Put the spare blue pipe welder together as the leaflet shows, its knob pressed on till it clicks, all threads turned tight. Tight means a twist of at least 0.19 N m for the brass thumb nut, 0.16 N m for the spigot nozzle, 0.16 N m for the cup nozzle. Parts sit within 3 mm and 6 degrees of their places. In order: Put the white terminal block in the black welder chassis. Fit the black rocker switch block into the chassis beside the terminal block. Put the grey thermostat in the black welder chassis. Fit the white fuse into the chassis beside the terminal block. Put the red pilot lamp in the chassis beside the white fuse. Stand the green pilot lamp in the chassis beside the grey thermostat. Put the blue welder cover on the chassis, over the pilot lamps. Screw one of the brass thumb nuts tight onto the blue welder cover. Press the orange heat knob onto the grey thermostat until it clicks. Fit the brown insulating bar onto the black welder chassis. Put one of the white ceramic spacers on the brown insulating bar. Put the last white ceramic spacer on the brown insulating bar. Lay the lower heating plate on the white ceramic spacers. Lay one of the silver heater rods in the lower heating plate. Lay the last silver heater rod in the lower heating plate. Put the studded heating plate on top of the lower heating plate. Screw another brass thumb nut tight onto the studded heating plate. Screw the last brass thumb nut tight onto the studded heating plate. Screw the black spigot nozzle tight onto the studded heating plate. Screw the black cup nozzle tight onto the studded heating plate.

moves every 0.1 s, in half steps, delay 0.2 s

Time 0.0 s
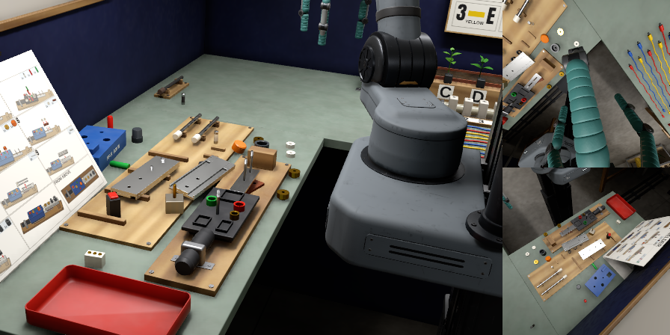C525 R546579588501600500528499596128e557503530

hold
B500497495
B500490481
B500481463
B501474448
B502469440
B503468438
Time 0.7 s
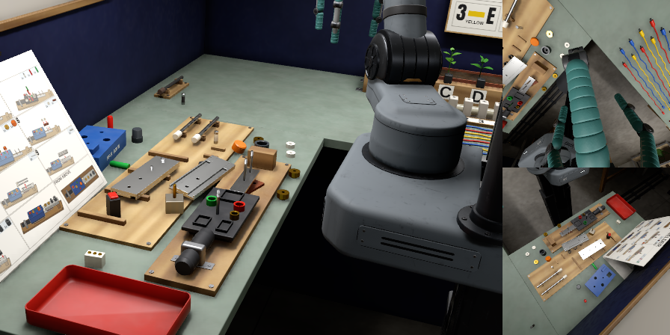C525 R558579595501600501536499593128e563503535

B504471443
B505477454
B504485470
B501494487
hold
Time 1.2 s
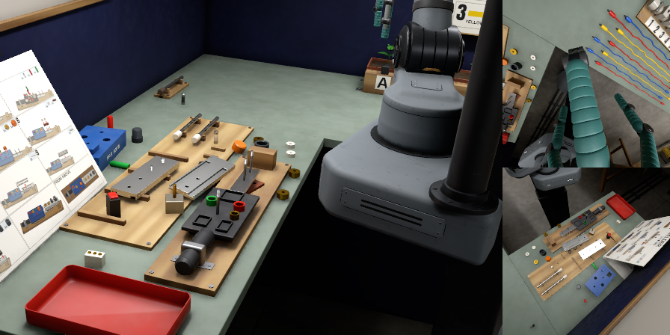C525 R592580613500600500555500584128e586503554

hold
hold
hold
hold
hold
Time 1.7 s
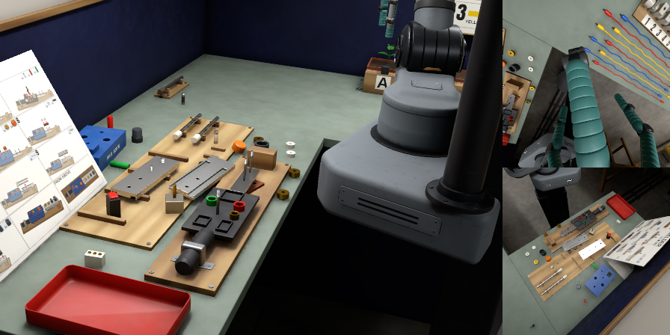C525 R592579612501600500555499583128e586503554

hold
hold
hold
R483506482500500500460
R464514461500502500460
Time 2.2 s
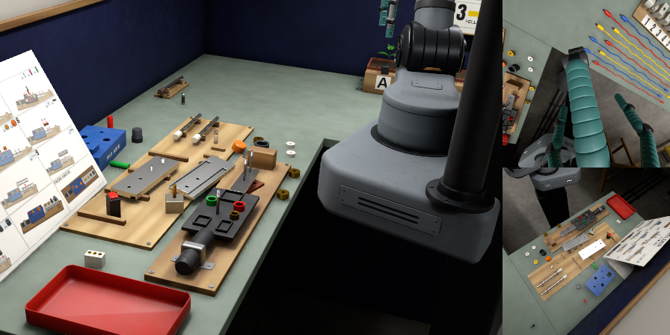C525 R592579613501600500555499583128e586503554

R445518442500502500460
R432522432500502500460
R427526426498502499460
R426526423498502499460
R425526421497502501460
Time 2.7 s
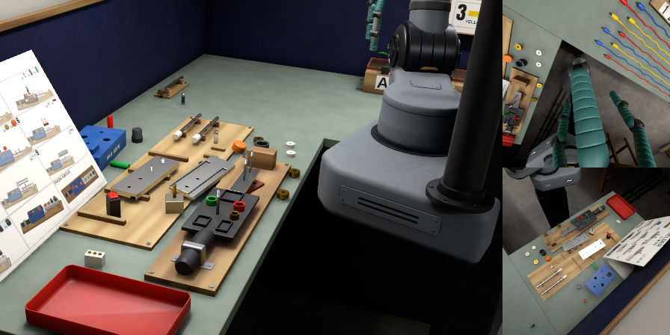C525 R579584599501600501556499583103e580499543

R425526421497502501460
R427526421498502499460
R427526421498502499464
R426526423497502501500
R426528423
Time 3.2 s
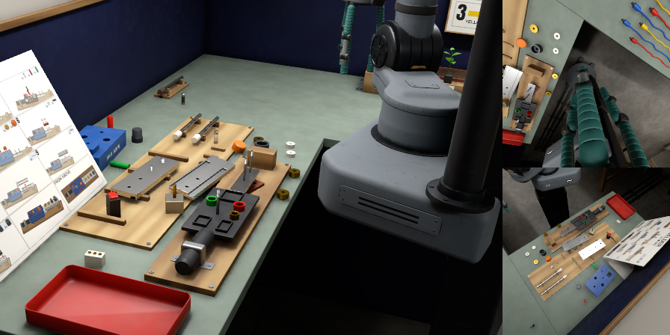C525 R558592578502600501558498581058e573496526

R427528421497502501500
R425526421
R425526421497502501500
R430526425e488502492
R444520440499502502500e508500521
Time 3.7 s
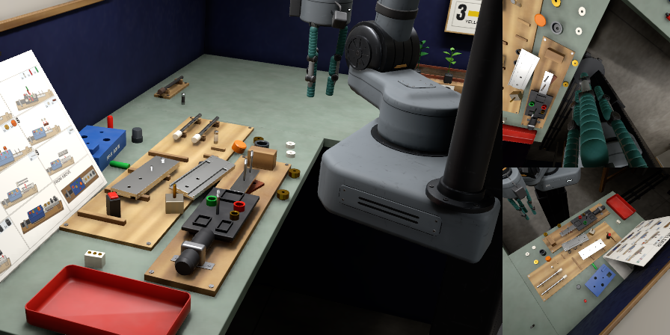C525 R538600557501600501559499580036e567497515

R458516455499502502500e510496535
R464514461e498496533
R459514457e486498525
R443520443497502501500e465498522
R431524429e441498519
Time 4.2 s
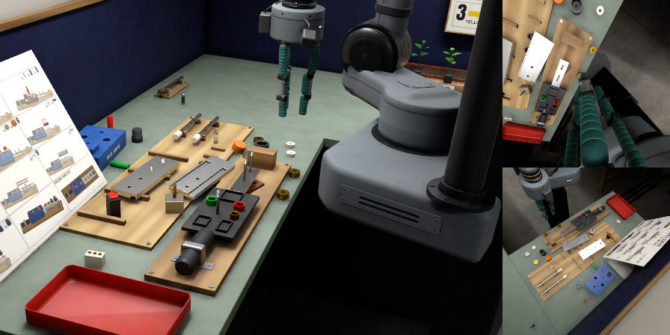C525 R522605541501600501560498580036e564497519

R426526423497502501500e427500510
R426528423e422504502
R424528423499502504500e418510492
R424526423499504504500e418514480
R426526423
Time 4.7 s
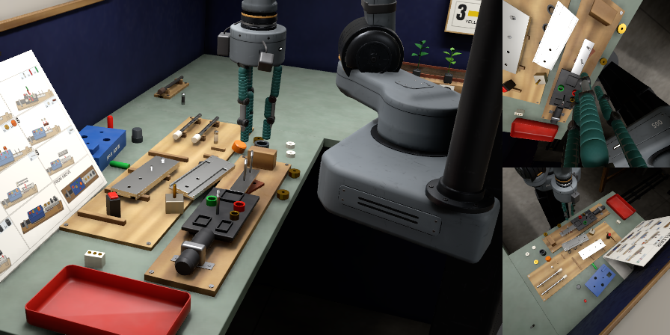C525 R504612522502600501562498579036e548497521

R424528423497502501500
R422528422
R424526423499502502500
R424526423
R424528425499502504500
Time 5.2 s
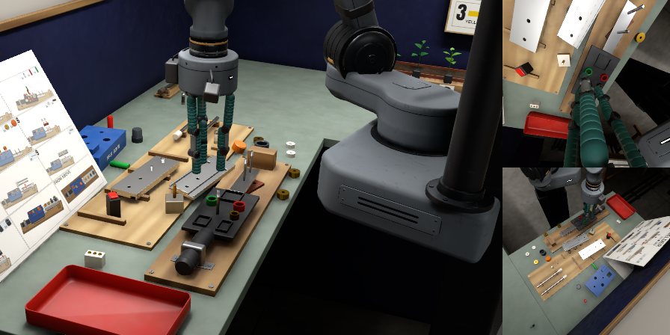C525 R484620501502600501564499577036e523502511

R424528425
R424526425499502502500
R424526425499502502500
R424528425499502504500
R425530427499502504500
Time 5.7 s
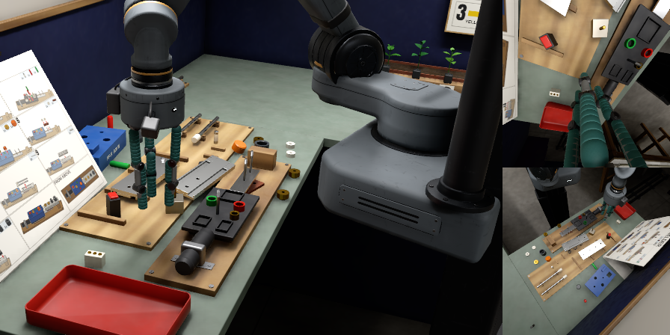C525 R461628477501600501565499576036e499513493

R433530434499502502500
R452534455
R470532476
R485518493
R496504501
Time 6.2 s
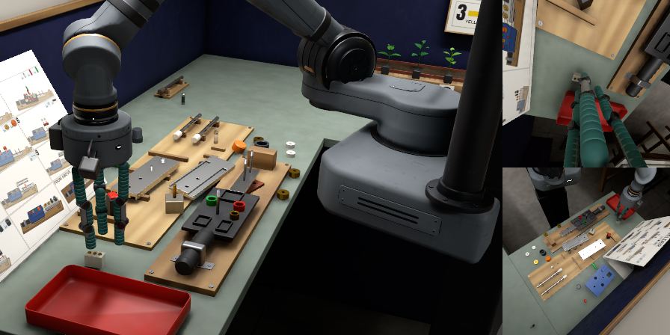C525 R447636462502600501566498575036e488523481

hold
hold
R494516506499496502500
R490530511497492503500
R491534510497494501500
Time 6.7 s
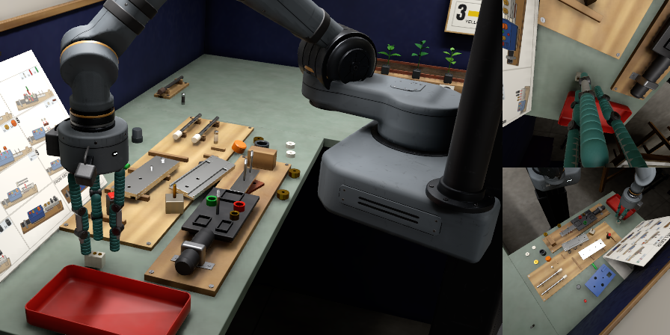C525 R446639462500600500565500576035e486526480

R497528503500498500479
R498516499
hold
hold
hold
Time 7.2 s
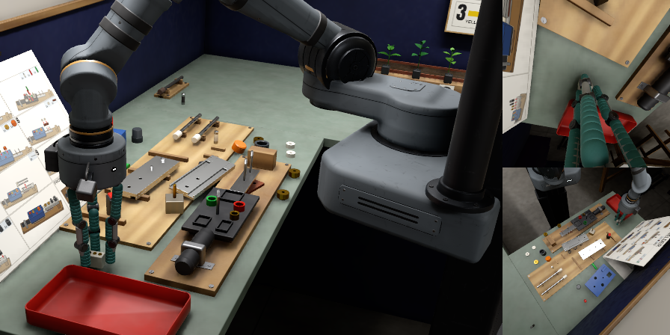C525 R444645463500600499563501577026e483530480

R500500500
hold
hold
R500496500500500500490
R500478500500502500500
R506458502500508500500
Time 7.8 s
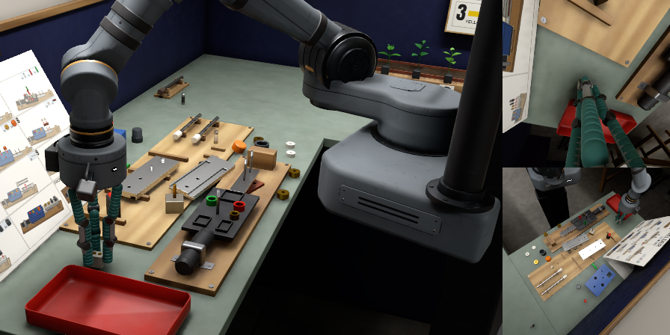C525 R445645463499600499563501577020e483529480

R534452513500534500500
R563456525501562498500
R584464534499578497500
R593474539499584497500
R596478540501584496500e568458537
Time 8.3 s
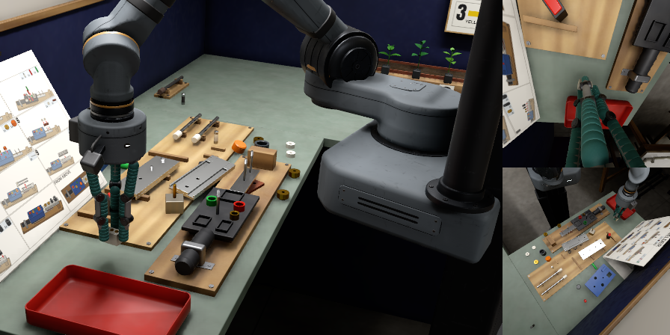C525 R454634467498600499585502552019e491520484

R597478538501584496500
R599478539499586496500
R597480538499584496500
R591492536501582496500
R582508533501576496500e547490524
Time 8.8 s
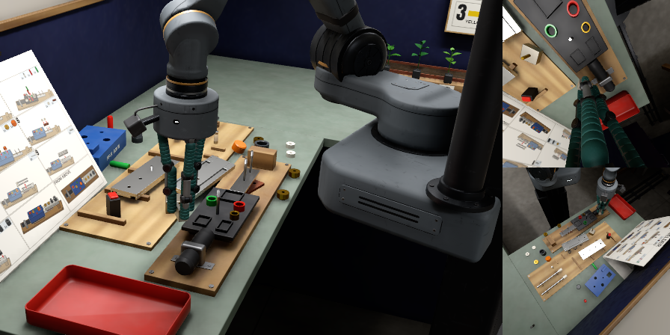C525 R480627477498600499597502474019e510508494

R552526521501558498500e522508511
R522536509499536497500e496520501
R506526502499518497500
hold
R500500500
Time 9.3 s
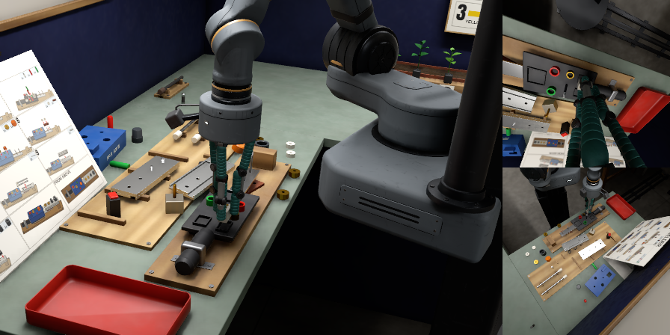C525 R495632483499600500570500429019e520506498

hold
hold
R500504500502500501500
R501508498
R501514496
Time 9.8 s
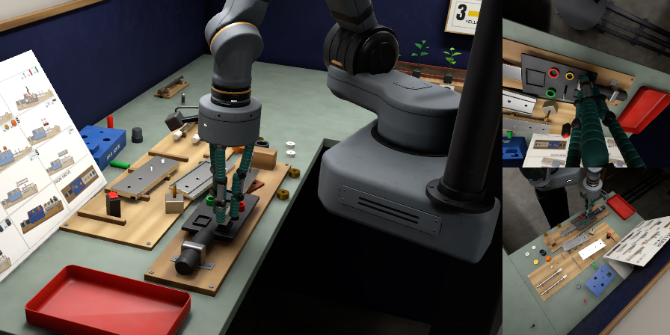C525 R495633483499600500569501428019e519507498

R501516498
R500512500
R499504502499500502500
hold
hold
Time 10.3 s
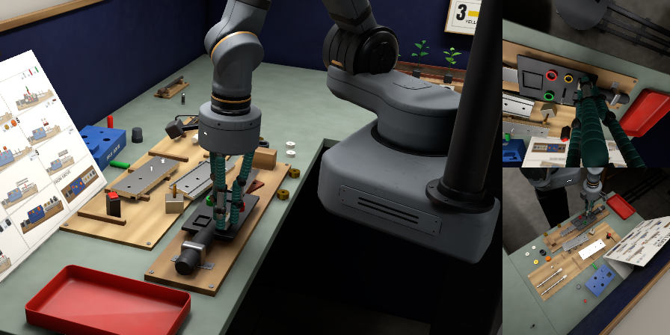C525 R495636483499600500569501428019e517509496

R500502500500500500510
R500502500500500500508
hold
hold
R500496500500500500513
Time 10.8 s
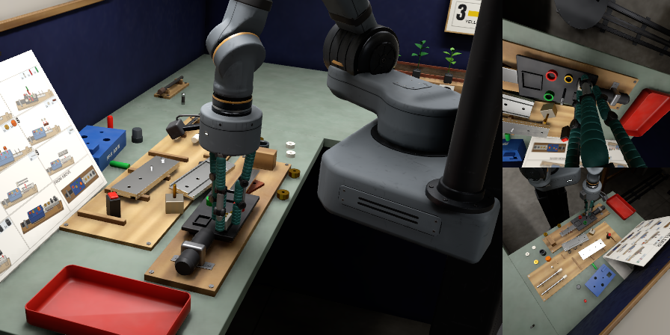C525 R495636483498600500569501428027e517509496

R500478500e520492515
R493462502500498500500e527482521
R472458510500484500500e512486523
R444466517501466498500e491494522
R420482525501458498500
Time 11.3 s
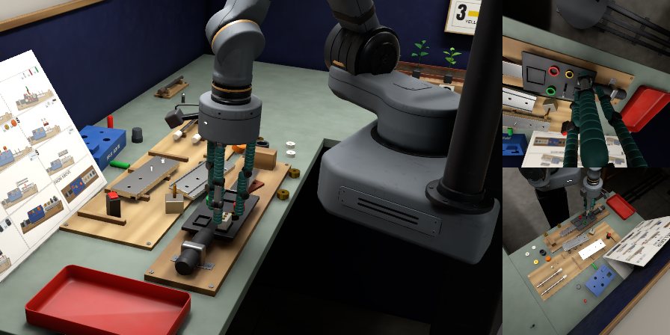C525 R494630483498600500571502429040e521507499

R409494529500454500500
R406498530500454500500
R406498530501454503500
R406500530501452503500
R404500530501452503500
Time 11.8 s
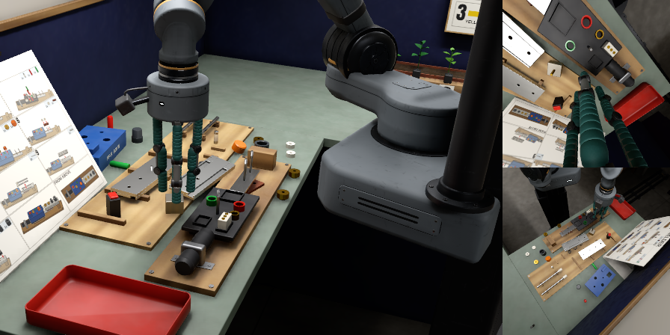C525 R469626492500600500595500468040e508511504

R408502529499456502500
R418506526499458502500
R441514519501468503500
R465520512501478503500
R484516503501488504500
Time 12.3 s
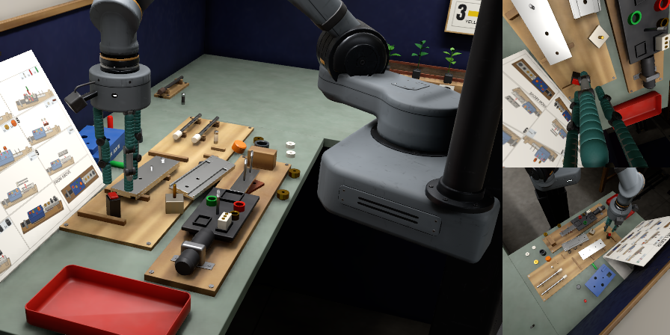C525 R446628499500600499600500506040e493520506

hold
R502500501
R500498500500500500500
hold
hold
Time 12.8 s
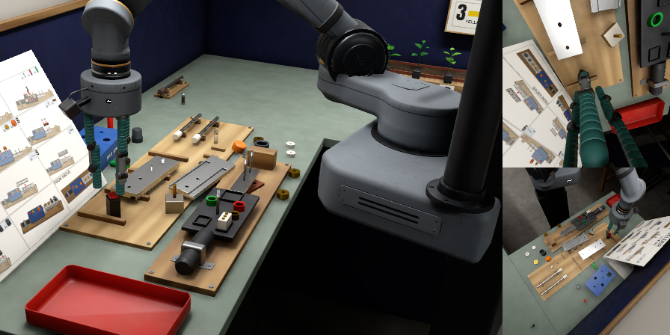C525 R444630500499600500599501512040e492521506

R501504503500508500500
R501506503500518500500
R499514502500522500500
R500524500500520500500
R500532500
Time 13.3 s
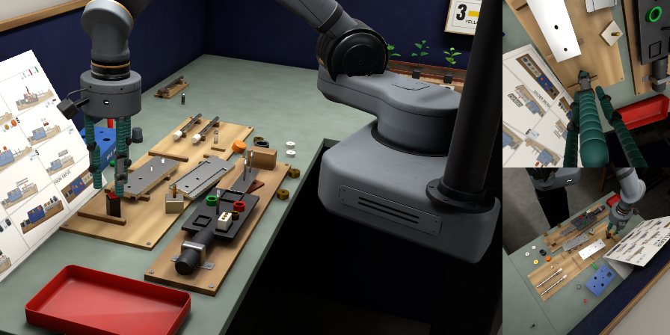C525 R444631500499600500600501503040e492522507

R500538500500504500500
R500534500
R500524500500500500478
R500512500
hold
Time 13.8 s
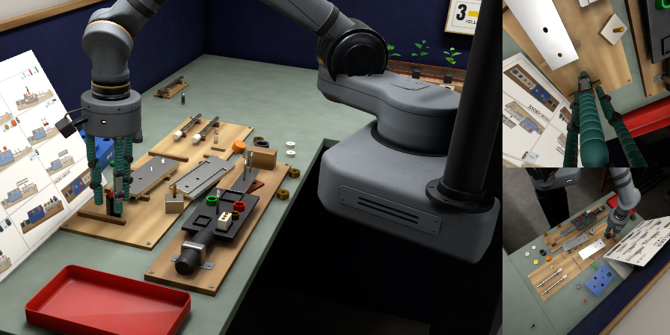C525 R444640500500600500600500496039e488527506

hold
hold
hold
R500496500500500500492
R500478500
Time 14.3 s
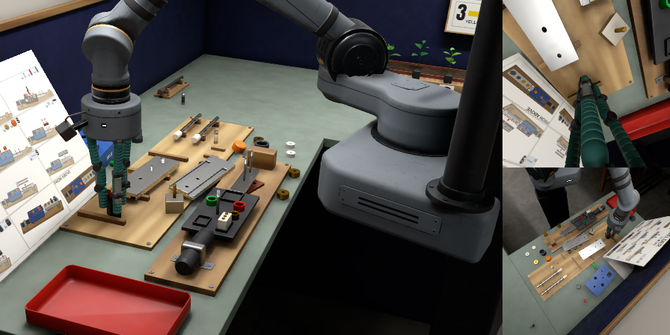C525 R444640500499600500600501496024e488527506

R505460497500504500500
R532456492500520500500
R561460482501534498500
R582470474501542498500
R594480470501546498500
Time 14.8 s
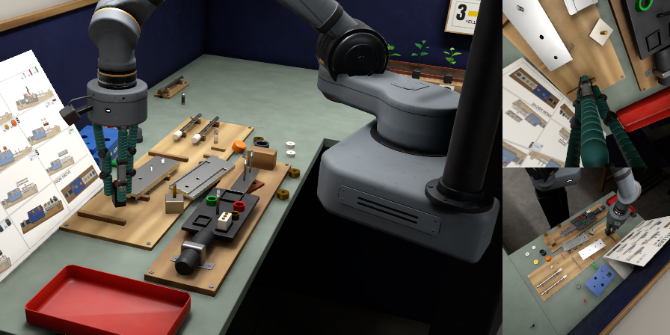C525 R451631498498600500598502482024e495519506

R597486468501548498500
R596488470499548497500
R593490472499546497500e559476494
R585496473499544497500
R561510482499532497500
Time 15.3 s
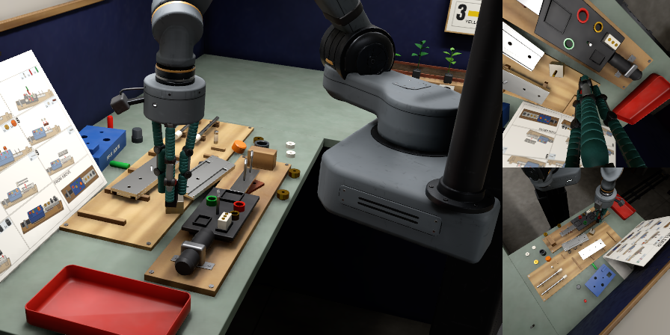C525 R476627489498600500581502441024e513508503

R531522489499520497500
R512520495499510496500
hold
R500500500500500500500
hold
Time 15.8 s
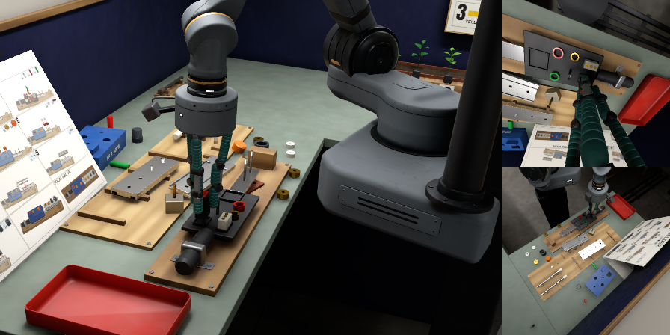C525 R485630487499600500569501428024e516508501

hold
R500508500
R499514502
R499514502
R500512500
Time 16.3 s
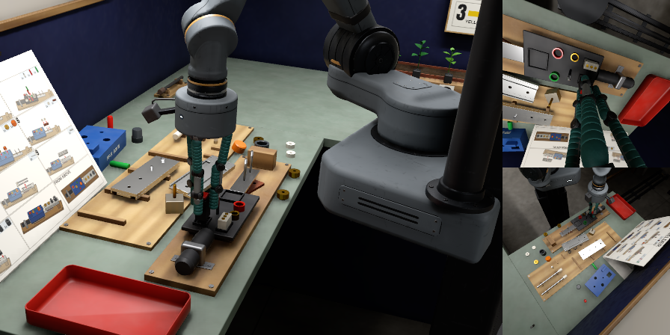C525 R485631487499600500569501428024e516508501

hold
hold
hold
R500500500
R500500500502500501510
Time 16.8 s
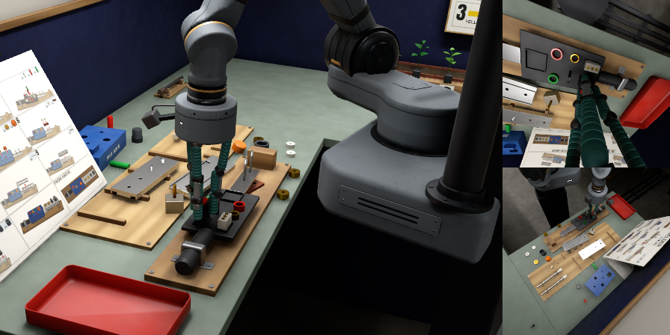C525 R485634487499600500570501428024e514510500

R500500500502500501508
R500500500500500500500
hold
R499496502
R500478500
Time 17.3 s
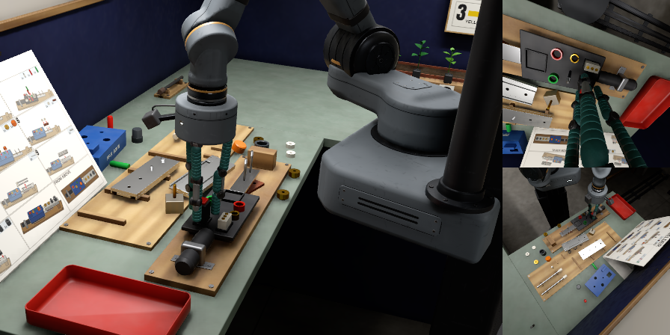C525 R485634487499600501569501428032e514510500

R499458502500498500504
R492450512500488500500
R482454528500476500500
R466474552500460500500
R453496573500448500500
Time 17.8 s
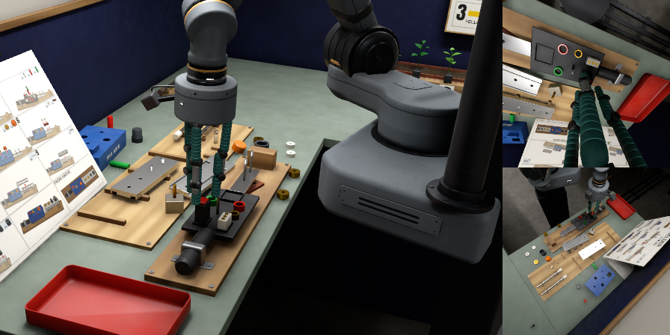C525 R484624489498600500574502433036e519506503

R449510580501446498500
R452514575500450500500
R466520554501460503500
R481524532501470503500
R492516512502484501500
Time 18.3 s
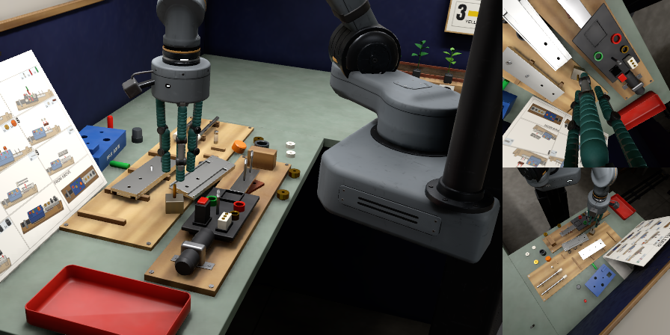C525 R472625508499600499596500472036e514508513

R497506503
R500500500
hold
hold
hold
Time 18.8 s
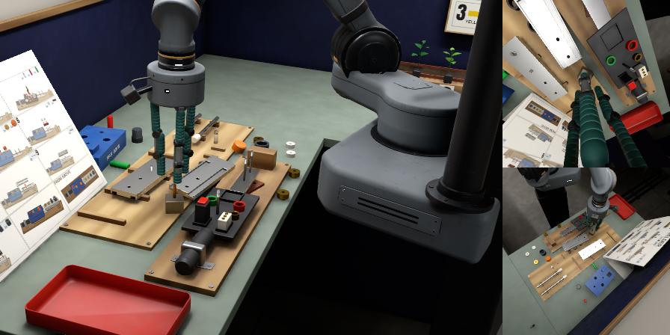C525 R471627510499600500598501482036e511510515

R500514500500502500500
R500530500500504500500
R500538500500504500500
R500536500
R500530500
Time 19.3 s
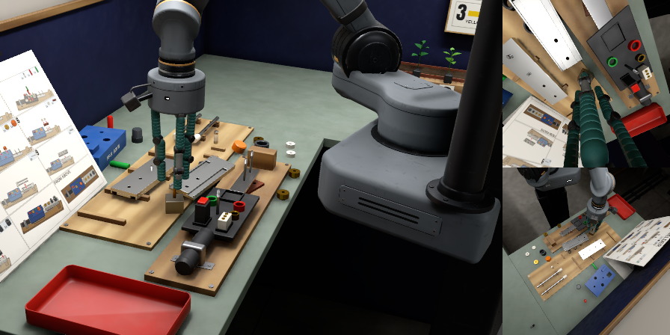C525 R471632510499600500598501480036e509512514

R500522500
R500512500
hold
hold
R502498501500500500464
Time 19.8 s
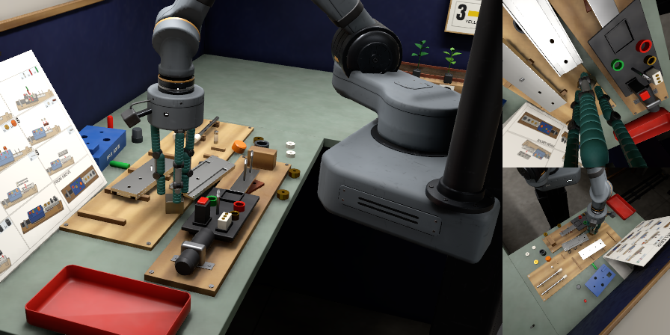C525 R471638510499600500598501479036e505516514

hold
R500500500
hold
hold
hold
hold
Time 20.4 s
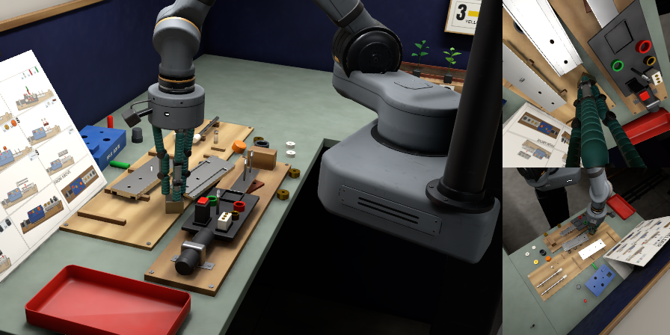C525 R471638510499600500598501479016e505516514

hold
hold
hold
R500496500
R500480500
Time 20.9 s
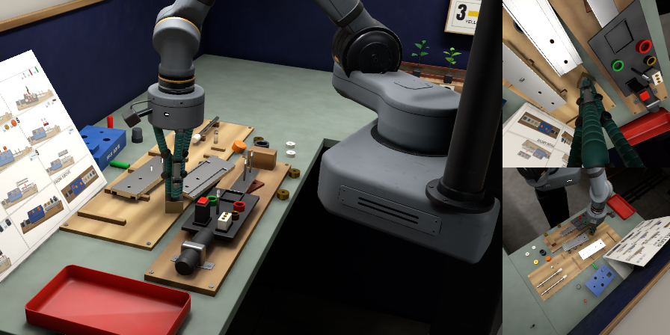C525 R471638510499600500598501479004e505516514

R503460499500502500500
R521446500500514500500
R541442503500526500500
R568458505500532500500
R588478508500534500500
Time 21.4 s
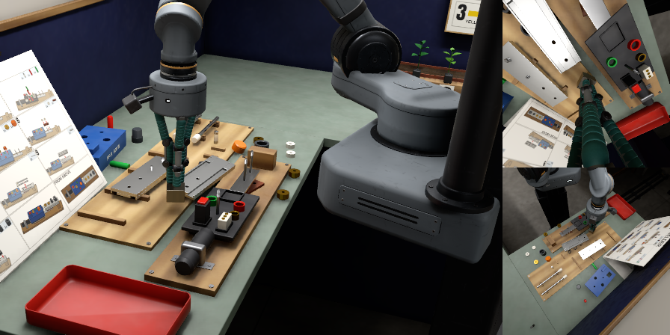C525 R474629510498600500596502472004e514508515

R590492508499534497500
R584502506499530497500
R558516504499522497500e529500507
R530524504501514498500e507516504
R510518501501508498500
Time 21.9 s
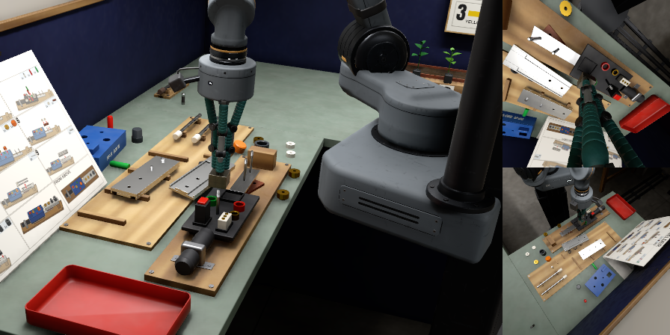C525 R494624512497600500585502447004e529502517

hold
R500500500
hold
R502500501
R500506500498498499500
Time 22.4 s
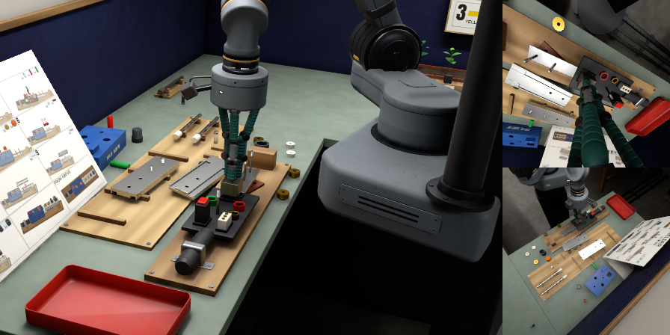C525 R498628512498600501581502441004e530504518

R500512500499496497500
R500514500
R498512499
R500508500
hold
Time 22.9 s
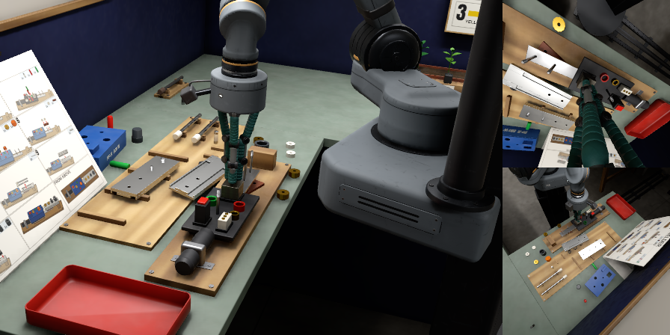C525 R498630512500600500582500442004e528505517

hold
R500500500500500500510
R500500500500500500507
hold
hold
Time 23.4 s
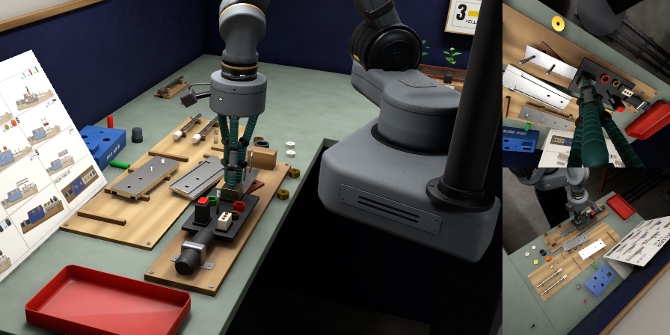C525 R498631512499600500582500442006e527506517

R500496500
R500480500
R501462503500500500519
R499454515500494500500
R496456532500488500500
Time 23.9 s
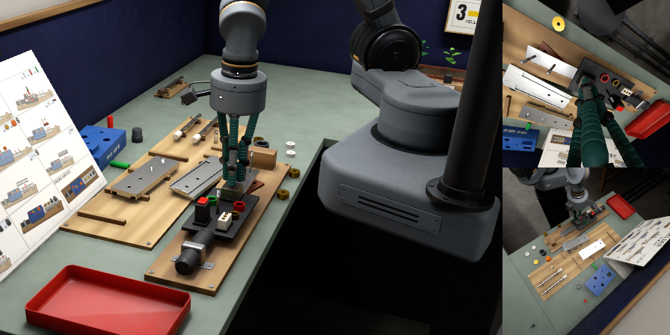C525 R498629512499600500582500442013e528505518

R488476561500480500500
R484498587500474500500
R484510600500472500500
R486512603500472500500
R486512601502472501500
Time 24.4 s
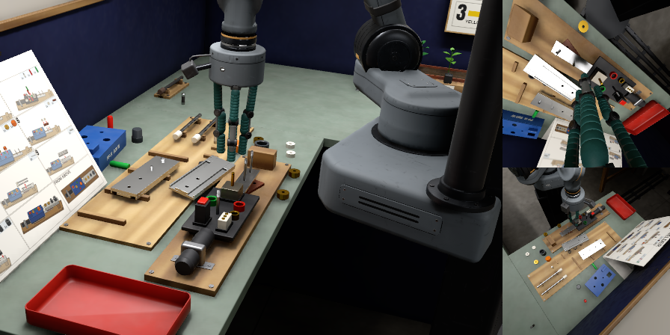C525 R496621528499600499590500457032e534503527

R485512598502470501500
R484512600502470501500
R482514599501472503500
R484514600503472503500
R485512598504472501500
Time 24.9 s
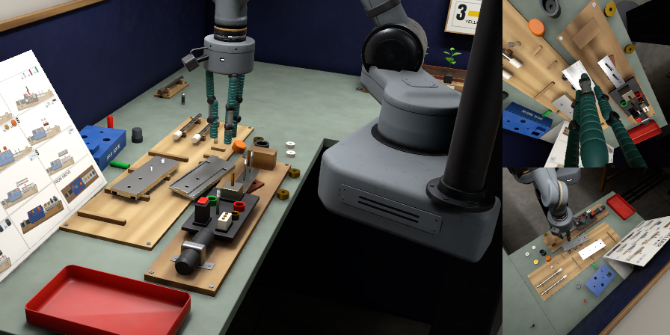C525 R492624552500600499598500481032e530508539

R485510598502472501500
R483512598502472501500
R484516594503472503500
R487518584503474503500
R491522560502480501500
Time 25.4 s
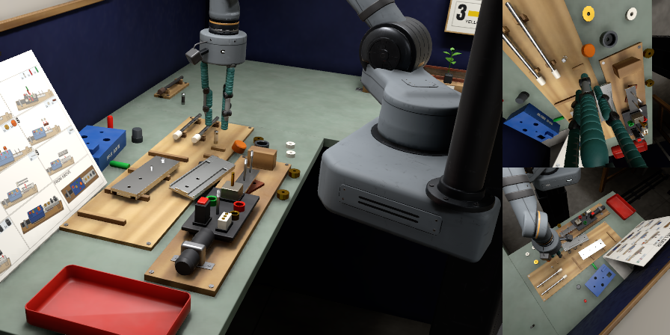C525 R488628582500600499599500510032e525519557

R493524535502486501500
R495516515
hold
R501500498
hold
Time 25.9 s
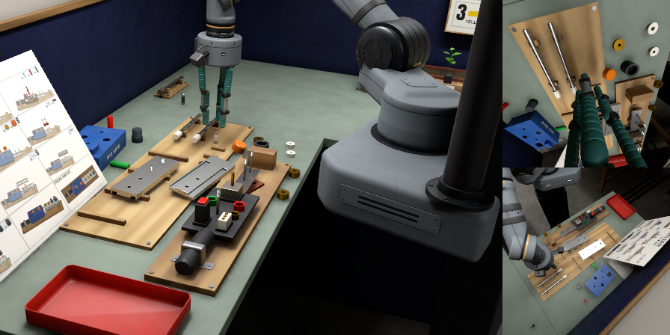C525 R486633594500600499597501524032e522526563

R500504500
R502520501
R504536499501498498500
R502540501
R500534500
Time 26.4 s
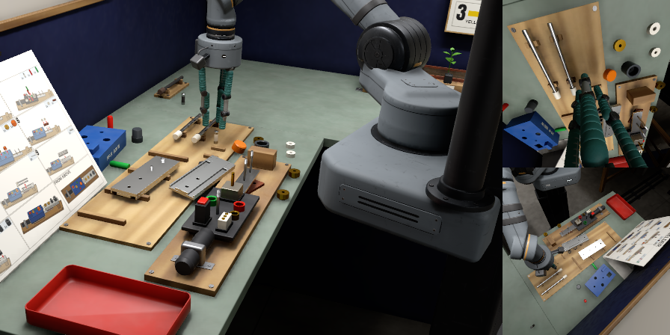C525 R486636594500600500597501524032e522527564

R500518500
R500504500
hold
R500500500500500500475
hold
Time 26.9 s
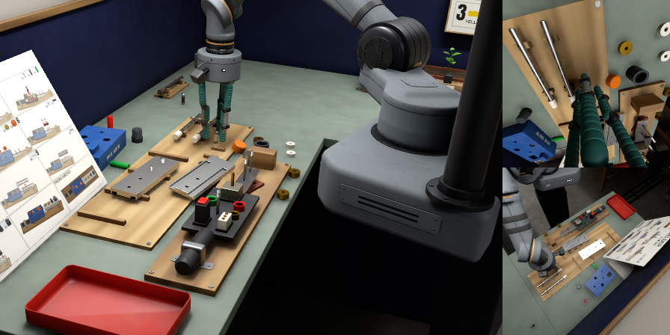C525 R486642594500600500597500525032e520530565

hold
hold
hold
hold
hold
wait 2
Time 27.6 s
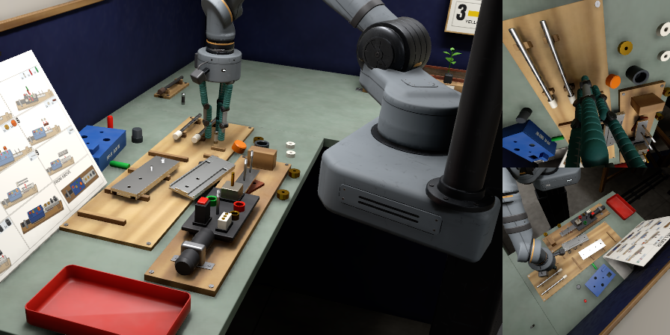C525 R486642594500600500597500525018e520530565

hold
R500496500500500500496
R500478500
R502460494
R505452466
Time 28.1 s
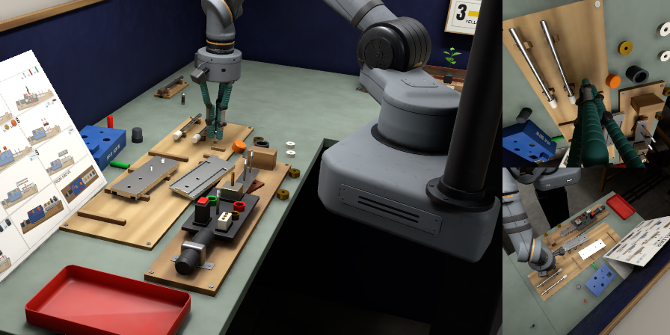C525 R486641594500600500597500525009e521529564

R508456435
R511464415e524456447
R513472403
R516478400498502499500
R516480400
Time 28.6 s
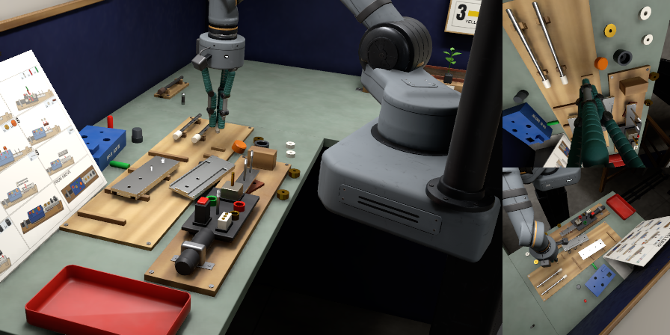C525 R488630579499600501597500525009e526517552

R514478399
R512478399
R514478399
R514478399
R514478399
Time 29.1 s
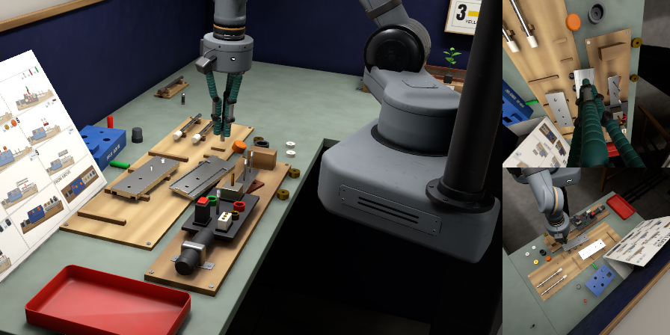C525 R492624554499600501597501524009e531508539

R514480399
R512480399
R513478397
R513478397
R514482399
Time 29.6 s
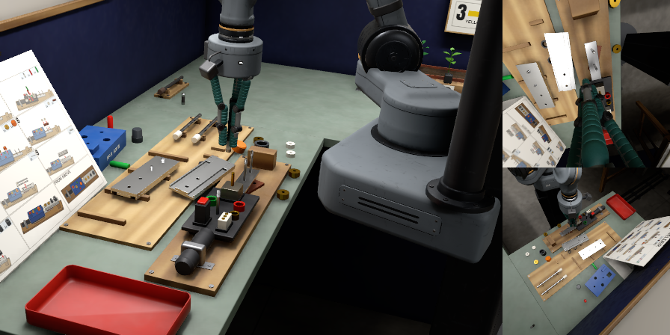C525 R495618527499600501597501524009e537502525

R514496399
R512516405
R509548427
R505570451e451526457
R502566475e456530469
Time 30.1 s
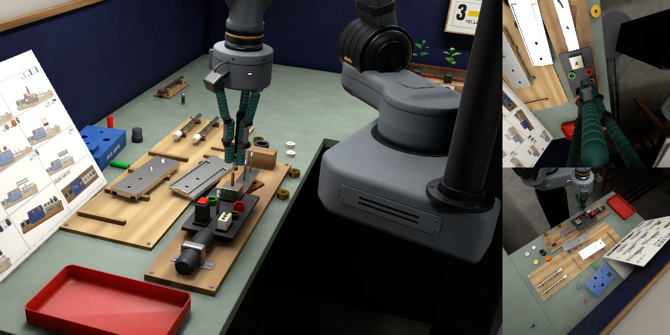C525 R499616500499600501597501524009e537500514

R501548492499500502500
R501526498
hold
hold
hold
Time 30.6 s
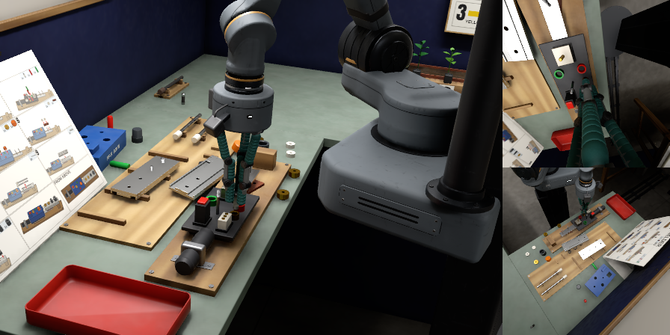C525 R500630493499600501597501524009e527506506

R497508501498500499500
R498518499
R498522499498500499500
R498518499
R498510499
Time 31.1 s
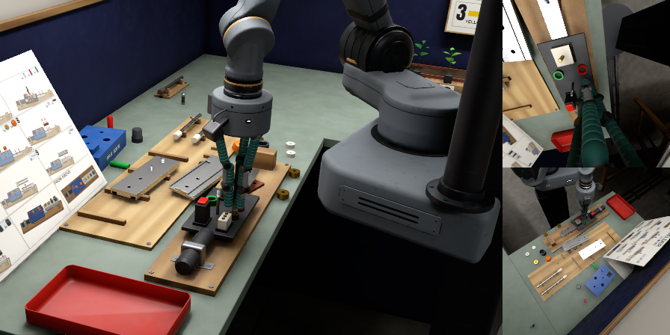C525 R500633493499600500597501524009e525507506

hold
R500500500
hold
R500500500500500500510
R500500500500500500508
hold
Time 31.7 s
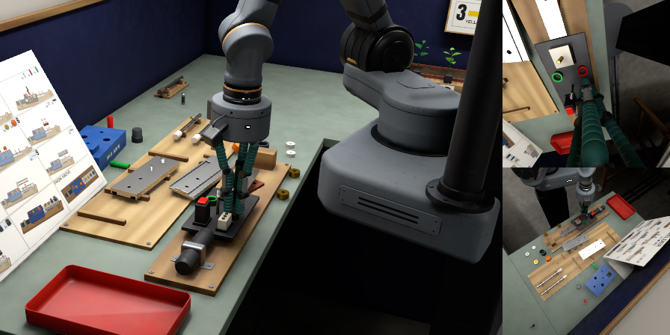C525 R500635493499600499597501524010e523508505

hold
R500496500
R500478500
R499458502502498501535
R495438509506494502500
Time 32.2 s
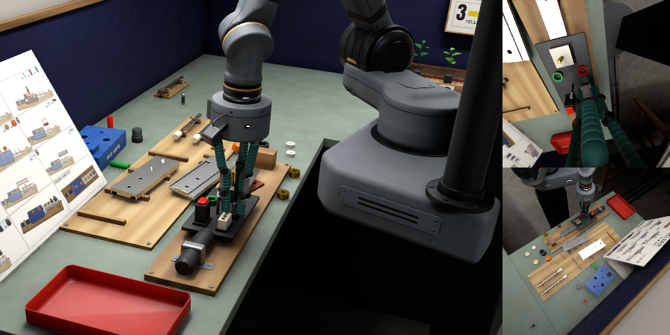C525 R500634493499600499597501524017e524508505

R486430518509490505500
R467444544513486506500
R450468570515482507500
R441490584516482507500
R438506587519482506500
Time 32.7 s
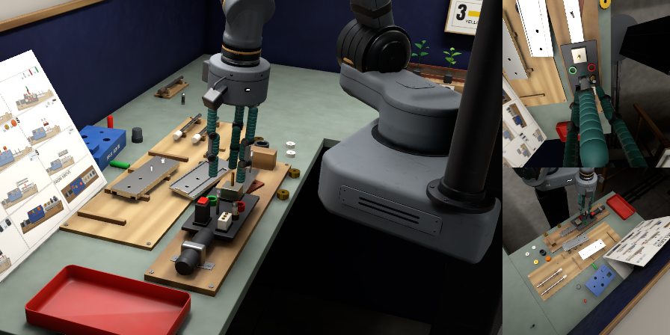C525 R493618502494600507594504535050e534501512

R438510587519482506500
R438510587518482508500
R437512589518482508500
R437512589519482506500
R437510589519482506500
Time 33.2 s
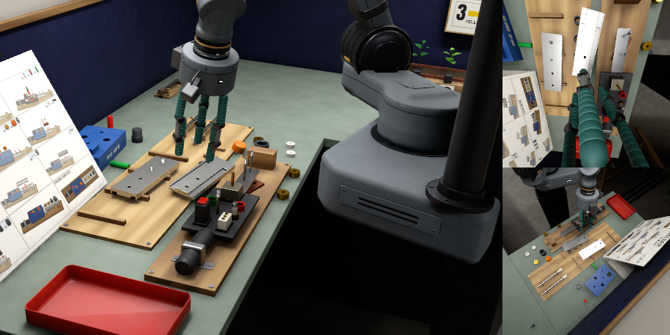C525 R478620523487597519587502549052e527504516

R437510589521482507500
R438510587522484505500
R438510587520484504500
R435510588520482504500
R437510589522482505500
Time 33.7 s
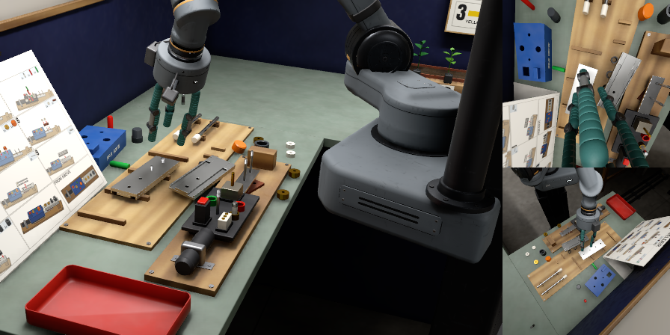C525 R461623547479592533578495562052e517510522

R438508587522484505500
R438508587522484505500
R438510587522484503500
R439510590522484503500
R438510587523484501500
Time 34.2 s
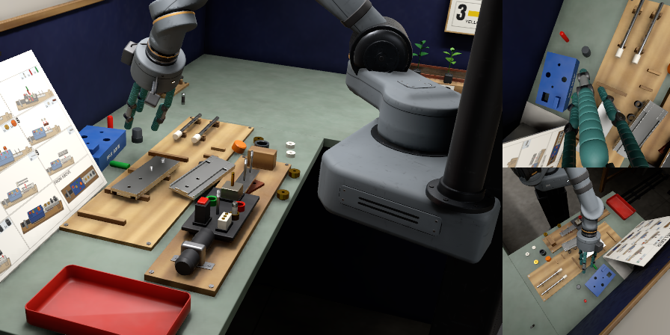C525 R444626570471585545568485572052e507520530

R440510588521486500500
R439512583521486500500
R446514577520486502500
R461520555516488501500
R478524535512492502500
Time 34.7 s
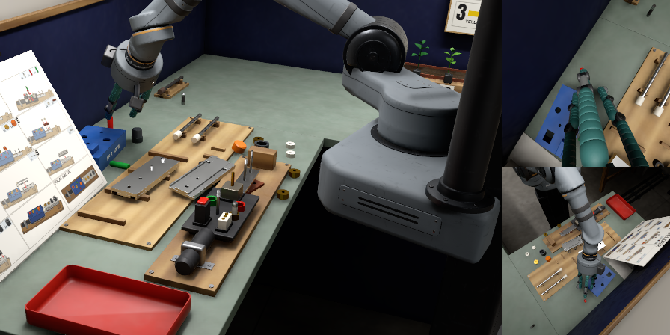C525 R428629593465575556558470576052e497534539

R489516515508496502500
R497506503
hold
hold
R493516508500500500475
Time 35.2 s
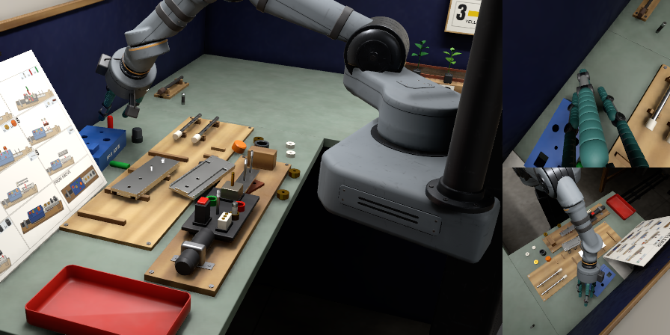C525 R423632600462571560554465576052e495543542

R488530517501500498500
R487530521
R489522515
R495510509
hold
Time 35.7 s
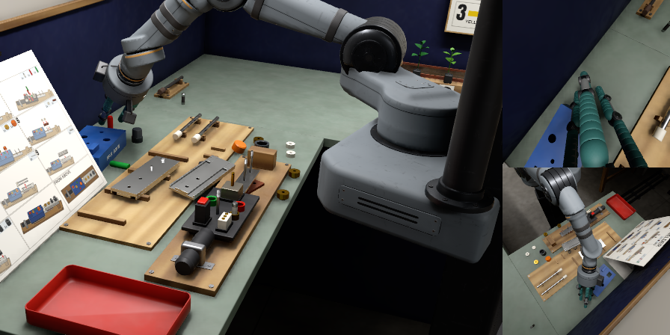C525 R421638603463571560554464576036e492547544

hold
R500502500500500500483
R500502500
hold
hold
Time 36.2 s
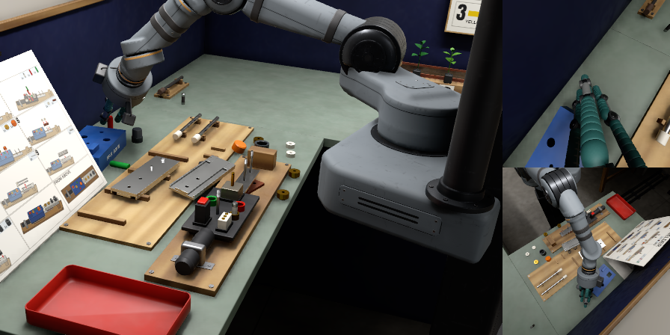C525 R421639604463571560554464576026e491549545

hold
hold
hold
hold
R500496500
R500480500
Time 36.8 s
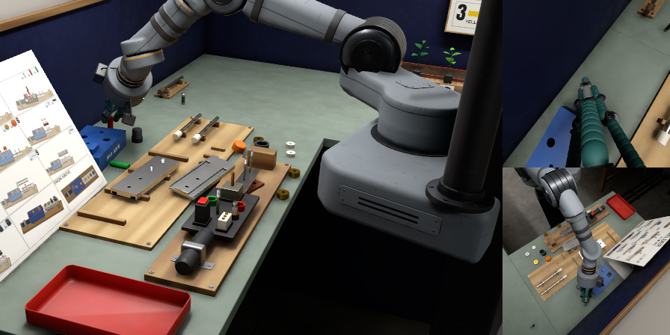C525 R421639604463571560554464576017e491549545

R500466500
R501474498
hold
R499500502500500500500
hold
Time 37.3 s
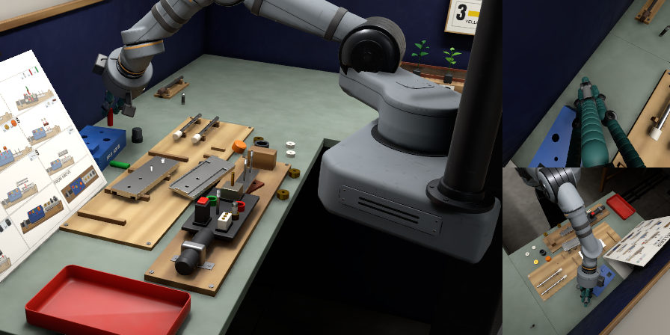C525 R421633604462571560554465576017e492545544

R502496501
R507478492500504500500
R514460482498508499500
R533458456496512499500
R554468431496516499500
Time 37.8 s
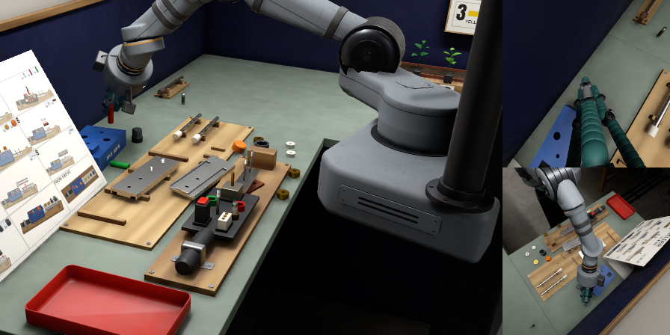C525 R422630603463571560556465575017e493543543

R566478420497518497500
R570486415495518496500
R570490413495520496500
R570490415497520497500
R570490415497520497500
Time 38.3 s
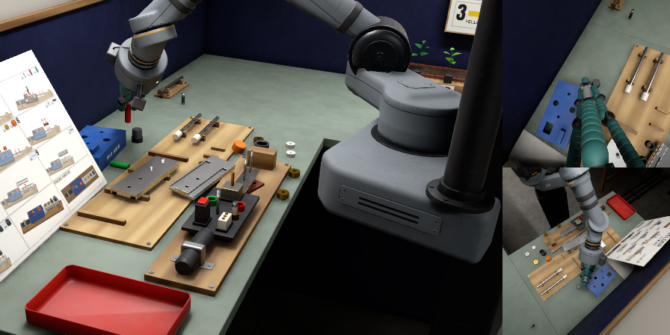C525 R437623583472573562565467568017e499530533

R570490413497520497500
R570490413499520497500
R570490413499520496500
R570488413499520496500
R569488411499520497500
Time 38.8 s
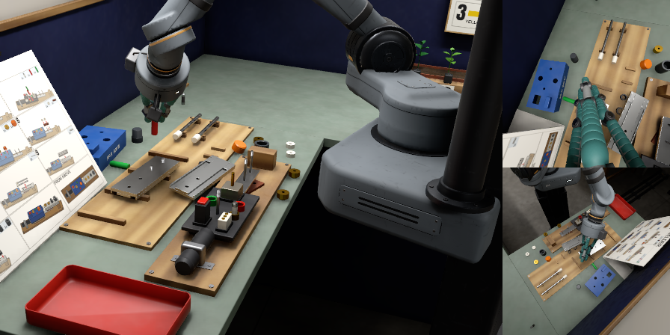C525 R456620560483575565576468557017e506521518

R570490413501520498500
R570490413501520496500
R570488413501520496500
R571488412501518498500
R569488411503518499500
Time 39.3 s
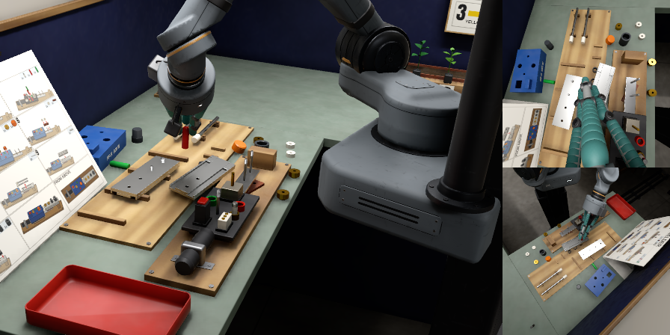C525 R476616534496574567585467541017e512515500

R570488413503520499500
R568490413503520499500
R568498415503520497500
R560522425503520497500
R550548438503518499500
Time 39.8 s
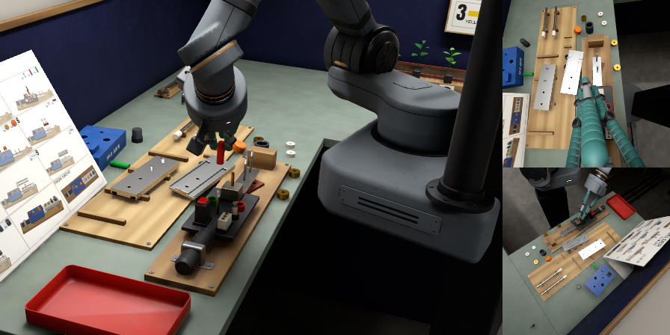C525 R493613513506573568590467528017e516513488

R528556465503512499500
R511548487500508500500
R503530497
hold
hold
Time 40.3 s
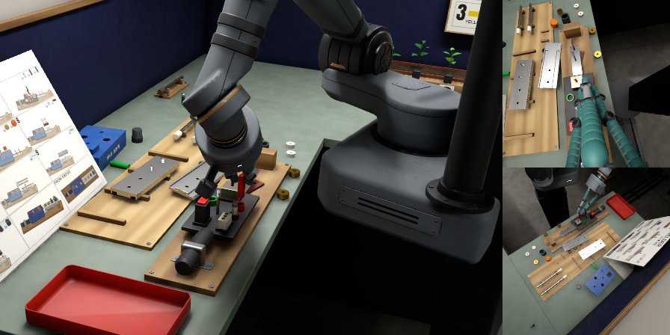C525 R502624502515570569593465516017e512522474

hold
R497504497501500498500
R496508494
R497514495
R499516497
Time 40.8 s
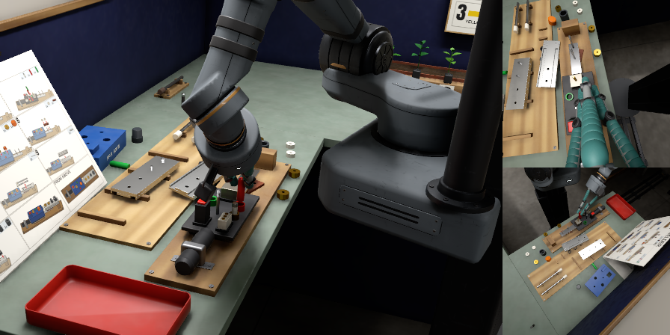C525 R502626501515571569592465516017e511523474

R500516500
R500516500
hold
hold
R500500500
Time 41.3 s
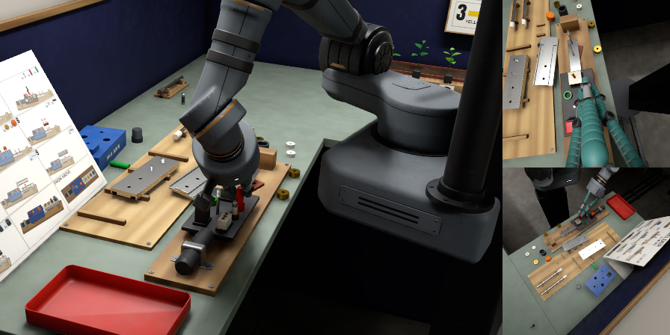C525 R501630501515571569592465516017e510527472

hold
R500500500500500500510
R500500500500500500508
hold
hold
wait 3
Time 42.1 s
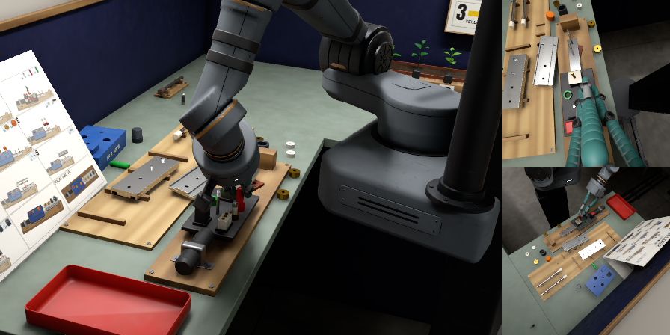C525 R501630501515571569592465516017e510527472

hold
R500496500
R500476500
R497456503497502501527
R483444513492504510500
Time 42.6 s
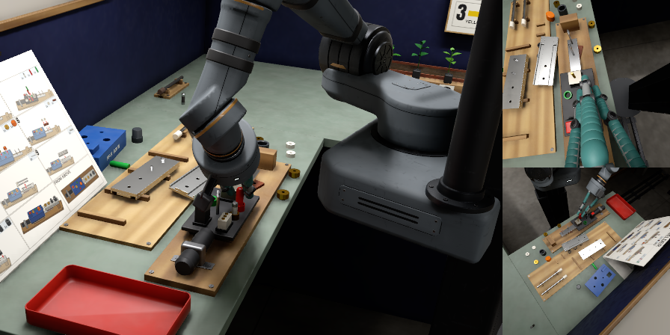C525 R501629501515571569592465516025e510526472

R467448531489508522500
R445476552484510529500
R426506566483512532500
R418522572481514534500
R416524571478514535500
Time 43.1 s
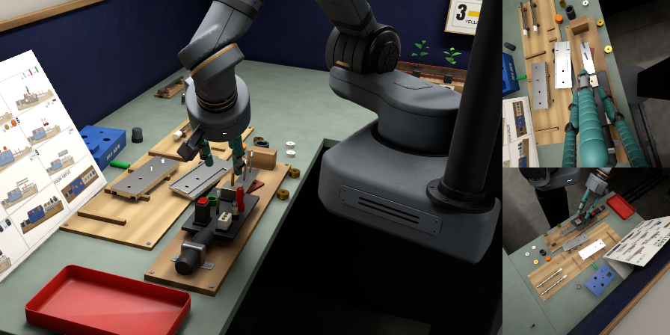C525 R492618509506580560598483513052e516515487

R418524572476512534500
R417524574476512534500
R415522573474514534500
R416522571473514531500
R416524571473514531500
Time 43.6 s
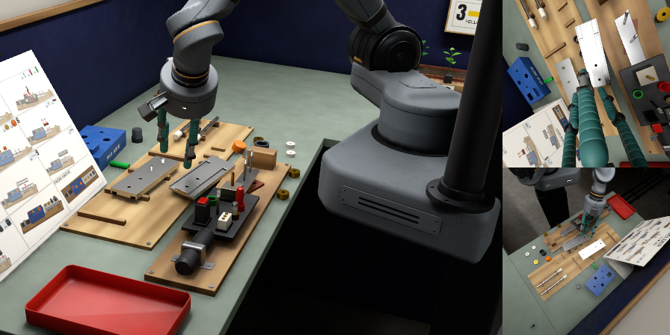C525 R470625529487590542599515499052e517515508

R416524570473516531500
R419524568472516529500
R425526564472514527500
R442530548478510522500
R465530529484506516500
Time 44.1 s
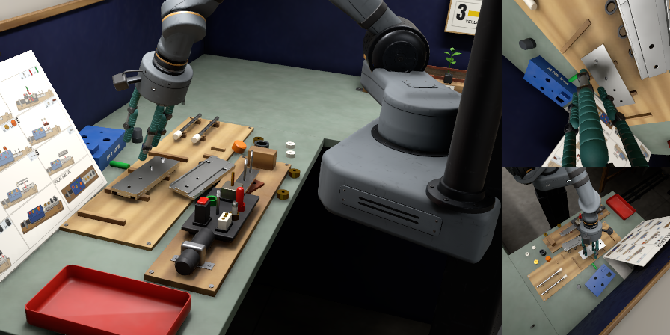C525 R448632548468592521590536477052e513521527

R484518512492504510500
hold
R498498499
hold
hold
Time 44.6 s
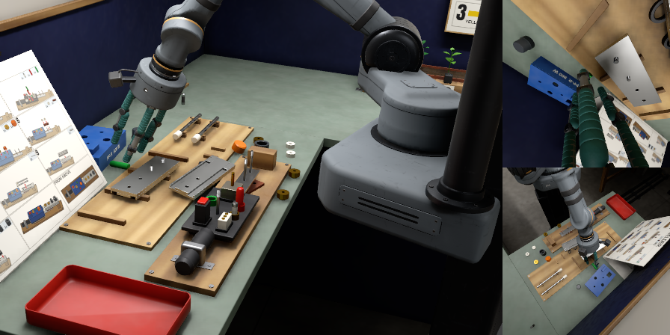C525 R441636554460591514585542469052e509526536

R497500501493508496500
R497500501487518489500
R492500499483528482500
R492498499480538477500
R494496500480542477500
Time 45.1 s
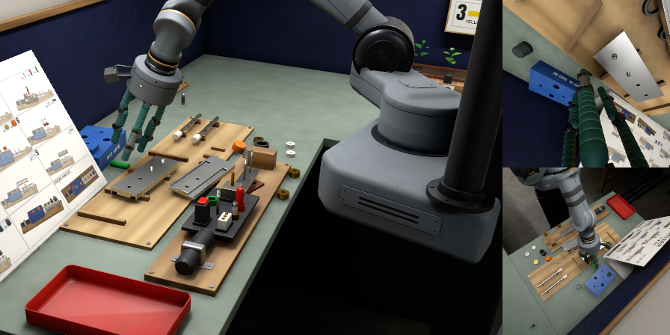C525 R441636554466593512584535459052e506525536

R494496500481544475500
R494498500483544474500
R491500501488544473500
R493502502490544472500
R493502502493544470500
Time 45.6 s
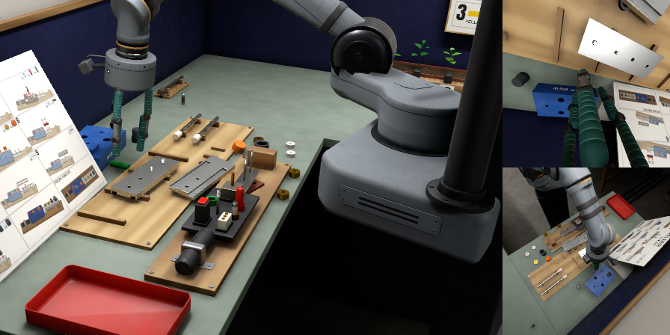C525 R439635555493600503564507424052e494531537

R496506501495542471500
R498510499497538472500
R500510500499530477500
R503508499501522484500
R505504497501512492500
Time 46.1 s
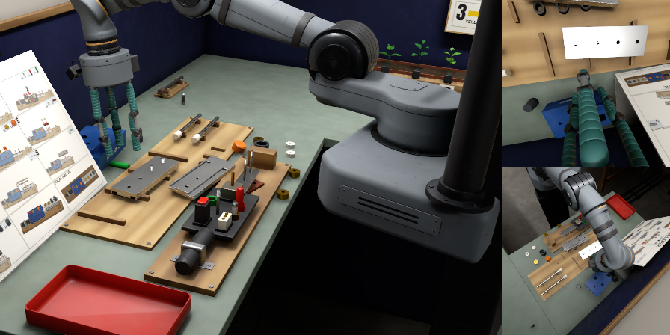C525 R437636555519598494529488405052e478550537

hold
hold
hold
R500514506503500499475
R501526509503502499500
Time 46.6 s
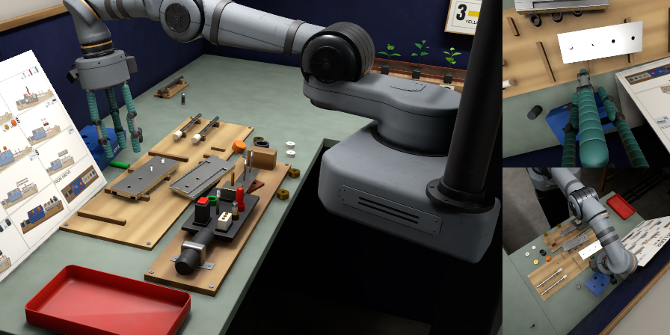C525 R438637555523597492521487403052e474561535

R504532506
R506532500
R507526498
R504520499
hold
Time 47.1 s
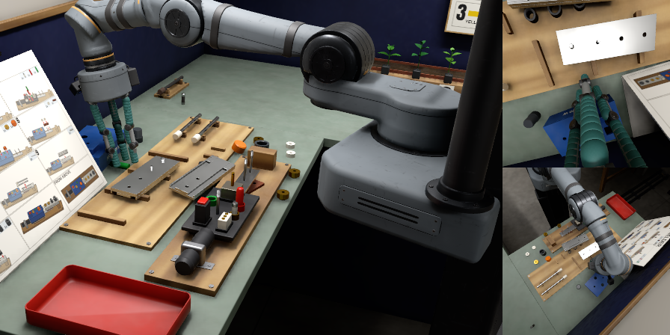C525 R439645556524597493520488403027e474563536

hold
hold
R500500500500500500483
hold
hold
hold
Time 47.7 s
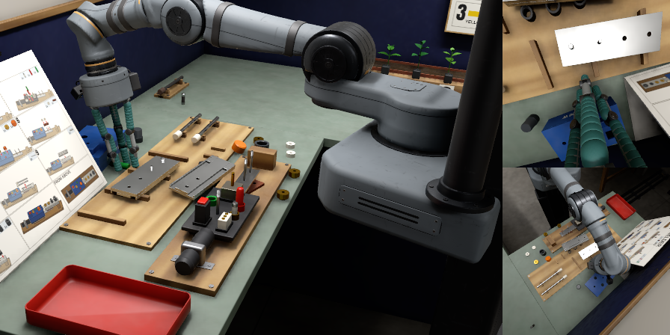C525 R440646556524597493520488403024e474563537

hold
hold
R500498500
R500482500
R500466500
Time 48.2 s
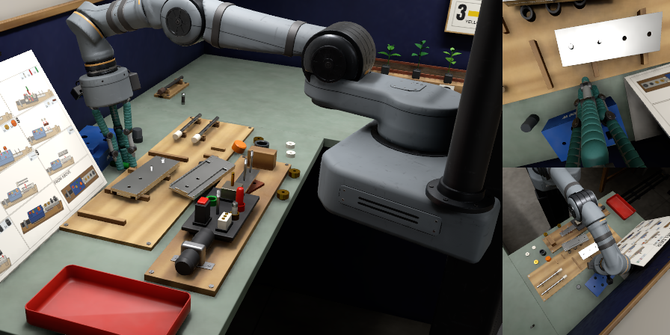C525 R439646556524597493520488403017e474563537

R502474501
R503490499
hold
hold
R501480498499492502500
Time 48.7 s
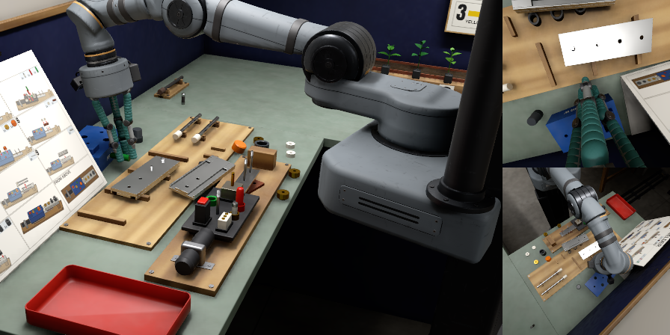C525 R440641556524597493520488403017e474559536

R502456494501482503500
R510438482501472503500
R520432464499464502500
R530448440499460502500e536408466
R537474424499458502500
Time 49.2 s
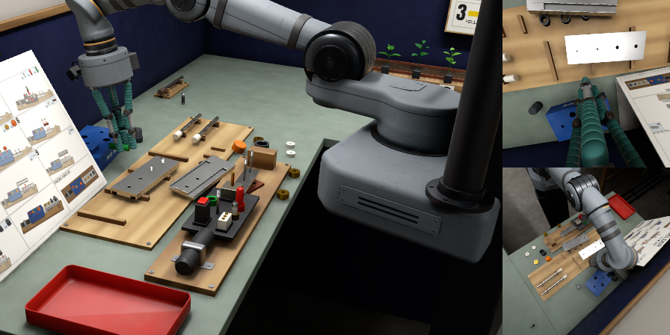C525 R441631553522597498536489407017e478543533

R544496417500458500500
R542510415501460498500
R541518412501458498500
R543518413499458497500
R544516416499458496500
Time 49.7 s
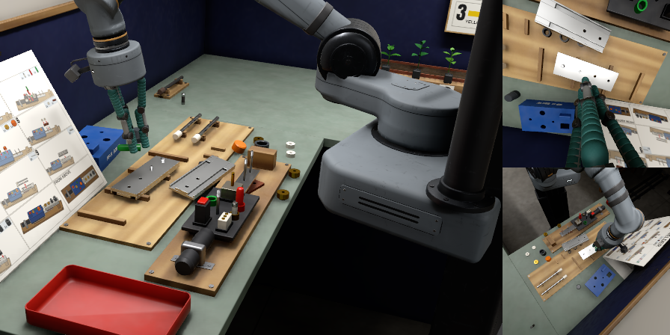C525 R450627534520598506567491426017e486528522

R541518419501460496500
R535532425501462496500
R531542438499464496500
R518544464499474496500
R506538487501484498500
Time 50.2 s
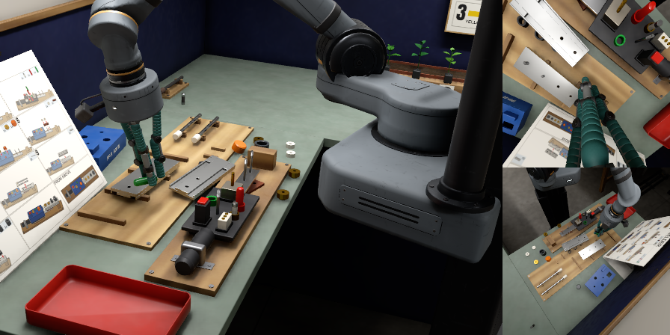C525 R461633511518597515590490458017e490522506

R501524498500492500500
hold
hold
hold
R500506500
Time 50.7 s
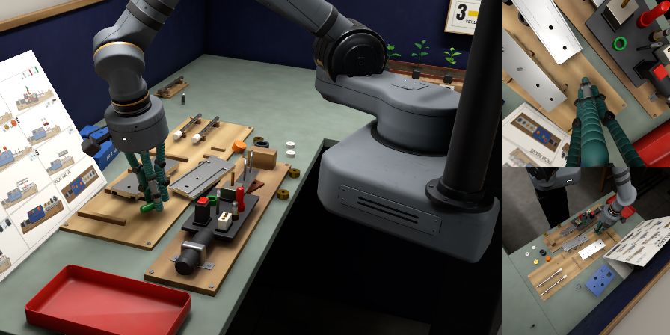C525 R463641506518597518595488471017e488526501

R498514499
R498516499
R500514500
R500508500
hold
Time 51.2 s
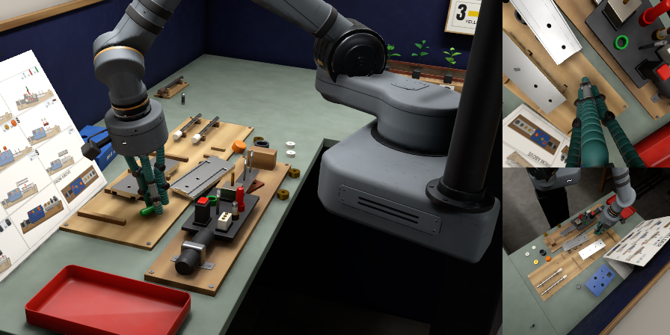C525 R463644506518597518595488471017e487528501

hold
R500504500498500499510
R500502500498500499509
hold
hold
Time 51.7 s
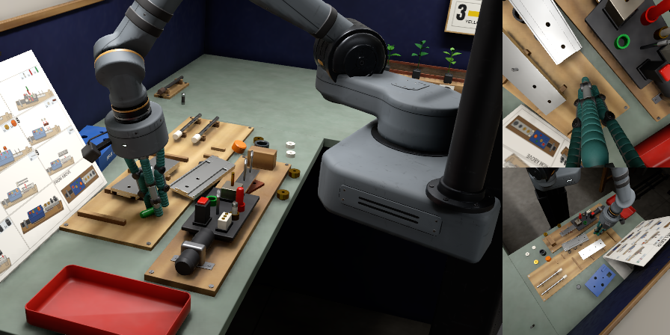C525 R463644506518597518595488471017e487528501

R500502500
hold
R500490500
R500470500
R494458494507500492526
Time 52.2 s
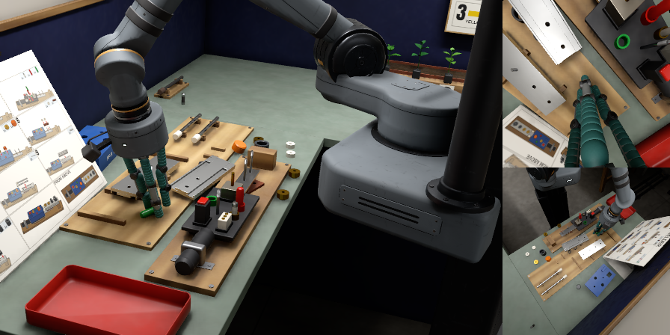C525 R463644506518597518595488471025e487528501

R486456485519500479500
R471468472529500469500
R460488460535500465500
R466504464531500468500
R482516477524498476500
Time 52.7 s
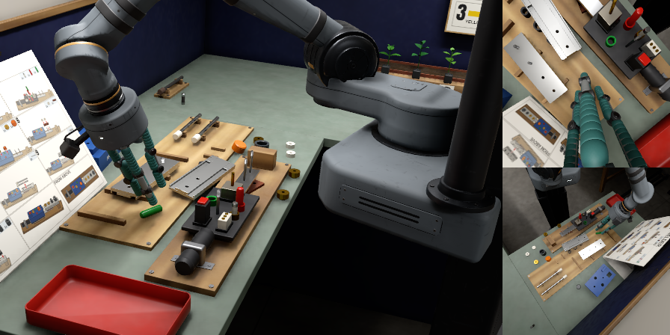C525 R459634502533589531592477468040e481530493

R494516492515498486500
hold
R500504500502500501500
hold
hold
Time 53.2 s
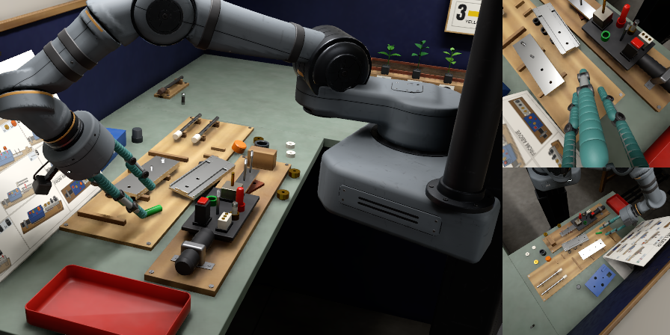C525 R455637498546577544588468464052e468548478

hold
R504516508500496500475
R510530516502494501500
R513530517502496501500
R512522514
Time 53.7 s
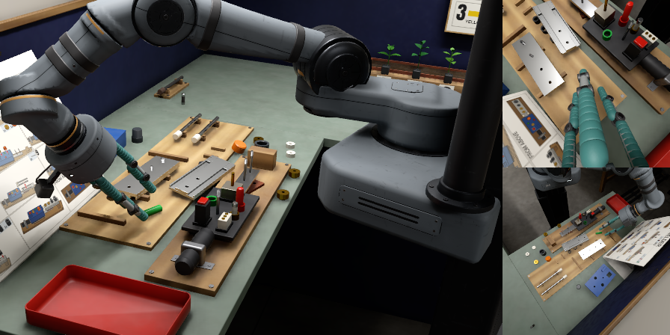C525 R456640500545577546589469466045e468549478

R508512509
hold
R501504504
R501504504500500500484
hold
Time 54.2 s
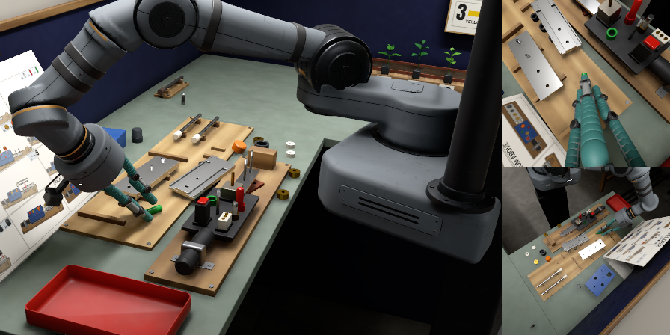C525 R457643501544577546589469467027e469549479

hold
hold
hold
hold
hold
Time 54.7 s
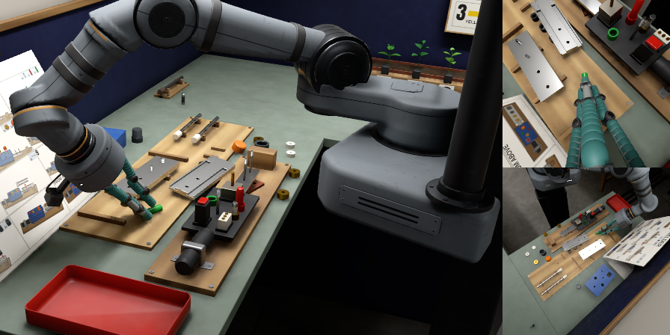C525 R457644502544577546589469467016e469550479

R500500500500500500490
R500496500
R500480500
R500466500
R500474500
hold
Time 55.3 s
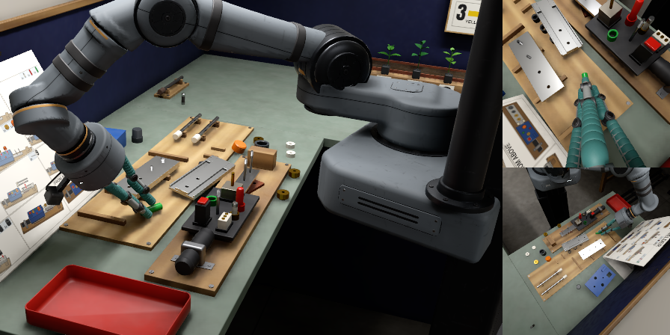C525 R457641502544577546589469467016e470546480

hold
R500502500
R502500501498498499500
R504492499487496500500
R504484499477492499500
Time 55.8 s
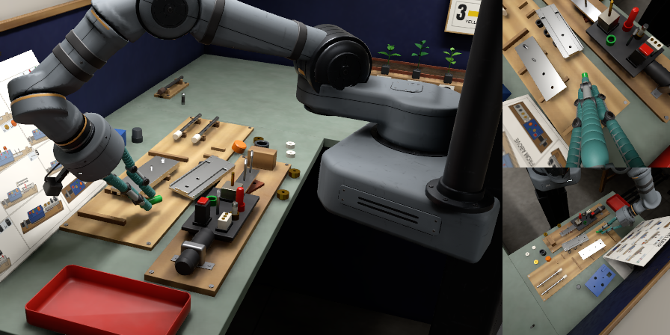C525 R457639502544577546589469467016e470546480

R516480503463488498500
R524480504454486498500
R530482505449484500500
R534484507447482502500
R534484507446480504500
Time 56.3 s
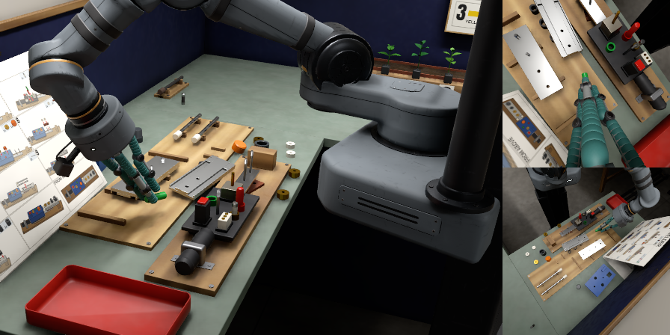C525 R460635502541586530591462484016e475535490

R534486507446480505500
R534488507447480508500
R534486507448480510500
R535486507448480512500
R535486507447480514500
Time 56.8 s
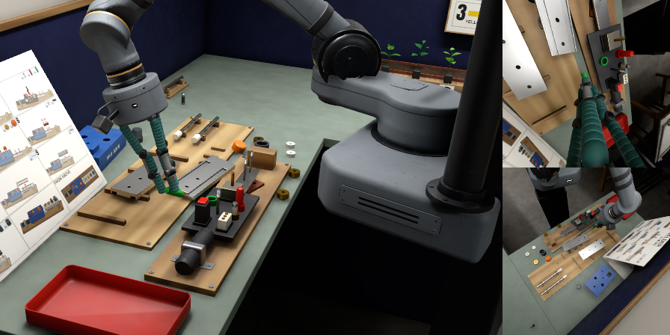C525 R470631504535593492592467521016e488523510

R533486509448480517500e540506578
R533484509450482519500
R535486509449482521500
R535488507450484524500
R533494509454486525500
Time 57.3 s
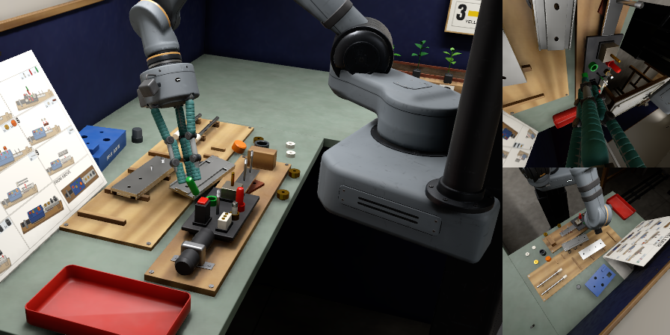C525 R480627506527585455588498548016e499521530

R529500507459488522500
R520510504469490517500
R508516502479494512500
R500512500
R500504500
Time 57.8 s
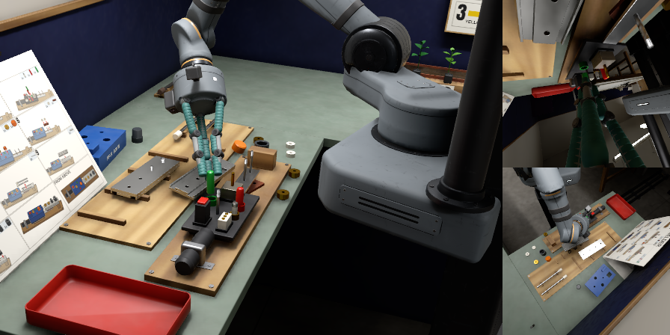C525 R488627507518566427578536552016e504529547

hold
hold
R503506503
R504512506499498497500
R504516506
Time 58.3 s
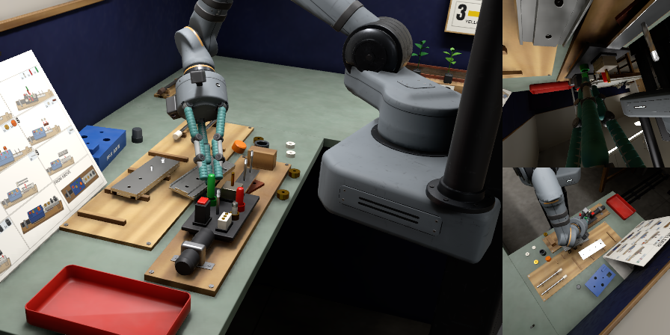C525 R488628507517564425576540551016e503531549

R501518503
R501518498
R501516498
hold
R502508501
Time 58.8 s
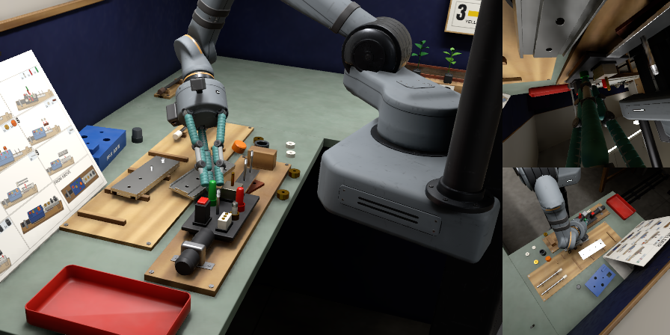C525 R489632508519563424576539551016e501535551

hold
hold
R500504500
R500502500503500499510
R500502500502500501508
hold
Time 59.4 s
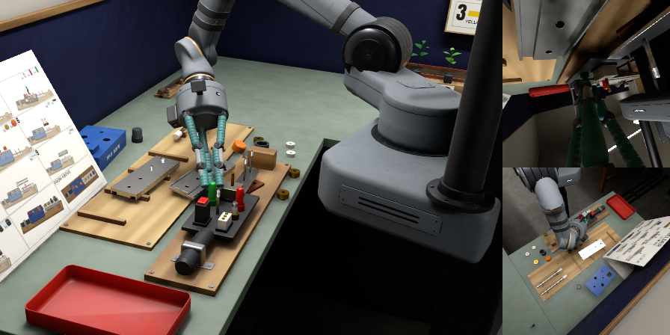C525 R489632508519562424576540551016e501536551

hold
R502494501
R500478500
R500460500501500498540
R500446500503500499540
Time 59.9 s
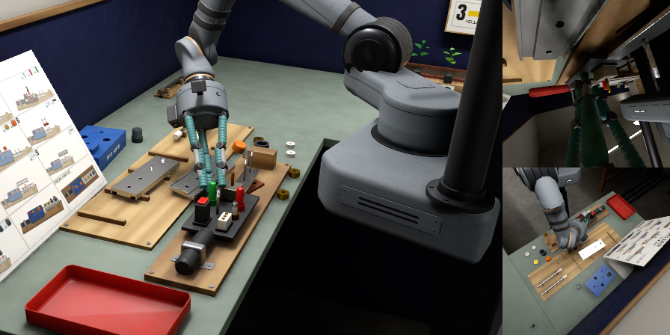C525 R489632508518563424576540551024e502535551

R494442504504500501540
R472460527512504502540
R445480552523508501540
R430498568528510503540
R424510572530512505540
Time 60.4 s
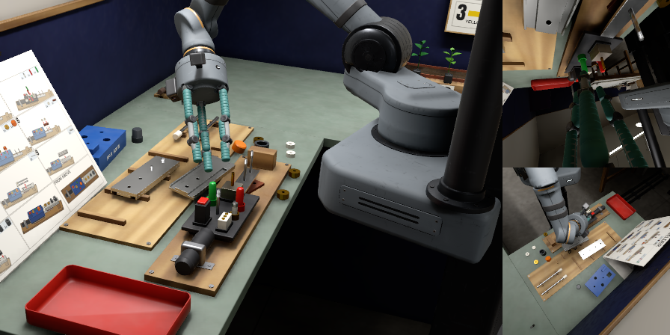C525 R486620511517567428577537552048e507525548

R423514574530512505540
R425514575530512505540
R423514574531514508540
R423514574531514508535
R423514574530514510500
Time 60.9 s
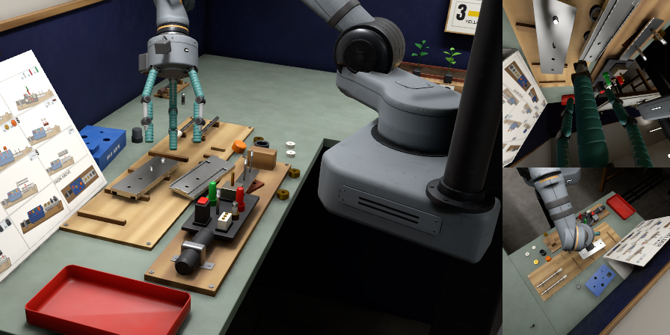C525 R464621532506586450582525552098e503525547

R423514576530514510500
R425514576530516510500
R423512576532516512500
R423512576531514514500
R423512574529514514500
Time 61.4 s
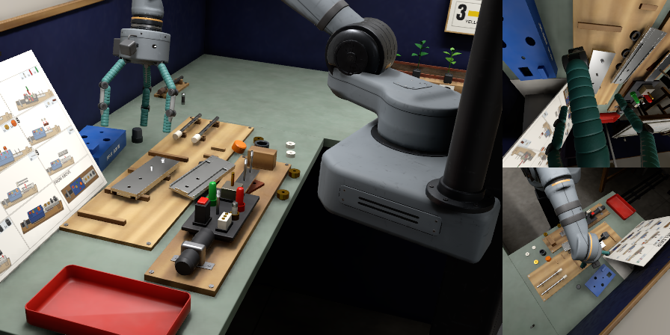C525 R446624551495596472587518547128e497530546

R426514573527514513500
R432518568527514513500
R450524551522512511500e484530499
R469526530516508509500e494522500
R487518515e499508497
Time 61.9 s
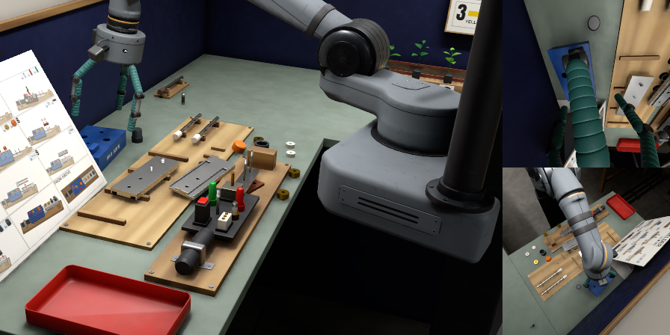C525 R425628572482598501591517538128e488540545

hold
hold
hold
R500502500
hold
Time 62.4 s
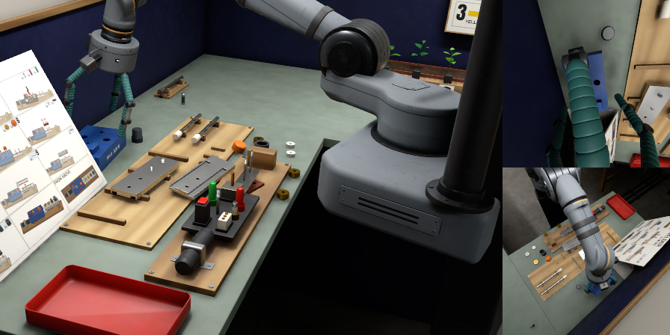C525 R422631575479597506591518537128e488541545

R497510501
R495526503
R492540504
R491546503
R491542503
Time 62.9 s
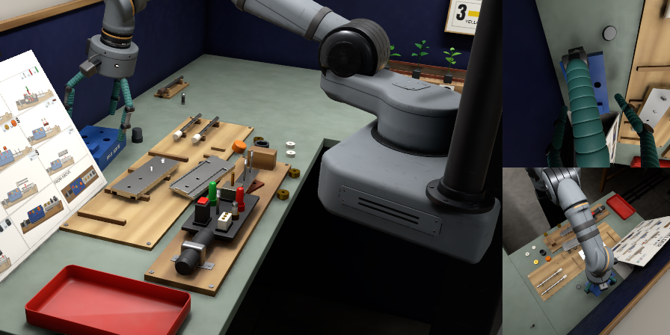C525 R421635575479598506591518537128e487543545

R492534504
R495522503
hold
hold
hold
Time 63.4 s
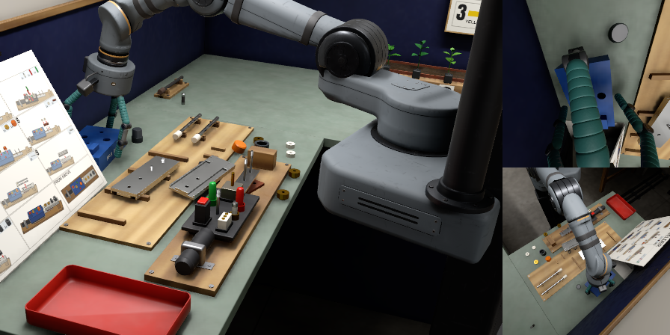C525 R419644576479598506591518537128e484551546

R500500500500500500476
hold
hold
hold
hold
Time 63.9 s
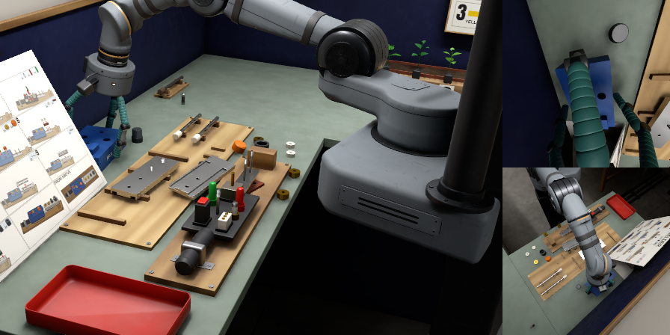C525 R419644576479597506591518537119e484551546

hold
hold
hold
R500488500
R500466500
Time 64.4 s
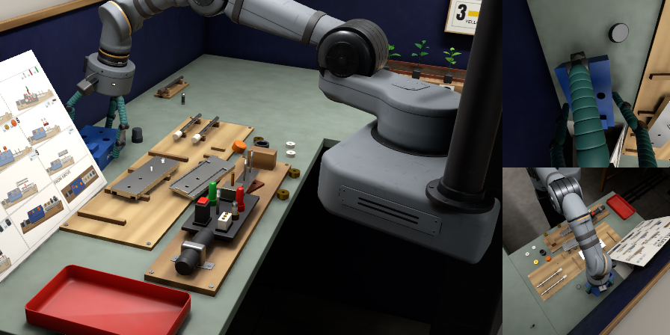C525 R419644576478597506591518537116e484551546

R506440502
R516420507500502500500
R540426513498504499500
R572456513498504499500
R590480496
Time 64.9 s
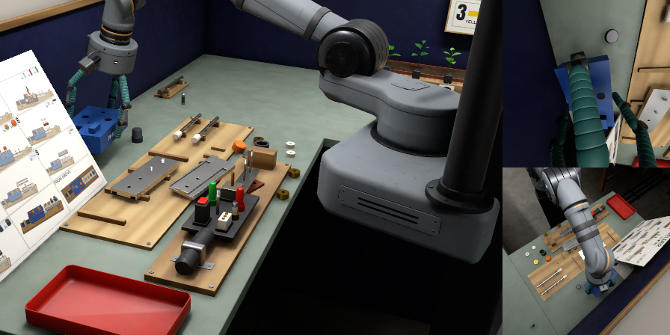C525 R422630577478597507591518536116e487543546

R590486462499504497500
R581486432499504497500
R571488416499504497500e554444463
R570488415
R571488418497502497500
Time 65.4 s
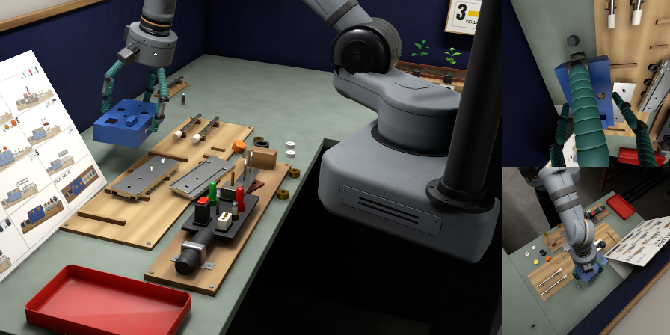C525 R444624568477597508592519533116e504522543

R571488418497504497500
R569488417
R568488415499504497500
R570490415499504497500
R569490417
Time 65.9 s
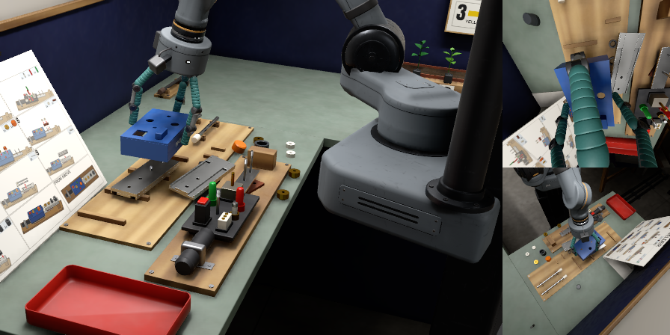C525 R465620543478597508594519530116e521506529

R569488417499502497500
R570488415499504497500e550480464
R570490415499504496500e555488474
R569492417e552496481
R568498419497504497500e547496486
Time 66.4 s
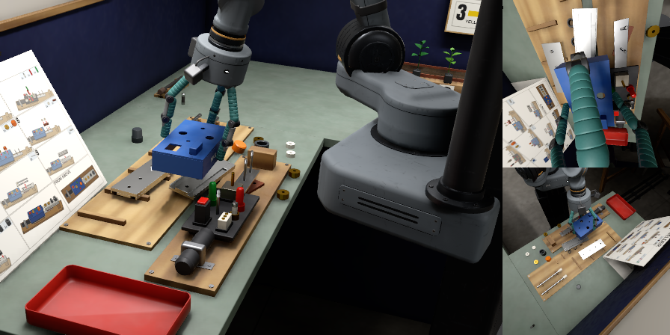C525 R484617520478597510594519527116e537499519

R553516435e525508481
R529542461e493522477
R512558483e474530477
R499556496
R498538499
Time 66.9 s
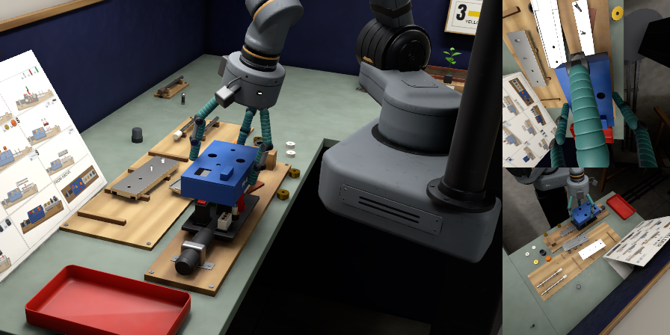C525 R496622506479597510595518525116e542501514

R500516500499500502500
hold
hold
hold
hold
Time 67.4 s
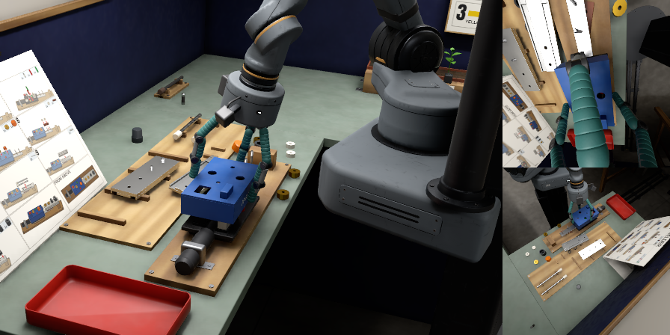C525 R496629506479597509595518525116e538506511

R501504496
R504508493
R503516497499500502500
R500522500
R500524500
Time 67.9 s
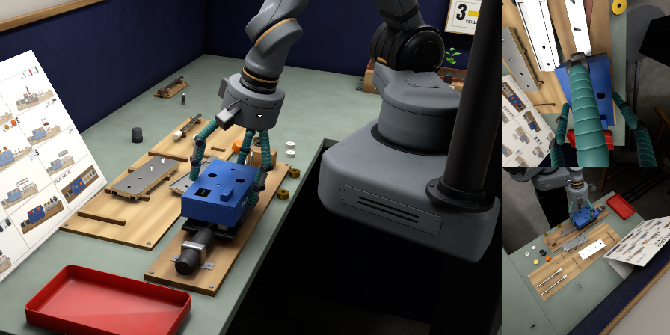C525 R496630505479597509595518525116e538507510

R500520500
R500512500
hold
hold
R500504500502500501510
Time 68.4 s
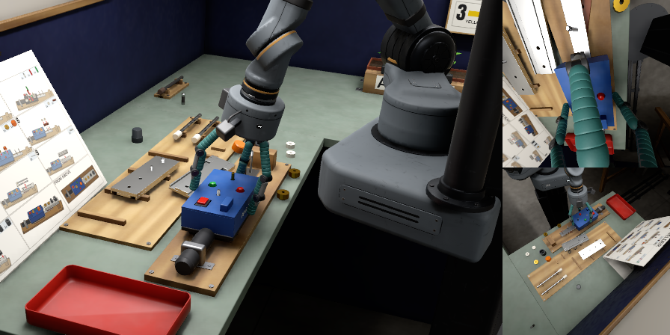C525 R496635505479597508595519525116e537511509

R500504500502502501508
hold
hold
R500486500
R500466500
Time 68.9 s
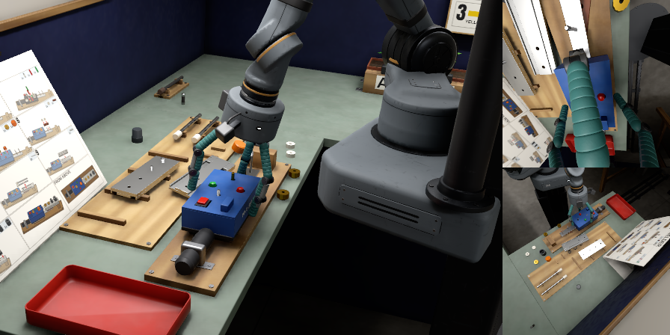C525 R496636505478597509595519525124e537512509

R498450499
R500442500
R508444507504484495460
R522454518508456490460e537472529
R536470533511432487460e544484531
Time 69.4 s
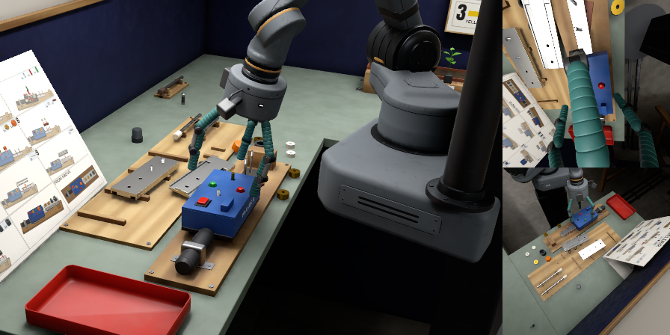C525 R496624506478597508595519526124e541504512

R550486546511420485460e547492530
R555496550511416485460e546496526
R553500551509414486460e541498522
R552504548507414485460e536500518
R553512549506414487460e530504516
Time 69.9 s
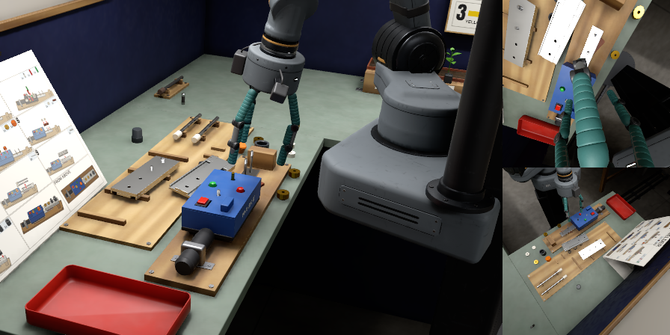C525 R508618516485599506557504582092e553500520

R550524548506412487462e517510514
R545538544504410489500e498520514
R535552535503412490500e476526515
R524560523501414490500e459530516
R515558513501424492500e453534514
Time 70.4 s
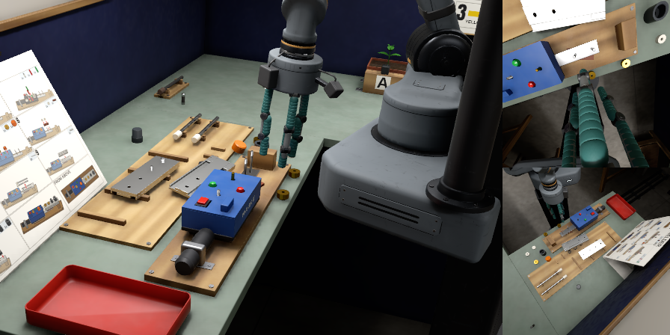C525 R522627529494600501470497595042e557503525

R506544506500444494500e463526509
R504528501501464496500
R502512501500484500500
R500502500500496500500
hold
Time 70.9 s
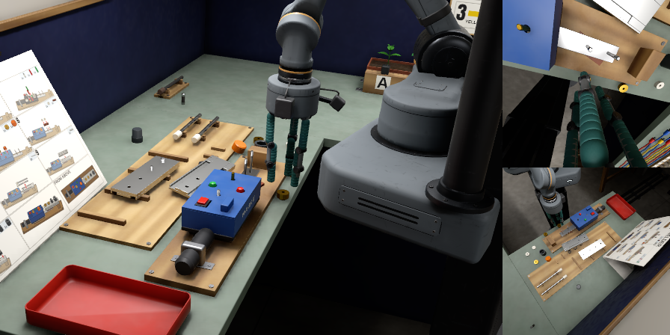C525 R524637531499600499431500572040e549510528

hold
R500516500
R500532500503500499500
R500532500
R500524500500500500476
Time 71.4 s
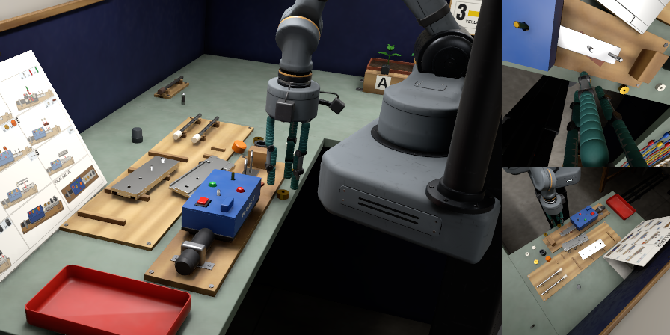C525 R524640531500600500431500572040e547511528

R502514501
hold
hold
hold
hold
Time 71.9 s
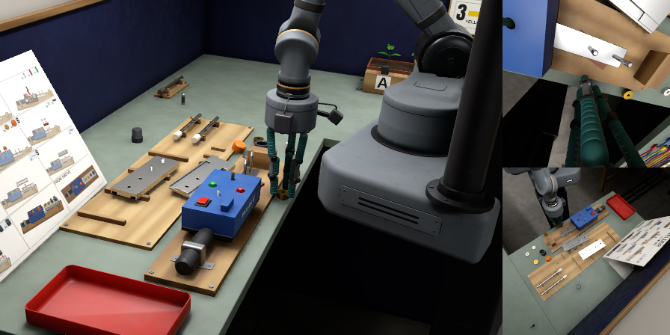C525 R524644531500600500430500572024e543515528

hold
hold
R500496500500500500490
R498478499
R499458497500494500500
R494440492500466500500
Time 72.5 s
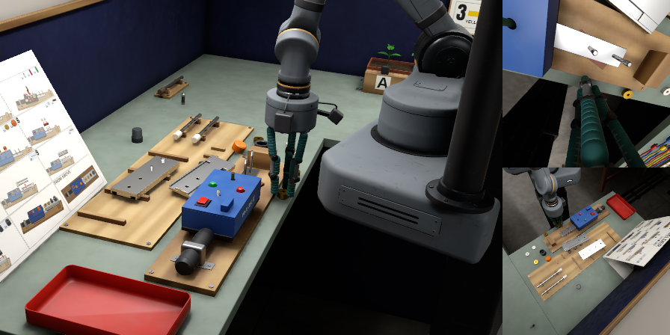C525 R524643531500600500430500572023e543514528

R486430485500438500500
R472434470501422498500
R459442453501416498500
R448456441499414497500
R441468435498414499500
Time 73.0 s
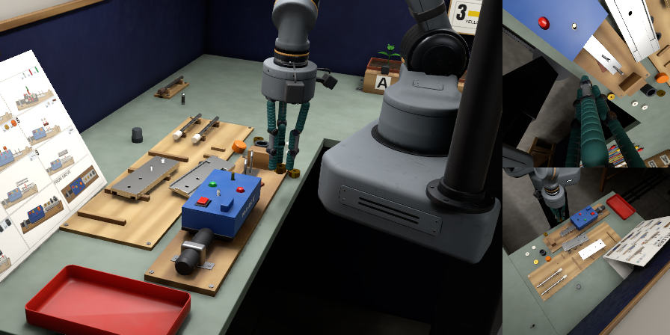C525 R520626526499600501405499532023e552504525

R439476434497414501500
R439476434499414502500
R440474432499414502500
R442478433499416502500
R446494438500420500500
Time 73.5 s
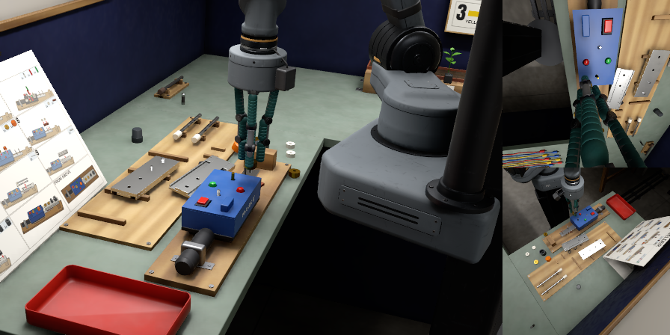C525 R504618509499600500412500452023e545502519

R452510447500426500500e453518470
R469524467499444502500
R487530487499464504500
R499520497499482504500
hold
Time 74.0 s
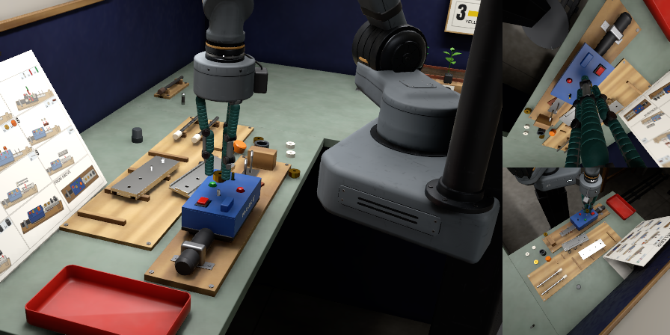C525 R492620495499600500462500407023e532506511

hold
hold
R497508501501500498500
R497514501
R498516499
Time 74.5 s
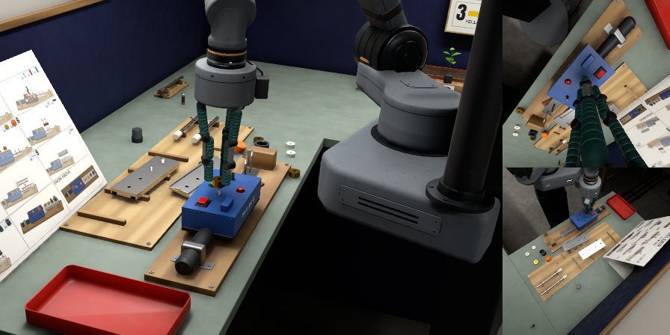C525 R492621495499600500464500407023e532506511

R500514500502502501500
R500508500
R500502500
hold
hold
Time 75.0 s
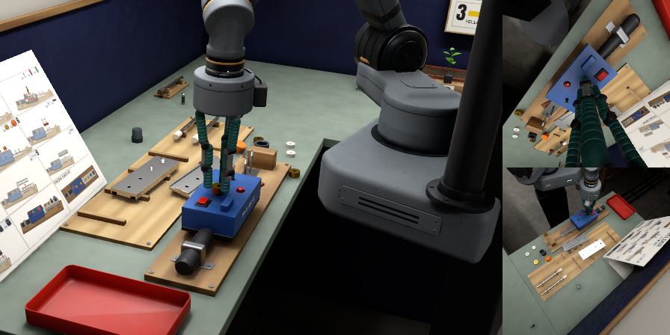C525 R492624495499600501464501407023e529508510

R500500500500546500500
R500500500500592500500
R500500500500606500500
R500500500499608502500
R500500500499610502500e510508501
R500500500499608502500
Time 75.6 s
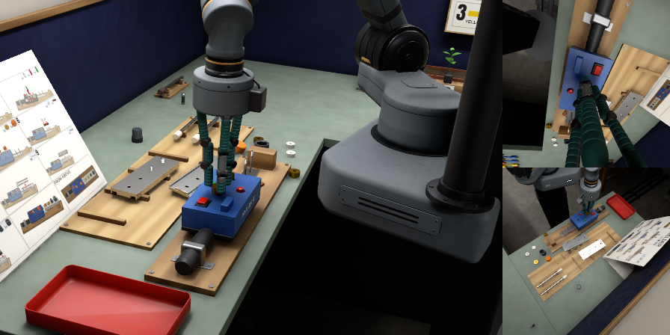C525 R492624495500600501421500439023e530508510

R500500500499608502500
R500500500497610501500
R500500500497610501500
R500500500499608502500e509510499
R500500500499608502500
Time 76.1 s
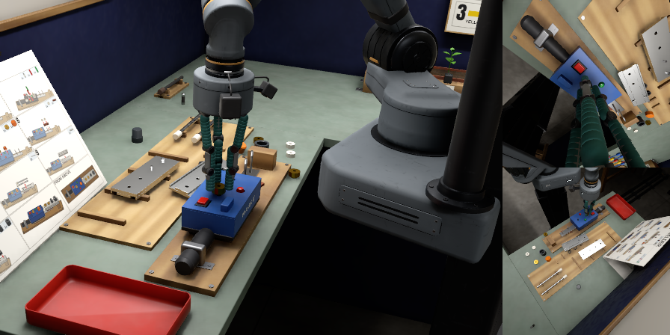C525 R492625496499600501408499538023e531510510

R500500500497610501500
R500500500497610501500
R500500500499608502500
R498500499499608502500e509514497
R498500499497610501500
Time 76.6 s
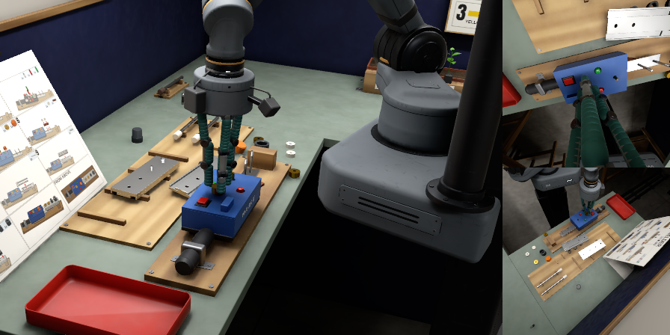C525 R492625496499600501487499599023e533511510

R498500499499608502500
R498500499499608502500
R498500499499610502500
R498500499499610502500e500500500
R498500499499608502500
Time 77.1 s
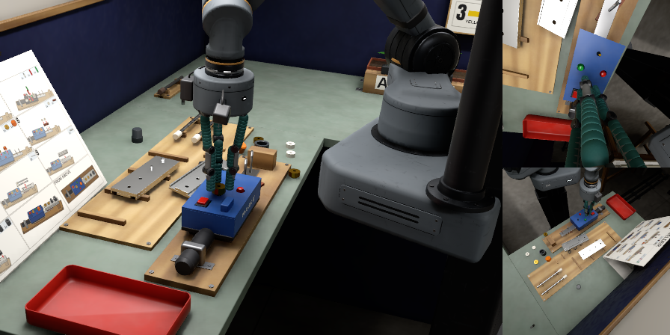C525 R492625496500600501579500562023e535514509

R498500499499608502500
R498500499499608502500e498502499
R498500499499608502500
R498500499500610500500
R498500499499602502500
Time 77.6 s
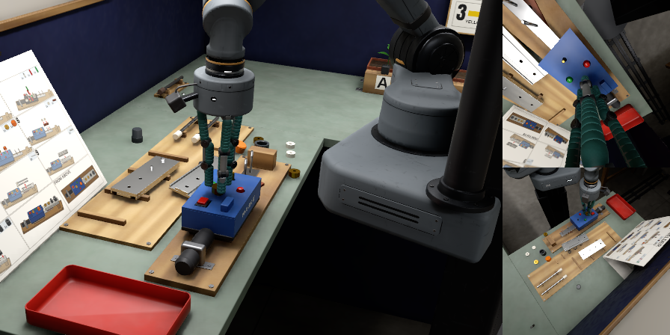C525 R492625495499600501589501454023e536514509

R498500499499562502500
R497500501500522500500
hold
hold
R497500501500500500510
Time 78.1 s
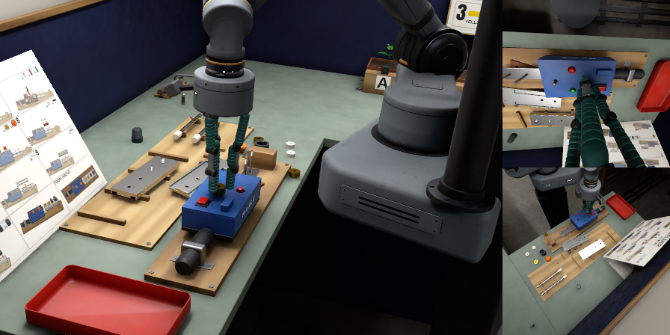C525 R492625495500600501547501412023e537515509

R497500501500500500506
hold
R502500501
hold
R503508499
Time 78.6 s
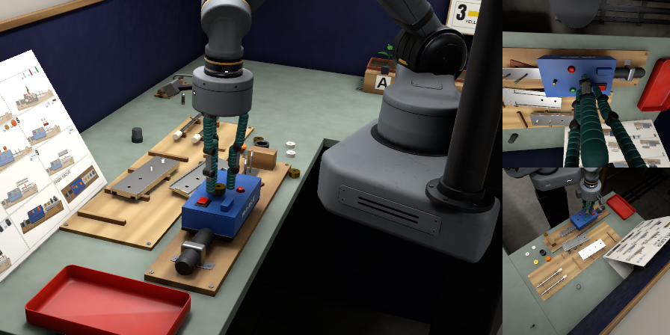C525 R492625496500600501547501412029e536515509

R500514500
R499502502
R500488500500492500500
R500488500500454500500
R500496500501412498500
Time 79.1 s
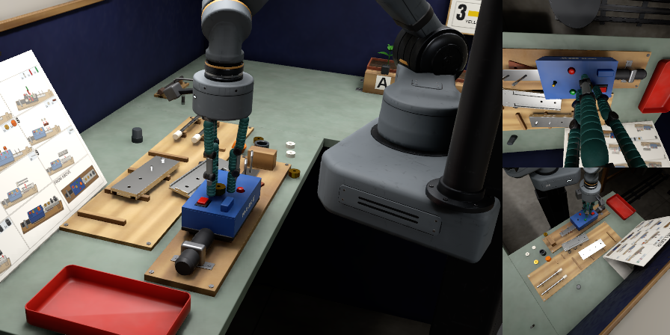C525 R492626496500600501547501412029e536516509

R500500500501394498500
R498500499500392500500
R500500500500392500500
R502500501500390500500
R500500500500390500500
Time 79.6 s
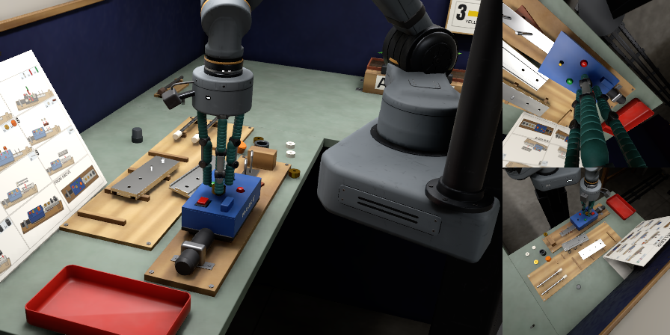C525 R492624496500600501598501479029e534513510

R498500499501392498500
R500500500501392498500
R500500500500392500500
R500500500500390500500
R502500501501390498500
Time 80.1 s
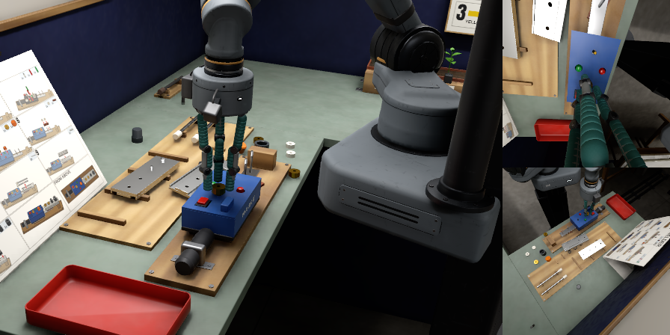C525 R492624496499600501568500574029e532510510

R500500500501392498500
R498500499500392500500
R500500500500392500500e500500500
R500500500503390499500
R502500501503390499500
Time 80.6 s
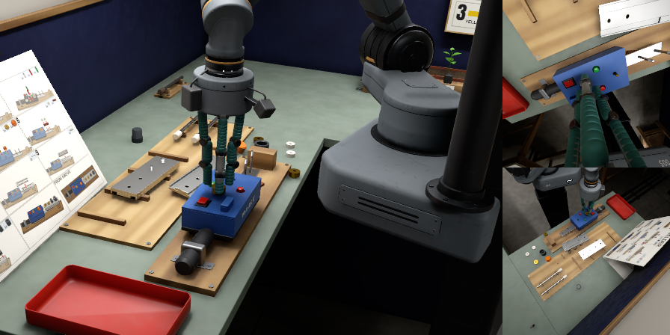C525 R492624496499600501480499598029e530508510

R498500499500390500500
R498500499501392498500
R502500501501392498500
R500500500501392498500
R500500500501392498500
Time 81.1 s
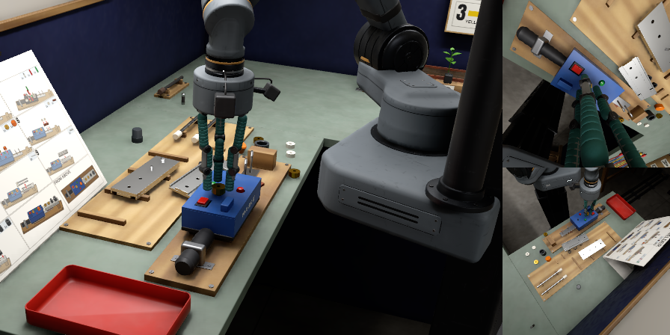C525 R492624496499600501402499522029e529507510

R500500500501390498500
R500502500500390500500
R500500500500392500500
R502500501501400498500e500500500
R500510500500436500500
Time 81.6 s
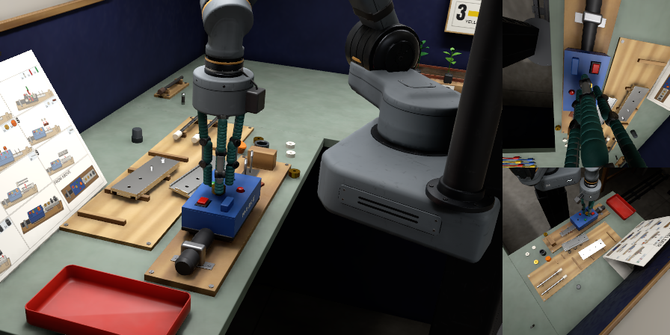C525 R492625496499600501432500427029e527506510

R500516500500478500500
R500512500
hold
hold
R500500500500500500484
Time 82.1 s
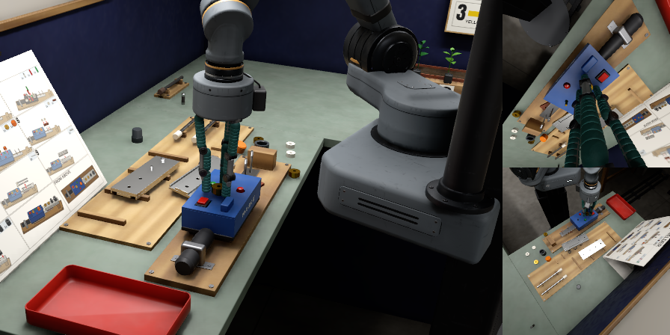C525 R492627496500600501464501407029e526507509

hold
R500500500
hold
hold
hold
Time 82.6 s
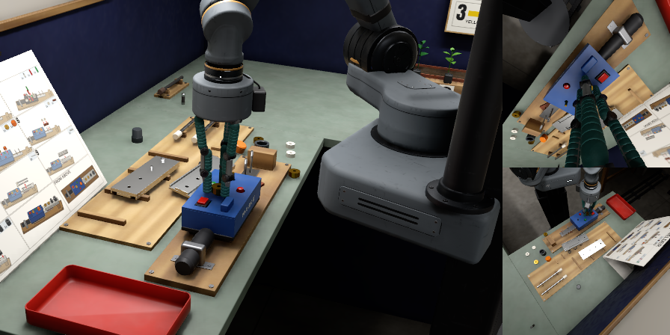C525 R492627495500600501464501407023e526507509

R500498500500508500500
R500498500502546501500
R500498500502588501500
R500498500499606502500
R500498500499608502500
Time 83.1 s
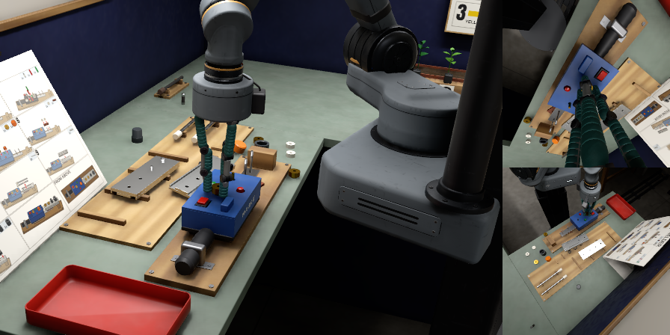C525 R492627496500600501443501418022e526507509

R500498500499610502500e508504502
R500498500499610502500
R500498500499608502500
R500498500499608502500e512510502
R500498500499610502500
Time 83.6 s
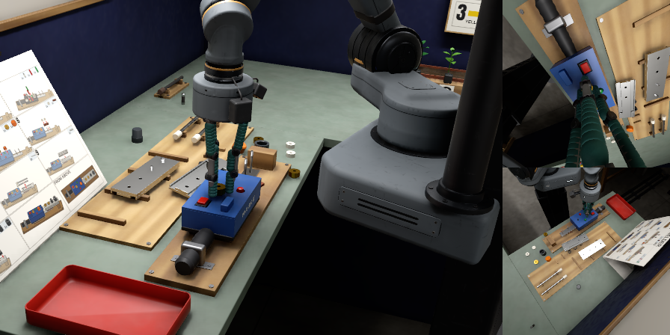C525 R492627496500600501400500508022e527508509

R500498500501610503500
R500498500499608502500
R498498499499608502500
R498498499499610502500
R498498499499610502500
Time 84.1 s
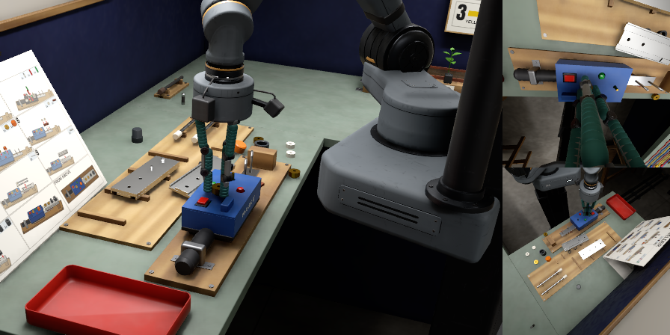C525 R492627496500600501466499594022e529510509

R498498499501608503500
R498498499501608503500e513506500
R498498499501610503500
R498498499501610503500
R497498501501608503500
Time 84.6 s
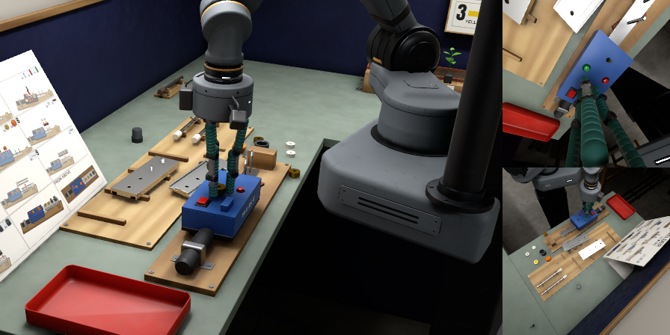C525 R492627496500600501556499583022e530511509

R497498501501608503500
R497498501501610503500e515510499
R497498501501610503500
R499498502501608503500
R499498502501600503500
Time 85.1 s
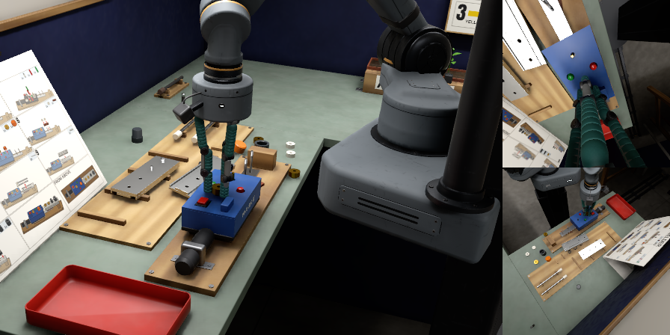C525 R492627495500600501598500482022e533514509

R499498502502562501500
R499498502502522501500
hold
hold
R499498502502546501500
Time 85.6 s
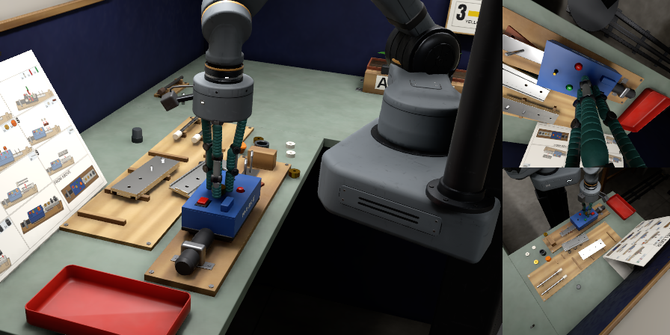C525 R492627495500600501579501438022e534515509

R499498502502584501500
R499498502502562501500
hold
hold
hold
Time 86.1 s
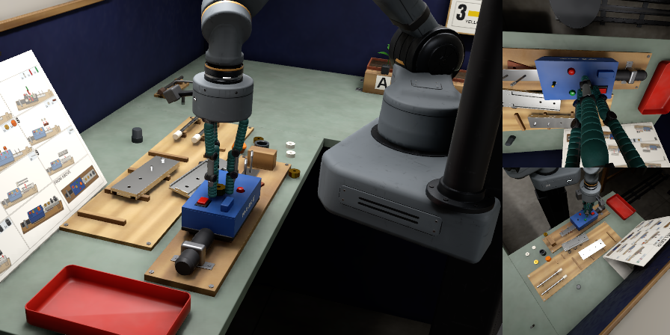C525 R492627495500600501547501412022e535516509

R499498502500500500510
R499498502500500500506
hold
R500500500502498501500
R501496498
R503486499
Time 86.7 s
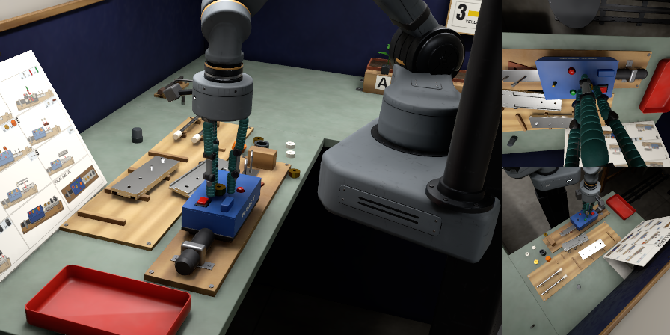C525 R492627496500600501546501411029e535516509

R502484501500474500500
R500492500501430498500
R500500500501402498500e494498500
R498502499501392498500
R502500501500392500500
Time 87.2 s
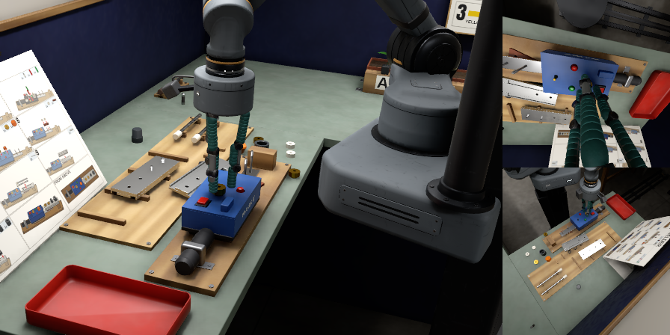C525 R492624496499600501567501426029e535514509

R502500501500392500500
R500500500501390498500
R498500499501390498500
R498500499501392498500
R500500500501392498500
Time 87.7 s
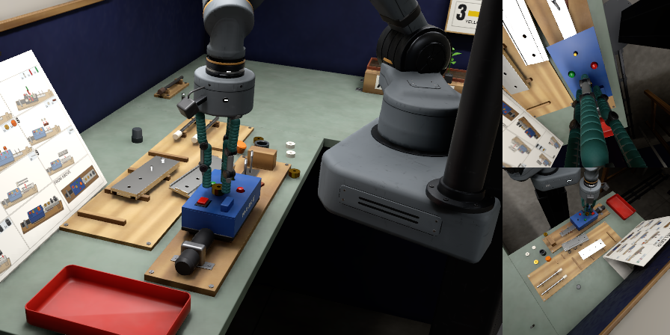C525 R492624496499600501598500520029e534512510

R500500500500390500500
R502500501500390500500
R500498500501392498500e498500499
R500500500501392498500
R500500500501392498500
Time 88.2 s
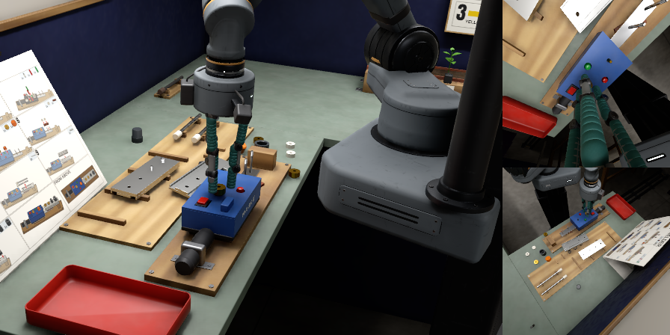C525 R492624496499600501531499595029e532509510

R500500500501392498500
R500500500501390498500
R500500500500390500500
R499500502500392500500
R500500500501392498500
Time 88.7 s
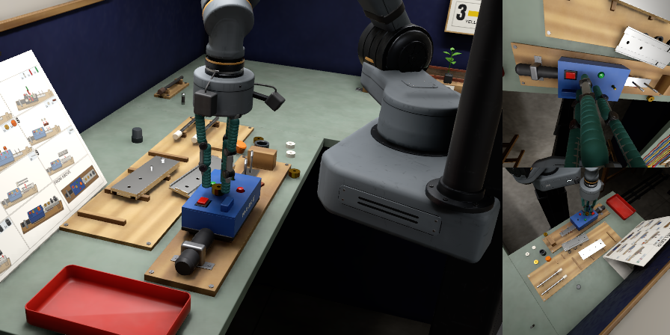C525 R492624495499600501434499575029e530508510

R498500499501390498500
R500500500501390498500
R500500500501392498500
R500500500502392501500
R500500500500390500500e502498501
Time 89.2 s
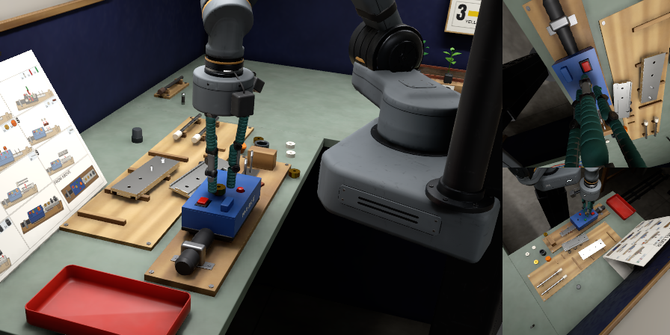C525 R492624496500600501402500481029e528507510

R500500500501390498500
R502506501500416500500
R500514500500460500500
R500514500
hold
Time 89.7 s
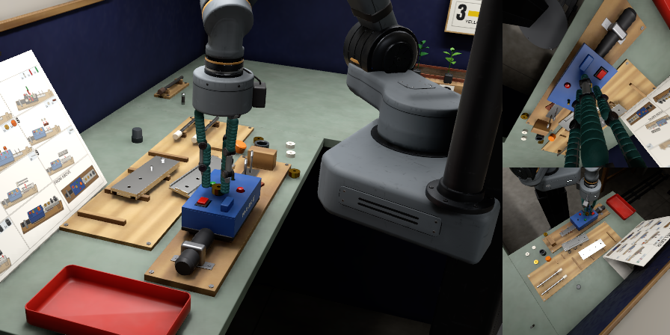C525 R492625496499600501460500408029e527506510

R500502500
hold
R502500501500500500484
R500500500
hold
hold
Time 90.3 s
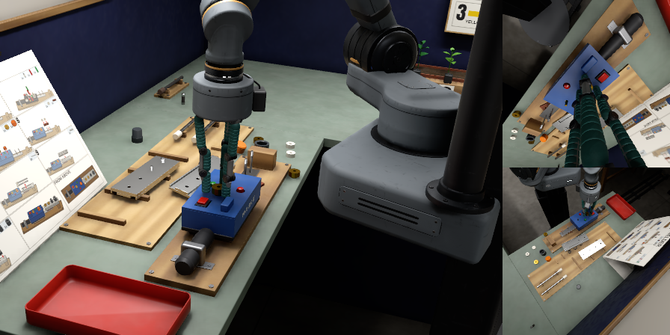C525 R492627496500600501464501407028e526507509

hold
hold
R500500500500526500500
R500500500500570500500
R500500500500600500500
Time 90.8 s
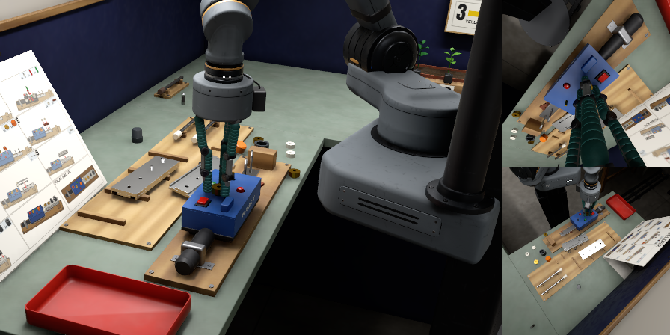C525 R492627496500600501464501407022e526507509

R500500500499608502500e512508502
R500500500499608502500
R500500500499608502500
R500500500500610500500
R500500500500610500500
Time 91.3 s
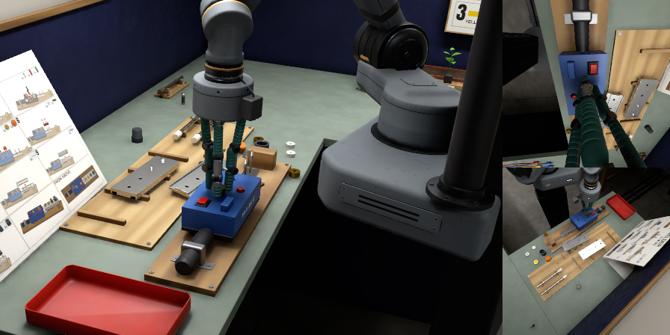C525 R492627496499600501406500467022e527508509

R500500500500608500500
R500500500499608502500
R500500500499610502500
R498500499499610502500
R498500499499608502500
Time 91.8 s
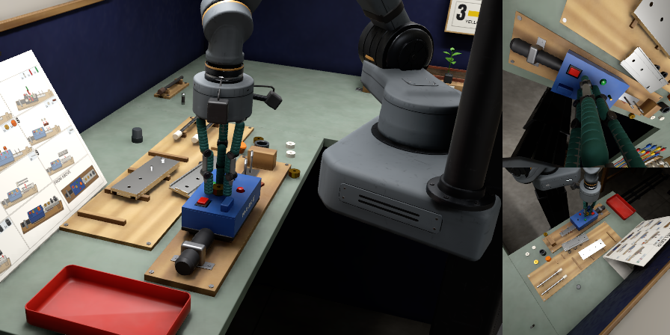C525 R492627496500600501431499572022e529509509

R498500499501608503500e513510500
R498500499501610503500
R498498499499610502500
R498498499499608502500
R497498501501608503500
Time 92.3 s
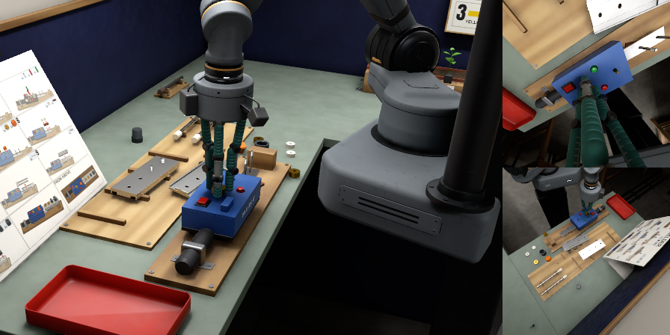C525 R492627496500600502518498598022e530511509

R497498501501610503500
R497498501501610503500
R497498501501608503500e517510499
R497498501501608503500
R499498502501610503500
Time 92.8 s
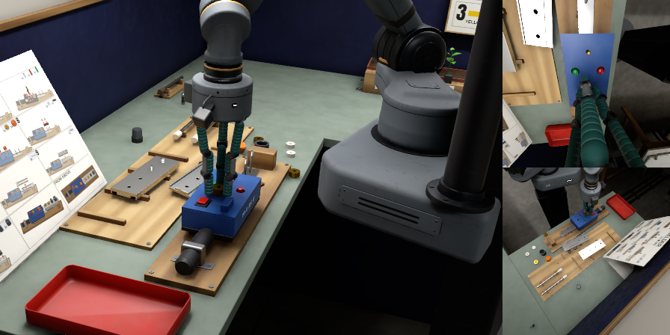C525 R492627495501600501594499534022e531513510

R499498502501610503500
R499498502501608503500
R499498502502608501500
R499498502502584501500
R499498502502540501500
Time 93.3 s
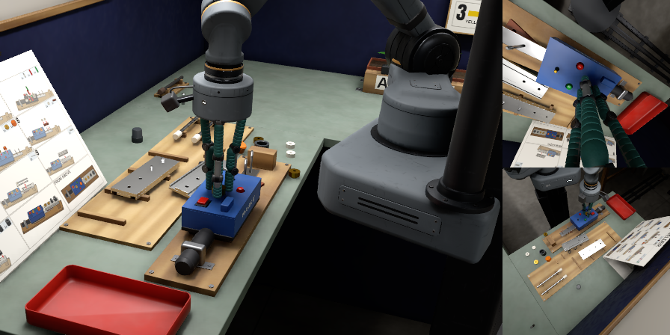C525 R492627495500600500577500436022e535515509

R499498502502510501500
hold
hold
R499498502500500500510
R499498502500500500506
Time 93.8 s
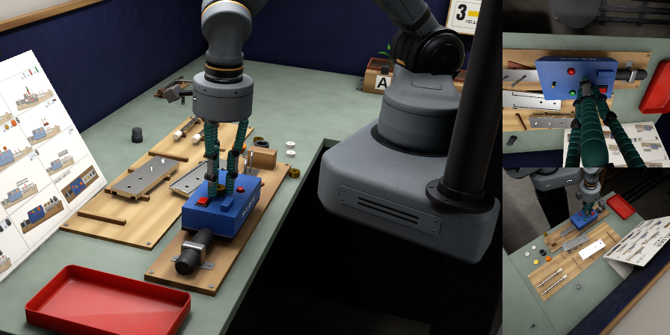C525 R492627495500600501547501412022e535516509

hold
hold
R501496498
R503488499
R502486501500474500500
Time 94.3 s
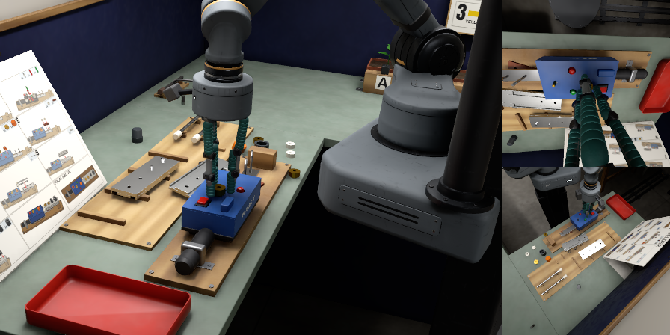C525 R492627496500600501547501412029e535516509

R500492500501430498500
R498498499501402498500
R500500500500392500500e500498500
R502500501500390500500
R504500501500392500500
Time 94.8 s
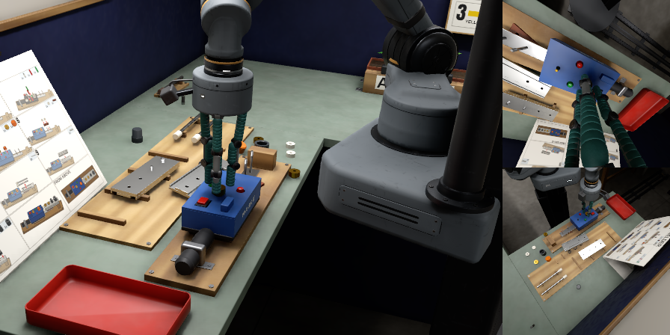C525 R492624496500600501586501449029e535513510

R498500499500392500500
R496500499501390498500
R500500500501390498500
R502500501500392500500
R500500500500392500500
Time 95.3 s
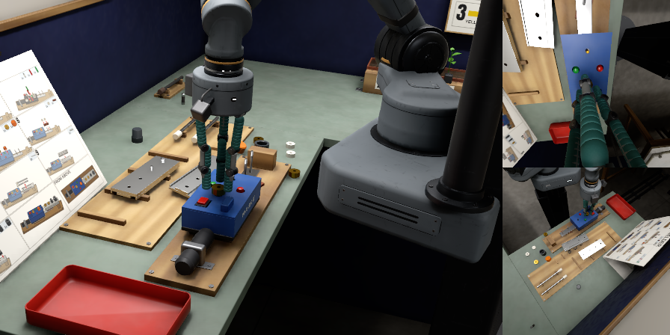C525 R492624496500600501587500550029e533512510

R500500500501392498500
R500500500501390498500
R498500499500390500500
R500500500500392500500
R502500501501392498500
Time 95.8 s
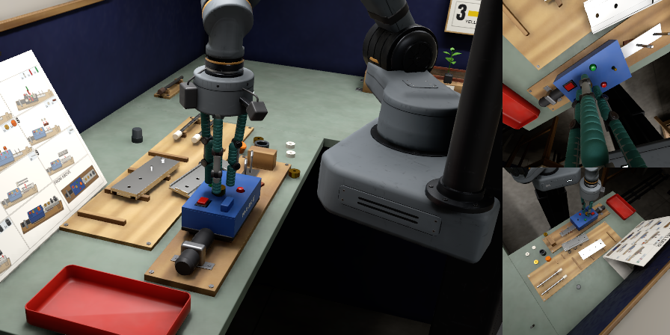C525 R492624496499600501501499600029e531509510

R500500500501390498500
R500500500503392499500e499498497
R500500500502392501500
R502500501500390500500
R500500500501390498500
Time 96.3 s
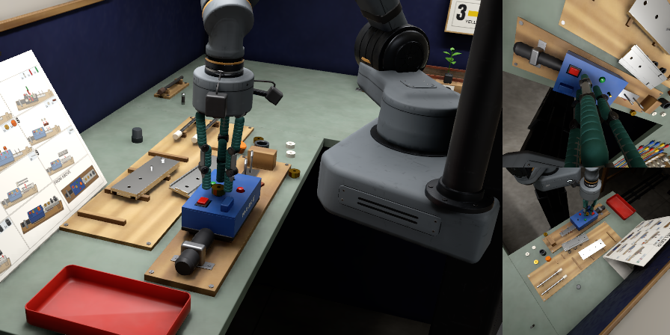C525 R492624495499600501414499551029e530508510

R498500499501392498500
R498500499501392498500
R500500500501392498500
R502500501501390498500
R500500500500390500500
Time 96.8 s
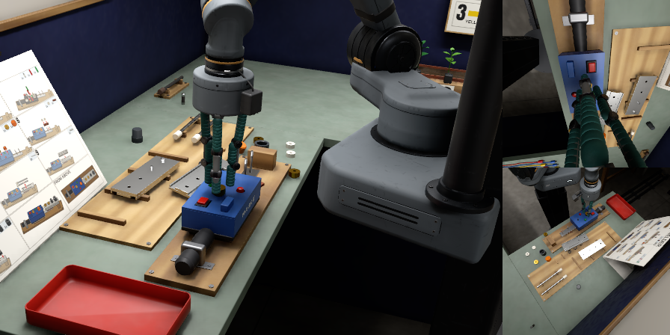C525 R492624496500600501412500452029e528507510

R500506500500416500500
R500514500502460501500
R500514500
R500508500
hold
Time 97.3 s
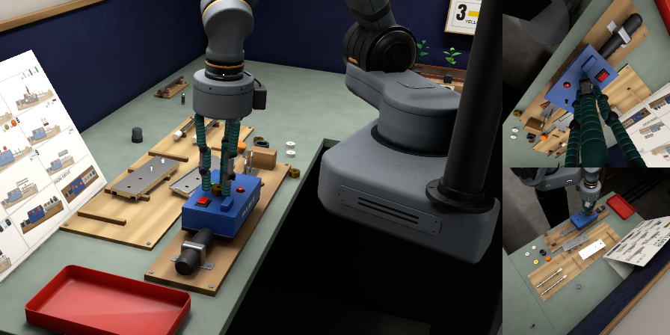C525 R492626496499600501465501406029e526506509

hold
R500500500500500500484
hold
hold
hold
hold
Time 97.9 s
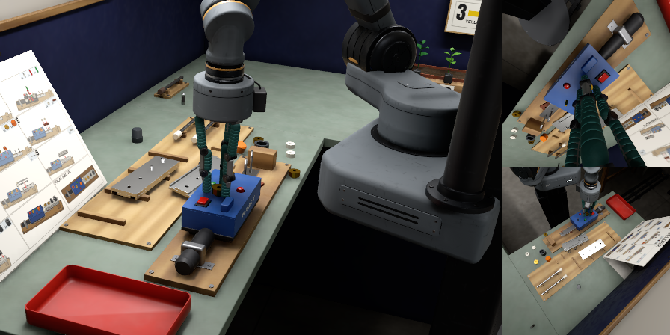C525 R492627496499600501464501407024e526507509

hold
R500500500500526500500e508504502
R500500500500570500500
R500500500499600502500
R500500500499608502500
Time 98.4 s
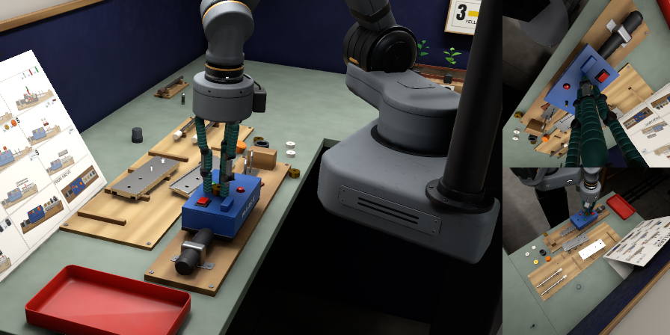C525 R492627496499600501457501410023e526507509

R500500500499608502500
R500498500499610502500
R500498500499610502500e510510501
R500498500499608502500
R500498500499608502500
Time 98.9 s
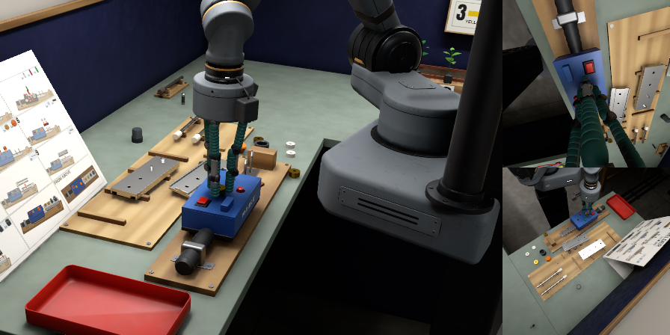C525 R492627496499600501401500487022e527508509

R498498499499610502500
R498498499499610502500
R498498499499608502500
R498498499499608502500
R498498499501610503500
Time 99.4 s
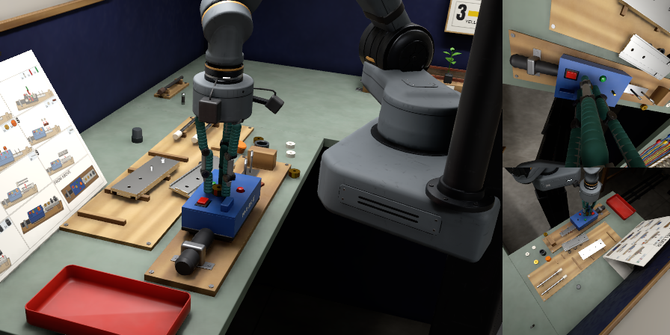C525 R492627496500600501439499579022e529510509

R498498499501610503500e515508501
R497498501501608504500
R497498501501608504500
R497498501499610502500
R497498501499610502500
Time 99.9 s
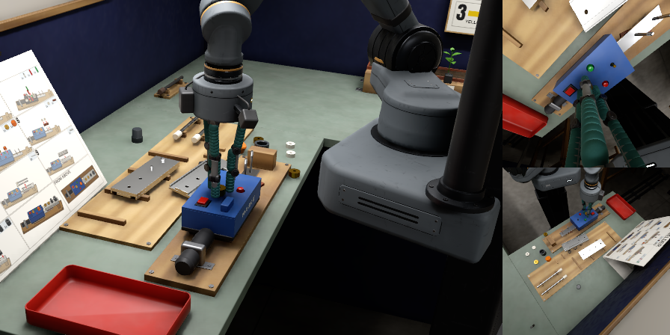C525 R492627496500600502538498593022e531512509

R497498501501608503500
R499498502501608503500
R499498502501610503500e515510499
R499498502501610503500
R499498502501608503500
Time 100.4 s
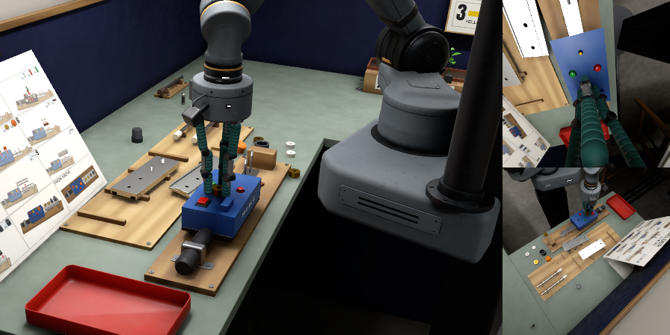C525 R492627495500600501600500504022e533514509

R499498502501608503500
R499498502502610501500
R499498502500584500500
R499498502500540500500
hold
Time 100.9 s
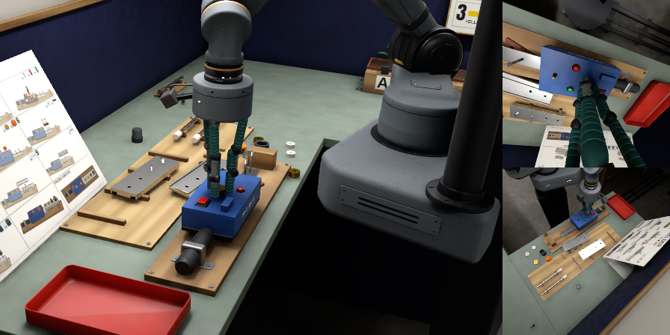C525 R492627495500600501555501417022e535516509

hold
R499498502500500500510
R499498502500500500506
hold
hold
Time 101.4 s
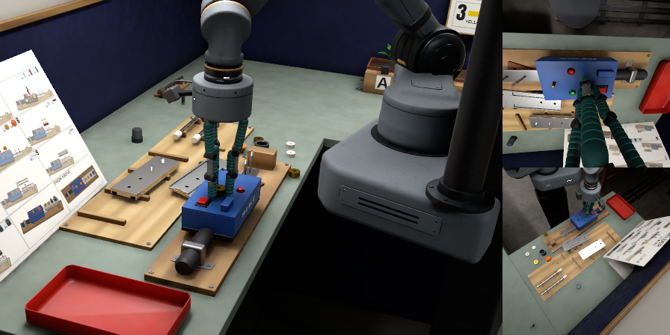C525 R492627495500600501547501412023e535516509

R503498499
R503492499
R502484501500492500500
R500488500500452500500
R500496500500412500500
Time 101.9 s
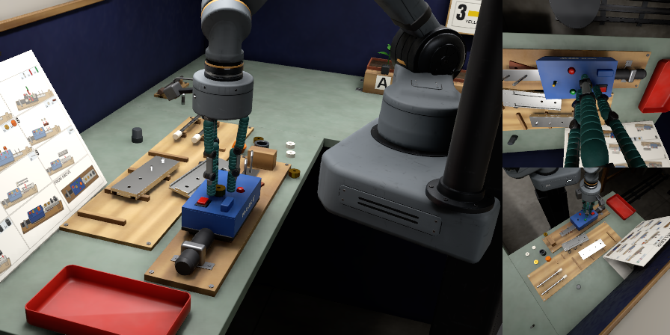C525 R492625496500600501549501413029e536515509

R498500499500394500500e496496501
R498500499501392498500
R500500500503392499500
R500500500500390500500
R500500500500390500500
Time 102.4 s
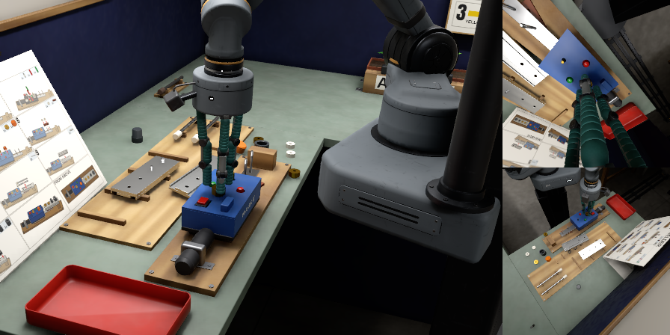C525 R492624496500600501598500478029e535513510

R500500500501392498500
R500500500501392498500
R500500500500390500500
R500500500500390500500
R502500501501392498500e494496500
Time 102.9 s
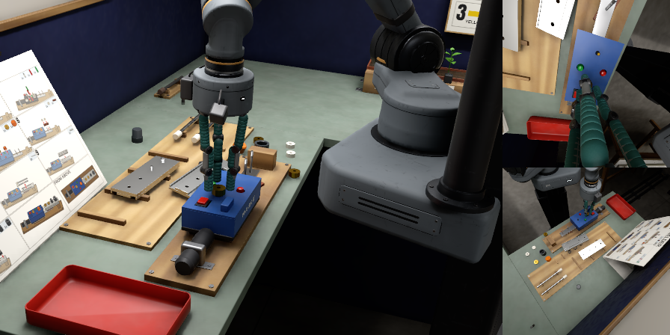C525 R492624496499600501559500581029e532510510

R500500500501392498500
R500500500501392498500
R500500500501392498500
R500500500501390498500
R498500499500390500500
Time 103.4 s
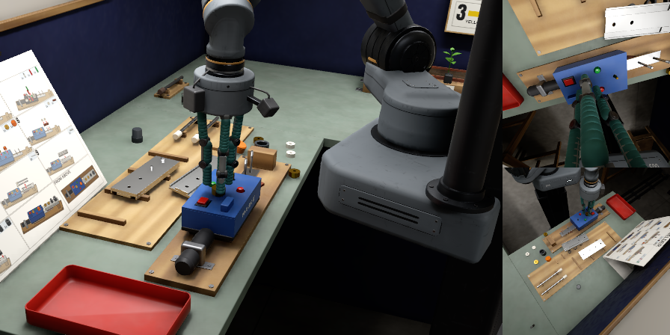C525 R492624496499600501461499592029e531509510

R500500500500392500500
R502500501501392498500e498500499
R500500500501390498500
R500500500500390500500
R500500500500392500500
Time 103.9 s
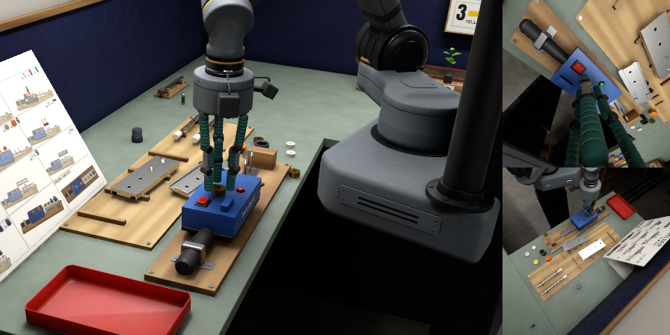C525 R492624496499600501403499522029e530508510

R500500500503392499500
R500500500503390499500
R500500500501390498500
R500502500500400500500
R498510499500438500500
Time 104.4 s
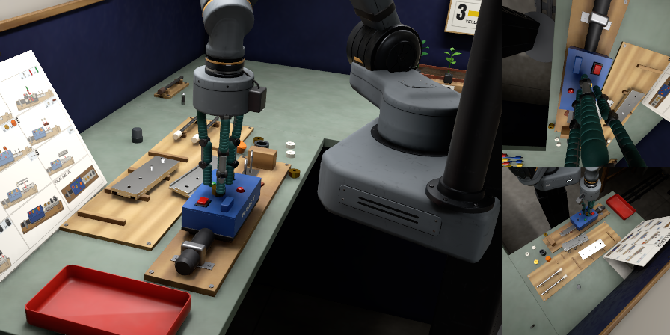C525 R492624496500600501440501420029e528506510

R500516500500478500500
R500512500
hold
hold
R500498500500500500484
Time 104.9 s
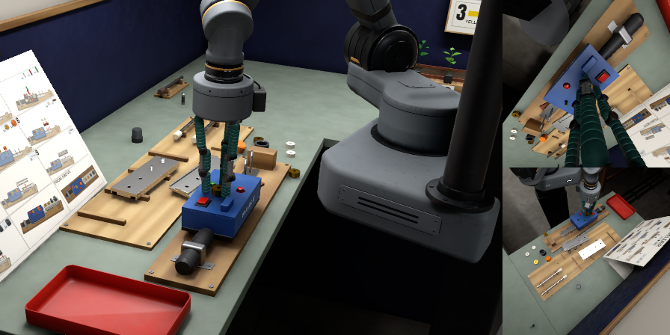C525 R492627496500600501465501406029e526507509

hold
hold
hold
hold
hold
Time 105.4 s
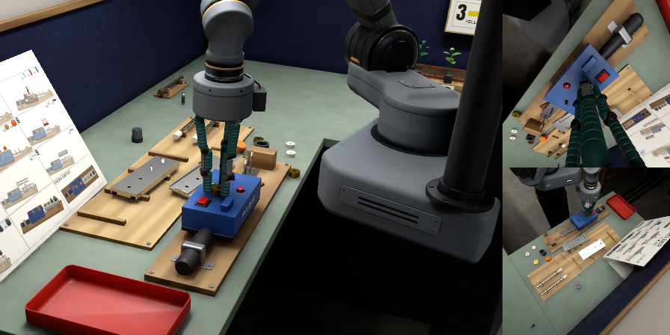C525 R492627496499600501465501407023e526507509

R500500500500508500500
R500500500500548500500
R500500500500588500500e508506502
R500500500500606500500
R500500500499608502500
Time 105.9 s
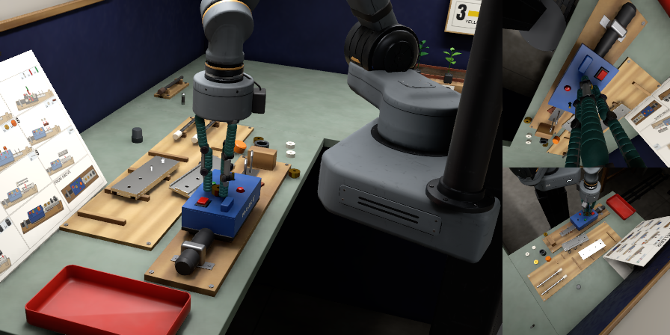C525 R492627496500600501442500418022e526507509

R500500500499608502500
R498500499500608500500
R498500499500610500500e508510501
R498500499499610502500
R498500499499608502500
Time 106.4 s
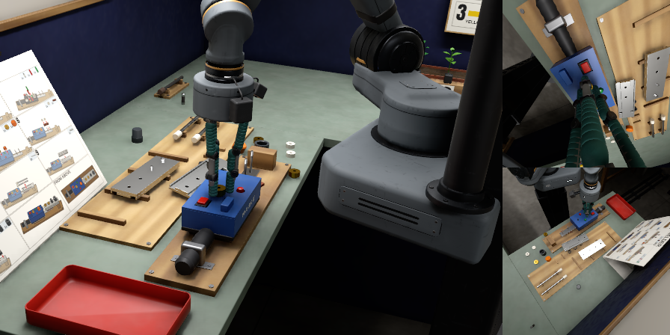C525 R492627496500600501402500519022e528509509

R498500499499608502500
R498500499499610502500
R498500499499610502500
R497500501501608503500
R497500501501608503500
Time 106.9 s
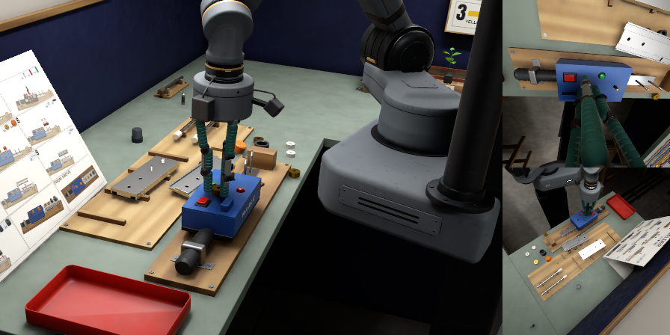C525 R492627496500600501457499590022e529510509

R497500501499610502500e512510502
R497500501499610502500
R497500501501608503500
R499500502501608503500
R499500502501610503500
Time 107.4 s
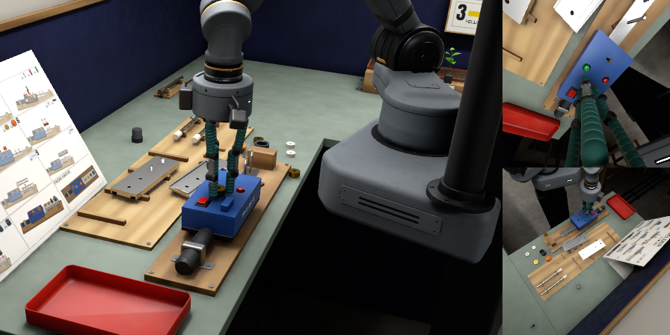C525 R492627495500600501556499583022e531512509

R499500502501612503500
R499500502499612502500e513512500
R499500502499612502500
R502500501499614502500
R500500500500616500500
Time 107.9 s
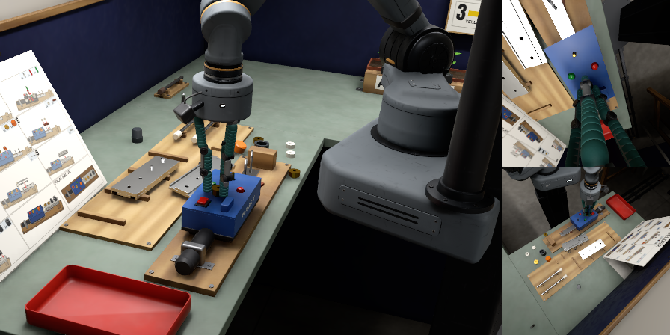C525 R492627496500600501599500485023e534514509

R498500499500616500500
R496500501500608500500
R499500502500570500500
hold
R500500500499508502500
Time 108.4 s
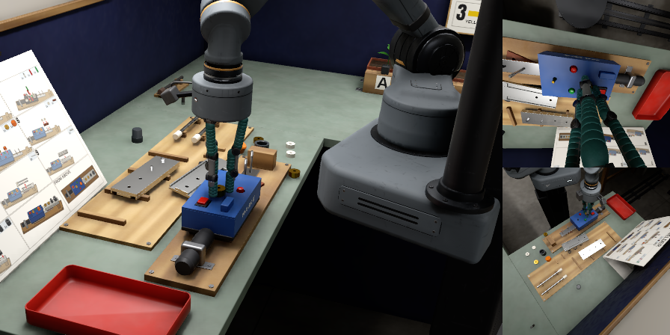C525 R492627496500600501552501415023e535516509

hold
hold
R498500499500508500500
R498500499500512500500
R498500499502510501500
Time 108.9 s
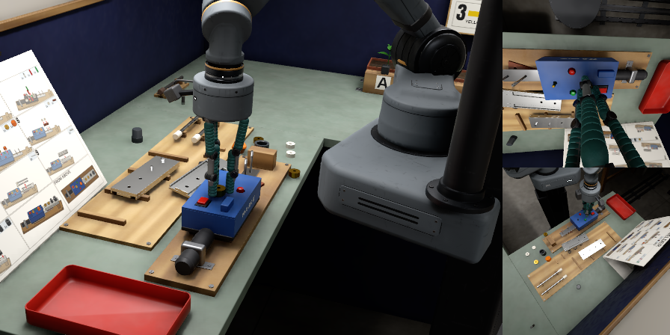C525 R492627496500600501547501412022e535516509

hold
hold
R498500499500508500500
R498500499500514500500
R498500499499512502500
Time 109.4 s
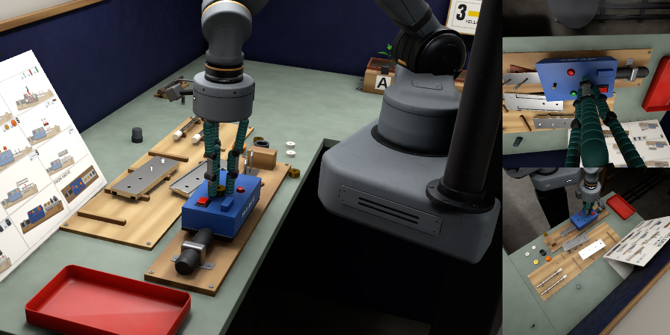C525 R492627496500600501542501409022e535516509

hold
R497500501500504500500
hold
hold
R497500501500508500500
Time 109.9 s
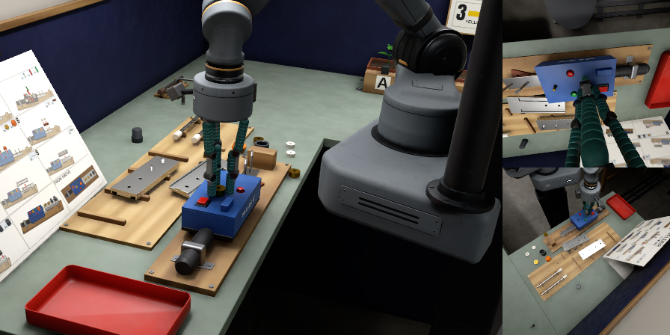C525 R492627496500600501537501407022e536516509

R497500501500514500500
hold
hold
R497500501501502503510
R497500501501502503506
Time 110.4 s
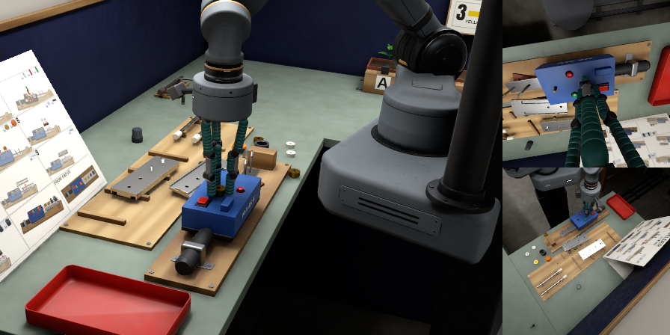C525 R492627495500600501531501405022e535516509

hold
hold
R502496501500500500520
R502478501
R503462509500496500500
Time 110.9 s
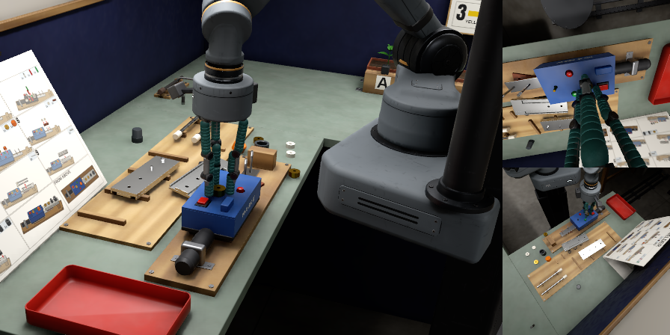C525 R492627496499600501531502405029e536516509

R505464542501488504500
R509476575500482506500
R511488594499480508500
R511496600501478509500
R513500601503478509500
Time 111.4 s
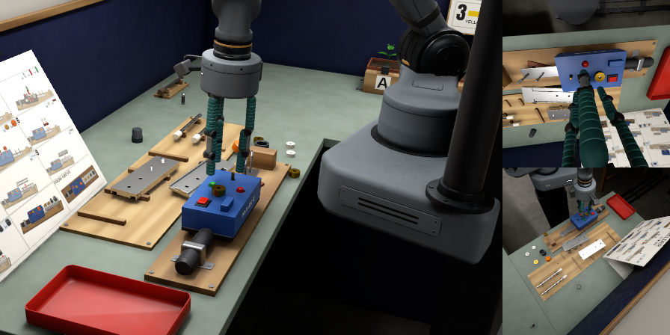C525 R493619507495600501540503408049e542511514

R511500600504478508500
R511500600504478508500
R511498600505478510500
R513498601505478510500
R516500600506478508500
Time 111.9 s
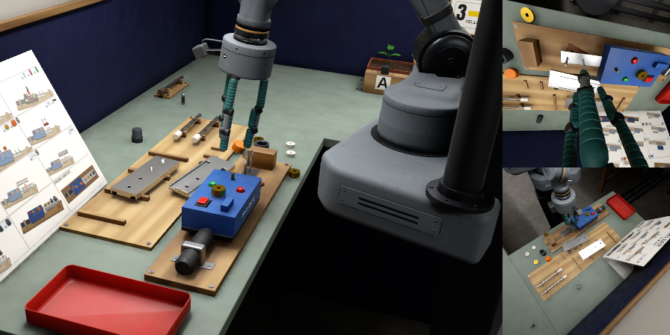C525 R497619535487599501558509419049e550508526

R513500601506478508500
R511500600506480508500
R511500600508478509500
R511504600508478509500
R513518597507478511500
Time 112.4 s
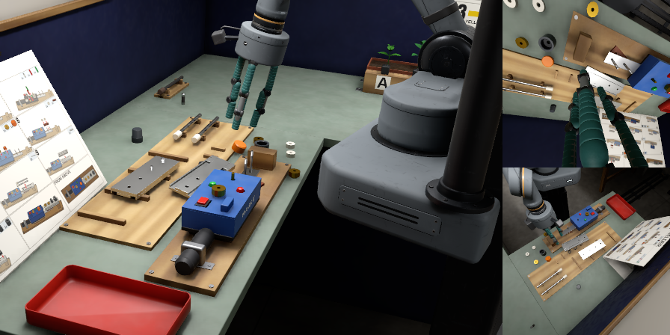C525 R501619562479598502572517433049e556509538

R511536588507478511500
R509558568508480509500
R504570546508482507500
R501564523508486507500
R500548506506490506500e504538508
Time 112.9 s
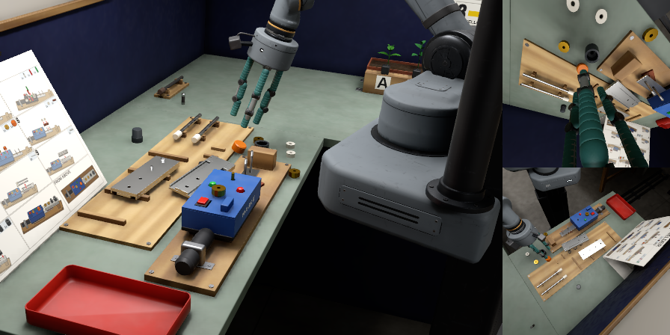C525 R504629585471596502583526450049e557518553

R501524498e504522499
R501506498e503506497
hold
hold
hold
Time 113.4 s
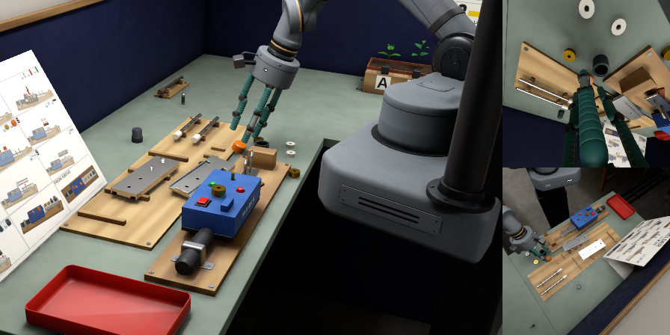C525 R504637587468595503585530456049e557526556

hold
hold
R499500497
hold
hold
hold
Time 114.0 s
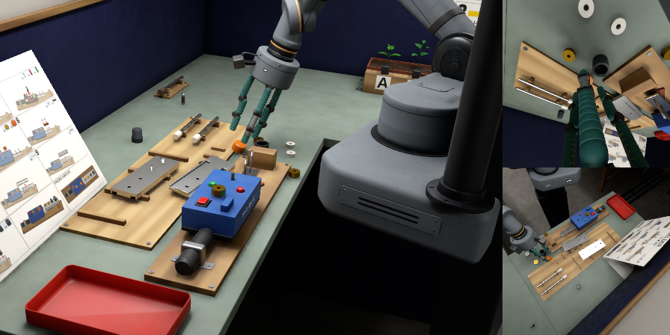C525 R504637587468595503585530456049e557526556

R501506498508500502500
R499514496516502503500e498498480
R497522497514502502500e489506488
R490530499508500502500
R491530503504500501500
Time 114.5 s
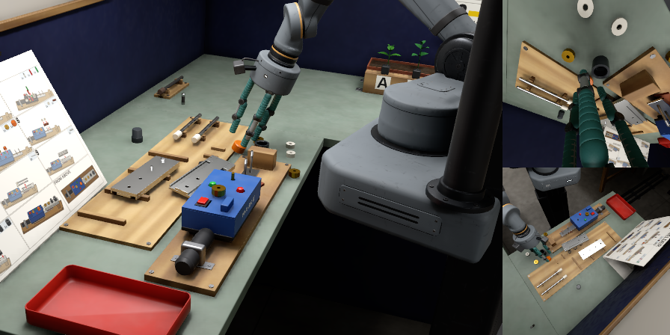C525 R504639586466594510584535458049e557525554

R492522504
R496510501
hold
hold
R500500500500500500472
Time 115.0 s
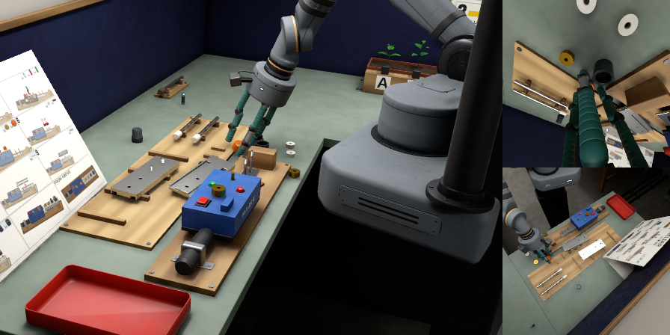C525 R502645586465593512583536459049e555530554

hold
hold
hold
hold
hold
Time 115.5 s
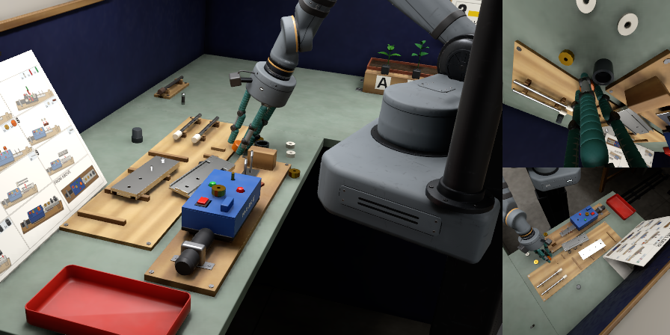C525 R502645586465593512583536459031e555530554

hold
hold
R500498500
R500478500
R501454498
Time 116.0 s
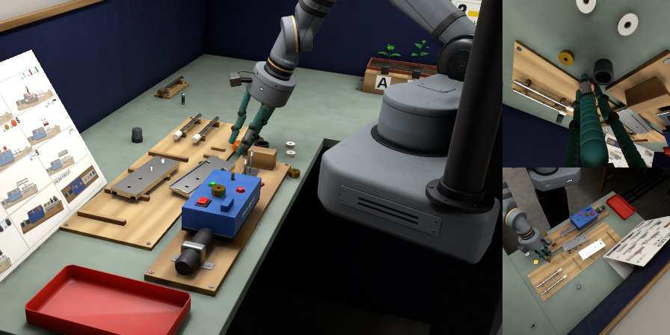C525 R502645586465593512583536459030e555530554

R501434485497500495500
R498424468495500488500
R496438440494500485500
R495458412495500484500e484450451
R495474398497500484500
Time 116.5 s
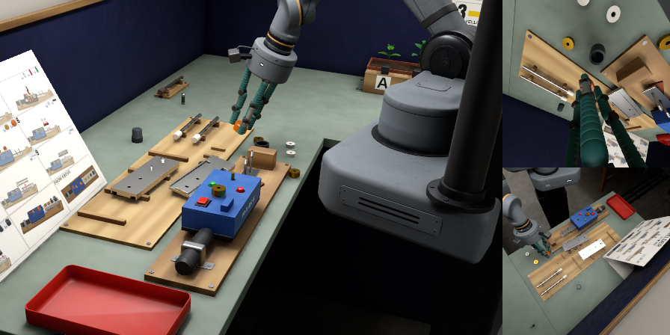C525 R501629582469594510585533458030e555517551

R497482392496500486500
R495486391494500485500
R495488393494500485500
R495488393494500485500
R495486391494500485500
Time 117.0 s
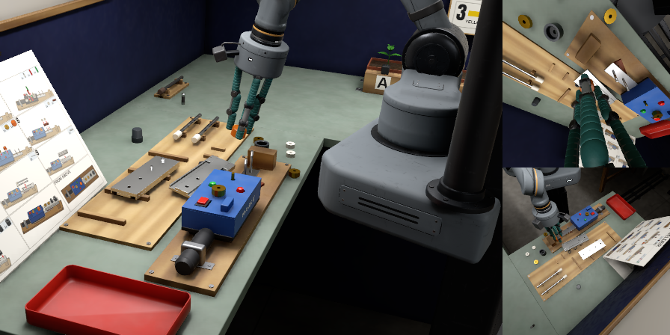C525 R500623554481598507588520457030e551507537

R495484391494500487500
R495486393494500487500
R494490395494500487500
R494496403494498487500
R498512430495498490500
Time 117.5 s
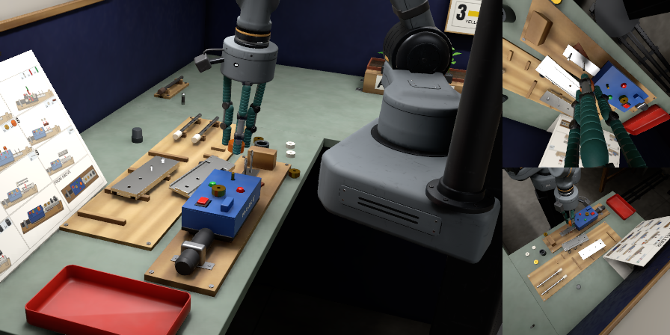C525 R499619525493600503589508456030e546504525

R498524461496500494500
R499518485
R501504496498500499500
R502500501
hold
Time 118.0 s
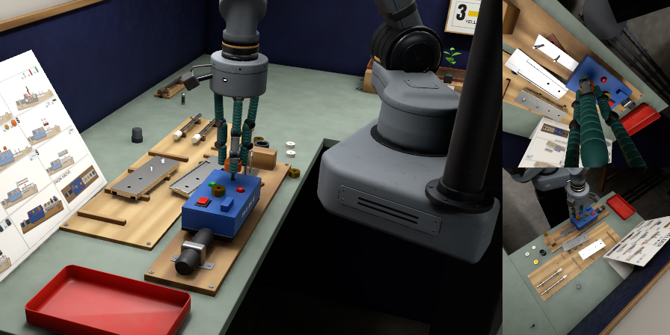C525 R498622512499600500590501456030e538505519

hold
R499510502
R499520502
R500524500
R500520500
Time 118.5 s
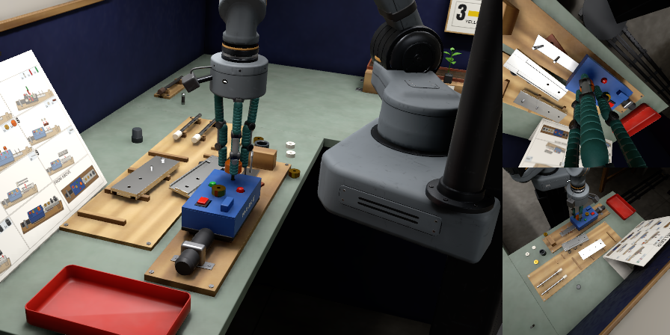C525 R498624512500600500590500456030e537506519

R500512500
R500502500499500502500
hold
hold
R498502499
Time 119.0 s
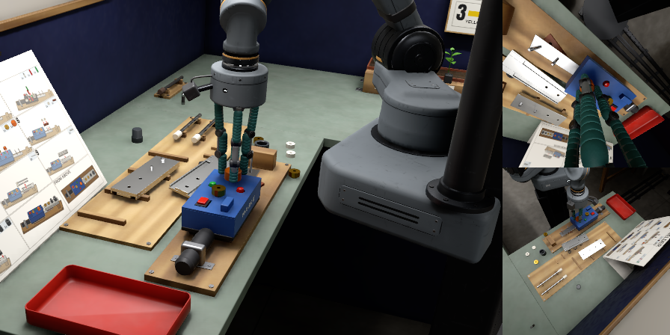C525 R498627512499600500590501456030e535507518

hold
R498506499
R500512500
R500516500
R500520500e492514498
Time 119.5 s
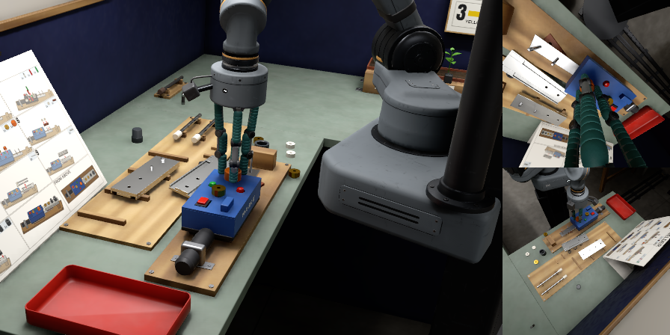C525 R498627512499600500590501456030e535508518

Re494512498
hold
hold
hold
R500510500
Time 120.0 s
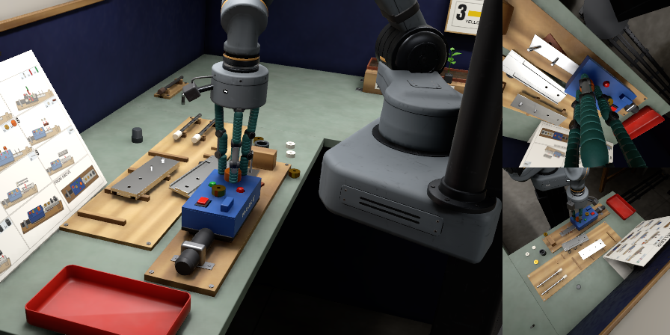C525 R498627512499600500590501456030e535508518

R500502500501500498510
R500500500501500498508
hold
hold
hold
hold
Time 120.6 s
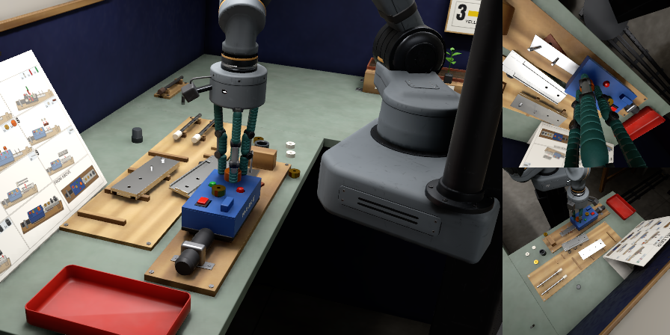C525 R498627512500600501590501456030e535508518

R498498499
R500482500
R503464503497500501492
R515462518498504499500
R533470536501508498500
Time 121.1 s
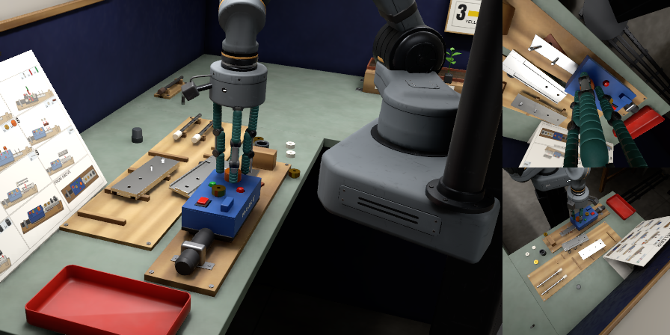C525 R498625512499600501590501456038e536507518

R550488552500508500500
R559506563500510500500
R562520567501512498500
R559528563501510498500
R547544551501510498500
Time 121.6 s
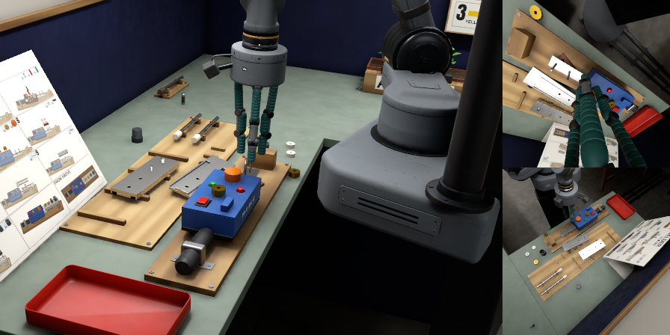C525 R508620523499600500587501450030e548503524

R534558536502510501500
R518556521502508501500
R506540508
R501520503501502498500
hold
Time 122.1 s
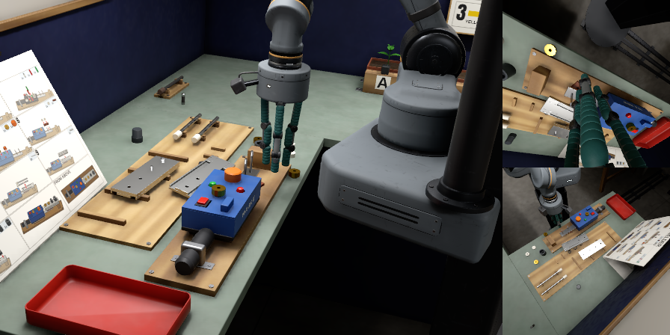C525 R519632535499600500582500443030e547507530

R500500500
hold
R500502500
R494516498501500503500e492512498
R490528499501502503500e484522499
R492528499
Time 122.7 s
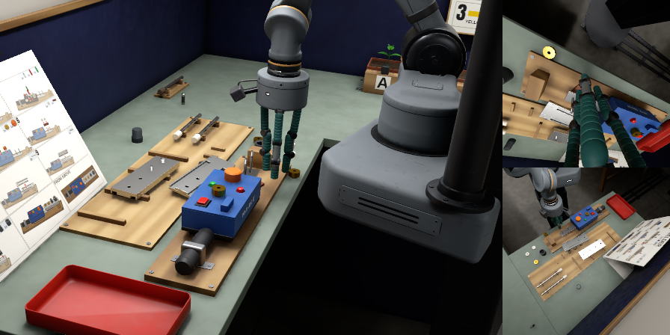C525 R520635535500600500581500442030e545508531

R494522500
R496518501
R498516499
R500510500
hold
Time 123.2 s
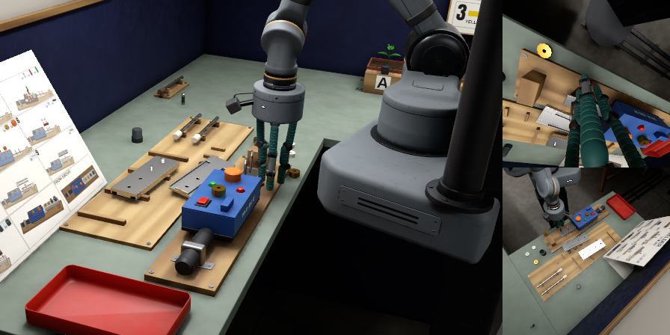C525 R517642535499600500581501441030e540513531

hold
R510502509
R517502518
R525504525
R527504528
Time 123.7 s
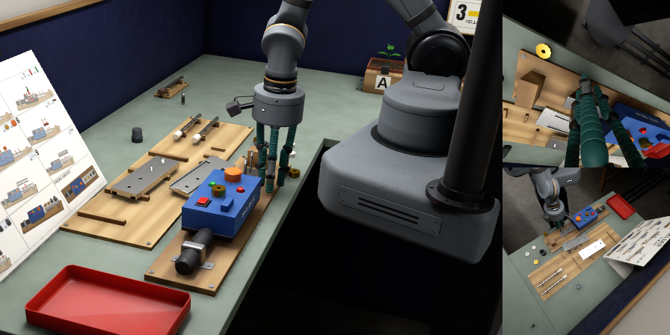C525 R518643535499600501581501441030e540514531

R526504530
R526504530
R527504528
R524504523
R515504513
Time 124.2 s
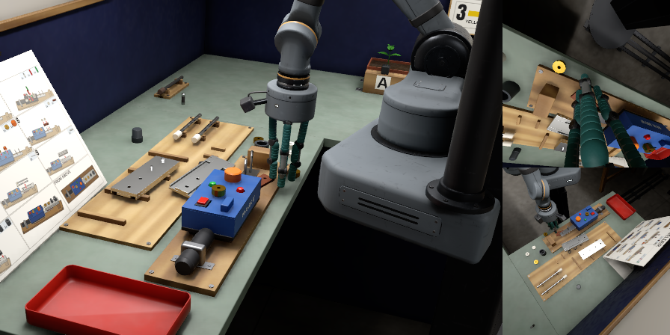C525 R525643543498600501581502441030e544514536

hold
hold
hold
R497488501
R494474500500500500528
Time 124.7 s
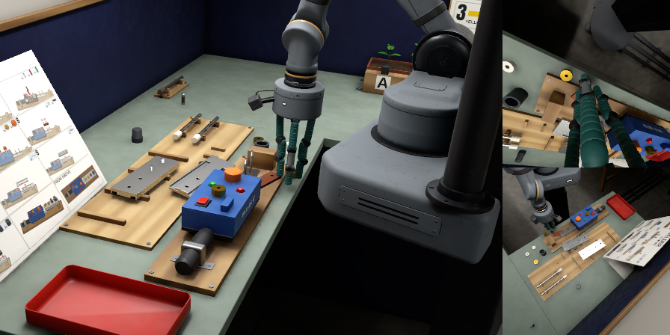C525 R528643546499600501581502441030e547513538

R480476496
R469488492
R461496491
R464500495
R474506496
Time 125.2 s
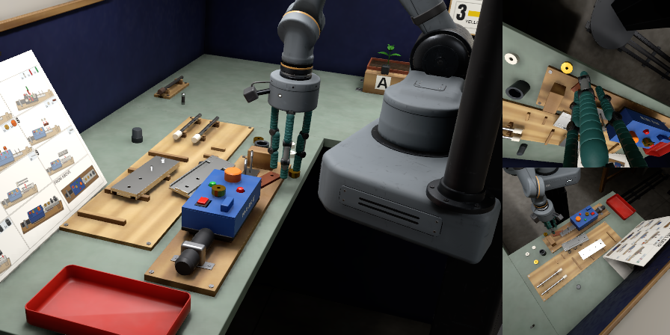C525 R523639545498600501581502441049e546511536

R486516498
R494522498
R498524499
R500516500
R500504500
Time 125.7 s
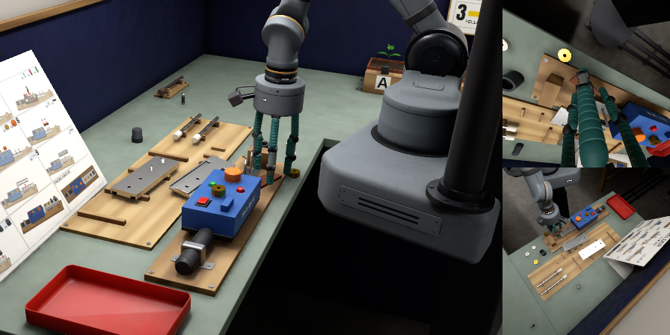C525 R518642544499600501581501441058e541514537

hold
R500500500500500500480
R500500500
hold
hold
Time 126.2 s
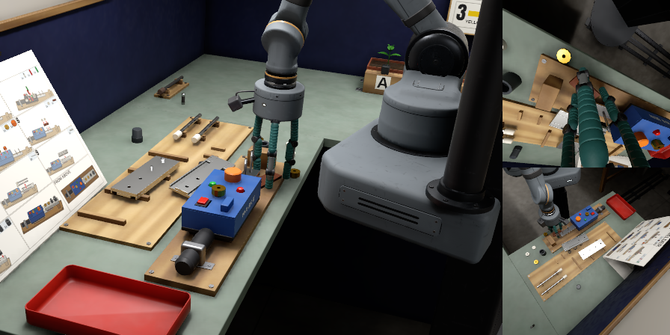C525 R518643544499600501581501441057e540515537

hold
hold
R502500501
R515496499500500500492
R527490494
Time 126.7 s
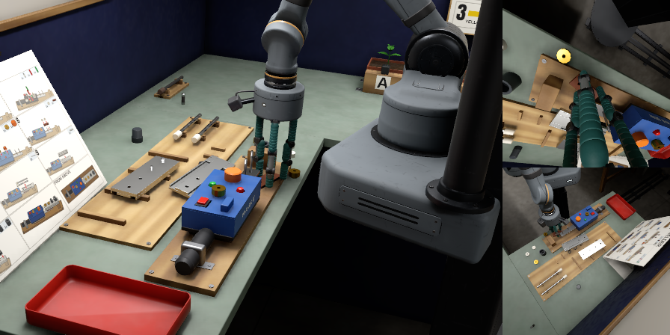C525 R518643544499600501581501441044e540515537

R525472495
R513456498498498499500
R503446499499494497500
R495438496499488497500
R482430492501478498500
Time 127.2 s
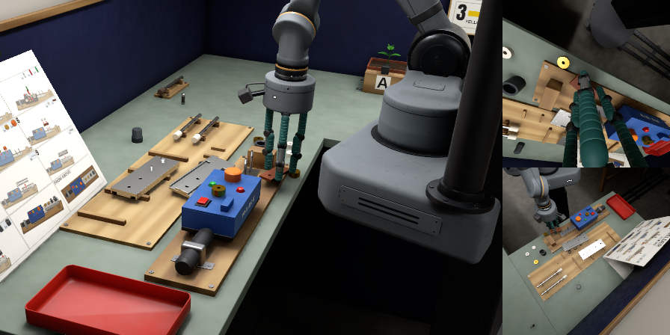C525 R523637543498600500581502442044e547510536

R465428484500470500500
R444452478500468500500
R431482473501470498500
R445510480501476498500
R470524488500484500500
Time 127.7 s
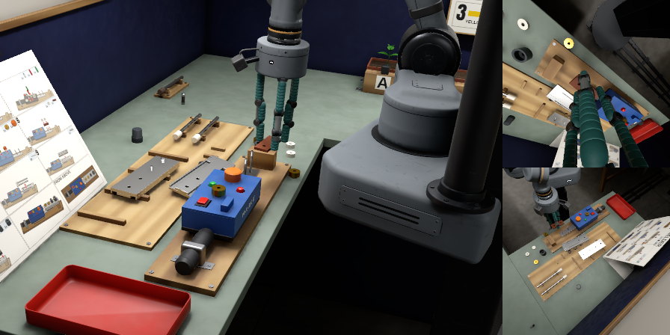C525 R516620540498600500592502460043e554502531

R491518495
hold
hold
hold
hold
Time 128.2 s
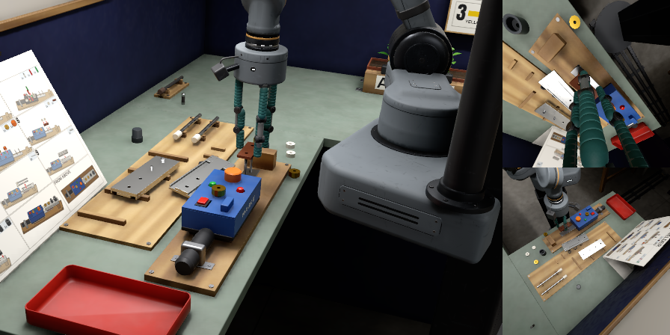C525 R508624537499600500596501472043e546505530

hold
hold
hold
hold
R499510502
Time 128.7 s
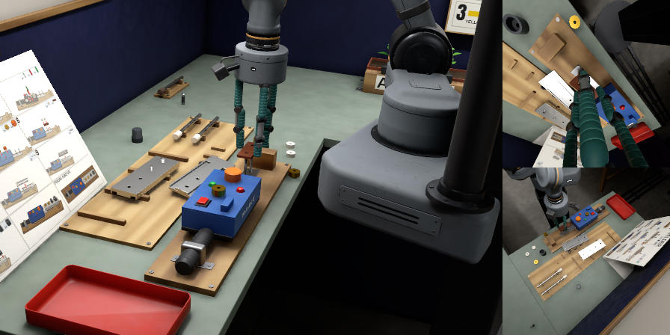C525 R508624537499600500596501472043e546505530

R499518502
R499520502
R500518500
R500510500
hold
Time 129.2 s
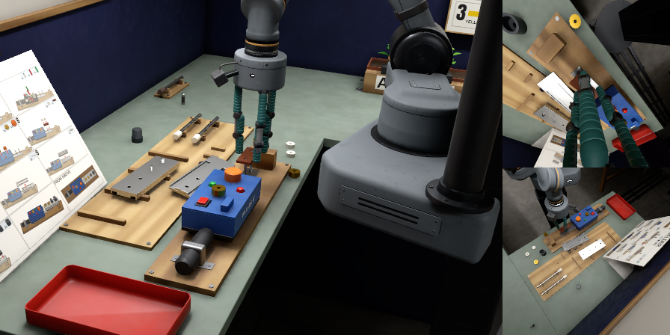C525 R508627537499600500596501472043e543506531

R502500501
hold
R500504500
R500520500
R500538500e477524505
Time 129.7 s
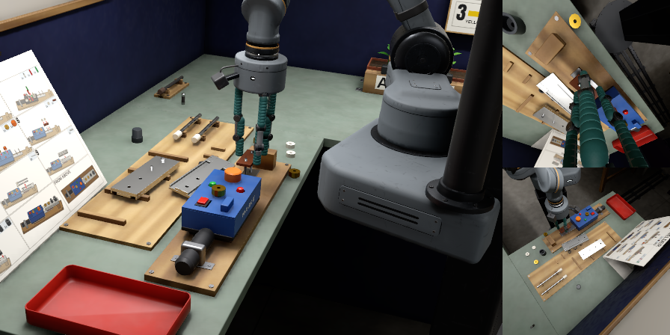C525 R508628537499600500596501472043e543507531

R500544500
R499538502500500500500
R500522500
hold
hold
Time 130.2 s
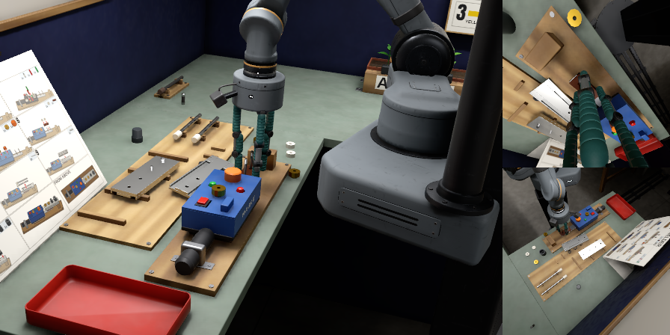C525 R508637537499600500596501472043e536512532

R500502500500500500510
R500502500500500500508
hold
hold
R500496500
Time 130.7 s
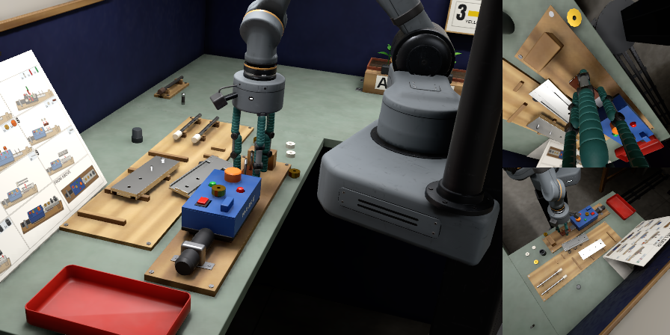C525 R508638537499600500596501472052e536512532

R500478500
R500458500
R500444500
R501440504498500499486
R511452525
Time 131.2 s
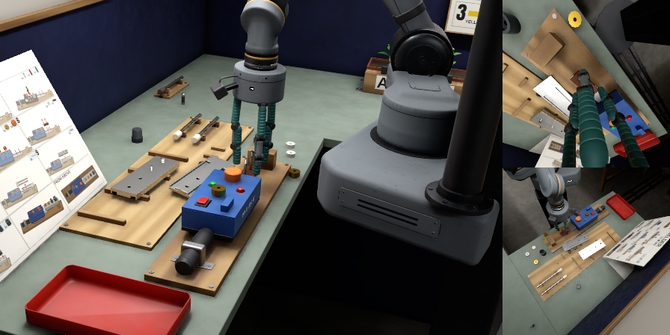C525 R508631537499600500596501472052e540510532

R524474550
R535500572
R543520588
R544530592
R544530592
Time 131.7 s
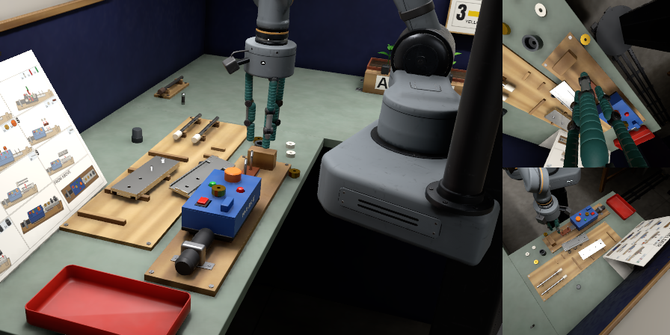C525 R515625552499600499596500472038e550506538

R546530591
R546530593
R542530590
R539532580504500499500e518532548
R528534557
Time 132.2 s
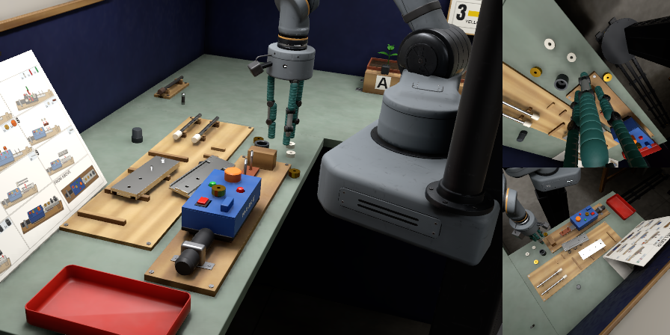C525 R527633577499600498596500472038e553513554

R517532533
R506520515
hold
hold
hold
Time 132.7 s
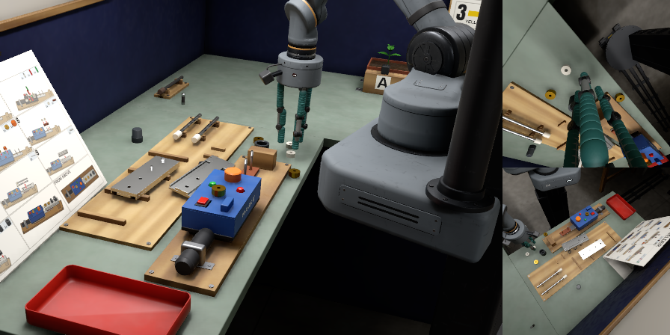C525 R531640586500600500596500472038e555518560

R500516500
R498532499
R498532499
R500524500
R501514498
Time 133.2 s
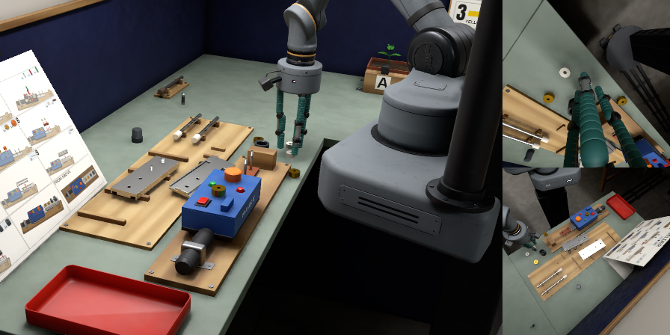C525 R531644586500600500596500472038e553520561

hold
R500500500
R500500500499500502478
hold
R502500501500500500500
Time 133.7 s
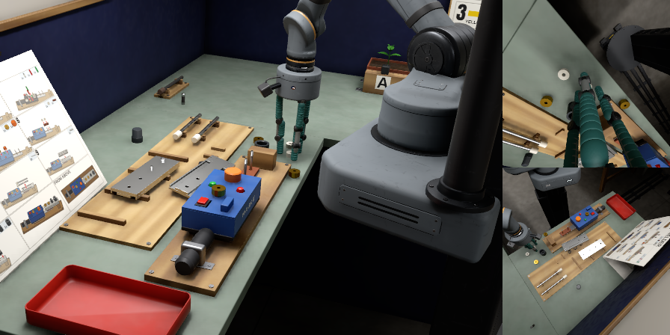C525 R531646585500600500596501472038e552522563

hold
hold
hold
R498496499
R498478499500500500493
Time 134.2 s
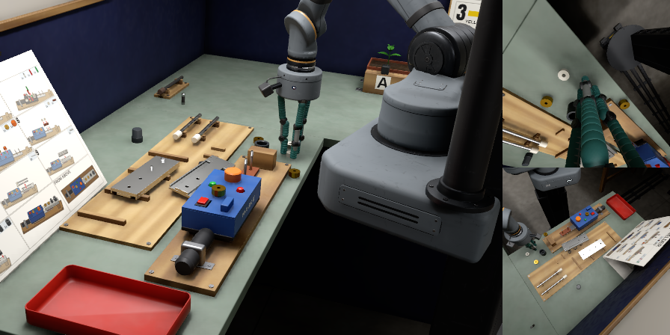C525 R532647586499600500596501472020e552522563

R499458497500500500504
R493442483
R483438463
R470448438
R459464419
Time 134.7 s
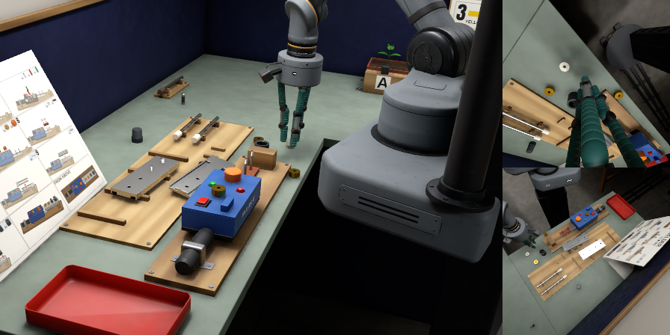C525 R530635582499600501596502472020e555514556

R454474414
R455476412
R458476410
R458476410
R455478412e487492456
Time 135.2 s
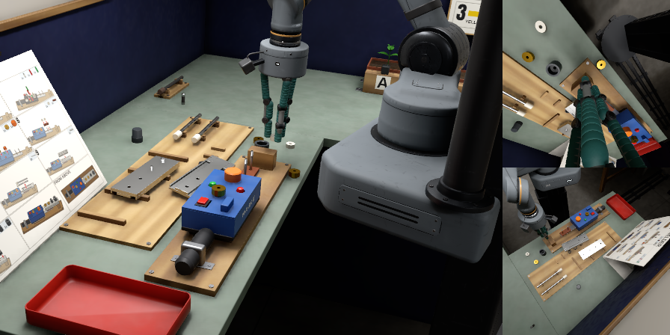C525 R519627561499600501596501472020e552508544

R455478412
R458480415
R460488422
R471506446
R484520472
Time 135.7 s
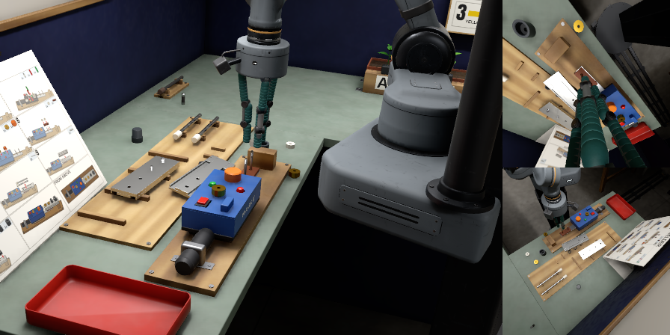C525 R506621536499600501596501472020e546504529

R494516487
hold
hold
hold
R499510502
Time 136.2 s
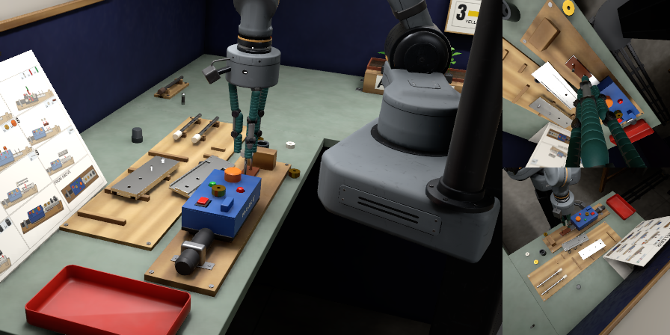C525 R504624531499600500596501472020e543505528

R499518502
R500520500
R502518501
R500512500
R500504500
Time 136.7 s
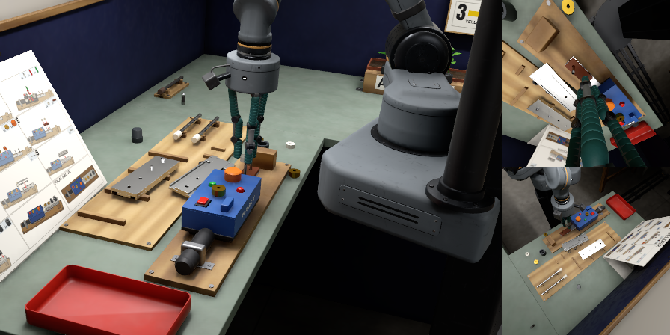C525 R504628532499600500596501472020e540507528

hold
hold
R500516500
R500534500
R499538502
R499532502
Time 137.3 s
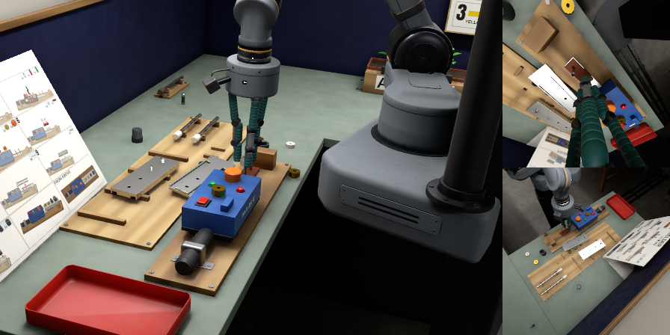C525 R504629532499600500596501472020e539508528

R500518500
hold
hold
R500500500500500500510
R500500500500500500508
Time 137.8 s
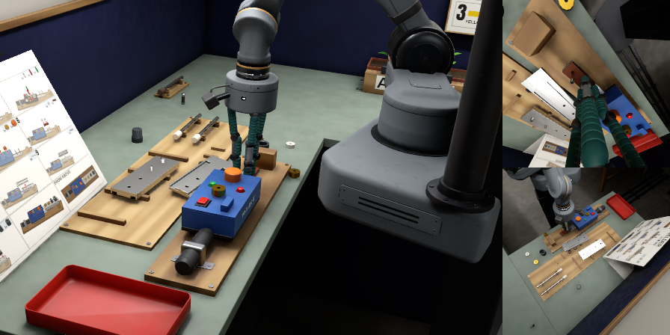C525 R504636532499600500596501472020e534512529

hold
hold
R500496500
R500478500
R500456500500500500510
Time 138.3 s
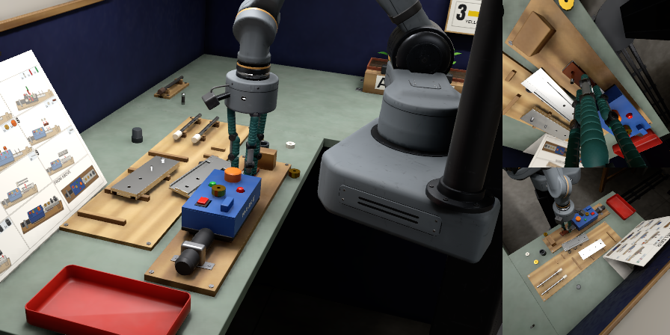C525 R504636532499600500596501472028e535511529

R502440501
R504440508
R514462540
R528490576499500497500
R538510596
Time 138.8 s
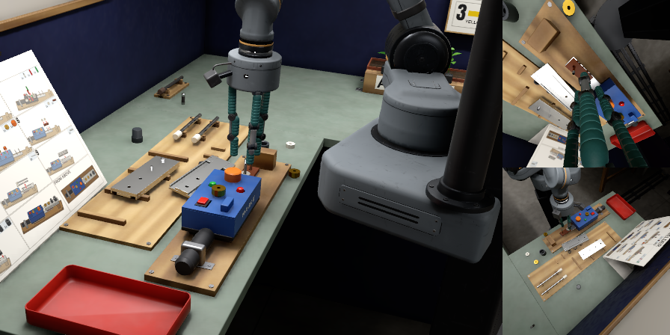C525 R505623533498600500596502472038e545505530

R543520600
R541522600
R541522600
R541524602e521524553
R541524602
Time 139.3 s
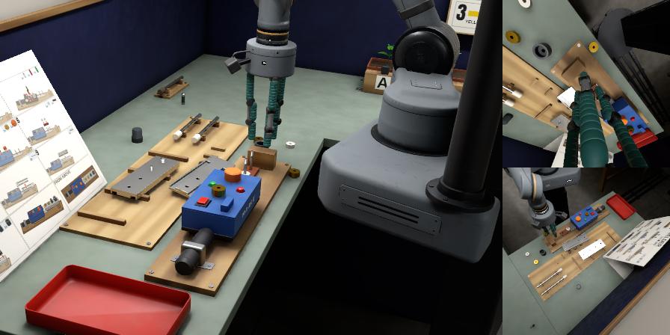C525 R514626557500600499596500472038e548507541

R541522602
R539522601
R538526596
R536528590
R527530566
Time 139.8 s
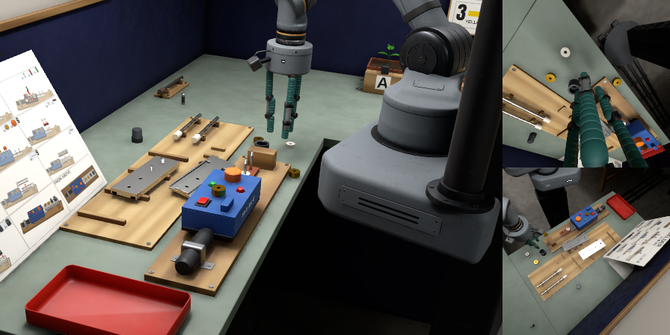C525 R526632584500600499596500472038e553515557

R515530538
R503518518
R499506504
R500500500
R500500500502500501500
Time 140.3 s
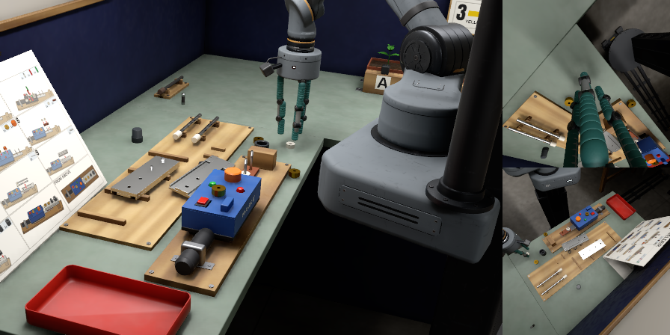C525 R532640600500600499596500472038e554522568

R500500500
hold
R500502500
R500516500
R500530500
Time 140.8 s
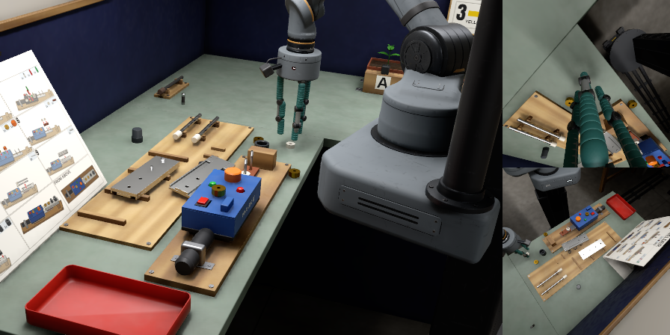C525 R532640599500600500596500472038e555522568

R500532500
R500526500
R501514498
hold
hold
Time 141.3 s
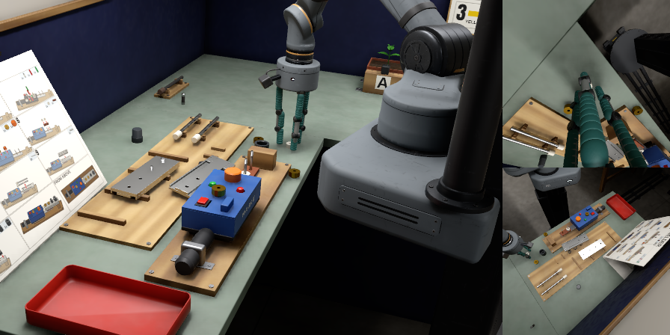C525 R532646599500600500596500472038e553526570

R500498500500500500478
hold
hold
hold
hold
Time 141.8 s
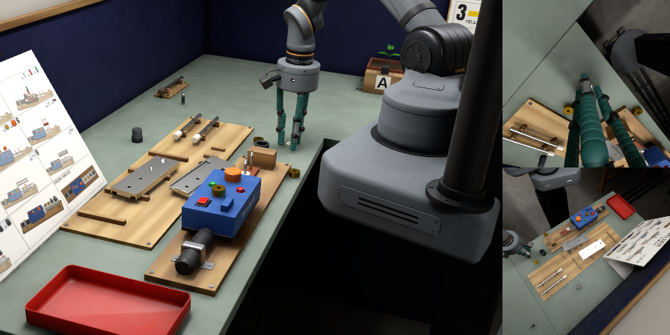C525 R532646599500600500596500472024e553526570

hold
R500498500
R500480500500500500493
R499460496500500500504
R490450474
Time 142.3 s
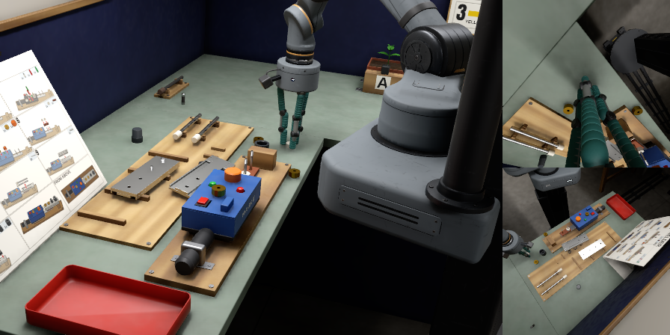C525 R532646599500600500596500472020e553526570

R477452446
R467460426e495464444
R461466414
R462470410
R462472410
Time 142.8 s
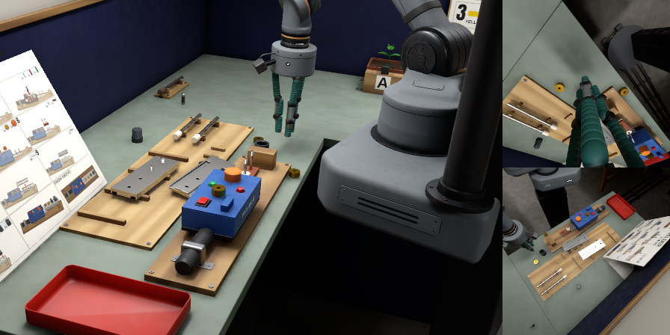C525 R525632584500600501596501472020e553514556

R461472412
R462472410
R462472410
R462472410
R463476412
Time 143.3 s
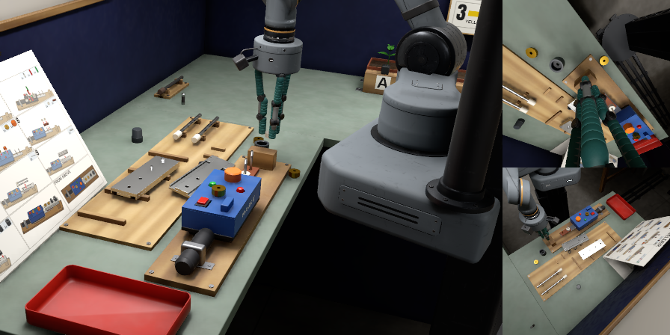C525 R516625562499600501596501472020e550508544

R467484422
R476502444
R485518468
R494516487
hold
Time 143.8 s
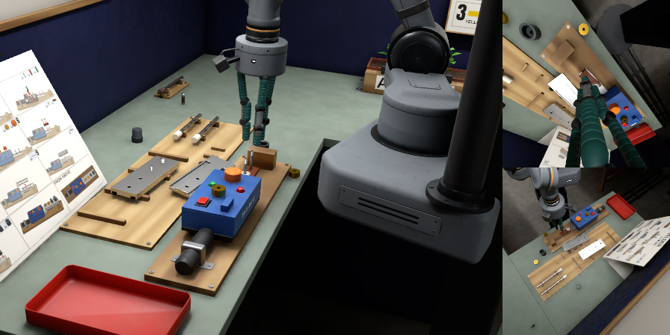C525 R507623542500600501596501472020e545505533

hold
R501510503
R499518502
R497520501
R500518500e495514503
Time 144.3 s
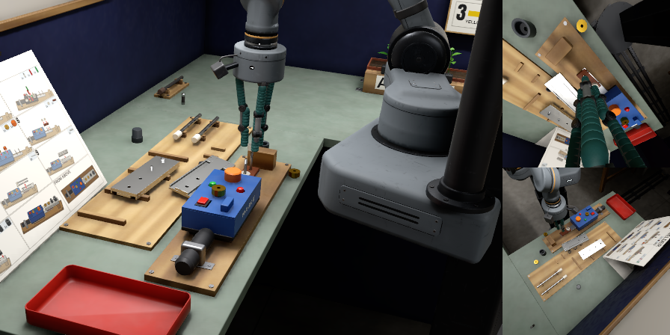C525 R507625542499600500596501472020e544505533

R500512500
hold
hold
hold
R502516501
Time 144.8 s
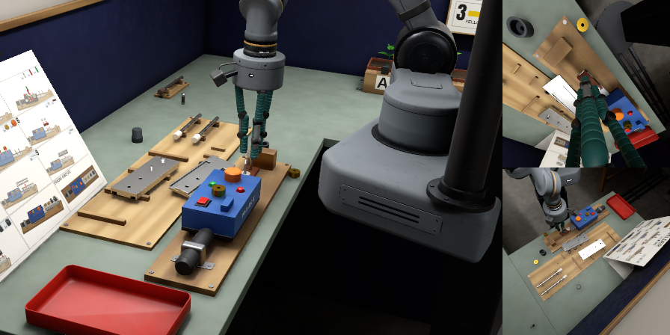C525 R507628542499600500596501472020e543508533

R502534501
R499538502
R499532502
R500518500
hold
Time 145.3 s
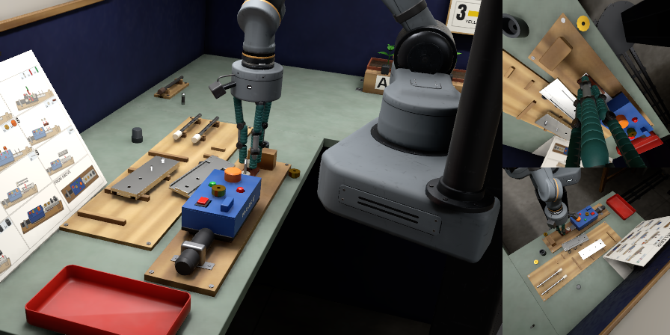C525 R507635542500600500596500472020e538511534

hold
R500502500500500500510
R500502500500500500507
hold
hold
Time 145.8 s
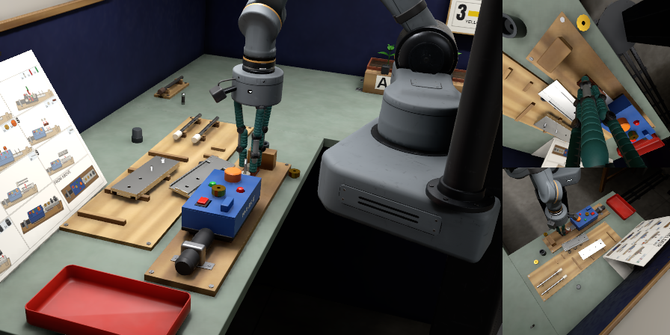C525 R507636542499600500596501472022e537512535

R500488500
R500466500
R500448500500498500540
R500438500500496500540
R484446499501482503540
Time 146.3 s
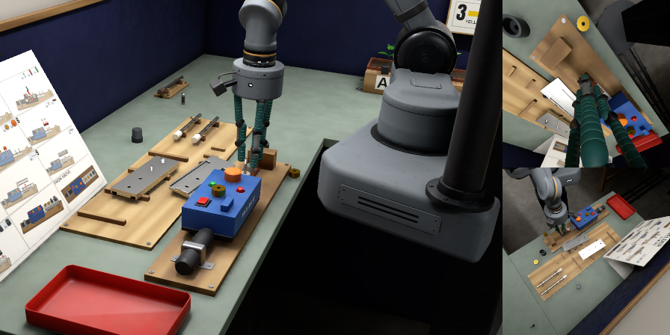C525 R507631542499600500596501472027e540510534

R458464501504458506540
R437494500506442506540
R422524500508434507540
R420544501510434508540
R426550501512436508532
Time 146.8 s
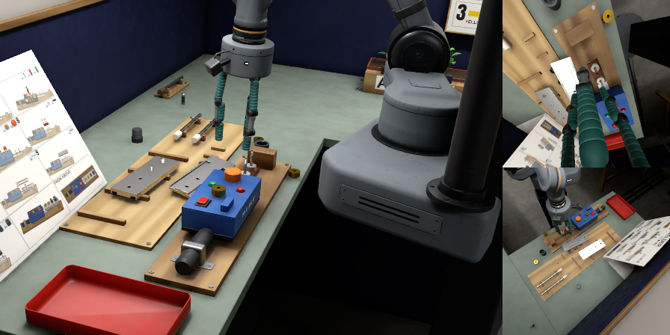C525 R497623542494600502600506507064e543506532

R442548502510444508500
R462542500508458507500
R481528500504474506500
R494512500503490503500
hold
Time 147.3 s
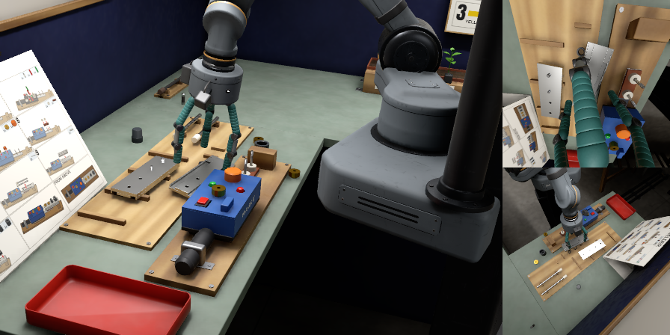C525 R481635542487599506582508556100e526515532

hold
hold
R499516502
R497530501498500499500
R496532501
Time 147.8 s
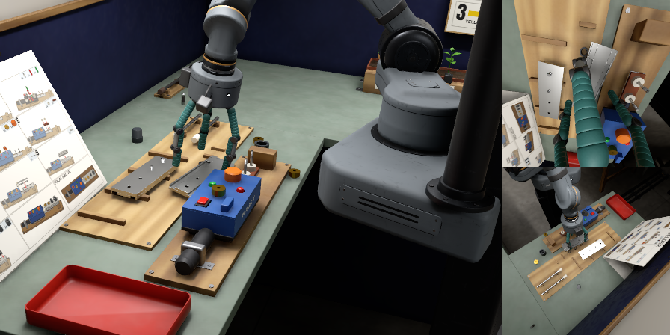C525 R481637542486599507582508557100e525516532

R496524501
R498514499
hold
hold
R500498500500500500475
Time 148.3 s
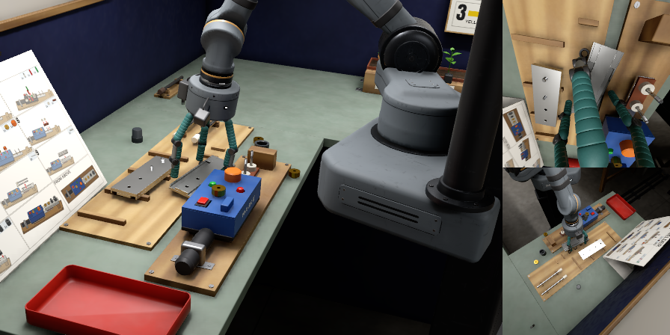C525 R480643542486599506582508557100e521520533

hold
hold
hold
hold
hold
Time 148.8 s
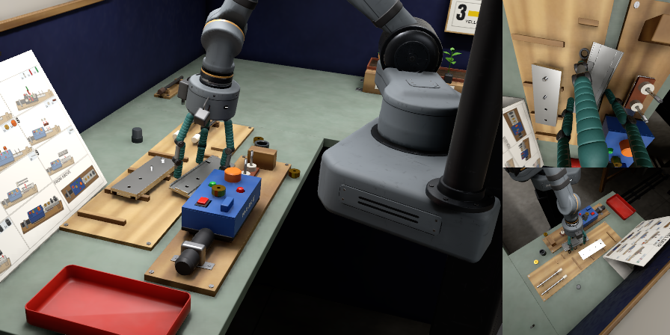C525 R480642542486599506582508557084e521520533

hold
hold
R502498501
R502478501
R502450501500498500490
R508424501497494495500
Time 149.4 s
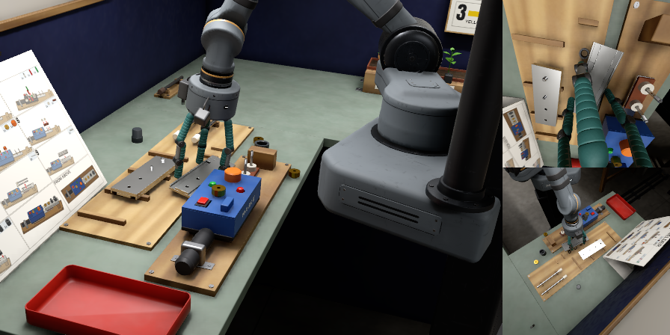C525 R480642542487599506582508557083e521520533

R520410502497490491500
R545418510497488489500
R574438520497488489500
R593468524495488490500
R597496525495488490500
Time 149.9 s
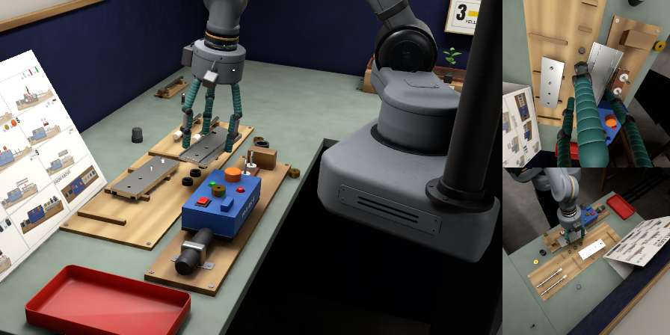C525 R488622544492600504577504563083e537506533

R570520518497492491500
R537530510498494493500e503512511
R514520502
hold
R502498501
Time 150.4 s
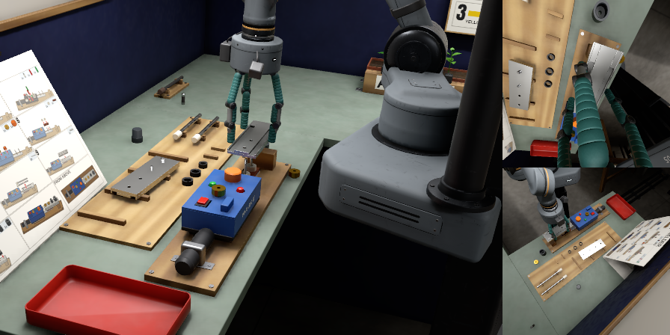C525 R506623548499600500572501569083e544506536

hold
R500500500
R500508500499500497500
R500516500
R500518500
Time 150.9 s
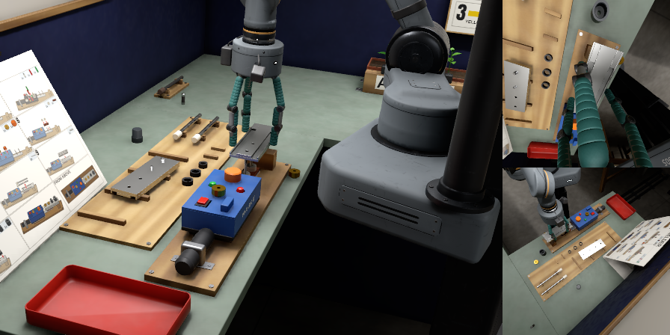C525 R506624549499600500572501569083e543507537

R500516500
R500510500
hold
hold
hold
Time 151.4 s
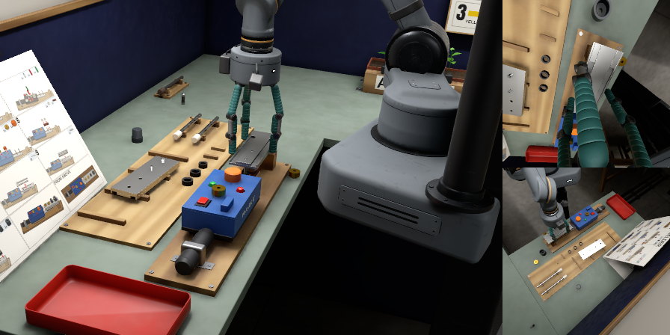C525 R506628549500600499572500569083e540508537

R500510500
R500522500
R500526500
R500520500
R503510499
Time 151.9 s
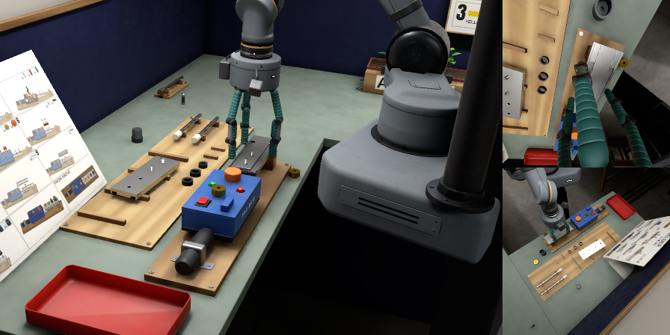C525 R506632549500600499572500569083e538510538

R503502499
hold
hold
R500502500500500500510
R500502500500500500507
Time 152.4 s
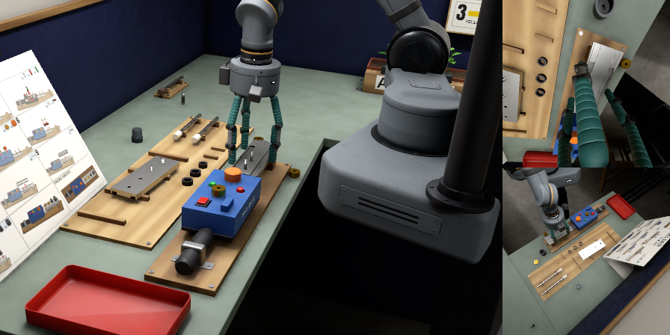C525 R506634548500600500572500569083e537511538

hold
hold
R500488500
R500466500
R496452505500504500460
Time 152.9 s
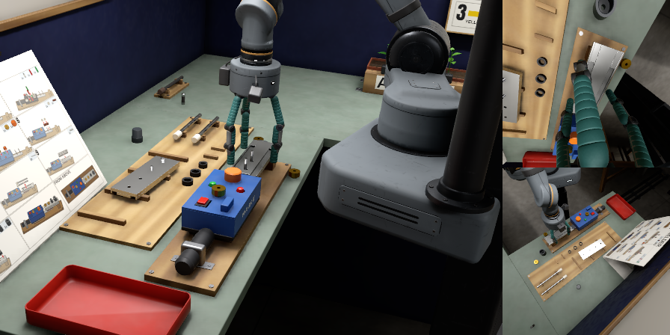C525 R506634548500600500572500569090e537511538

R491448514500510500460
R479460537499520497460
R462486565499532497460
R449506584500538500463
R445514591502540501500
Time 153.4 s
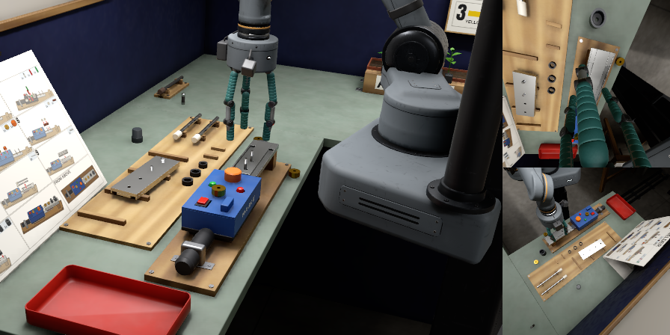C525 R503622554500600499579500561067e542507538

R448516590502540501500
R449516591502540501500
R448516590502542501500
R448516590502542501500
R448516590502540501500
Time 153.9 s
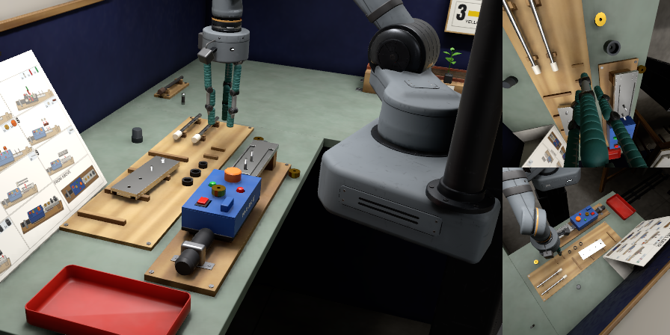C525 R489626579500600499596500527034e529517552

R448516590504540501500e457564547
R448516590504540501500e458570545
R451518587504538501500e455576542
R458524571504532501500
R471530545504524501500
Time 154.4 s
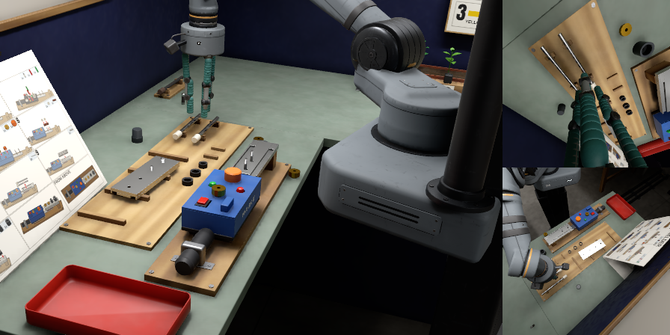C525 R475630603501600499599499488034e516533566

R486524525503516503500
hold
R499502504502502501500
hold
hold
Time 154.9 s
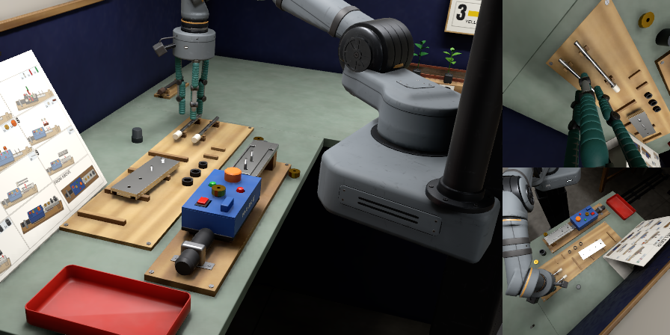C525 R470635612500600500596500472034e510546571

hold
R501514503
R501530503502502501500
R499534502
R498526499
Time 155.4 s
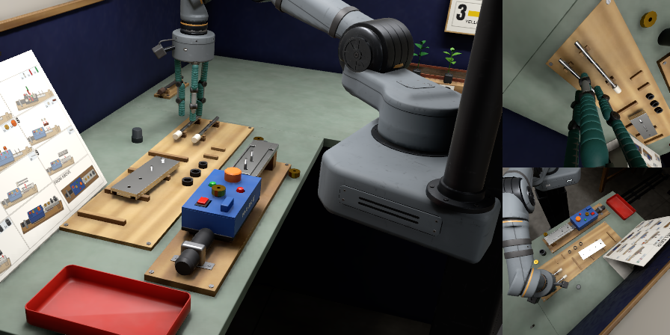C525 R470638612500600500596500472034e509548572

R500514500
hold
hold
R500500500500500500478
hold
hold
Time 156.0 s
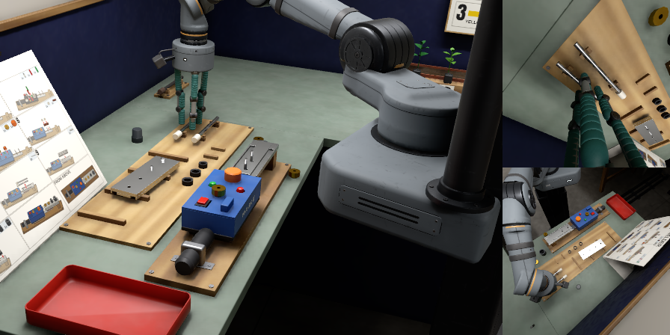C525 R470642612500600501596500471034e509550572

hold
hold
hold
hold
R500498500500500500492
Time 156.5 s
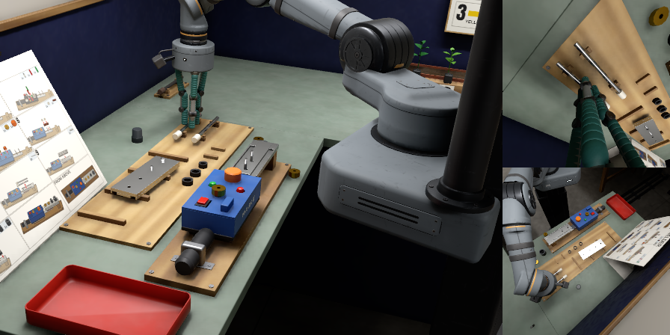C525 R470642612500600501596500471018e509550572

R500496500
R500478500
R502458494
R517452468
R530456440
R541466419
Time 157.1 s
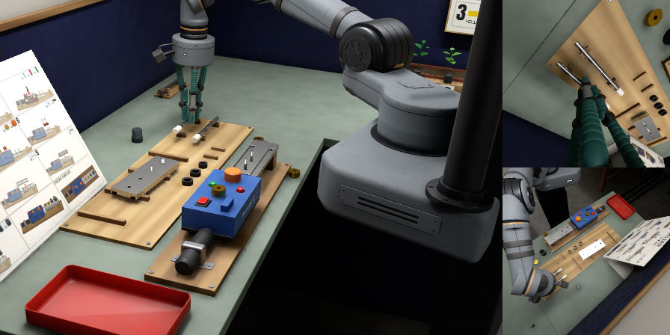C525 R470637612500600501596501471017e510547571

R547476408
R545482405e547440452
R545484407496500499504
R547484406
R547484406
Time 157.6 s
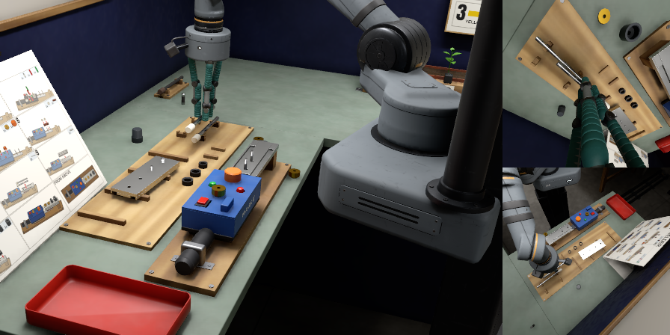C525 R480629590499600502596502472017e522525559

R545482405
R543482407
R545482407
R545486407
R542498411497498497500
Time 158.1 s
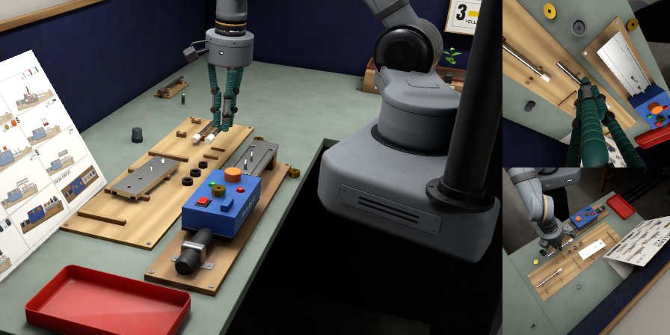C525 R494624562498600501596502472017e536510542

R538512422
R522528451
R509536480
R501526496
hold
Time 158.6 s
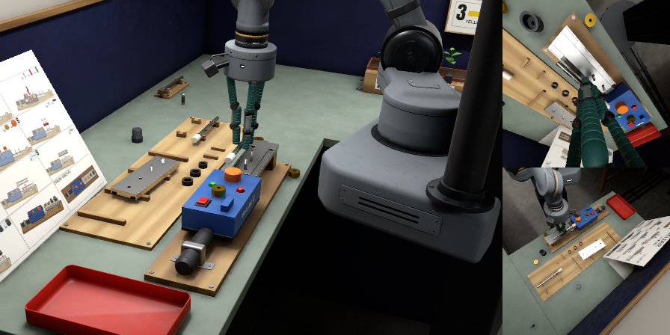C525 R503627543499600501596501473017e538507534

hold
R501498498
hold
hold
R500506500
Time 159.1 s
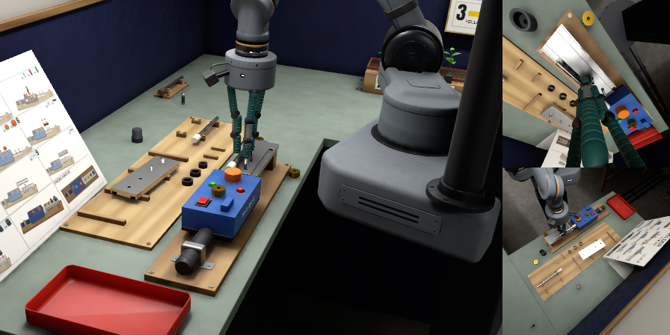C525 R503629543499600500596501472017e537508534

R500512500
R502514501500502500500
R500512500
R500506500
hold
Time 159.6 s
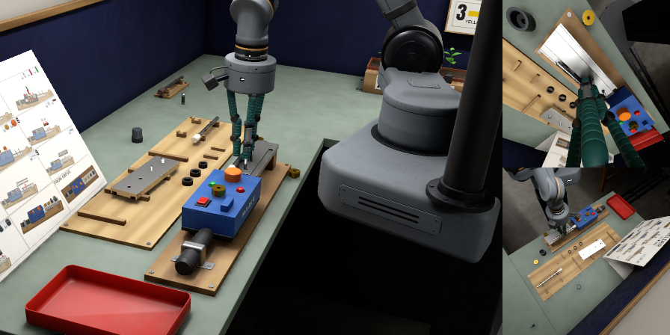C525 R503631543500600500596500472017e536509535

hold
R500500500500500500510
R500500500500500500508
hold
hold
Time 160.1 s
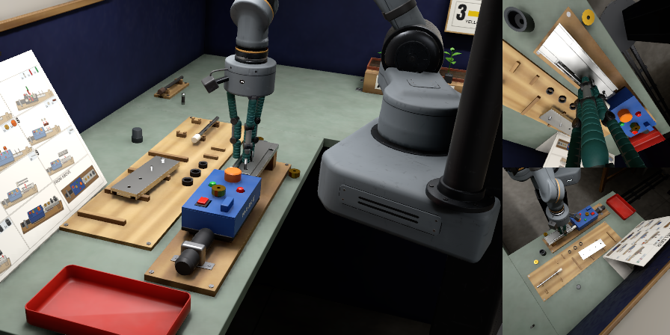C525 R503632543499600500596500472019e535509535

R500490500
R500470500
R498456508500494500509
R491452520500488500500
R483468545500478500500
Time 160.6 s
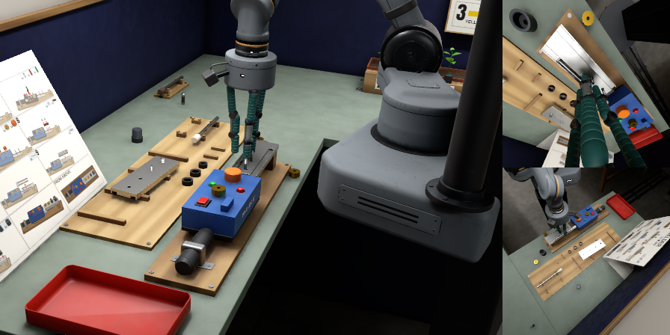C525 R503627543499600500596501472025e538508534

R473492571500468500500
R466510590500462500500
R465516594500460500500
R466516592502458501500
R466514592504458501500
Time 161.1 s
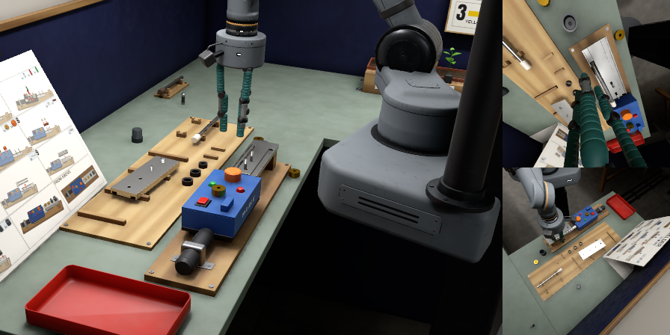C525 R496624563500600499600500503034e535510544

R465514594504460501500e473546550
R465516594502460501500
R467516594501460503500
R464516591501460503500
R465518589504460501500
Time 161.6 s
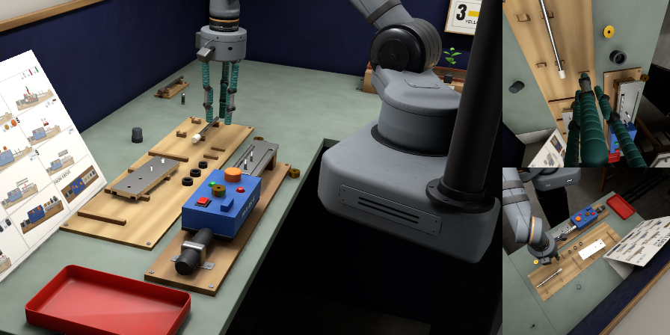C525 R488627586500600499593500537034e528520556

R466520586504462501500
R473522569503468503500
R483528545503476503500
R493522523502486501500
R496510507502494501500
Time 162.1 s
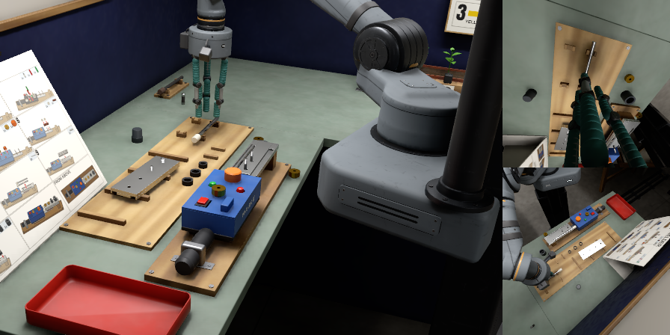C525 R480633607500600499575501566034e519535569

hold
hold
hold
R502516501
R504532501501502498500
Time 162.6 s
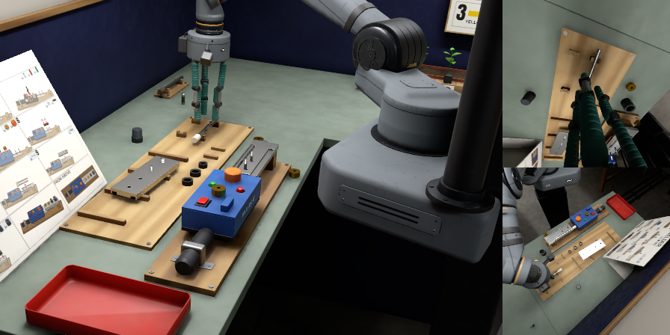C525 R479635609500600500572500569034e518539571

R502534501
R500526500
R500514500
hold
hold
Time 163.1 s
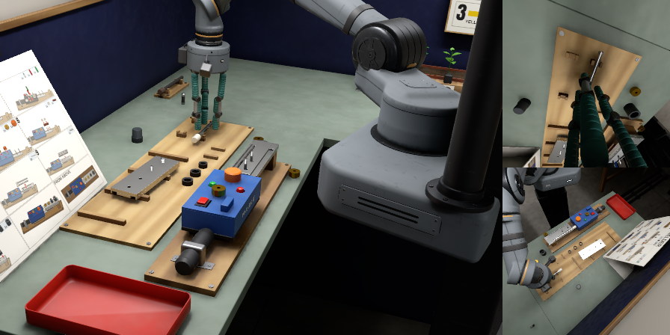C525 R479642609501600500573500569034e517542572

R500500500500500500478
hold
hold
hold
hold
hold
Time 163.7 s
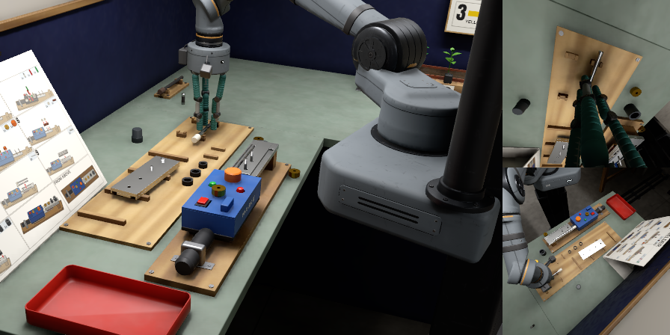C525 R480642609500600500573500569020e517543572

hold
R500500500500500500493
R500496500
R500478500
R501456496
R510442476
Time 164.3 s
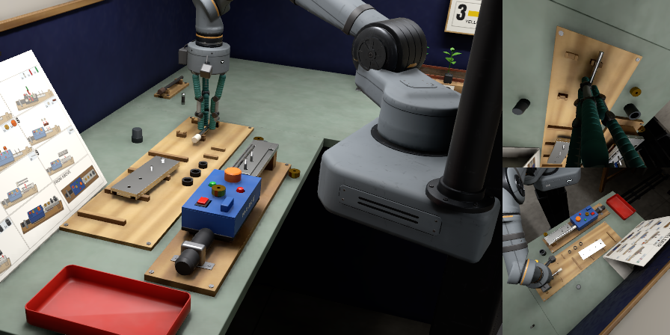C525 R480642609500600500573500569017e517542572

R522440452500500500500
R534454429
R544474411
R546484404
R544486403e544456449
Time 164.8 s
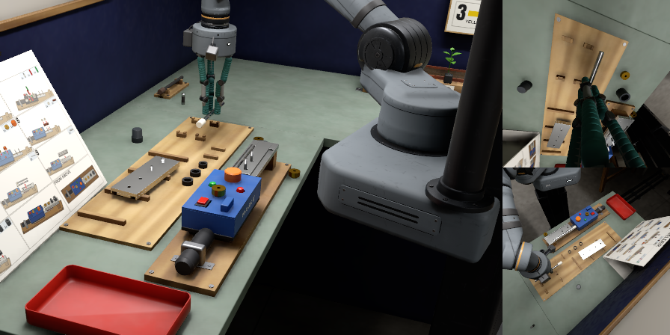C525 R484628600499600501573499569017e523528564

R544488403
R546488404
R546486404
R544488403
R544488403
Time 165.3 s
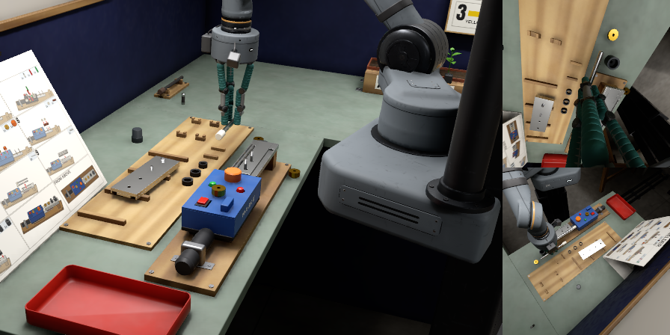C525 R497624571499600502572500569017e538511546

R545490405
R542500409496498499500
R537516419
R523530449
R509538478
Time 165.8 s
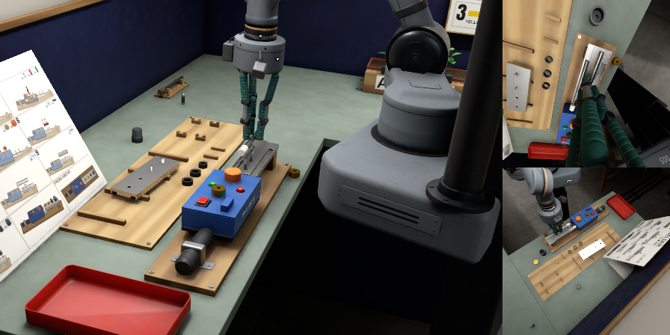C525 R508622547499600501572500569017e546505535

R502526494
hold
hold
hold
R500506500
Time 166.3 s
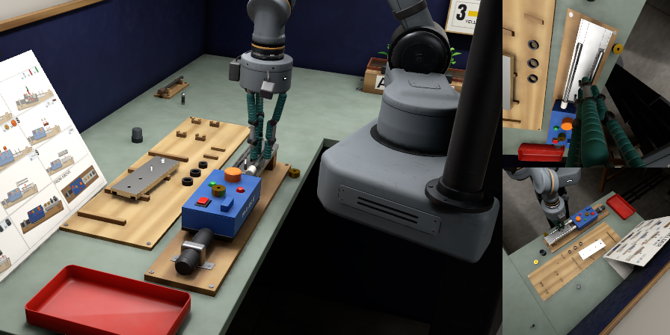C525 R511629540500600500572501570017e543506533

R499514502
R500516500
R502512501
R500506500
hold
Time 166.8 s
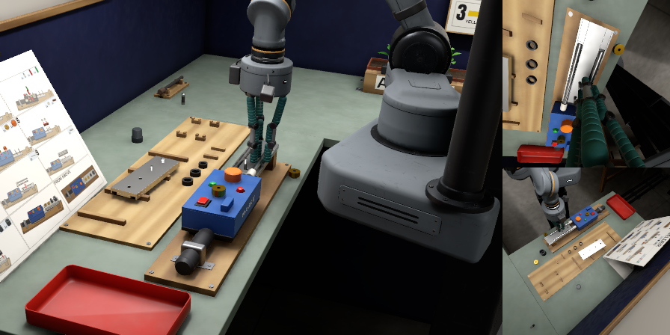C525 R511631540500600500572501570017e541508534

hold
R500500500500500500510
R500500500500500500508
hold
hold
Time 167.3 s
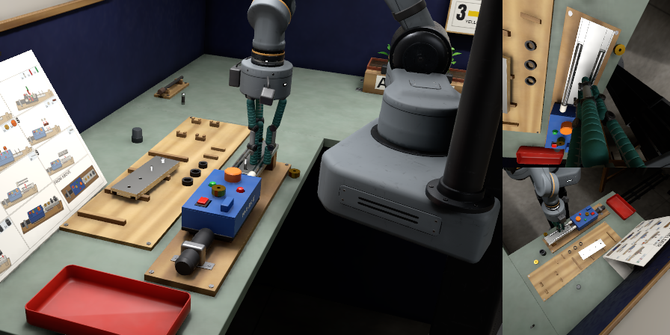C525 R511632540499600500572501570019e541508534

R500498500
R500480500
R498460499500500500540
R484452497500500500540
R465458497500502500540
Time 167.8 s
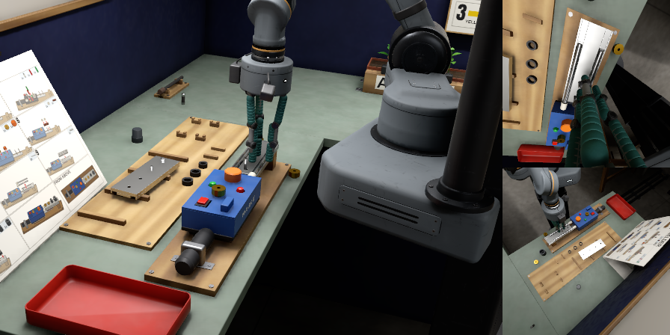C525 R511629540499600500572501570025e543507533

R436482496500504500540
R411504496501504498540
R399514494501504498540
R399516494500504500540
R401518493501504503533
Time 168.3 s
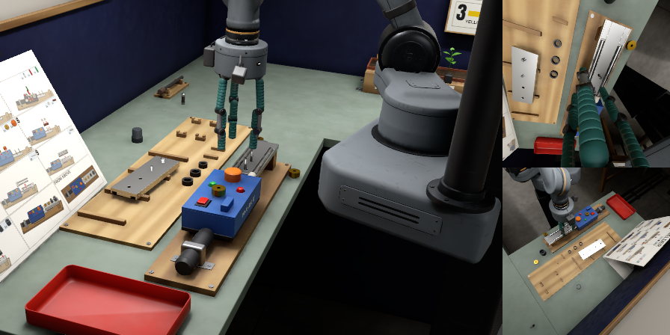C525 R495623539500600500574500568063e538506532

R401518493501504503500
R401516495501504503500e430542496
R401516495501504503500
R407520495501504503500
R415522496501504503500
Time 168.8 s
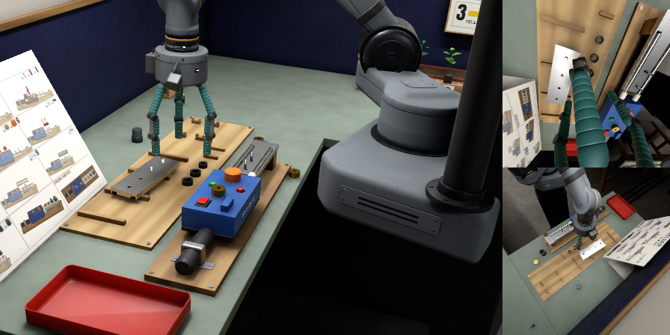C525 R465628538500600500577500564100e511519531

R438526497
R465528499501502504500
R485516501
R497504501
hold
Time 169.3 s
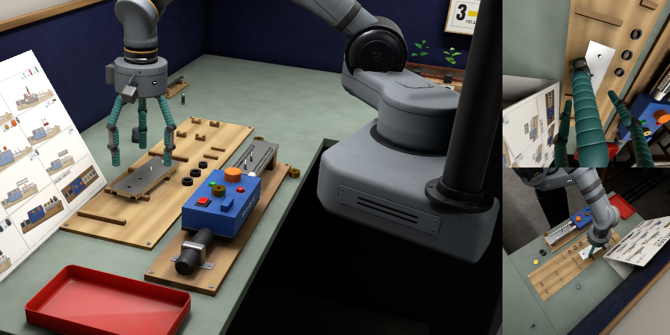C525 R451634537500600500578500562100e499527530

hold
R500520500501500498500
R500538500
R497542501
R497532501
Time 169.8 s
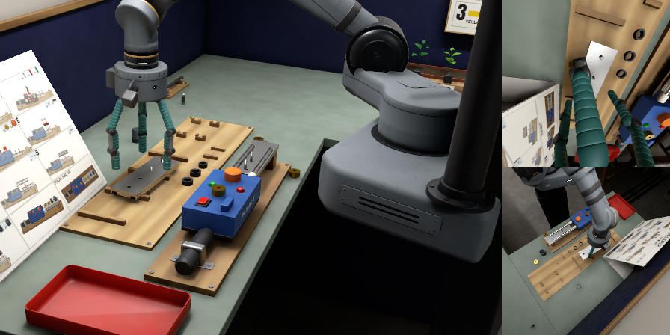C525 R451637537500600500578500562100e499528530

R502518501
hold
hold
R500500500500500500475
hold
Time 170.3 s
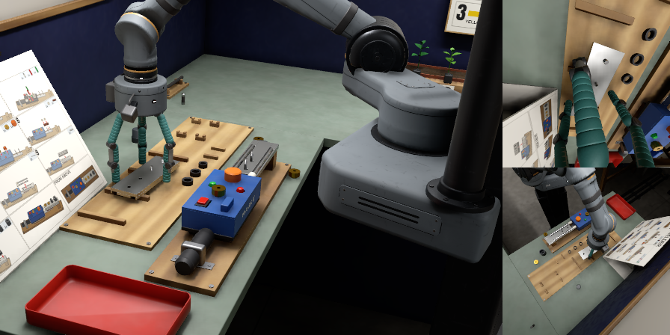C525 R451643537500600500578500562100e496532531

hold
hold
hold
hold
hold
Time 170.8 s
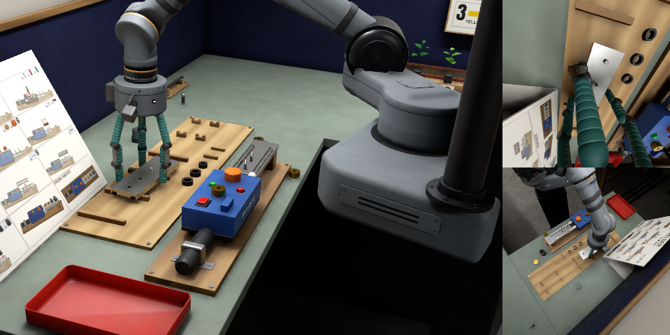C525 R451643537500600500578500562084e496532531

hold
R500496500
R500476500
R504452501
R526436504500498500500
R554432509500496500500
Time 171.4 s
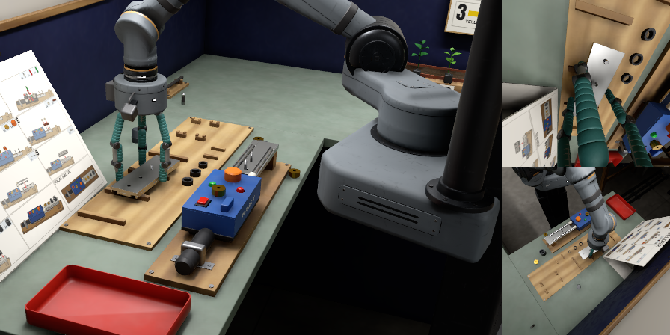C525 R451641537500600500578500562083e497531531

R579448517500496500500
R598466521499496497500
R605476521499496497500
R605478521499494497500
R605478521
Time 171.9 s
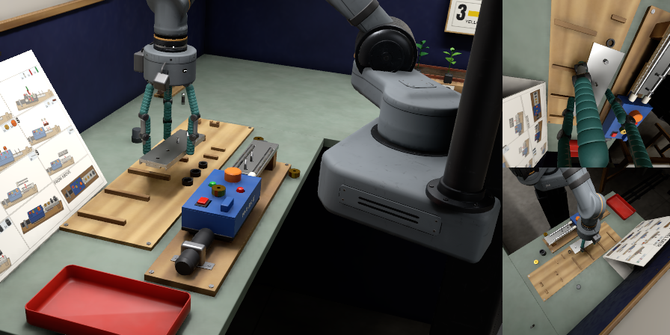C525 R467627541499600501576501565083e514517532

R605480521499496497500
R603482521499496497500
R596488521499496497500e580482507
R569504514e551492506
R539520509501498498500
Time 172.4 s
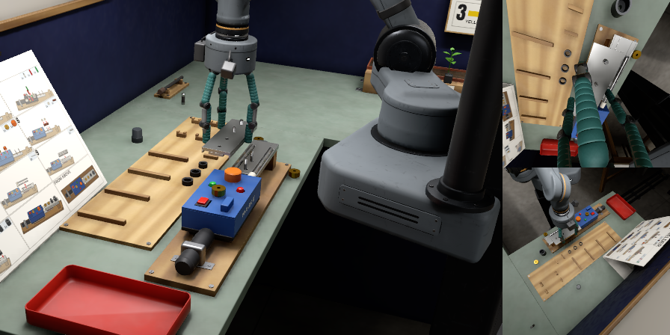C525 R498621547499600500573501568083e542506535

R513518504
hold
hold
R503496499
R502498501
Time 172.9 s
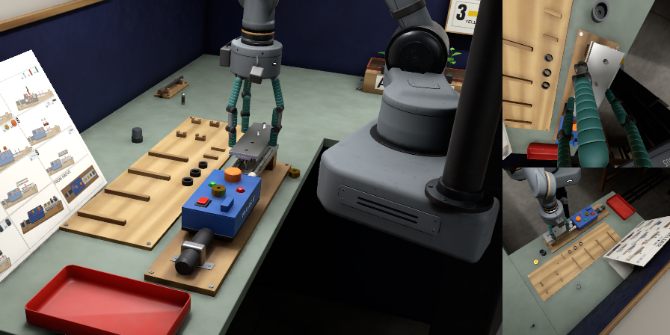C525 R506624549500600500572500569083e543506536

R500508500498500499500
R500516500
R501518503
R502516501
R500510500
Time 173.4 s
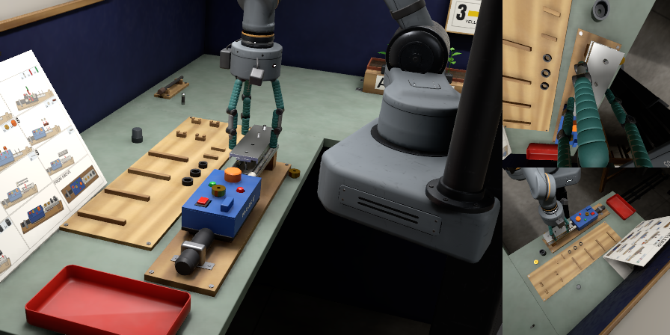C525 R506626549500600500572500569083e542507537

hold
hold
hold
R501510498
R501520498
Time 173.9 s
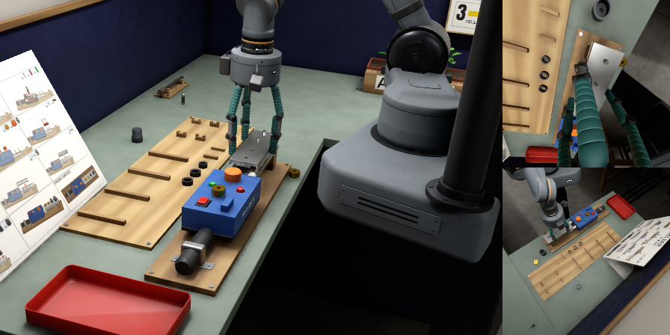C525 R506629549500600500572501569083e540508538

R502514501
hold
hold
hold
R501500498500500500510
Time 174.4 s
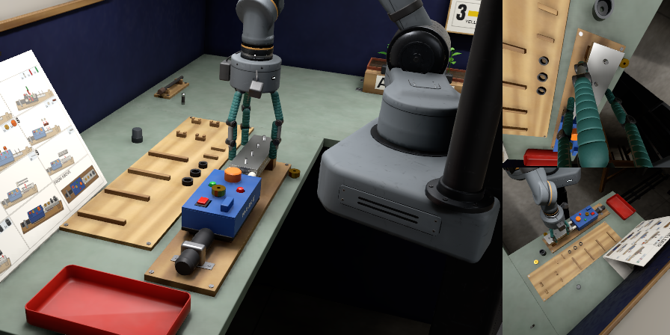C525 R506632549500600500572501569083e539510538

R501500498500500500507
hold
R500500500
R499498502
R500480500
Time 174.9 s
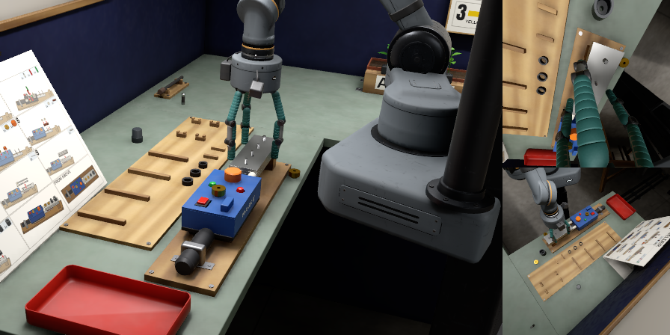C525 R506632548499600500572501569090e539510538

R502462501500496500460
R516454501500480500460
R536458505500458500460
R562474510500436500460
R582490514500424500500
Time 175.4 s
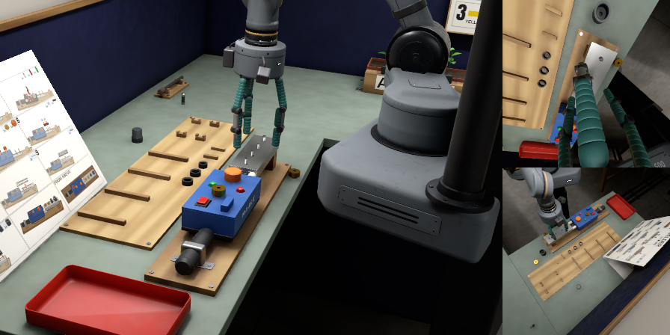C525 R509623549499600500564501577076e544506537

R590498515500418500500
R590502515500416500500
R578518519500416500500
R560534524501418498500e522514516
R518550523503420499500
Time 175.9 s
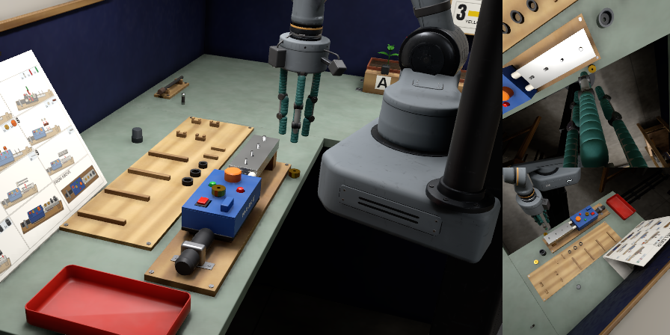C525 R533623553498600499487500599040e564501536

R479560518503426499500
R471554512501442498500
R481540506500460500500
R495520503502480501500
R502504501502494501500
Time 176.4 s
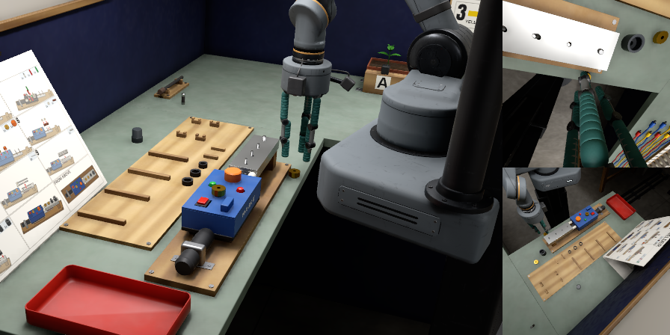C525 R532636557500600499435501576040e556508543

hold
hold
hold
hold
R501516498
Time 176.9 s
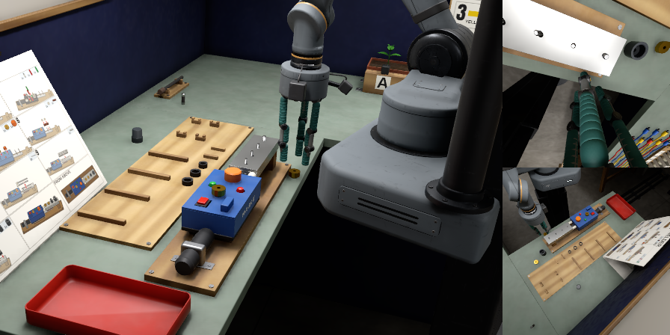C525 R532637558500600500431500572040e553510544

R500532500
R500534500501500498500
R499526502501500498476
R500514500
hold
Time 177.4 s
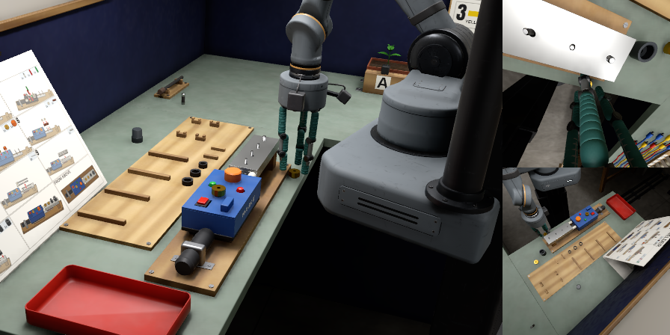C525 R532644557501600500431501572040e548514547

hold
R500500500
hold
hold
hold
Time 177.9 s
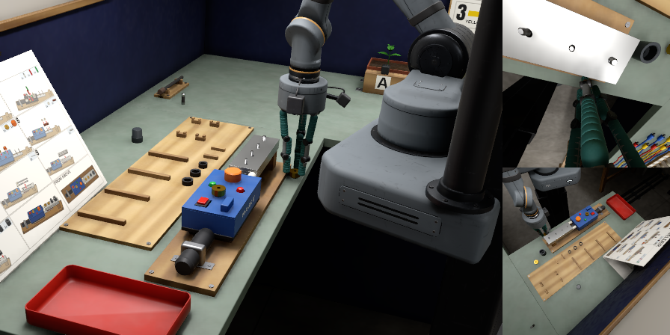C525 R532644557501600500431500572023e548515547

R500498500500500500490
R500482500
R498462499500494500500
R496442494499470502500
R489432488499444502500
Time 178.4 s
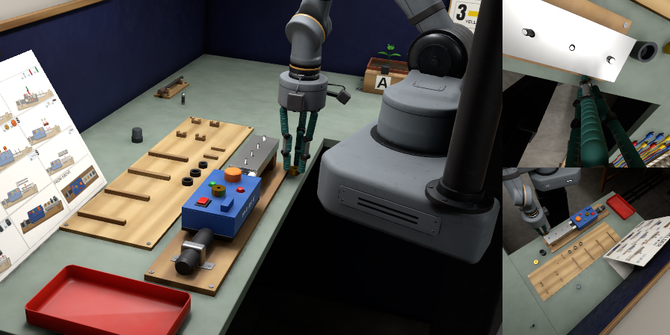C525 R532640557500600500430500571023e551512545

R475434475500428500500
R458442461501420498500
R445456449499418497500
R439470442498418499500
R437476442499418502500
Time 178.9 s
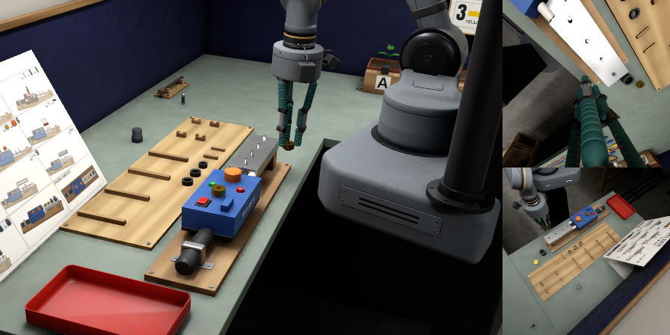C525 R525624551500600501402499520023e557504537

R438478440499420502500
R439482442498424499500
R445490449498430499500
R461506464499448502500
R481520481499468502500
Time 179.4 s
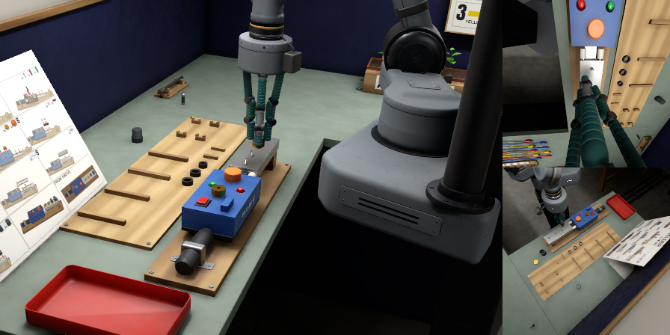C525 R508618535500600500415500448023e549502530

R496516492499484502500
R500504500
hold
hold
R500508500
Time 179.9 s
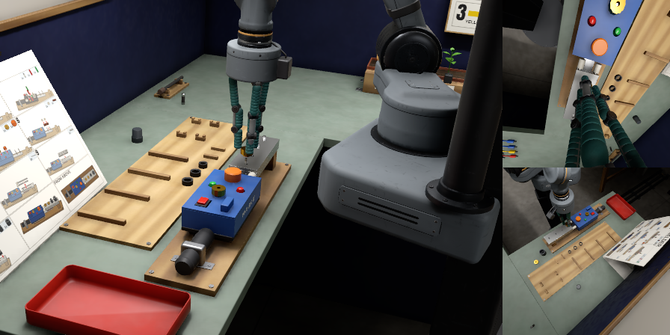C525 R504621531499600500428500430023e544503528

R500516500503500499500
R499518502e492512499
R499516502502500501500
R502510501
hold
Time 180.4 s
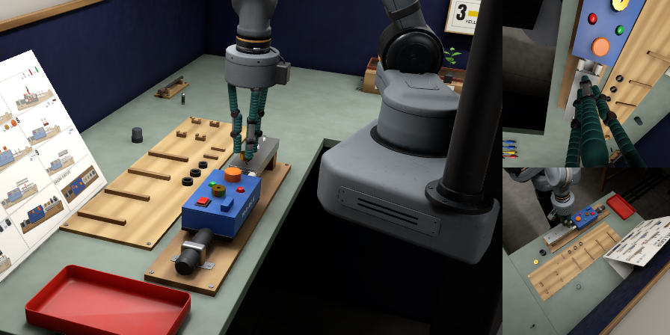C525 R504624532500600501428501430023e542505528

R502502501
hold
R502502501500508500500
R502502501500548500500
R502502501499588502500
R502502501499606502500
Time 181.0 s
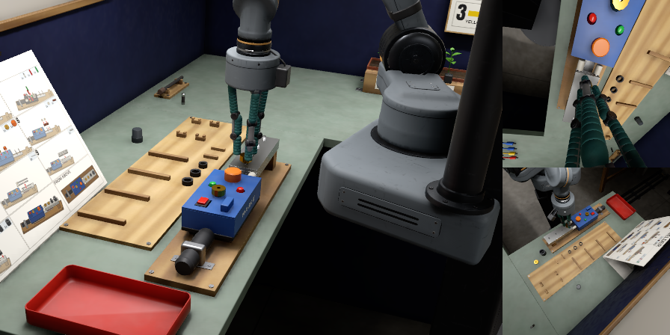C525 R504625531499600502427501432023e541505528

R502502501497610501500
R502502501497610501500
R502502501500610500500
R502502501500610500500
R502502501497610501500
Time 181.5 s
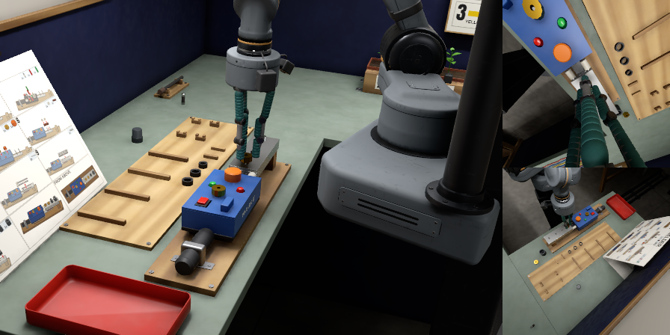C525 R504625532499600501402499520023e542505528

R502502501497610501500
R502502501499610502500
R502502501499610502500
R500502500499610502500
R500502500499610502500
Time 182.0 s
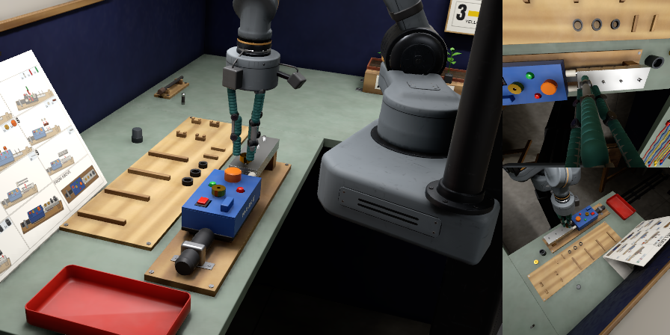C525 R504625532499600502468498595023e542506528

R500502500499608502500e521516494
R500502500499610502500
R500502500499610504500
R500502500499610502500
R500502500499608502500
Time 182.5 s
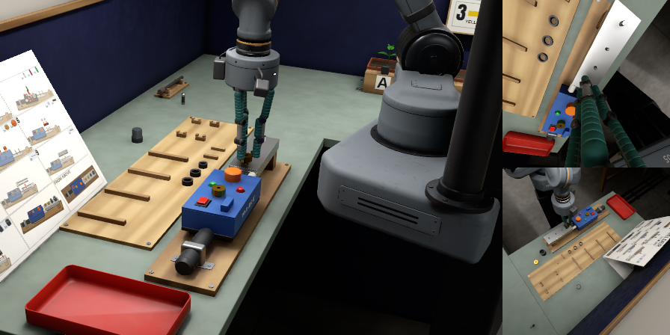C525 R504625532499600502574499568023e544508527

R500502500499608502500
R500502500499610502500e508510496
R500502500499610502500
R500500500499610502500
R500500500499610502500
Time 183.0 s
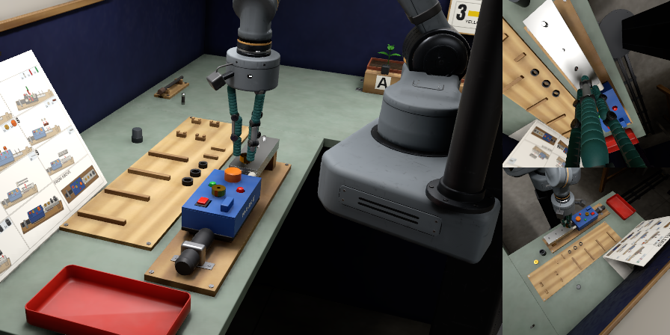C525 R504625531500600502596501470023e546510526

R499500502499608502500
R501500503499608502500
R501500503499602502500e512510495
R502500501500564500500
hold
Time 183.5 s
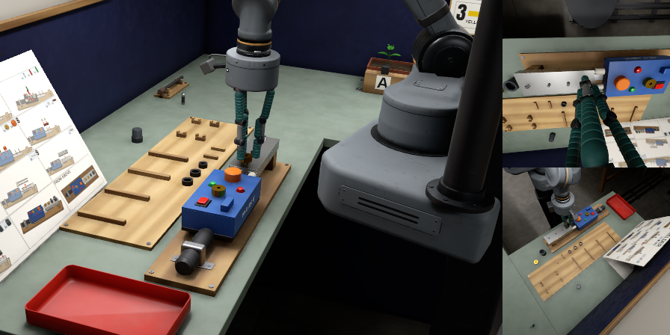C525 R504625531500600501533502406023e547511526

hold
R501500503500500500500
R501500503500500500510
R501500503500500500507
hold
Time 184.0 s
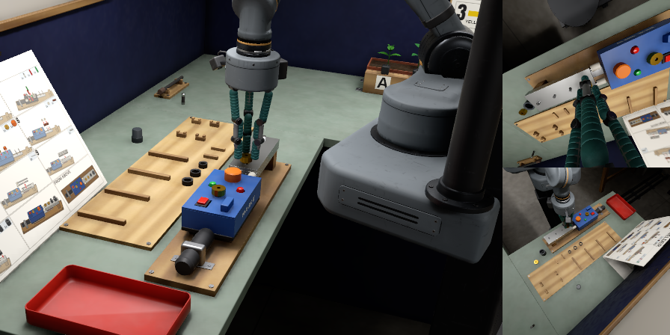C525 R504625531500600501505501400023e548512525

hold
R500502500
R499508497
R501514498500492500500
R500512500500454500500
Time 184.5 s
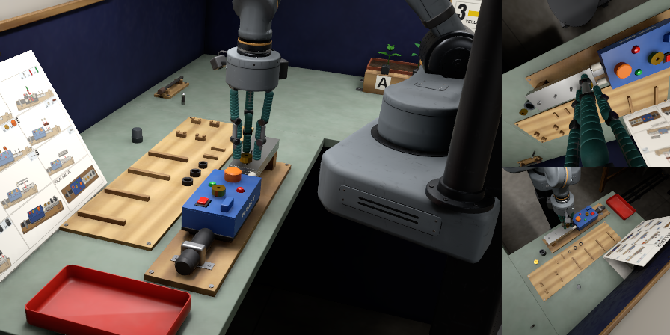C525 R504625532500600501505501400030e548512526

R499504502500412500500
R498500499500394500500
R500500500501392498500
R500500500501390498500
R500498500500390500500
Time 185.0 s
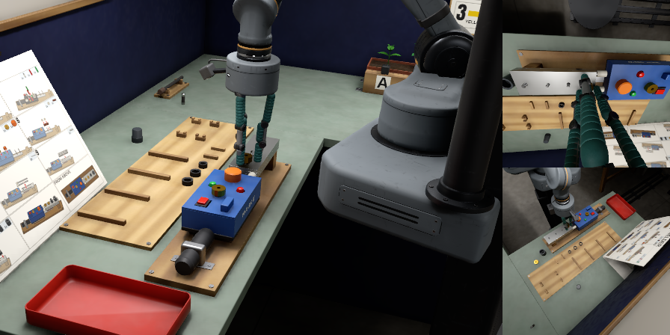C525 R504627532499600501565501424030e545511526

R500500500500392500500
R500500500501392498500
R500500500501390498500
R500500500500390500500
R500500500500392500500e497500501
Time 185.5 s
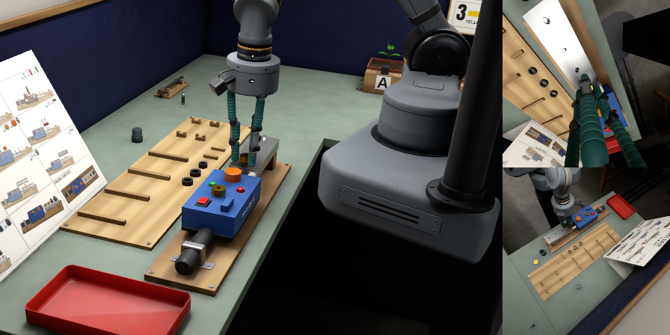C525 R504627532500600501598500518030e543509527

R500500500501392498500
R500500500503390499500
R500500500500390500500
R500500500501392498500
R500500500501392498500
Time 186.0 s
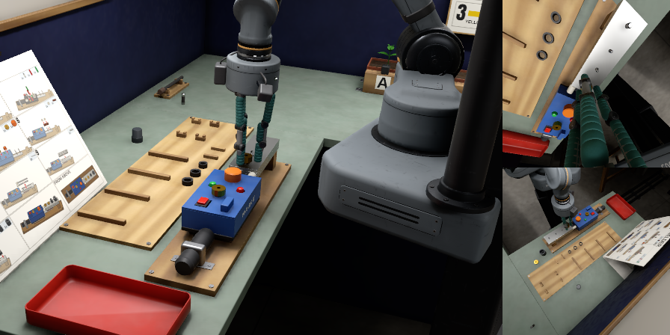C525 R504627532499600502543499590030e542508527

R500500500501390498500
R500500500501390498500
R500500500501392498500
R500500500500392500500e500502500
R500500500500390500500
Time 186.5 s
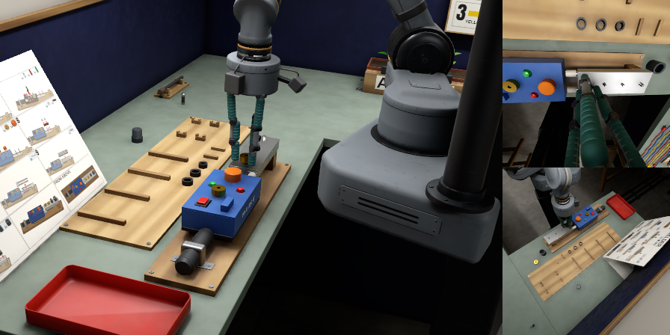C525 R504627532499600501444499583030e541507528

R502500501501390498500
R500500500503392499500
R498502499501392498500
R500500500501392498500
R500500500500398500500
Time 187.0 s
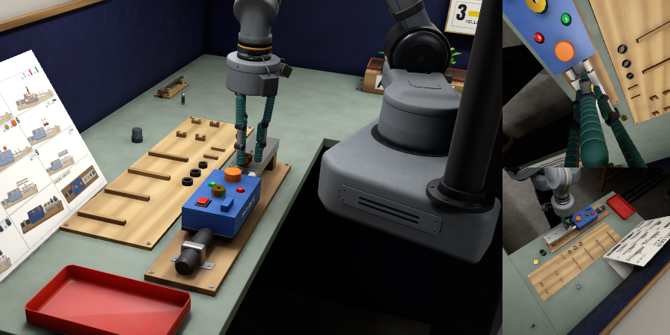C525 R504627532499600501401500483030e540506528

R500500500500436500500
hold
hold
R500500500500500500483
hold
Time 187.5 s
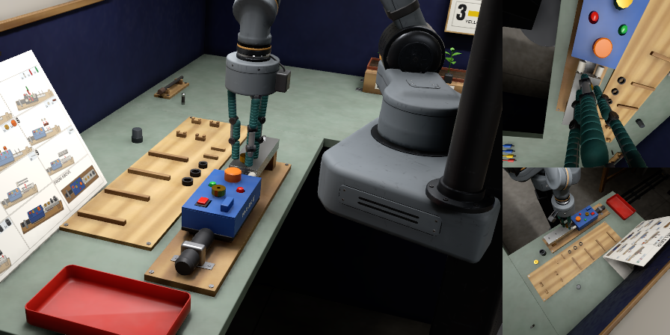C525 R504627532500600501428500431030e539506528

hold
hold
hold
hold
R502500501500508500500
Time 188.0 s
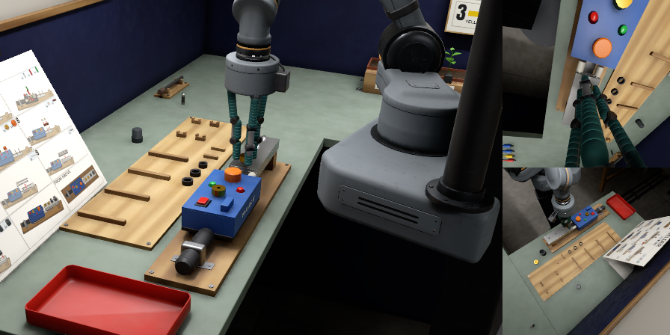C525 R504627532500600501428500430023e539506528

R502500501500548500500
R502500501500588500500e508504501
R502500501500606500500
R502500501499608502500
R502500501499608502500
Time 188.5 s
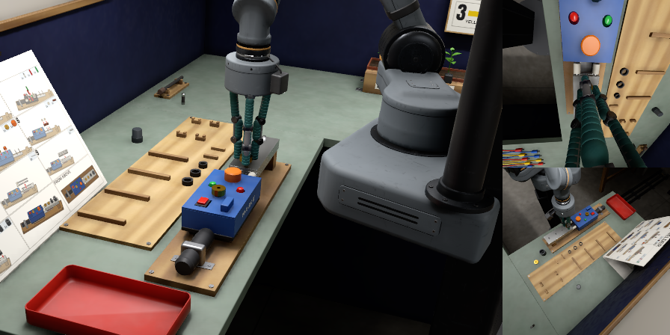C525 R504627532500600501409500459022e540506528

R502500501499610502500
R502500501500610500500
R502500501500610500500
R502498501499608502500
R500498500499608502500e514508496
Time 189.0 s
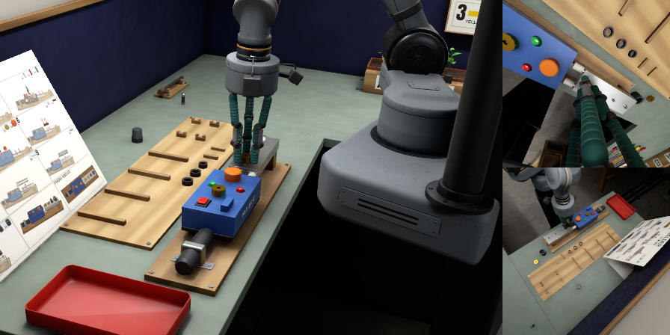C525 R504627532500600501425499567022e540507528

R500498500499610502500
R500498500499610502500
R500498500499608502500
R500498500499608502500
R500498500499610502500e511508497
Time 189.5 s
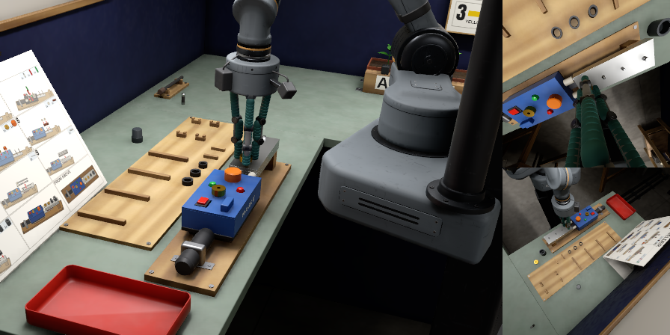C525 R504627532500600501520499598022e542508528

R500498500501610503500
R500498500501608503500
R500498500499608502500
R499498502499610502500
R499498502501610503500
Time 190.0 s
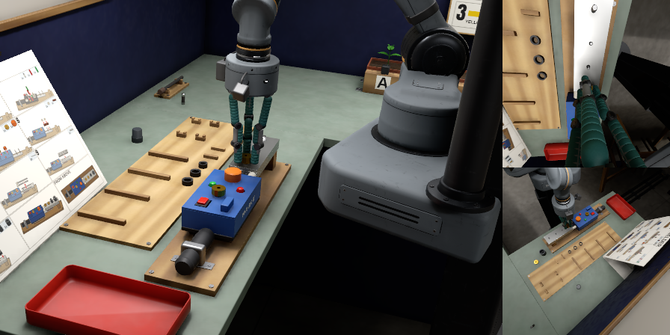C525 R504627531500600501595499532022e543510527

R499498502501610503500
R501498503501608503500
R501498503501608503500e515508494
R501498503501610503500
R501498503501610503500
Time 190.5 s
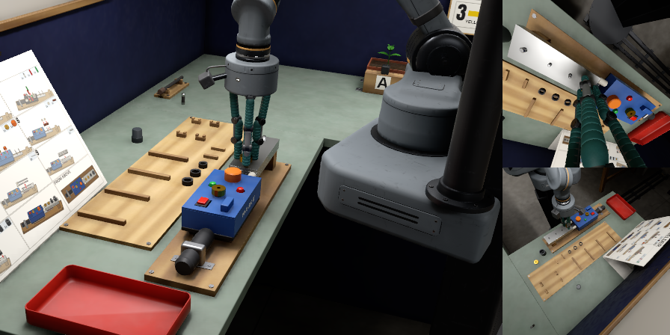C525 R504627531500600501582501443022e544511527

R501498503499602502500
R501498503499562502500
R501498503500520500500
hold
hold
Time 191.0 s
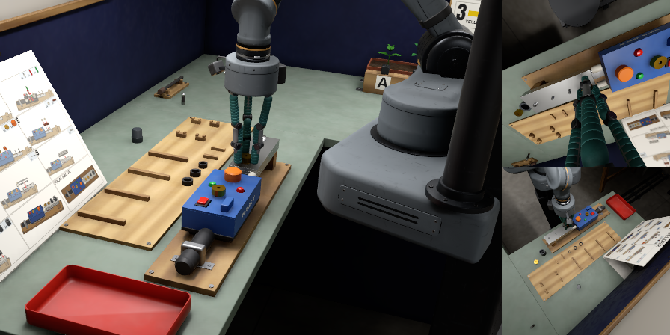C525 R504627531500600501506501400022e546513526

R502498501
R500498500500500500510
R500498500500500500507
hold
hold
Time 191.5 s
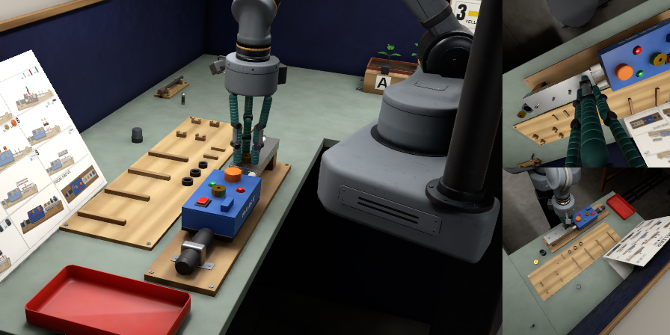C525 R504627531500600501504501400027e546513526

R500500500500492500500
R500500500500452500500
R500500500500412500500
R500500500501394498500
R500500500503392499500
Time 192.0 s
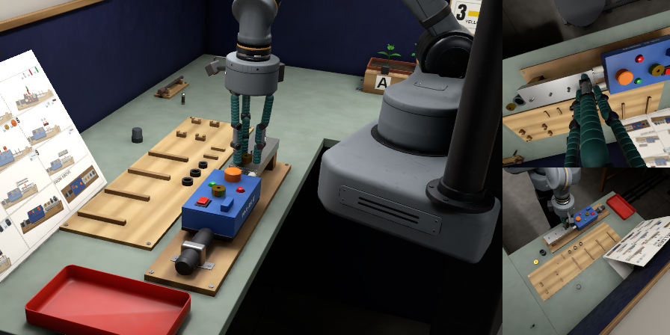C525 R504627531499600501539501408030e546512526

R498500499502390501500
R500500500501390498500e496500501
R502500501501392498500
R502500501500392500500
R500500500501392498500
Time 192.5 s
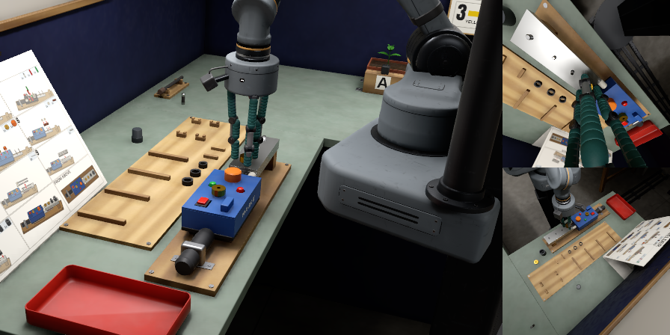C525 R504627531500600502597501477030e544511526

R498500499501392498500
R498500499501390498500
R502500501501390498500
R500500500501392498500
R500500500501392498500
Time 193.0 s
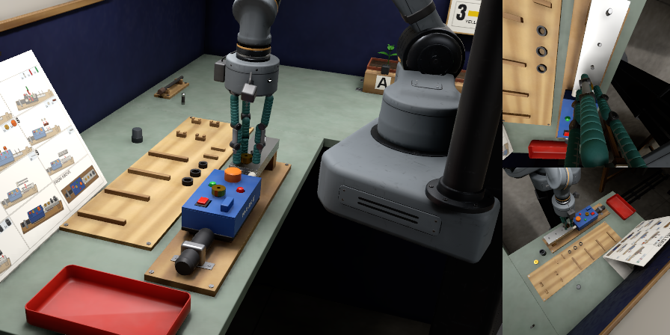C525 R504627531499600502569499573030e543509527

R500500500501390498500
R500500500501392498500e500500500
R500500500501392498500
R502500501501390498500
R500500500500390500500
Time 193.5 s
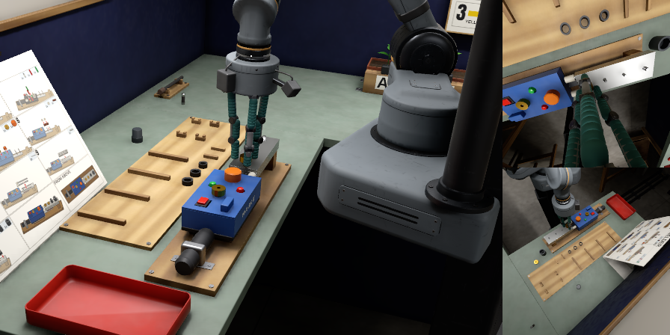C525 R504627531499600502473498596030e542508527

R498500499501392498500
R500500500501392498500
R500500500501390498500
R500500500501390498500
R500500500501392498500
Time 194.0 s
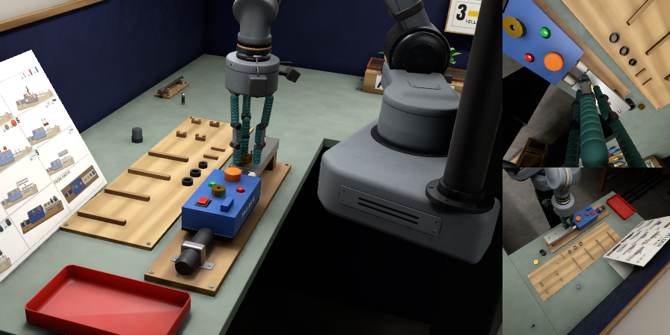C525 R504627531499600501403499524030e540507528

R500500500501392498500
R500500500500398500500
R500500500500436500500
hold
hold
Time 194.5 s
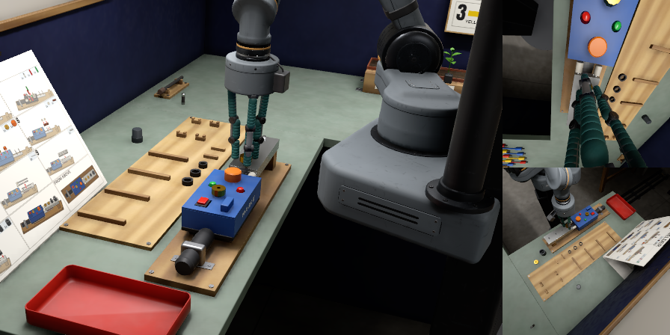C525 R504627531499600501425500433030e539506528

R500500500500500500483
hold
hold
hold
hold
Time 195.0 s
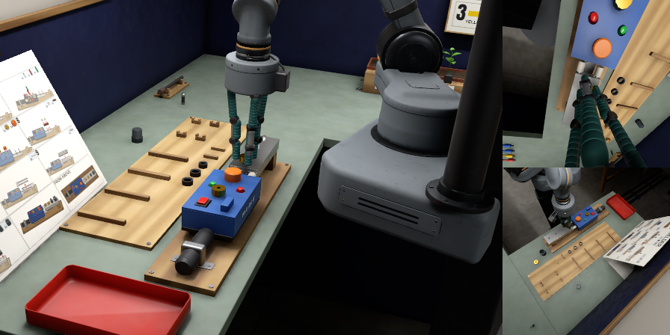C525 R504627532500600501428500430024e539506528

hold
R501500498500508500500
R501500498500548500500e506504500
R501500498500588500500
R501500498499606502500
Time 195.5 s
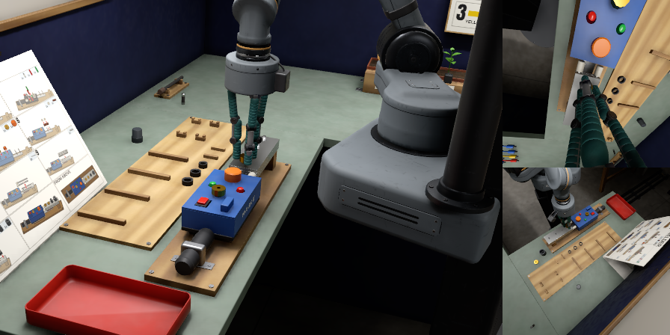C525 R504627532500600501423500436022e539506528

R501500498499608502500
R501500498499608502500
R501500498499610502500
R501500498499610502500
R499500497499610502500
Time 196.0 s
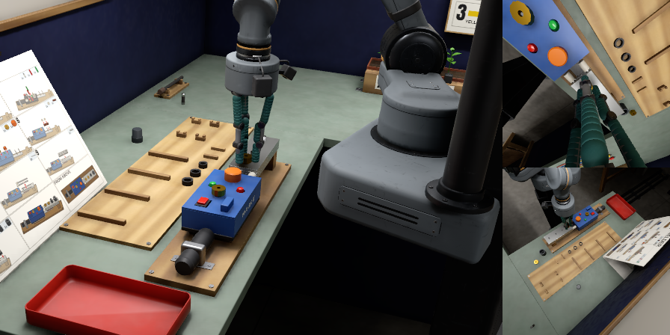C525 R504627532499600501405499530022e540506528

R499500497499610502500
R499500497499608502500
R499500497499608502500
R499500497499610504500e520512496
R499500497499610504500
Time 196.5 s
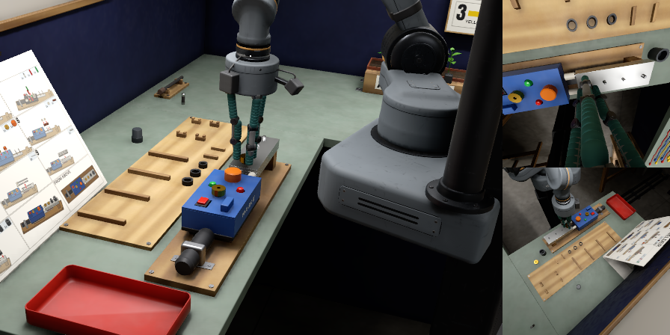C525 R504627532500600502488498599022e540507528

R499500497501608504500
R498500499499608502500
R498500499499610502500
R498500499499610502500
R498500499499610502500e511508497
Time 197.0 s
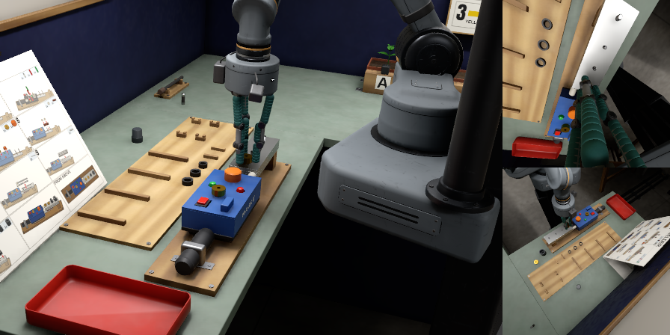C525 R504627532500600502573499568022e542509527

R498500499501608503500
R498500499501608504500
R498500499501610504500
R498500499499610502500
R498500499499608502500
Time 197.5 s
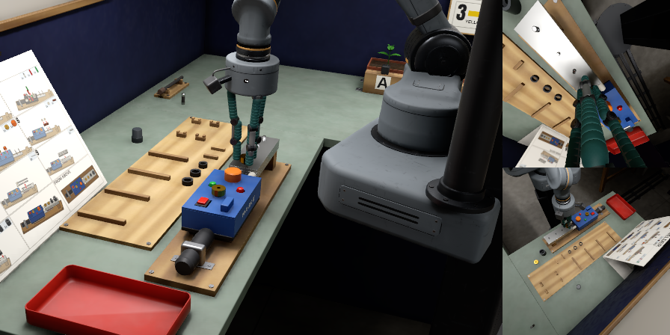C525 R504627531500600502596501470022e544510527

R500500500499608502500e514506496
R500500500499610502500
R500498500499602502500
R500498500499562502500
R500498500499522502500
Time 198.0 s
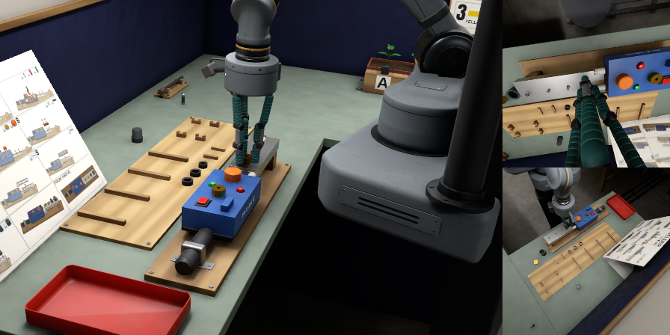C525 R504627531500600501514501401022e546513526

hold
hold
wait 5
R500496500500500500510
R500496500500500500507
R500498500
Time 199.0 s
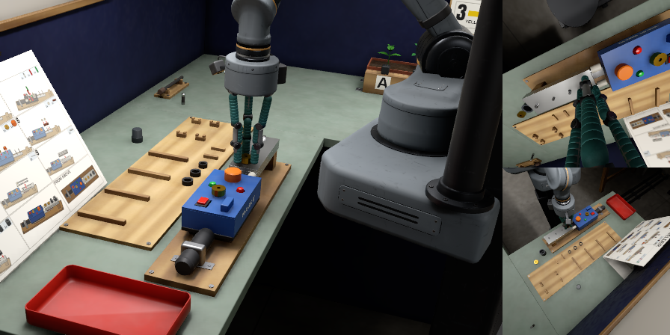C525 R504627531500600501505501400022e546513526

hold
R500502500500474500500
R500500500500430500500
R500500500500400500500
R500500500501392498500
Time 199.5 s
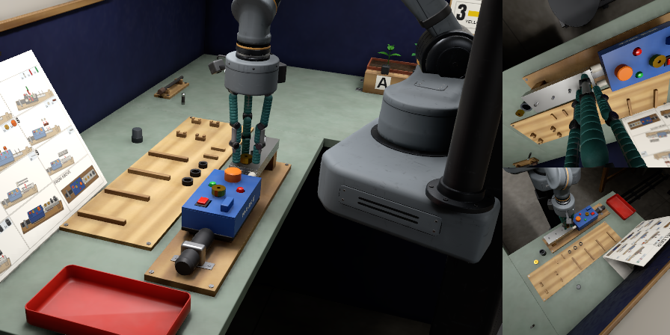C525 R504627531500600501513501401030e546512526

R500500500503392499500
R500500500500392500500
R501500498500390500500e500498500
R500500500500390500500
R500500500501392498500
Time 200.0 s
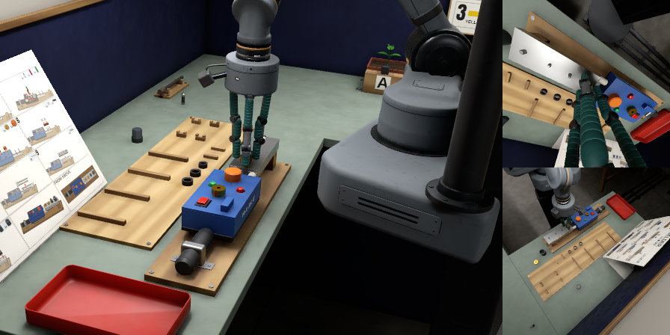C525 R504627531500600501590501457030e544510527

R500500500501392498500
R500500500501392498500
R500500500500390500500
R500500500500390500500
R500500500501392498500
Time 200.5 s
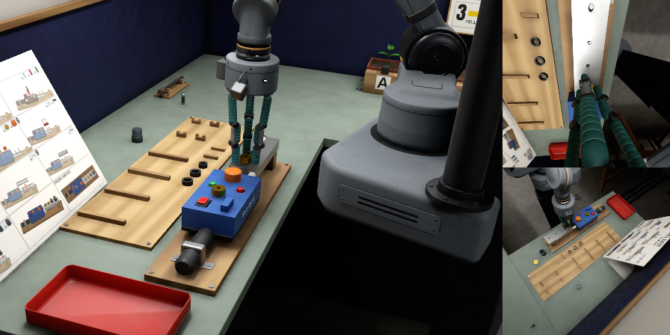C525 R504627531499600502583500556030e543509527

R498500499501392498500
R500500500501390498500e500500500
R502500501501390498500
R502500501501392498500
R500500500500392500500
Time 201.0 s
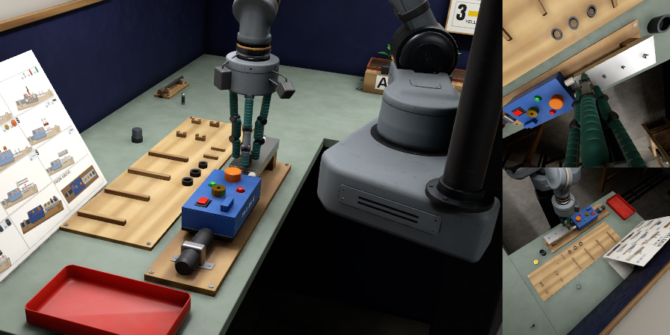C525 R504627531499600501492499600030e542508528

R498500499500392500500
R500500500503392499500
R500500500503390499500
R500500500501390498500
R500500500501392498500
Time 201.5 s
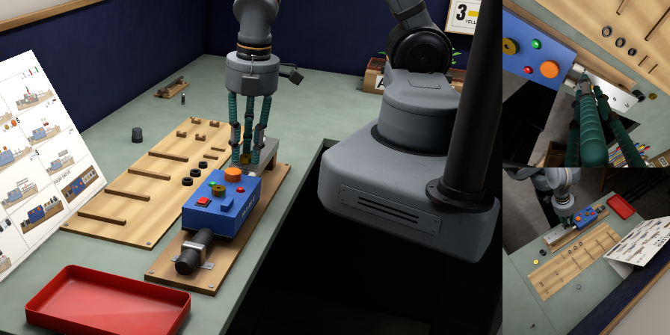C525 R504627531499600501410499544030e541507528

R500500500501392498500
R500500500501390498500
R500500500500416500500
R500500500500460500500
hold
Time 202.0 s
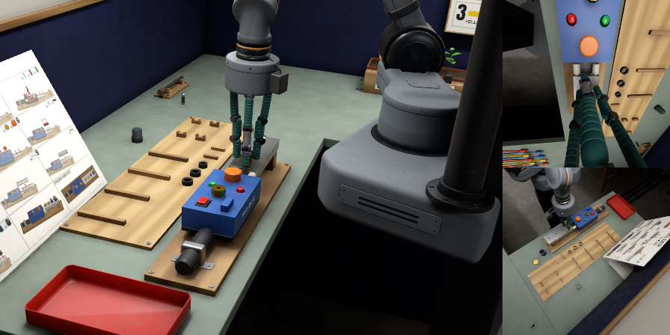C525 R504627531500600501417500444030e539506528

hold
R500500500500500500483
hold
hold
hold
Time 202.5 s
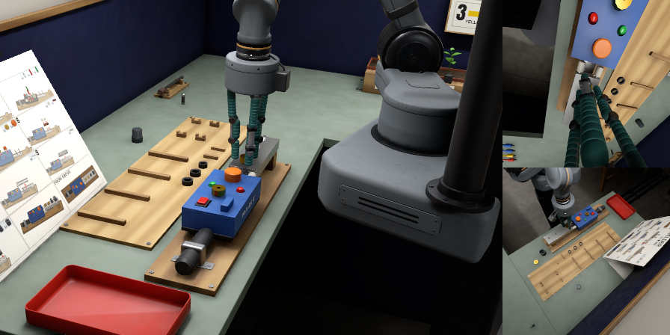C525 R504627531500600501428500430029e539506528

hold
hold
R501500498500526500500e506504500
R501500498500570500500
R501500498499600502500
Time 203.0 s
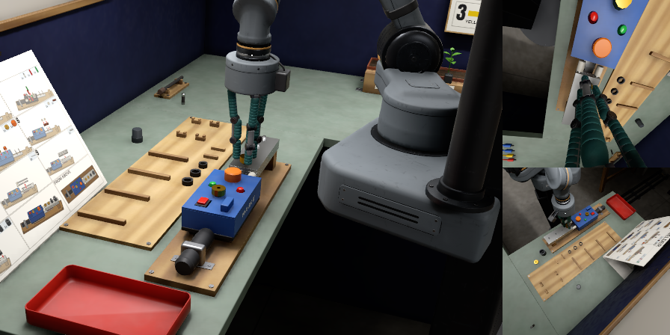C525 R504627532499600501428500430023e539506528

R501500498499608502500
R501500498499610502500
R501500498499610502500
R499500497497610501500
R499500497497610501500
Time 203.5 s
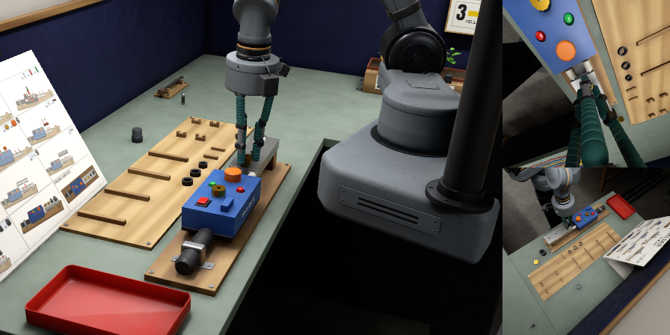C525 R504627532499600502400499510022e540506528

R499500497499610502500
R499500497499610502500
R499500497499612502500
R499500497499610504500e520512496
R499500497499610504500
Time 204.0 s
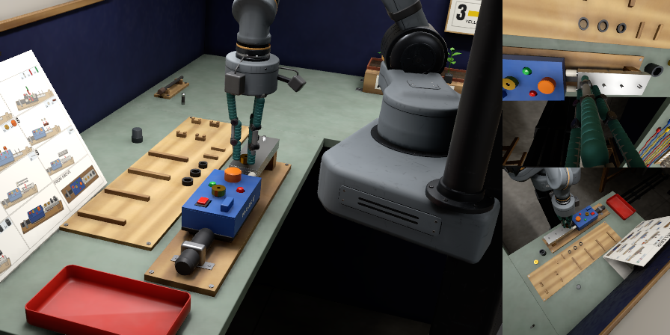C525 R504627532500600502458498591022e540506528

R499500497499610504500
R499500497499610502500
R498500499499610502500
R498500499499610502500
R498500499499610502500e511508497
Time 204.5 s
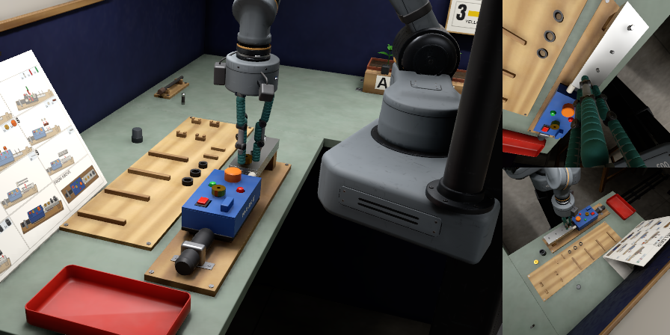C525 R504627532500600502558499582022e542508527

R498500499501608503500
R498500499501608503500
R498498499499608502500
R498498499499610502500
R498498499501610503500
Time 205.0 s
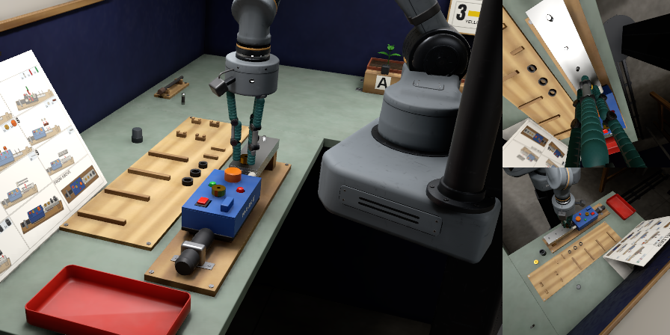C525 R504627531500600502600500491022e543510527

R500498500501608503500
R500498500499608502500e514510496
R500498500499610502500
R500498500501584503500
R500498500499540502500
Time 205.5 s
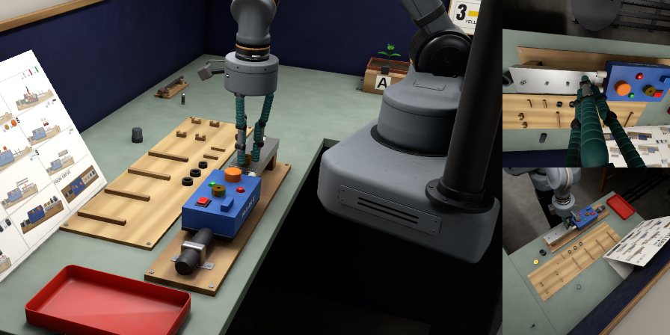C525 R504627531500600501533501406022e546512526

hold
hold
R500498500500500500510
R500498500500500500507
hold
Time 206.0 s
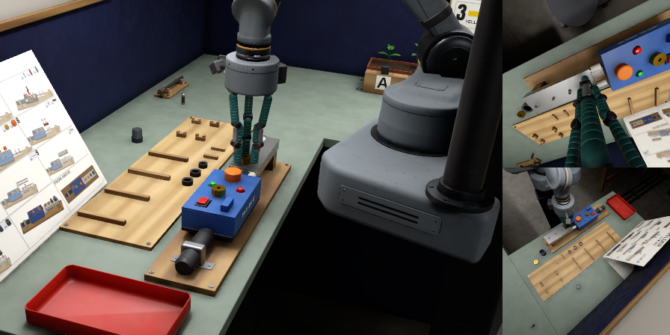C525 R504627531500600501505501400022e546513526

hold
R500502500500492500500
R500502500500454500500
R500500500501412498500
R500500500503394499500
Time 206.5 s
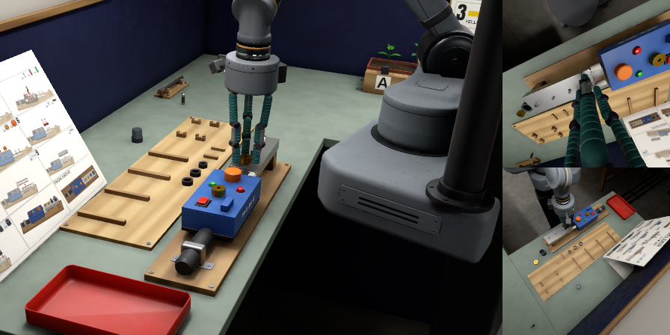C525 R504627531499600501512501401030e546512526

R500500500500392500500
R500500500500390500500
R502500501501390498500
R500500500501392498500
R498500499501392498500
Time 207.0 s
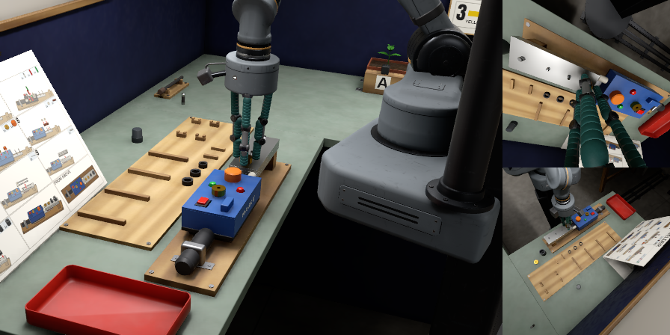C525 R504627531499600501590501457030e544510527

R500500500501390498500
R500500500500390500500e502498501
R500500500500392500500
R503500499501392498500
R500500500501390498500
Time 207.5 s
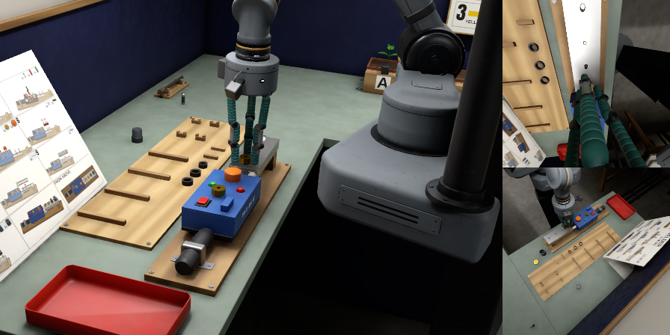C525 R504627531499600501582500557030e543509527

R497500501501392498500
R500500500501392498500
R503500499501390498500
R500500500500390500500
R500500500500392500500
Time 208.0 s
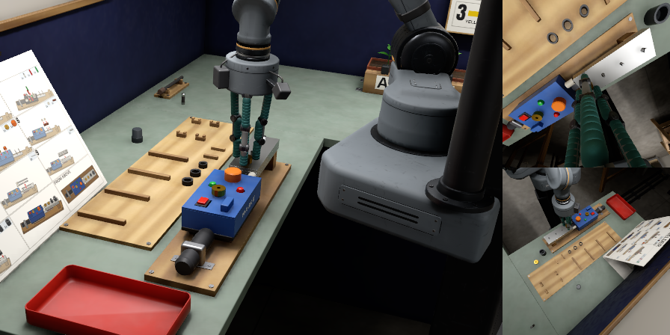C525 R504627531499600501503499600030e541508528

R500500500501392498500
R500500500501392498500e498502499
R500500500501390498500
R502500501501390498500
R500500500500392500500
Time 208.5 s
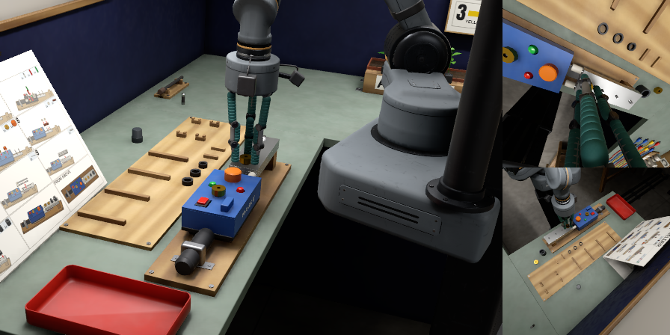C525 R504627531499600501415499553030e541507528

R498500499500392500500
R498500499503390499500
R500500500503398499500
R500500500500438500500
R500500500500478500500
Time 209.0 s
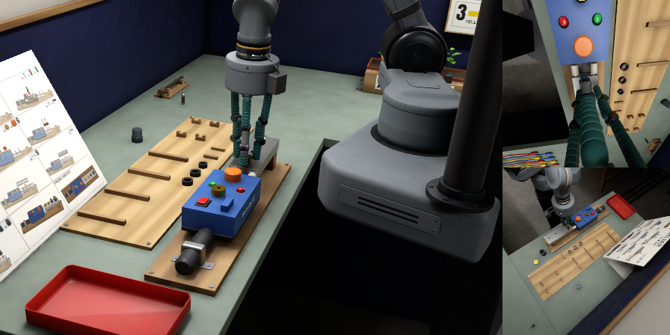C525 R504627531500600501417500445030e539506528

hold
R500500500500502500483
R500500500
hold
R500500500500500500500
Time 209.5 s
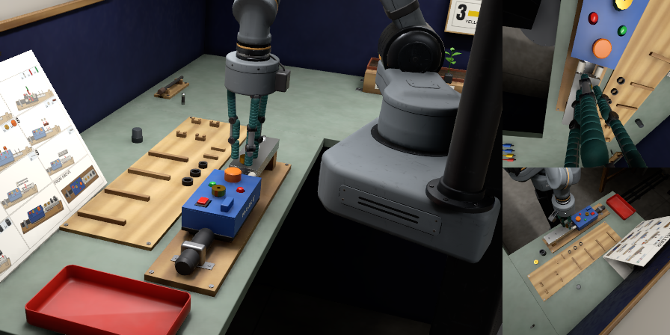C525 R504627531499600501428500430030e539506528

hold
hold
R501500498500508500500
R501500498500546500500
R501500498500588500500
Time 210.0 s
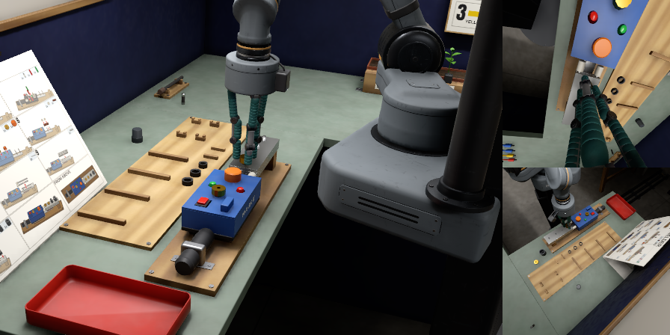C525 R504627532499600501428500431023e539506528

R501500498499606502500e508504501
R501500498499610502500
R499500497499610502500
R499500497499610502500
R499500497499610502500
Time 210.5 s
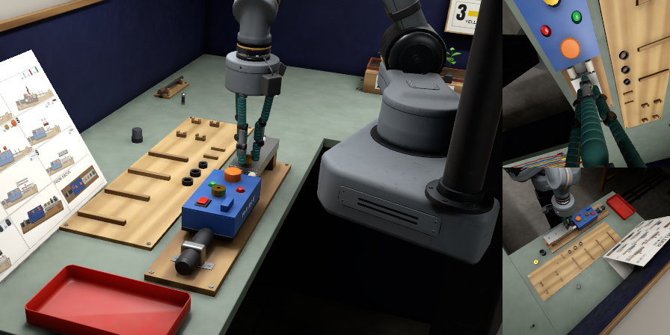C525 R504627532499600502400499499022e540506528

R499500497499610502500
R499500497499610502500
R499498497499610504500
R499498497499608504500e516510497
R499498497499608504500
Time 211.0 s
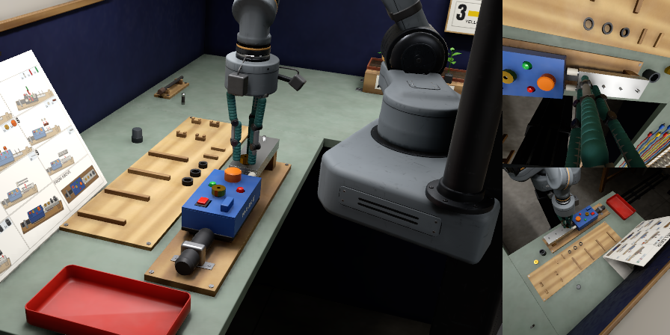C525 R504627532500600502449498586022e540507528

R499498497499610504500
R498498499499610502500
R498498499499610502500
R498498499499608502500
R498498499499608504500e513508498
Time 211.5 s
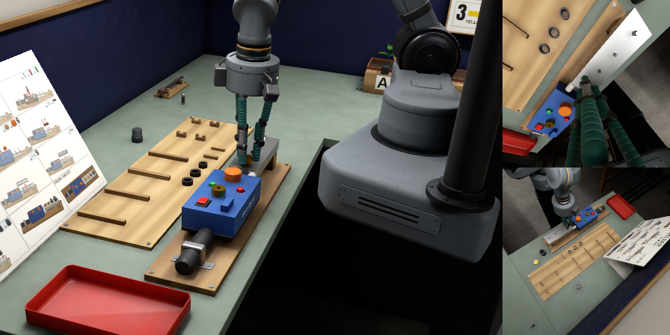C525 R504627531500600502549498587022e542508527

R498498499499610504500
R498498499501610504500
R498498499499610502500
R500498500499610502500
R500498500499614502500
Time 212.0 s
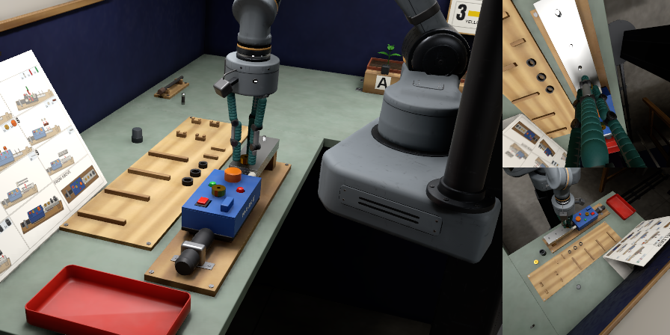C525 R504627531499600502600501502023e544510527

R501498498500614500500
R501498498500614500500e510508495
R499498497499614502500
R498500499499608502500
R498500499499572502500
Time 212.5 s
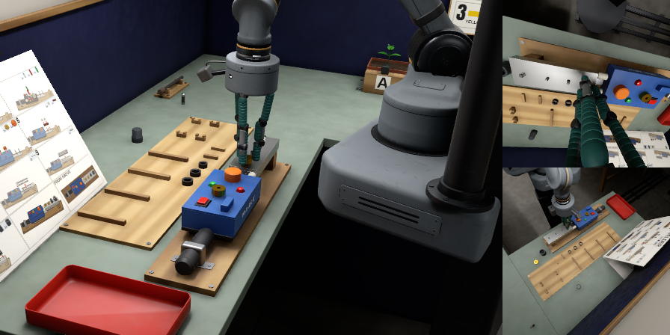C525 R504627531500600502545502411024e546512526

R502500501500528500500
R501500498
hold
hold
hold
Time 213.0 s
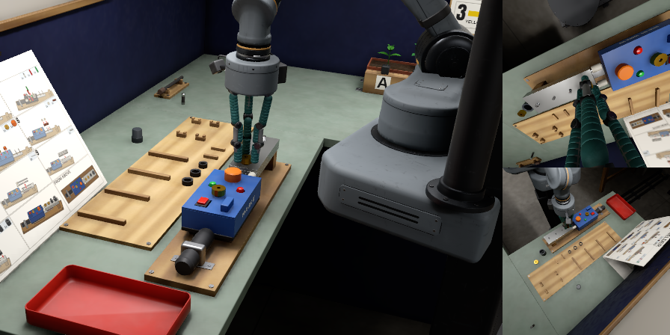C525 R504627532500600502505502400022e546512526

R500500500500500500510
R500500500500500500507
hold
hold
R500500500500492500500
R500500500500454500500
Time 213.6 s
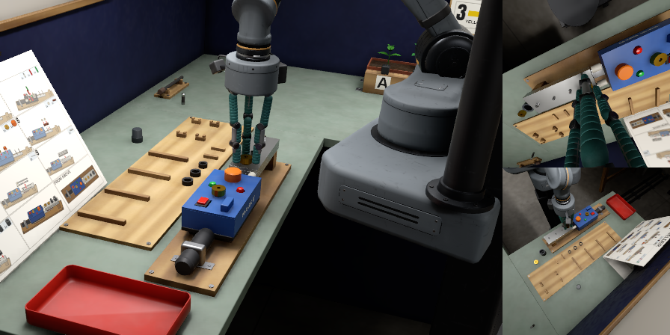C525 R504627532500600502505502400030e546512526

R500500500500412500500
R500500500501394498500
R499500502501392498500
R500500500501392498500
R500500500500398500500
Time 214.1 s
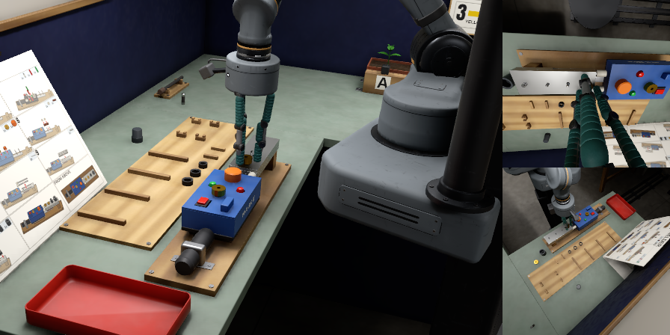C525 R504627532499600502557502418030e545511526

R500500500500436500500e504500499
hold
hold
R500500500500500500483
hold
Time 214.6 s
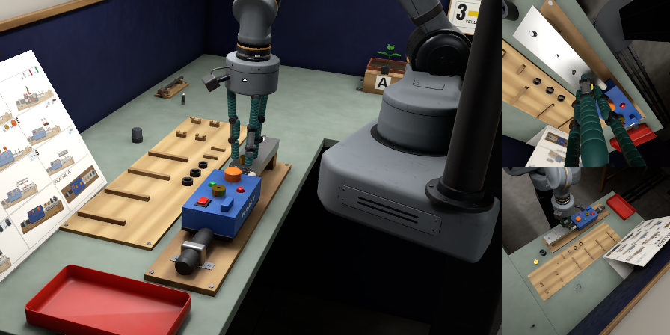C525 R504627532499600502596501473030e544510527

hold
hold
hold
hold
R499498502500508500500
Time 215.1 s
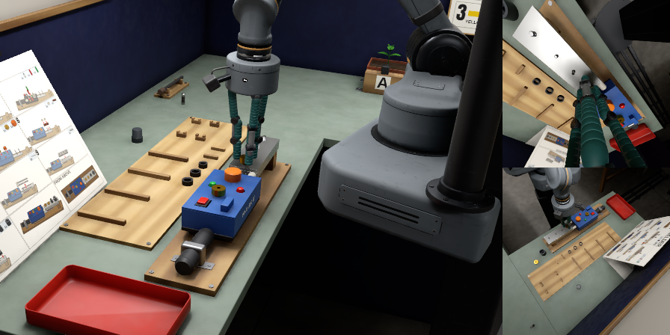C525 R504627532499600502596501474023e544510527

R499498502500546500500
R499498502499590502500
R499500502499612502500
R501500503500616500500
R502500501500616500500
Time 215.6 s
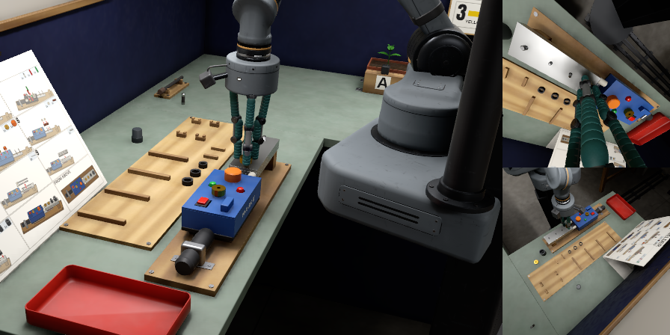C525 R504627531499600501583501445023e545511527

R501500498500608500500
R497500501500570500500
R501500503500530500500
hold
hold
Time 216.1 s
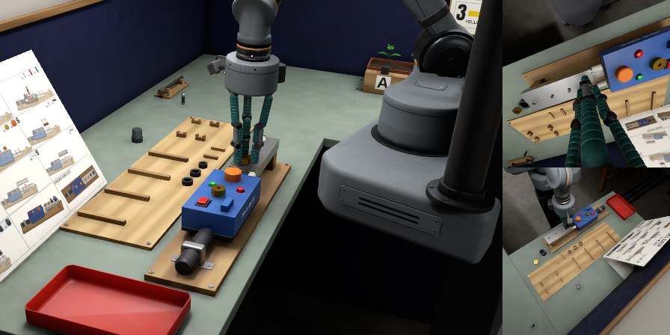C525 R504627532500600502509502400023e545512526

R502500501500512500500
R502500501500522500500
R500500500500518500500
hold
R500500500500504500500
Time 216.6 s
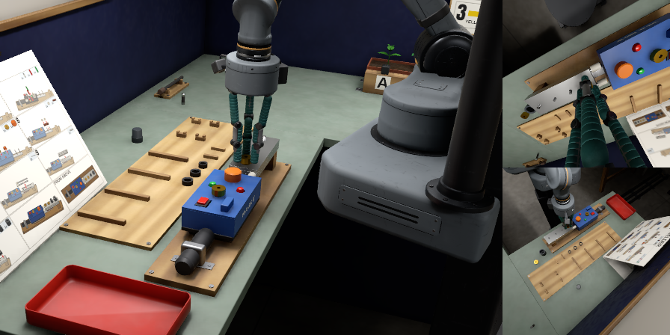C525 R504627532499600502498502400023e546512526

hold
R500498500500504500500
R500498500500508500500e505506497
R500500500500510500500
R500500500500508500500
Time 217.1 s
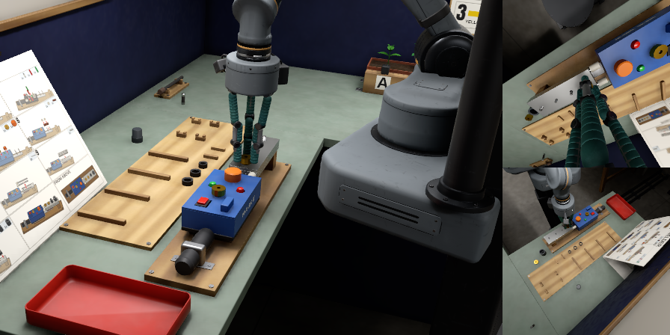C525 R504627532499600502494502400022e546512526

hold
hold
hold
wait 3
R500502500500500500510
R500502500500500500508
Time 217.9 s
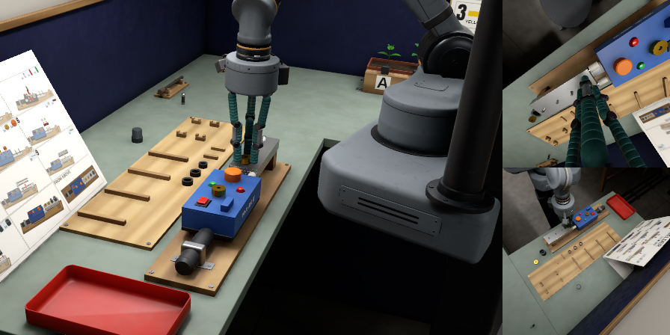C525 R504627532500600502490502401022e546513526

hold
hold
R500488500500498500509
R499466502500494500500
R501454517500478500500
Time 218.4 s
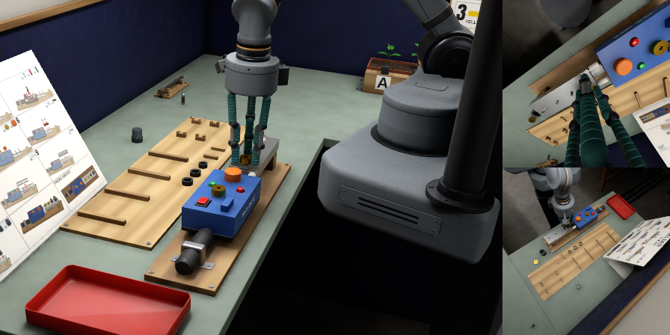C525 R504627532500600502489502401031e546513526

R506456546500454500500
R510472573498436499500
R510496592498428499500
R510512600501426498500
R510516600503426499500
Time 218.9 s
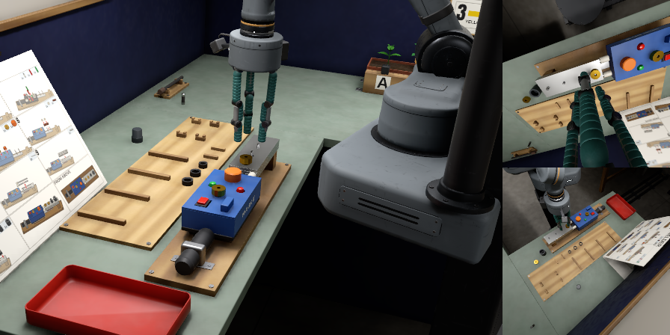C525 R505617541499600501521501402040e551508530

R512516599502426501500
R514516599502426501500
R513516601502426501500
R510516600502424501500
R510518600502424501500
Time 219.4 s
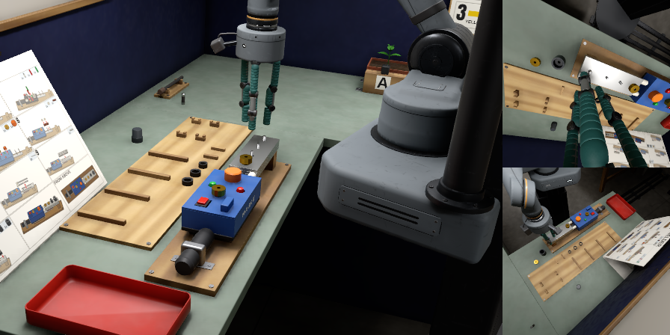C525 R509622571500600500583500445040e549514548

R512522599502426501500
R511534588502428501500e495544553
R507554570502430501500
R504560546502440501500
R501552521501456503500
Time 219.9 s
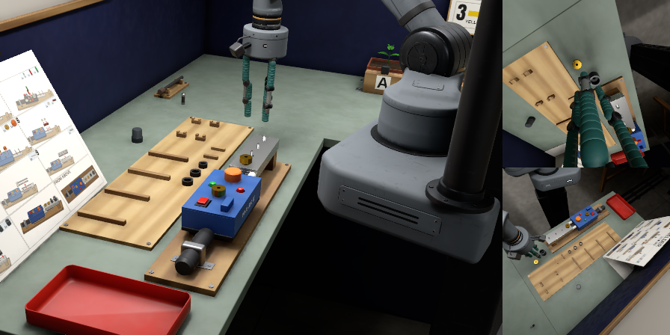C525 R512628595500600499600500505040e547522561

R498534506503472503500
R502514501504488501500
R501502498
hold
hold
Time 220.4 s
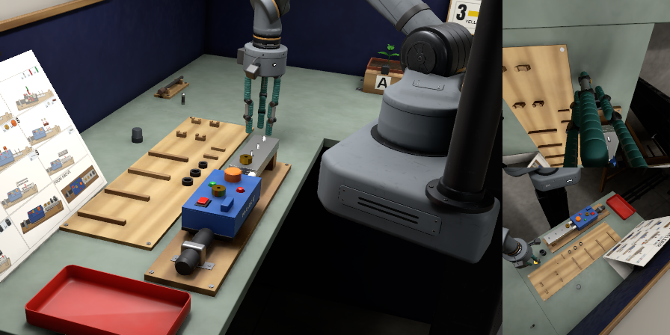C525 R513639601500600500591500541040e545530567

R500518500
R500532500498500499500
R500534500
R498528499500500500476
R500516500
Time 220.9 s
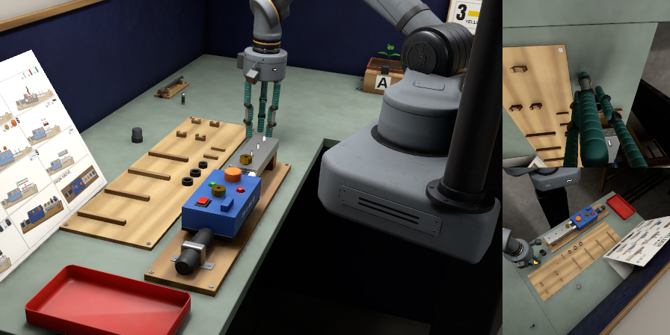C525 R513642601500600500591500541040e544532568

hold
hold
hold
hold
hold
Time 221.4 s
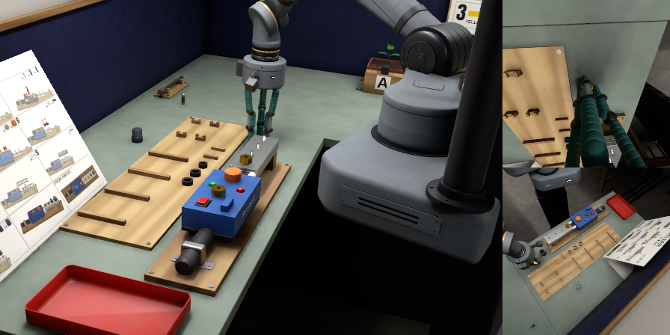C525 R513646601500600500591500541023e543534569

hold
R500496500500500500490
R498478499
R499460497500492500500
R500448494500464500500
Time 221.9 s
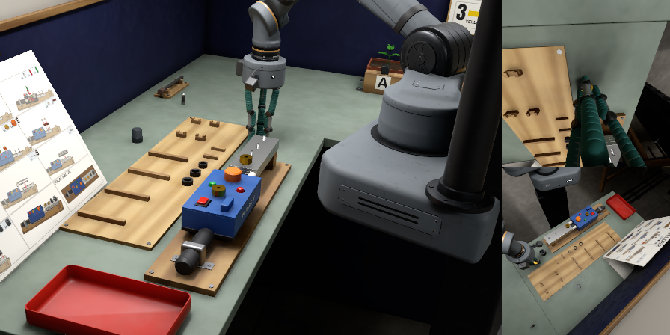C525 R512644601500600500591500541022e543533568

R499444489500436500500
R499446479500422500500
R497450465500416500500
R496460453500412500500e514472464
R495470444498412499500
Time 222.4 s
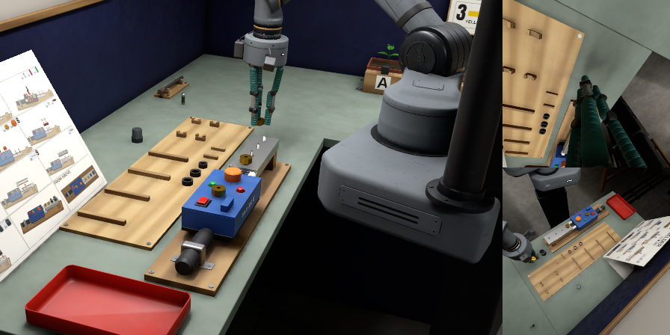C525 R512630596499600501554500584022e547522562

R496478440498414499500
R495484437500414500500
R493486437500414500500
R493484437498414499500
R496484436498414499500
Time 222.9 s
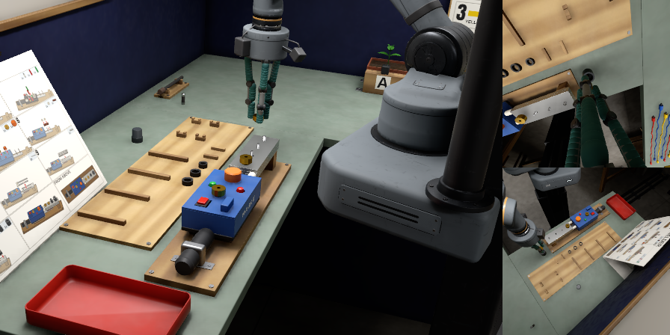C525 R511624582499600501481499598022e549516553

R496486436500412500500
R495486437500412500500
R493484437500414500500
R493484437498414499500
R496486436499414497500e506490468
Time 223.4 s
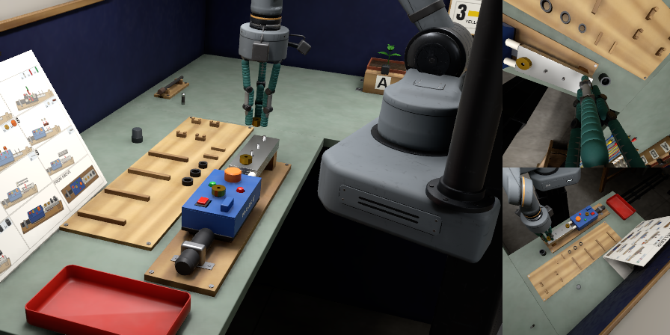C525 R509620564499600501415499552022e550510543

R496488436500414500500
R495490437500414500500
R495506444500418500500
R496524454500424500500
R499530472498442499500
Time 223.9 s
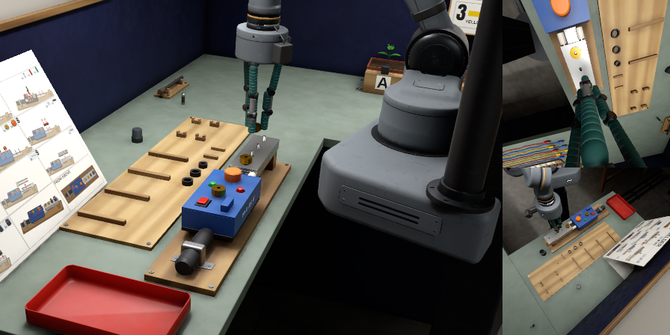C525 R508617547499600501404499472022e552506534

R499528489498462499500
R500516500500482500500
hold
R500500500
hold
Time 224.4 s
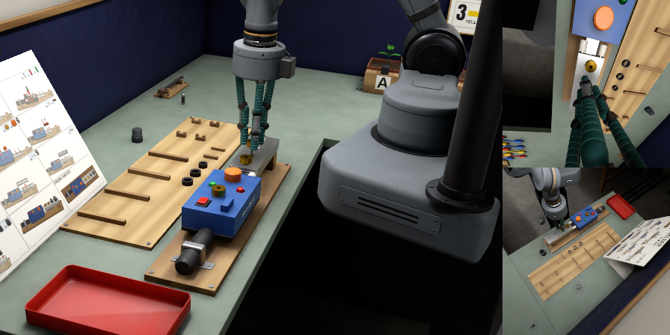C525 R507623542500600500422500437022e547507532

hold
R500508500
R500514500502500501500
R500518500
R500516500
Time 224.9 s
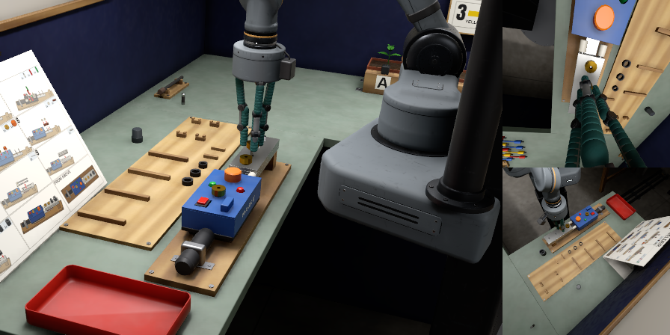C525 R507624541500600500422500437022e547508532

R500510500
hold
hold
R500502500500546500500
R500502500500594500500e505506497
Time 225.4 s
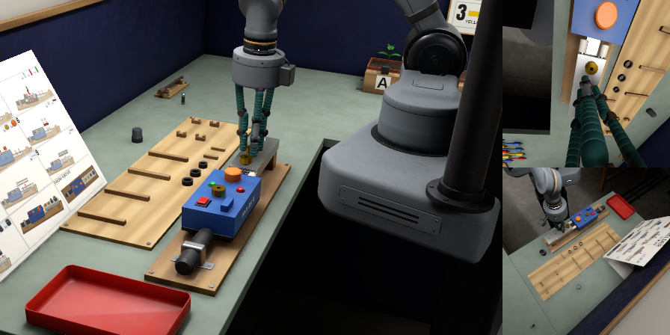C525 R507627542499600501422500437022e545509532

R500502500500610500500
R500502500499610502500
R500502500499610502500
R500502500499610502500e509506497
R500502500499608502500
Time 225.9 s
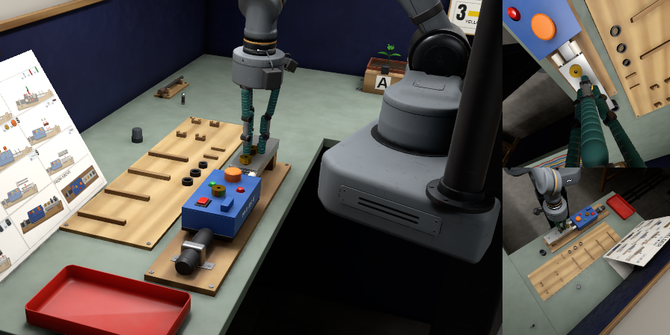C525 R507627542500600501402500519022e546510532

R500502500499608502500
R500502500499610502500
R500502500499610502500e508512496
R500502500499608502500
R500502500499610502500
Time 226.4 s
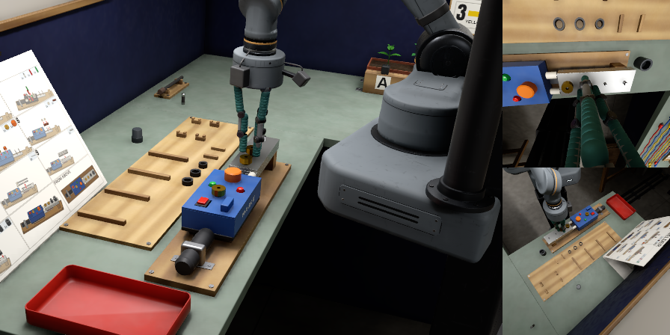C525 R507627542500600501467499594022e547511531

R500502500499610502500
R500502500499608502500
R500502500499608502500e508514494
R499502502501610503500
R499502502501610503500
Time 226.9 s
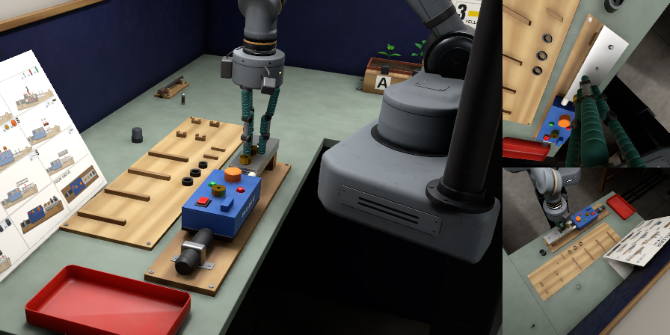C525 R507627541500600501572499569022e549514530

R499502502499610502500
R499502502499610502500e502500501
R499502502501608503500e495496503
R499502502500608500500
R499502502500610500500
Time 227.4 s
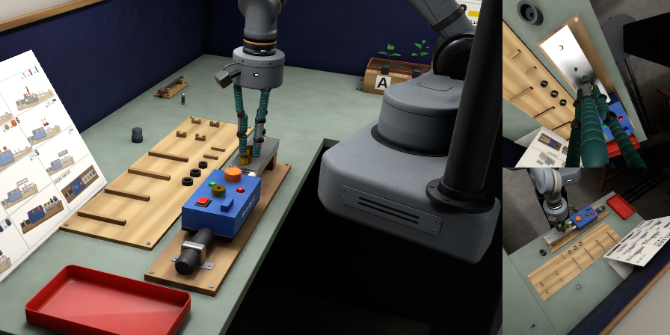C525 R507627541500600501596500472022e550514530

R502502501501610503500e500498500
R502502501501608503500
R502502501500608500500
R502502501500602500500
R502500501500564500500
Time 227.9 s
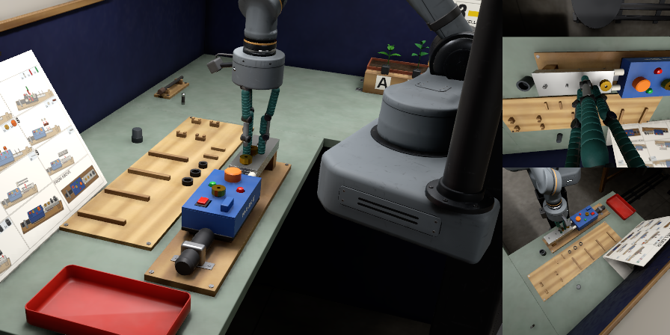C525 R507627542500600502534502406022e550514530

R502500501500522500500
hold
hold
R502502501500500500510
R502502501500500500506
hold
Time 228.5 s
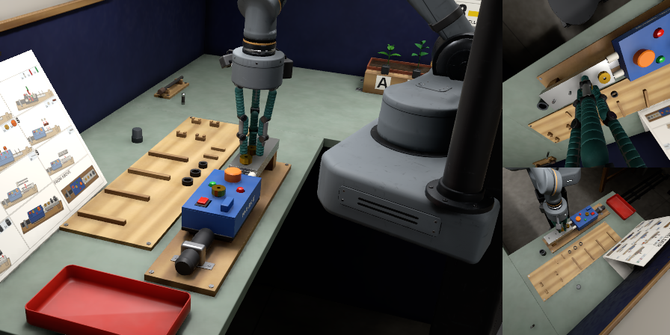C525 R507627542500600502496502400022e550515529

hold
R498498499
R498490499
R500484500500492500500
R500488500500454500500
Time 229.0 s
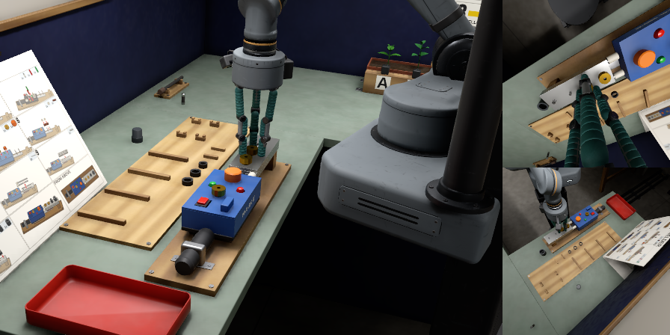C525 R507626542500600502496502400029e550515529

R500496500500412500500
R500500500501394498500
R500500500501392498500
R500500500501390498500
R500500500501390498500
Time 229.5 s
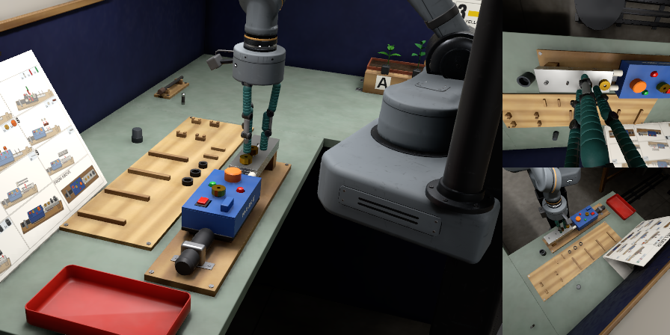C525 R507625542500600502558502418029e550512530

R500500500498392499500
R500500500498392499500
R500500500501390498500
R500500500501390498500
R498500499501392498500
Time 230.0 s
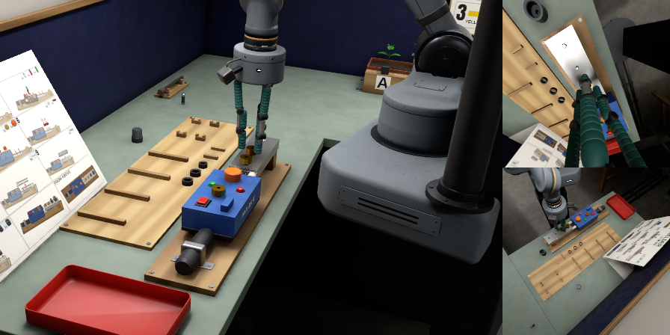C525 R507625542500600501600500509029e549510531

R500500500500392500500
R499500502500390500500
R502500501501390498500
R500500500501392498500e498502499
R498502499501392498500
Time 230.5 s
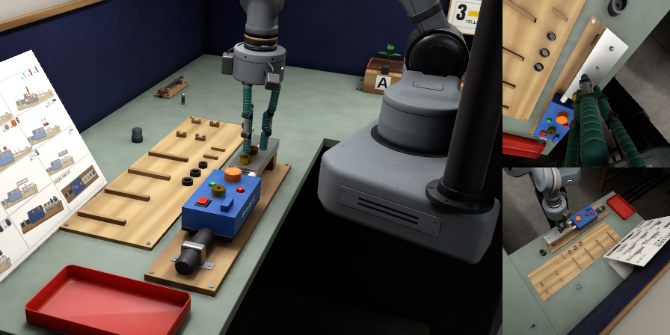C525 R507625542499600501542499591029e547508532

R500500500501390498500
R500500500501390498500
R500500500501392498500
R500500500501392498500
R500500500500390500500
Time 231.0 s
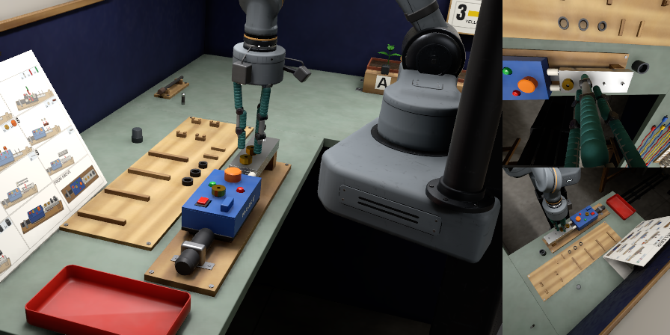C525 R507625542500600502435498576029e546507532

R500500500500390500500
R500500500501392498500
R500500500501392498500e497500501
R500500500501392498500
R502502501501398498500
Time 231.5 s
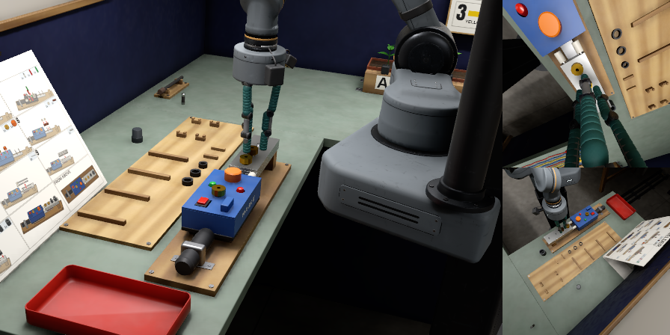C525 R507625542499600501402500481029e545507532

R500508500501436498500
R500516500
R500512500
hold
hold
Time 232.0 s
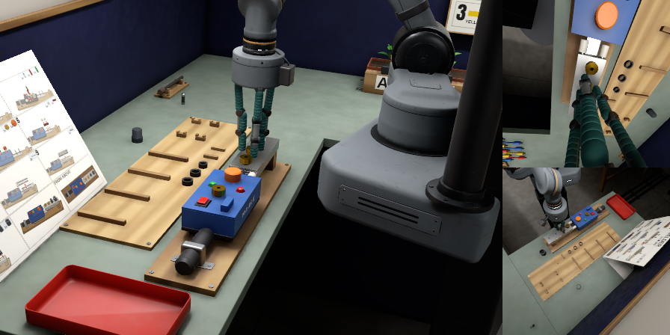C525 R507627542500600501422501437029e543507533

R500500500500500500484
hold
hold
hold
hold
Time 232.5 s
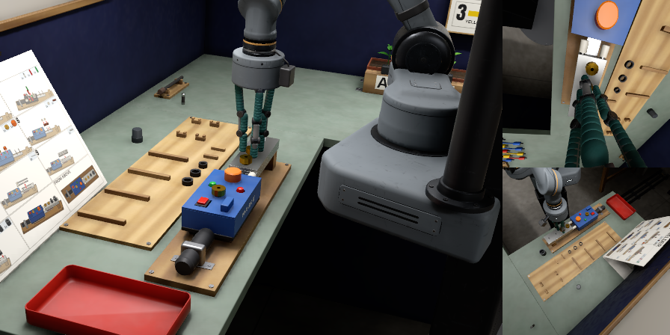C525 R507627542500600501422501437024e543507533

hold
R500500500500508500500
R500500500499546502500
R500500500499588502500
R500500500499606502500
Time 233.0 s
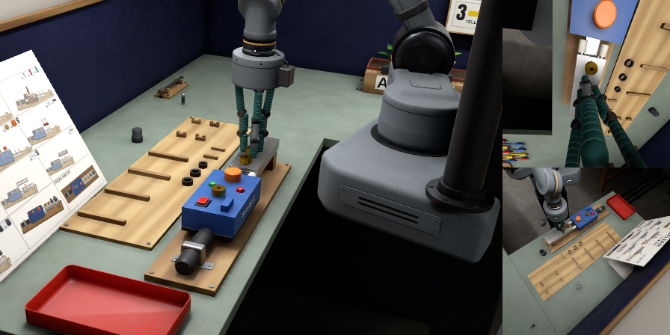C525 R507627542500600501413501450022e543507533

R500498500499608502500
R500498500501608503500
R500498500501610503500
R500498500499610502500
R500498500499610502500
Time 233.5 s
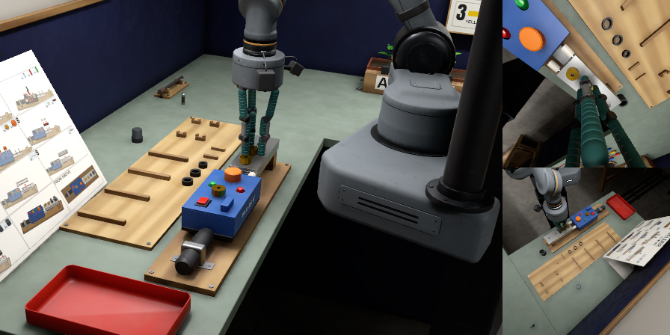C525 R507627542500600502408499539022e543507533

R500498500499608502500
R500498500499608502500
R500498500501610503500
R500498500501610503500
R499498502499610502500
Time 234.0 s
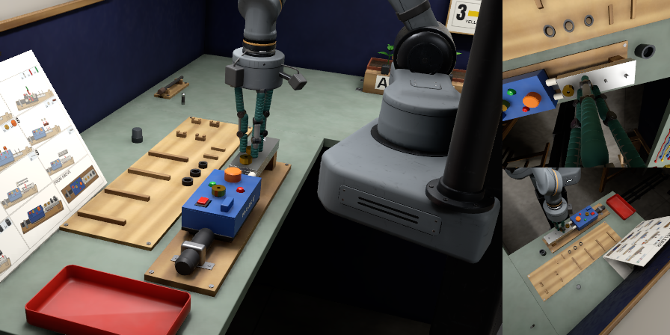C525 R507627541500600501487499599022e543508533

R499498502499608502500
R499498502501608503500
R499498502501610503500
R499498502501610503500
R500498500501608503500
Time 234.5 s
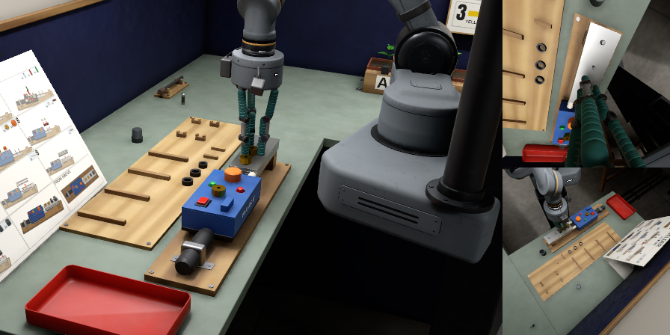C525 R507627541501600501579499561022e543508533

R502498501501608503500e538530485
R502498501501610503500
R502498501503614503500
R502498501502610501500
R502498501500608500500
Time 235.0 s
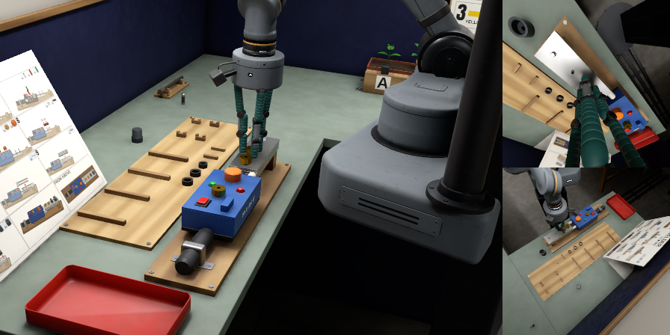C525 R507627542500600501592501462022e547512531

R502498501500610500500e508510494
R502498501500610500500
R502498501499602502500
R502498501499562502500
R502498501500522500500
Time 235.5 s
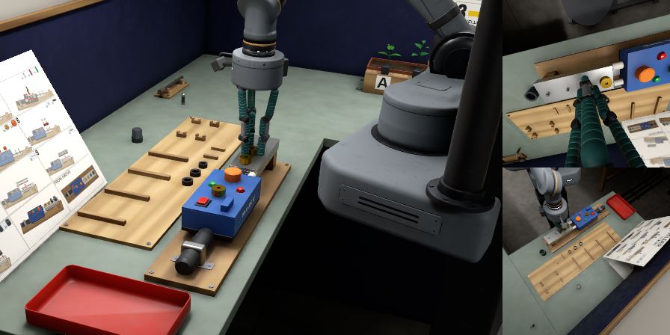C525 R507627542500600501514501401022e549514530

hold
hold
R500498500500498500510
R500498500500498500506
R503498499500500500500
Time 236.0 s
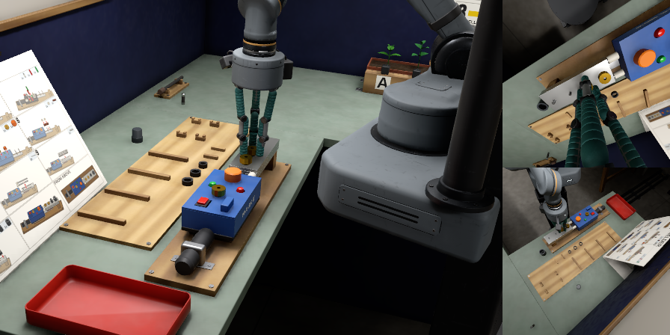C525 R507627542500600501496501400023e550515530

hold
hold
R498492499
R498484499500492500500
R500488500500454500500
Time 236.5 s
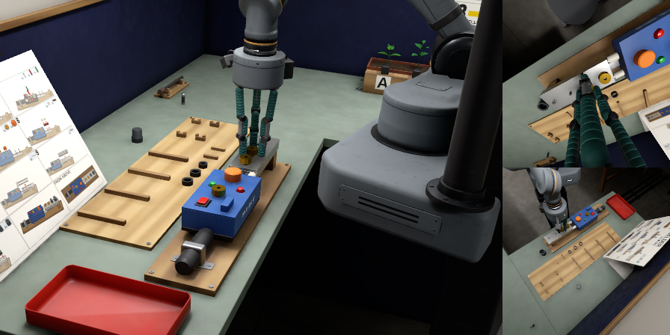C525 R507627542500600501496501400029e550514530

R502496501501412498500
R499500502501394498500
R497500501500392500500
R500500500500390500500e497496503
R501500498501390498500
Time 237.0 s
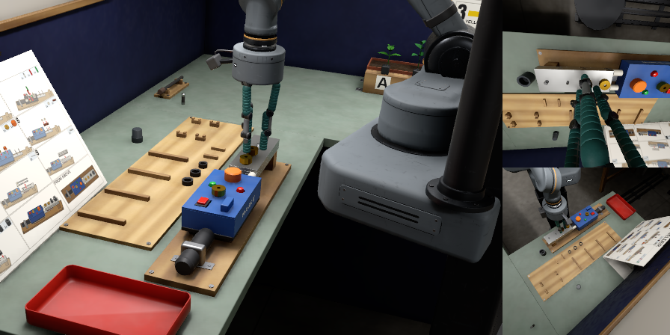C525 R507625542500600501558501419029e550512530

R502500501501392498500
R500500500501392498500
R500500500501390498500
R500500500500390500500e495500503
R500500500500392500500
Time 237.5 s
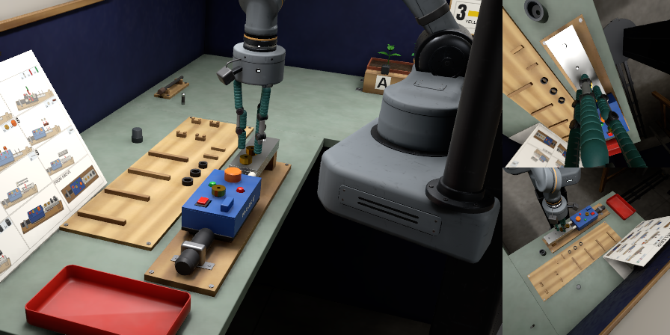C525 R507625542500600502600500509029e548510531

R500500500501392498500
R500500500501390498500
R500500500501390498500
R500500500501392498500
R500500500501392498500e496500501
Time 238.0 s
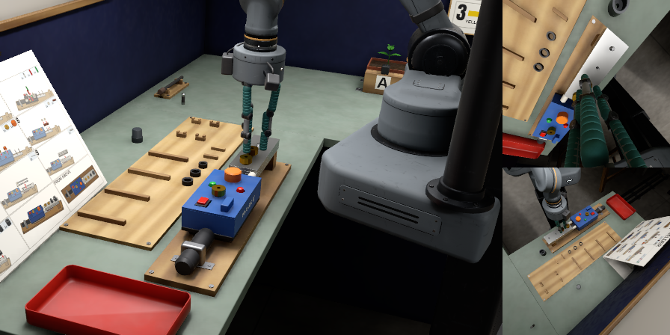C525 R507625542499600502542499591029e547509532

R500500500501392498500
R500500500501390498500
R500500500501390498500
R500500500501392498500
R500500500501392498500
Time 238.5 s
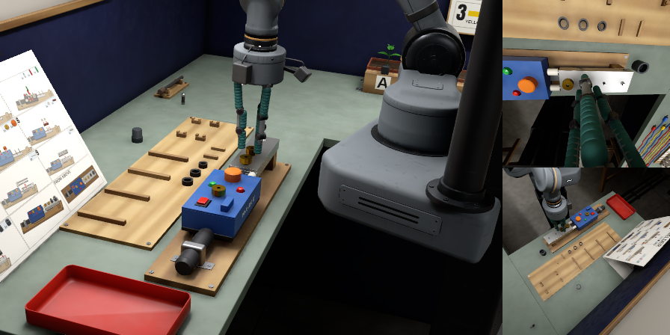C525 R507625542499600502434498575029e546507532

R500500500501390498500e498502499
R500500500501390498500
R500500500501392498500
R500500500501392498500
R500502500501398498500
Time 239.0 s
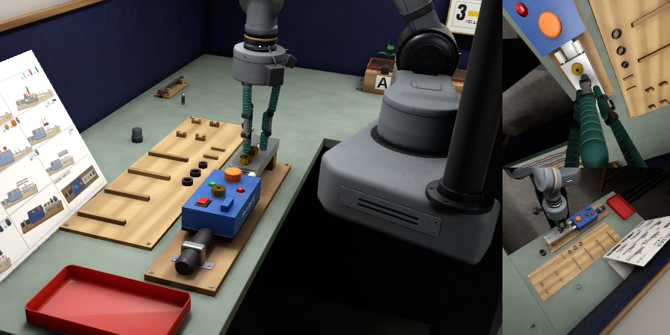C525 R507625542500600502402500482029e545507532

R500508500500438500500
R500514500500478500500
R499512502
hold
R500500500
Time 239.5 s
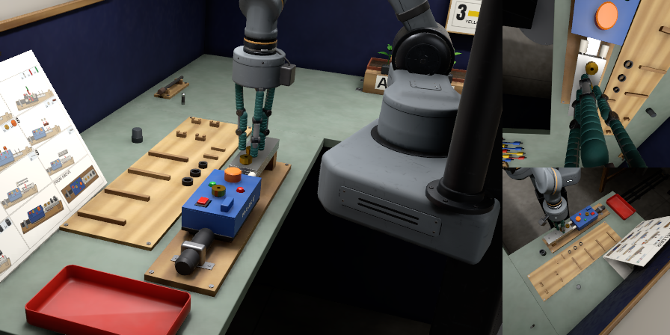C525 R507627542500600501422501437029e544507533

R500498500500502500484
hold
R500500500500500500500
hold
hold
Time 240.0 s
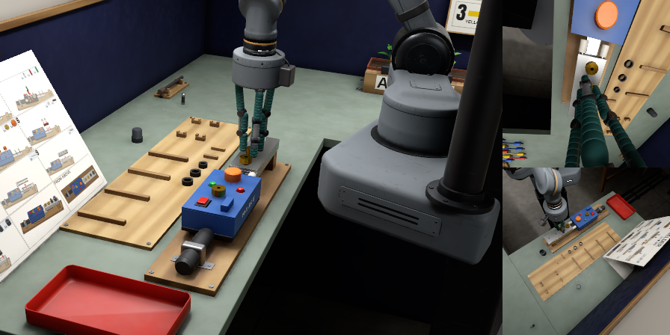C525 R507627542500600502422501438024e543507533

hold
R500500500500508500500
R500500500500546500500
R500500500499588502500
R500500500499606502500
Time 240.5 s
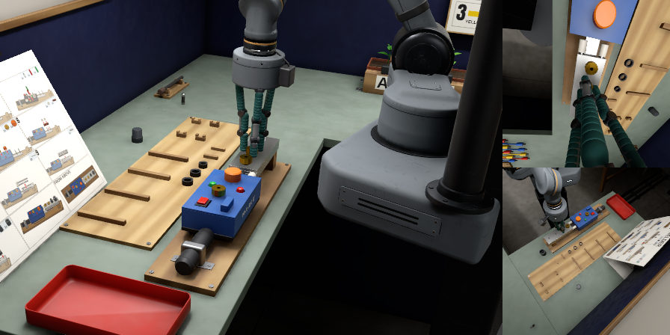C525 R507627542500600502418501443022e543507533

R500500500499608502500
R500500500499608502500
R500500500499608502500
R500500500499610502500
R500500500499610502500
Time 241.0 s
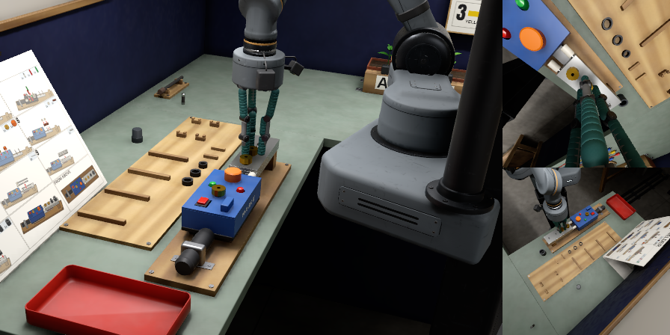C525 R507627542500600501408499539022e543507533

R500500500499608502500
R499500502499608502500
R499500502501610503500
R499500502501610503500
R499500502499610502500
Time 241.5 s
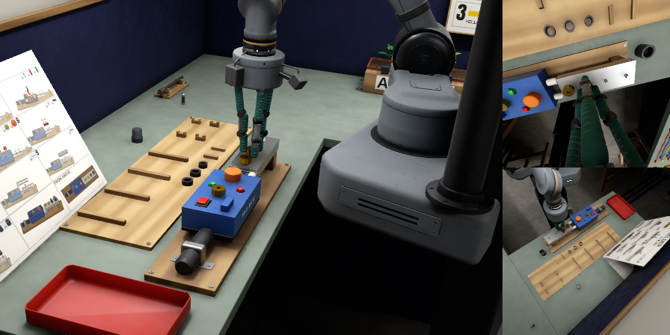C525 R507627541500600501498499600022e543508533

R499500502499610502500
R499500502501608503500
R501500503501608503500
R501500503501610503500
R502500501499610502500
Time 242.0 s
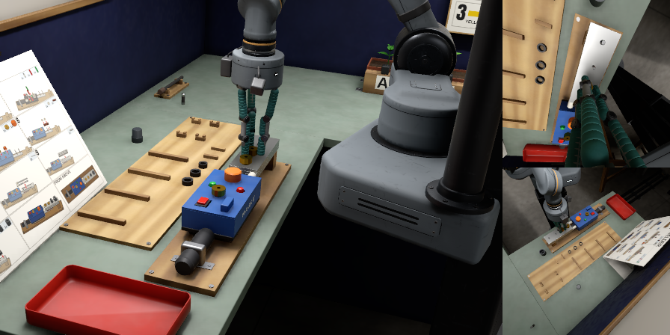C525 R507627541500600501585499552022e543508533

R502500501499608502500
R502500501500608500500e539536483
R502500501500610500500
R502500501501620503500
R502500501501614503500
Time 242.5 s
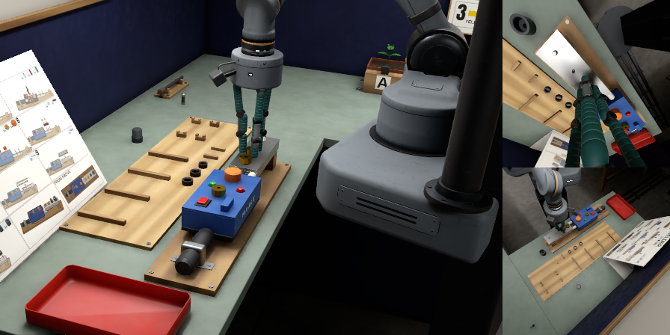C525 R507627542501600501589500454022e547513531

R502500501500608500500
R502500501500608500500
R502500501500602500500
R501500498502564501500
hold
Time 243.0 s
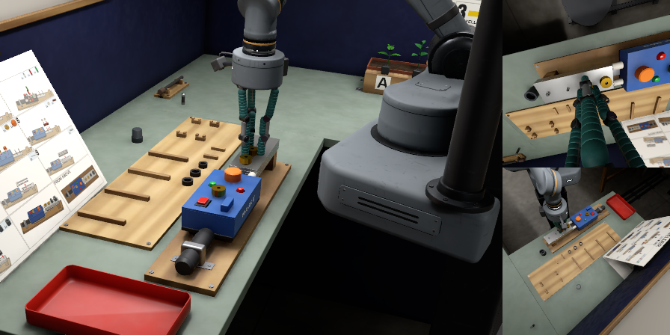C525 R507627542500600501515501401022e549514530

hold
R500500500500500500500
hold
R500500500500500500510
R500500500500500500506
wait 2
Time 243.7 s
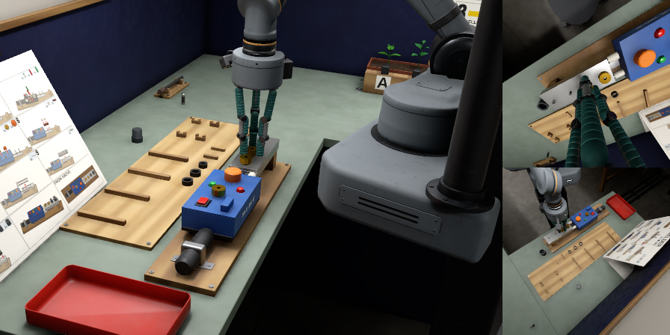C525 R507627542500600502496502400023e549514530

R500498500
R500490500
R500484500500492500500
R500488500500454500500e507496498
R500496500500412500500e502496501
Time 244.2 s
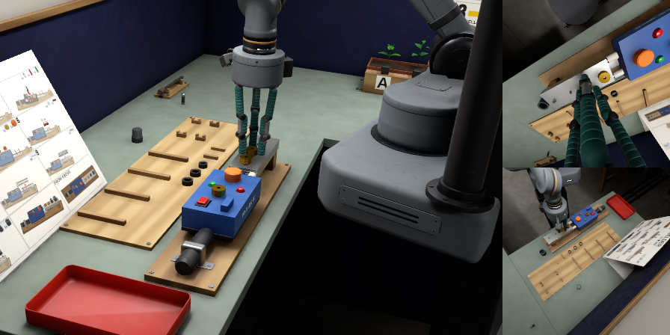C525 R507626542500600502497502400029e550514530

R500500500500394500500
R500502500501390498500
R500500500501390498500
R500500500501392498500
R500500500500392500500
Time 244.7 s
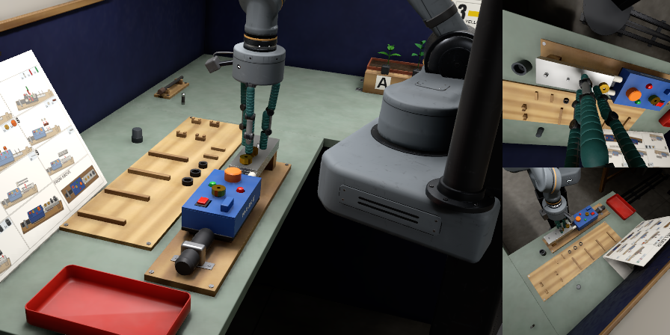C525 R507625542500600502580501441029e549511530

R500500500498390499500
R500500500501390498500e496502501
R500500500501392498500
R501500498501392498500
R500500500500392500500
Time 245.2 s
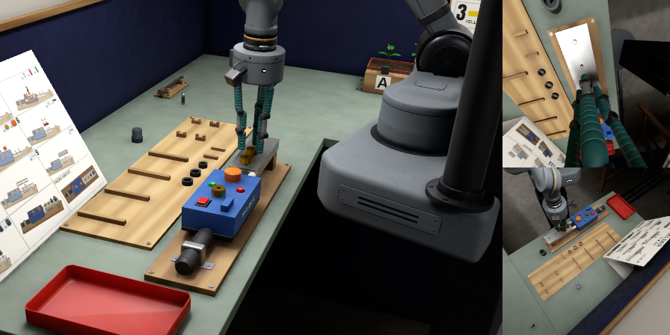C525 R507625542500600502592500539029e548510531

R499500502501390498500
R500500500501390498500
R500500500501392498500
R500500500501392498500
R498500499501390498500
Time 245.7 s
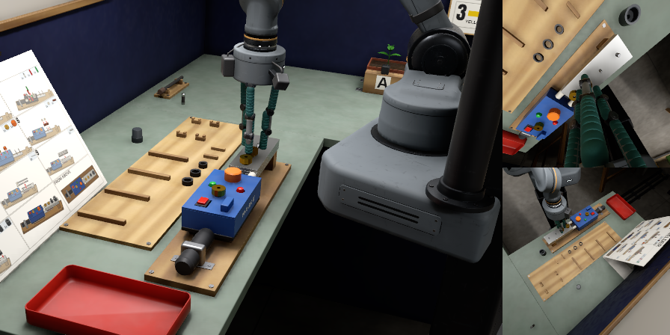C525 R507625542500600502522498597029e547509532

R500500500501390498500e498504499
R500500500501392498500
R502500501501392498500
R500500500499390497500
R500500500499390497500
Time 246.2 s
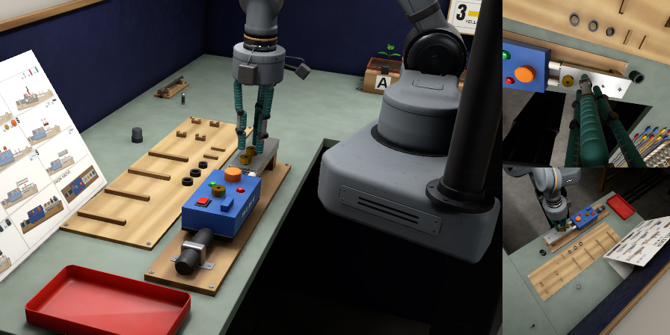C525 R507625542500600502427498568029e546508532

R500500500500392500500
R500500500500392500500
R500500500501392498500
R500502500501398498500
R500510500500436500500
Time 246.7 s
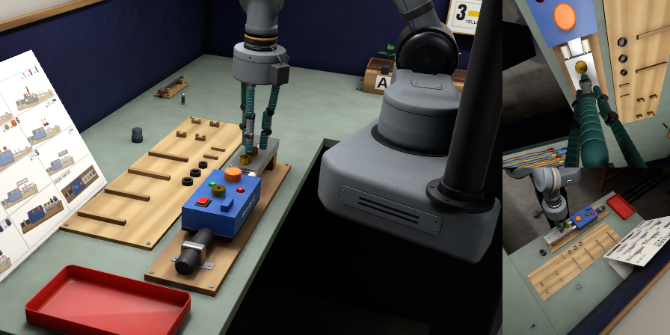C525 R507625542500600501404500472029e545507532

R500516500
hold
R500502500
hold
R500500500500500500484
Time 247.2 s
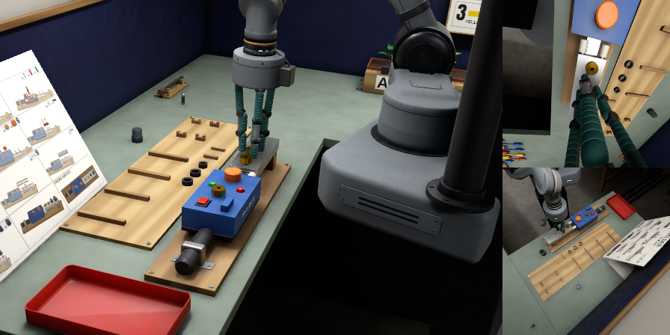C525 R507627542500600501422500438029e543507533

hold
hold
hold
hold
hold
R500500500502508501500
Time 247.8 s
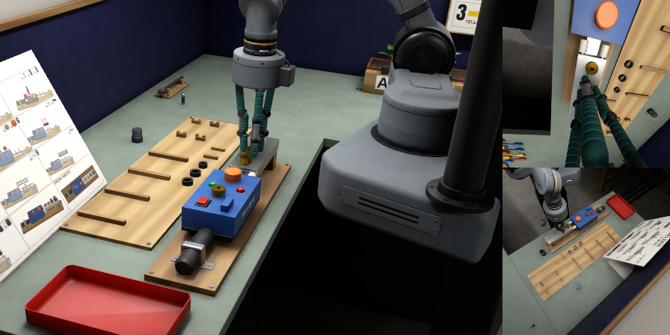C525 R507627542500600501422500438023e543507533

R500500500502546501500e507504498
R500500500500586500500
R500500500499606502500
R500500500499608502500
R500500500499608502500
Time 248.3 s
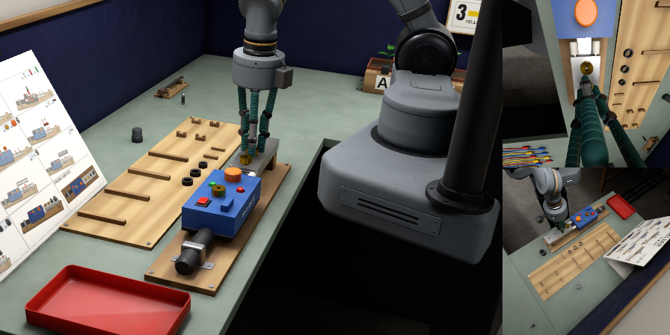C525 R507627542500600501403500477022e544508533

R500500500499610502500e508506496
R499500502499610502500
R499500502499610502500
R499500502501610503500
R499500502501608503500e510508495
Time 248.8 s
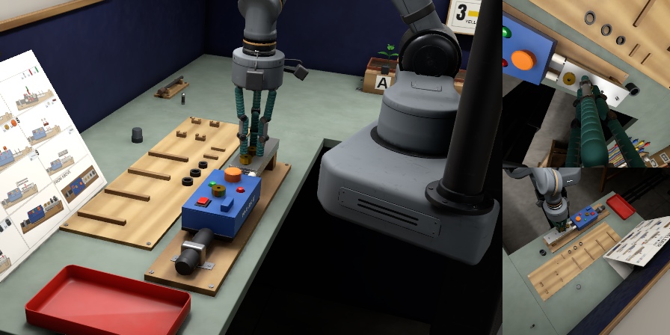C525 R507627541500600501424499565022e544509532

R499500502499608502500
R501500503501610503500
R499500502501610503500
R502500501499610502500
R502500501499608502500
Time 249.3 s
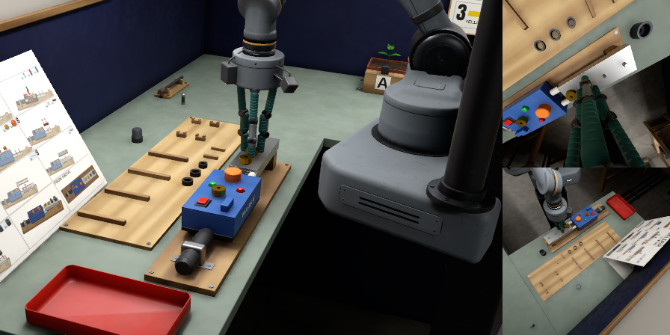C525 R507627541500600501529499596022e546510532

R502500501501608503500
R502500501501610503500e513508494
R502500501499610502500
R502500501499608502500
R502500501500608500500
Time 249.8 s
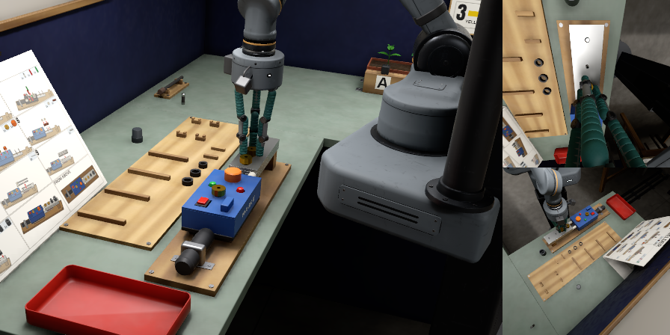C525 R507627542500600501594499533022e547511531

R502498501500610500500
R502498501500610500500
R502498501499608502500e510512495
R500498500501608503500
R501498498501610503500
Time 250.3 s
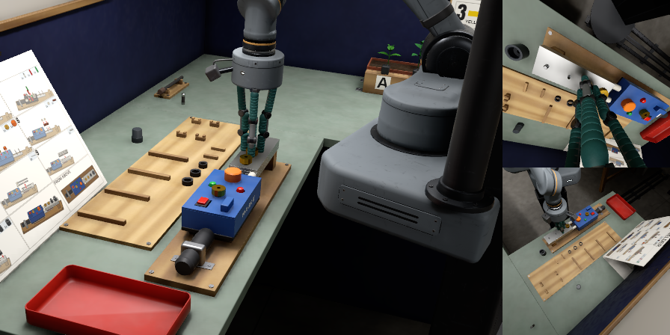C525 R507627542500600501576501435022e548513531

R500498500499602502500
R500498500500562500500
R500498500500522500500
hold
hold
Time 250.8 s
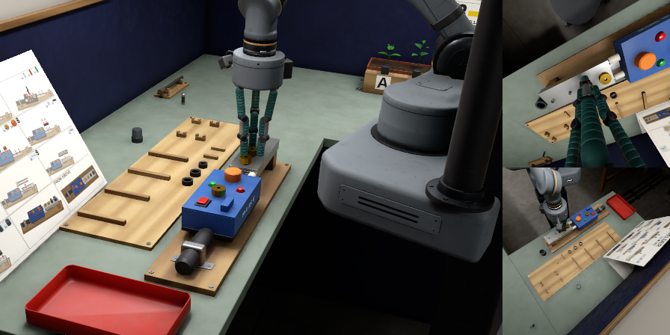C525 R507627542500600502498502400022e550515530

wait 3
R501496498
hold
hold
R501496498500500500510
R500496500500500500506
hold
hold
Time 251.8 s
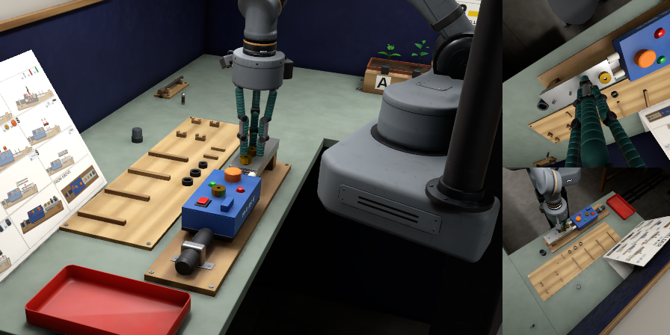C525 R507627542500600502496502400023e550515529

R500498500
R500488500
R501486498500474500500
R500492500500430500500
R500498500501402498500
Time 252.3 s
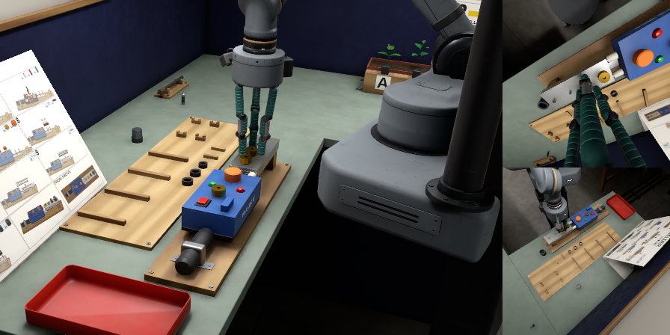C525 R507625542500600502499502400029e551513529

R500500500501392498500
R500500500500390500500
R500500500500392500500e497498503
R500500500501392498500
R500500500501390498500
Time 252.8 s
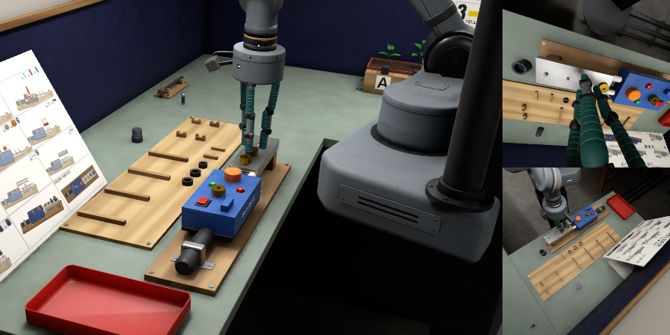C525 R507625542499600502574501433029e550511530

R500500500501390498500
R500500500501392498500
R500500500501392498500
R500500500499392497500e499498502
R500500500499390497500
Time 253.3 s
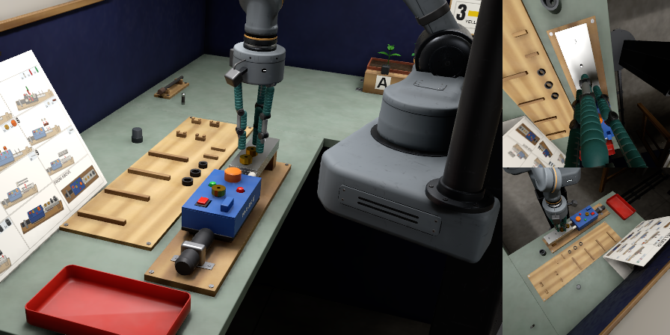C525 R507625542500600502595500530029e548510531

R500500500500390500500
R500500500500392500500
R500500500501392498500
R500500500501390498500
R500500500501390498500
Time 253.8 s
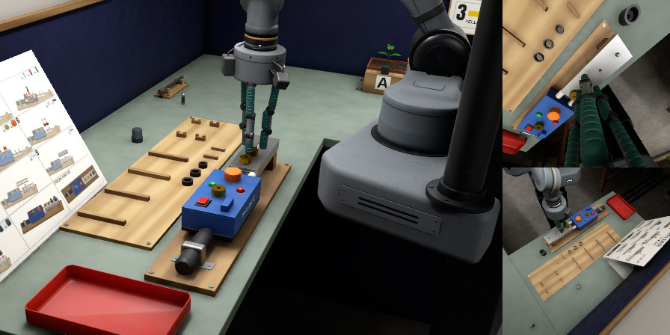C525 R507625542499600501522499597029e548509532

R500500500501392498500
R500500500501392498500
R500500500501392498500e501502498
R500500500501392498500
R502500501500390500500
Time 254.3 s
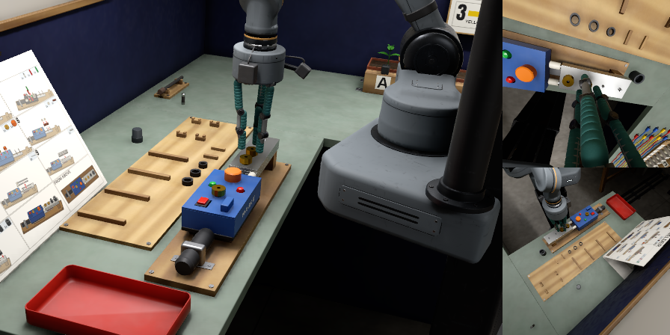C525 R507625542500600501420499560029e546508532

R498500499500390500500
R500500500501392498500
R500500500501392498500
R500506500501416498500
R500514500500460500500
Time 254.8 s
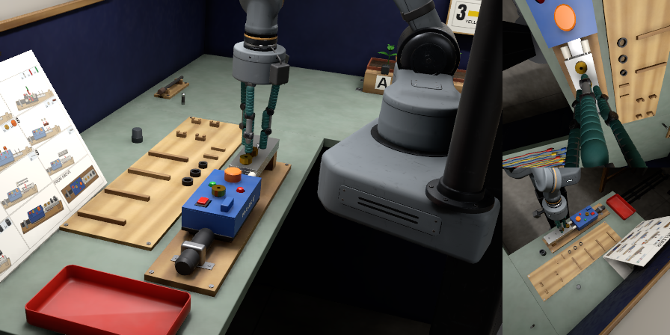C525 R507625542500600501408500462029e545507532

R500514500500490500500
hold
hold
R502500501
R502500501500500500484
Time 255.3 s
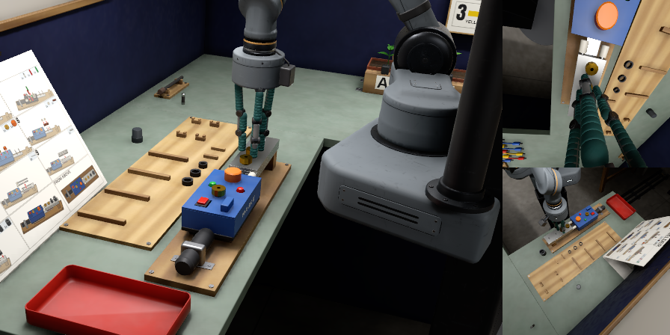C525 R507627541500600501422501437029e543507533

hold
hold
R500500500
hold
hold
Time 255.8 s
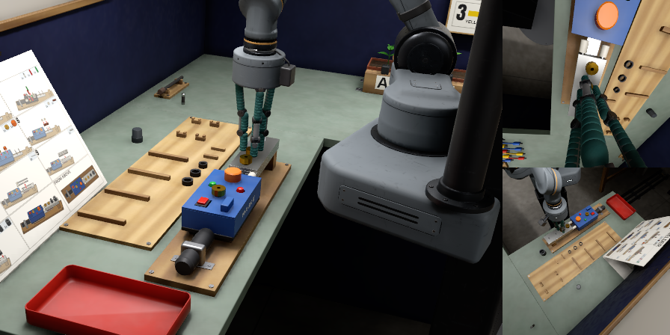C525 R507627542500600501422501437023e544507533

R500500500500526500500
R500500500500570500500
R500500500500600500500
R500500500499608502500
R500500500499608502500
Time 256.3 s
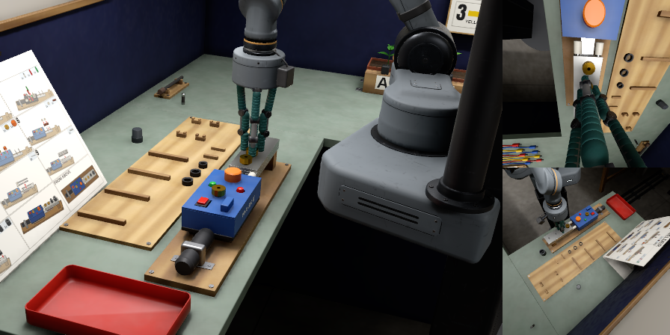C525 R507627541500600501409500458022e543507533

R500500500499608502500
R500500500499610502500
R500500500499610502500
R500500500499610502500
R500500500499608502500
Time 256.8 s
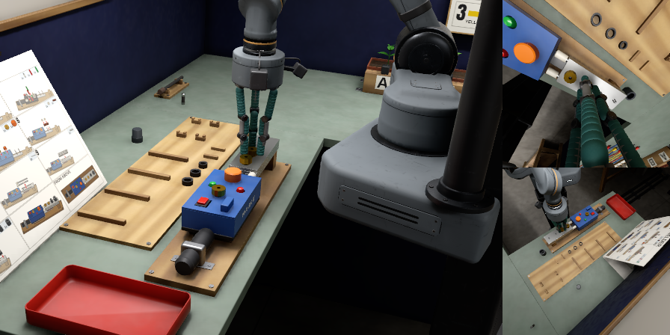C525 R507627541500600501424499565022e544508533

R502500501500608500500e520516492
R502500501500610500500
R502500501501610503500
R502500501501610503500
R502500501499608502500
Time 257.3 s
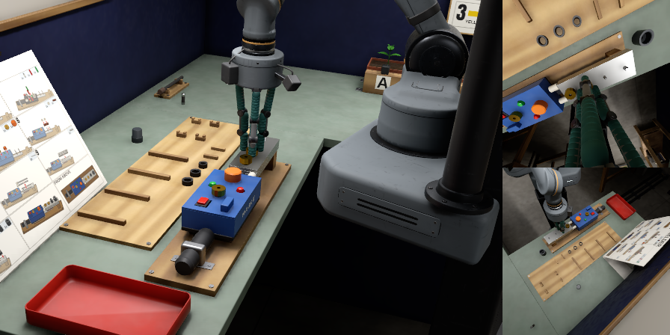C525 R507627542500600501508499600022e546510532

R502500501499608502500e509510497
R502500501501610503500
R502500501501610503500
R500500500500608500500
R500500500500608500500
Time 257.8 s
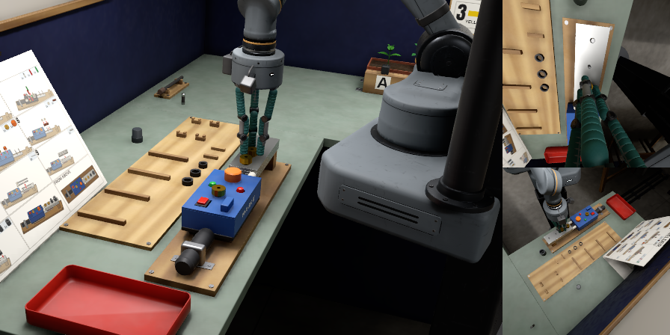C525 R507627542500600501590500543022e547512531

R500500500499610502500
R501500498499612502500
R501500498499612502500e513508494
R500500500499612502500
R498500499499614502500
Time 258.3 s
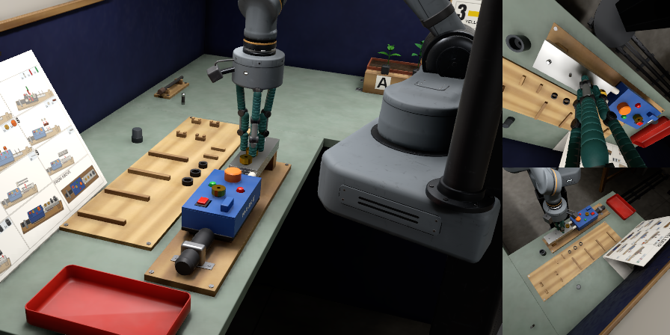C525 R507627542500600501584501445023e548513531

R499500502500616500500
R502500501498590499500
R503500499500548500500
hold
R500498500500504500500
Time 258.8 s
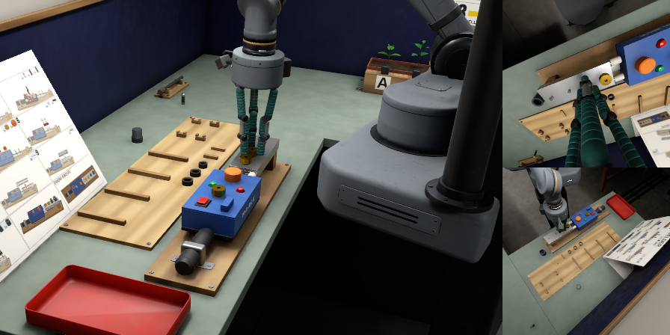C525 R507627542500600501503501400023e550514530

hold
hold
R500498500500502500510
R500498500500502500508
hold
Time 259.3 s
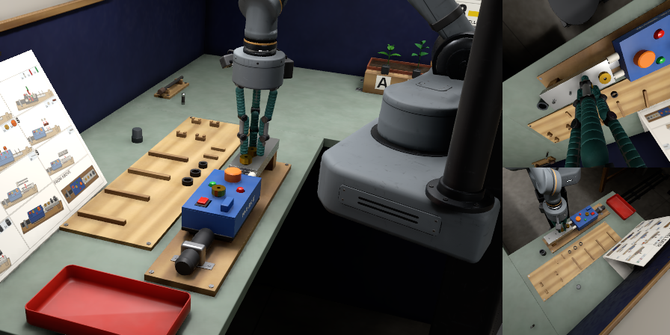C525 R507627542500600501497501400022e550515530

hold
R498490499500496500507
R495468503500492500500
R477462518500478500500
R447480540500458500500
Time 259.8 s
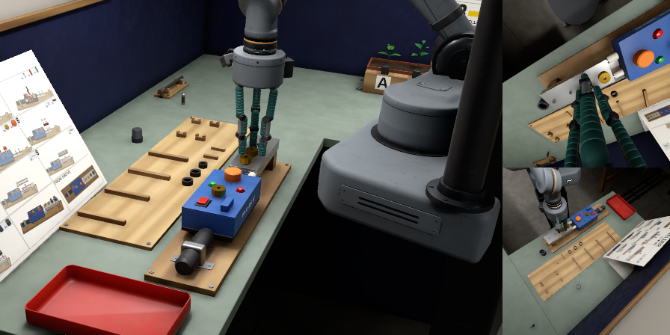C525 R507625542500600501498501400032e551513529

R422498559500444500500e443530538
R413512566500436500500e433542543
R416516565502434501500
R416514563503436503500
R414514564503436503500
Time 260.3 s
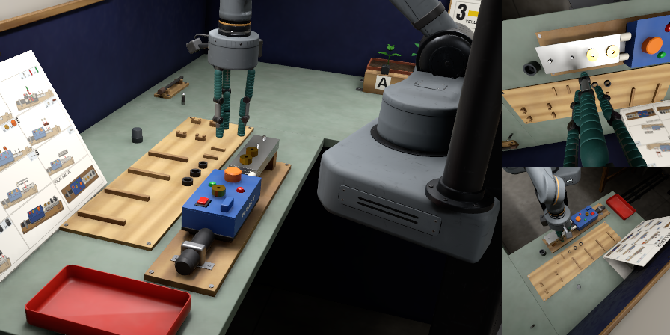C525 R492622553500600501537501407038e541518537

R413516566504436501500
R413516566504436501500
R416514565503436503500
R416514565503434503500
R414516564505434504500
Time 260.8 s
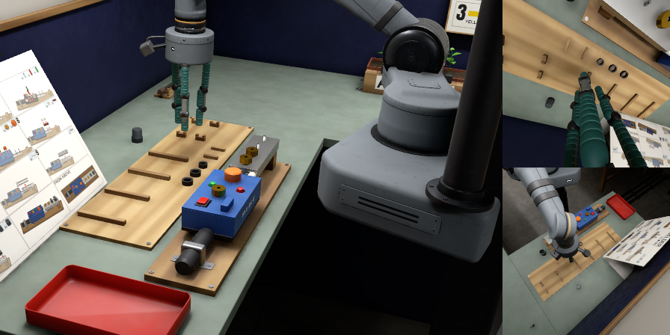C525 R467626573499600501587501451038e515532551

R414518564505438504500
R419518562505440504500
R433520552506448502500e432582514
R455526536504460501500
R474526521504474501500
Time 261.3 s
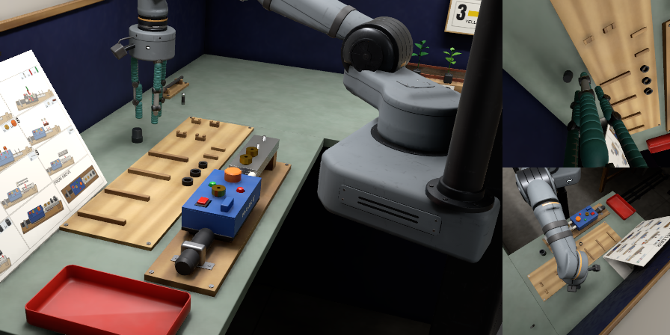C525 R446630588497600502600502503038e498546557

R488514511
hold
hold
hold
hold
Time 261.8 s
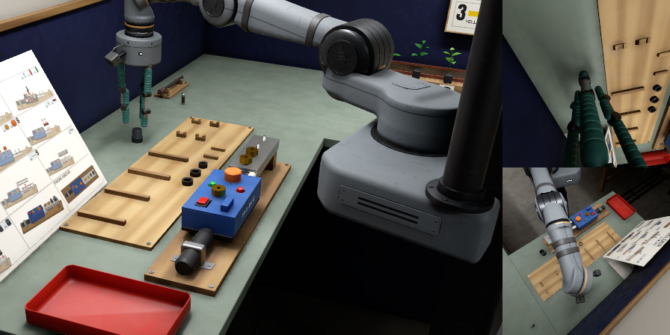C525 R440634593497600503597502523038e490558558

hold
R500502500
hold
hold
hold
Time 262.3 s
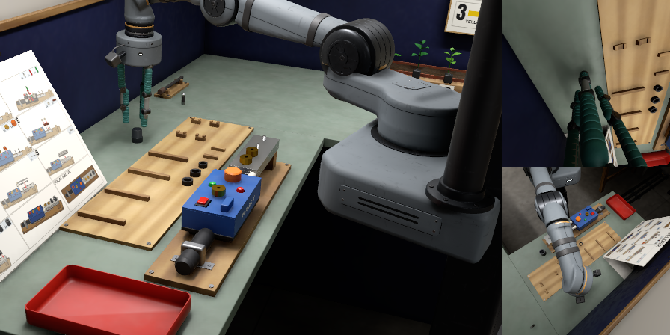C525 R440635594497600503597502523038e490558558

R497514503501500503504
R496528505501500504500
R498536506
R496536505
R497532503
R497522501502500501478
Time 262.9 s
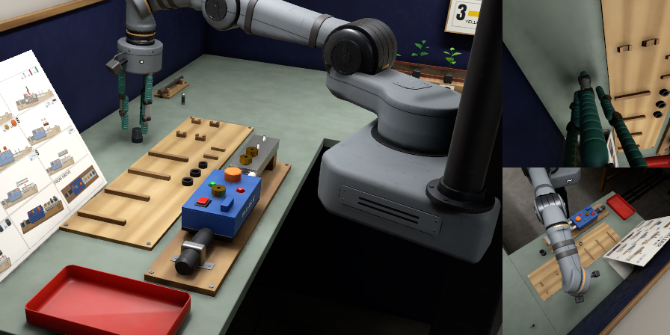C525 R439641594495600503597504523042e491562559

R499512502
hold
hold
hold
hold
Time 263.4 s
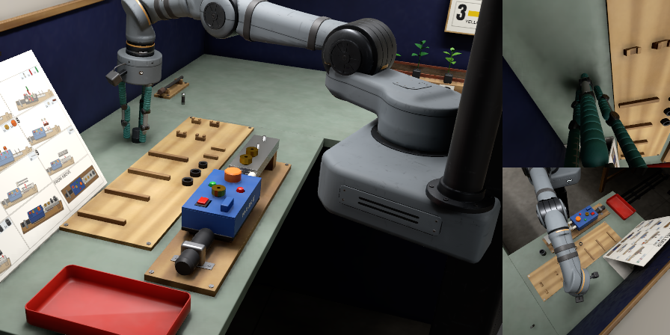C525 R439645595495600504597504523026e491564559

hold
hold
R500496500500498500490
R500478500
R503460497500492500500
R521454488501464498500
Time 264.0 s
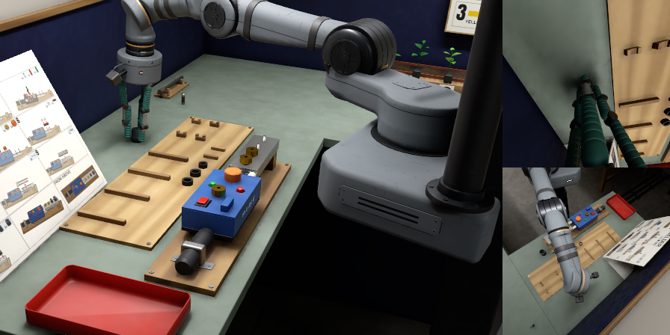C525 R439645595495600504597504524026e491563559

R541458478501436496500
R557468468501422496500e553436498
R565476462500416494500e559446492
R568482459500414494500
R566484458500414494500
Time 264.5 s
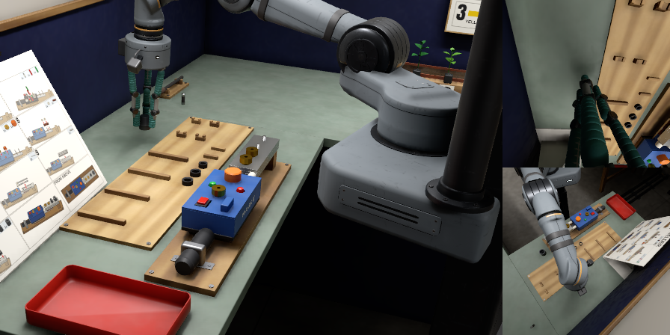C525 R448634589495600504574501568025e503546557

R566482458498412493500
R567482461498412493500
R567484461497414495500
R567484461497414495500
R567482461497414495500
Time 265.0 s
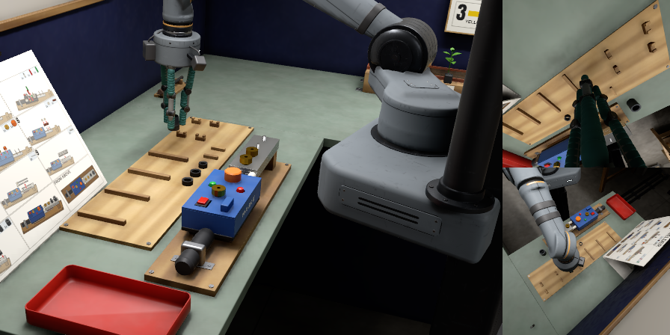C525 R464629579498600502507498600025e515534553

R565482460497414495500
R565484460497412495500
R565484462497412495500e547468478
R565482462497414495500e545470477
R565482460495414496500e545468479
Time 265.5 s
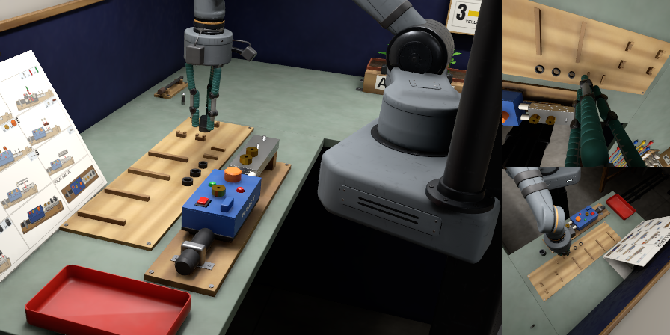C525 R485624567500600501425500566025e532520546

R565484460495414496500e547468478
R565484462495414496500
R565488462495416496500
R560496465495422496500
R540510475494442498500
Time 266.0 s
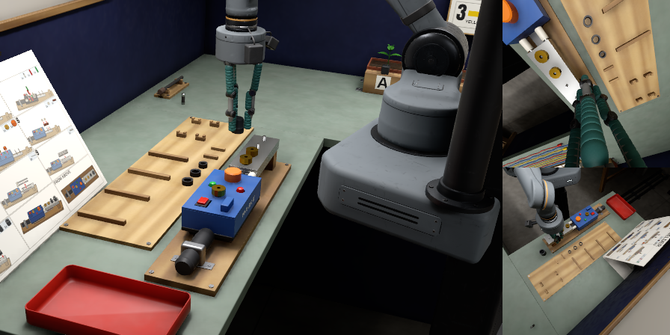C525 R501620557503600499400503497025e543513540

R521520488496464499500
R507516498498482499500
R500506500
hold
hold
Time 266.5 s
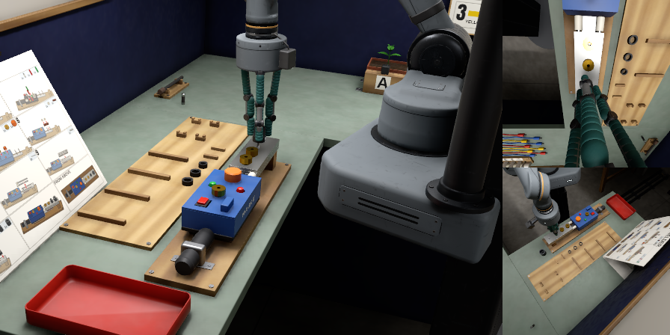C525 R510622552505600498412503452025e548510537

R499506502501502498500
R499512502
R499516502503500499500
R500516500
hold
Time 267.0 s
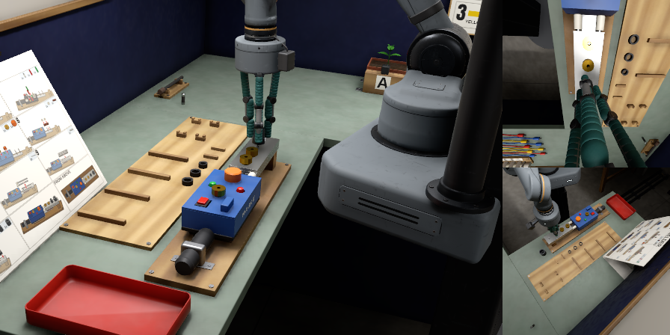C525 R510624552506600498412504452025e547511538

R500502500
hold
hold
R500502500503548499500
R500502500504594499500e505508497
R500502500505608497500
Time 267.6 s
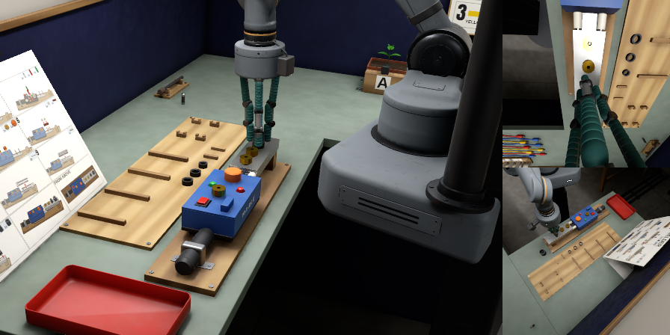C525 R510626552506600499406505465025e546512538

R500502500507610498500
R500500500507610498500
R500500500507608498500
R500500500505608497500e505512497
R500500500505610497500
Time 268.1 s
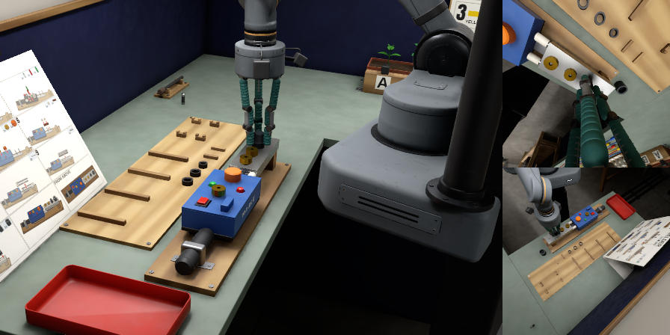C525 R510626552505600498417505555025e547513538

R500500500507610498500
R500500500508608496500
R500500500508608496500
R500500500507610498500
R500500500506610500500e508510496
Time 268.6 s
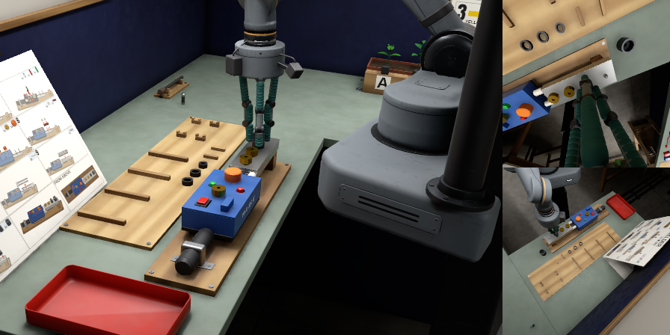C525 R510626552506600499505501600025e548514537

R500500500507608498500
R500500500507608498500
R500500500506610500500
R500500500506610500500
R500500500507608498500e504510495
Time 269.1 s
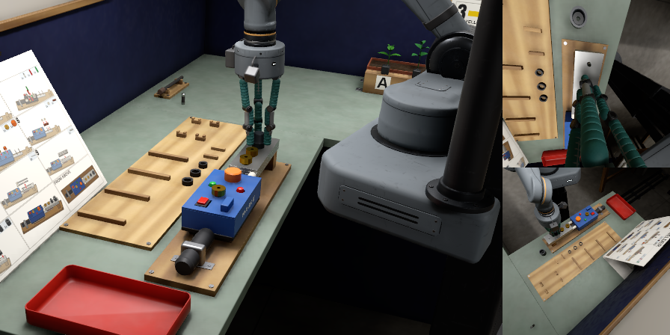C525 R510626552505600499593495536025e550516536

R500500500507608498500
R500500500507608498500
R500500500507608498500
R500500500507610498500e498498499
R500500500507610498500
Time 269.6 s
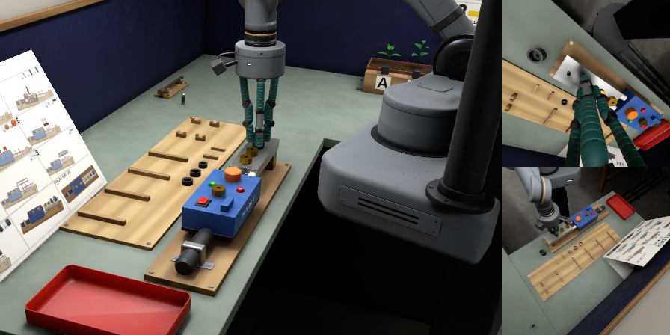C525 R510626552505600499578495438025e551518535

R500500500507608498500
R500500500507608498500
R500500500507602498500
R500500500505564497500
hold
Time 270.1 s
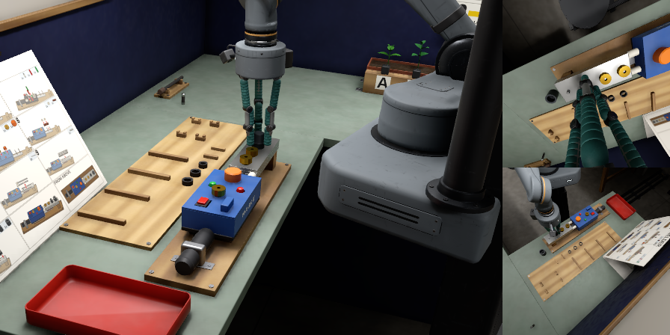C525 R510626552505600499497499400025e551518535

hold
R500500500500500500500
hold
R500500500500500500510
R500500500500500500506
hold
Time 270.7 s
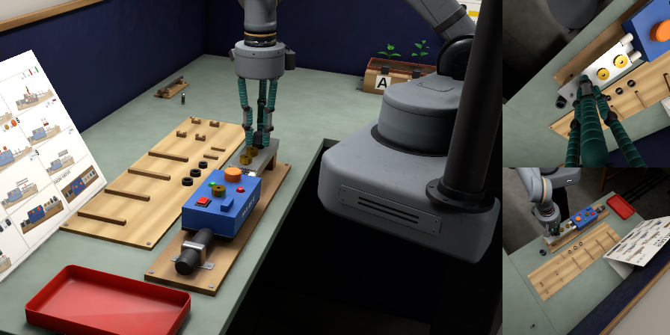C525 R510626552506600499478500402025e551518535

hold
hold
R500494500
R500490500500494500500
R500492500497454501500
R500498500493412502500
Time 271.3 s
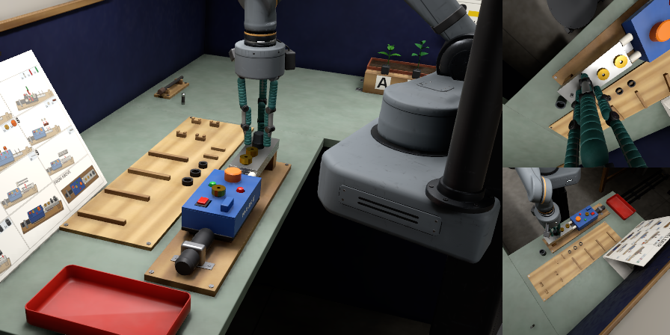C525 R510625552506600499479500402031e551518535

R500500500493394502500
R499500502495392503500
R500500500496392501500
R500500500495390503500
R500500500493390502500
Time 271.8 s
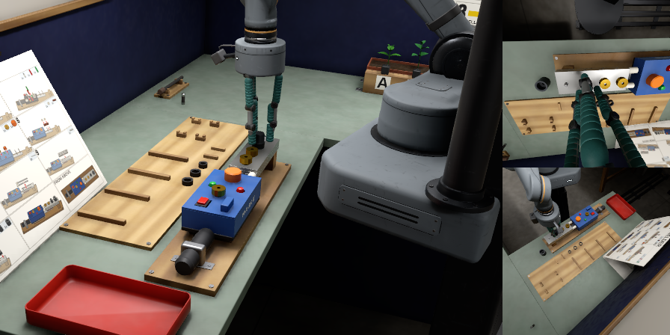C525 R510624552505600499551496414031e550516536

R500500500493392502500e497500503
R500500500495392503500
R501500498495392503500
R501498498494392500500
R499500502494390500500
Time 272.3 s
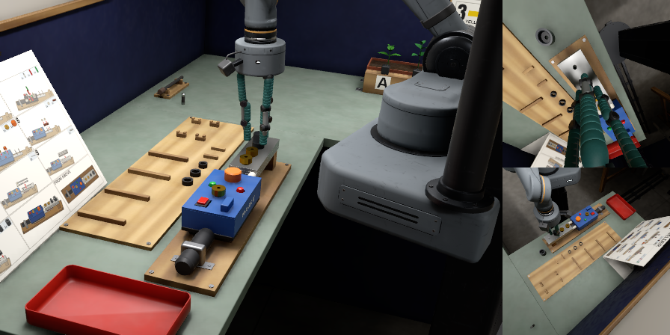C525 R510624552505600499600495501031e549514537

R499502502493390502500
R500500500493392502500
R501498498495392503500e501498498
R500500500495392503500
R500500500493392502500
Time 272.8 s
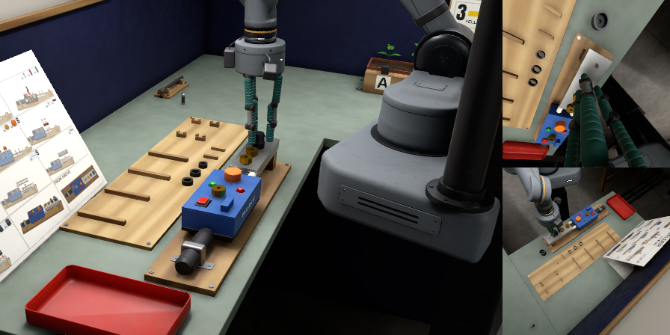C525 R510624552505600498540499592031e548512537

R499500502493392502500
R500502500496390501500
R500500500496390501500
R500498500493392502500e499498502
R500500500493392502500
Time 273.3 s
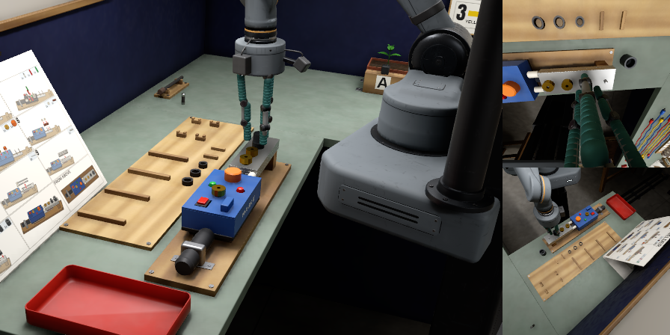C525 R510624552505600499449504586031e547511538

R500500500495392503500
R500500500495390503500
R500500500495390503500
R500502500496398501500
R500506500496438499500
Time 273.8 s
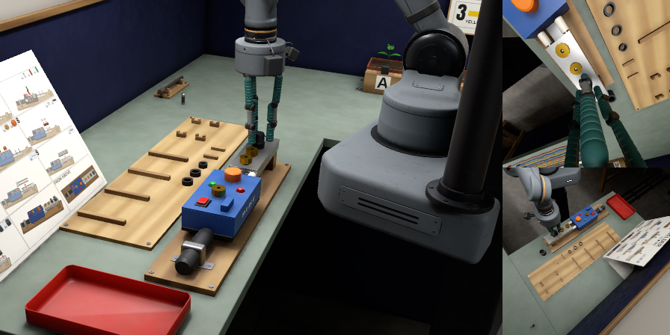C525 R510624552505600499400505500031e546510538

R500510500498480499500
R500508500
Re506508500
hold
R500500500500500500483
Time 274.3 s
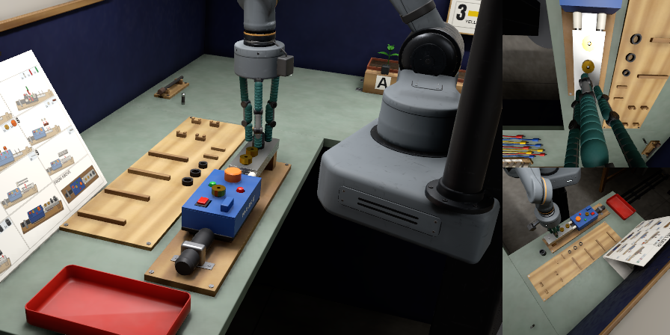C525 R510626552506600498412504452031e545510539

R498500499
hold
hold
hold
hold
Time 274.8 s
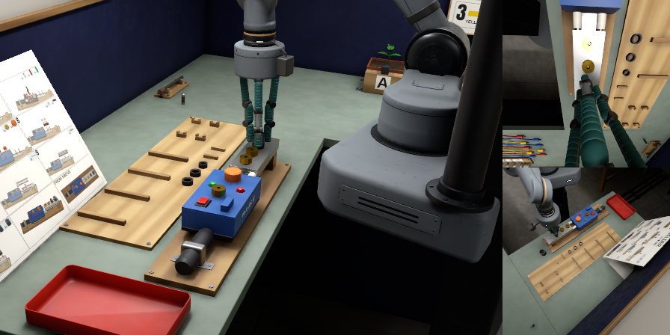C525 R510626552506600498412505453026e545511538

R500500500500508500500
R500500500503546499500
R500500500505588497500
R500500500507606498500
R500500500507608498500
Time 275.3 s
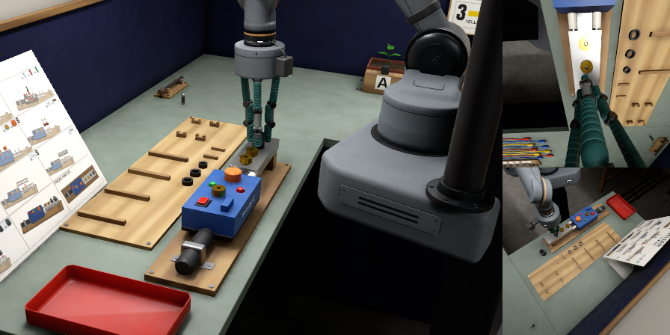C525 R510626552506600498406505466025e545511538

R500500500507608498500
R500500500507608498500
R500500500508608496500
R500500500506610496500
R500500500505610497500e508510494
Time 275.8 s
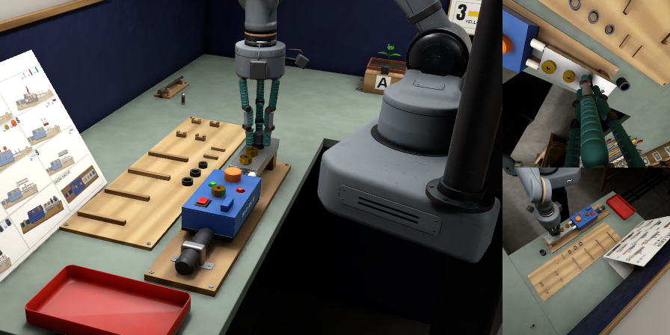C525 R510626552505600499430504571025e546511538

R500500500505610497500
R500500500507608498500
R500500500507608498500
R500500500507608498500e508506494
R500500500507610498500
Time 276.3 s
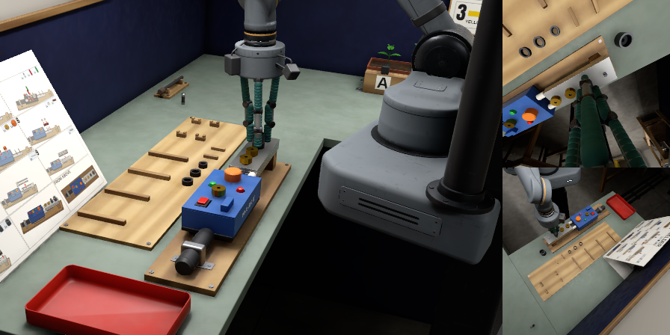C525 R510626552505600498516501599025e547513538

R500500500507610498500
R500498500507610498500
R500498500507608498500
R500498500507608498500e506506496
R500498500507608498500
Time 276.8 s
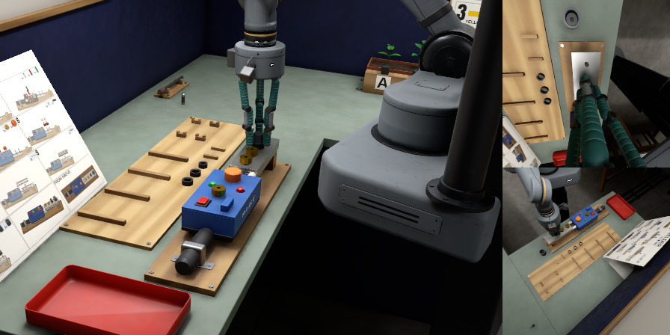C525 R510626552505600499593495536025e548514537

R500500500507610498500
R500500500507610498500
R500500500507608498500e506510494
R500498500507608498500
R500498500507608498500
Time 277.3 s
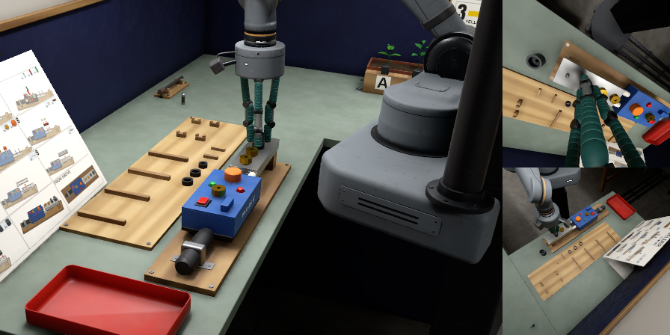C525 R510626552505600499578495437025e549516537

R500498500507610498500
R500498500507602498500
R500498500505562497500
R500498500503522499500
hold
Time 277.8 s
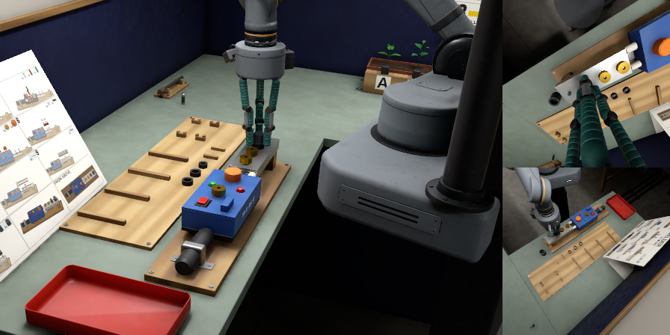C525 R510626552505600498487499401025e550517536

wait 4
R500496500
hold
hold
R500496500501500498510
R500496500501500498506
hold
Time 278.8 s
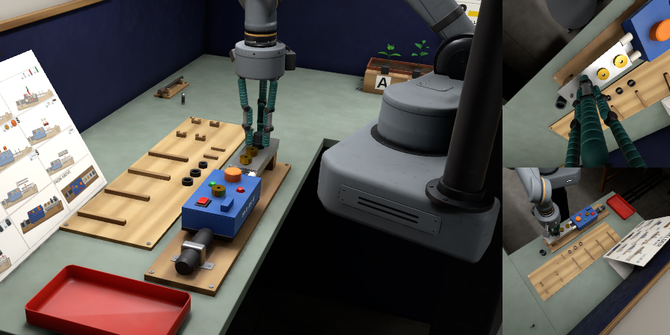C525 R510626552505600499478500403025e550518535

hold
R502498501
R502492501
R500490500497474501500e509498497
R500494500495430503500
R501500498495402503500
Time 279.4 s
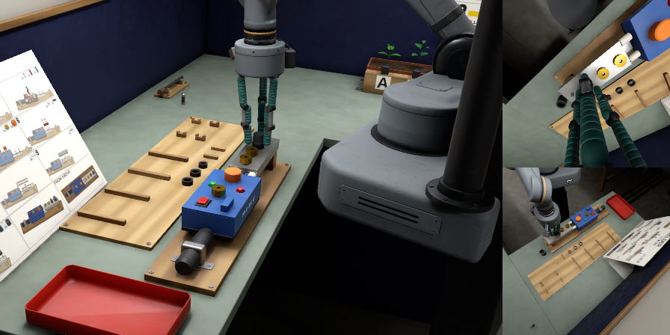C525 R511625552506600499478500402031e550517535

R498502499495392503500
R500500500495390503500
R502500501495392503500
R500500500494392500500
R500500500494392500500e497500501
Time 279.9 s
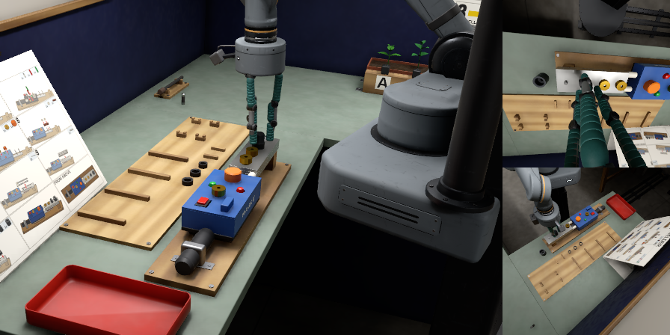C525 R510624552505600499560496420031e550515536

R498500499493390502500
R501500498493390502500
R502500501495392503500
R499500502495392503500
R500500500493392502500
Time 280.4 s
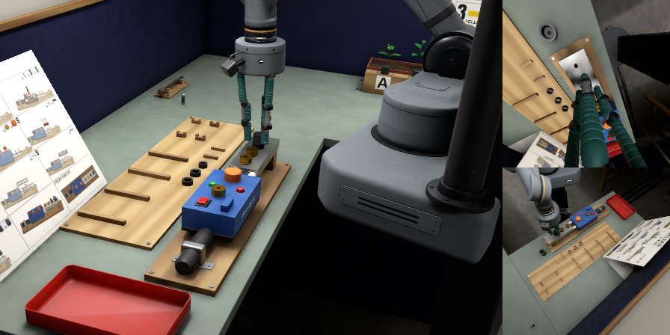C525 R511624552506600499599495512031e549514537

R500500500493392502500
R500500500495392503500
R500500500496390501500e496500499
R500500500494390500500
R500500500493392502500
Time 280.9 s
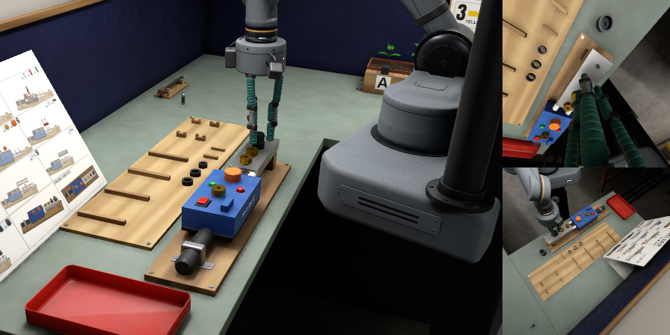C525 R511624552505600499530500595031e548512537

R500500500493392502500
R500500500495390503500
R500500500495390503500
R500500500496392501500
R500500500494392500500e497500501
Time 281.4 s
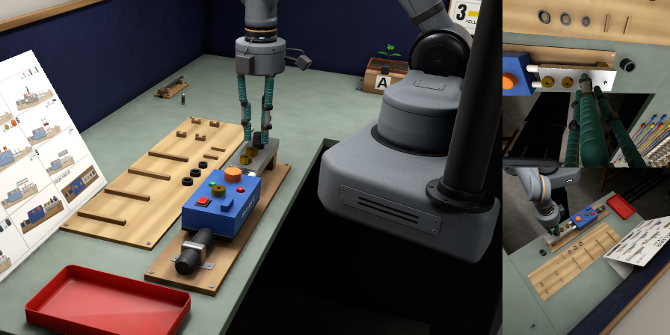C525 R510624552505600499441504580031e547511538

R500500500493392502500
R500500500495392503500
R500500500495390503500
R498502499496416501500
R500508500498460499500
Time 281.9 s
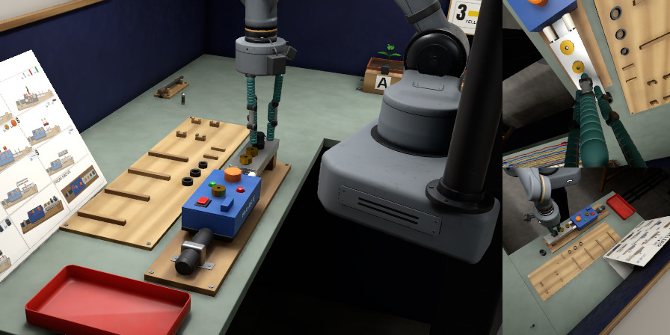C525 R511624552505600499401505489031e546510538

R500510500
hold
hold
R500500500
R500500500500500500483
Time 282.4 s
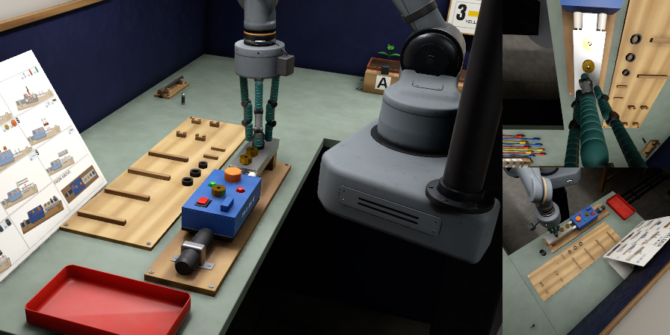C525 R510625552506600499412505452031e545510538

hold
hold
hold
hold
hold
R502500501502526501500
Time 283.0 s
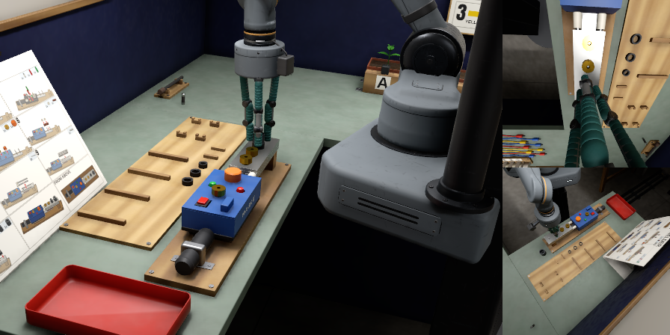C525 R510626552506600499412505452026e545510538

R502500501504570499500e508506501
R501500498505600497500
R501500498507608498500
R501500498507608498500
R501500498506608496500
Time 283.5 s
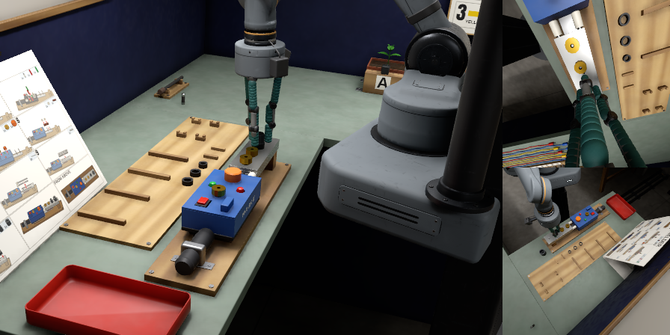C525 R510625552505600498400505496025e546511538

R500500500506608496500
R500502500506610496500
R500502500505610497500
R500502500505608497500e508510494
R500502500505608497500
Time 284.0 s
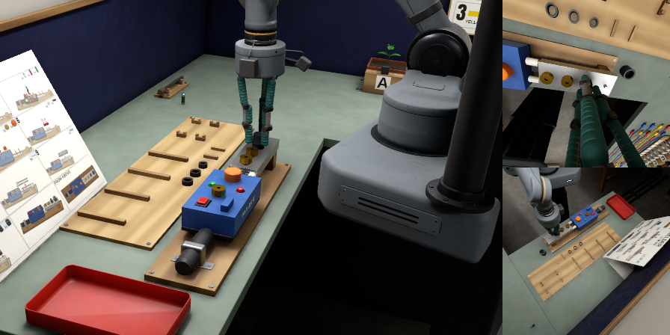C525 R510625552505600499446504584025e546511538

R500502500507610498500
R500502500507610498500
R500502500507608498500e504510495
R500502500507608498500
R502502501507610498500
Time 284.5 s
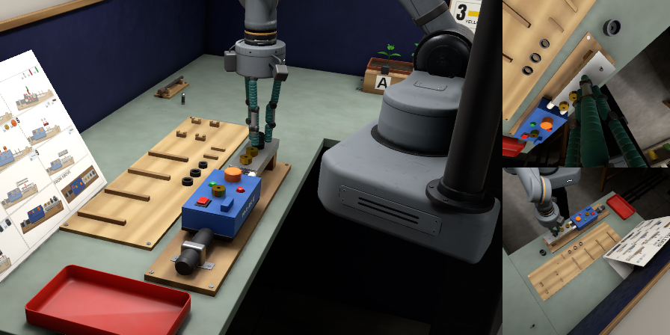C525 R510625552505600498546499589025e548513538

R500502500506610496500
R500502500506608496500
R502502501508608496500
R502502501507610498500e508512494
R502502501507610498500
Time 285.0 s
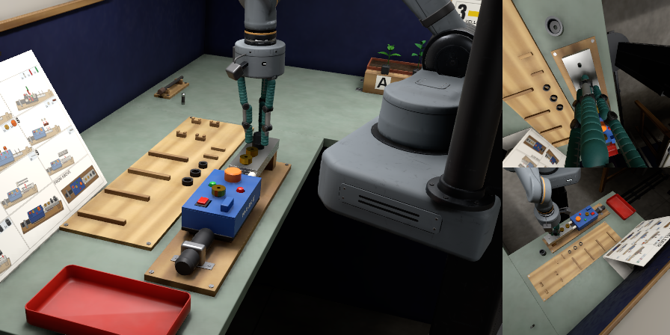C525 R510625552505600498600495495025e549514537

R502502501507610498500
R502502501508608496500
R502502501508608496500
R502502501508610496500
R502502501505610497500e505512497
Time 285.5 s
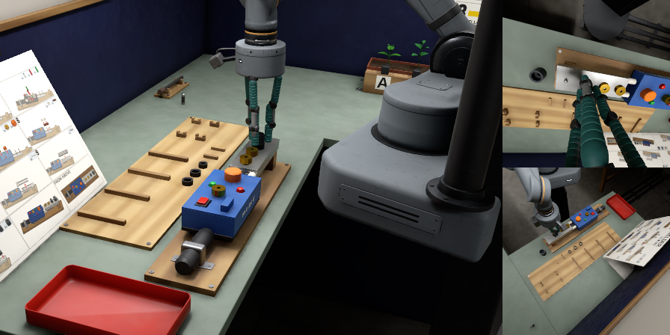C525 R510625552505600499546496411025e550516536

R502502501505584497500
R503502499503540497500
hold
hold
R502502501501498498510
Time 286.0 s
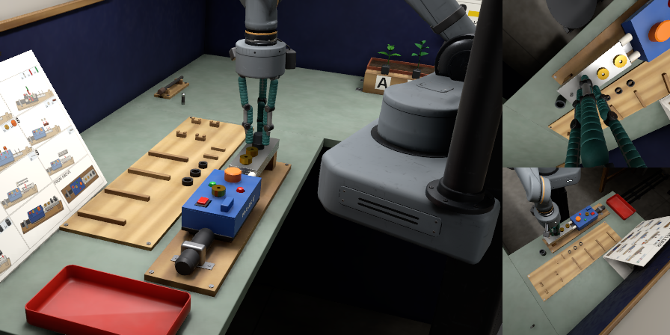C525 R510625552505600499477500403025e551518535

R502502501501498498506
hold
hold
R498500499500500500500
R498494499
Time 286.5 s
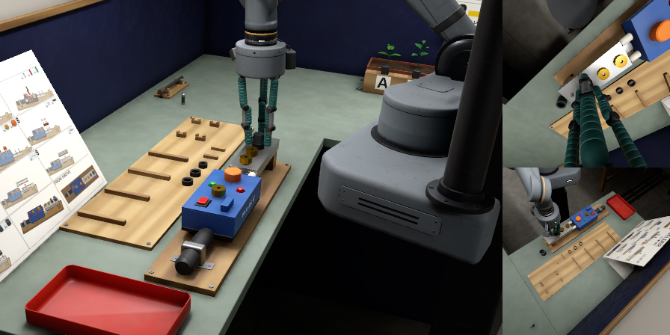C525 R511625552506600499478500402031e551518535

R500488500500492500500
R500492500497454501500
R500498500495412503500
R500500500493394502500
R500500500494392500500
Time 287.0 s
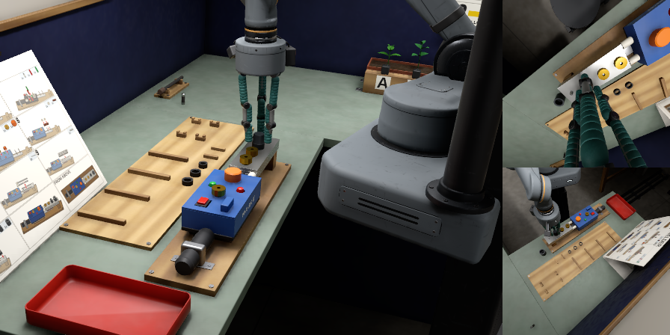C525 R511624552505600499493499400031e551517535

R497500501495392503500
R500500500495390503500e501500498
R503500499493390502500
R503500499493392502500
R497500501495392503500
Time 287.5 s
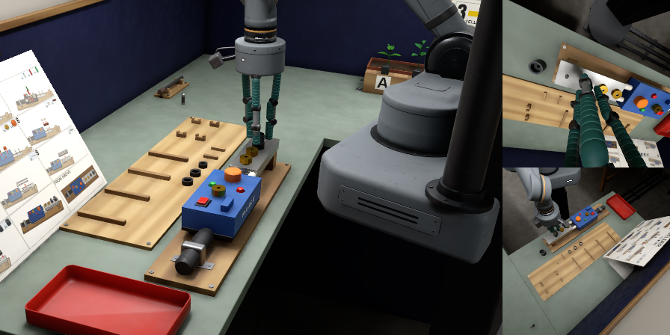C525 R510624552505600499582495443031e550515536

R497500501495392503500
R500500500493392502500
R502500501493392502500
R500500500495390503500
R498500499496390501500e499498497
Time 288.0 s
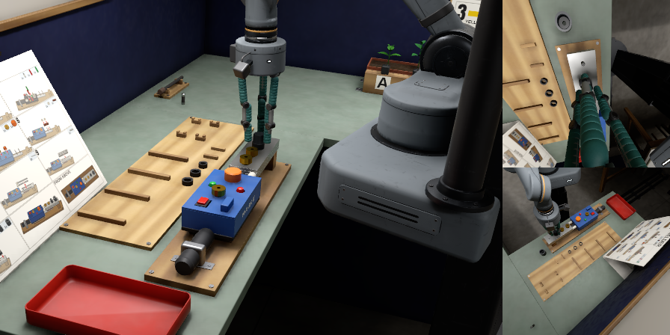C525 R511624552505600498586496551031e549513537

R500500500494392500500
R500500500493392502500
R500500500493390502500
R500500500496390501500
R500500500495392503500
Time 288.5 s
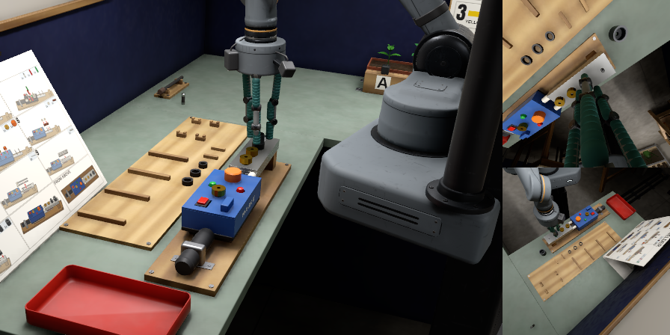C525 R510624552505600498499502600031e548512538

R500500500493392502500
R502500501494392500500
R500500500495390503500e500500500
R500500500495390503500
R500500500495392503500
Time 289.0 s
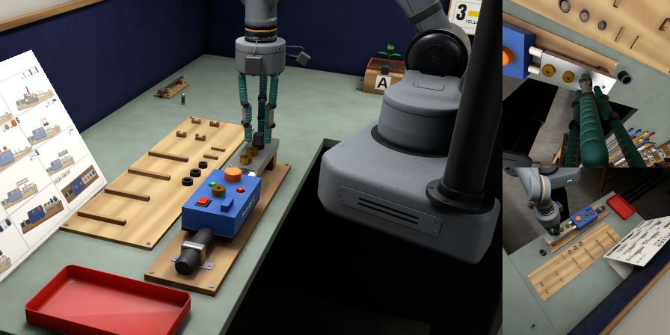C525 R511624552506600498419506558031e547510538

R500500500493392502500
R498502499496400501500
R500506500497438501500
R500510500498478499500
hold
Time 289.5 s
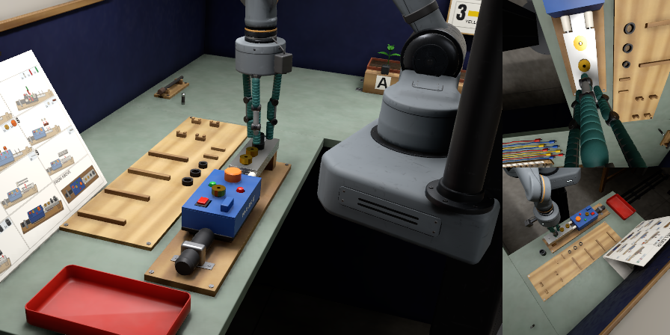C525 R510624552505600499408505461031e546510538

R500502500
R500500500
R500500500502500501483
R500500500
hold
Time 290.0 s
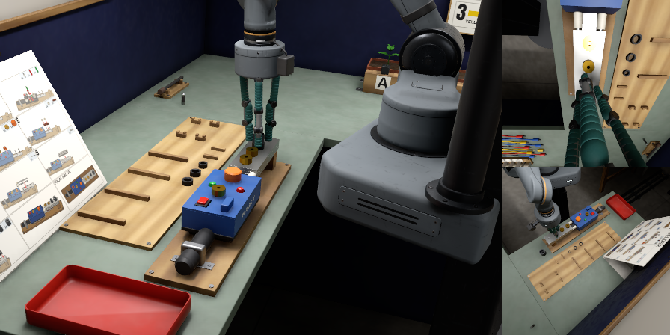C525 R511626552506600498412504452031e545510539

hold
hold
hold
R503500499500508500500
R503500499503548499500e506506500
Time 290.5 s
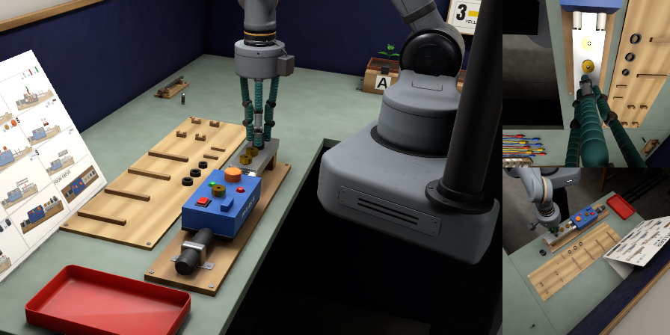C525 R510626552506600499412505452025e545510538

R503500499505588497500
R503500499505606497500
R501500498505608497500
R501500498505610497500
R501500498507610498500
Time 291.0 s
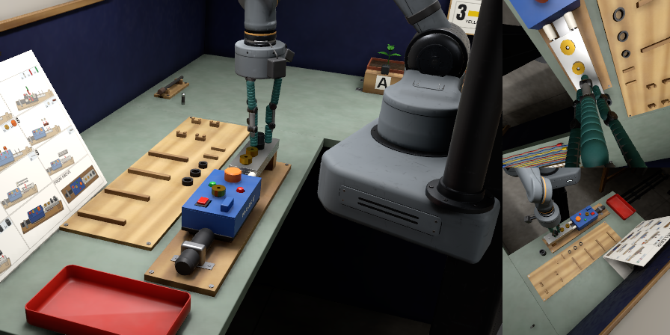C525 R510626552505600498401505516025e546511538

R501498498507608498500
R500500500505608497500
R500500500505610497500
R500500500505610497500
R500500500505608497500
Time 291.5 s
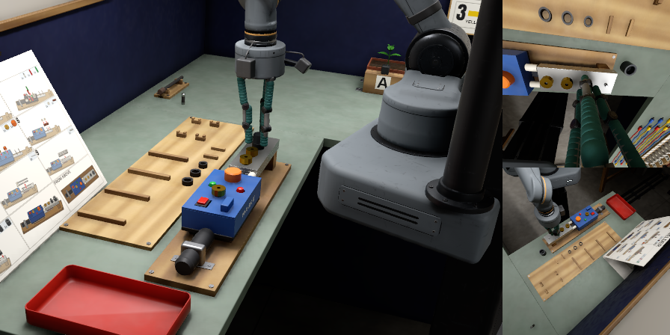C525 R510626552505600499465503593025e546511538

R500500500507608498500
R500500500507610498500e516516488
R500498500508610496500
R502498501507608498500
R500498500507608498500
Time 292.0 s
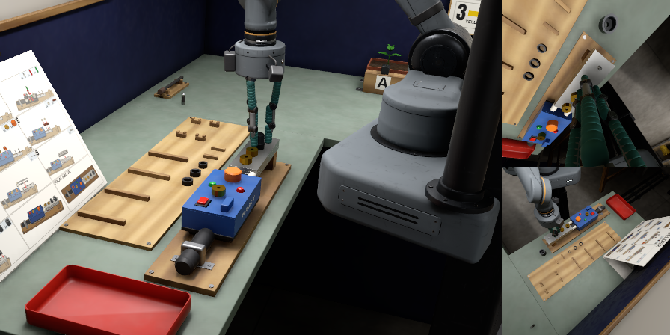C525 R510626552506600498555499584025e547513538

R500498500507608498500
R500498500507608498500e508506494
R500498500507610498500
R502498501508610496500
R500498500508608496500
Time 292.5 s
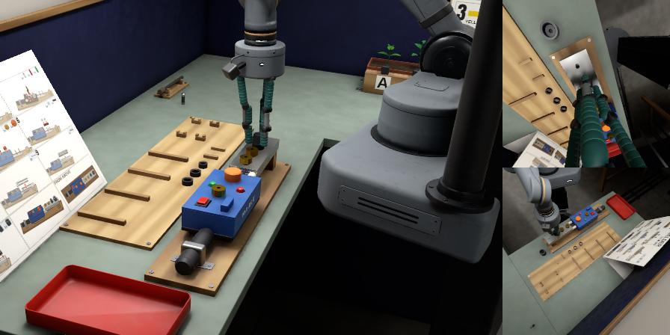C525 R510626552505600498600495495025e549515537

R502498501507608498500e508508494
R502500501509610499500
R502500501509610499500
R502500501508608496500
R502500501506602496500
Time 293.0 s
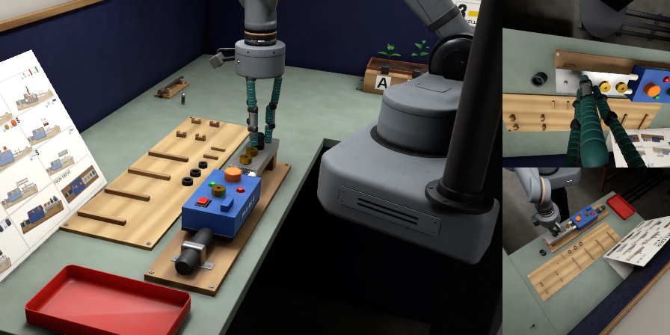C525 R510626552505600498546496411025e550517536

R502500501503562497500
R502500501501520498500
R502500501501504498500
hold
hold
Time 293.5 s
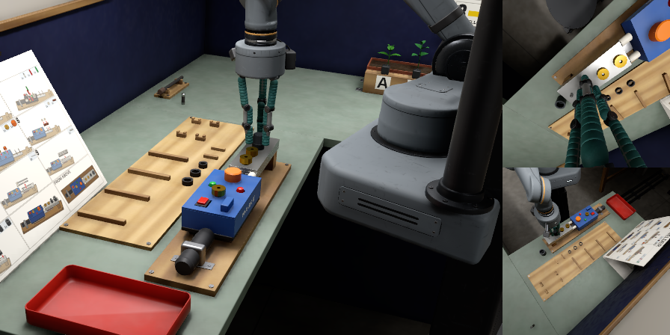C525 R510626552505600498478500402025e551517536

R502500501501500498510
R502500501501500498506
hold
hold
R498498499
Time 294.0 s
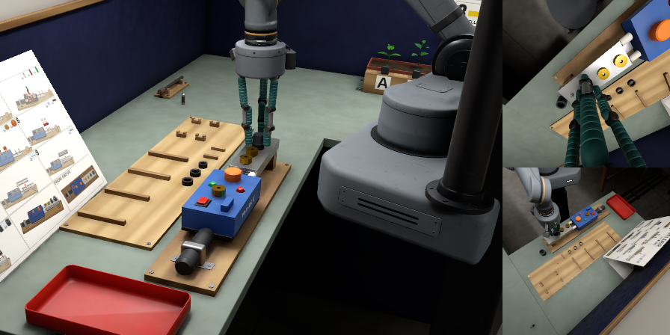C525 R511626552506600499478500403031e550517536

R498494499
R500490500500492500500
R500492500497456501500e505496497
R501498498495418503500e503498499
R501500498495402503500
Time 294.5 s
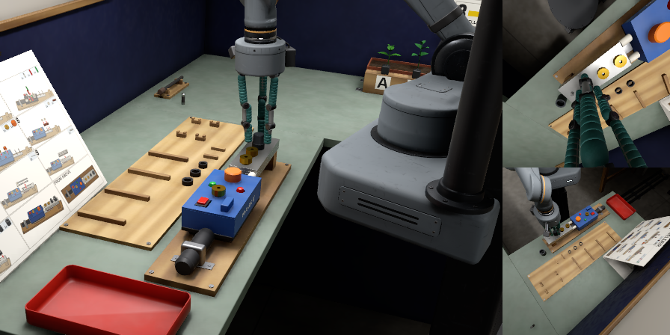C525 R511624552506600499485500401031e551517535

R497500501495398503500
R497500501494398500500
R500500500494398500500
R502500501495398503500
R500500500495400503500
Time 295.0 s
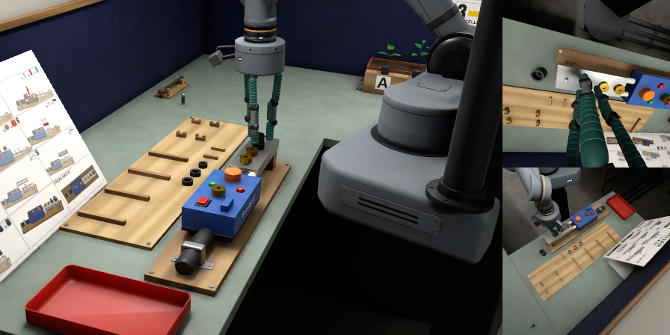C525 R510624552506600499570495429031e550515536

R500500500495400503500e500500500
R500500500493398502500
R502500501493398502500
R500500500495398503500
R498500499495398503500
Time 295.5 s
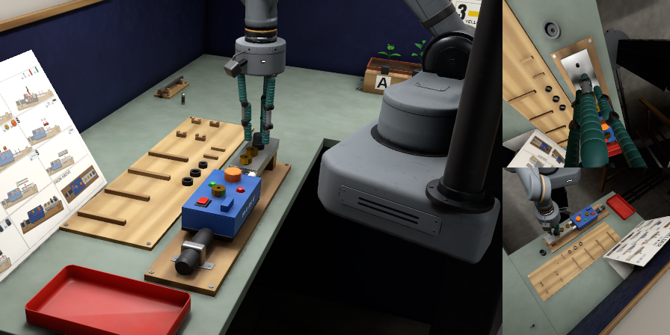C525 R511624552505600499596495528031e549514537

R500500500496400501500
R500500500496400501500
R500500500494398500500
R500500500493398502500e499502502
R500500500495398503500
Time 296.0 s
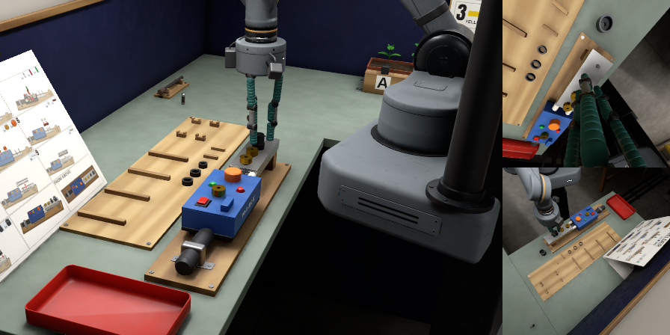C525 R510624552505600499540499592031e548512537

R503500499495398503500
R500500500496398501500
R497500501496398501500
R500500500494398500500
R503500499494400500500
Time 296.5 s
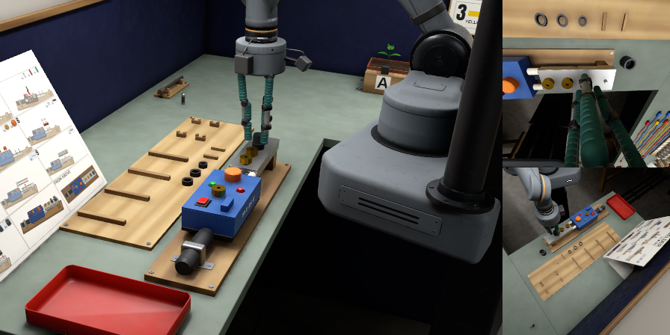C525 R510624552505600499446504584031e548511538

R500502500495406503500
R500506500497442501500
R500510500500480500500
hold
R500502500
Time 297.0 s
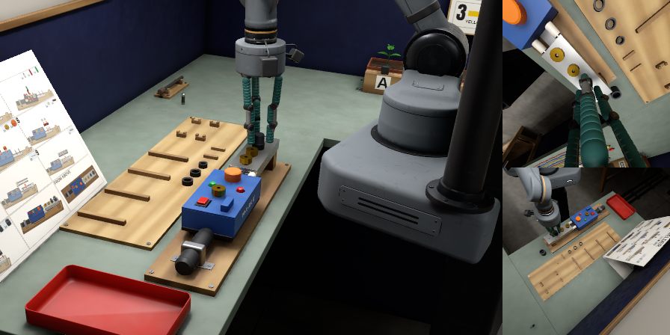C525 R511625552506600499403506525031e546510538

hold
R500500500500500500483
hold
hold
hold
hold
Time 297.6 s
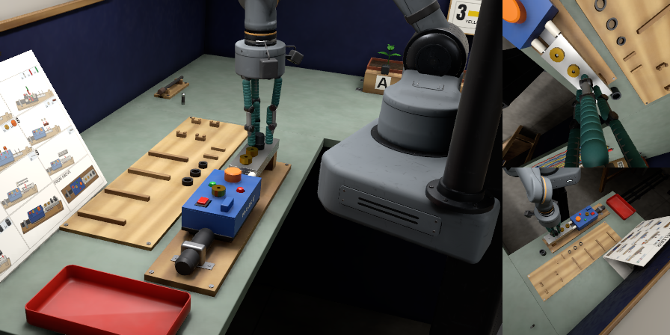C525 R511626552506600499403506525027e546511538

hold
R500500500
hold
R500500500500508500500
R500500500503544499500
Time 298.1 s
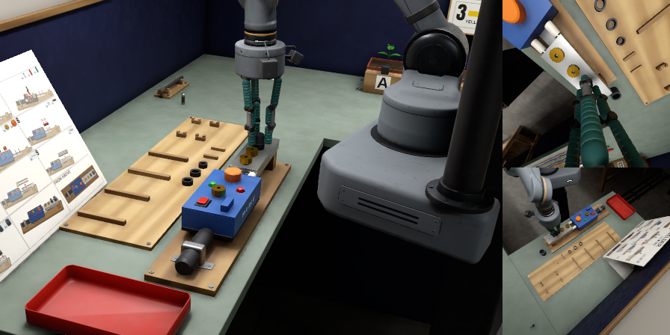C525 R510626552506600499403506525025e546511538

R500500500505582497500
R500500500505598497500
R500500500505602497500
R500500500505602497500
R500500500507600498500
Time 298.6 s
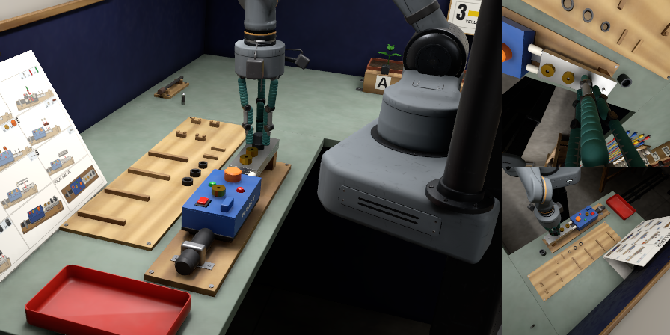C525 R510626552505600498436505576025e546511538

R500500500507602498500
R500500500507602498500
R500500500505602497500
R500500500505602497500
R500500500507602498500
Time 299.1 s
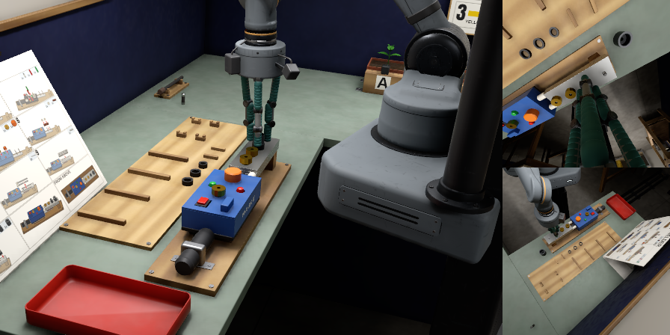C525 R510626552505600499518501598025e546511538

R500500500508602496500
R500500500505602497500
R500500500505602497500
R500500500507602498500
R500500500508600496500
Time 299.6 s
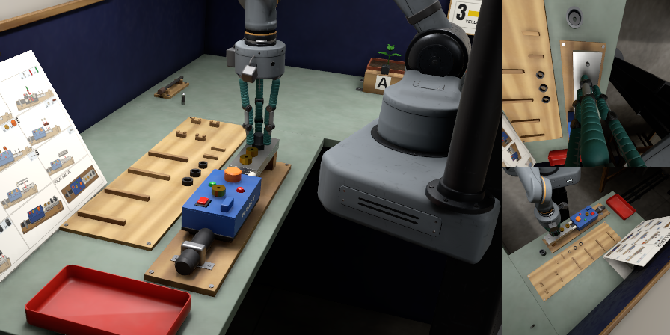C525 R510626552505600498591496541025e546511538

R500500500506600496500e522532484
R500500500505602497500
R503500499508604501500
R502500501506604500500
R502502501505604497500e506512496
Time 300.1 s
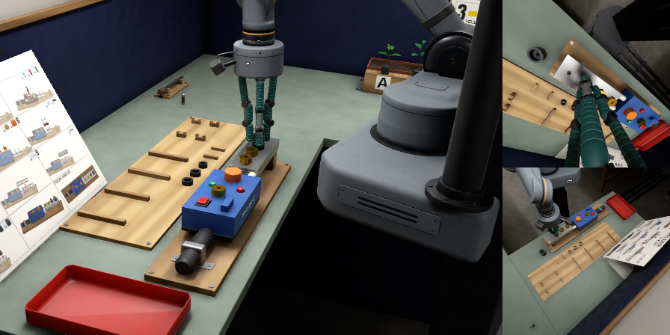C525 R510625552506600499586494448025e549516537

R502502501505604497500
R503502499507604498500
R502502501505598497500
R500504500501562496500
R502504501501522498500
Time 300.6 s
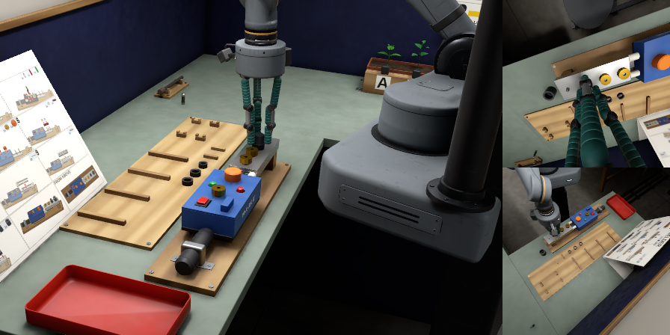C525 R510625552505600499505499400025e551517535

hold
hold
R502504501500512500500
R502504501500522500500
R502504501501518498500
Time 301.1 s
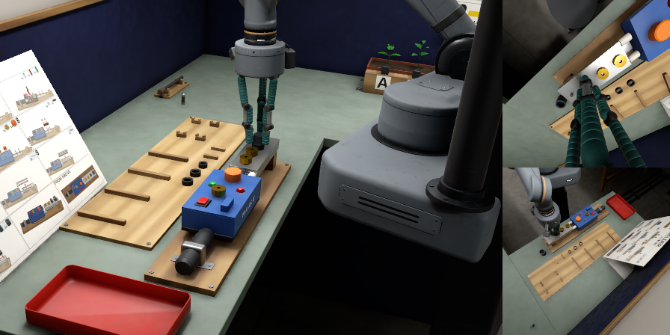C525 R510625552506600499477500403024e551518535

hold
hold
R502502501
R502500501500500500510
R502498501500500500508
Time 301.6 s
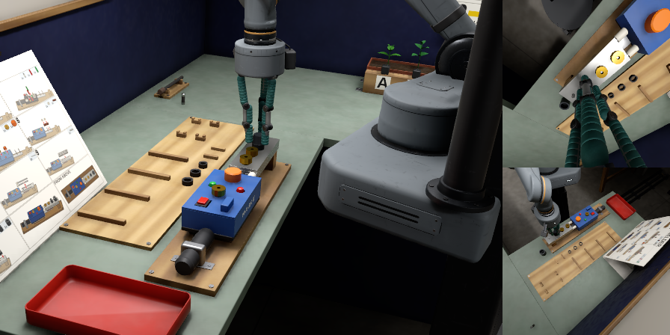C525 R510625552506600499468501405024e551518535

hold
hold
R498496499
R498478499
R499458502500496500517
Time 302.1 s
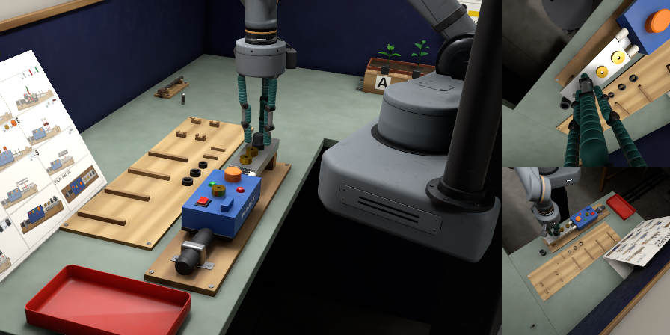C525 R511625552506600499468501405033e551517535

R502458513499472502500
R503470530497446501500
R505488548497426503500e505504523
R504504558497412503500
R509512562497408503500
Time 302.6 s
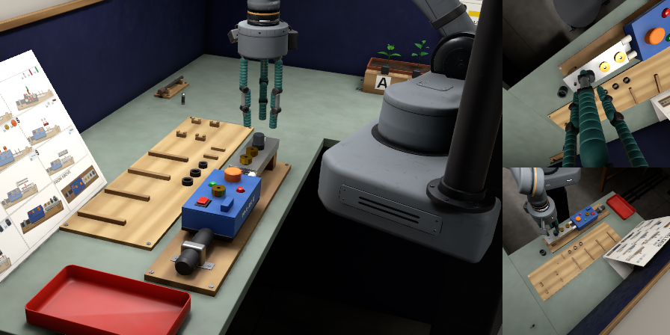C525 R511616558504600499504499400050e554514537

R507514563497408503500
R505518563499408504500
R505522561501408504500
R508530553501408504500
R505538548501408504500
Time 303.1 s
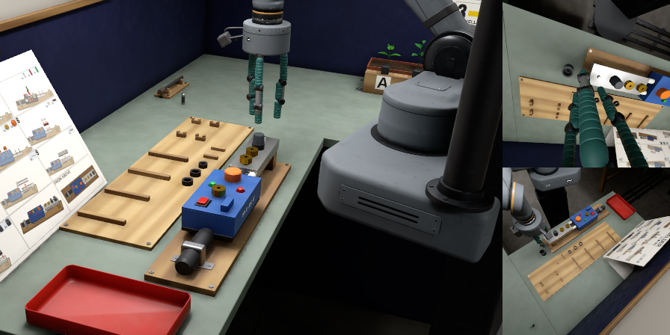C525 R513621575503600499579498439050e553517547

R503546537501412504500e496530526
R501550523501418503500
R503542511501434503500
R501530504501454503500
R501516503501476503500
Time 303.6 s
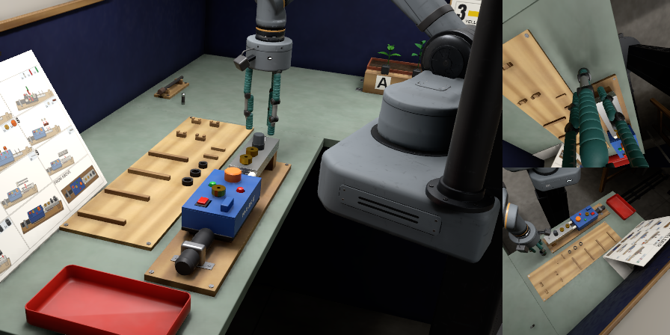C525 R514632584501600500600499508050e551523554

R500504500500492500500
hold
hold
hold
hold
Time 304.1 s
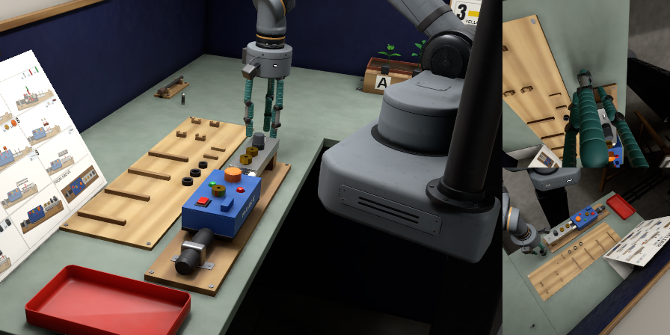C525 R514634584500600500597500524050e550525555

R502502501
hold
hold
hold
R500518500
R498536499
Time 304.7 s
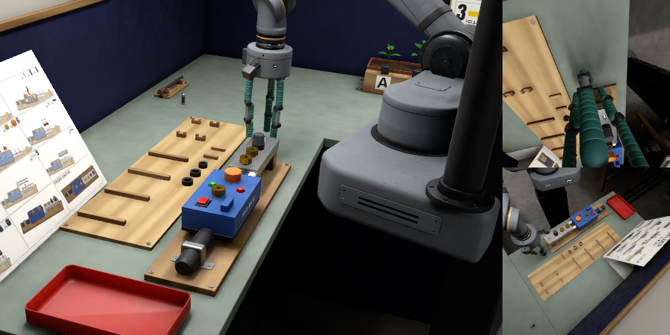C525 R514635584500600500597500524050e550525555

R498540499
R500530500499500502478
R500516500
hold
hold
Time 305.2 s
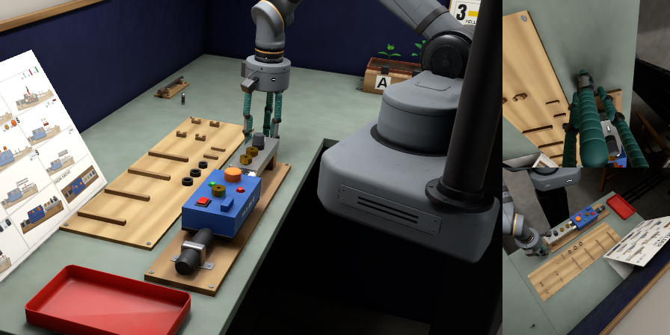C525 R514643584500600499597501524045e548529557

hold
R500500500
hold
R500500500500500500492
R500496500
R500480500500498500500
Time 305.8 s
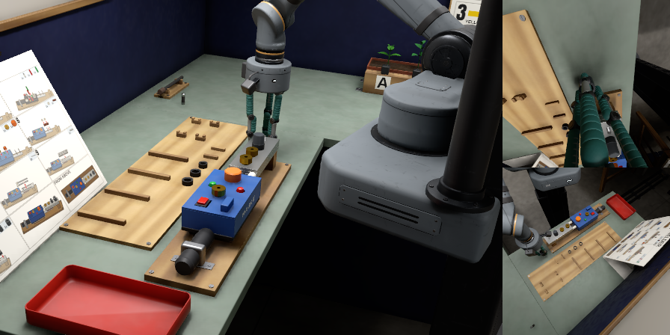C525 R514643584499600500597501524033e548529557

R500462500500488500500
R501460498500458500500
R501466498500430500500
R501468496500416500500
R500468494500408500500e510482489
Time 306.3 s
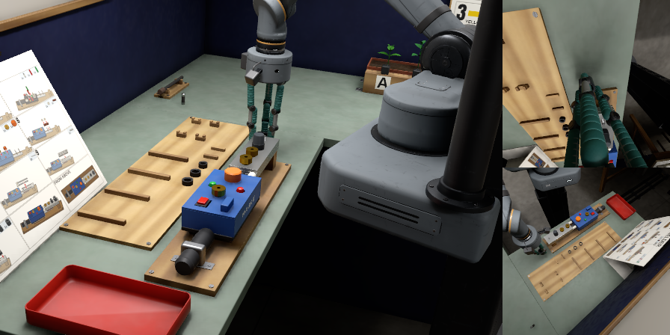C525 R514636584499600500592501538033e549525556

R499470489502406501500e509486486
R500470487502408501500
R499472483501408498500
R500474481501406498500
R500476479500406500500
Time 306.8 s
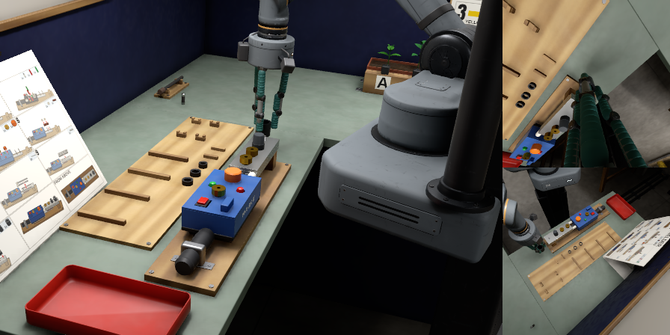C525 R514627581499600500523500597033e552518551

R500478475500408500500
R500480473500408500500
R500482473500408500500
R499484470501408498500e507488479
R500486468501406498500e507492479
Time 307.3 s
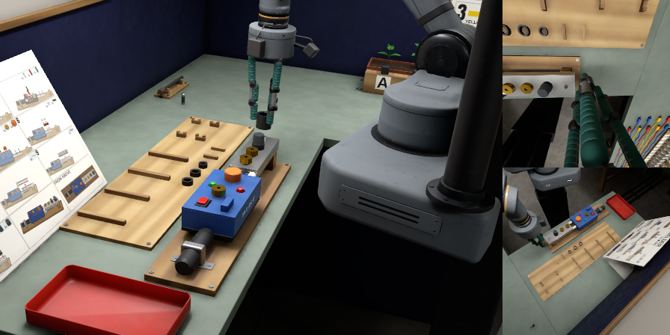C525 R514621576499600500446499584033e554514548

R502488469500406500500
R501490471498408499500
R499496470500410500500
R499502472500416500500
R500508481500436500500
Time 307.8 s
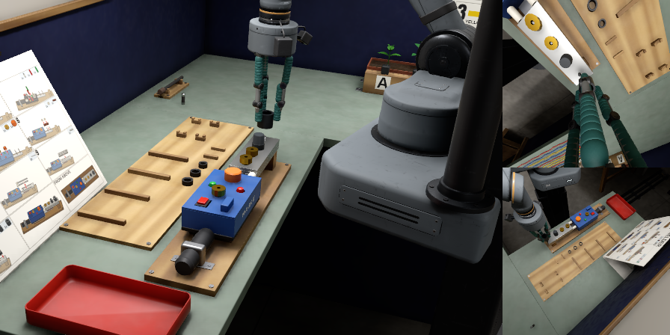C525 R514617566500600500400500502033e555510541

R501514492500460500500
R501512498498480499500
hold
R500500500500500500500
hold
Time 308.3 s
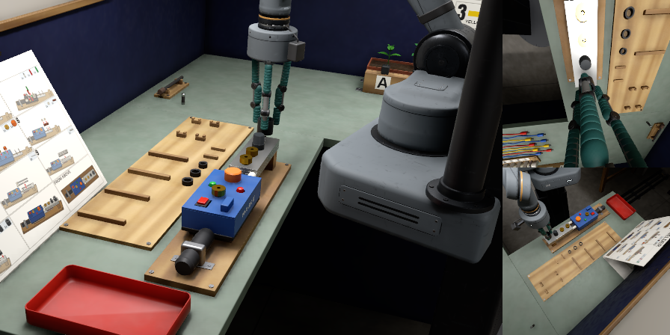C525 R514620563500600500409500459033e554510541

hold
R499506502502500501500
R499512502504502499500
R500514500
R500514500
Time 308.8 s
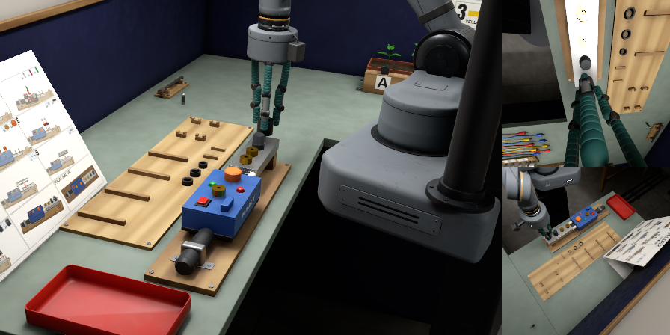C525 R514621563500600501408500460033e554510541

hold
R502504501
hold
hold
R502502501499546502490
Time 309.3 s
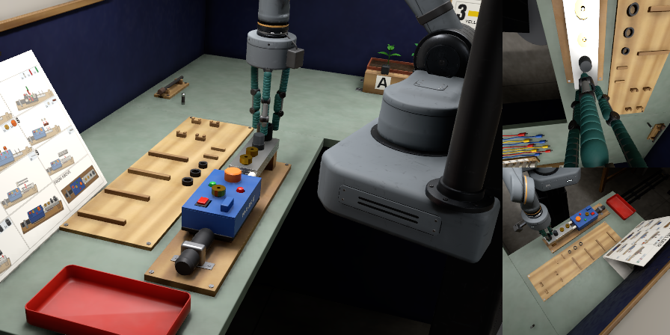C525 R514623563500600502408501460033e553511541

R502502501499592502500
R500502500499608502500
R500502500499610502500
R500500500499610502500
R500500500499610502500
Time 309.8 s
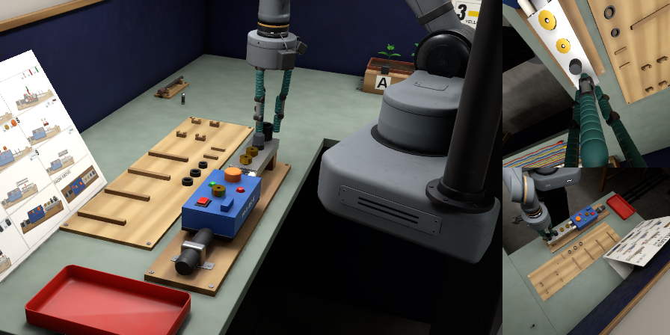C525 R514623563500600502403500524033e553511541

R500500500499608502500
R500500500499608502500
R500500500501610503500
R500500500501610503500
R500500500501608504500
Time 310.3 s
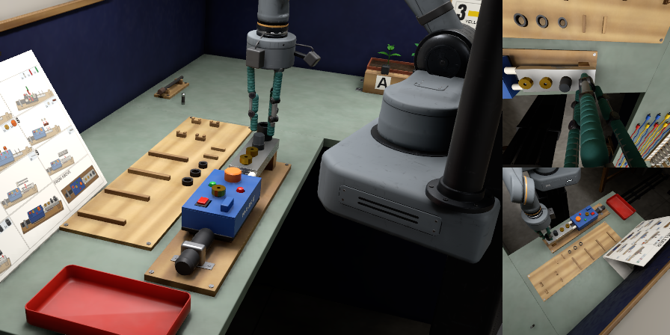C525 R514623563501600501462499592033e553511541

R500500500501610504500
R499500502501610503500
R499500502501608503500
R499500502501608503500e522526484
R499500502501610503500
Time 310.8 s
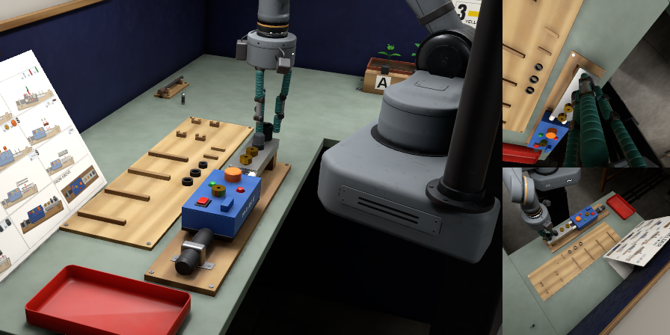C525 R514623563501600501561499579033e553511541

R501500503503610505500
R499500502501608503500
R499500502501608503500e497494501
R501500503501610503500
R501500503501610503500
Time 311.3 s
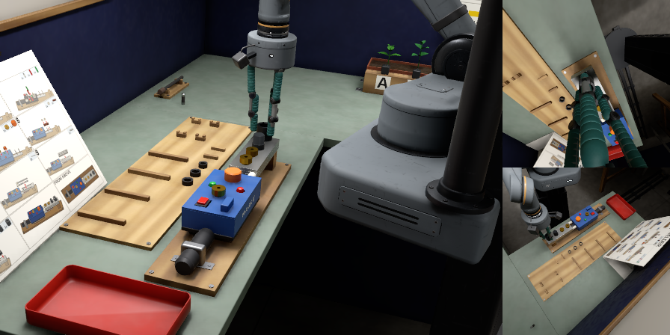C525 R514623563500600501599500487033e556515539

R501500503501608503500
R501500503499610502500
R501500503499610502500
R502500501501608503500
R502500501501602503500
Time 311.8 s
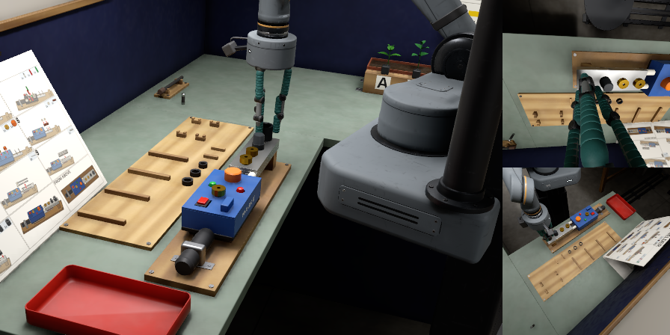C525 R514623563500600502538501408033e555515539

R502500501499564502500
hold
hold
hold
R502500501500500500510
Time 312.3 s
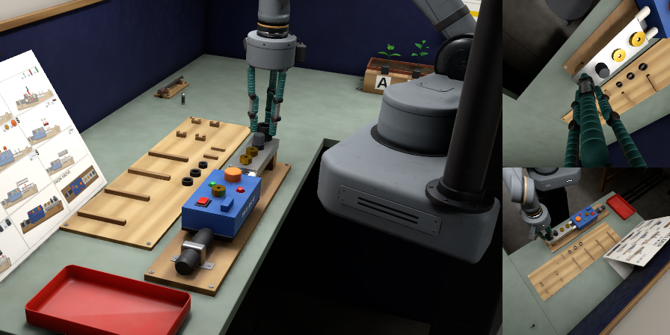C525 R514623563500600502470502405033e556516539

R502500501500500500506
hold
hold
R498500499500474500500
R498500499500430500500
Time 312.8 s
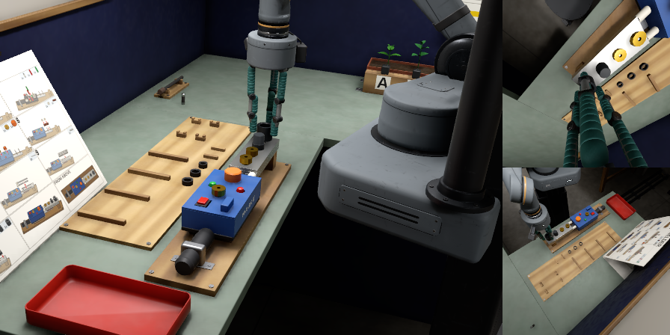C525 R514623563500600502470502405039e556516539

R500500500500400500500
R500500500501392498500
R500500500501392498500
R500500500500390500500
R500500500500390500500
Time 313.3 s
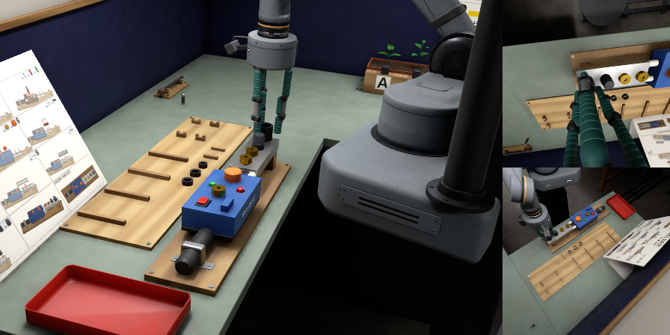C525 R514623563500600502553502415039e555514540

R501500498501392498500
R500500500501392498500e497500501
R499500502501390498500
R502500501501390498500
R500498500501392498500
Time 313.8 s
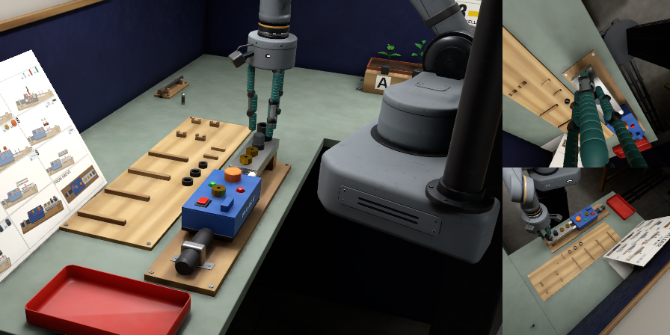C525 R514623563500600502600500504039e554512540

R500500500499392497500
R500500500499390497500
R500500500501390498500
R498500499501392498500e500500500
R500500500501392498500
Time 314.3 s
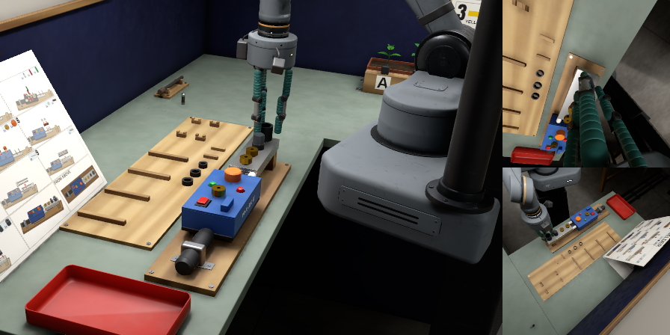C525 R514623563500600501556499583039e553511541

R503500499501392498500
R500500500501392498500
R500502500499390497500
R499500502501390498500
R500500500501392498500
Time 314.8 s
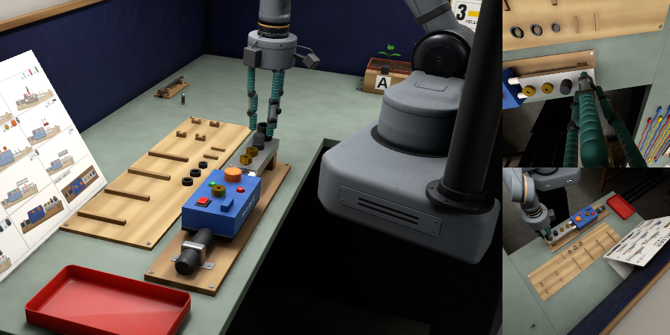C525 R514623563500600502457498590039e553510541

R500500500501392498500
R500500500501390498500e503502499
R500500500501390498500
R501500498499392497500
R500500500498416499500
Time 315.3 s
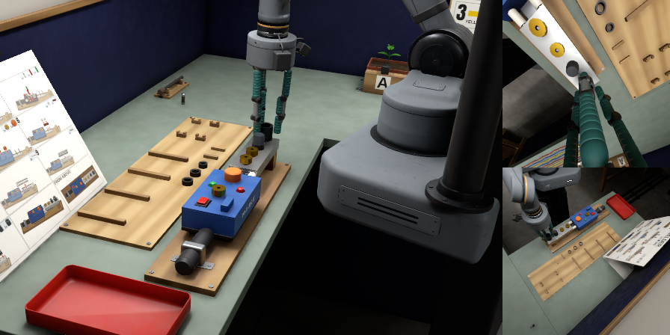C525 R514623563500600502400500507039e552510541

R500500500500460500500
hold
hold
R500500500500502500484
hold
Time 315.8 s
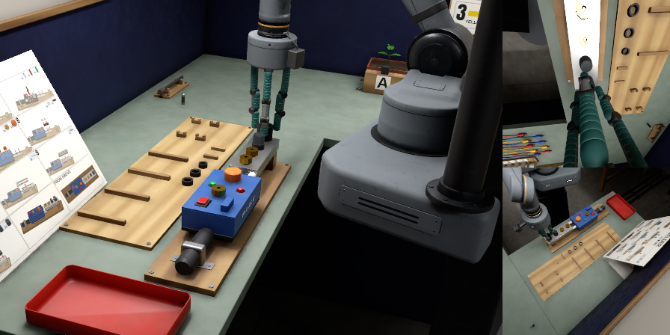C525 R514623563500600502409501460039e552509542

hold
hold
hold
hold
R499500502500524500500
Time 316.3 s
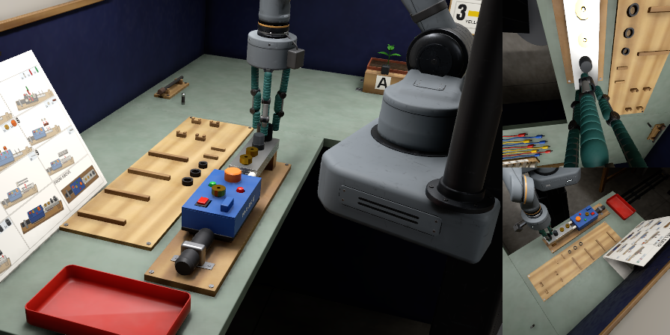C525 R514623563500600502408501460033e552509542

R499500502500568500500
R499500502500598500500
R499500502499608502500e506506500
R501500503501610503500
R501500503501610503500
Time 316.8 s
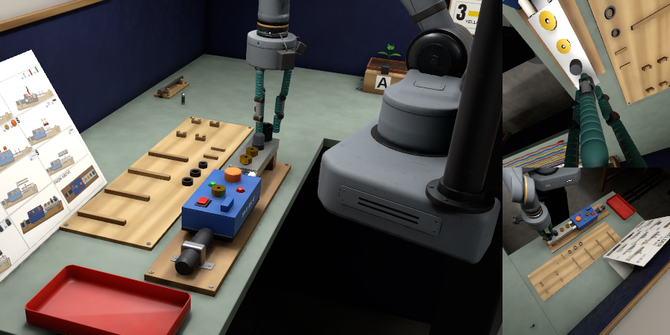C525 R514623563500600501403500524033e552510542

R501500503499610502500
R502500501499608502500
R502500501499608502500
R502500501499610502500e509506499
R502500501499610502500
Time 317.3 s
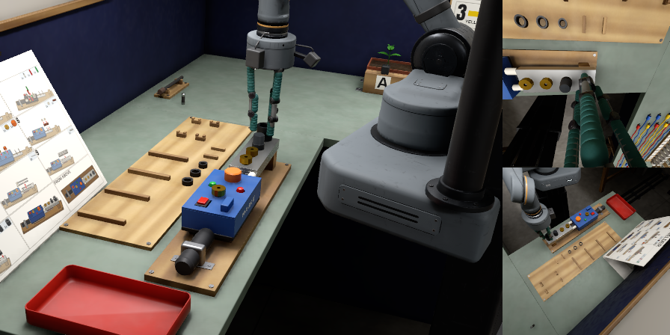C525 R514623563500600502462499593033e552510542

R502500501501608503500
R502500501501610503500
R502500501501610503500
R502500501501608503500
R502500501501608503500
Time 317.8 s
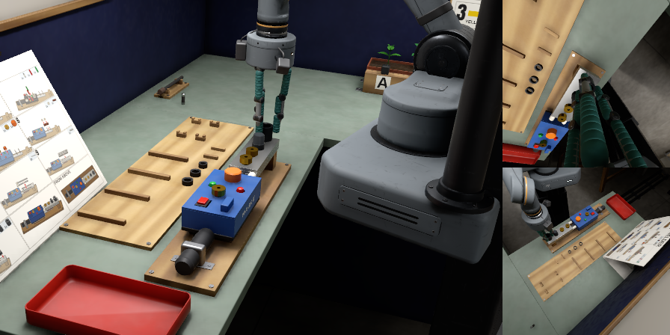C525 R514623563501600501569498572033e553511541

R500500500501610503500
R500500500501610503500
R500500500501608503500
R500500500501608503500e514514488
R500500500501610503500
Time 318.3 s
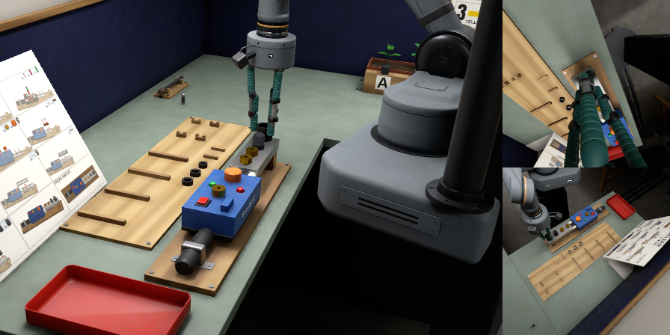C525 R514623563501600501599500487033e553512541

R500500500503610503500
R500500500502608501500
R500500500500608500500
R499500502501610503500
R499498502501610503500e506512494
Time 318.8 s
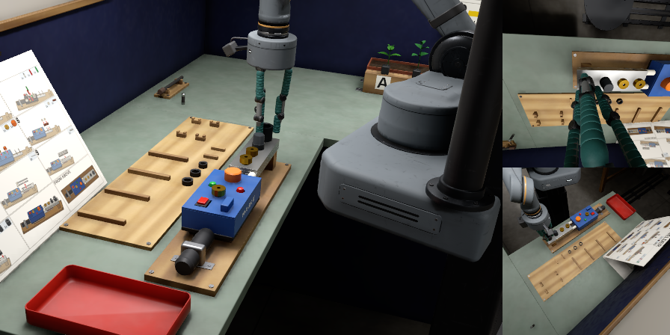C525 R514623563500600502539501408033e555514540

R499498502499584502500
R499498502501540503500
hold
R499498502500500500500
hold
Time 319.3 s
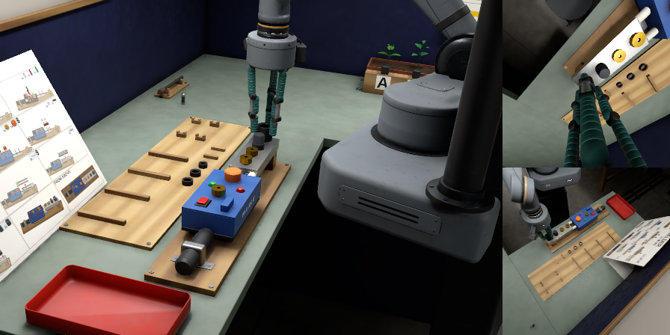C525 R514623563500600502470502405033e556516539

hold
R499498502502500501510
R499498502502500501506
hold
hold
R501502498500474500500
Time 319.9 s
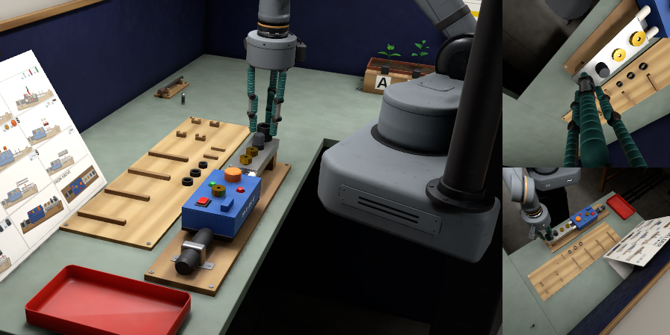C525 R514623563500600502470502405039e556515539

R501500498498430499500
R500500500499400497500
R499500502501392498500
R500500500500392500500
R501500498500390500500
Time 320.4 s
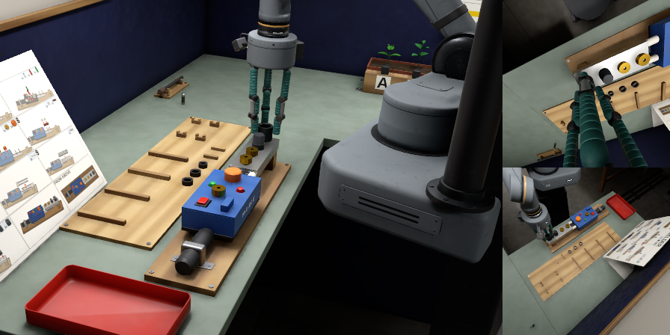C525 R514623563500600502525502403039e555514540

R500500500501390498500
R500502500501392498500
R500500500501392498500e497500501
R502498501501390498500
R500498500501390498500
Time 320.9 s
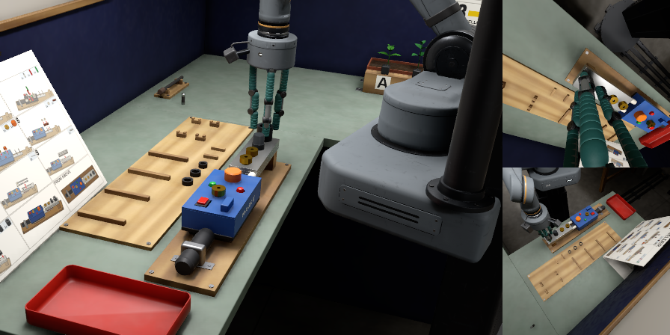C525 R514624563500600502596501472039e554512540

R500500500499392497500
R500502500499392497500
R500502500501390498500
R500500500500390500500
R500498500501392498500e499500502
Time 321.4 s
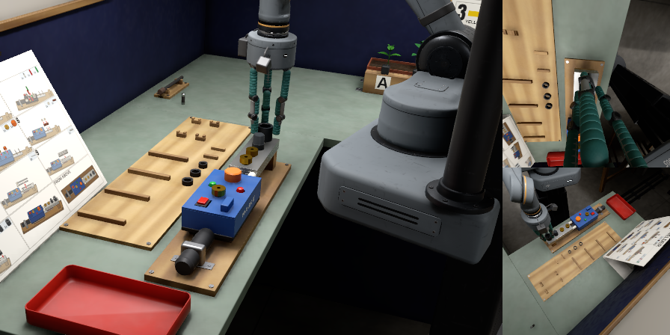C525 R514623563500600502579499561039e553511541

R500500500501392498500
R500502500501392498500
R500500500501392498500
R500500500499390497500
R500500500499390497500
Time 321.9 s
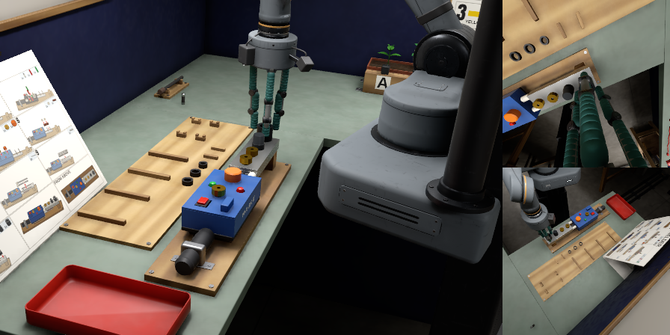C525 R514623563500600502487498599039e553510541

R500500500501390498500e503504499
R500500500501392498500
R501500498501392498500
R500500500500392500500
R497500501500390500500
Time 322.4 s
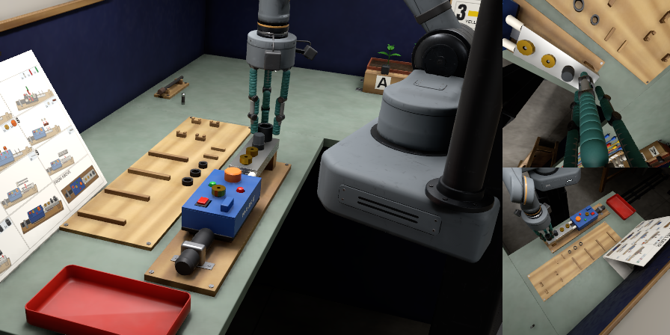C525 R514623563500600502408500538039e552510542

R500500500501416498500
R503500499501460498500
hold
hold
R500500500500502500484
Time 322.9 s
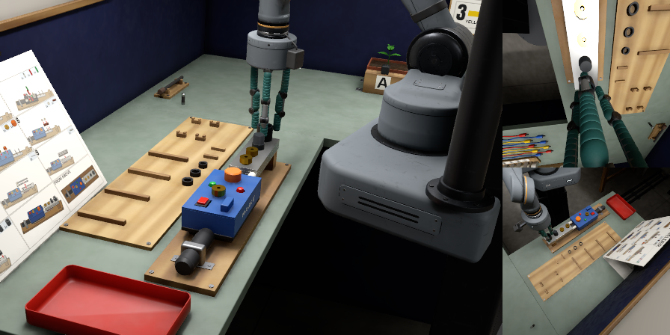C525 R514623563500600502408501460039e552509542

hold
R500500500
hold
hold
hold
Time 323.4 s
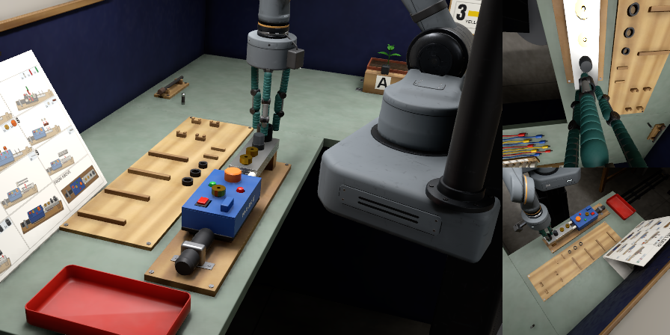C525 R514623563500600502408501460034e552509542

R500500500500524500500
R500500500499568502500
R500500500499600502500
R500500500499608502500e504504499
R499500502499608502500
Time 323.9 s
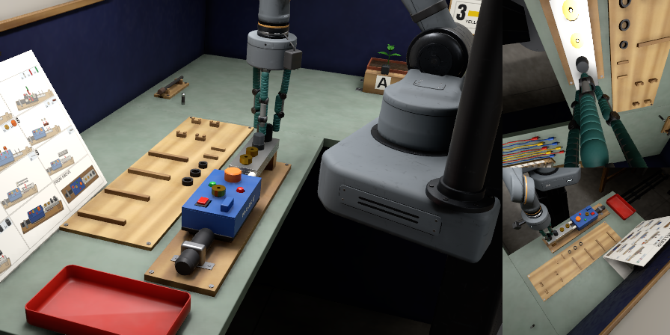C525 R514623563500600502401500483033e552509542

R499500502499610502500
R499500502501610503500
R499500502501608503500e509504497
R499500502501608503500
R499500502501610503500
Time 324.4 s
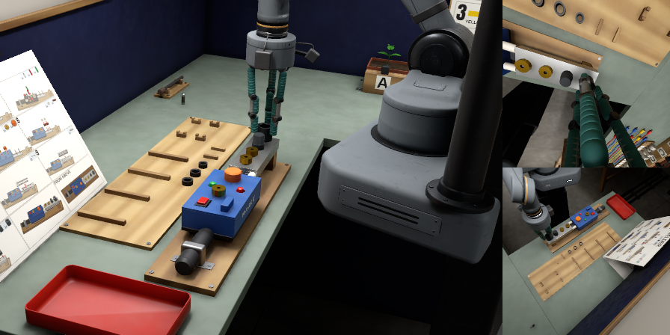C525 R514623563501600502436499577033e551510542

R499500502501610503500
R501500503501608503500
R501500503501608503500
R501498503503610503500
R502498501503610503500
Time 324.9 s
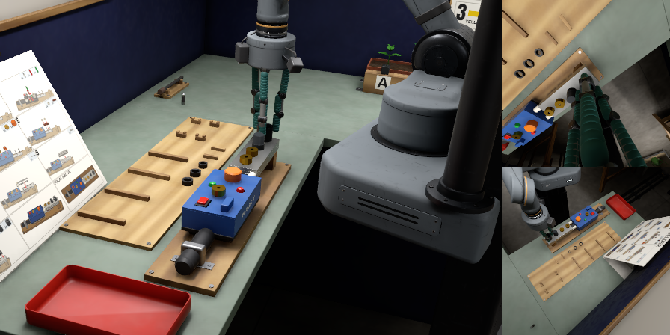C525 R514623563501600501534499594033e552511542

R502498501501608503500
R502498501501608503500
R502498501501610503500
R502498501501610503500
R502498501501610503500
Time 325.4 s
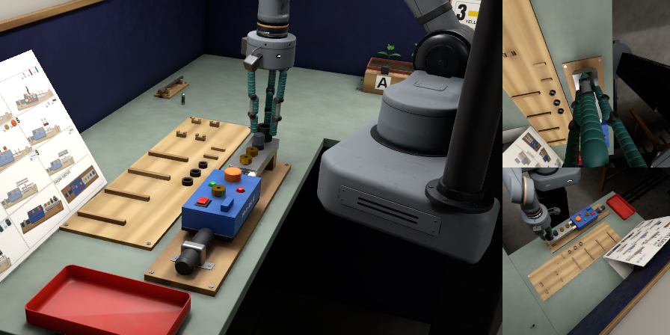C525 R514624563500600501600500508033e553511542

R502498501502610501500
R502498501502608501500
R502498501501608503500
R502498501502610501500
R502498501502610501500
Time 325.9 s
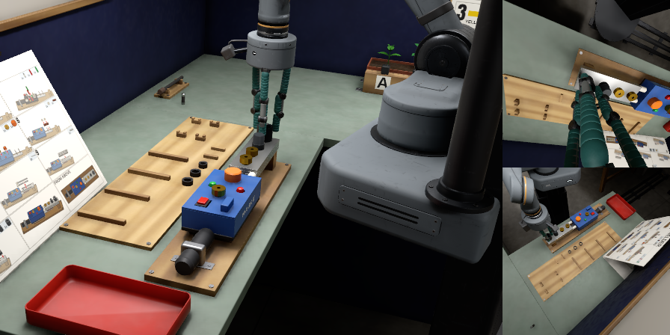C525 R514624563500600501565501424033e553511541

R500498500501608503500e521530482
R500498500501582503500
R502498501501540503500
R500498500
hold
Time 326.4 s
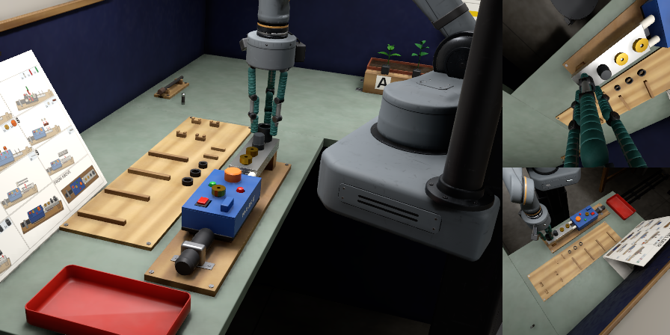C525 R514624563500600502475502403033e555515539

hold
R500498500500500500510
R500498500500500500506
hold
hold
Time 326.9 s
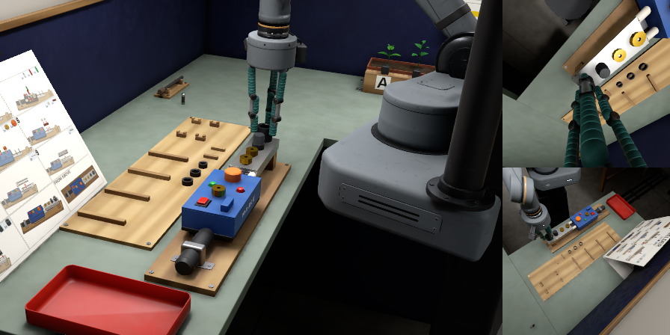C525 R514623563500600502470502405035e556515539

R500500500500474500500
R500500500501430498500
R500500500501400498500
R500500500501392498500
R500500500501392498500
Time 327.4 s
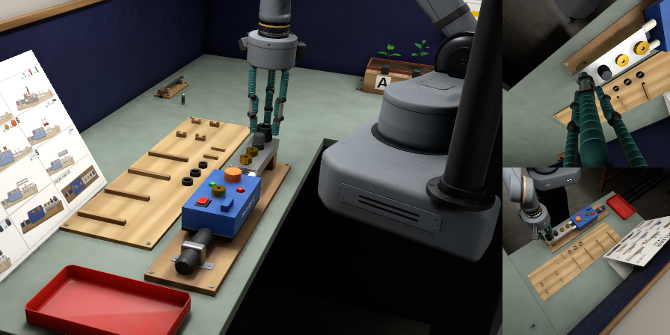C525 R514623563500600502504502400039e555514540

R500500500501392498500e497502501
R500500500501392498500
R501500498498390499500
R500500500498390499500
R499500502501392498500
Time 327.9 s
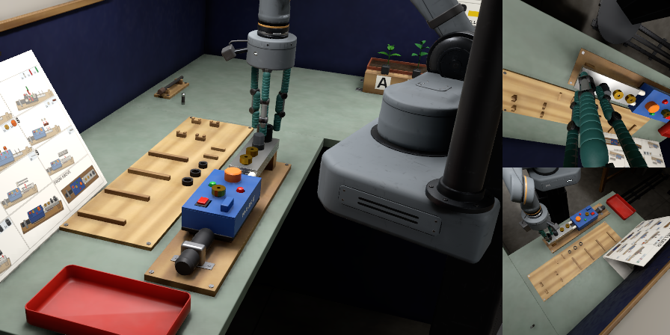C525 R514623563500600502588501453039e555513540

R500500500501392498500
R501500498501390498500
R502500501501390498500
R500500500501392498500
R500500500501392498500e499500502
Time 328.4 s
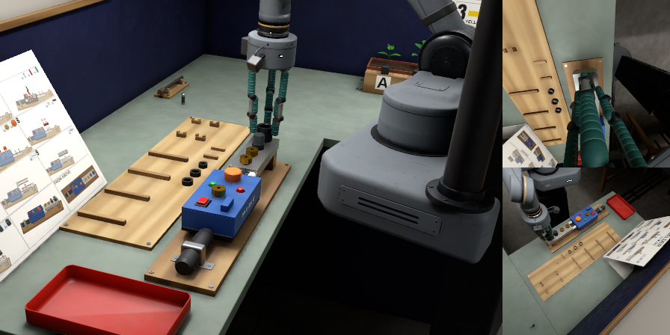C525 R514623563500600502585499553039e553511541

R500500500501390498500
R500500500499390497500
R500500500499392497500
R500502500501392498500
R500500500501392498500
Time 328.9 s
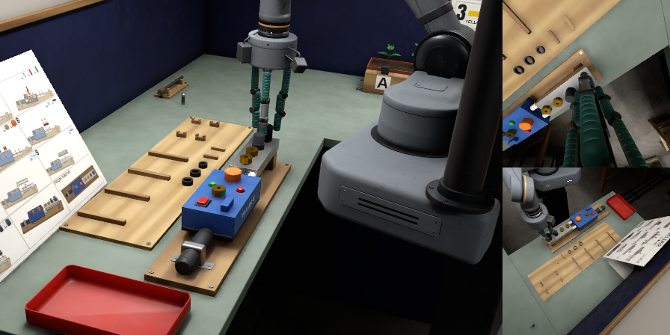C525 R514623563500600502497498600039e553510542

R500500500501390498500
R500500500501390498500e503502499
R500500500501392498500
R500500500501392498500
R500500500501392498500
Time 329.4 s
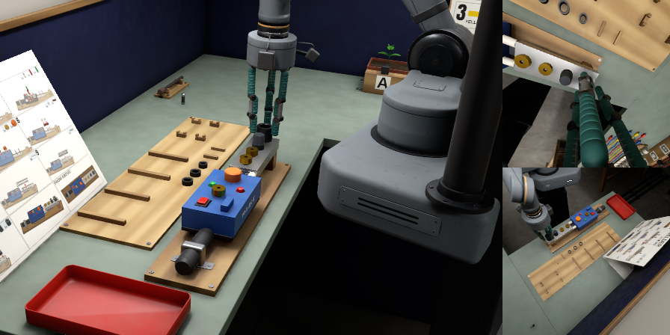C525 R514623563500600502417499556039e552510541

R498500499499390497500
R500500500498416499500
R503500499500460500500
hold
hold
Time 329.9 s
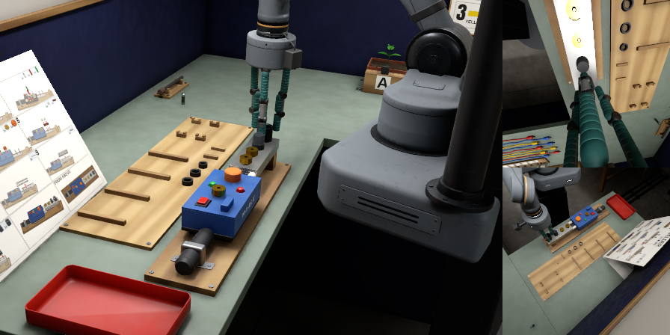C525 R514623563500600501407501464039e551509542

R497500501500502500484
hold
hold
hold
hold
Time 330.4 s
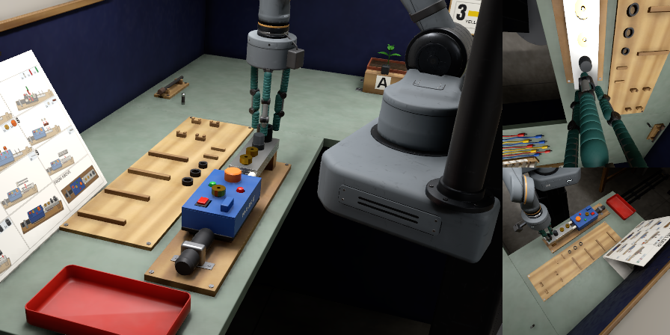C525 R514623563500600502408501460034e551509542

hold
R502500501500524500500
R502500501500568500500
R502500501500600500500e507508498
R502500501499608502500
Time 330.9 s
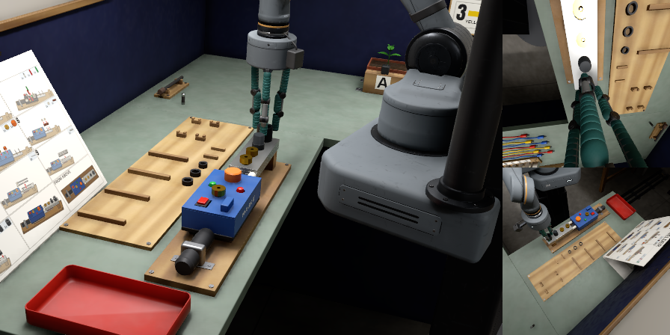C525 R514623563500600502406500467033e551509542

R502500501499608502500
R500500500499610502500
R500500500499610502500
R500500500499608502500
R500500500499610502500
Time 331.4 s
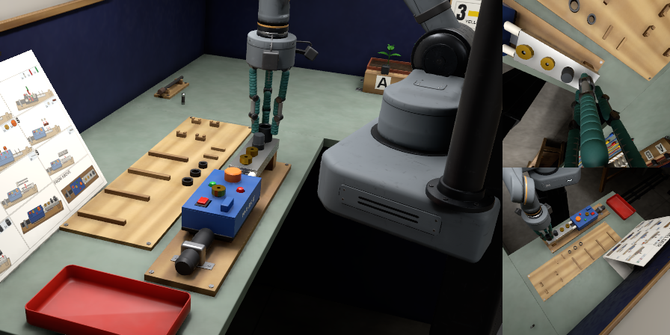C525 R514623563500600502421499562033e552510541

R500500500501610503500
R500500500501608503500e511504497
R500500500501608504500
R500500500501610504500
R500500500501610503500
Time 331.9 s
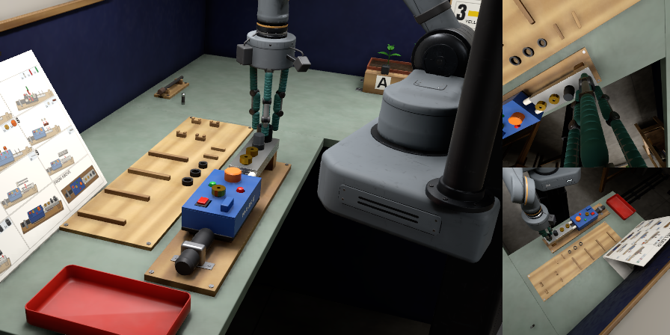C525 R514623563501600501514498599033e552511541

R500498500501608503500
R499498502501608503500
R499498502501610503500
R499498502501610503500e511510491
R499498502501608503500
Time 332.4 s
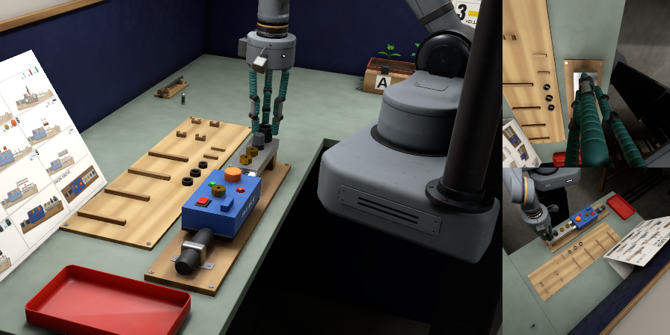C525 R514624563501600501592499538033e553512541

R500498500503608503500
R499498502502610501500
R499498502502610501500
R501498503502608501500
R501498503501608503500
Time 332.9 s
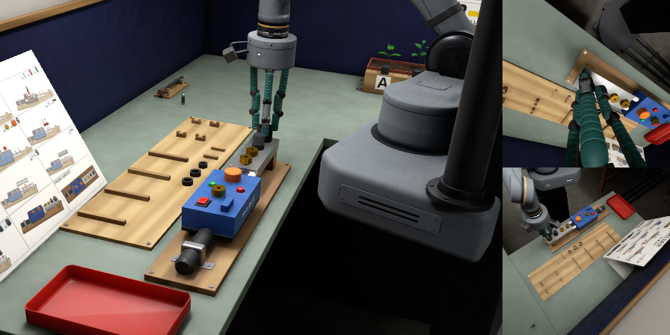C525 R514624563500600501579500439033e554513541

R502498501502610501500e509510490
R502498501502610501500
R502498501501584503500
R502498501502540501500
hold
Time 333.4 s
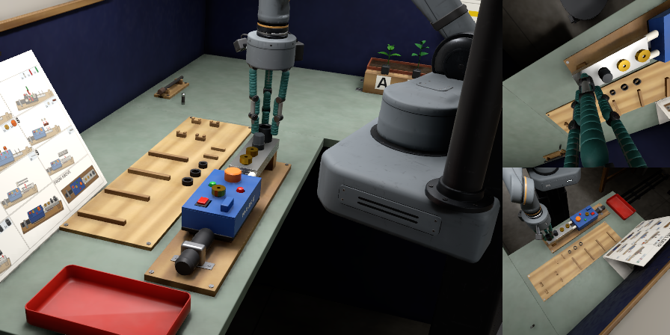C525 R514624563500600502487502401033e555515539

hold
R502498501500500500510
R502498501500500500506
hold
hold
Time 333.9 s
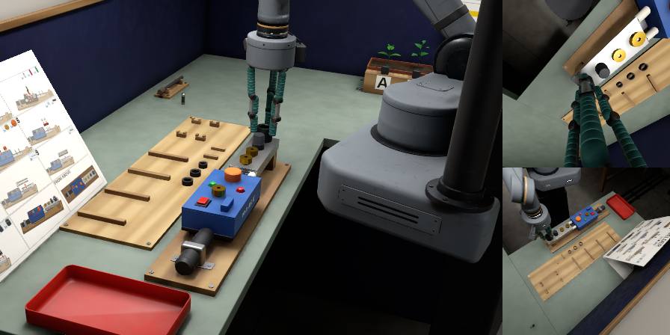C525 R514623563500600502470502405034e556515539

R498500499500492500500
R500500500500456500500
R500500500500418500500
R500500500500402500500
R500500500501398498500
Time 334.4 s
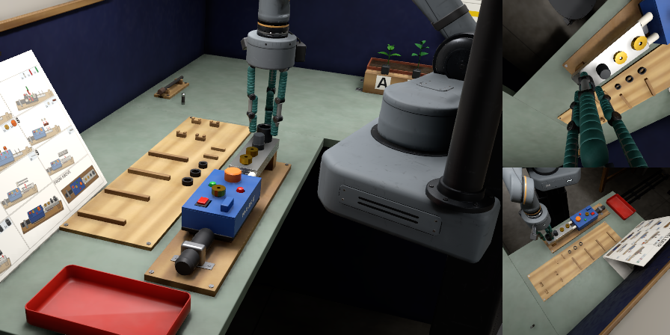C525 R514623563500600502484502401039e556515539

R500500500501398498500
R500500500500398500500
R500502500500398500500
R500500500501398498500
R500500500501398498500e497498501
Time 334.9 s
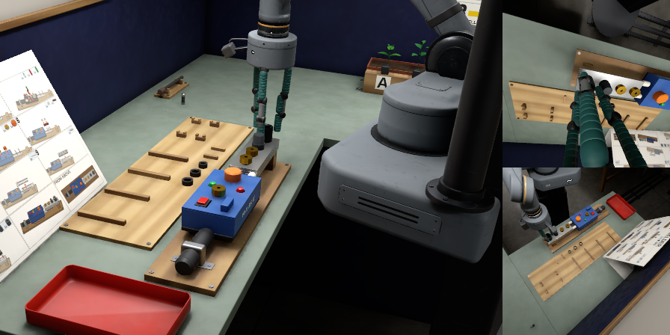C525 R514623563499600502578502438039e555513540

R500500500501398498500
R501500498501398498500
R500500500501398498500
R499500502501398498500
R500500500499400497500
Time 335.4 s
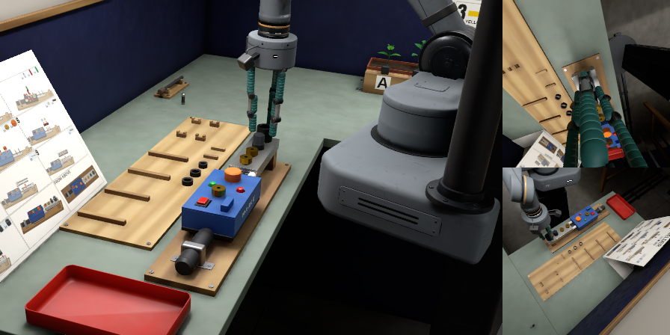C525 R514623563500600502595500530039e554511541

R500500500499400497500e501502503
R500500500501398498500
R500500500500398500500
R500500500500398500500
R501500498501398498500
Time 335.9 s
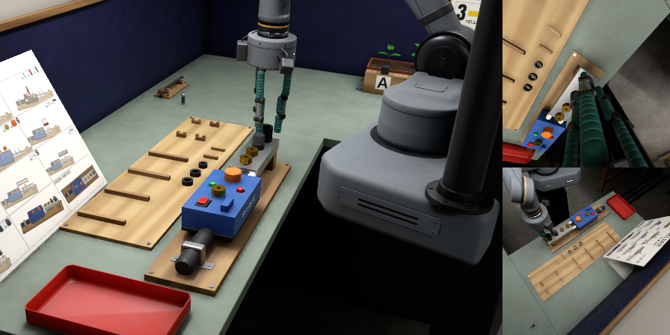C525 R514623563500600502538498592039e553511541

R500500500501398498500
R500500500501398498500
R500500500501398498500
R500500500501400498500
R500500500501406498500
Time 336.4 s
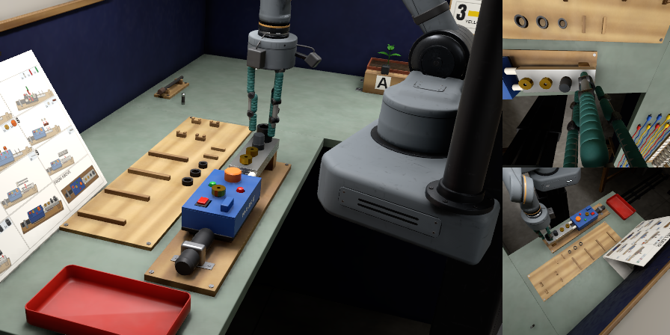C525 R514623563499600502445498583039e552510541

R500500500501442498500
R500500500501480498500
hold
R500500500500500500484
hold
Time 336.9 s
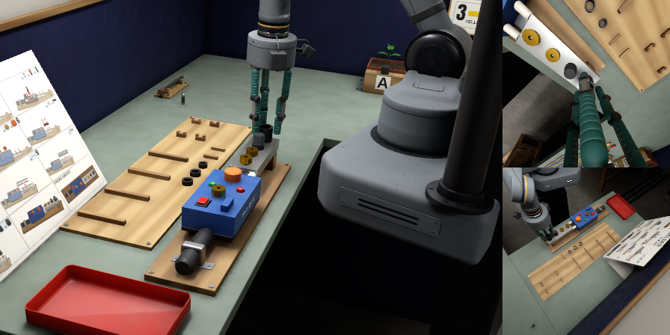C525 R514623563500600502406500533039e552509542

hold
hold
hold
hold
R499500502500508500500
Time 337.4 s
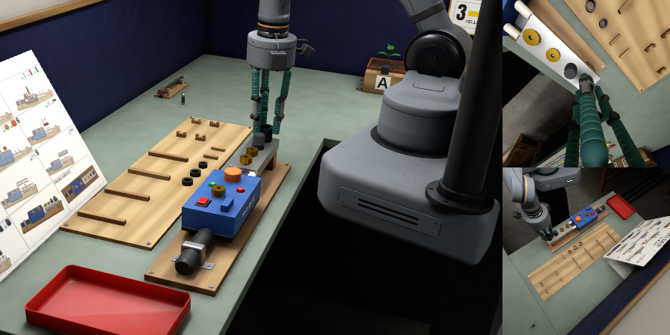C525 R514623563500600502405500533033e552509542

R499500502500544500500e504504499
R499500502499582502500
R499500502499598502500
R499500502499602502500
R499500502499602502500e509504499
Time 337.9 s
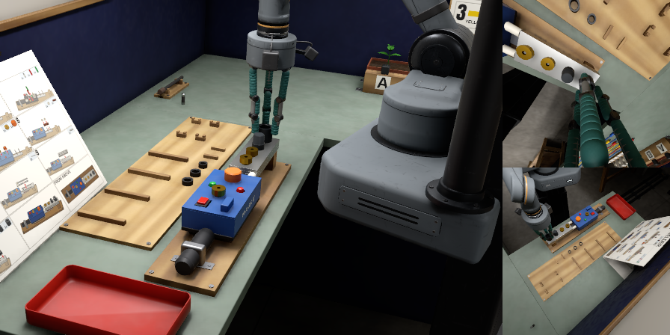C525 R514623563500600502421499561033e552510542

R499500502501602503500
R501500503501602503500
R501500503501602503500
R501500503501602503500
R501500503501602504500
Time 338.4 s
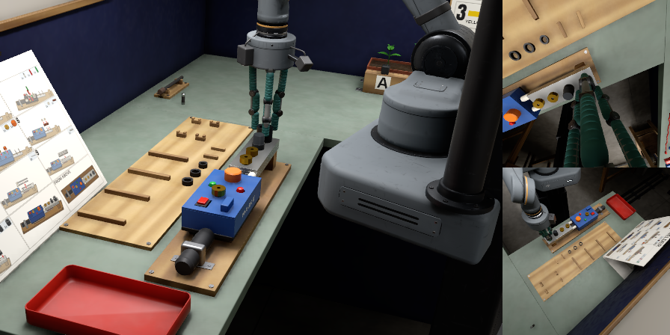C525 R514623563501600501506499600033e552511541

R502500501501602503500
R502498501501602503500
R502498501501602503500
R502498501501602503500
R502498501501602503500
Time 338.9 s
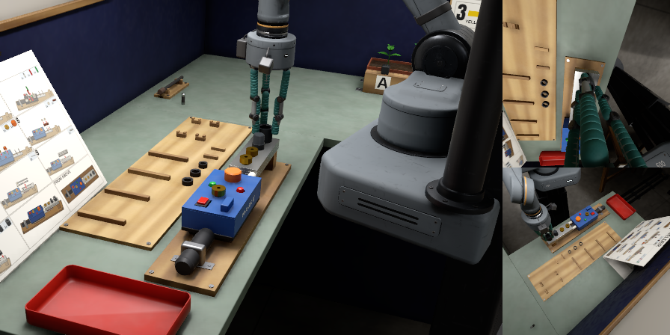C525 R514624563500600501586499551033e553511542

R502498501501602503500
R502498501502602501500
R502498501502600501500
R502498501502602501500
R502498501502604501500
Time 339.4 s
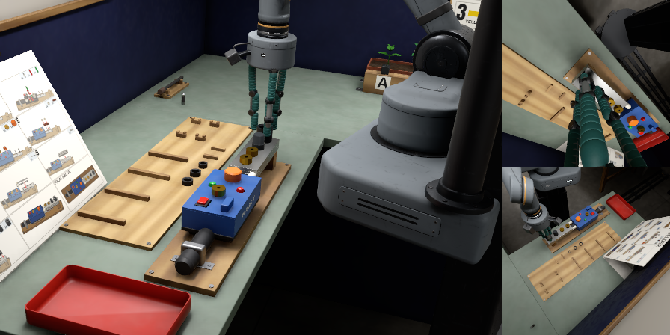C525 R514624563500600501590501457033e553511541

R502498501501606503500
R499500502499606502500
R500500500499608502500
R502500501499598502500e522528484
R501498503500562500500
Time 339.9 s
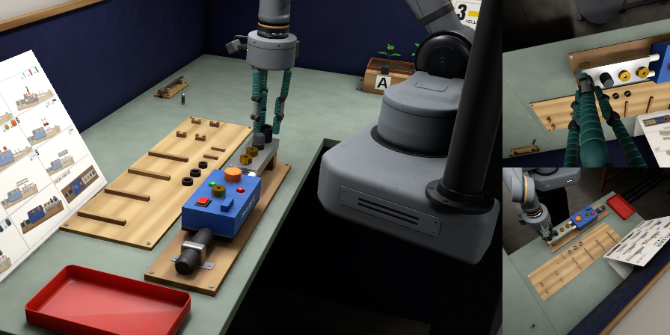C525 R514623563500600502517502401034e553511541

hold
hold
hold
R500500500500502500510
R500500500500502500508
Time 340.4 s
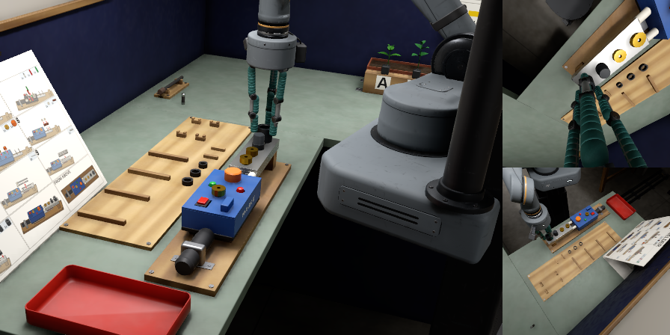C525 R514623563500600502471502404033e556515539

hold
hold
R500490500500500500509
R500474500
R500458500
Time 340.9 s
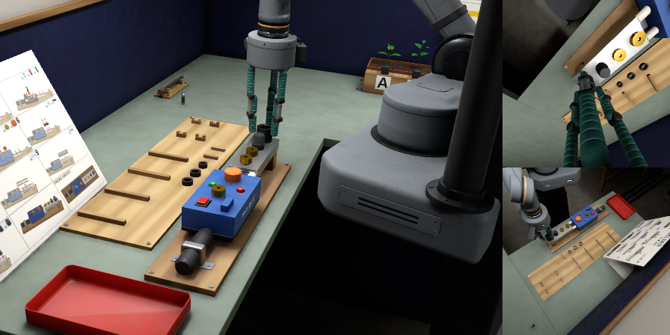C525 R514623563500600502470502405041e556515539

R500444500
R500436500
R499436497500498500500
R500444500
R500458500
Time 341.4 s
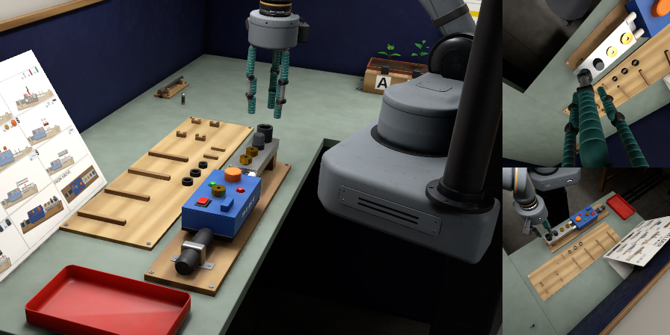C525 R514611563500600502470502405050e560510537

R499474502
R498490499
hold
hold
hold
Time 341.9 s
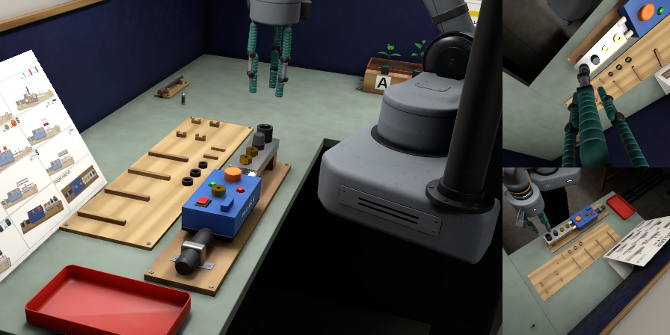C525 R514601563500600502470502405050e563506536

hold
hold
hold
hold
hold
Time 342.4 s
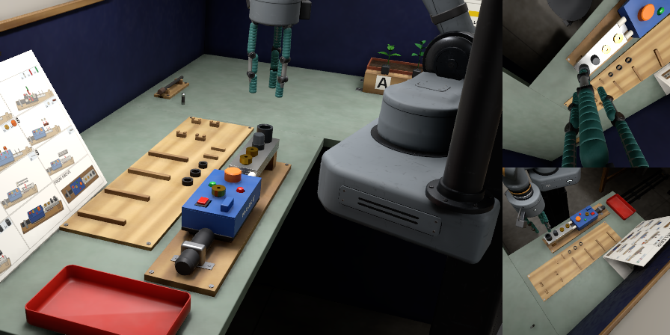C525 R514601563500600502470502405050e562506536

hold
hold
hold
hold
hold
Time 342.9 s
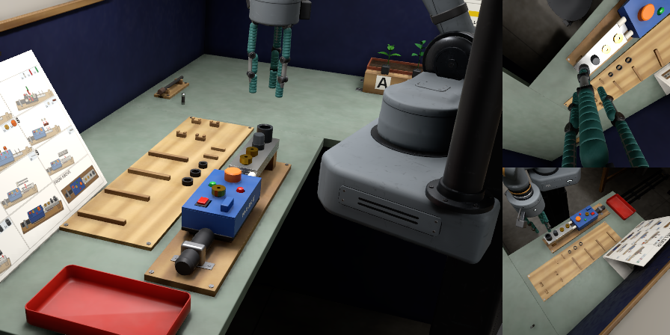C525 R514601563500600502470502405050e562506536

done
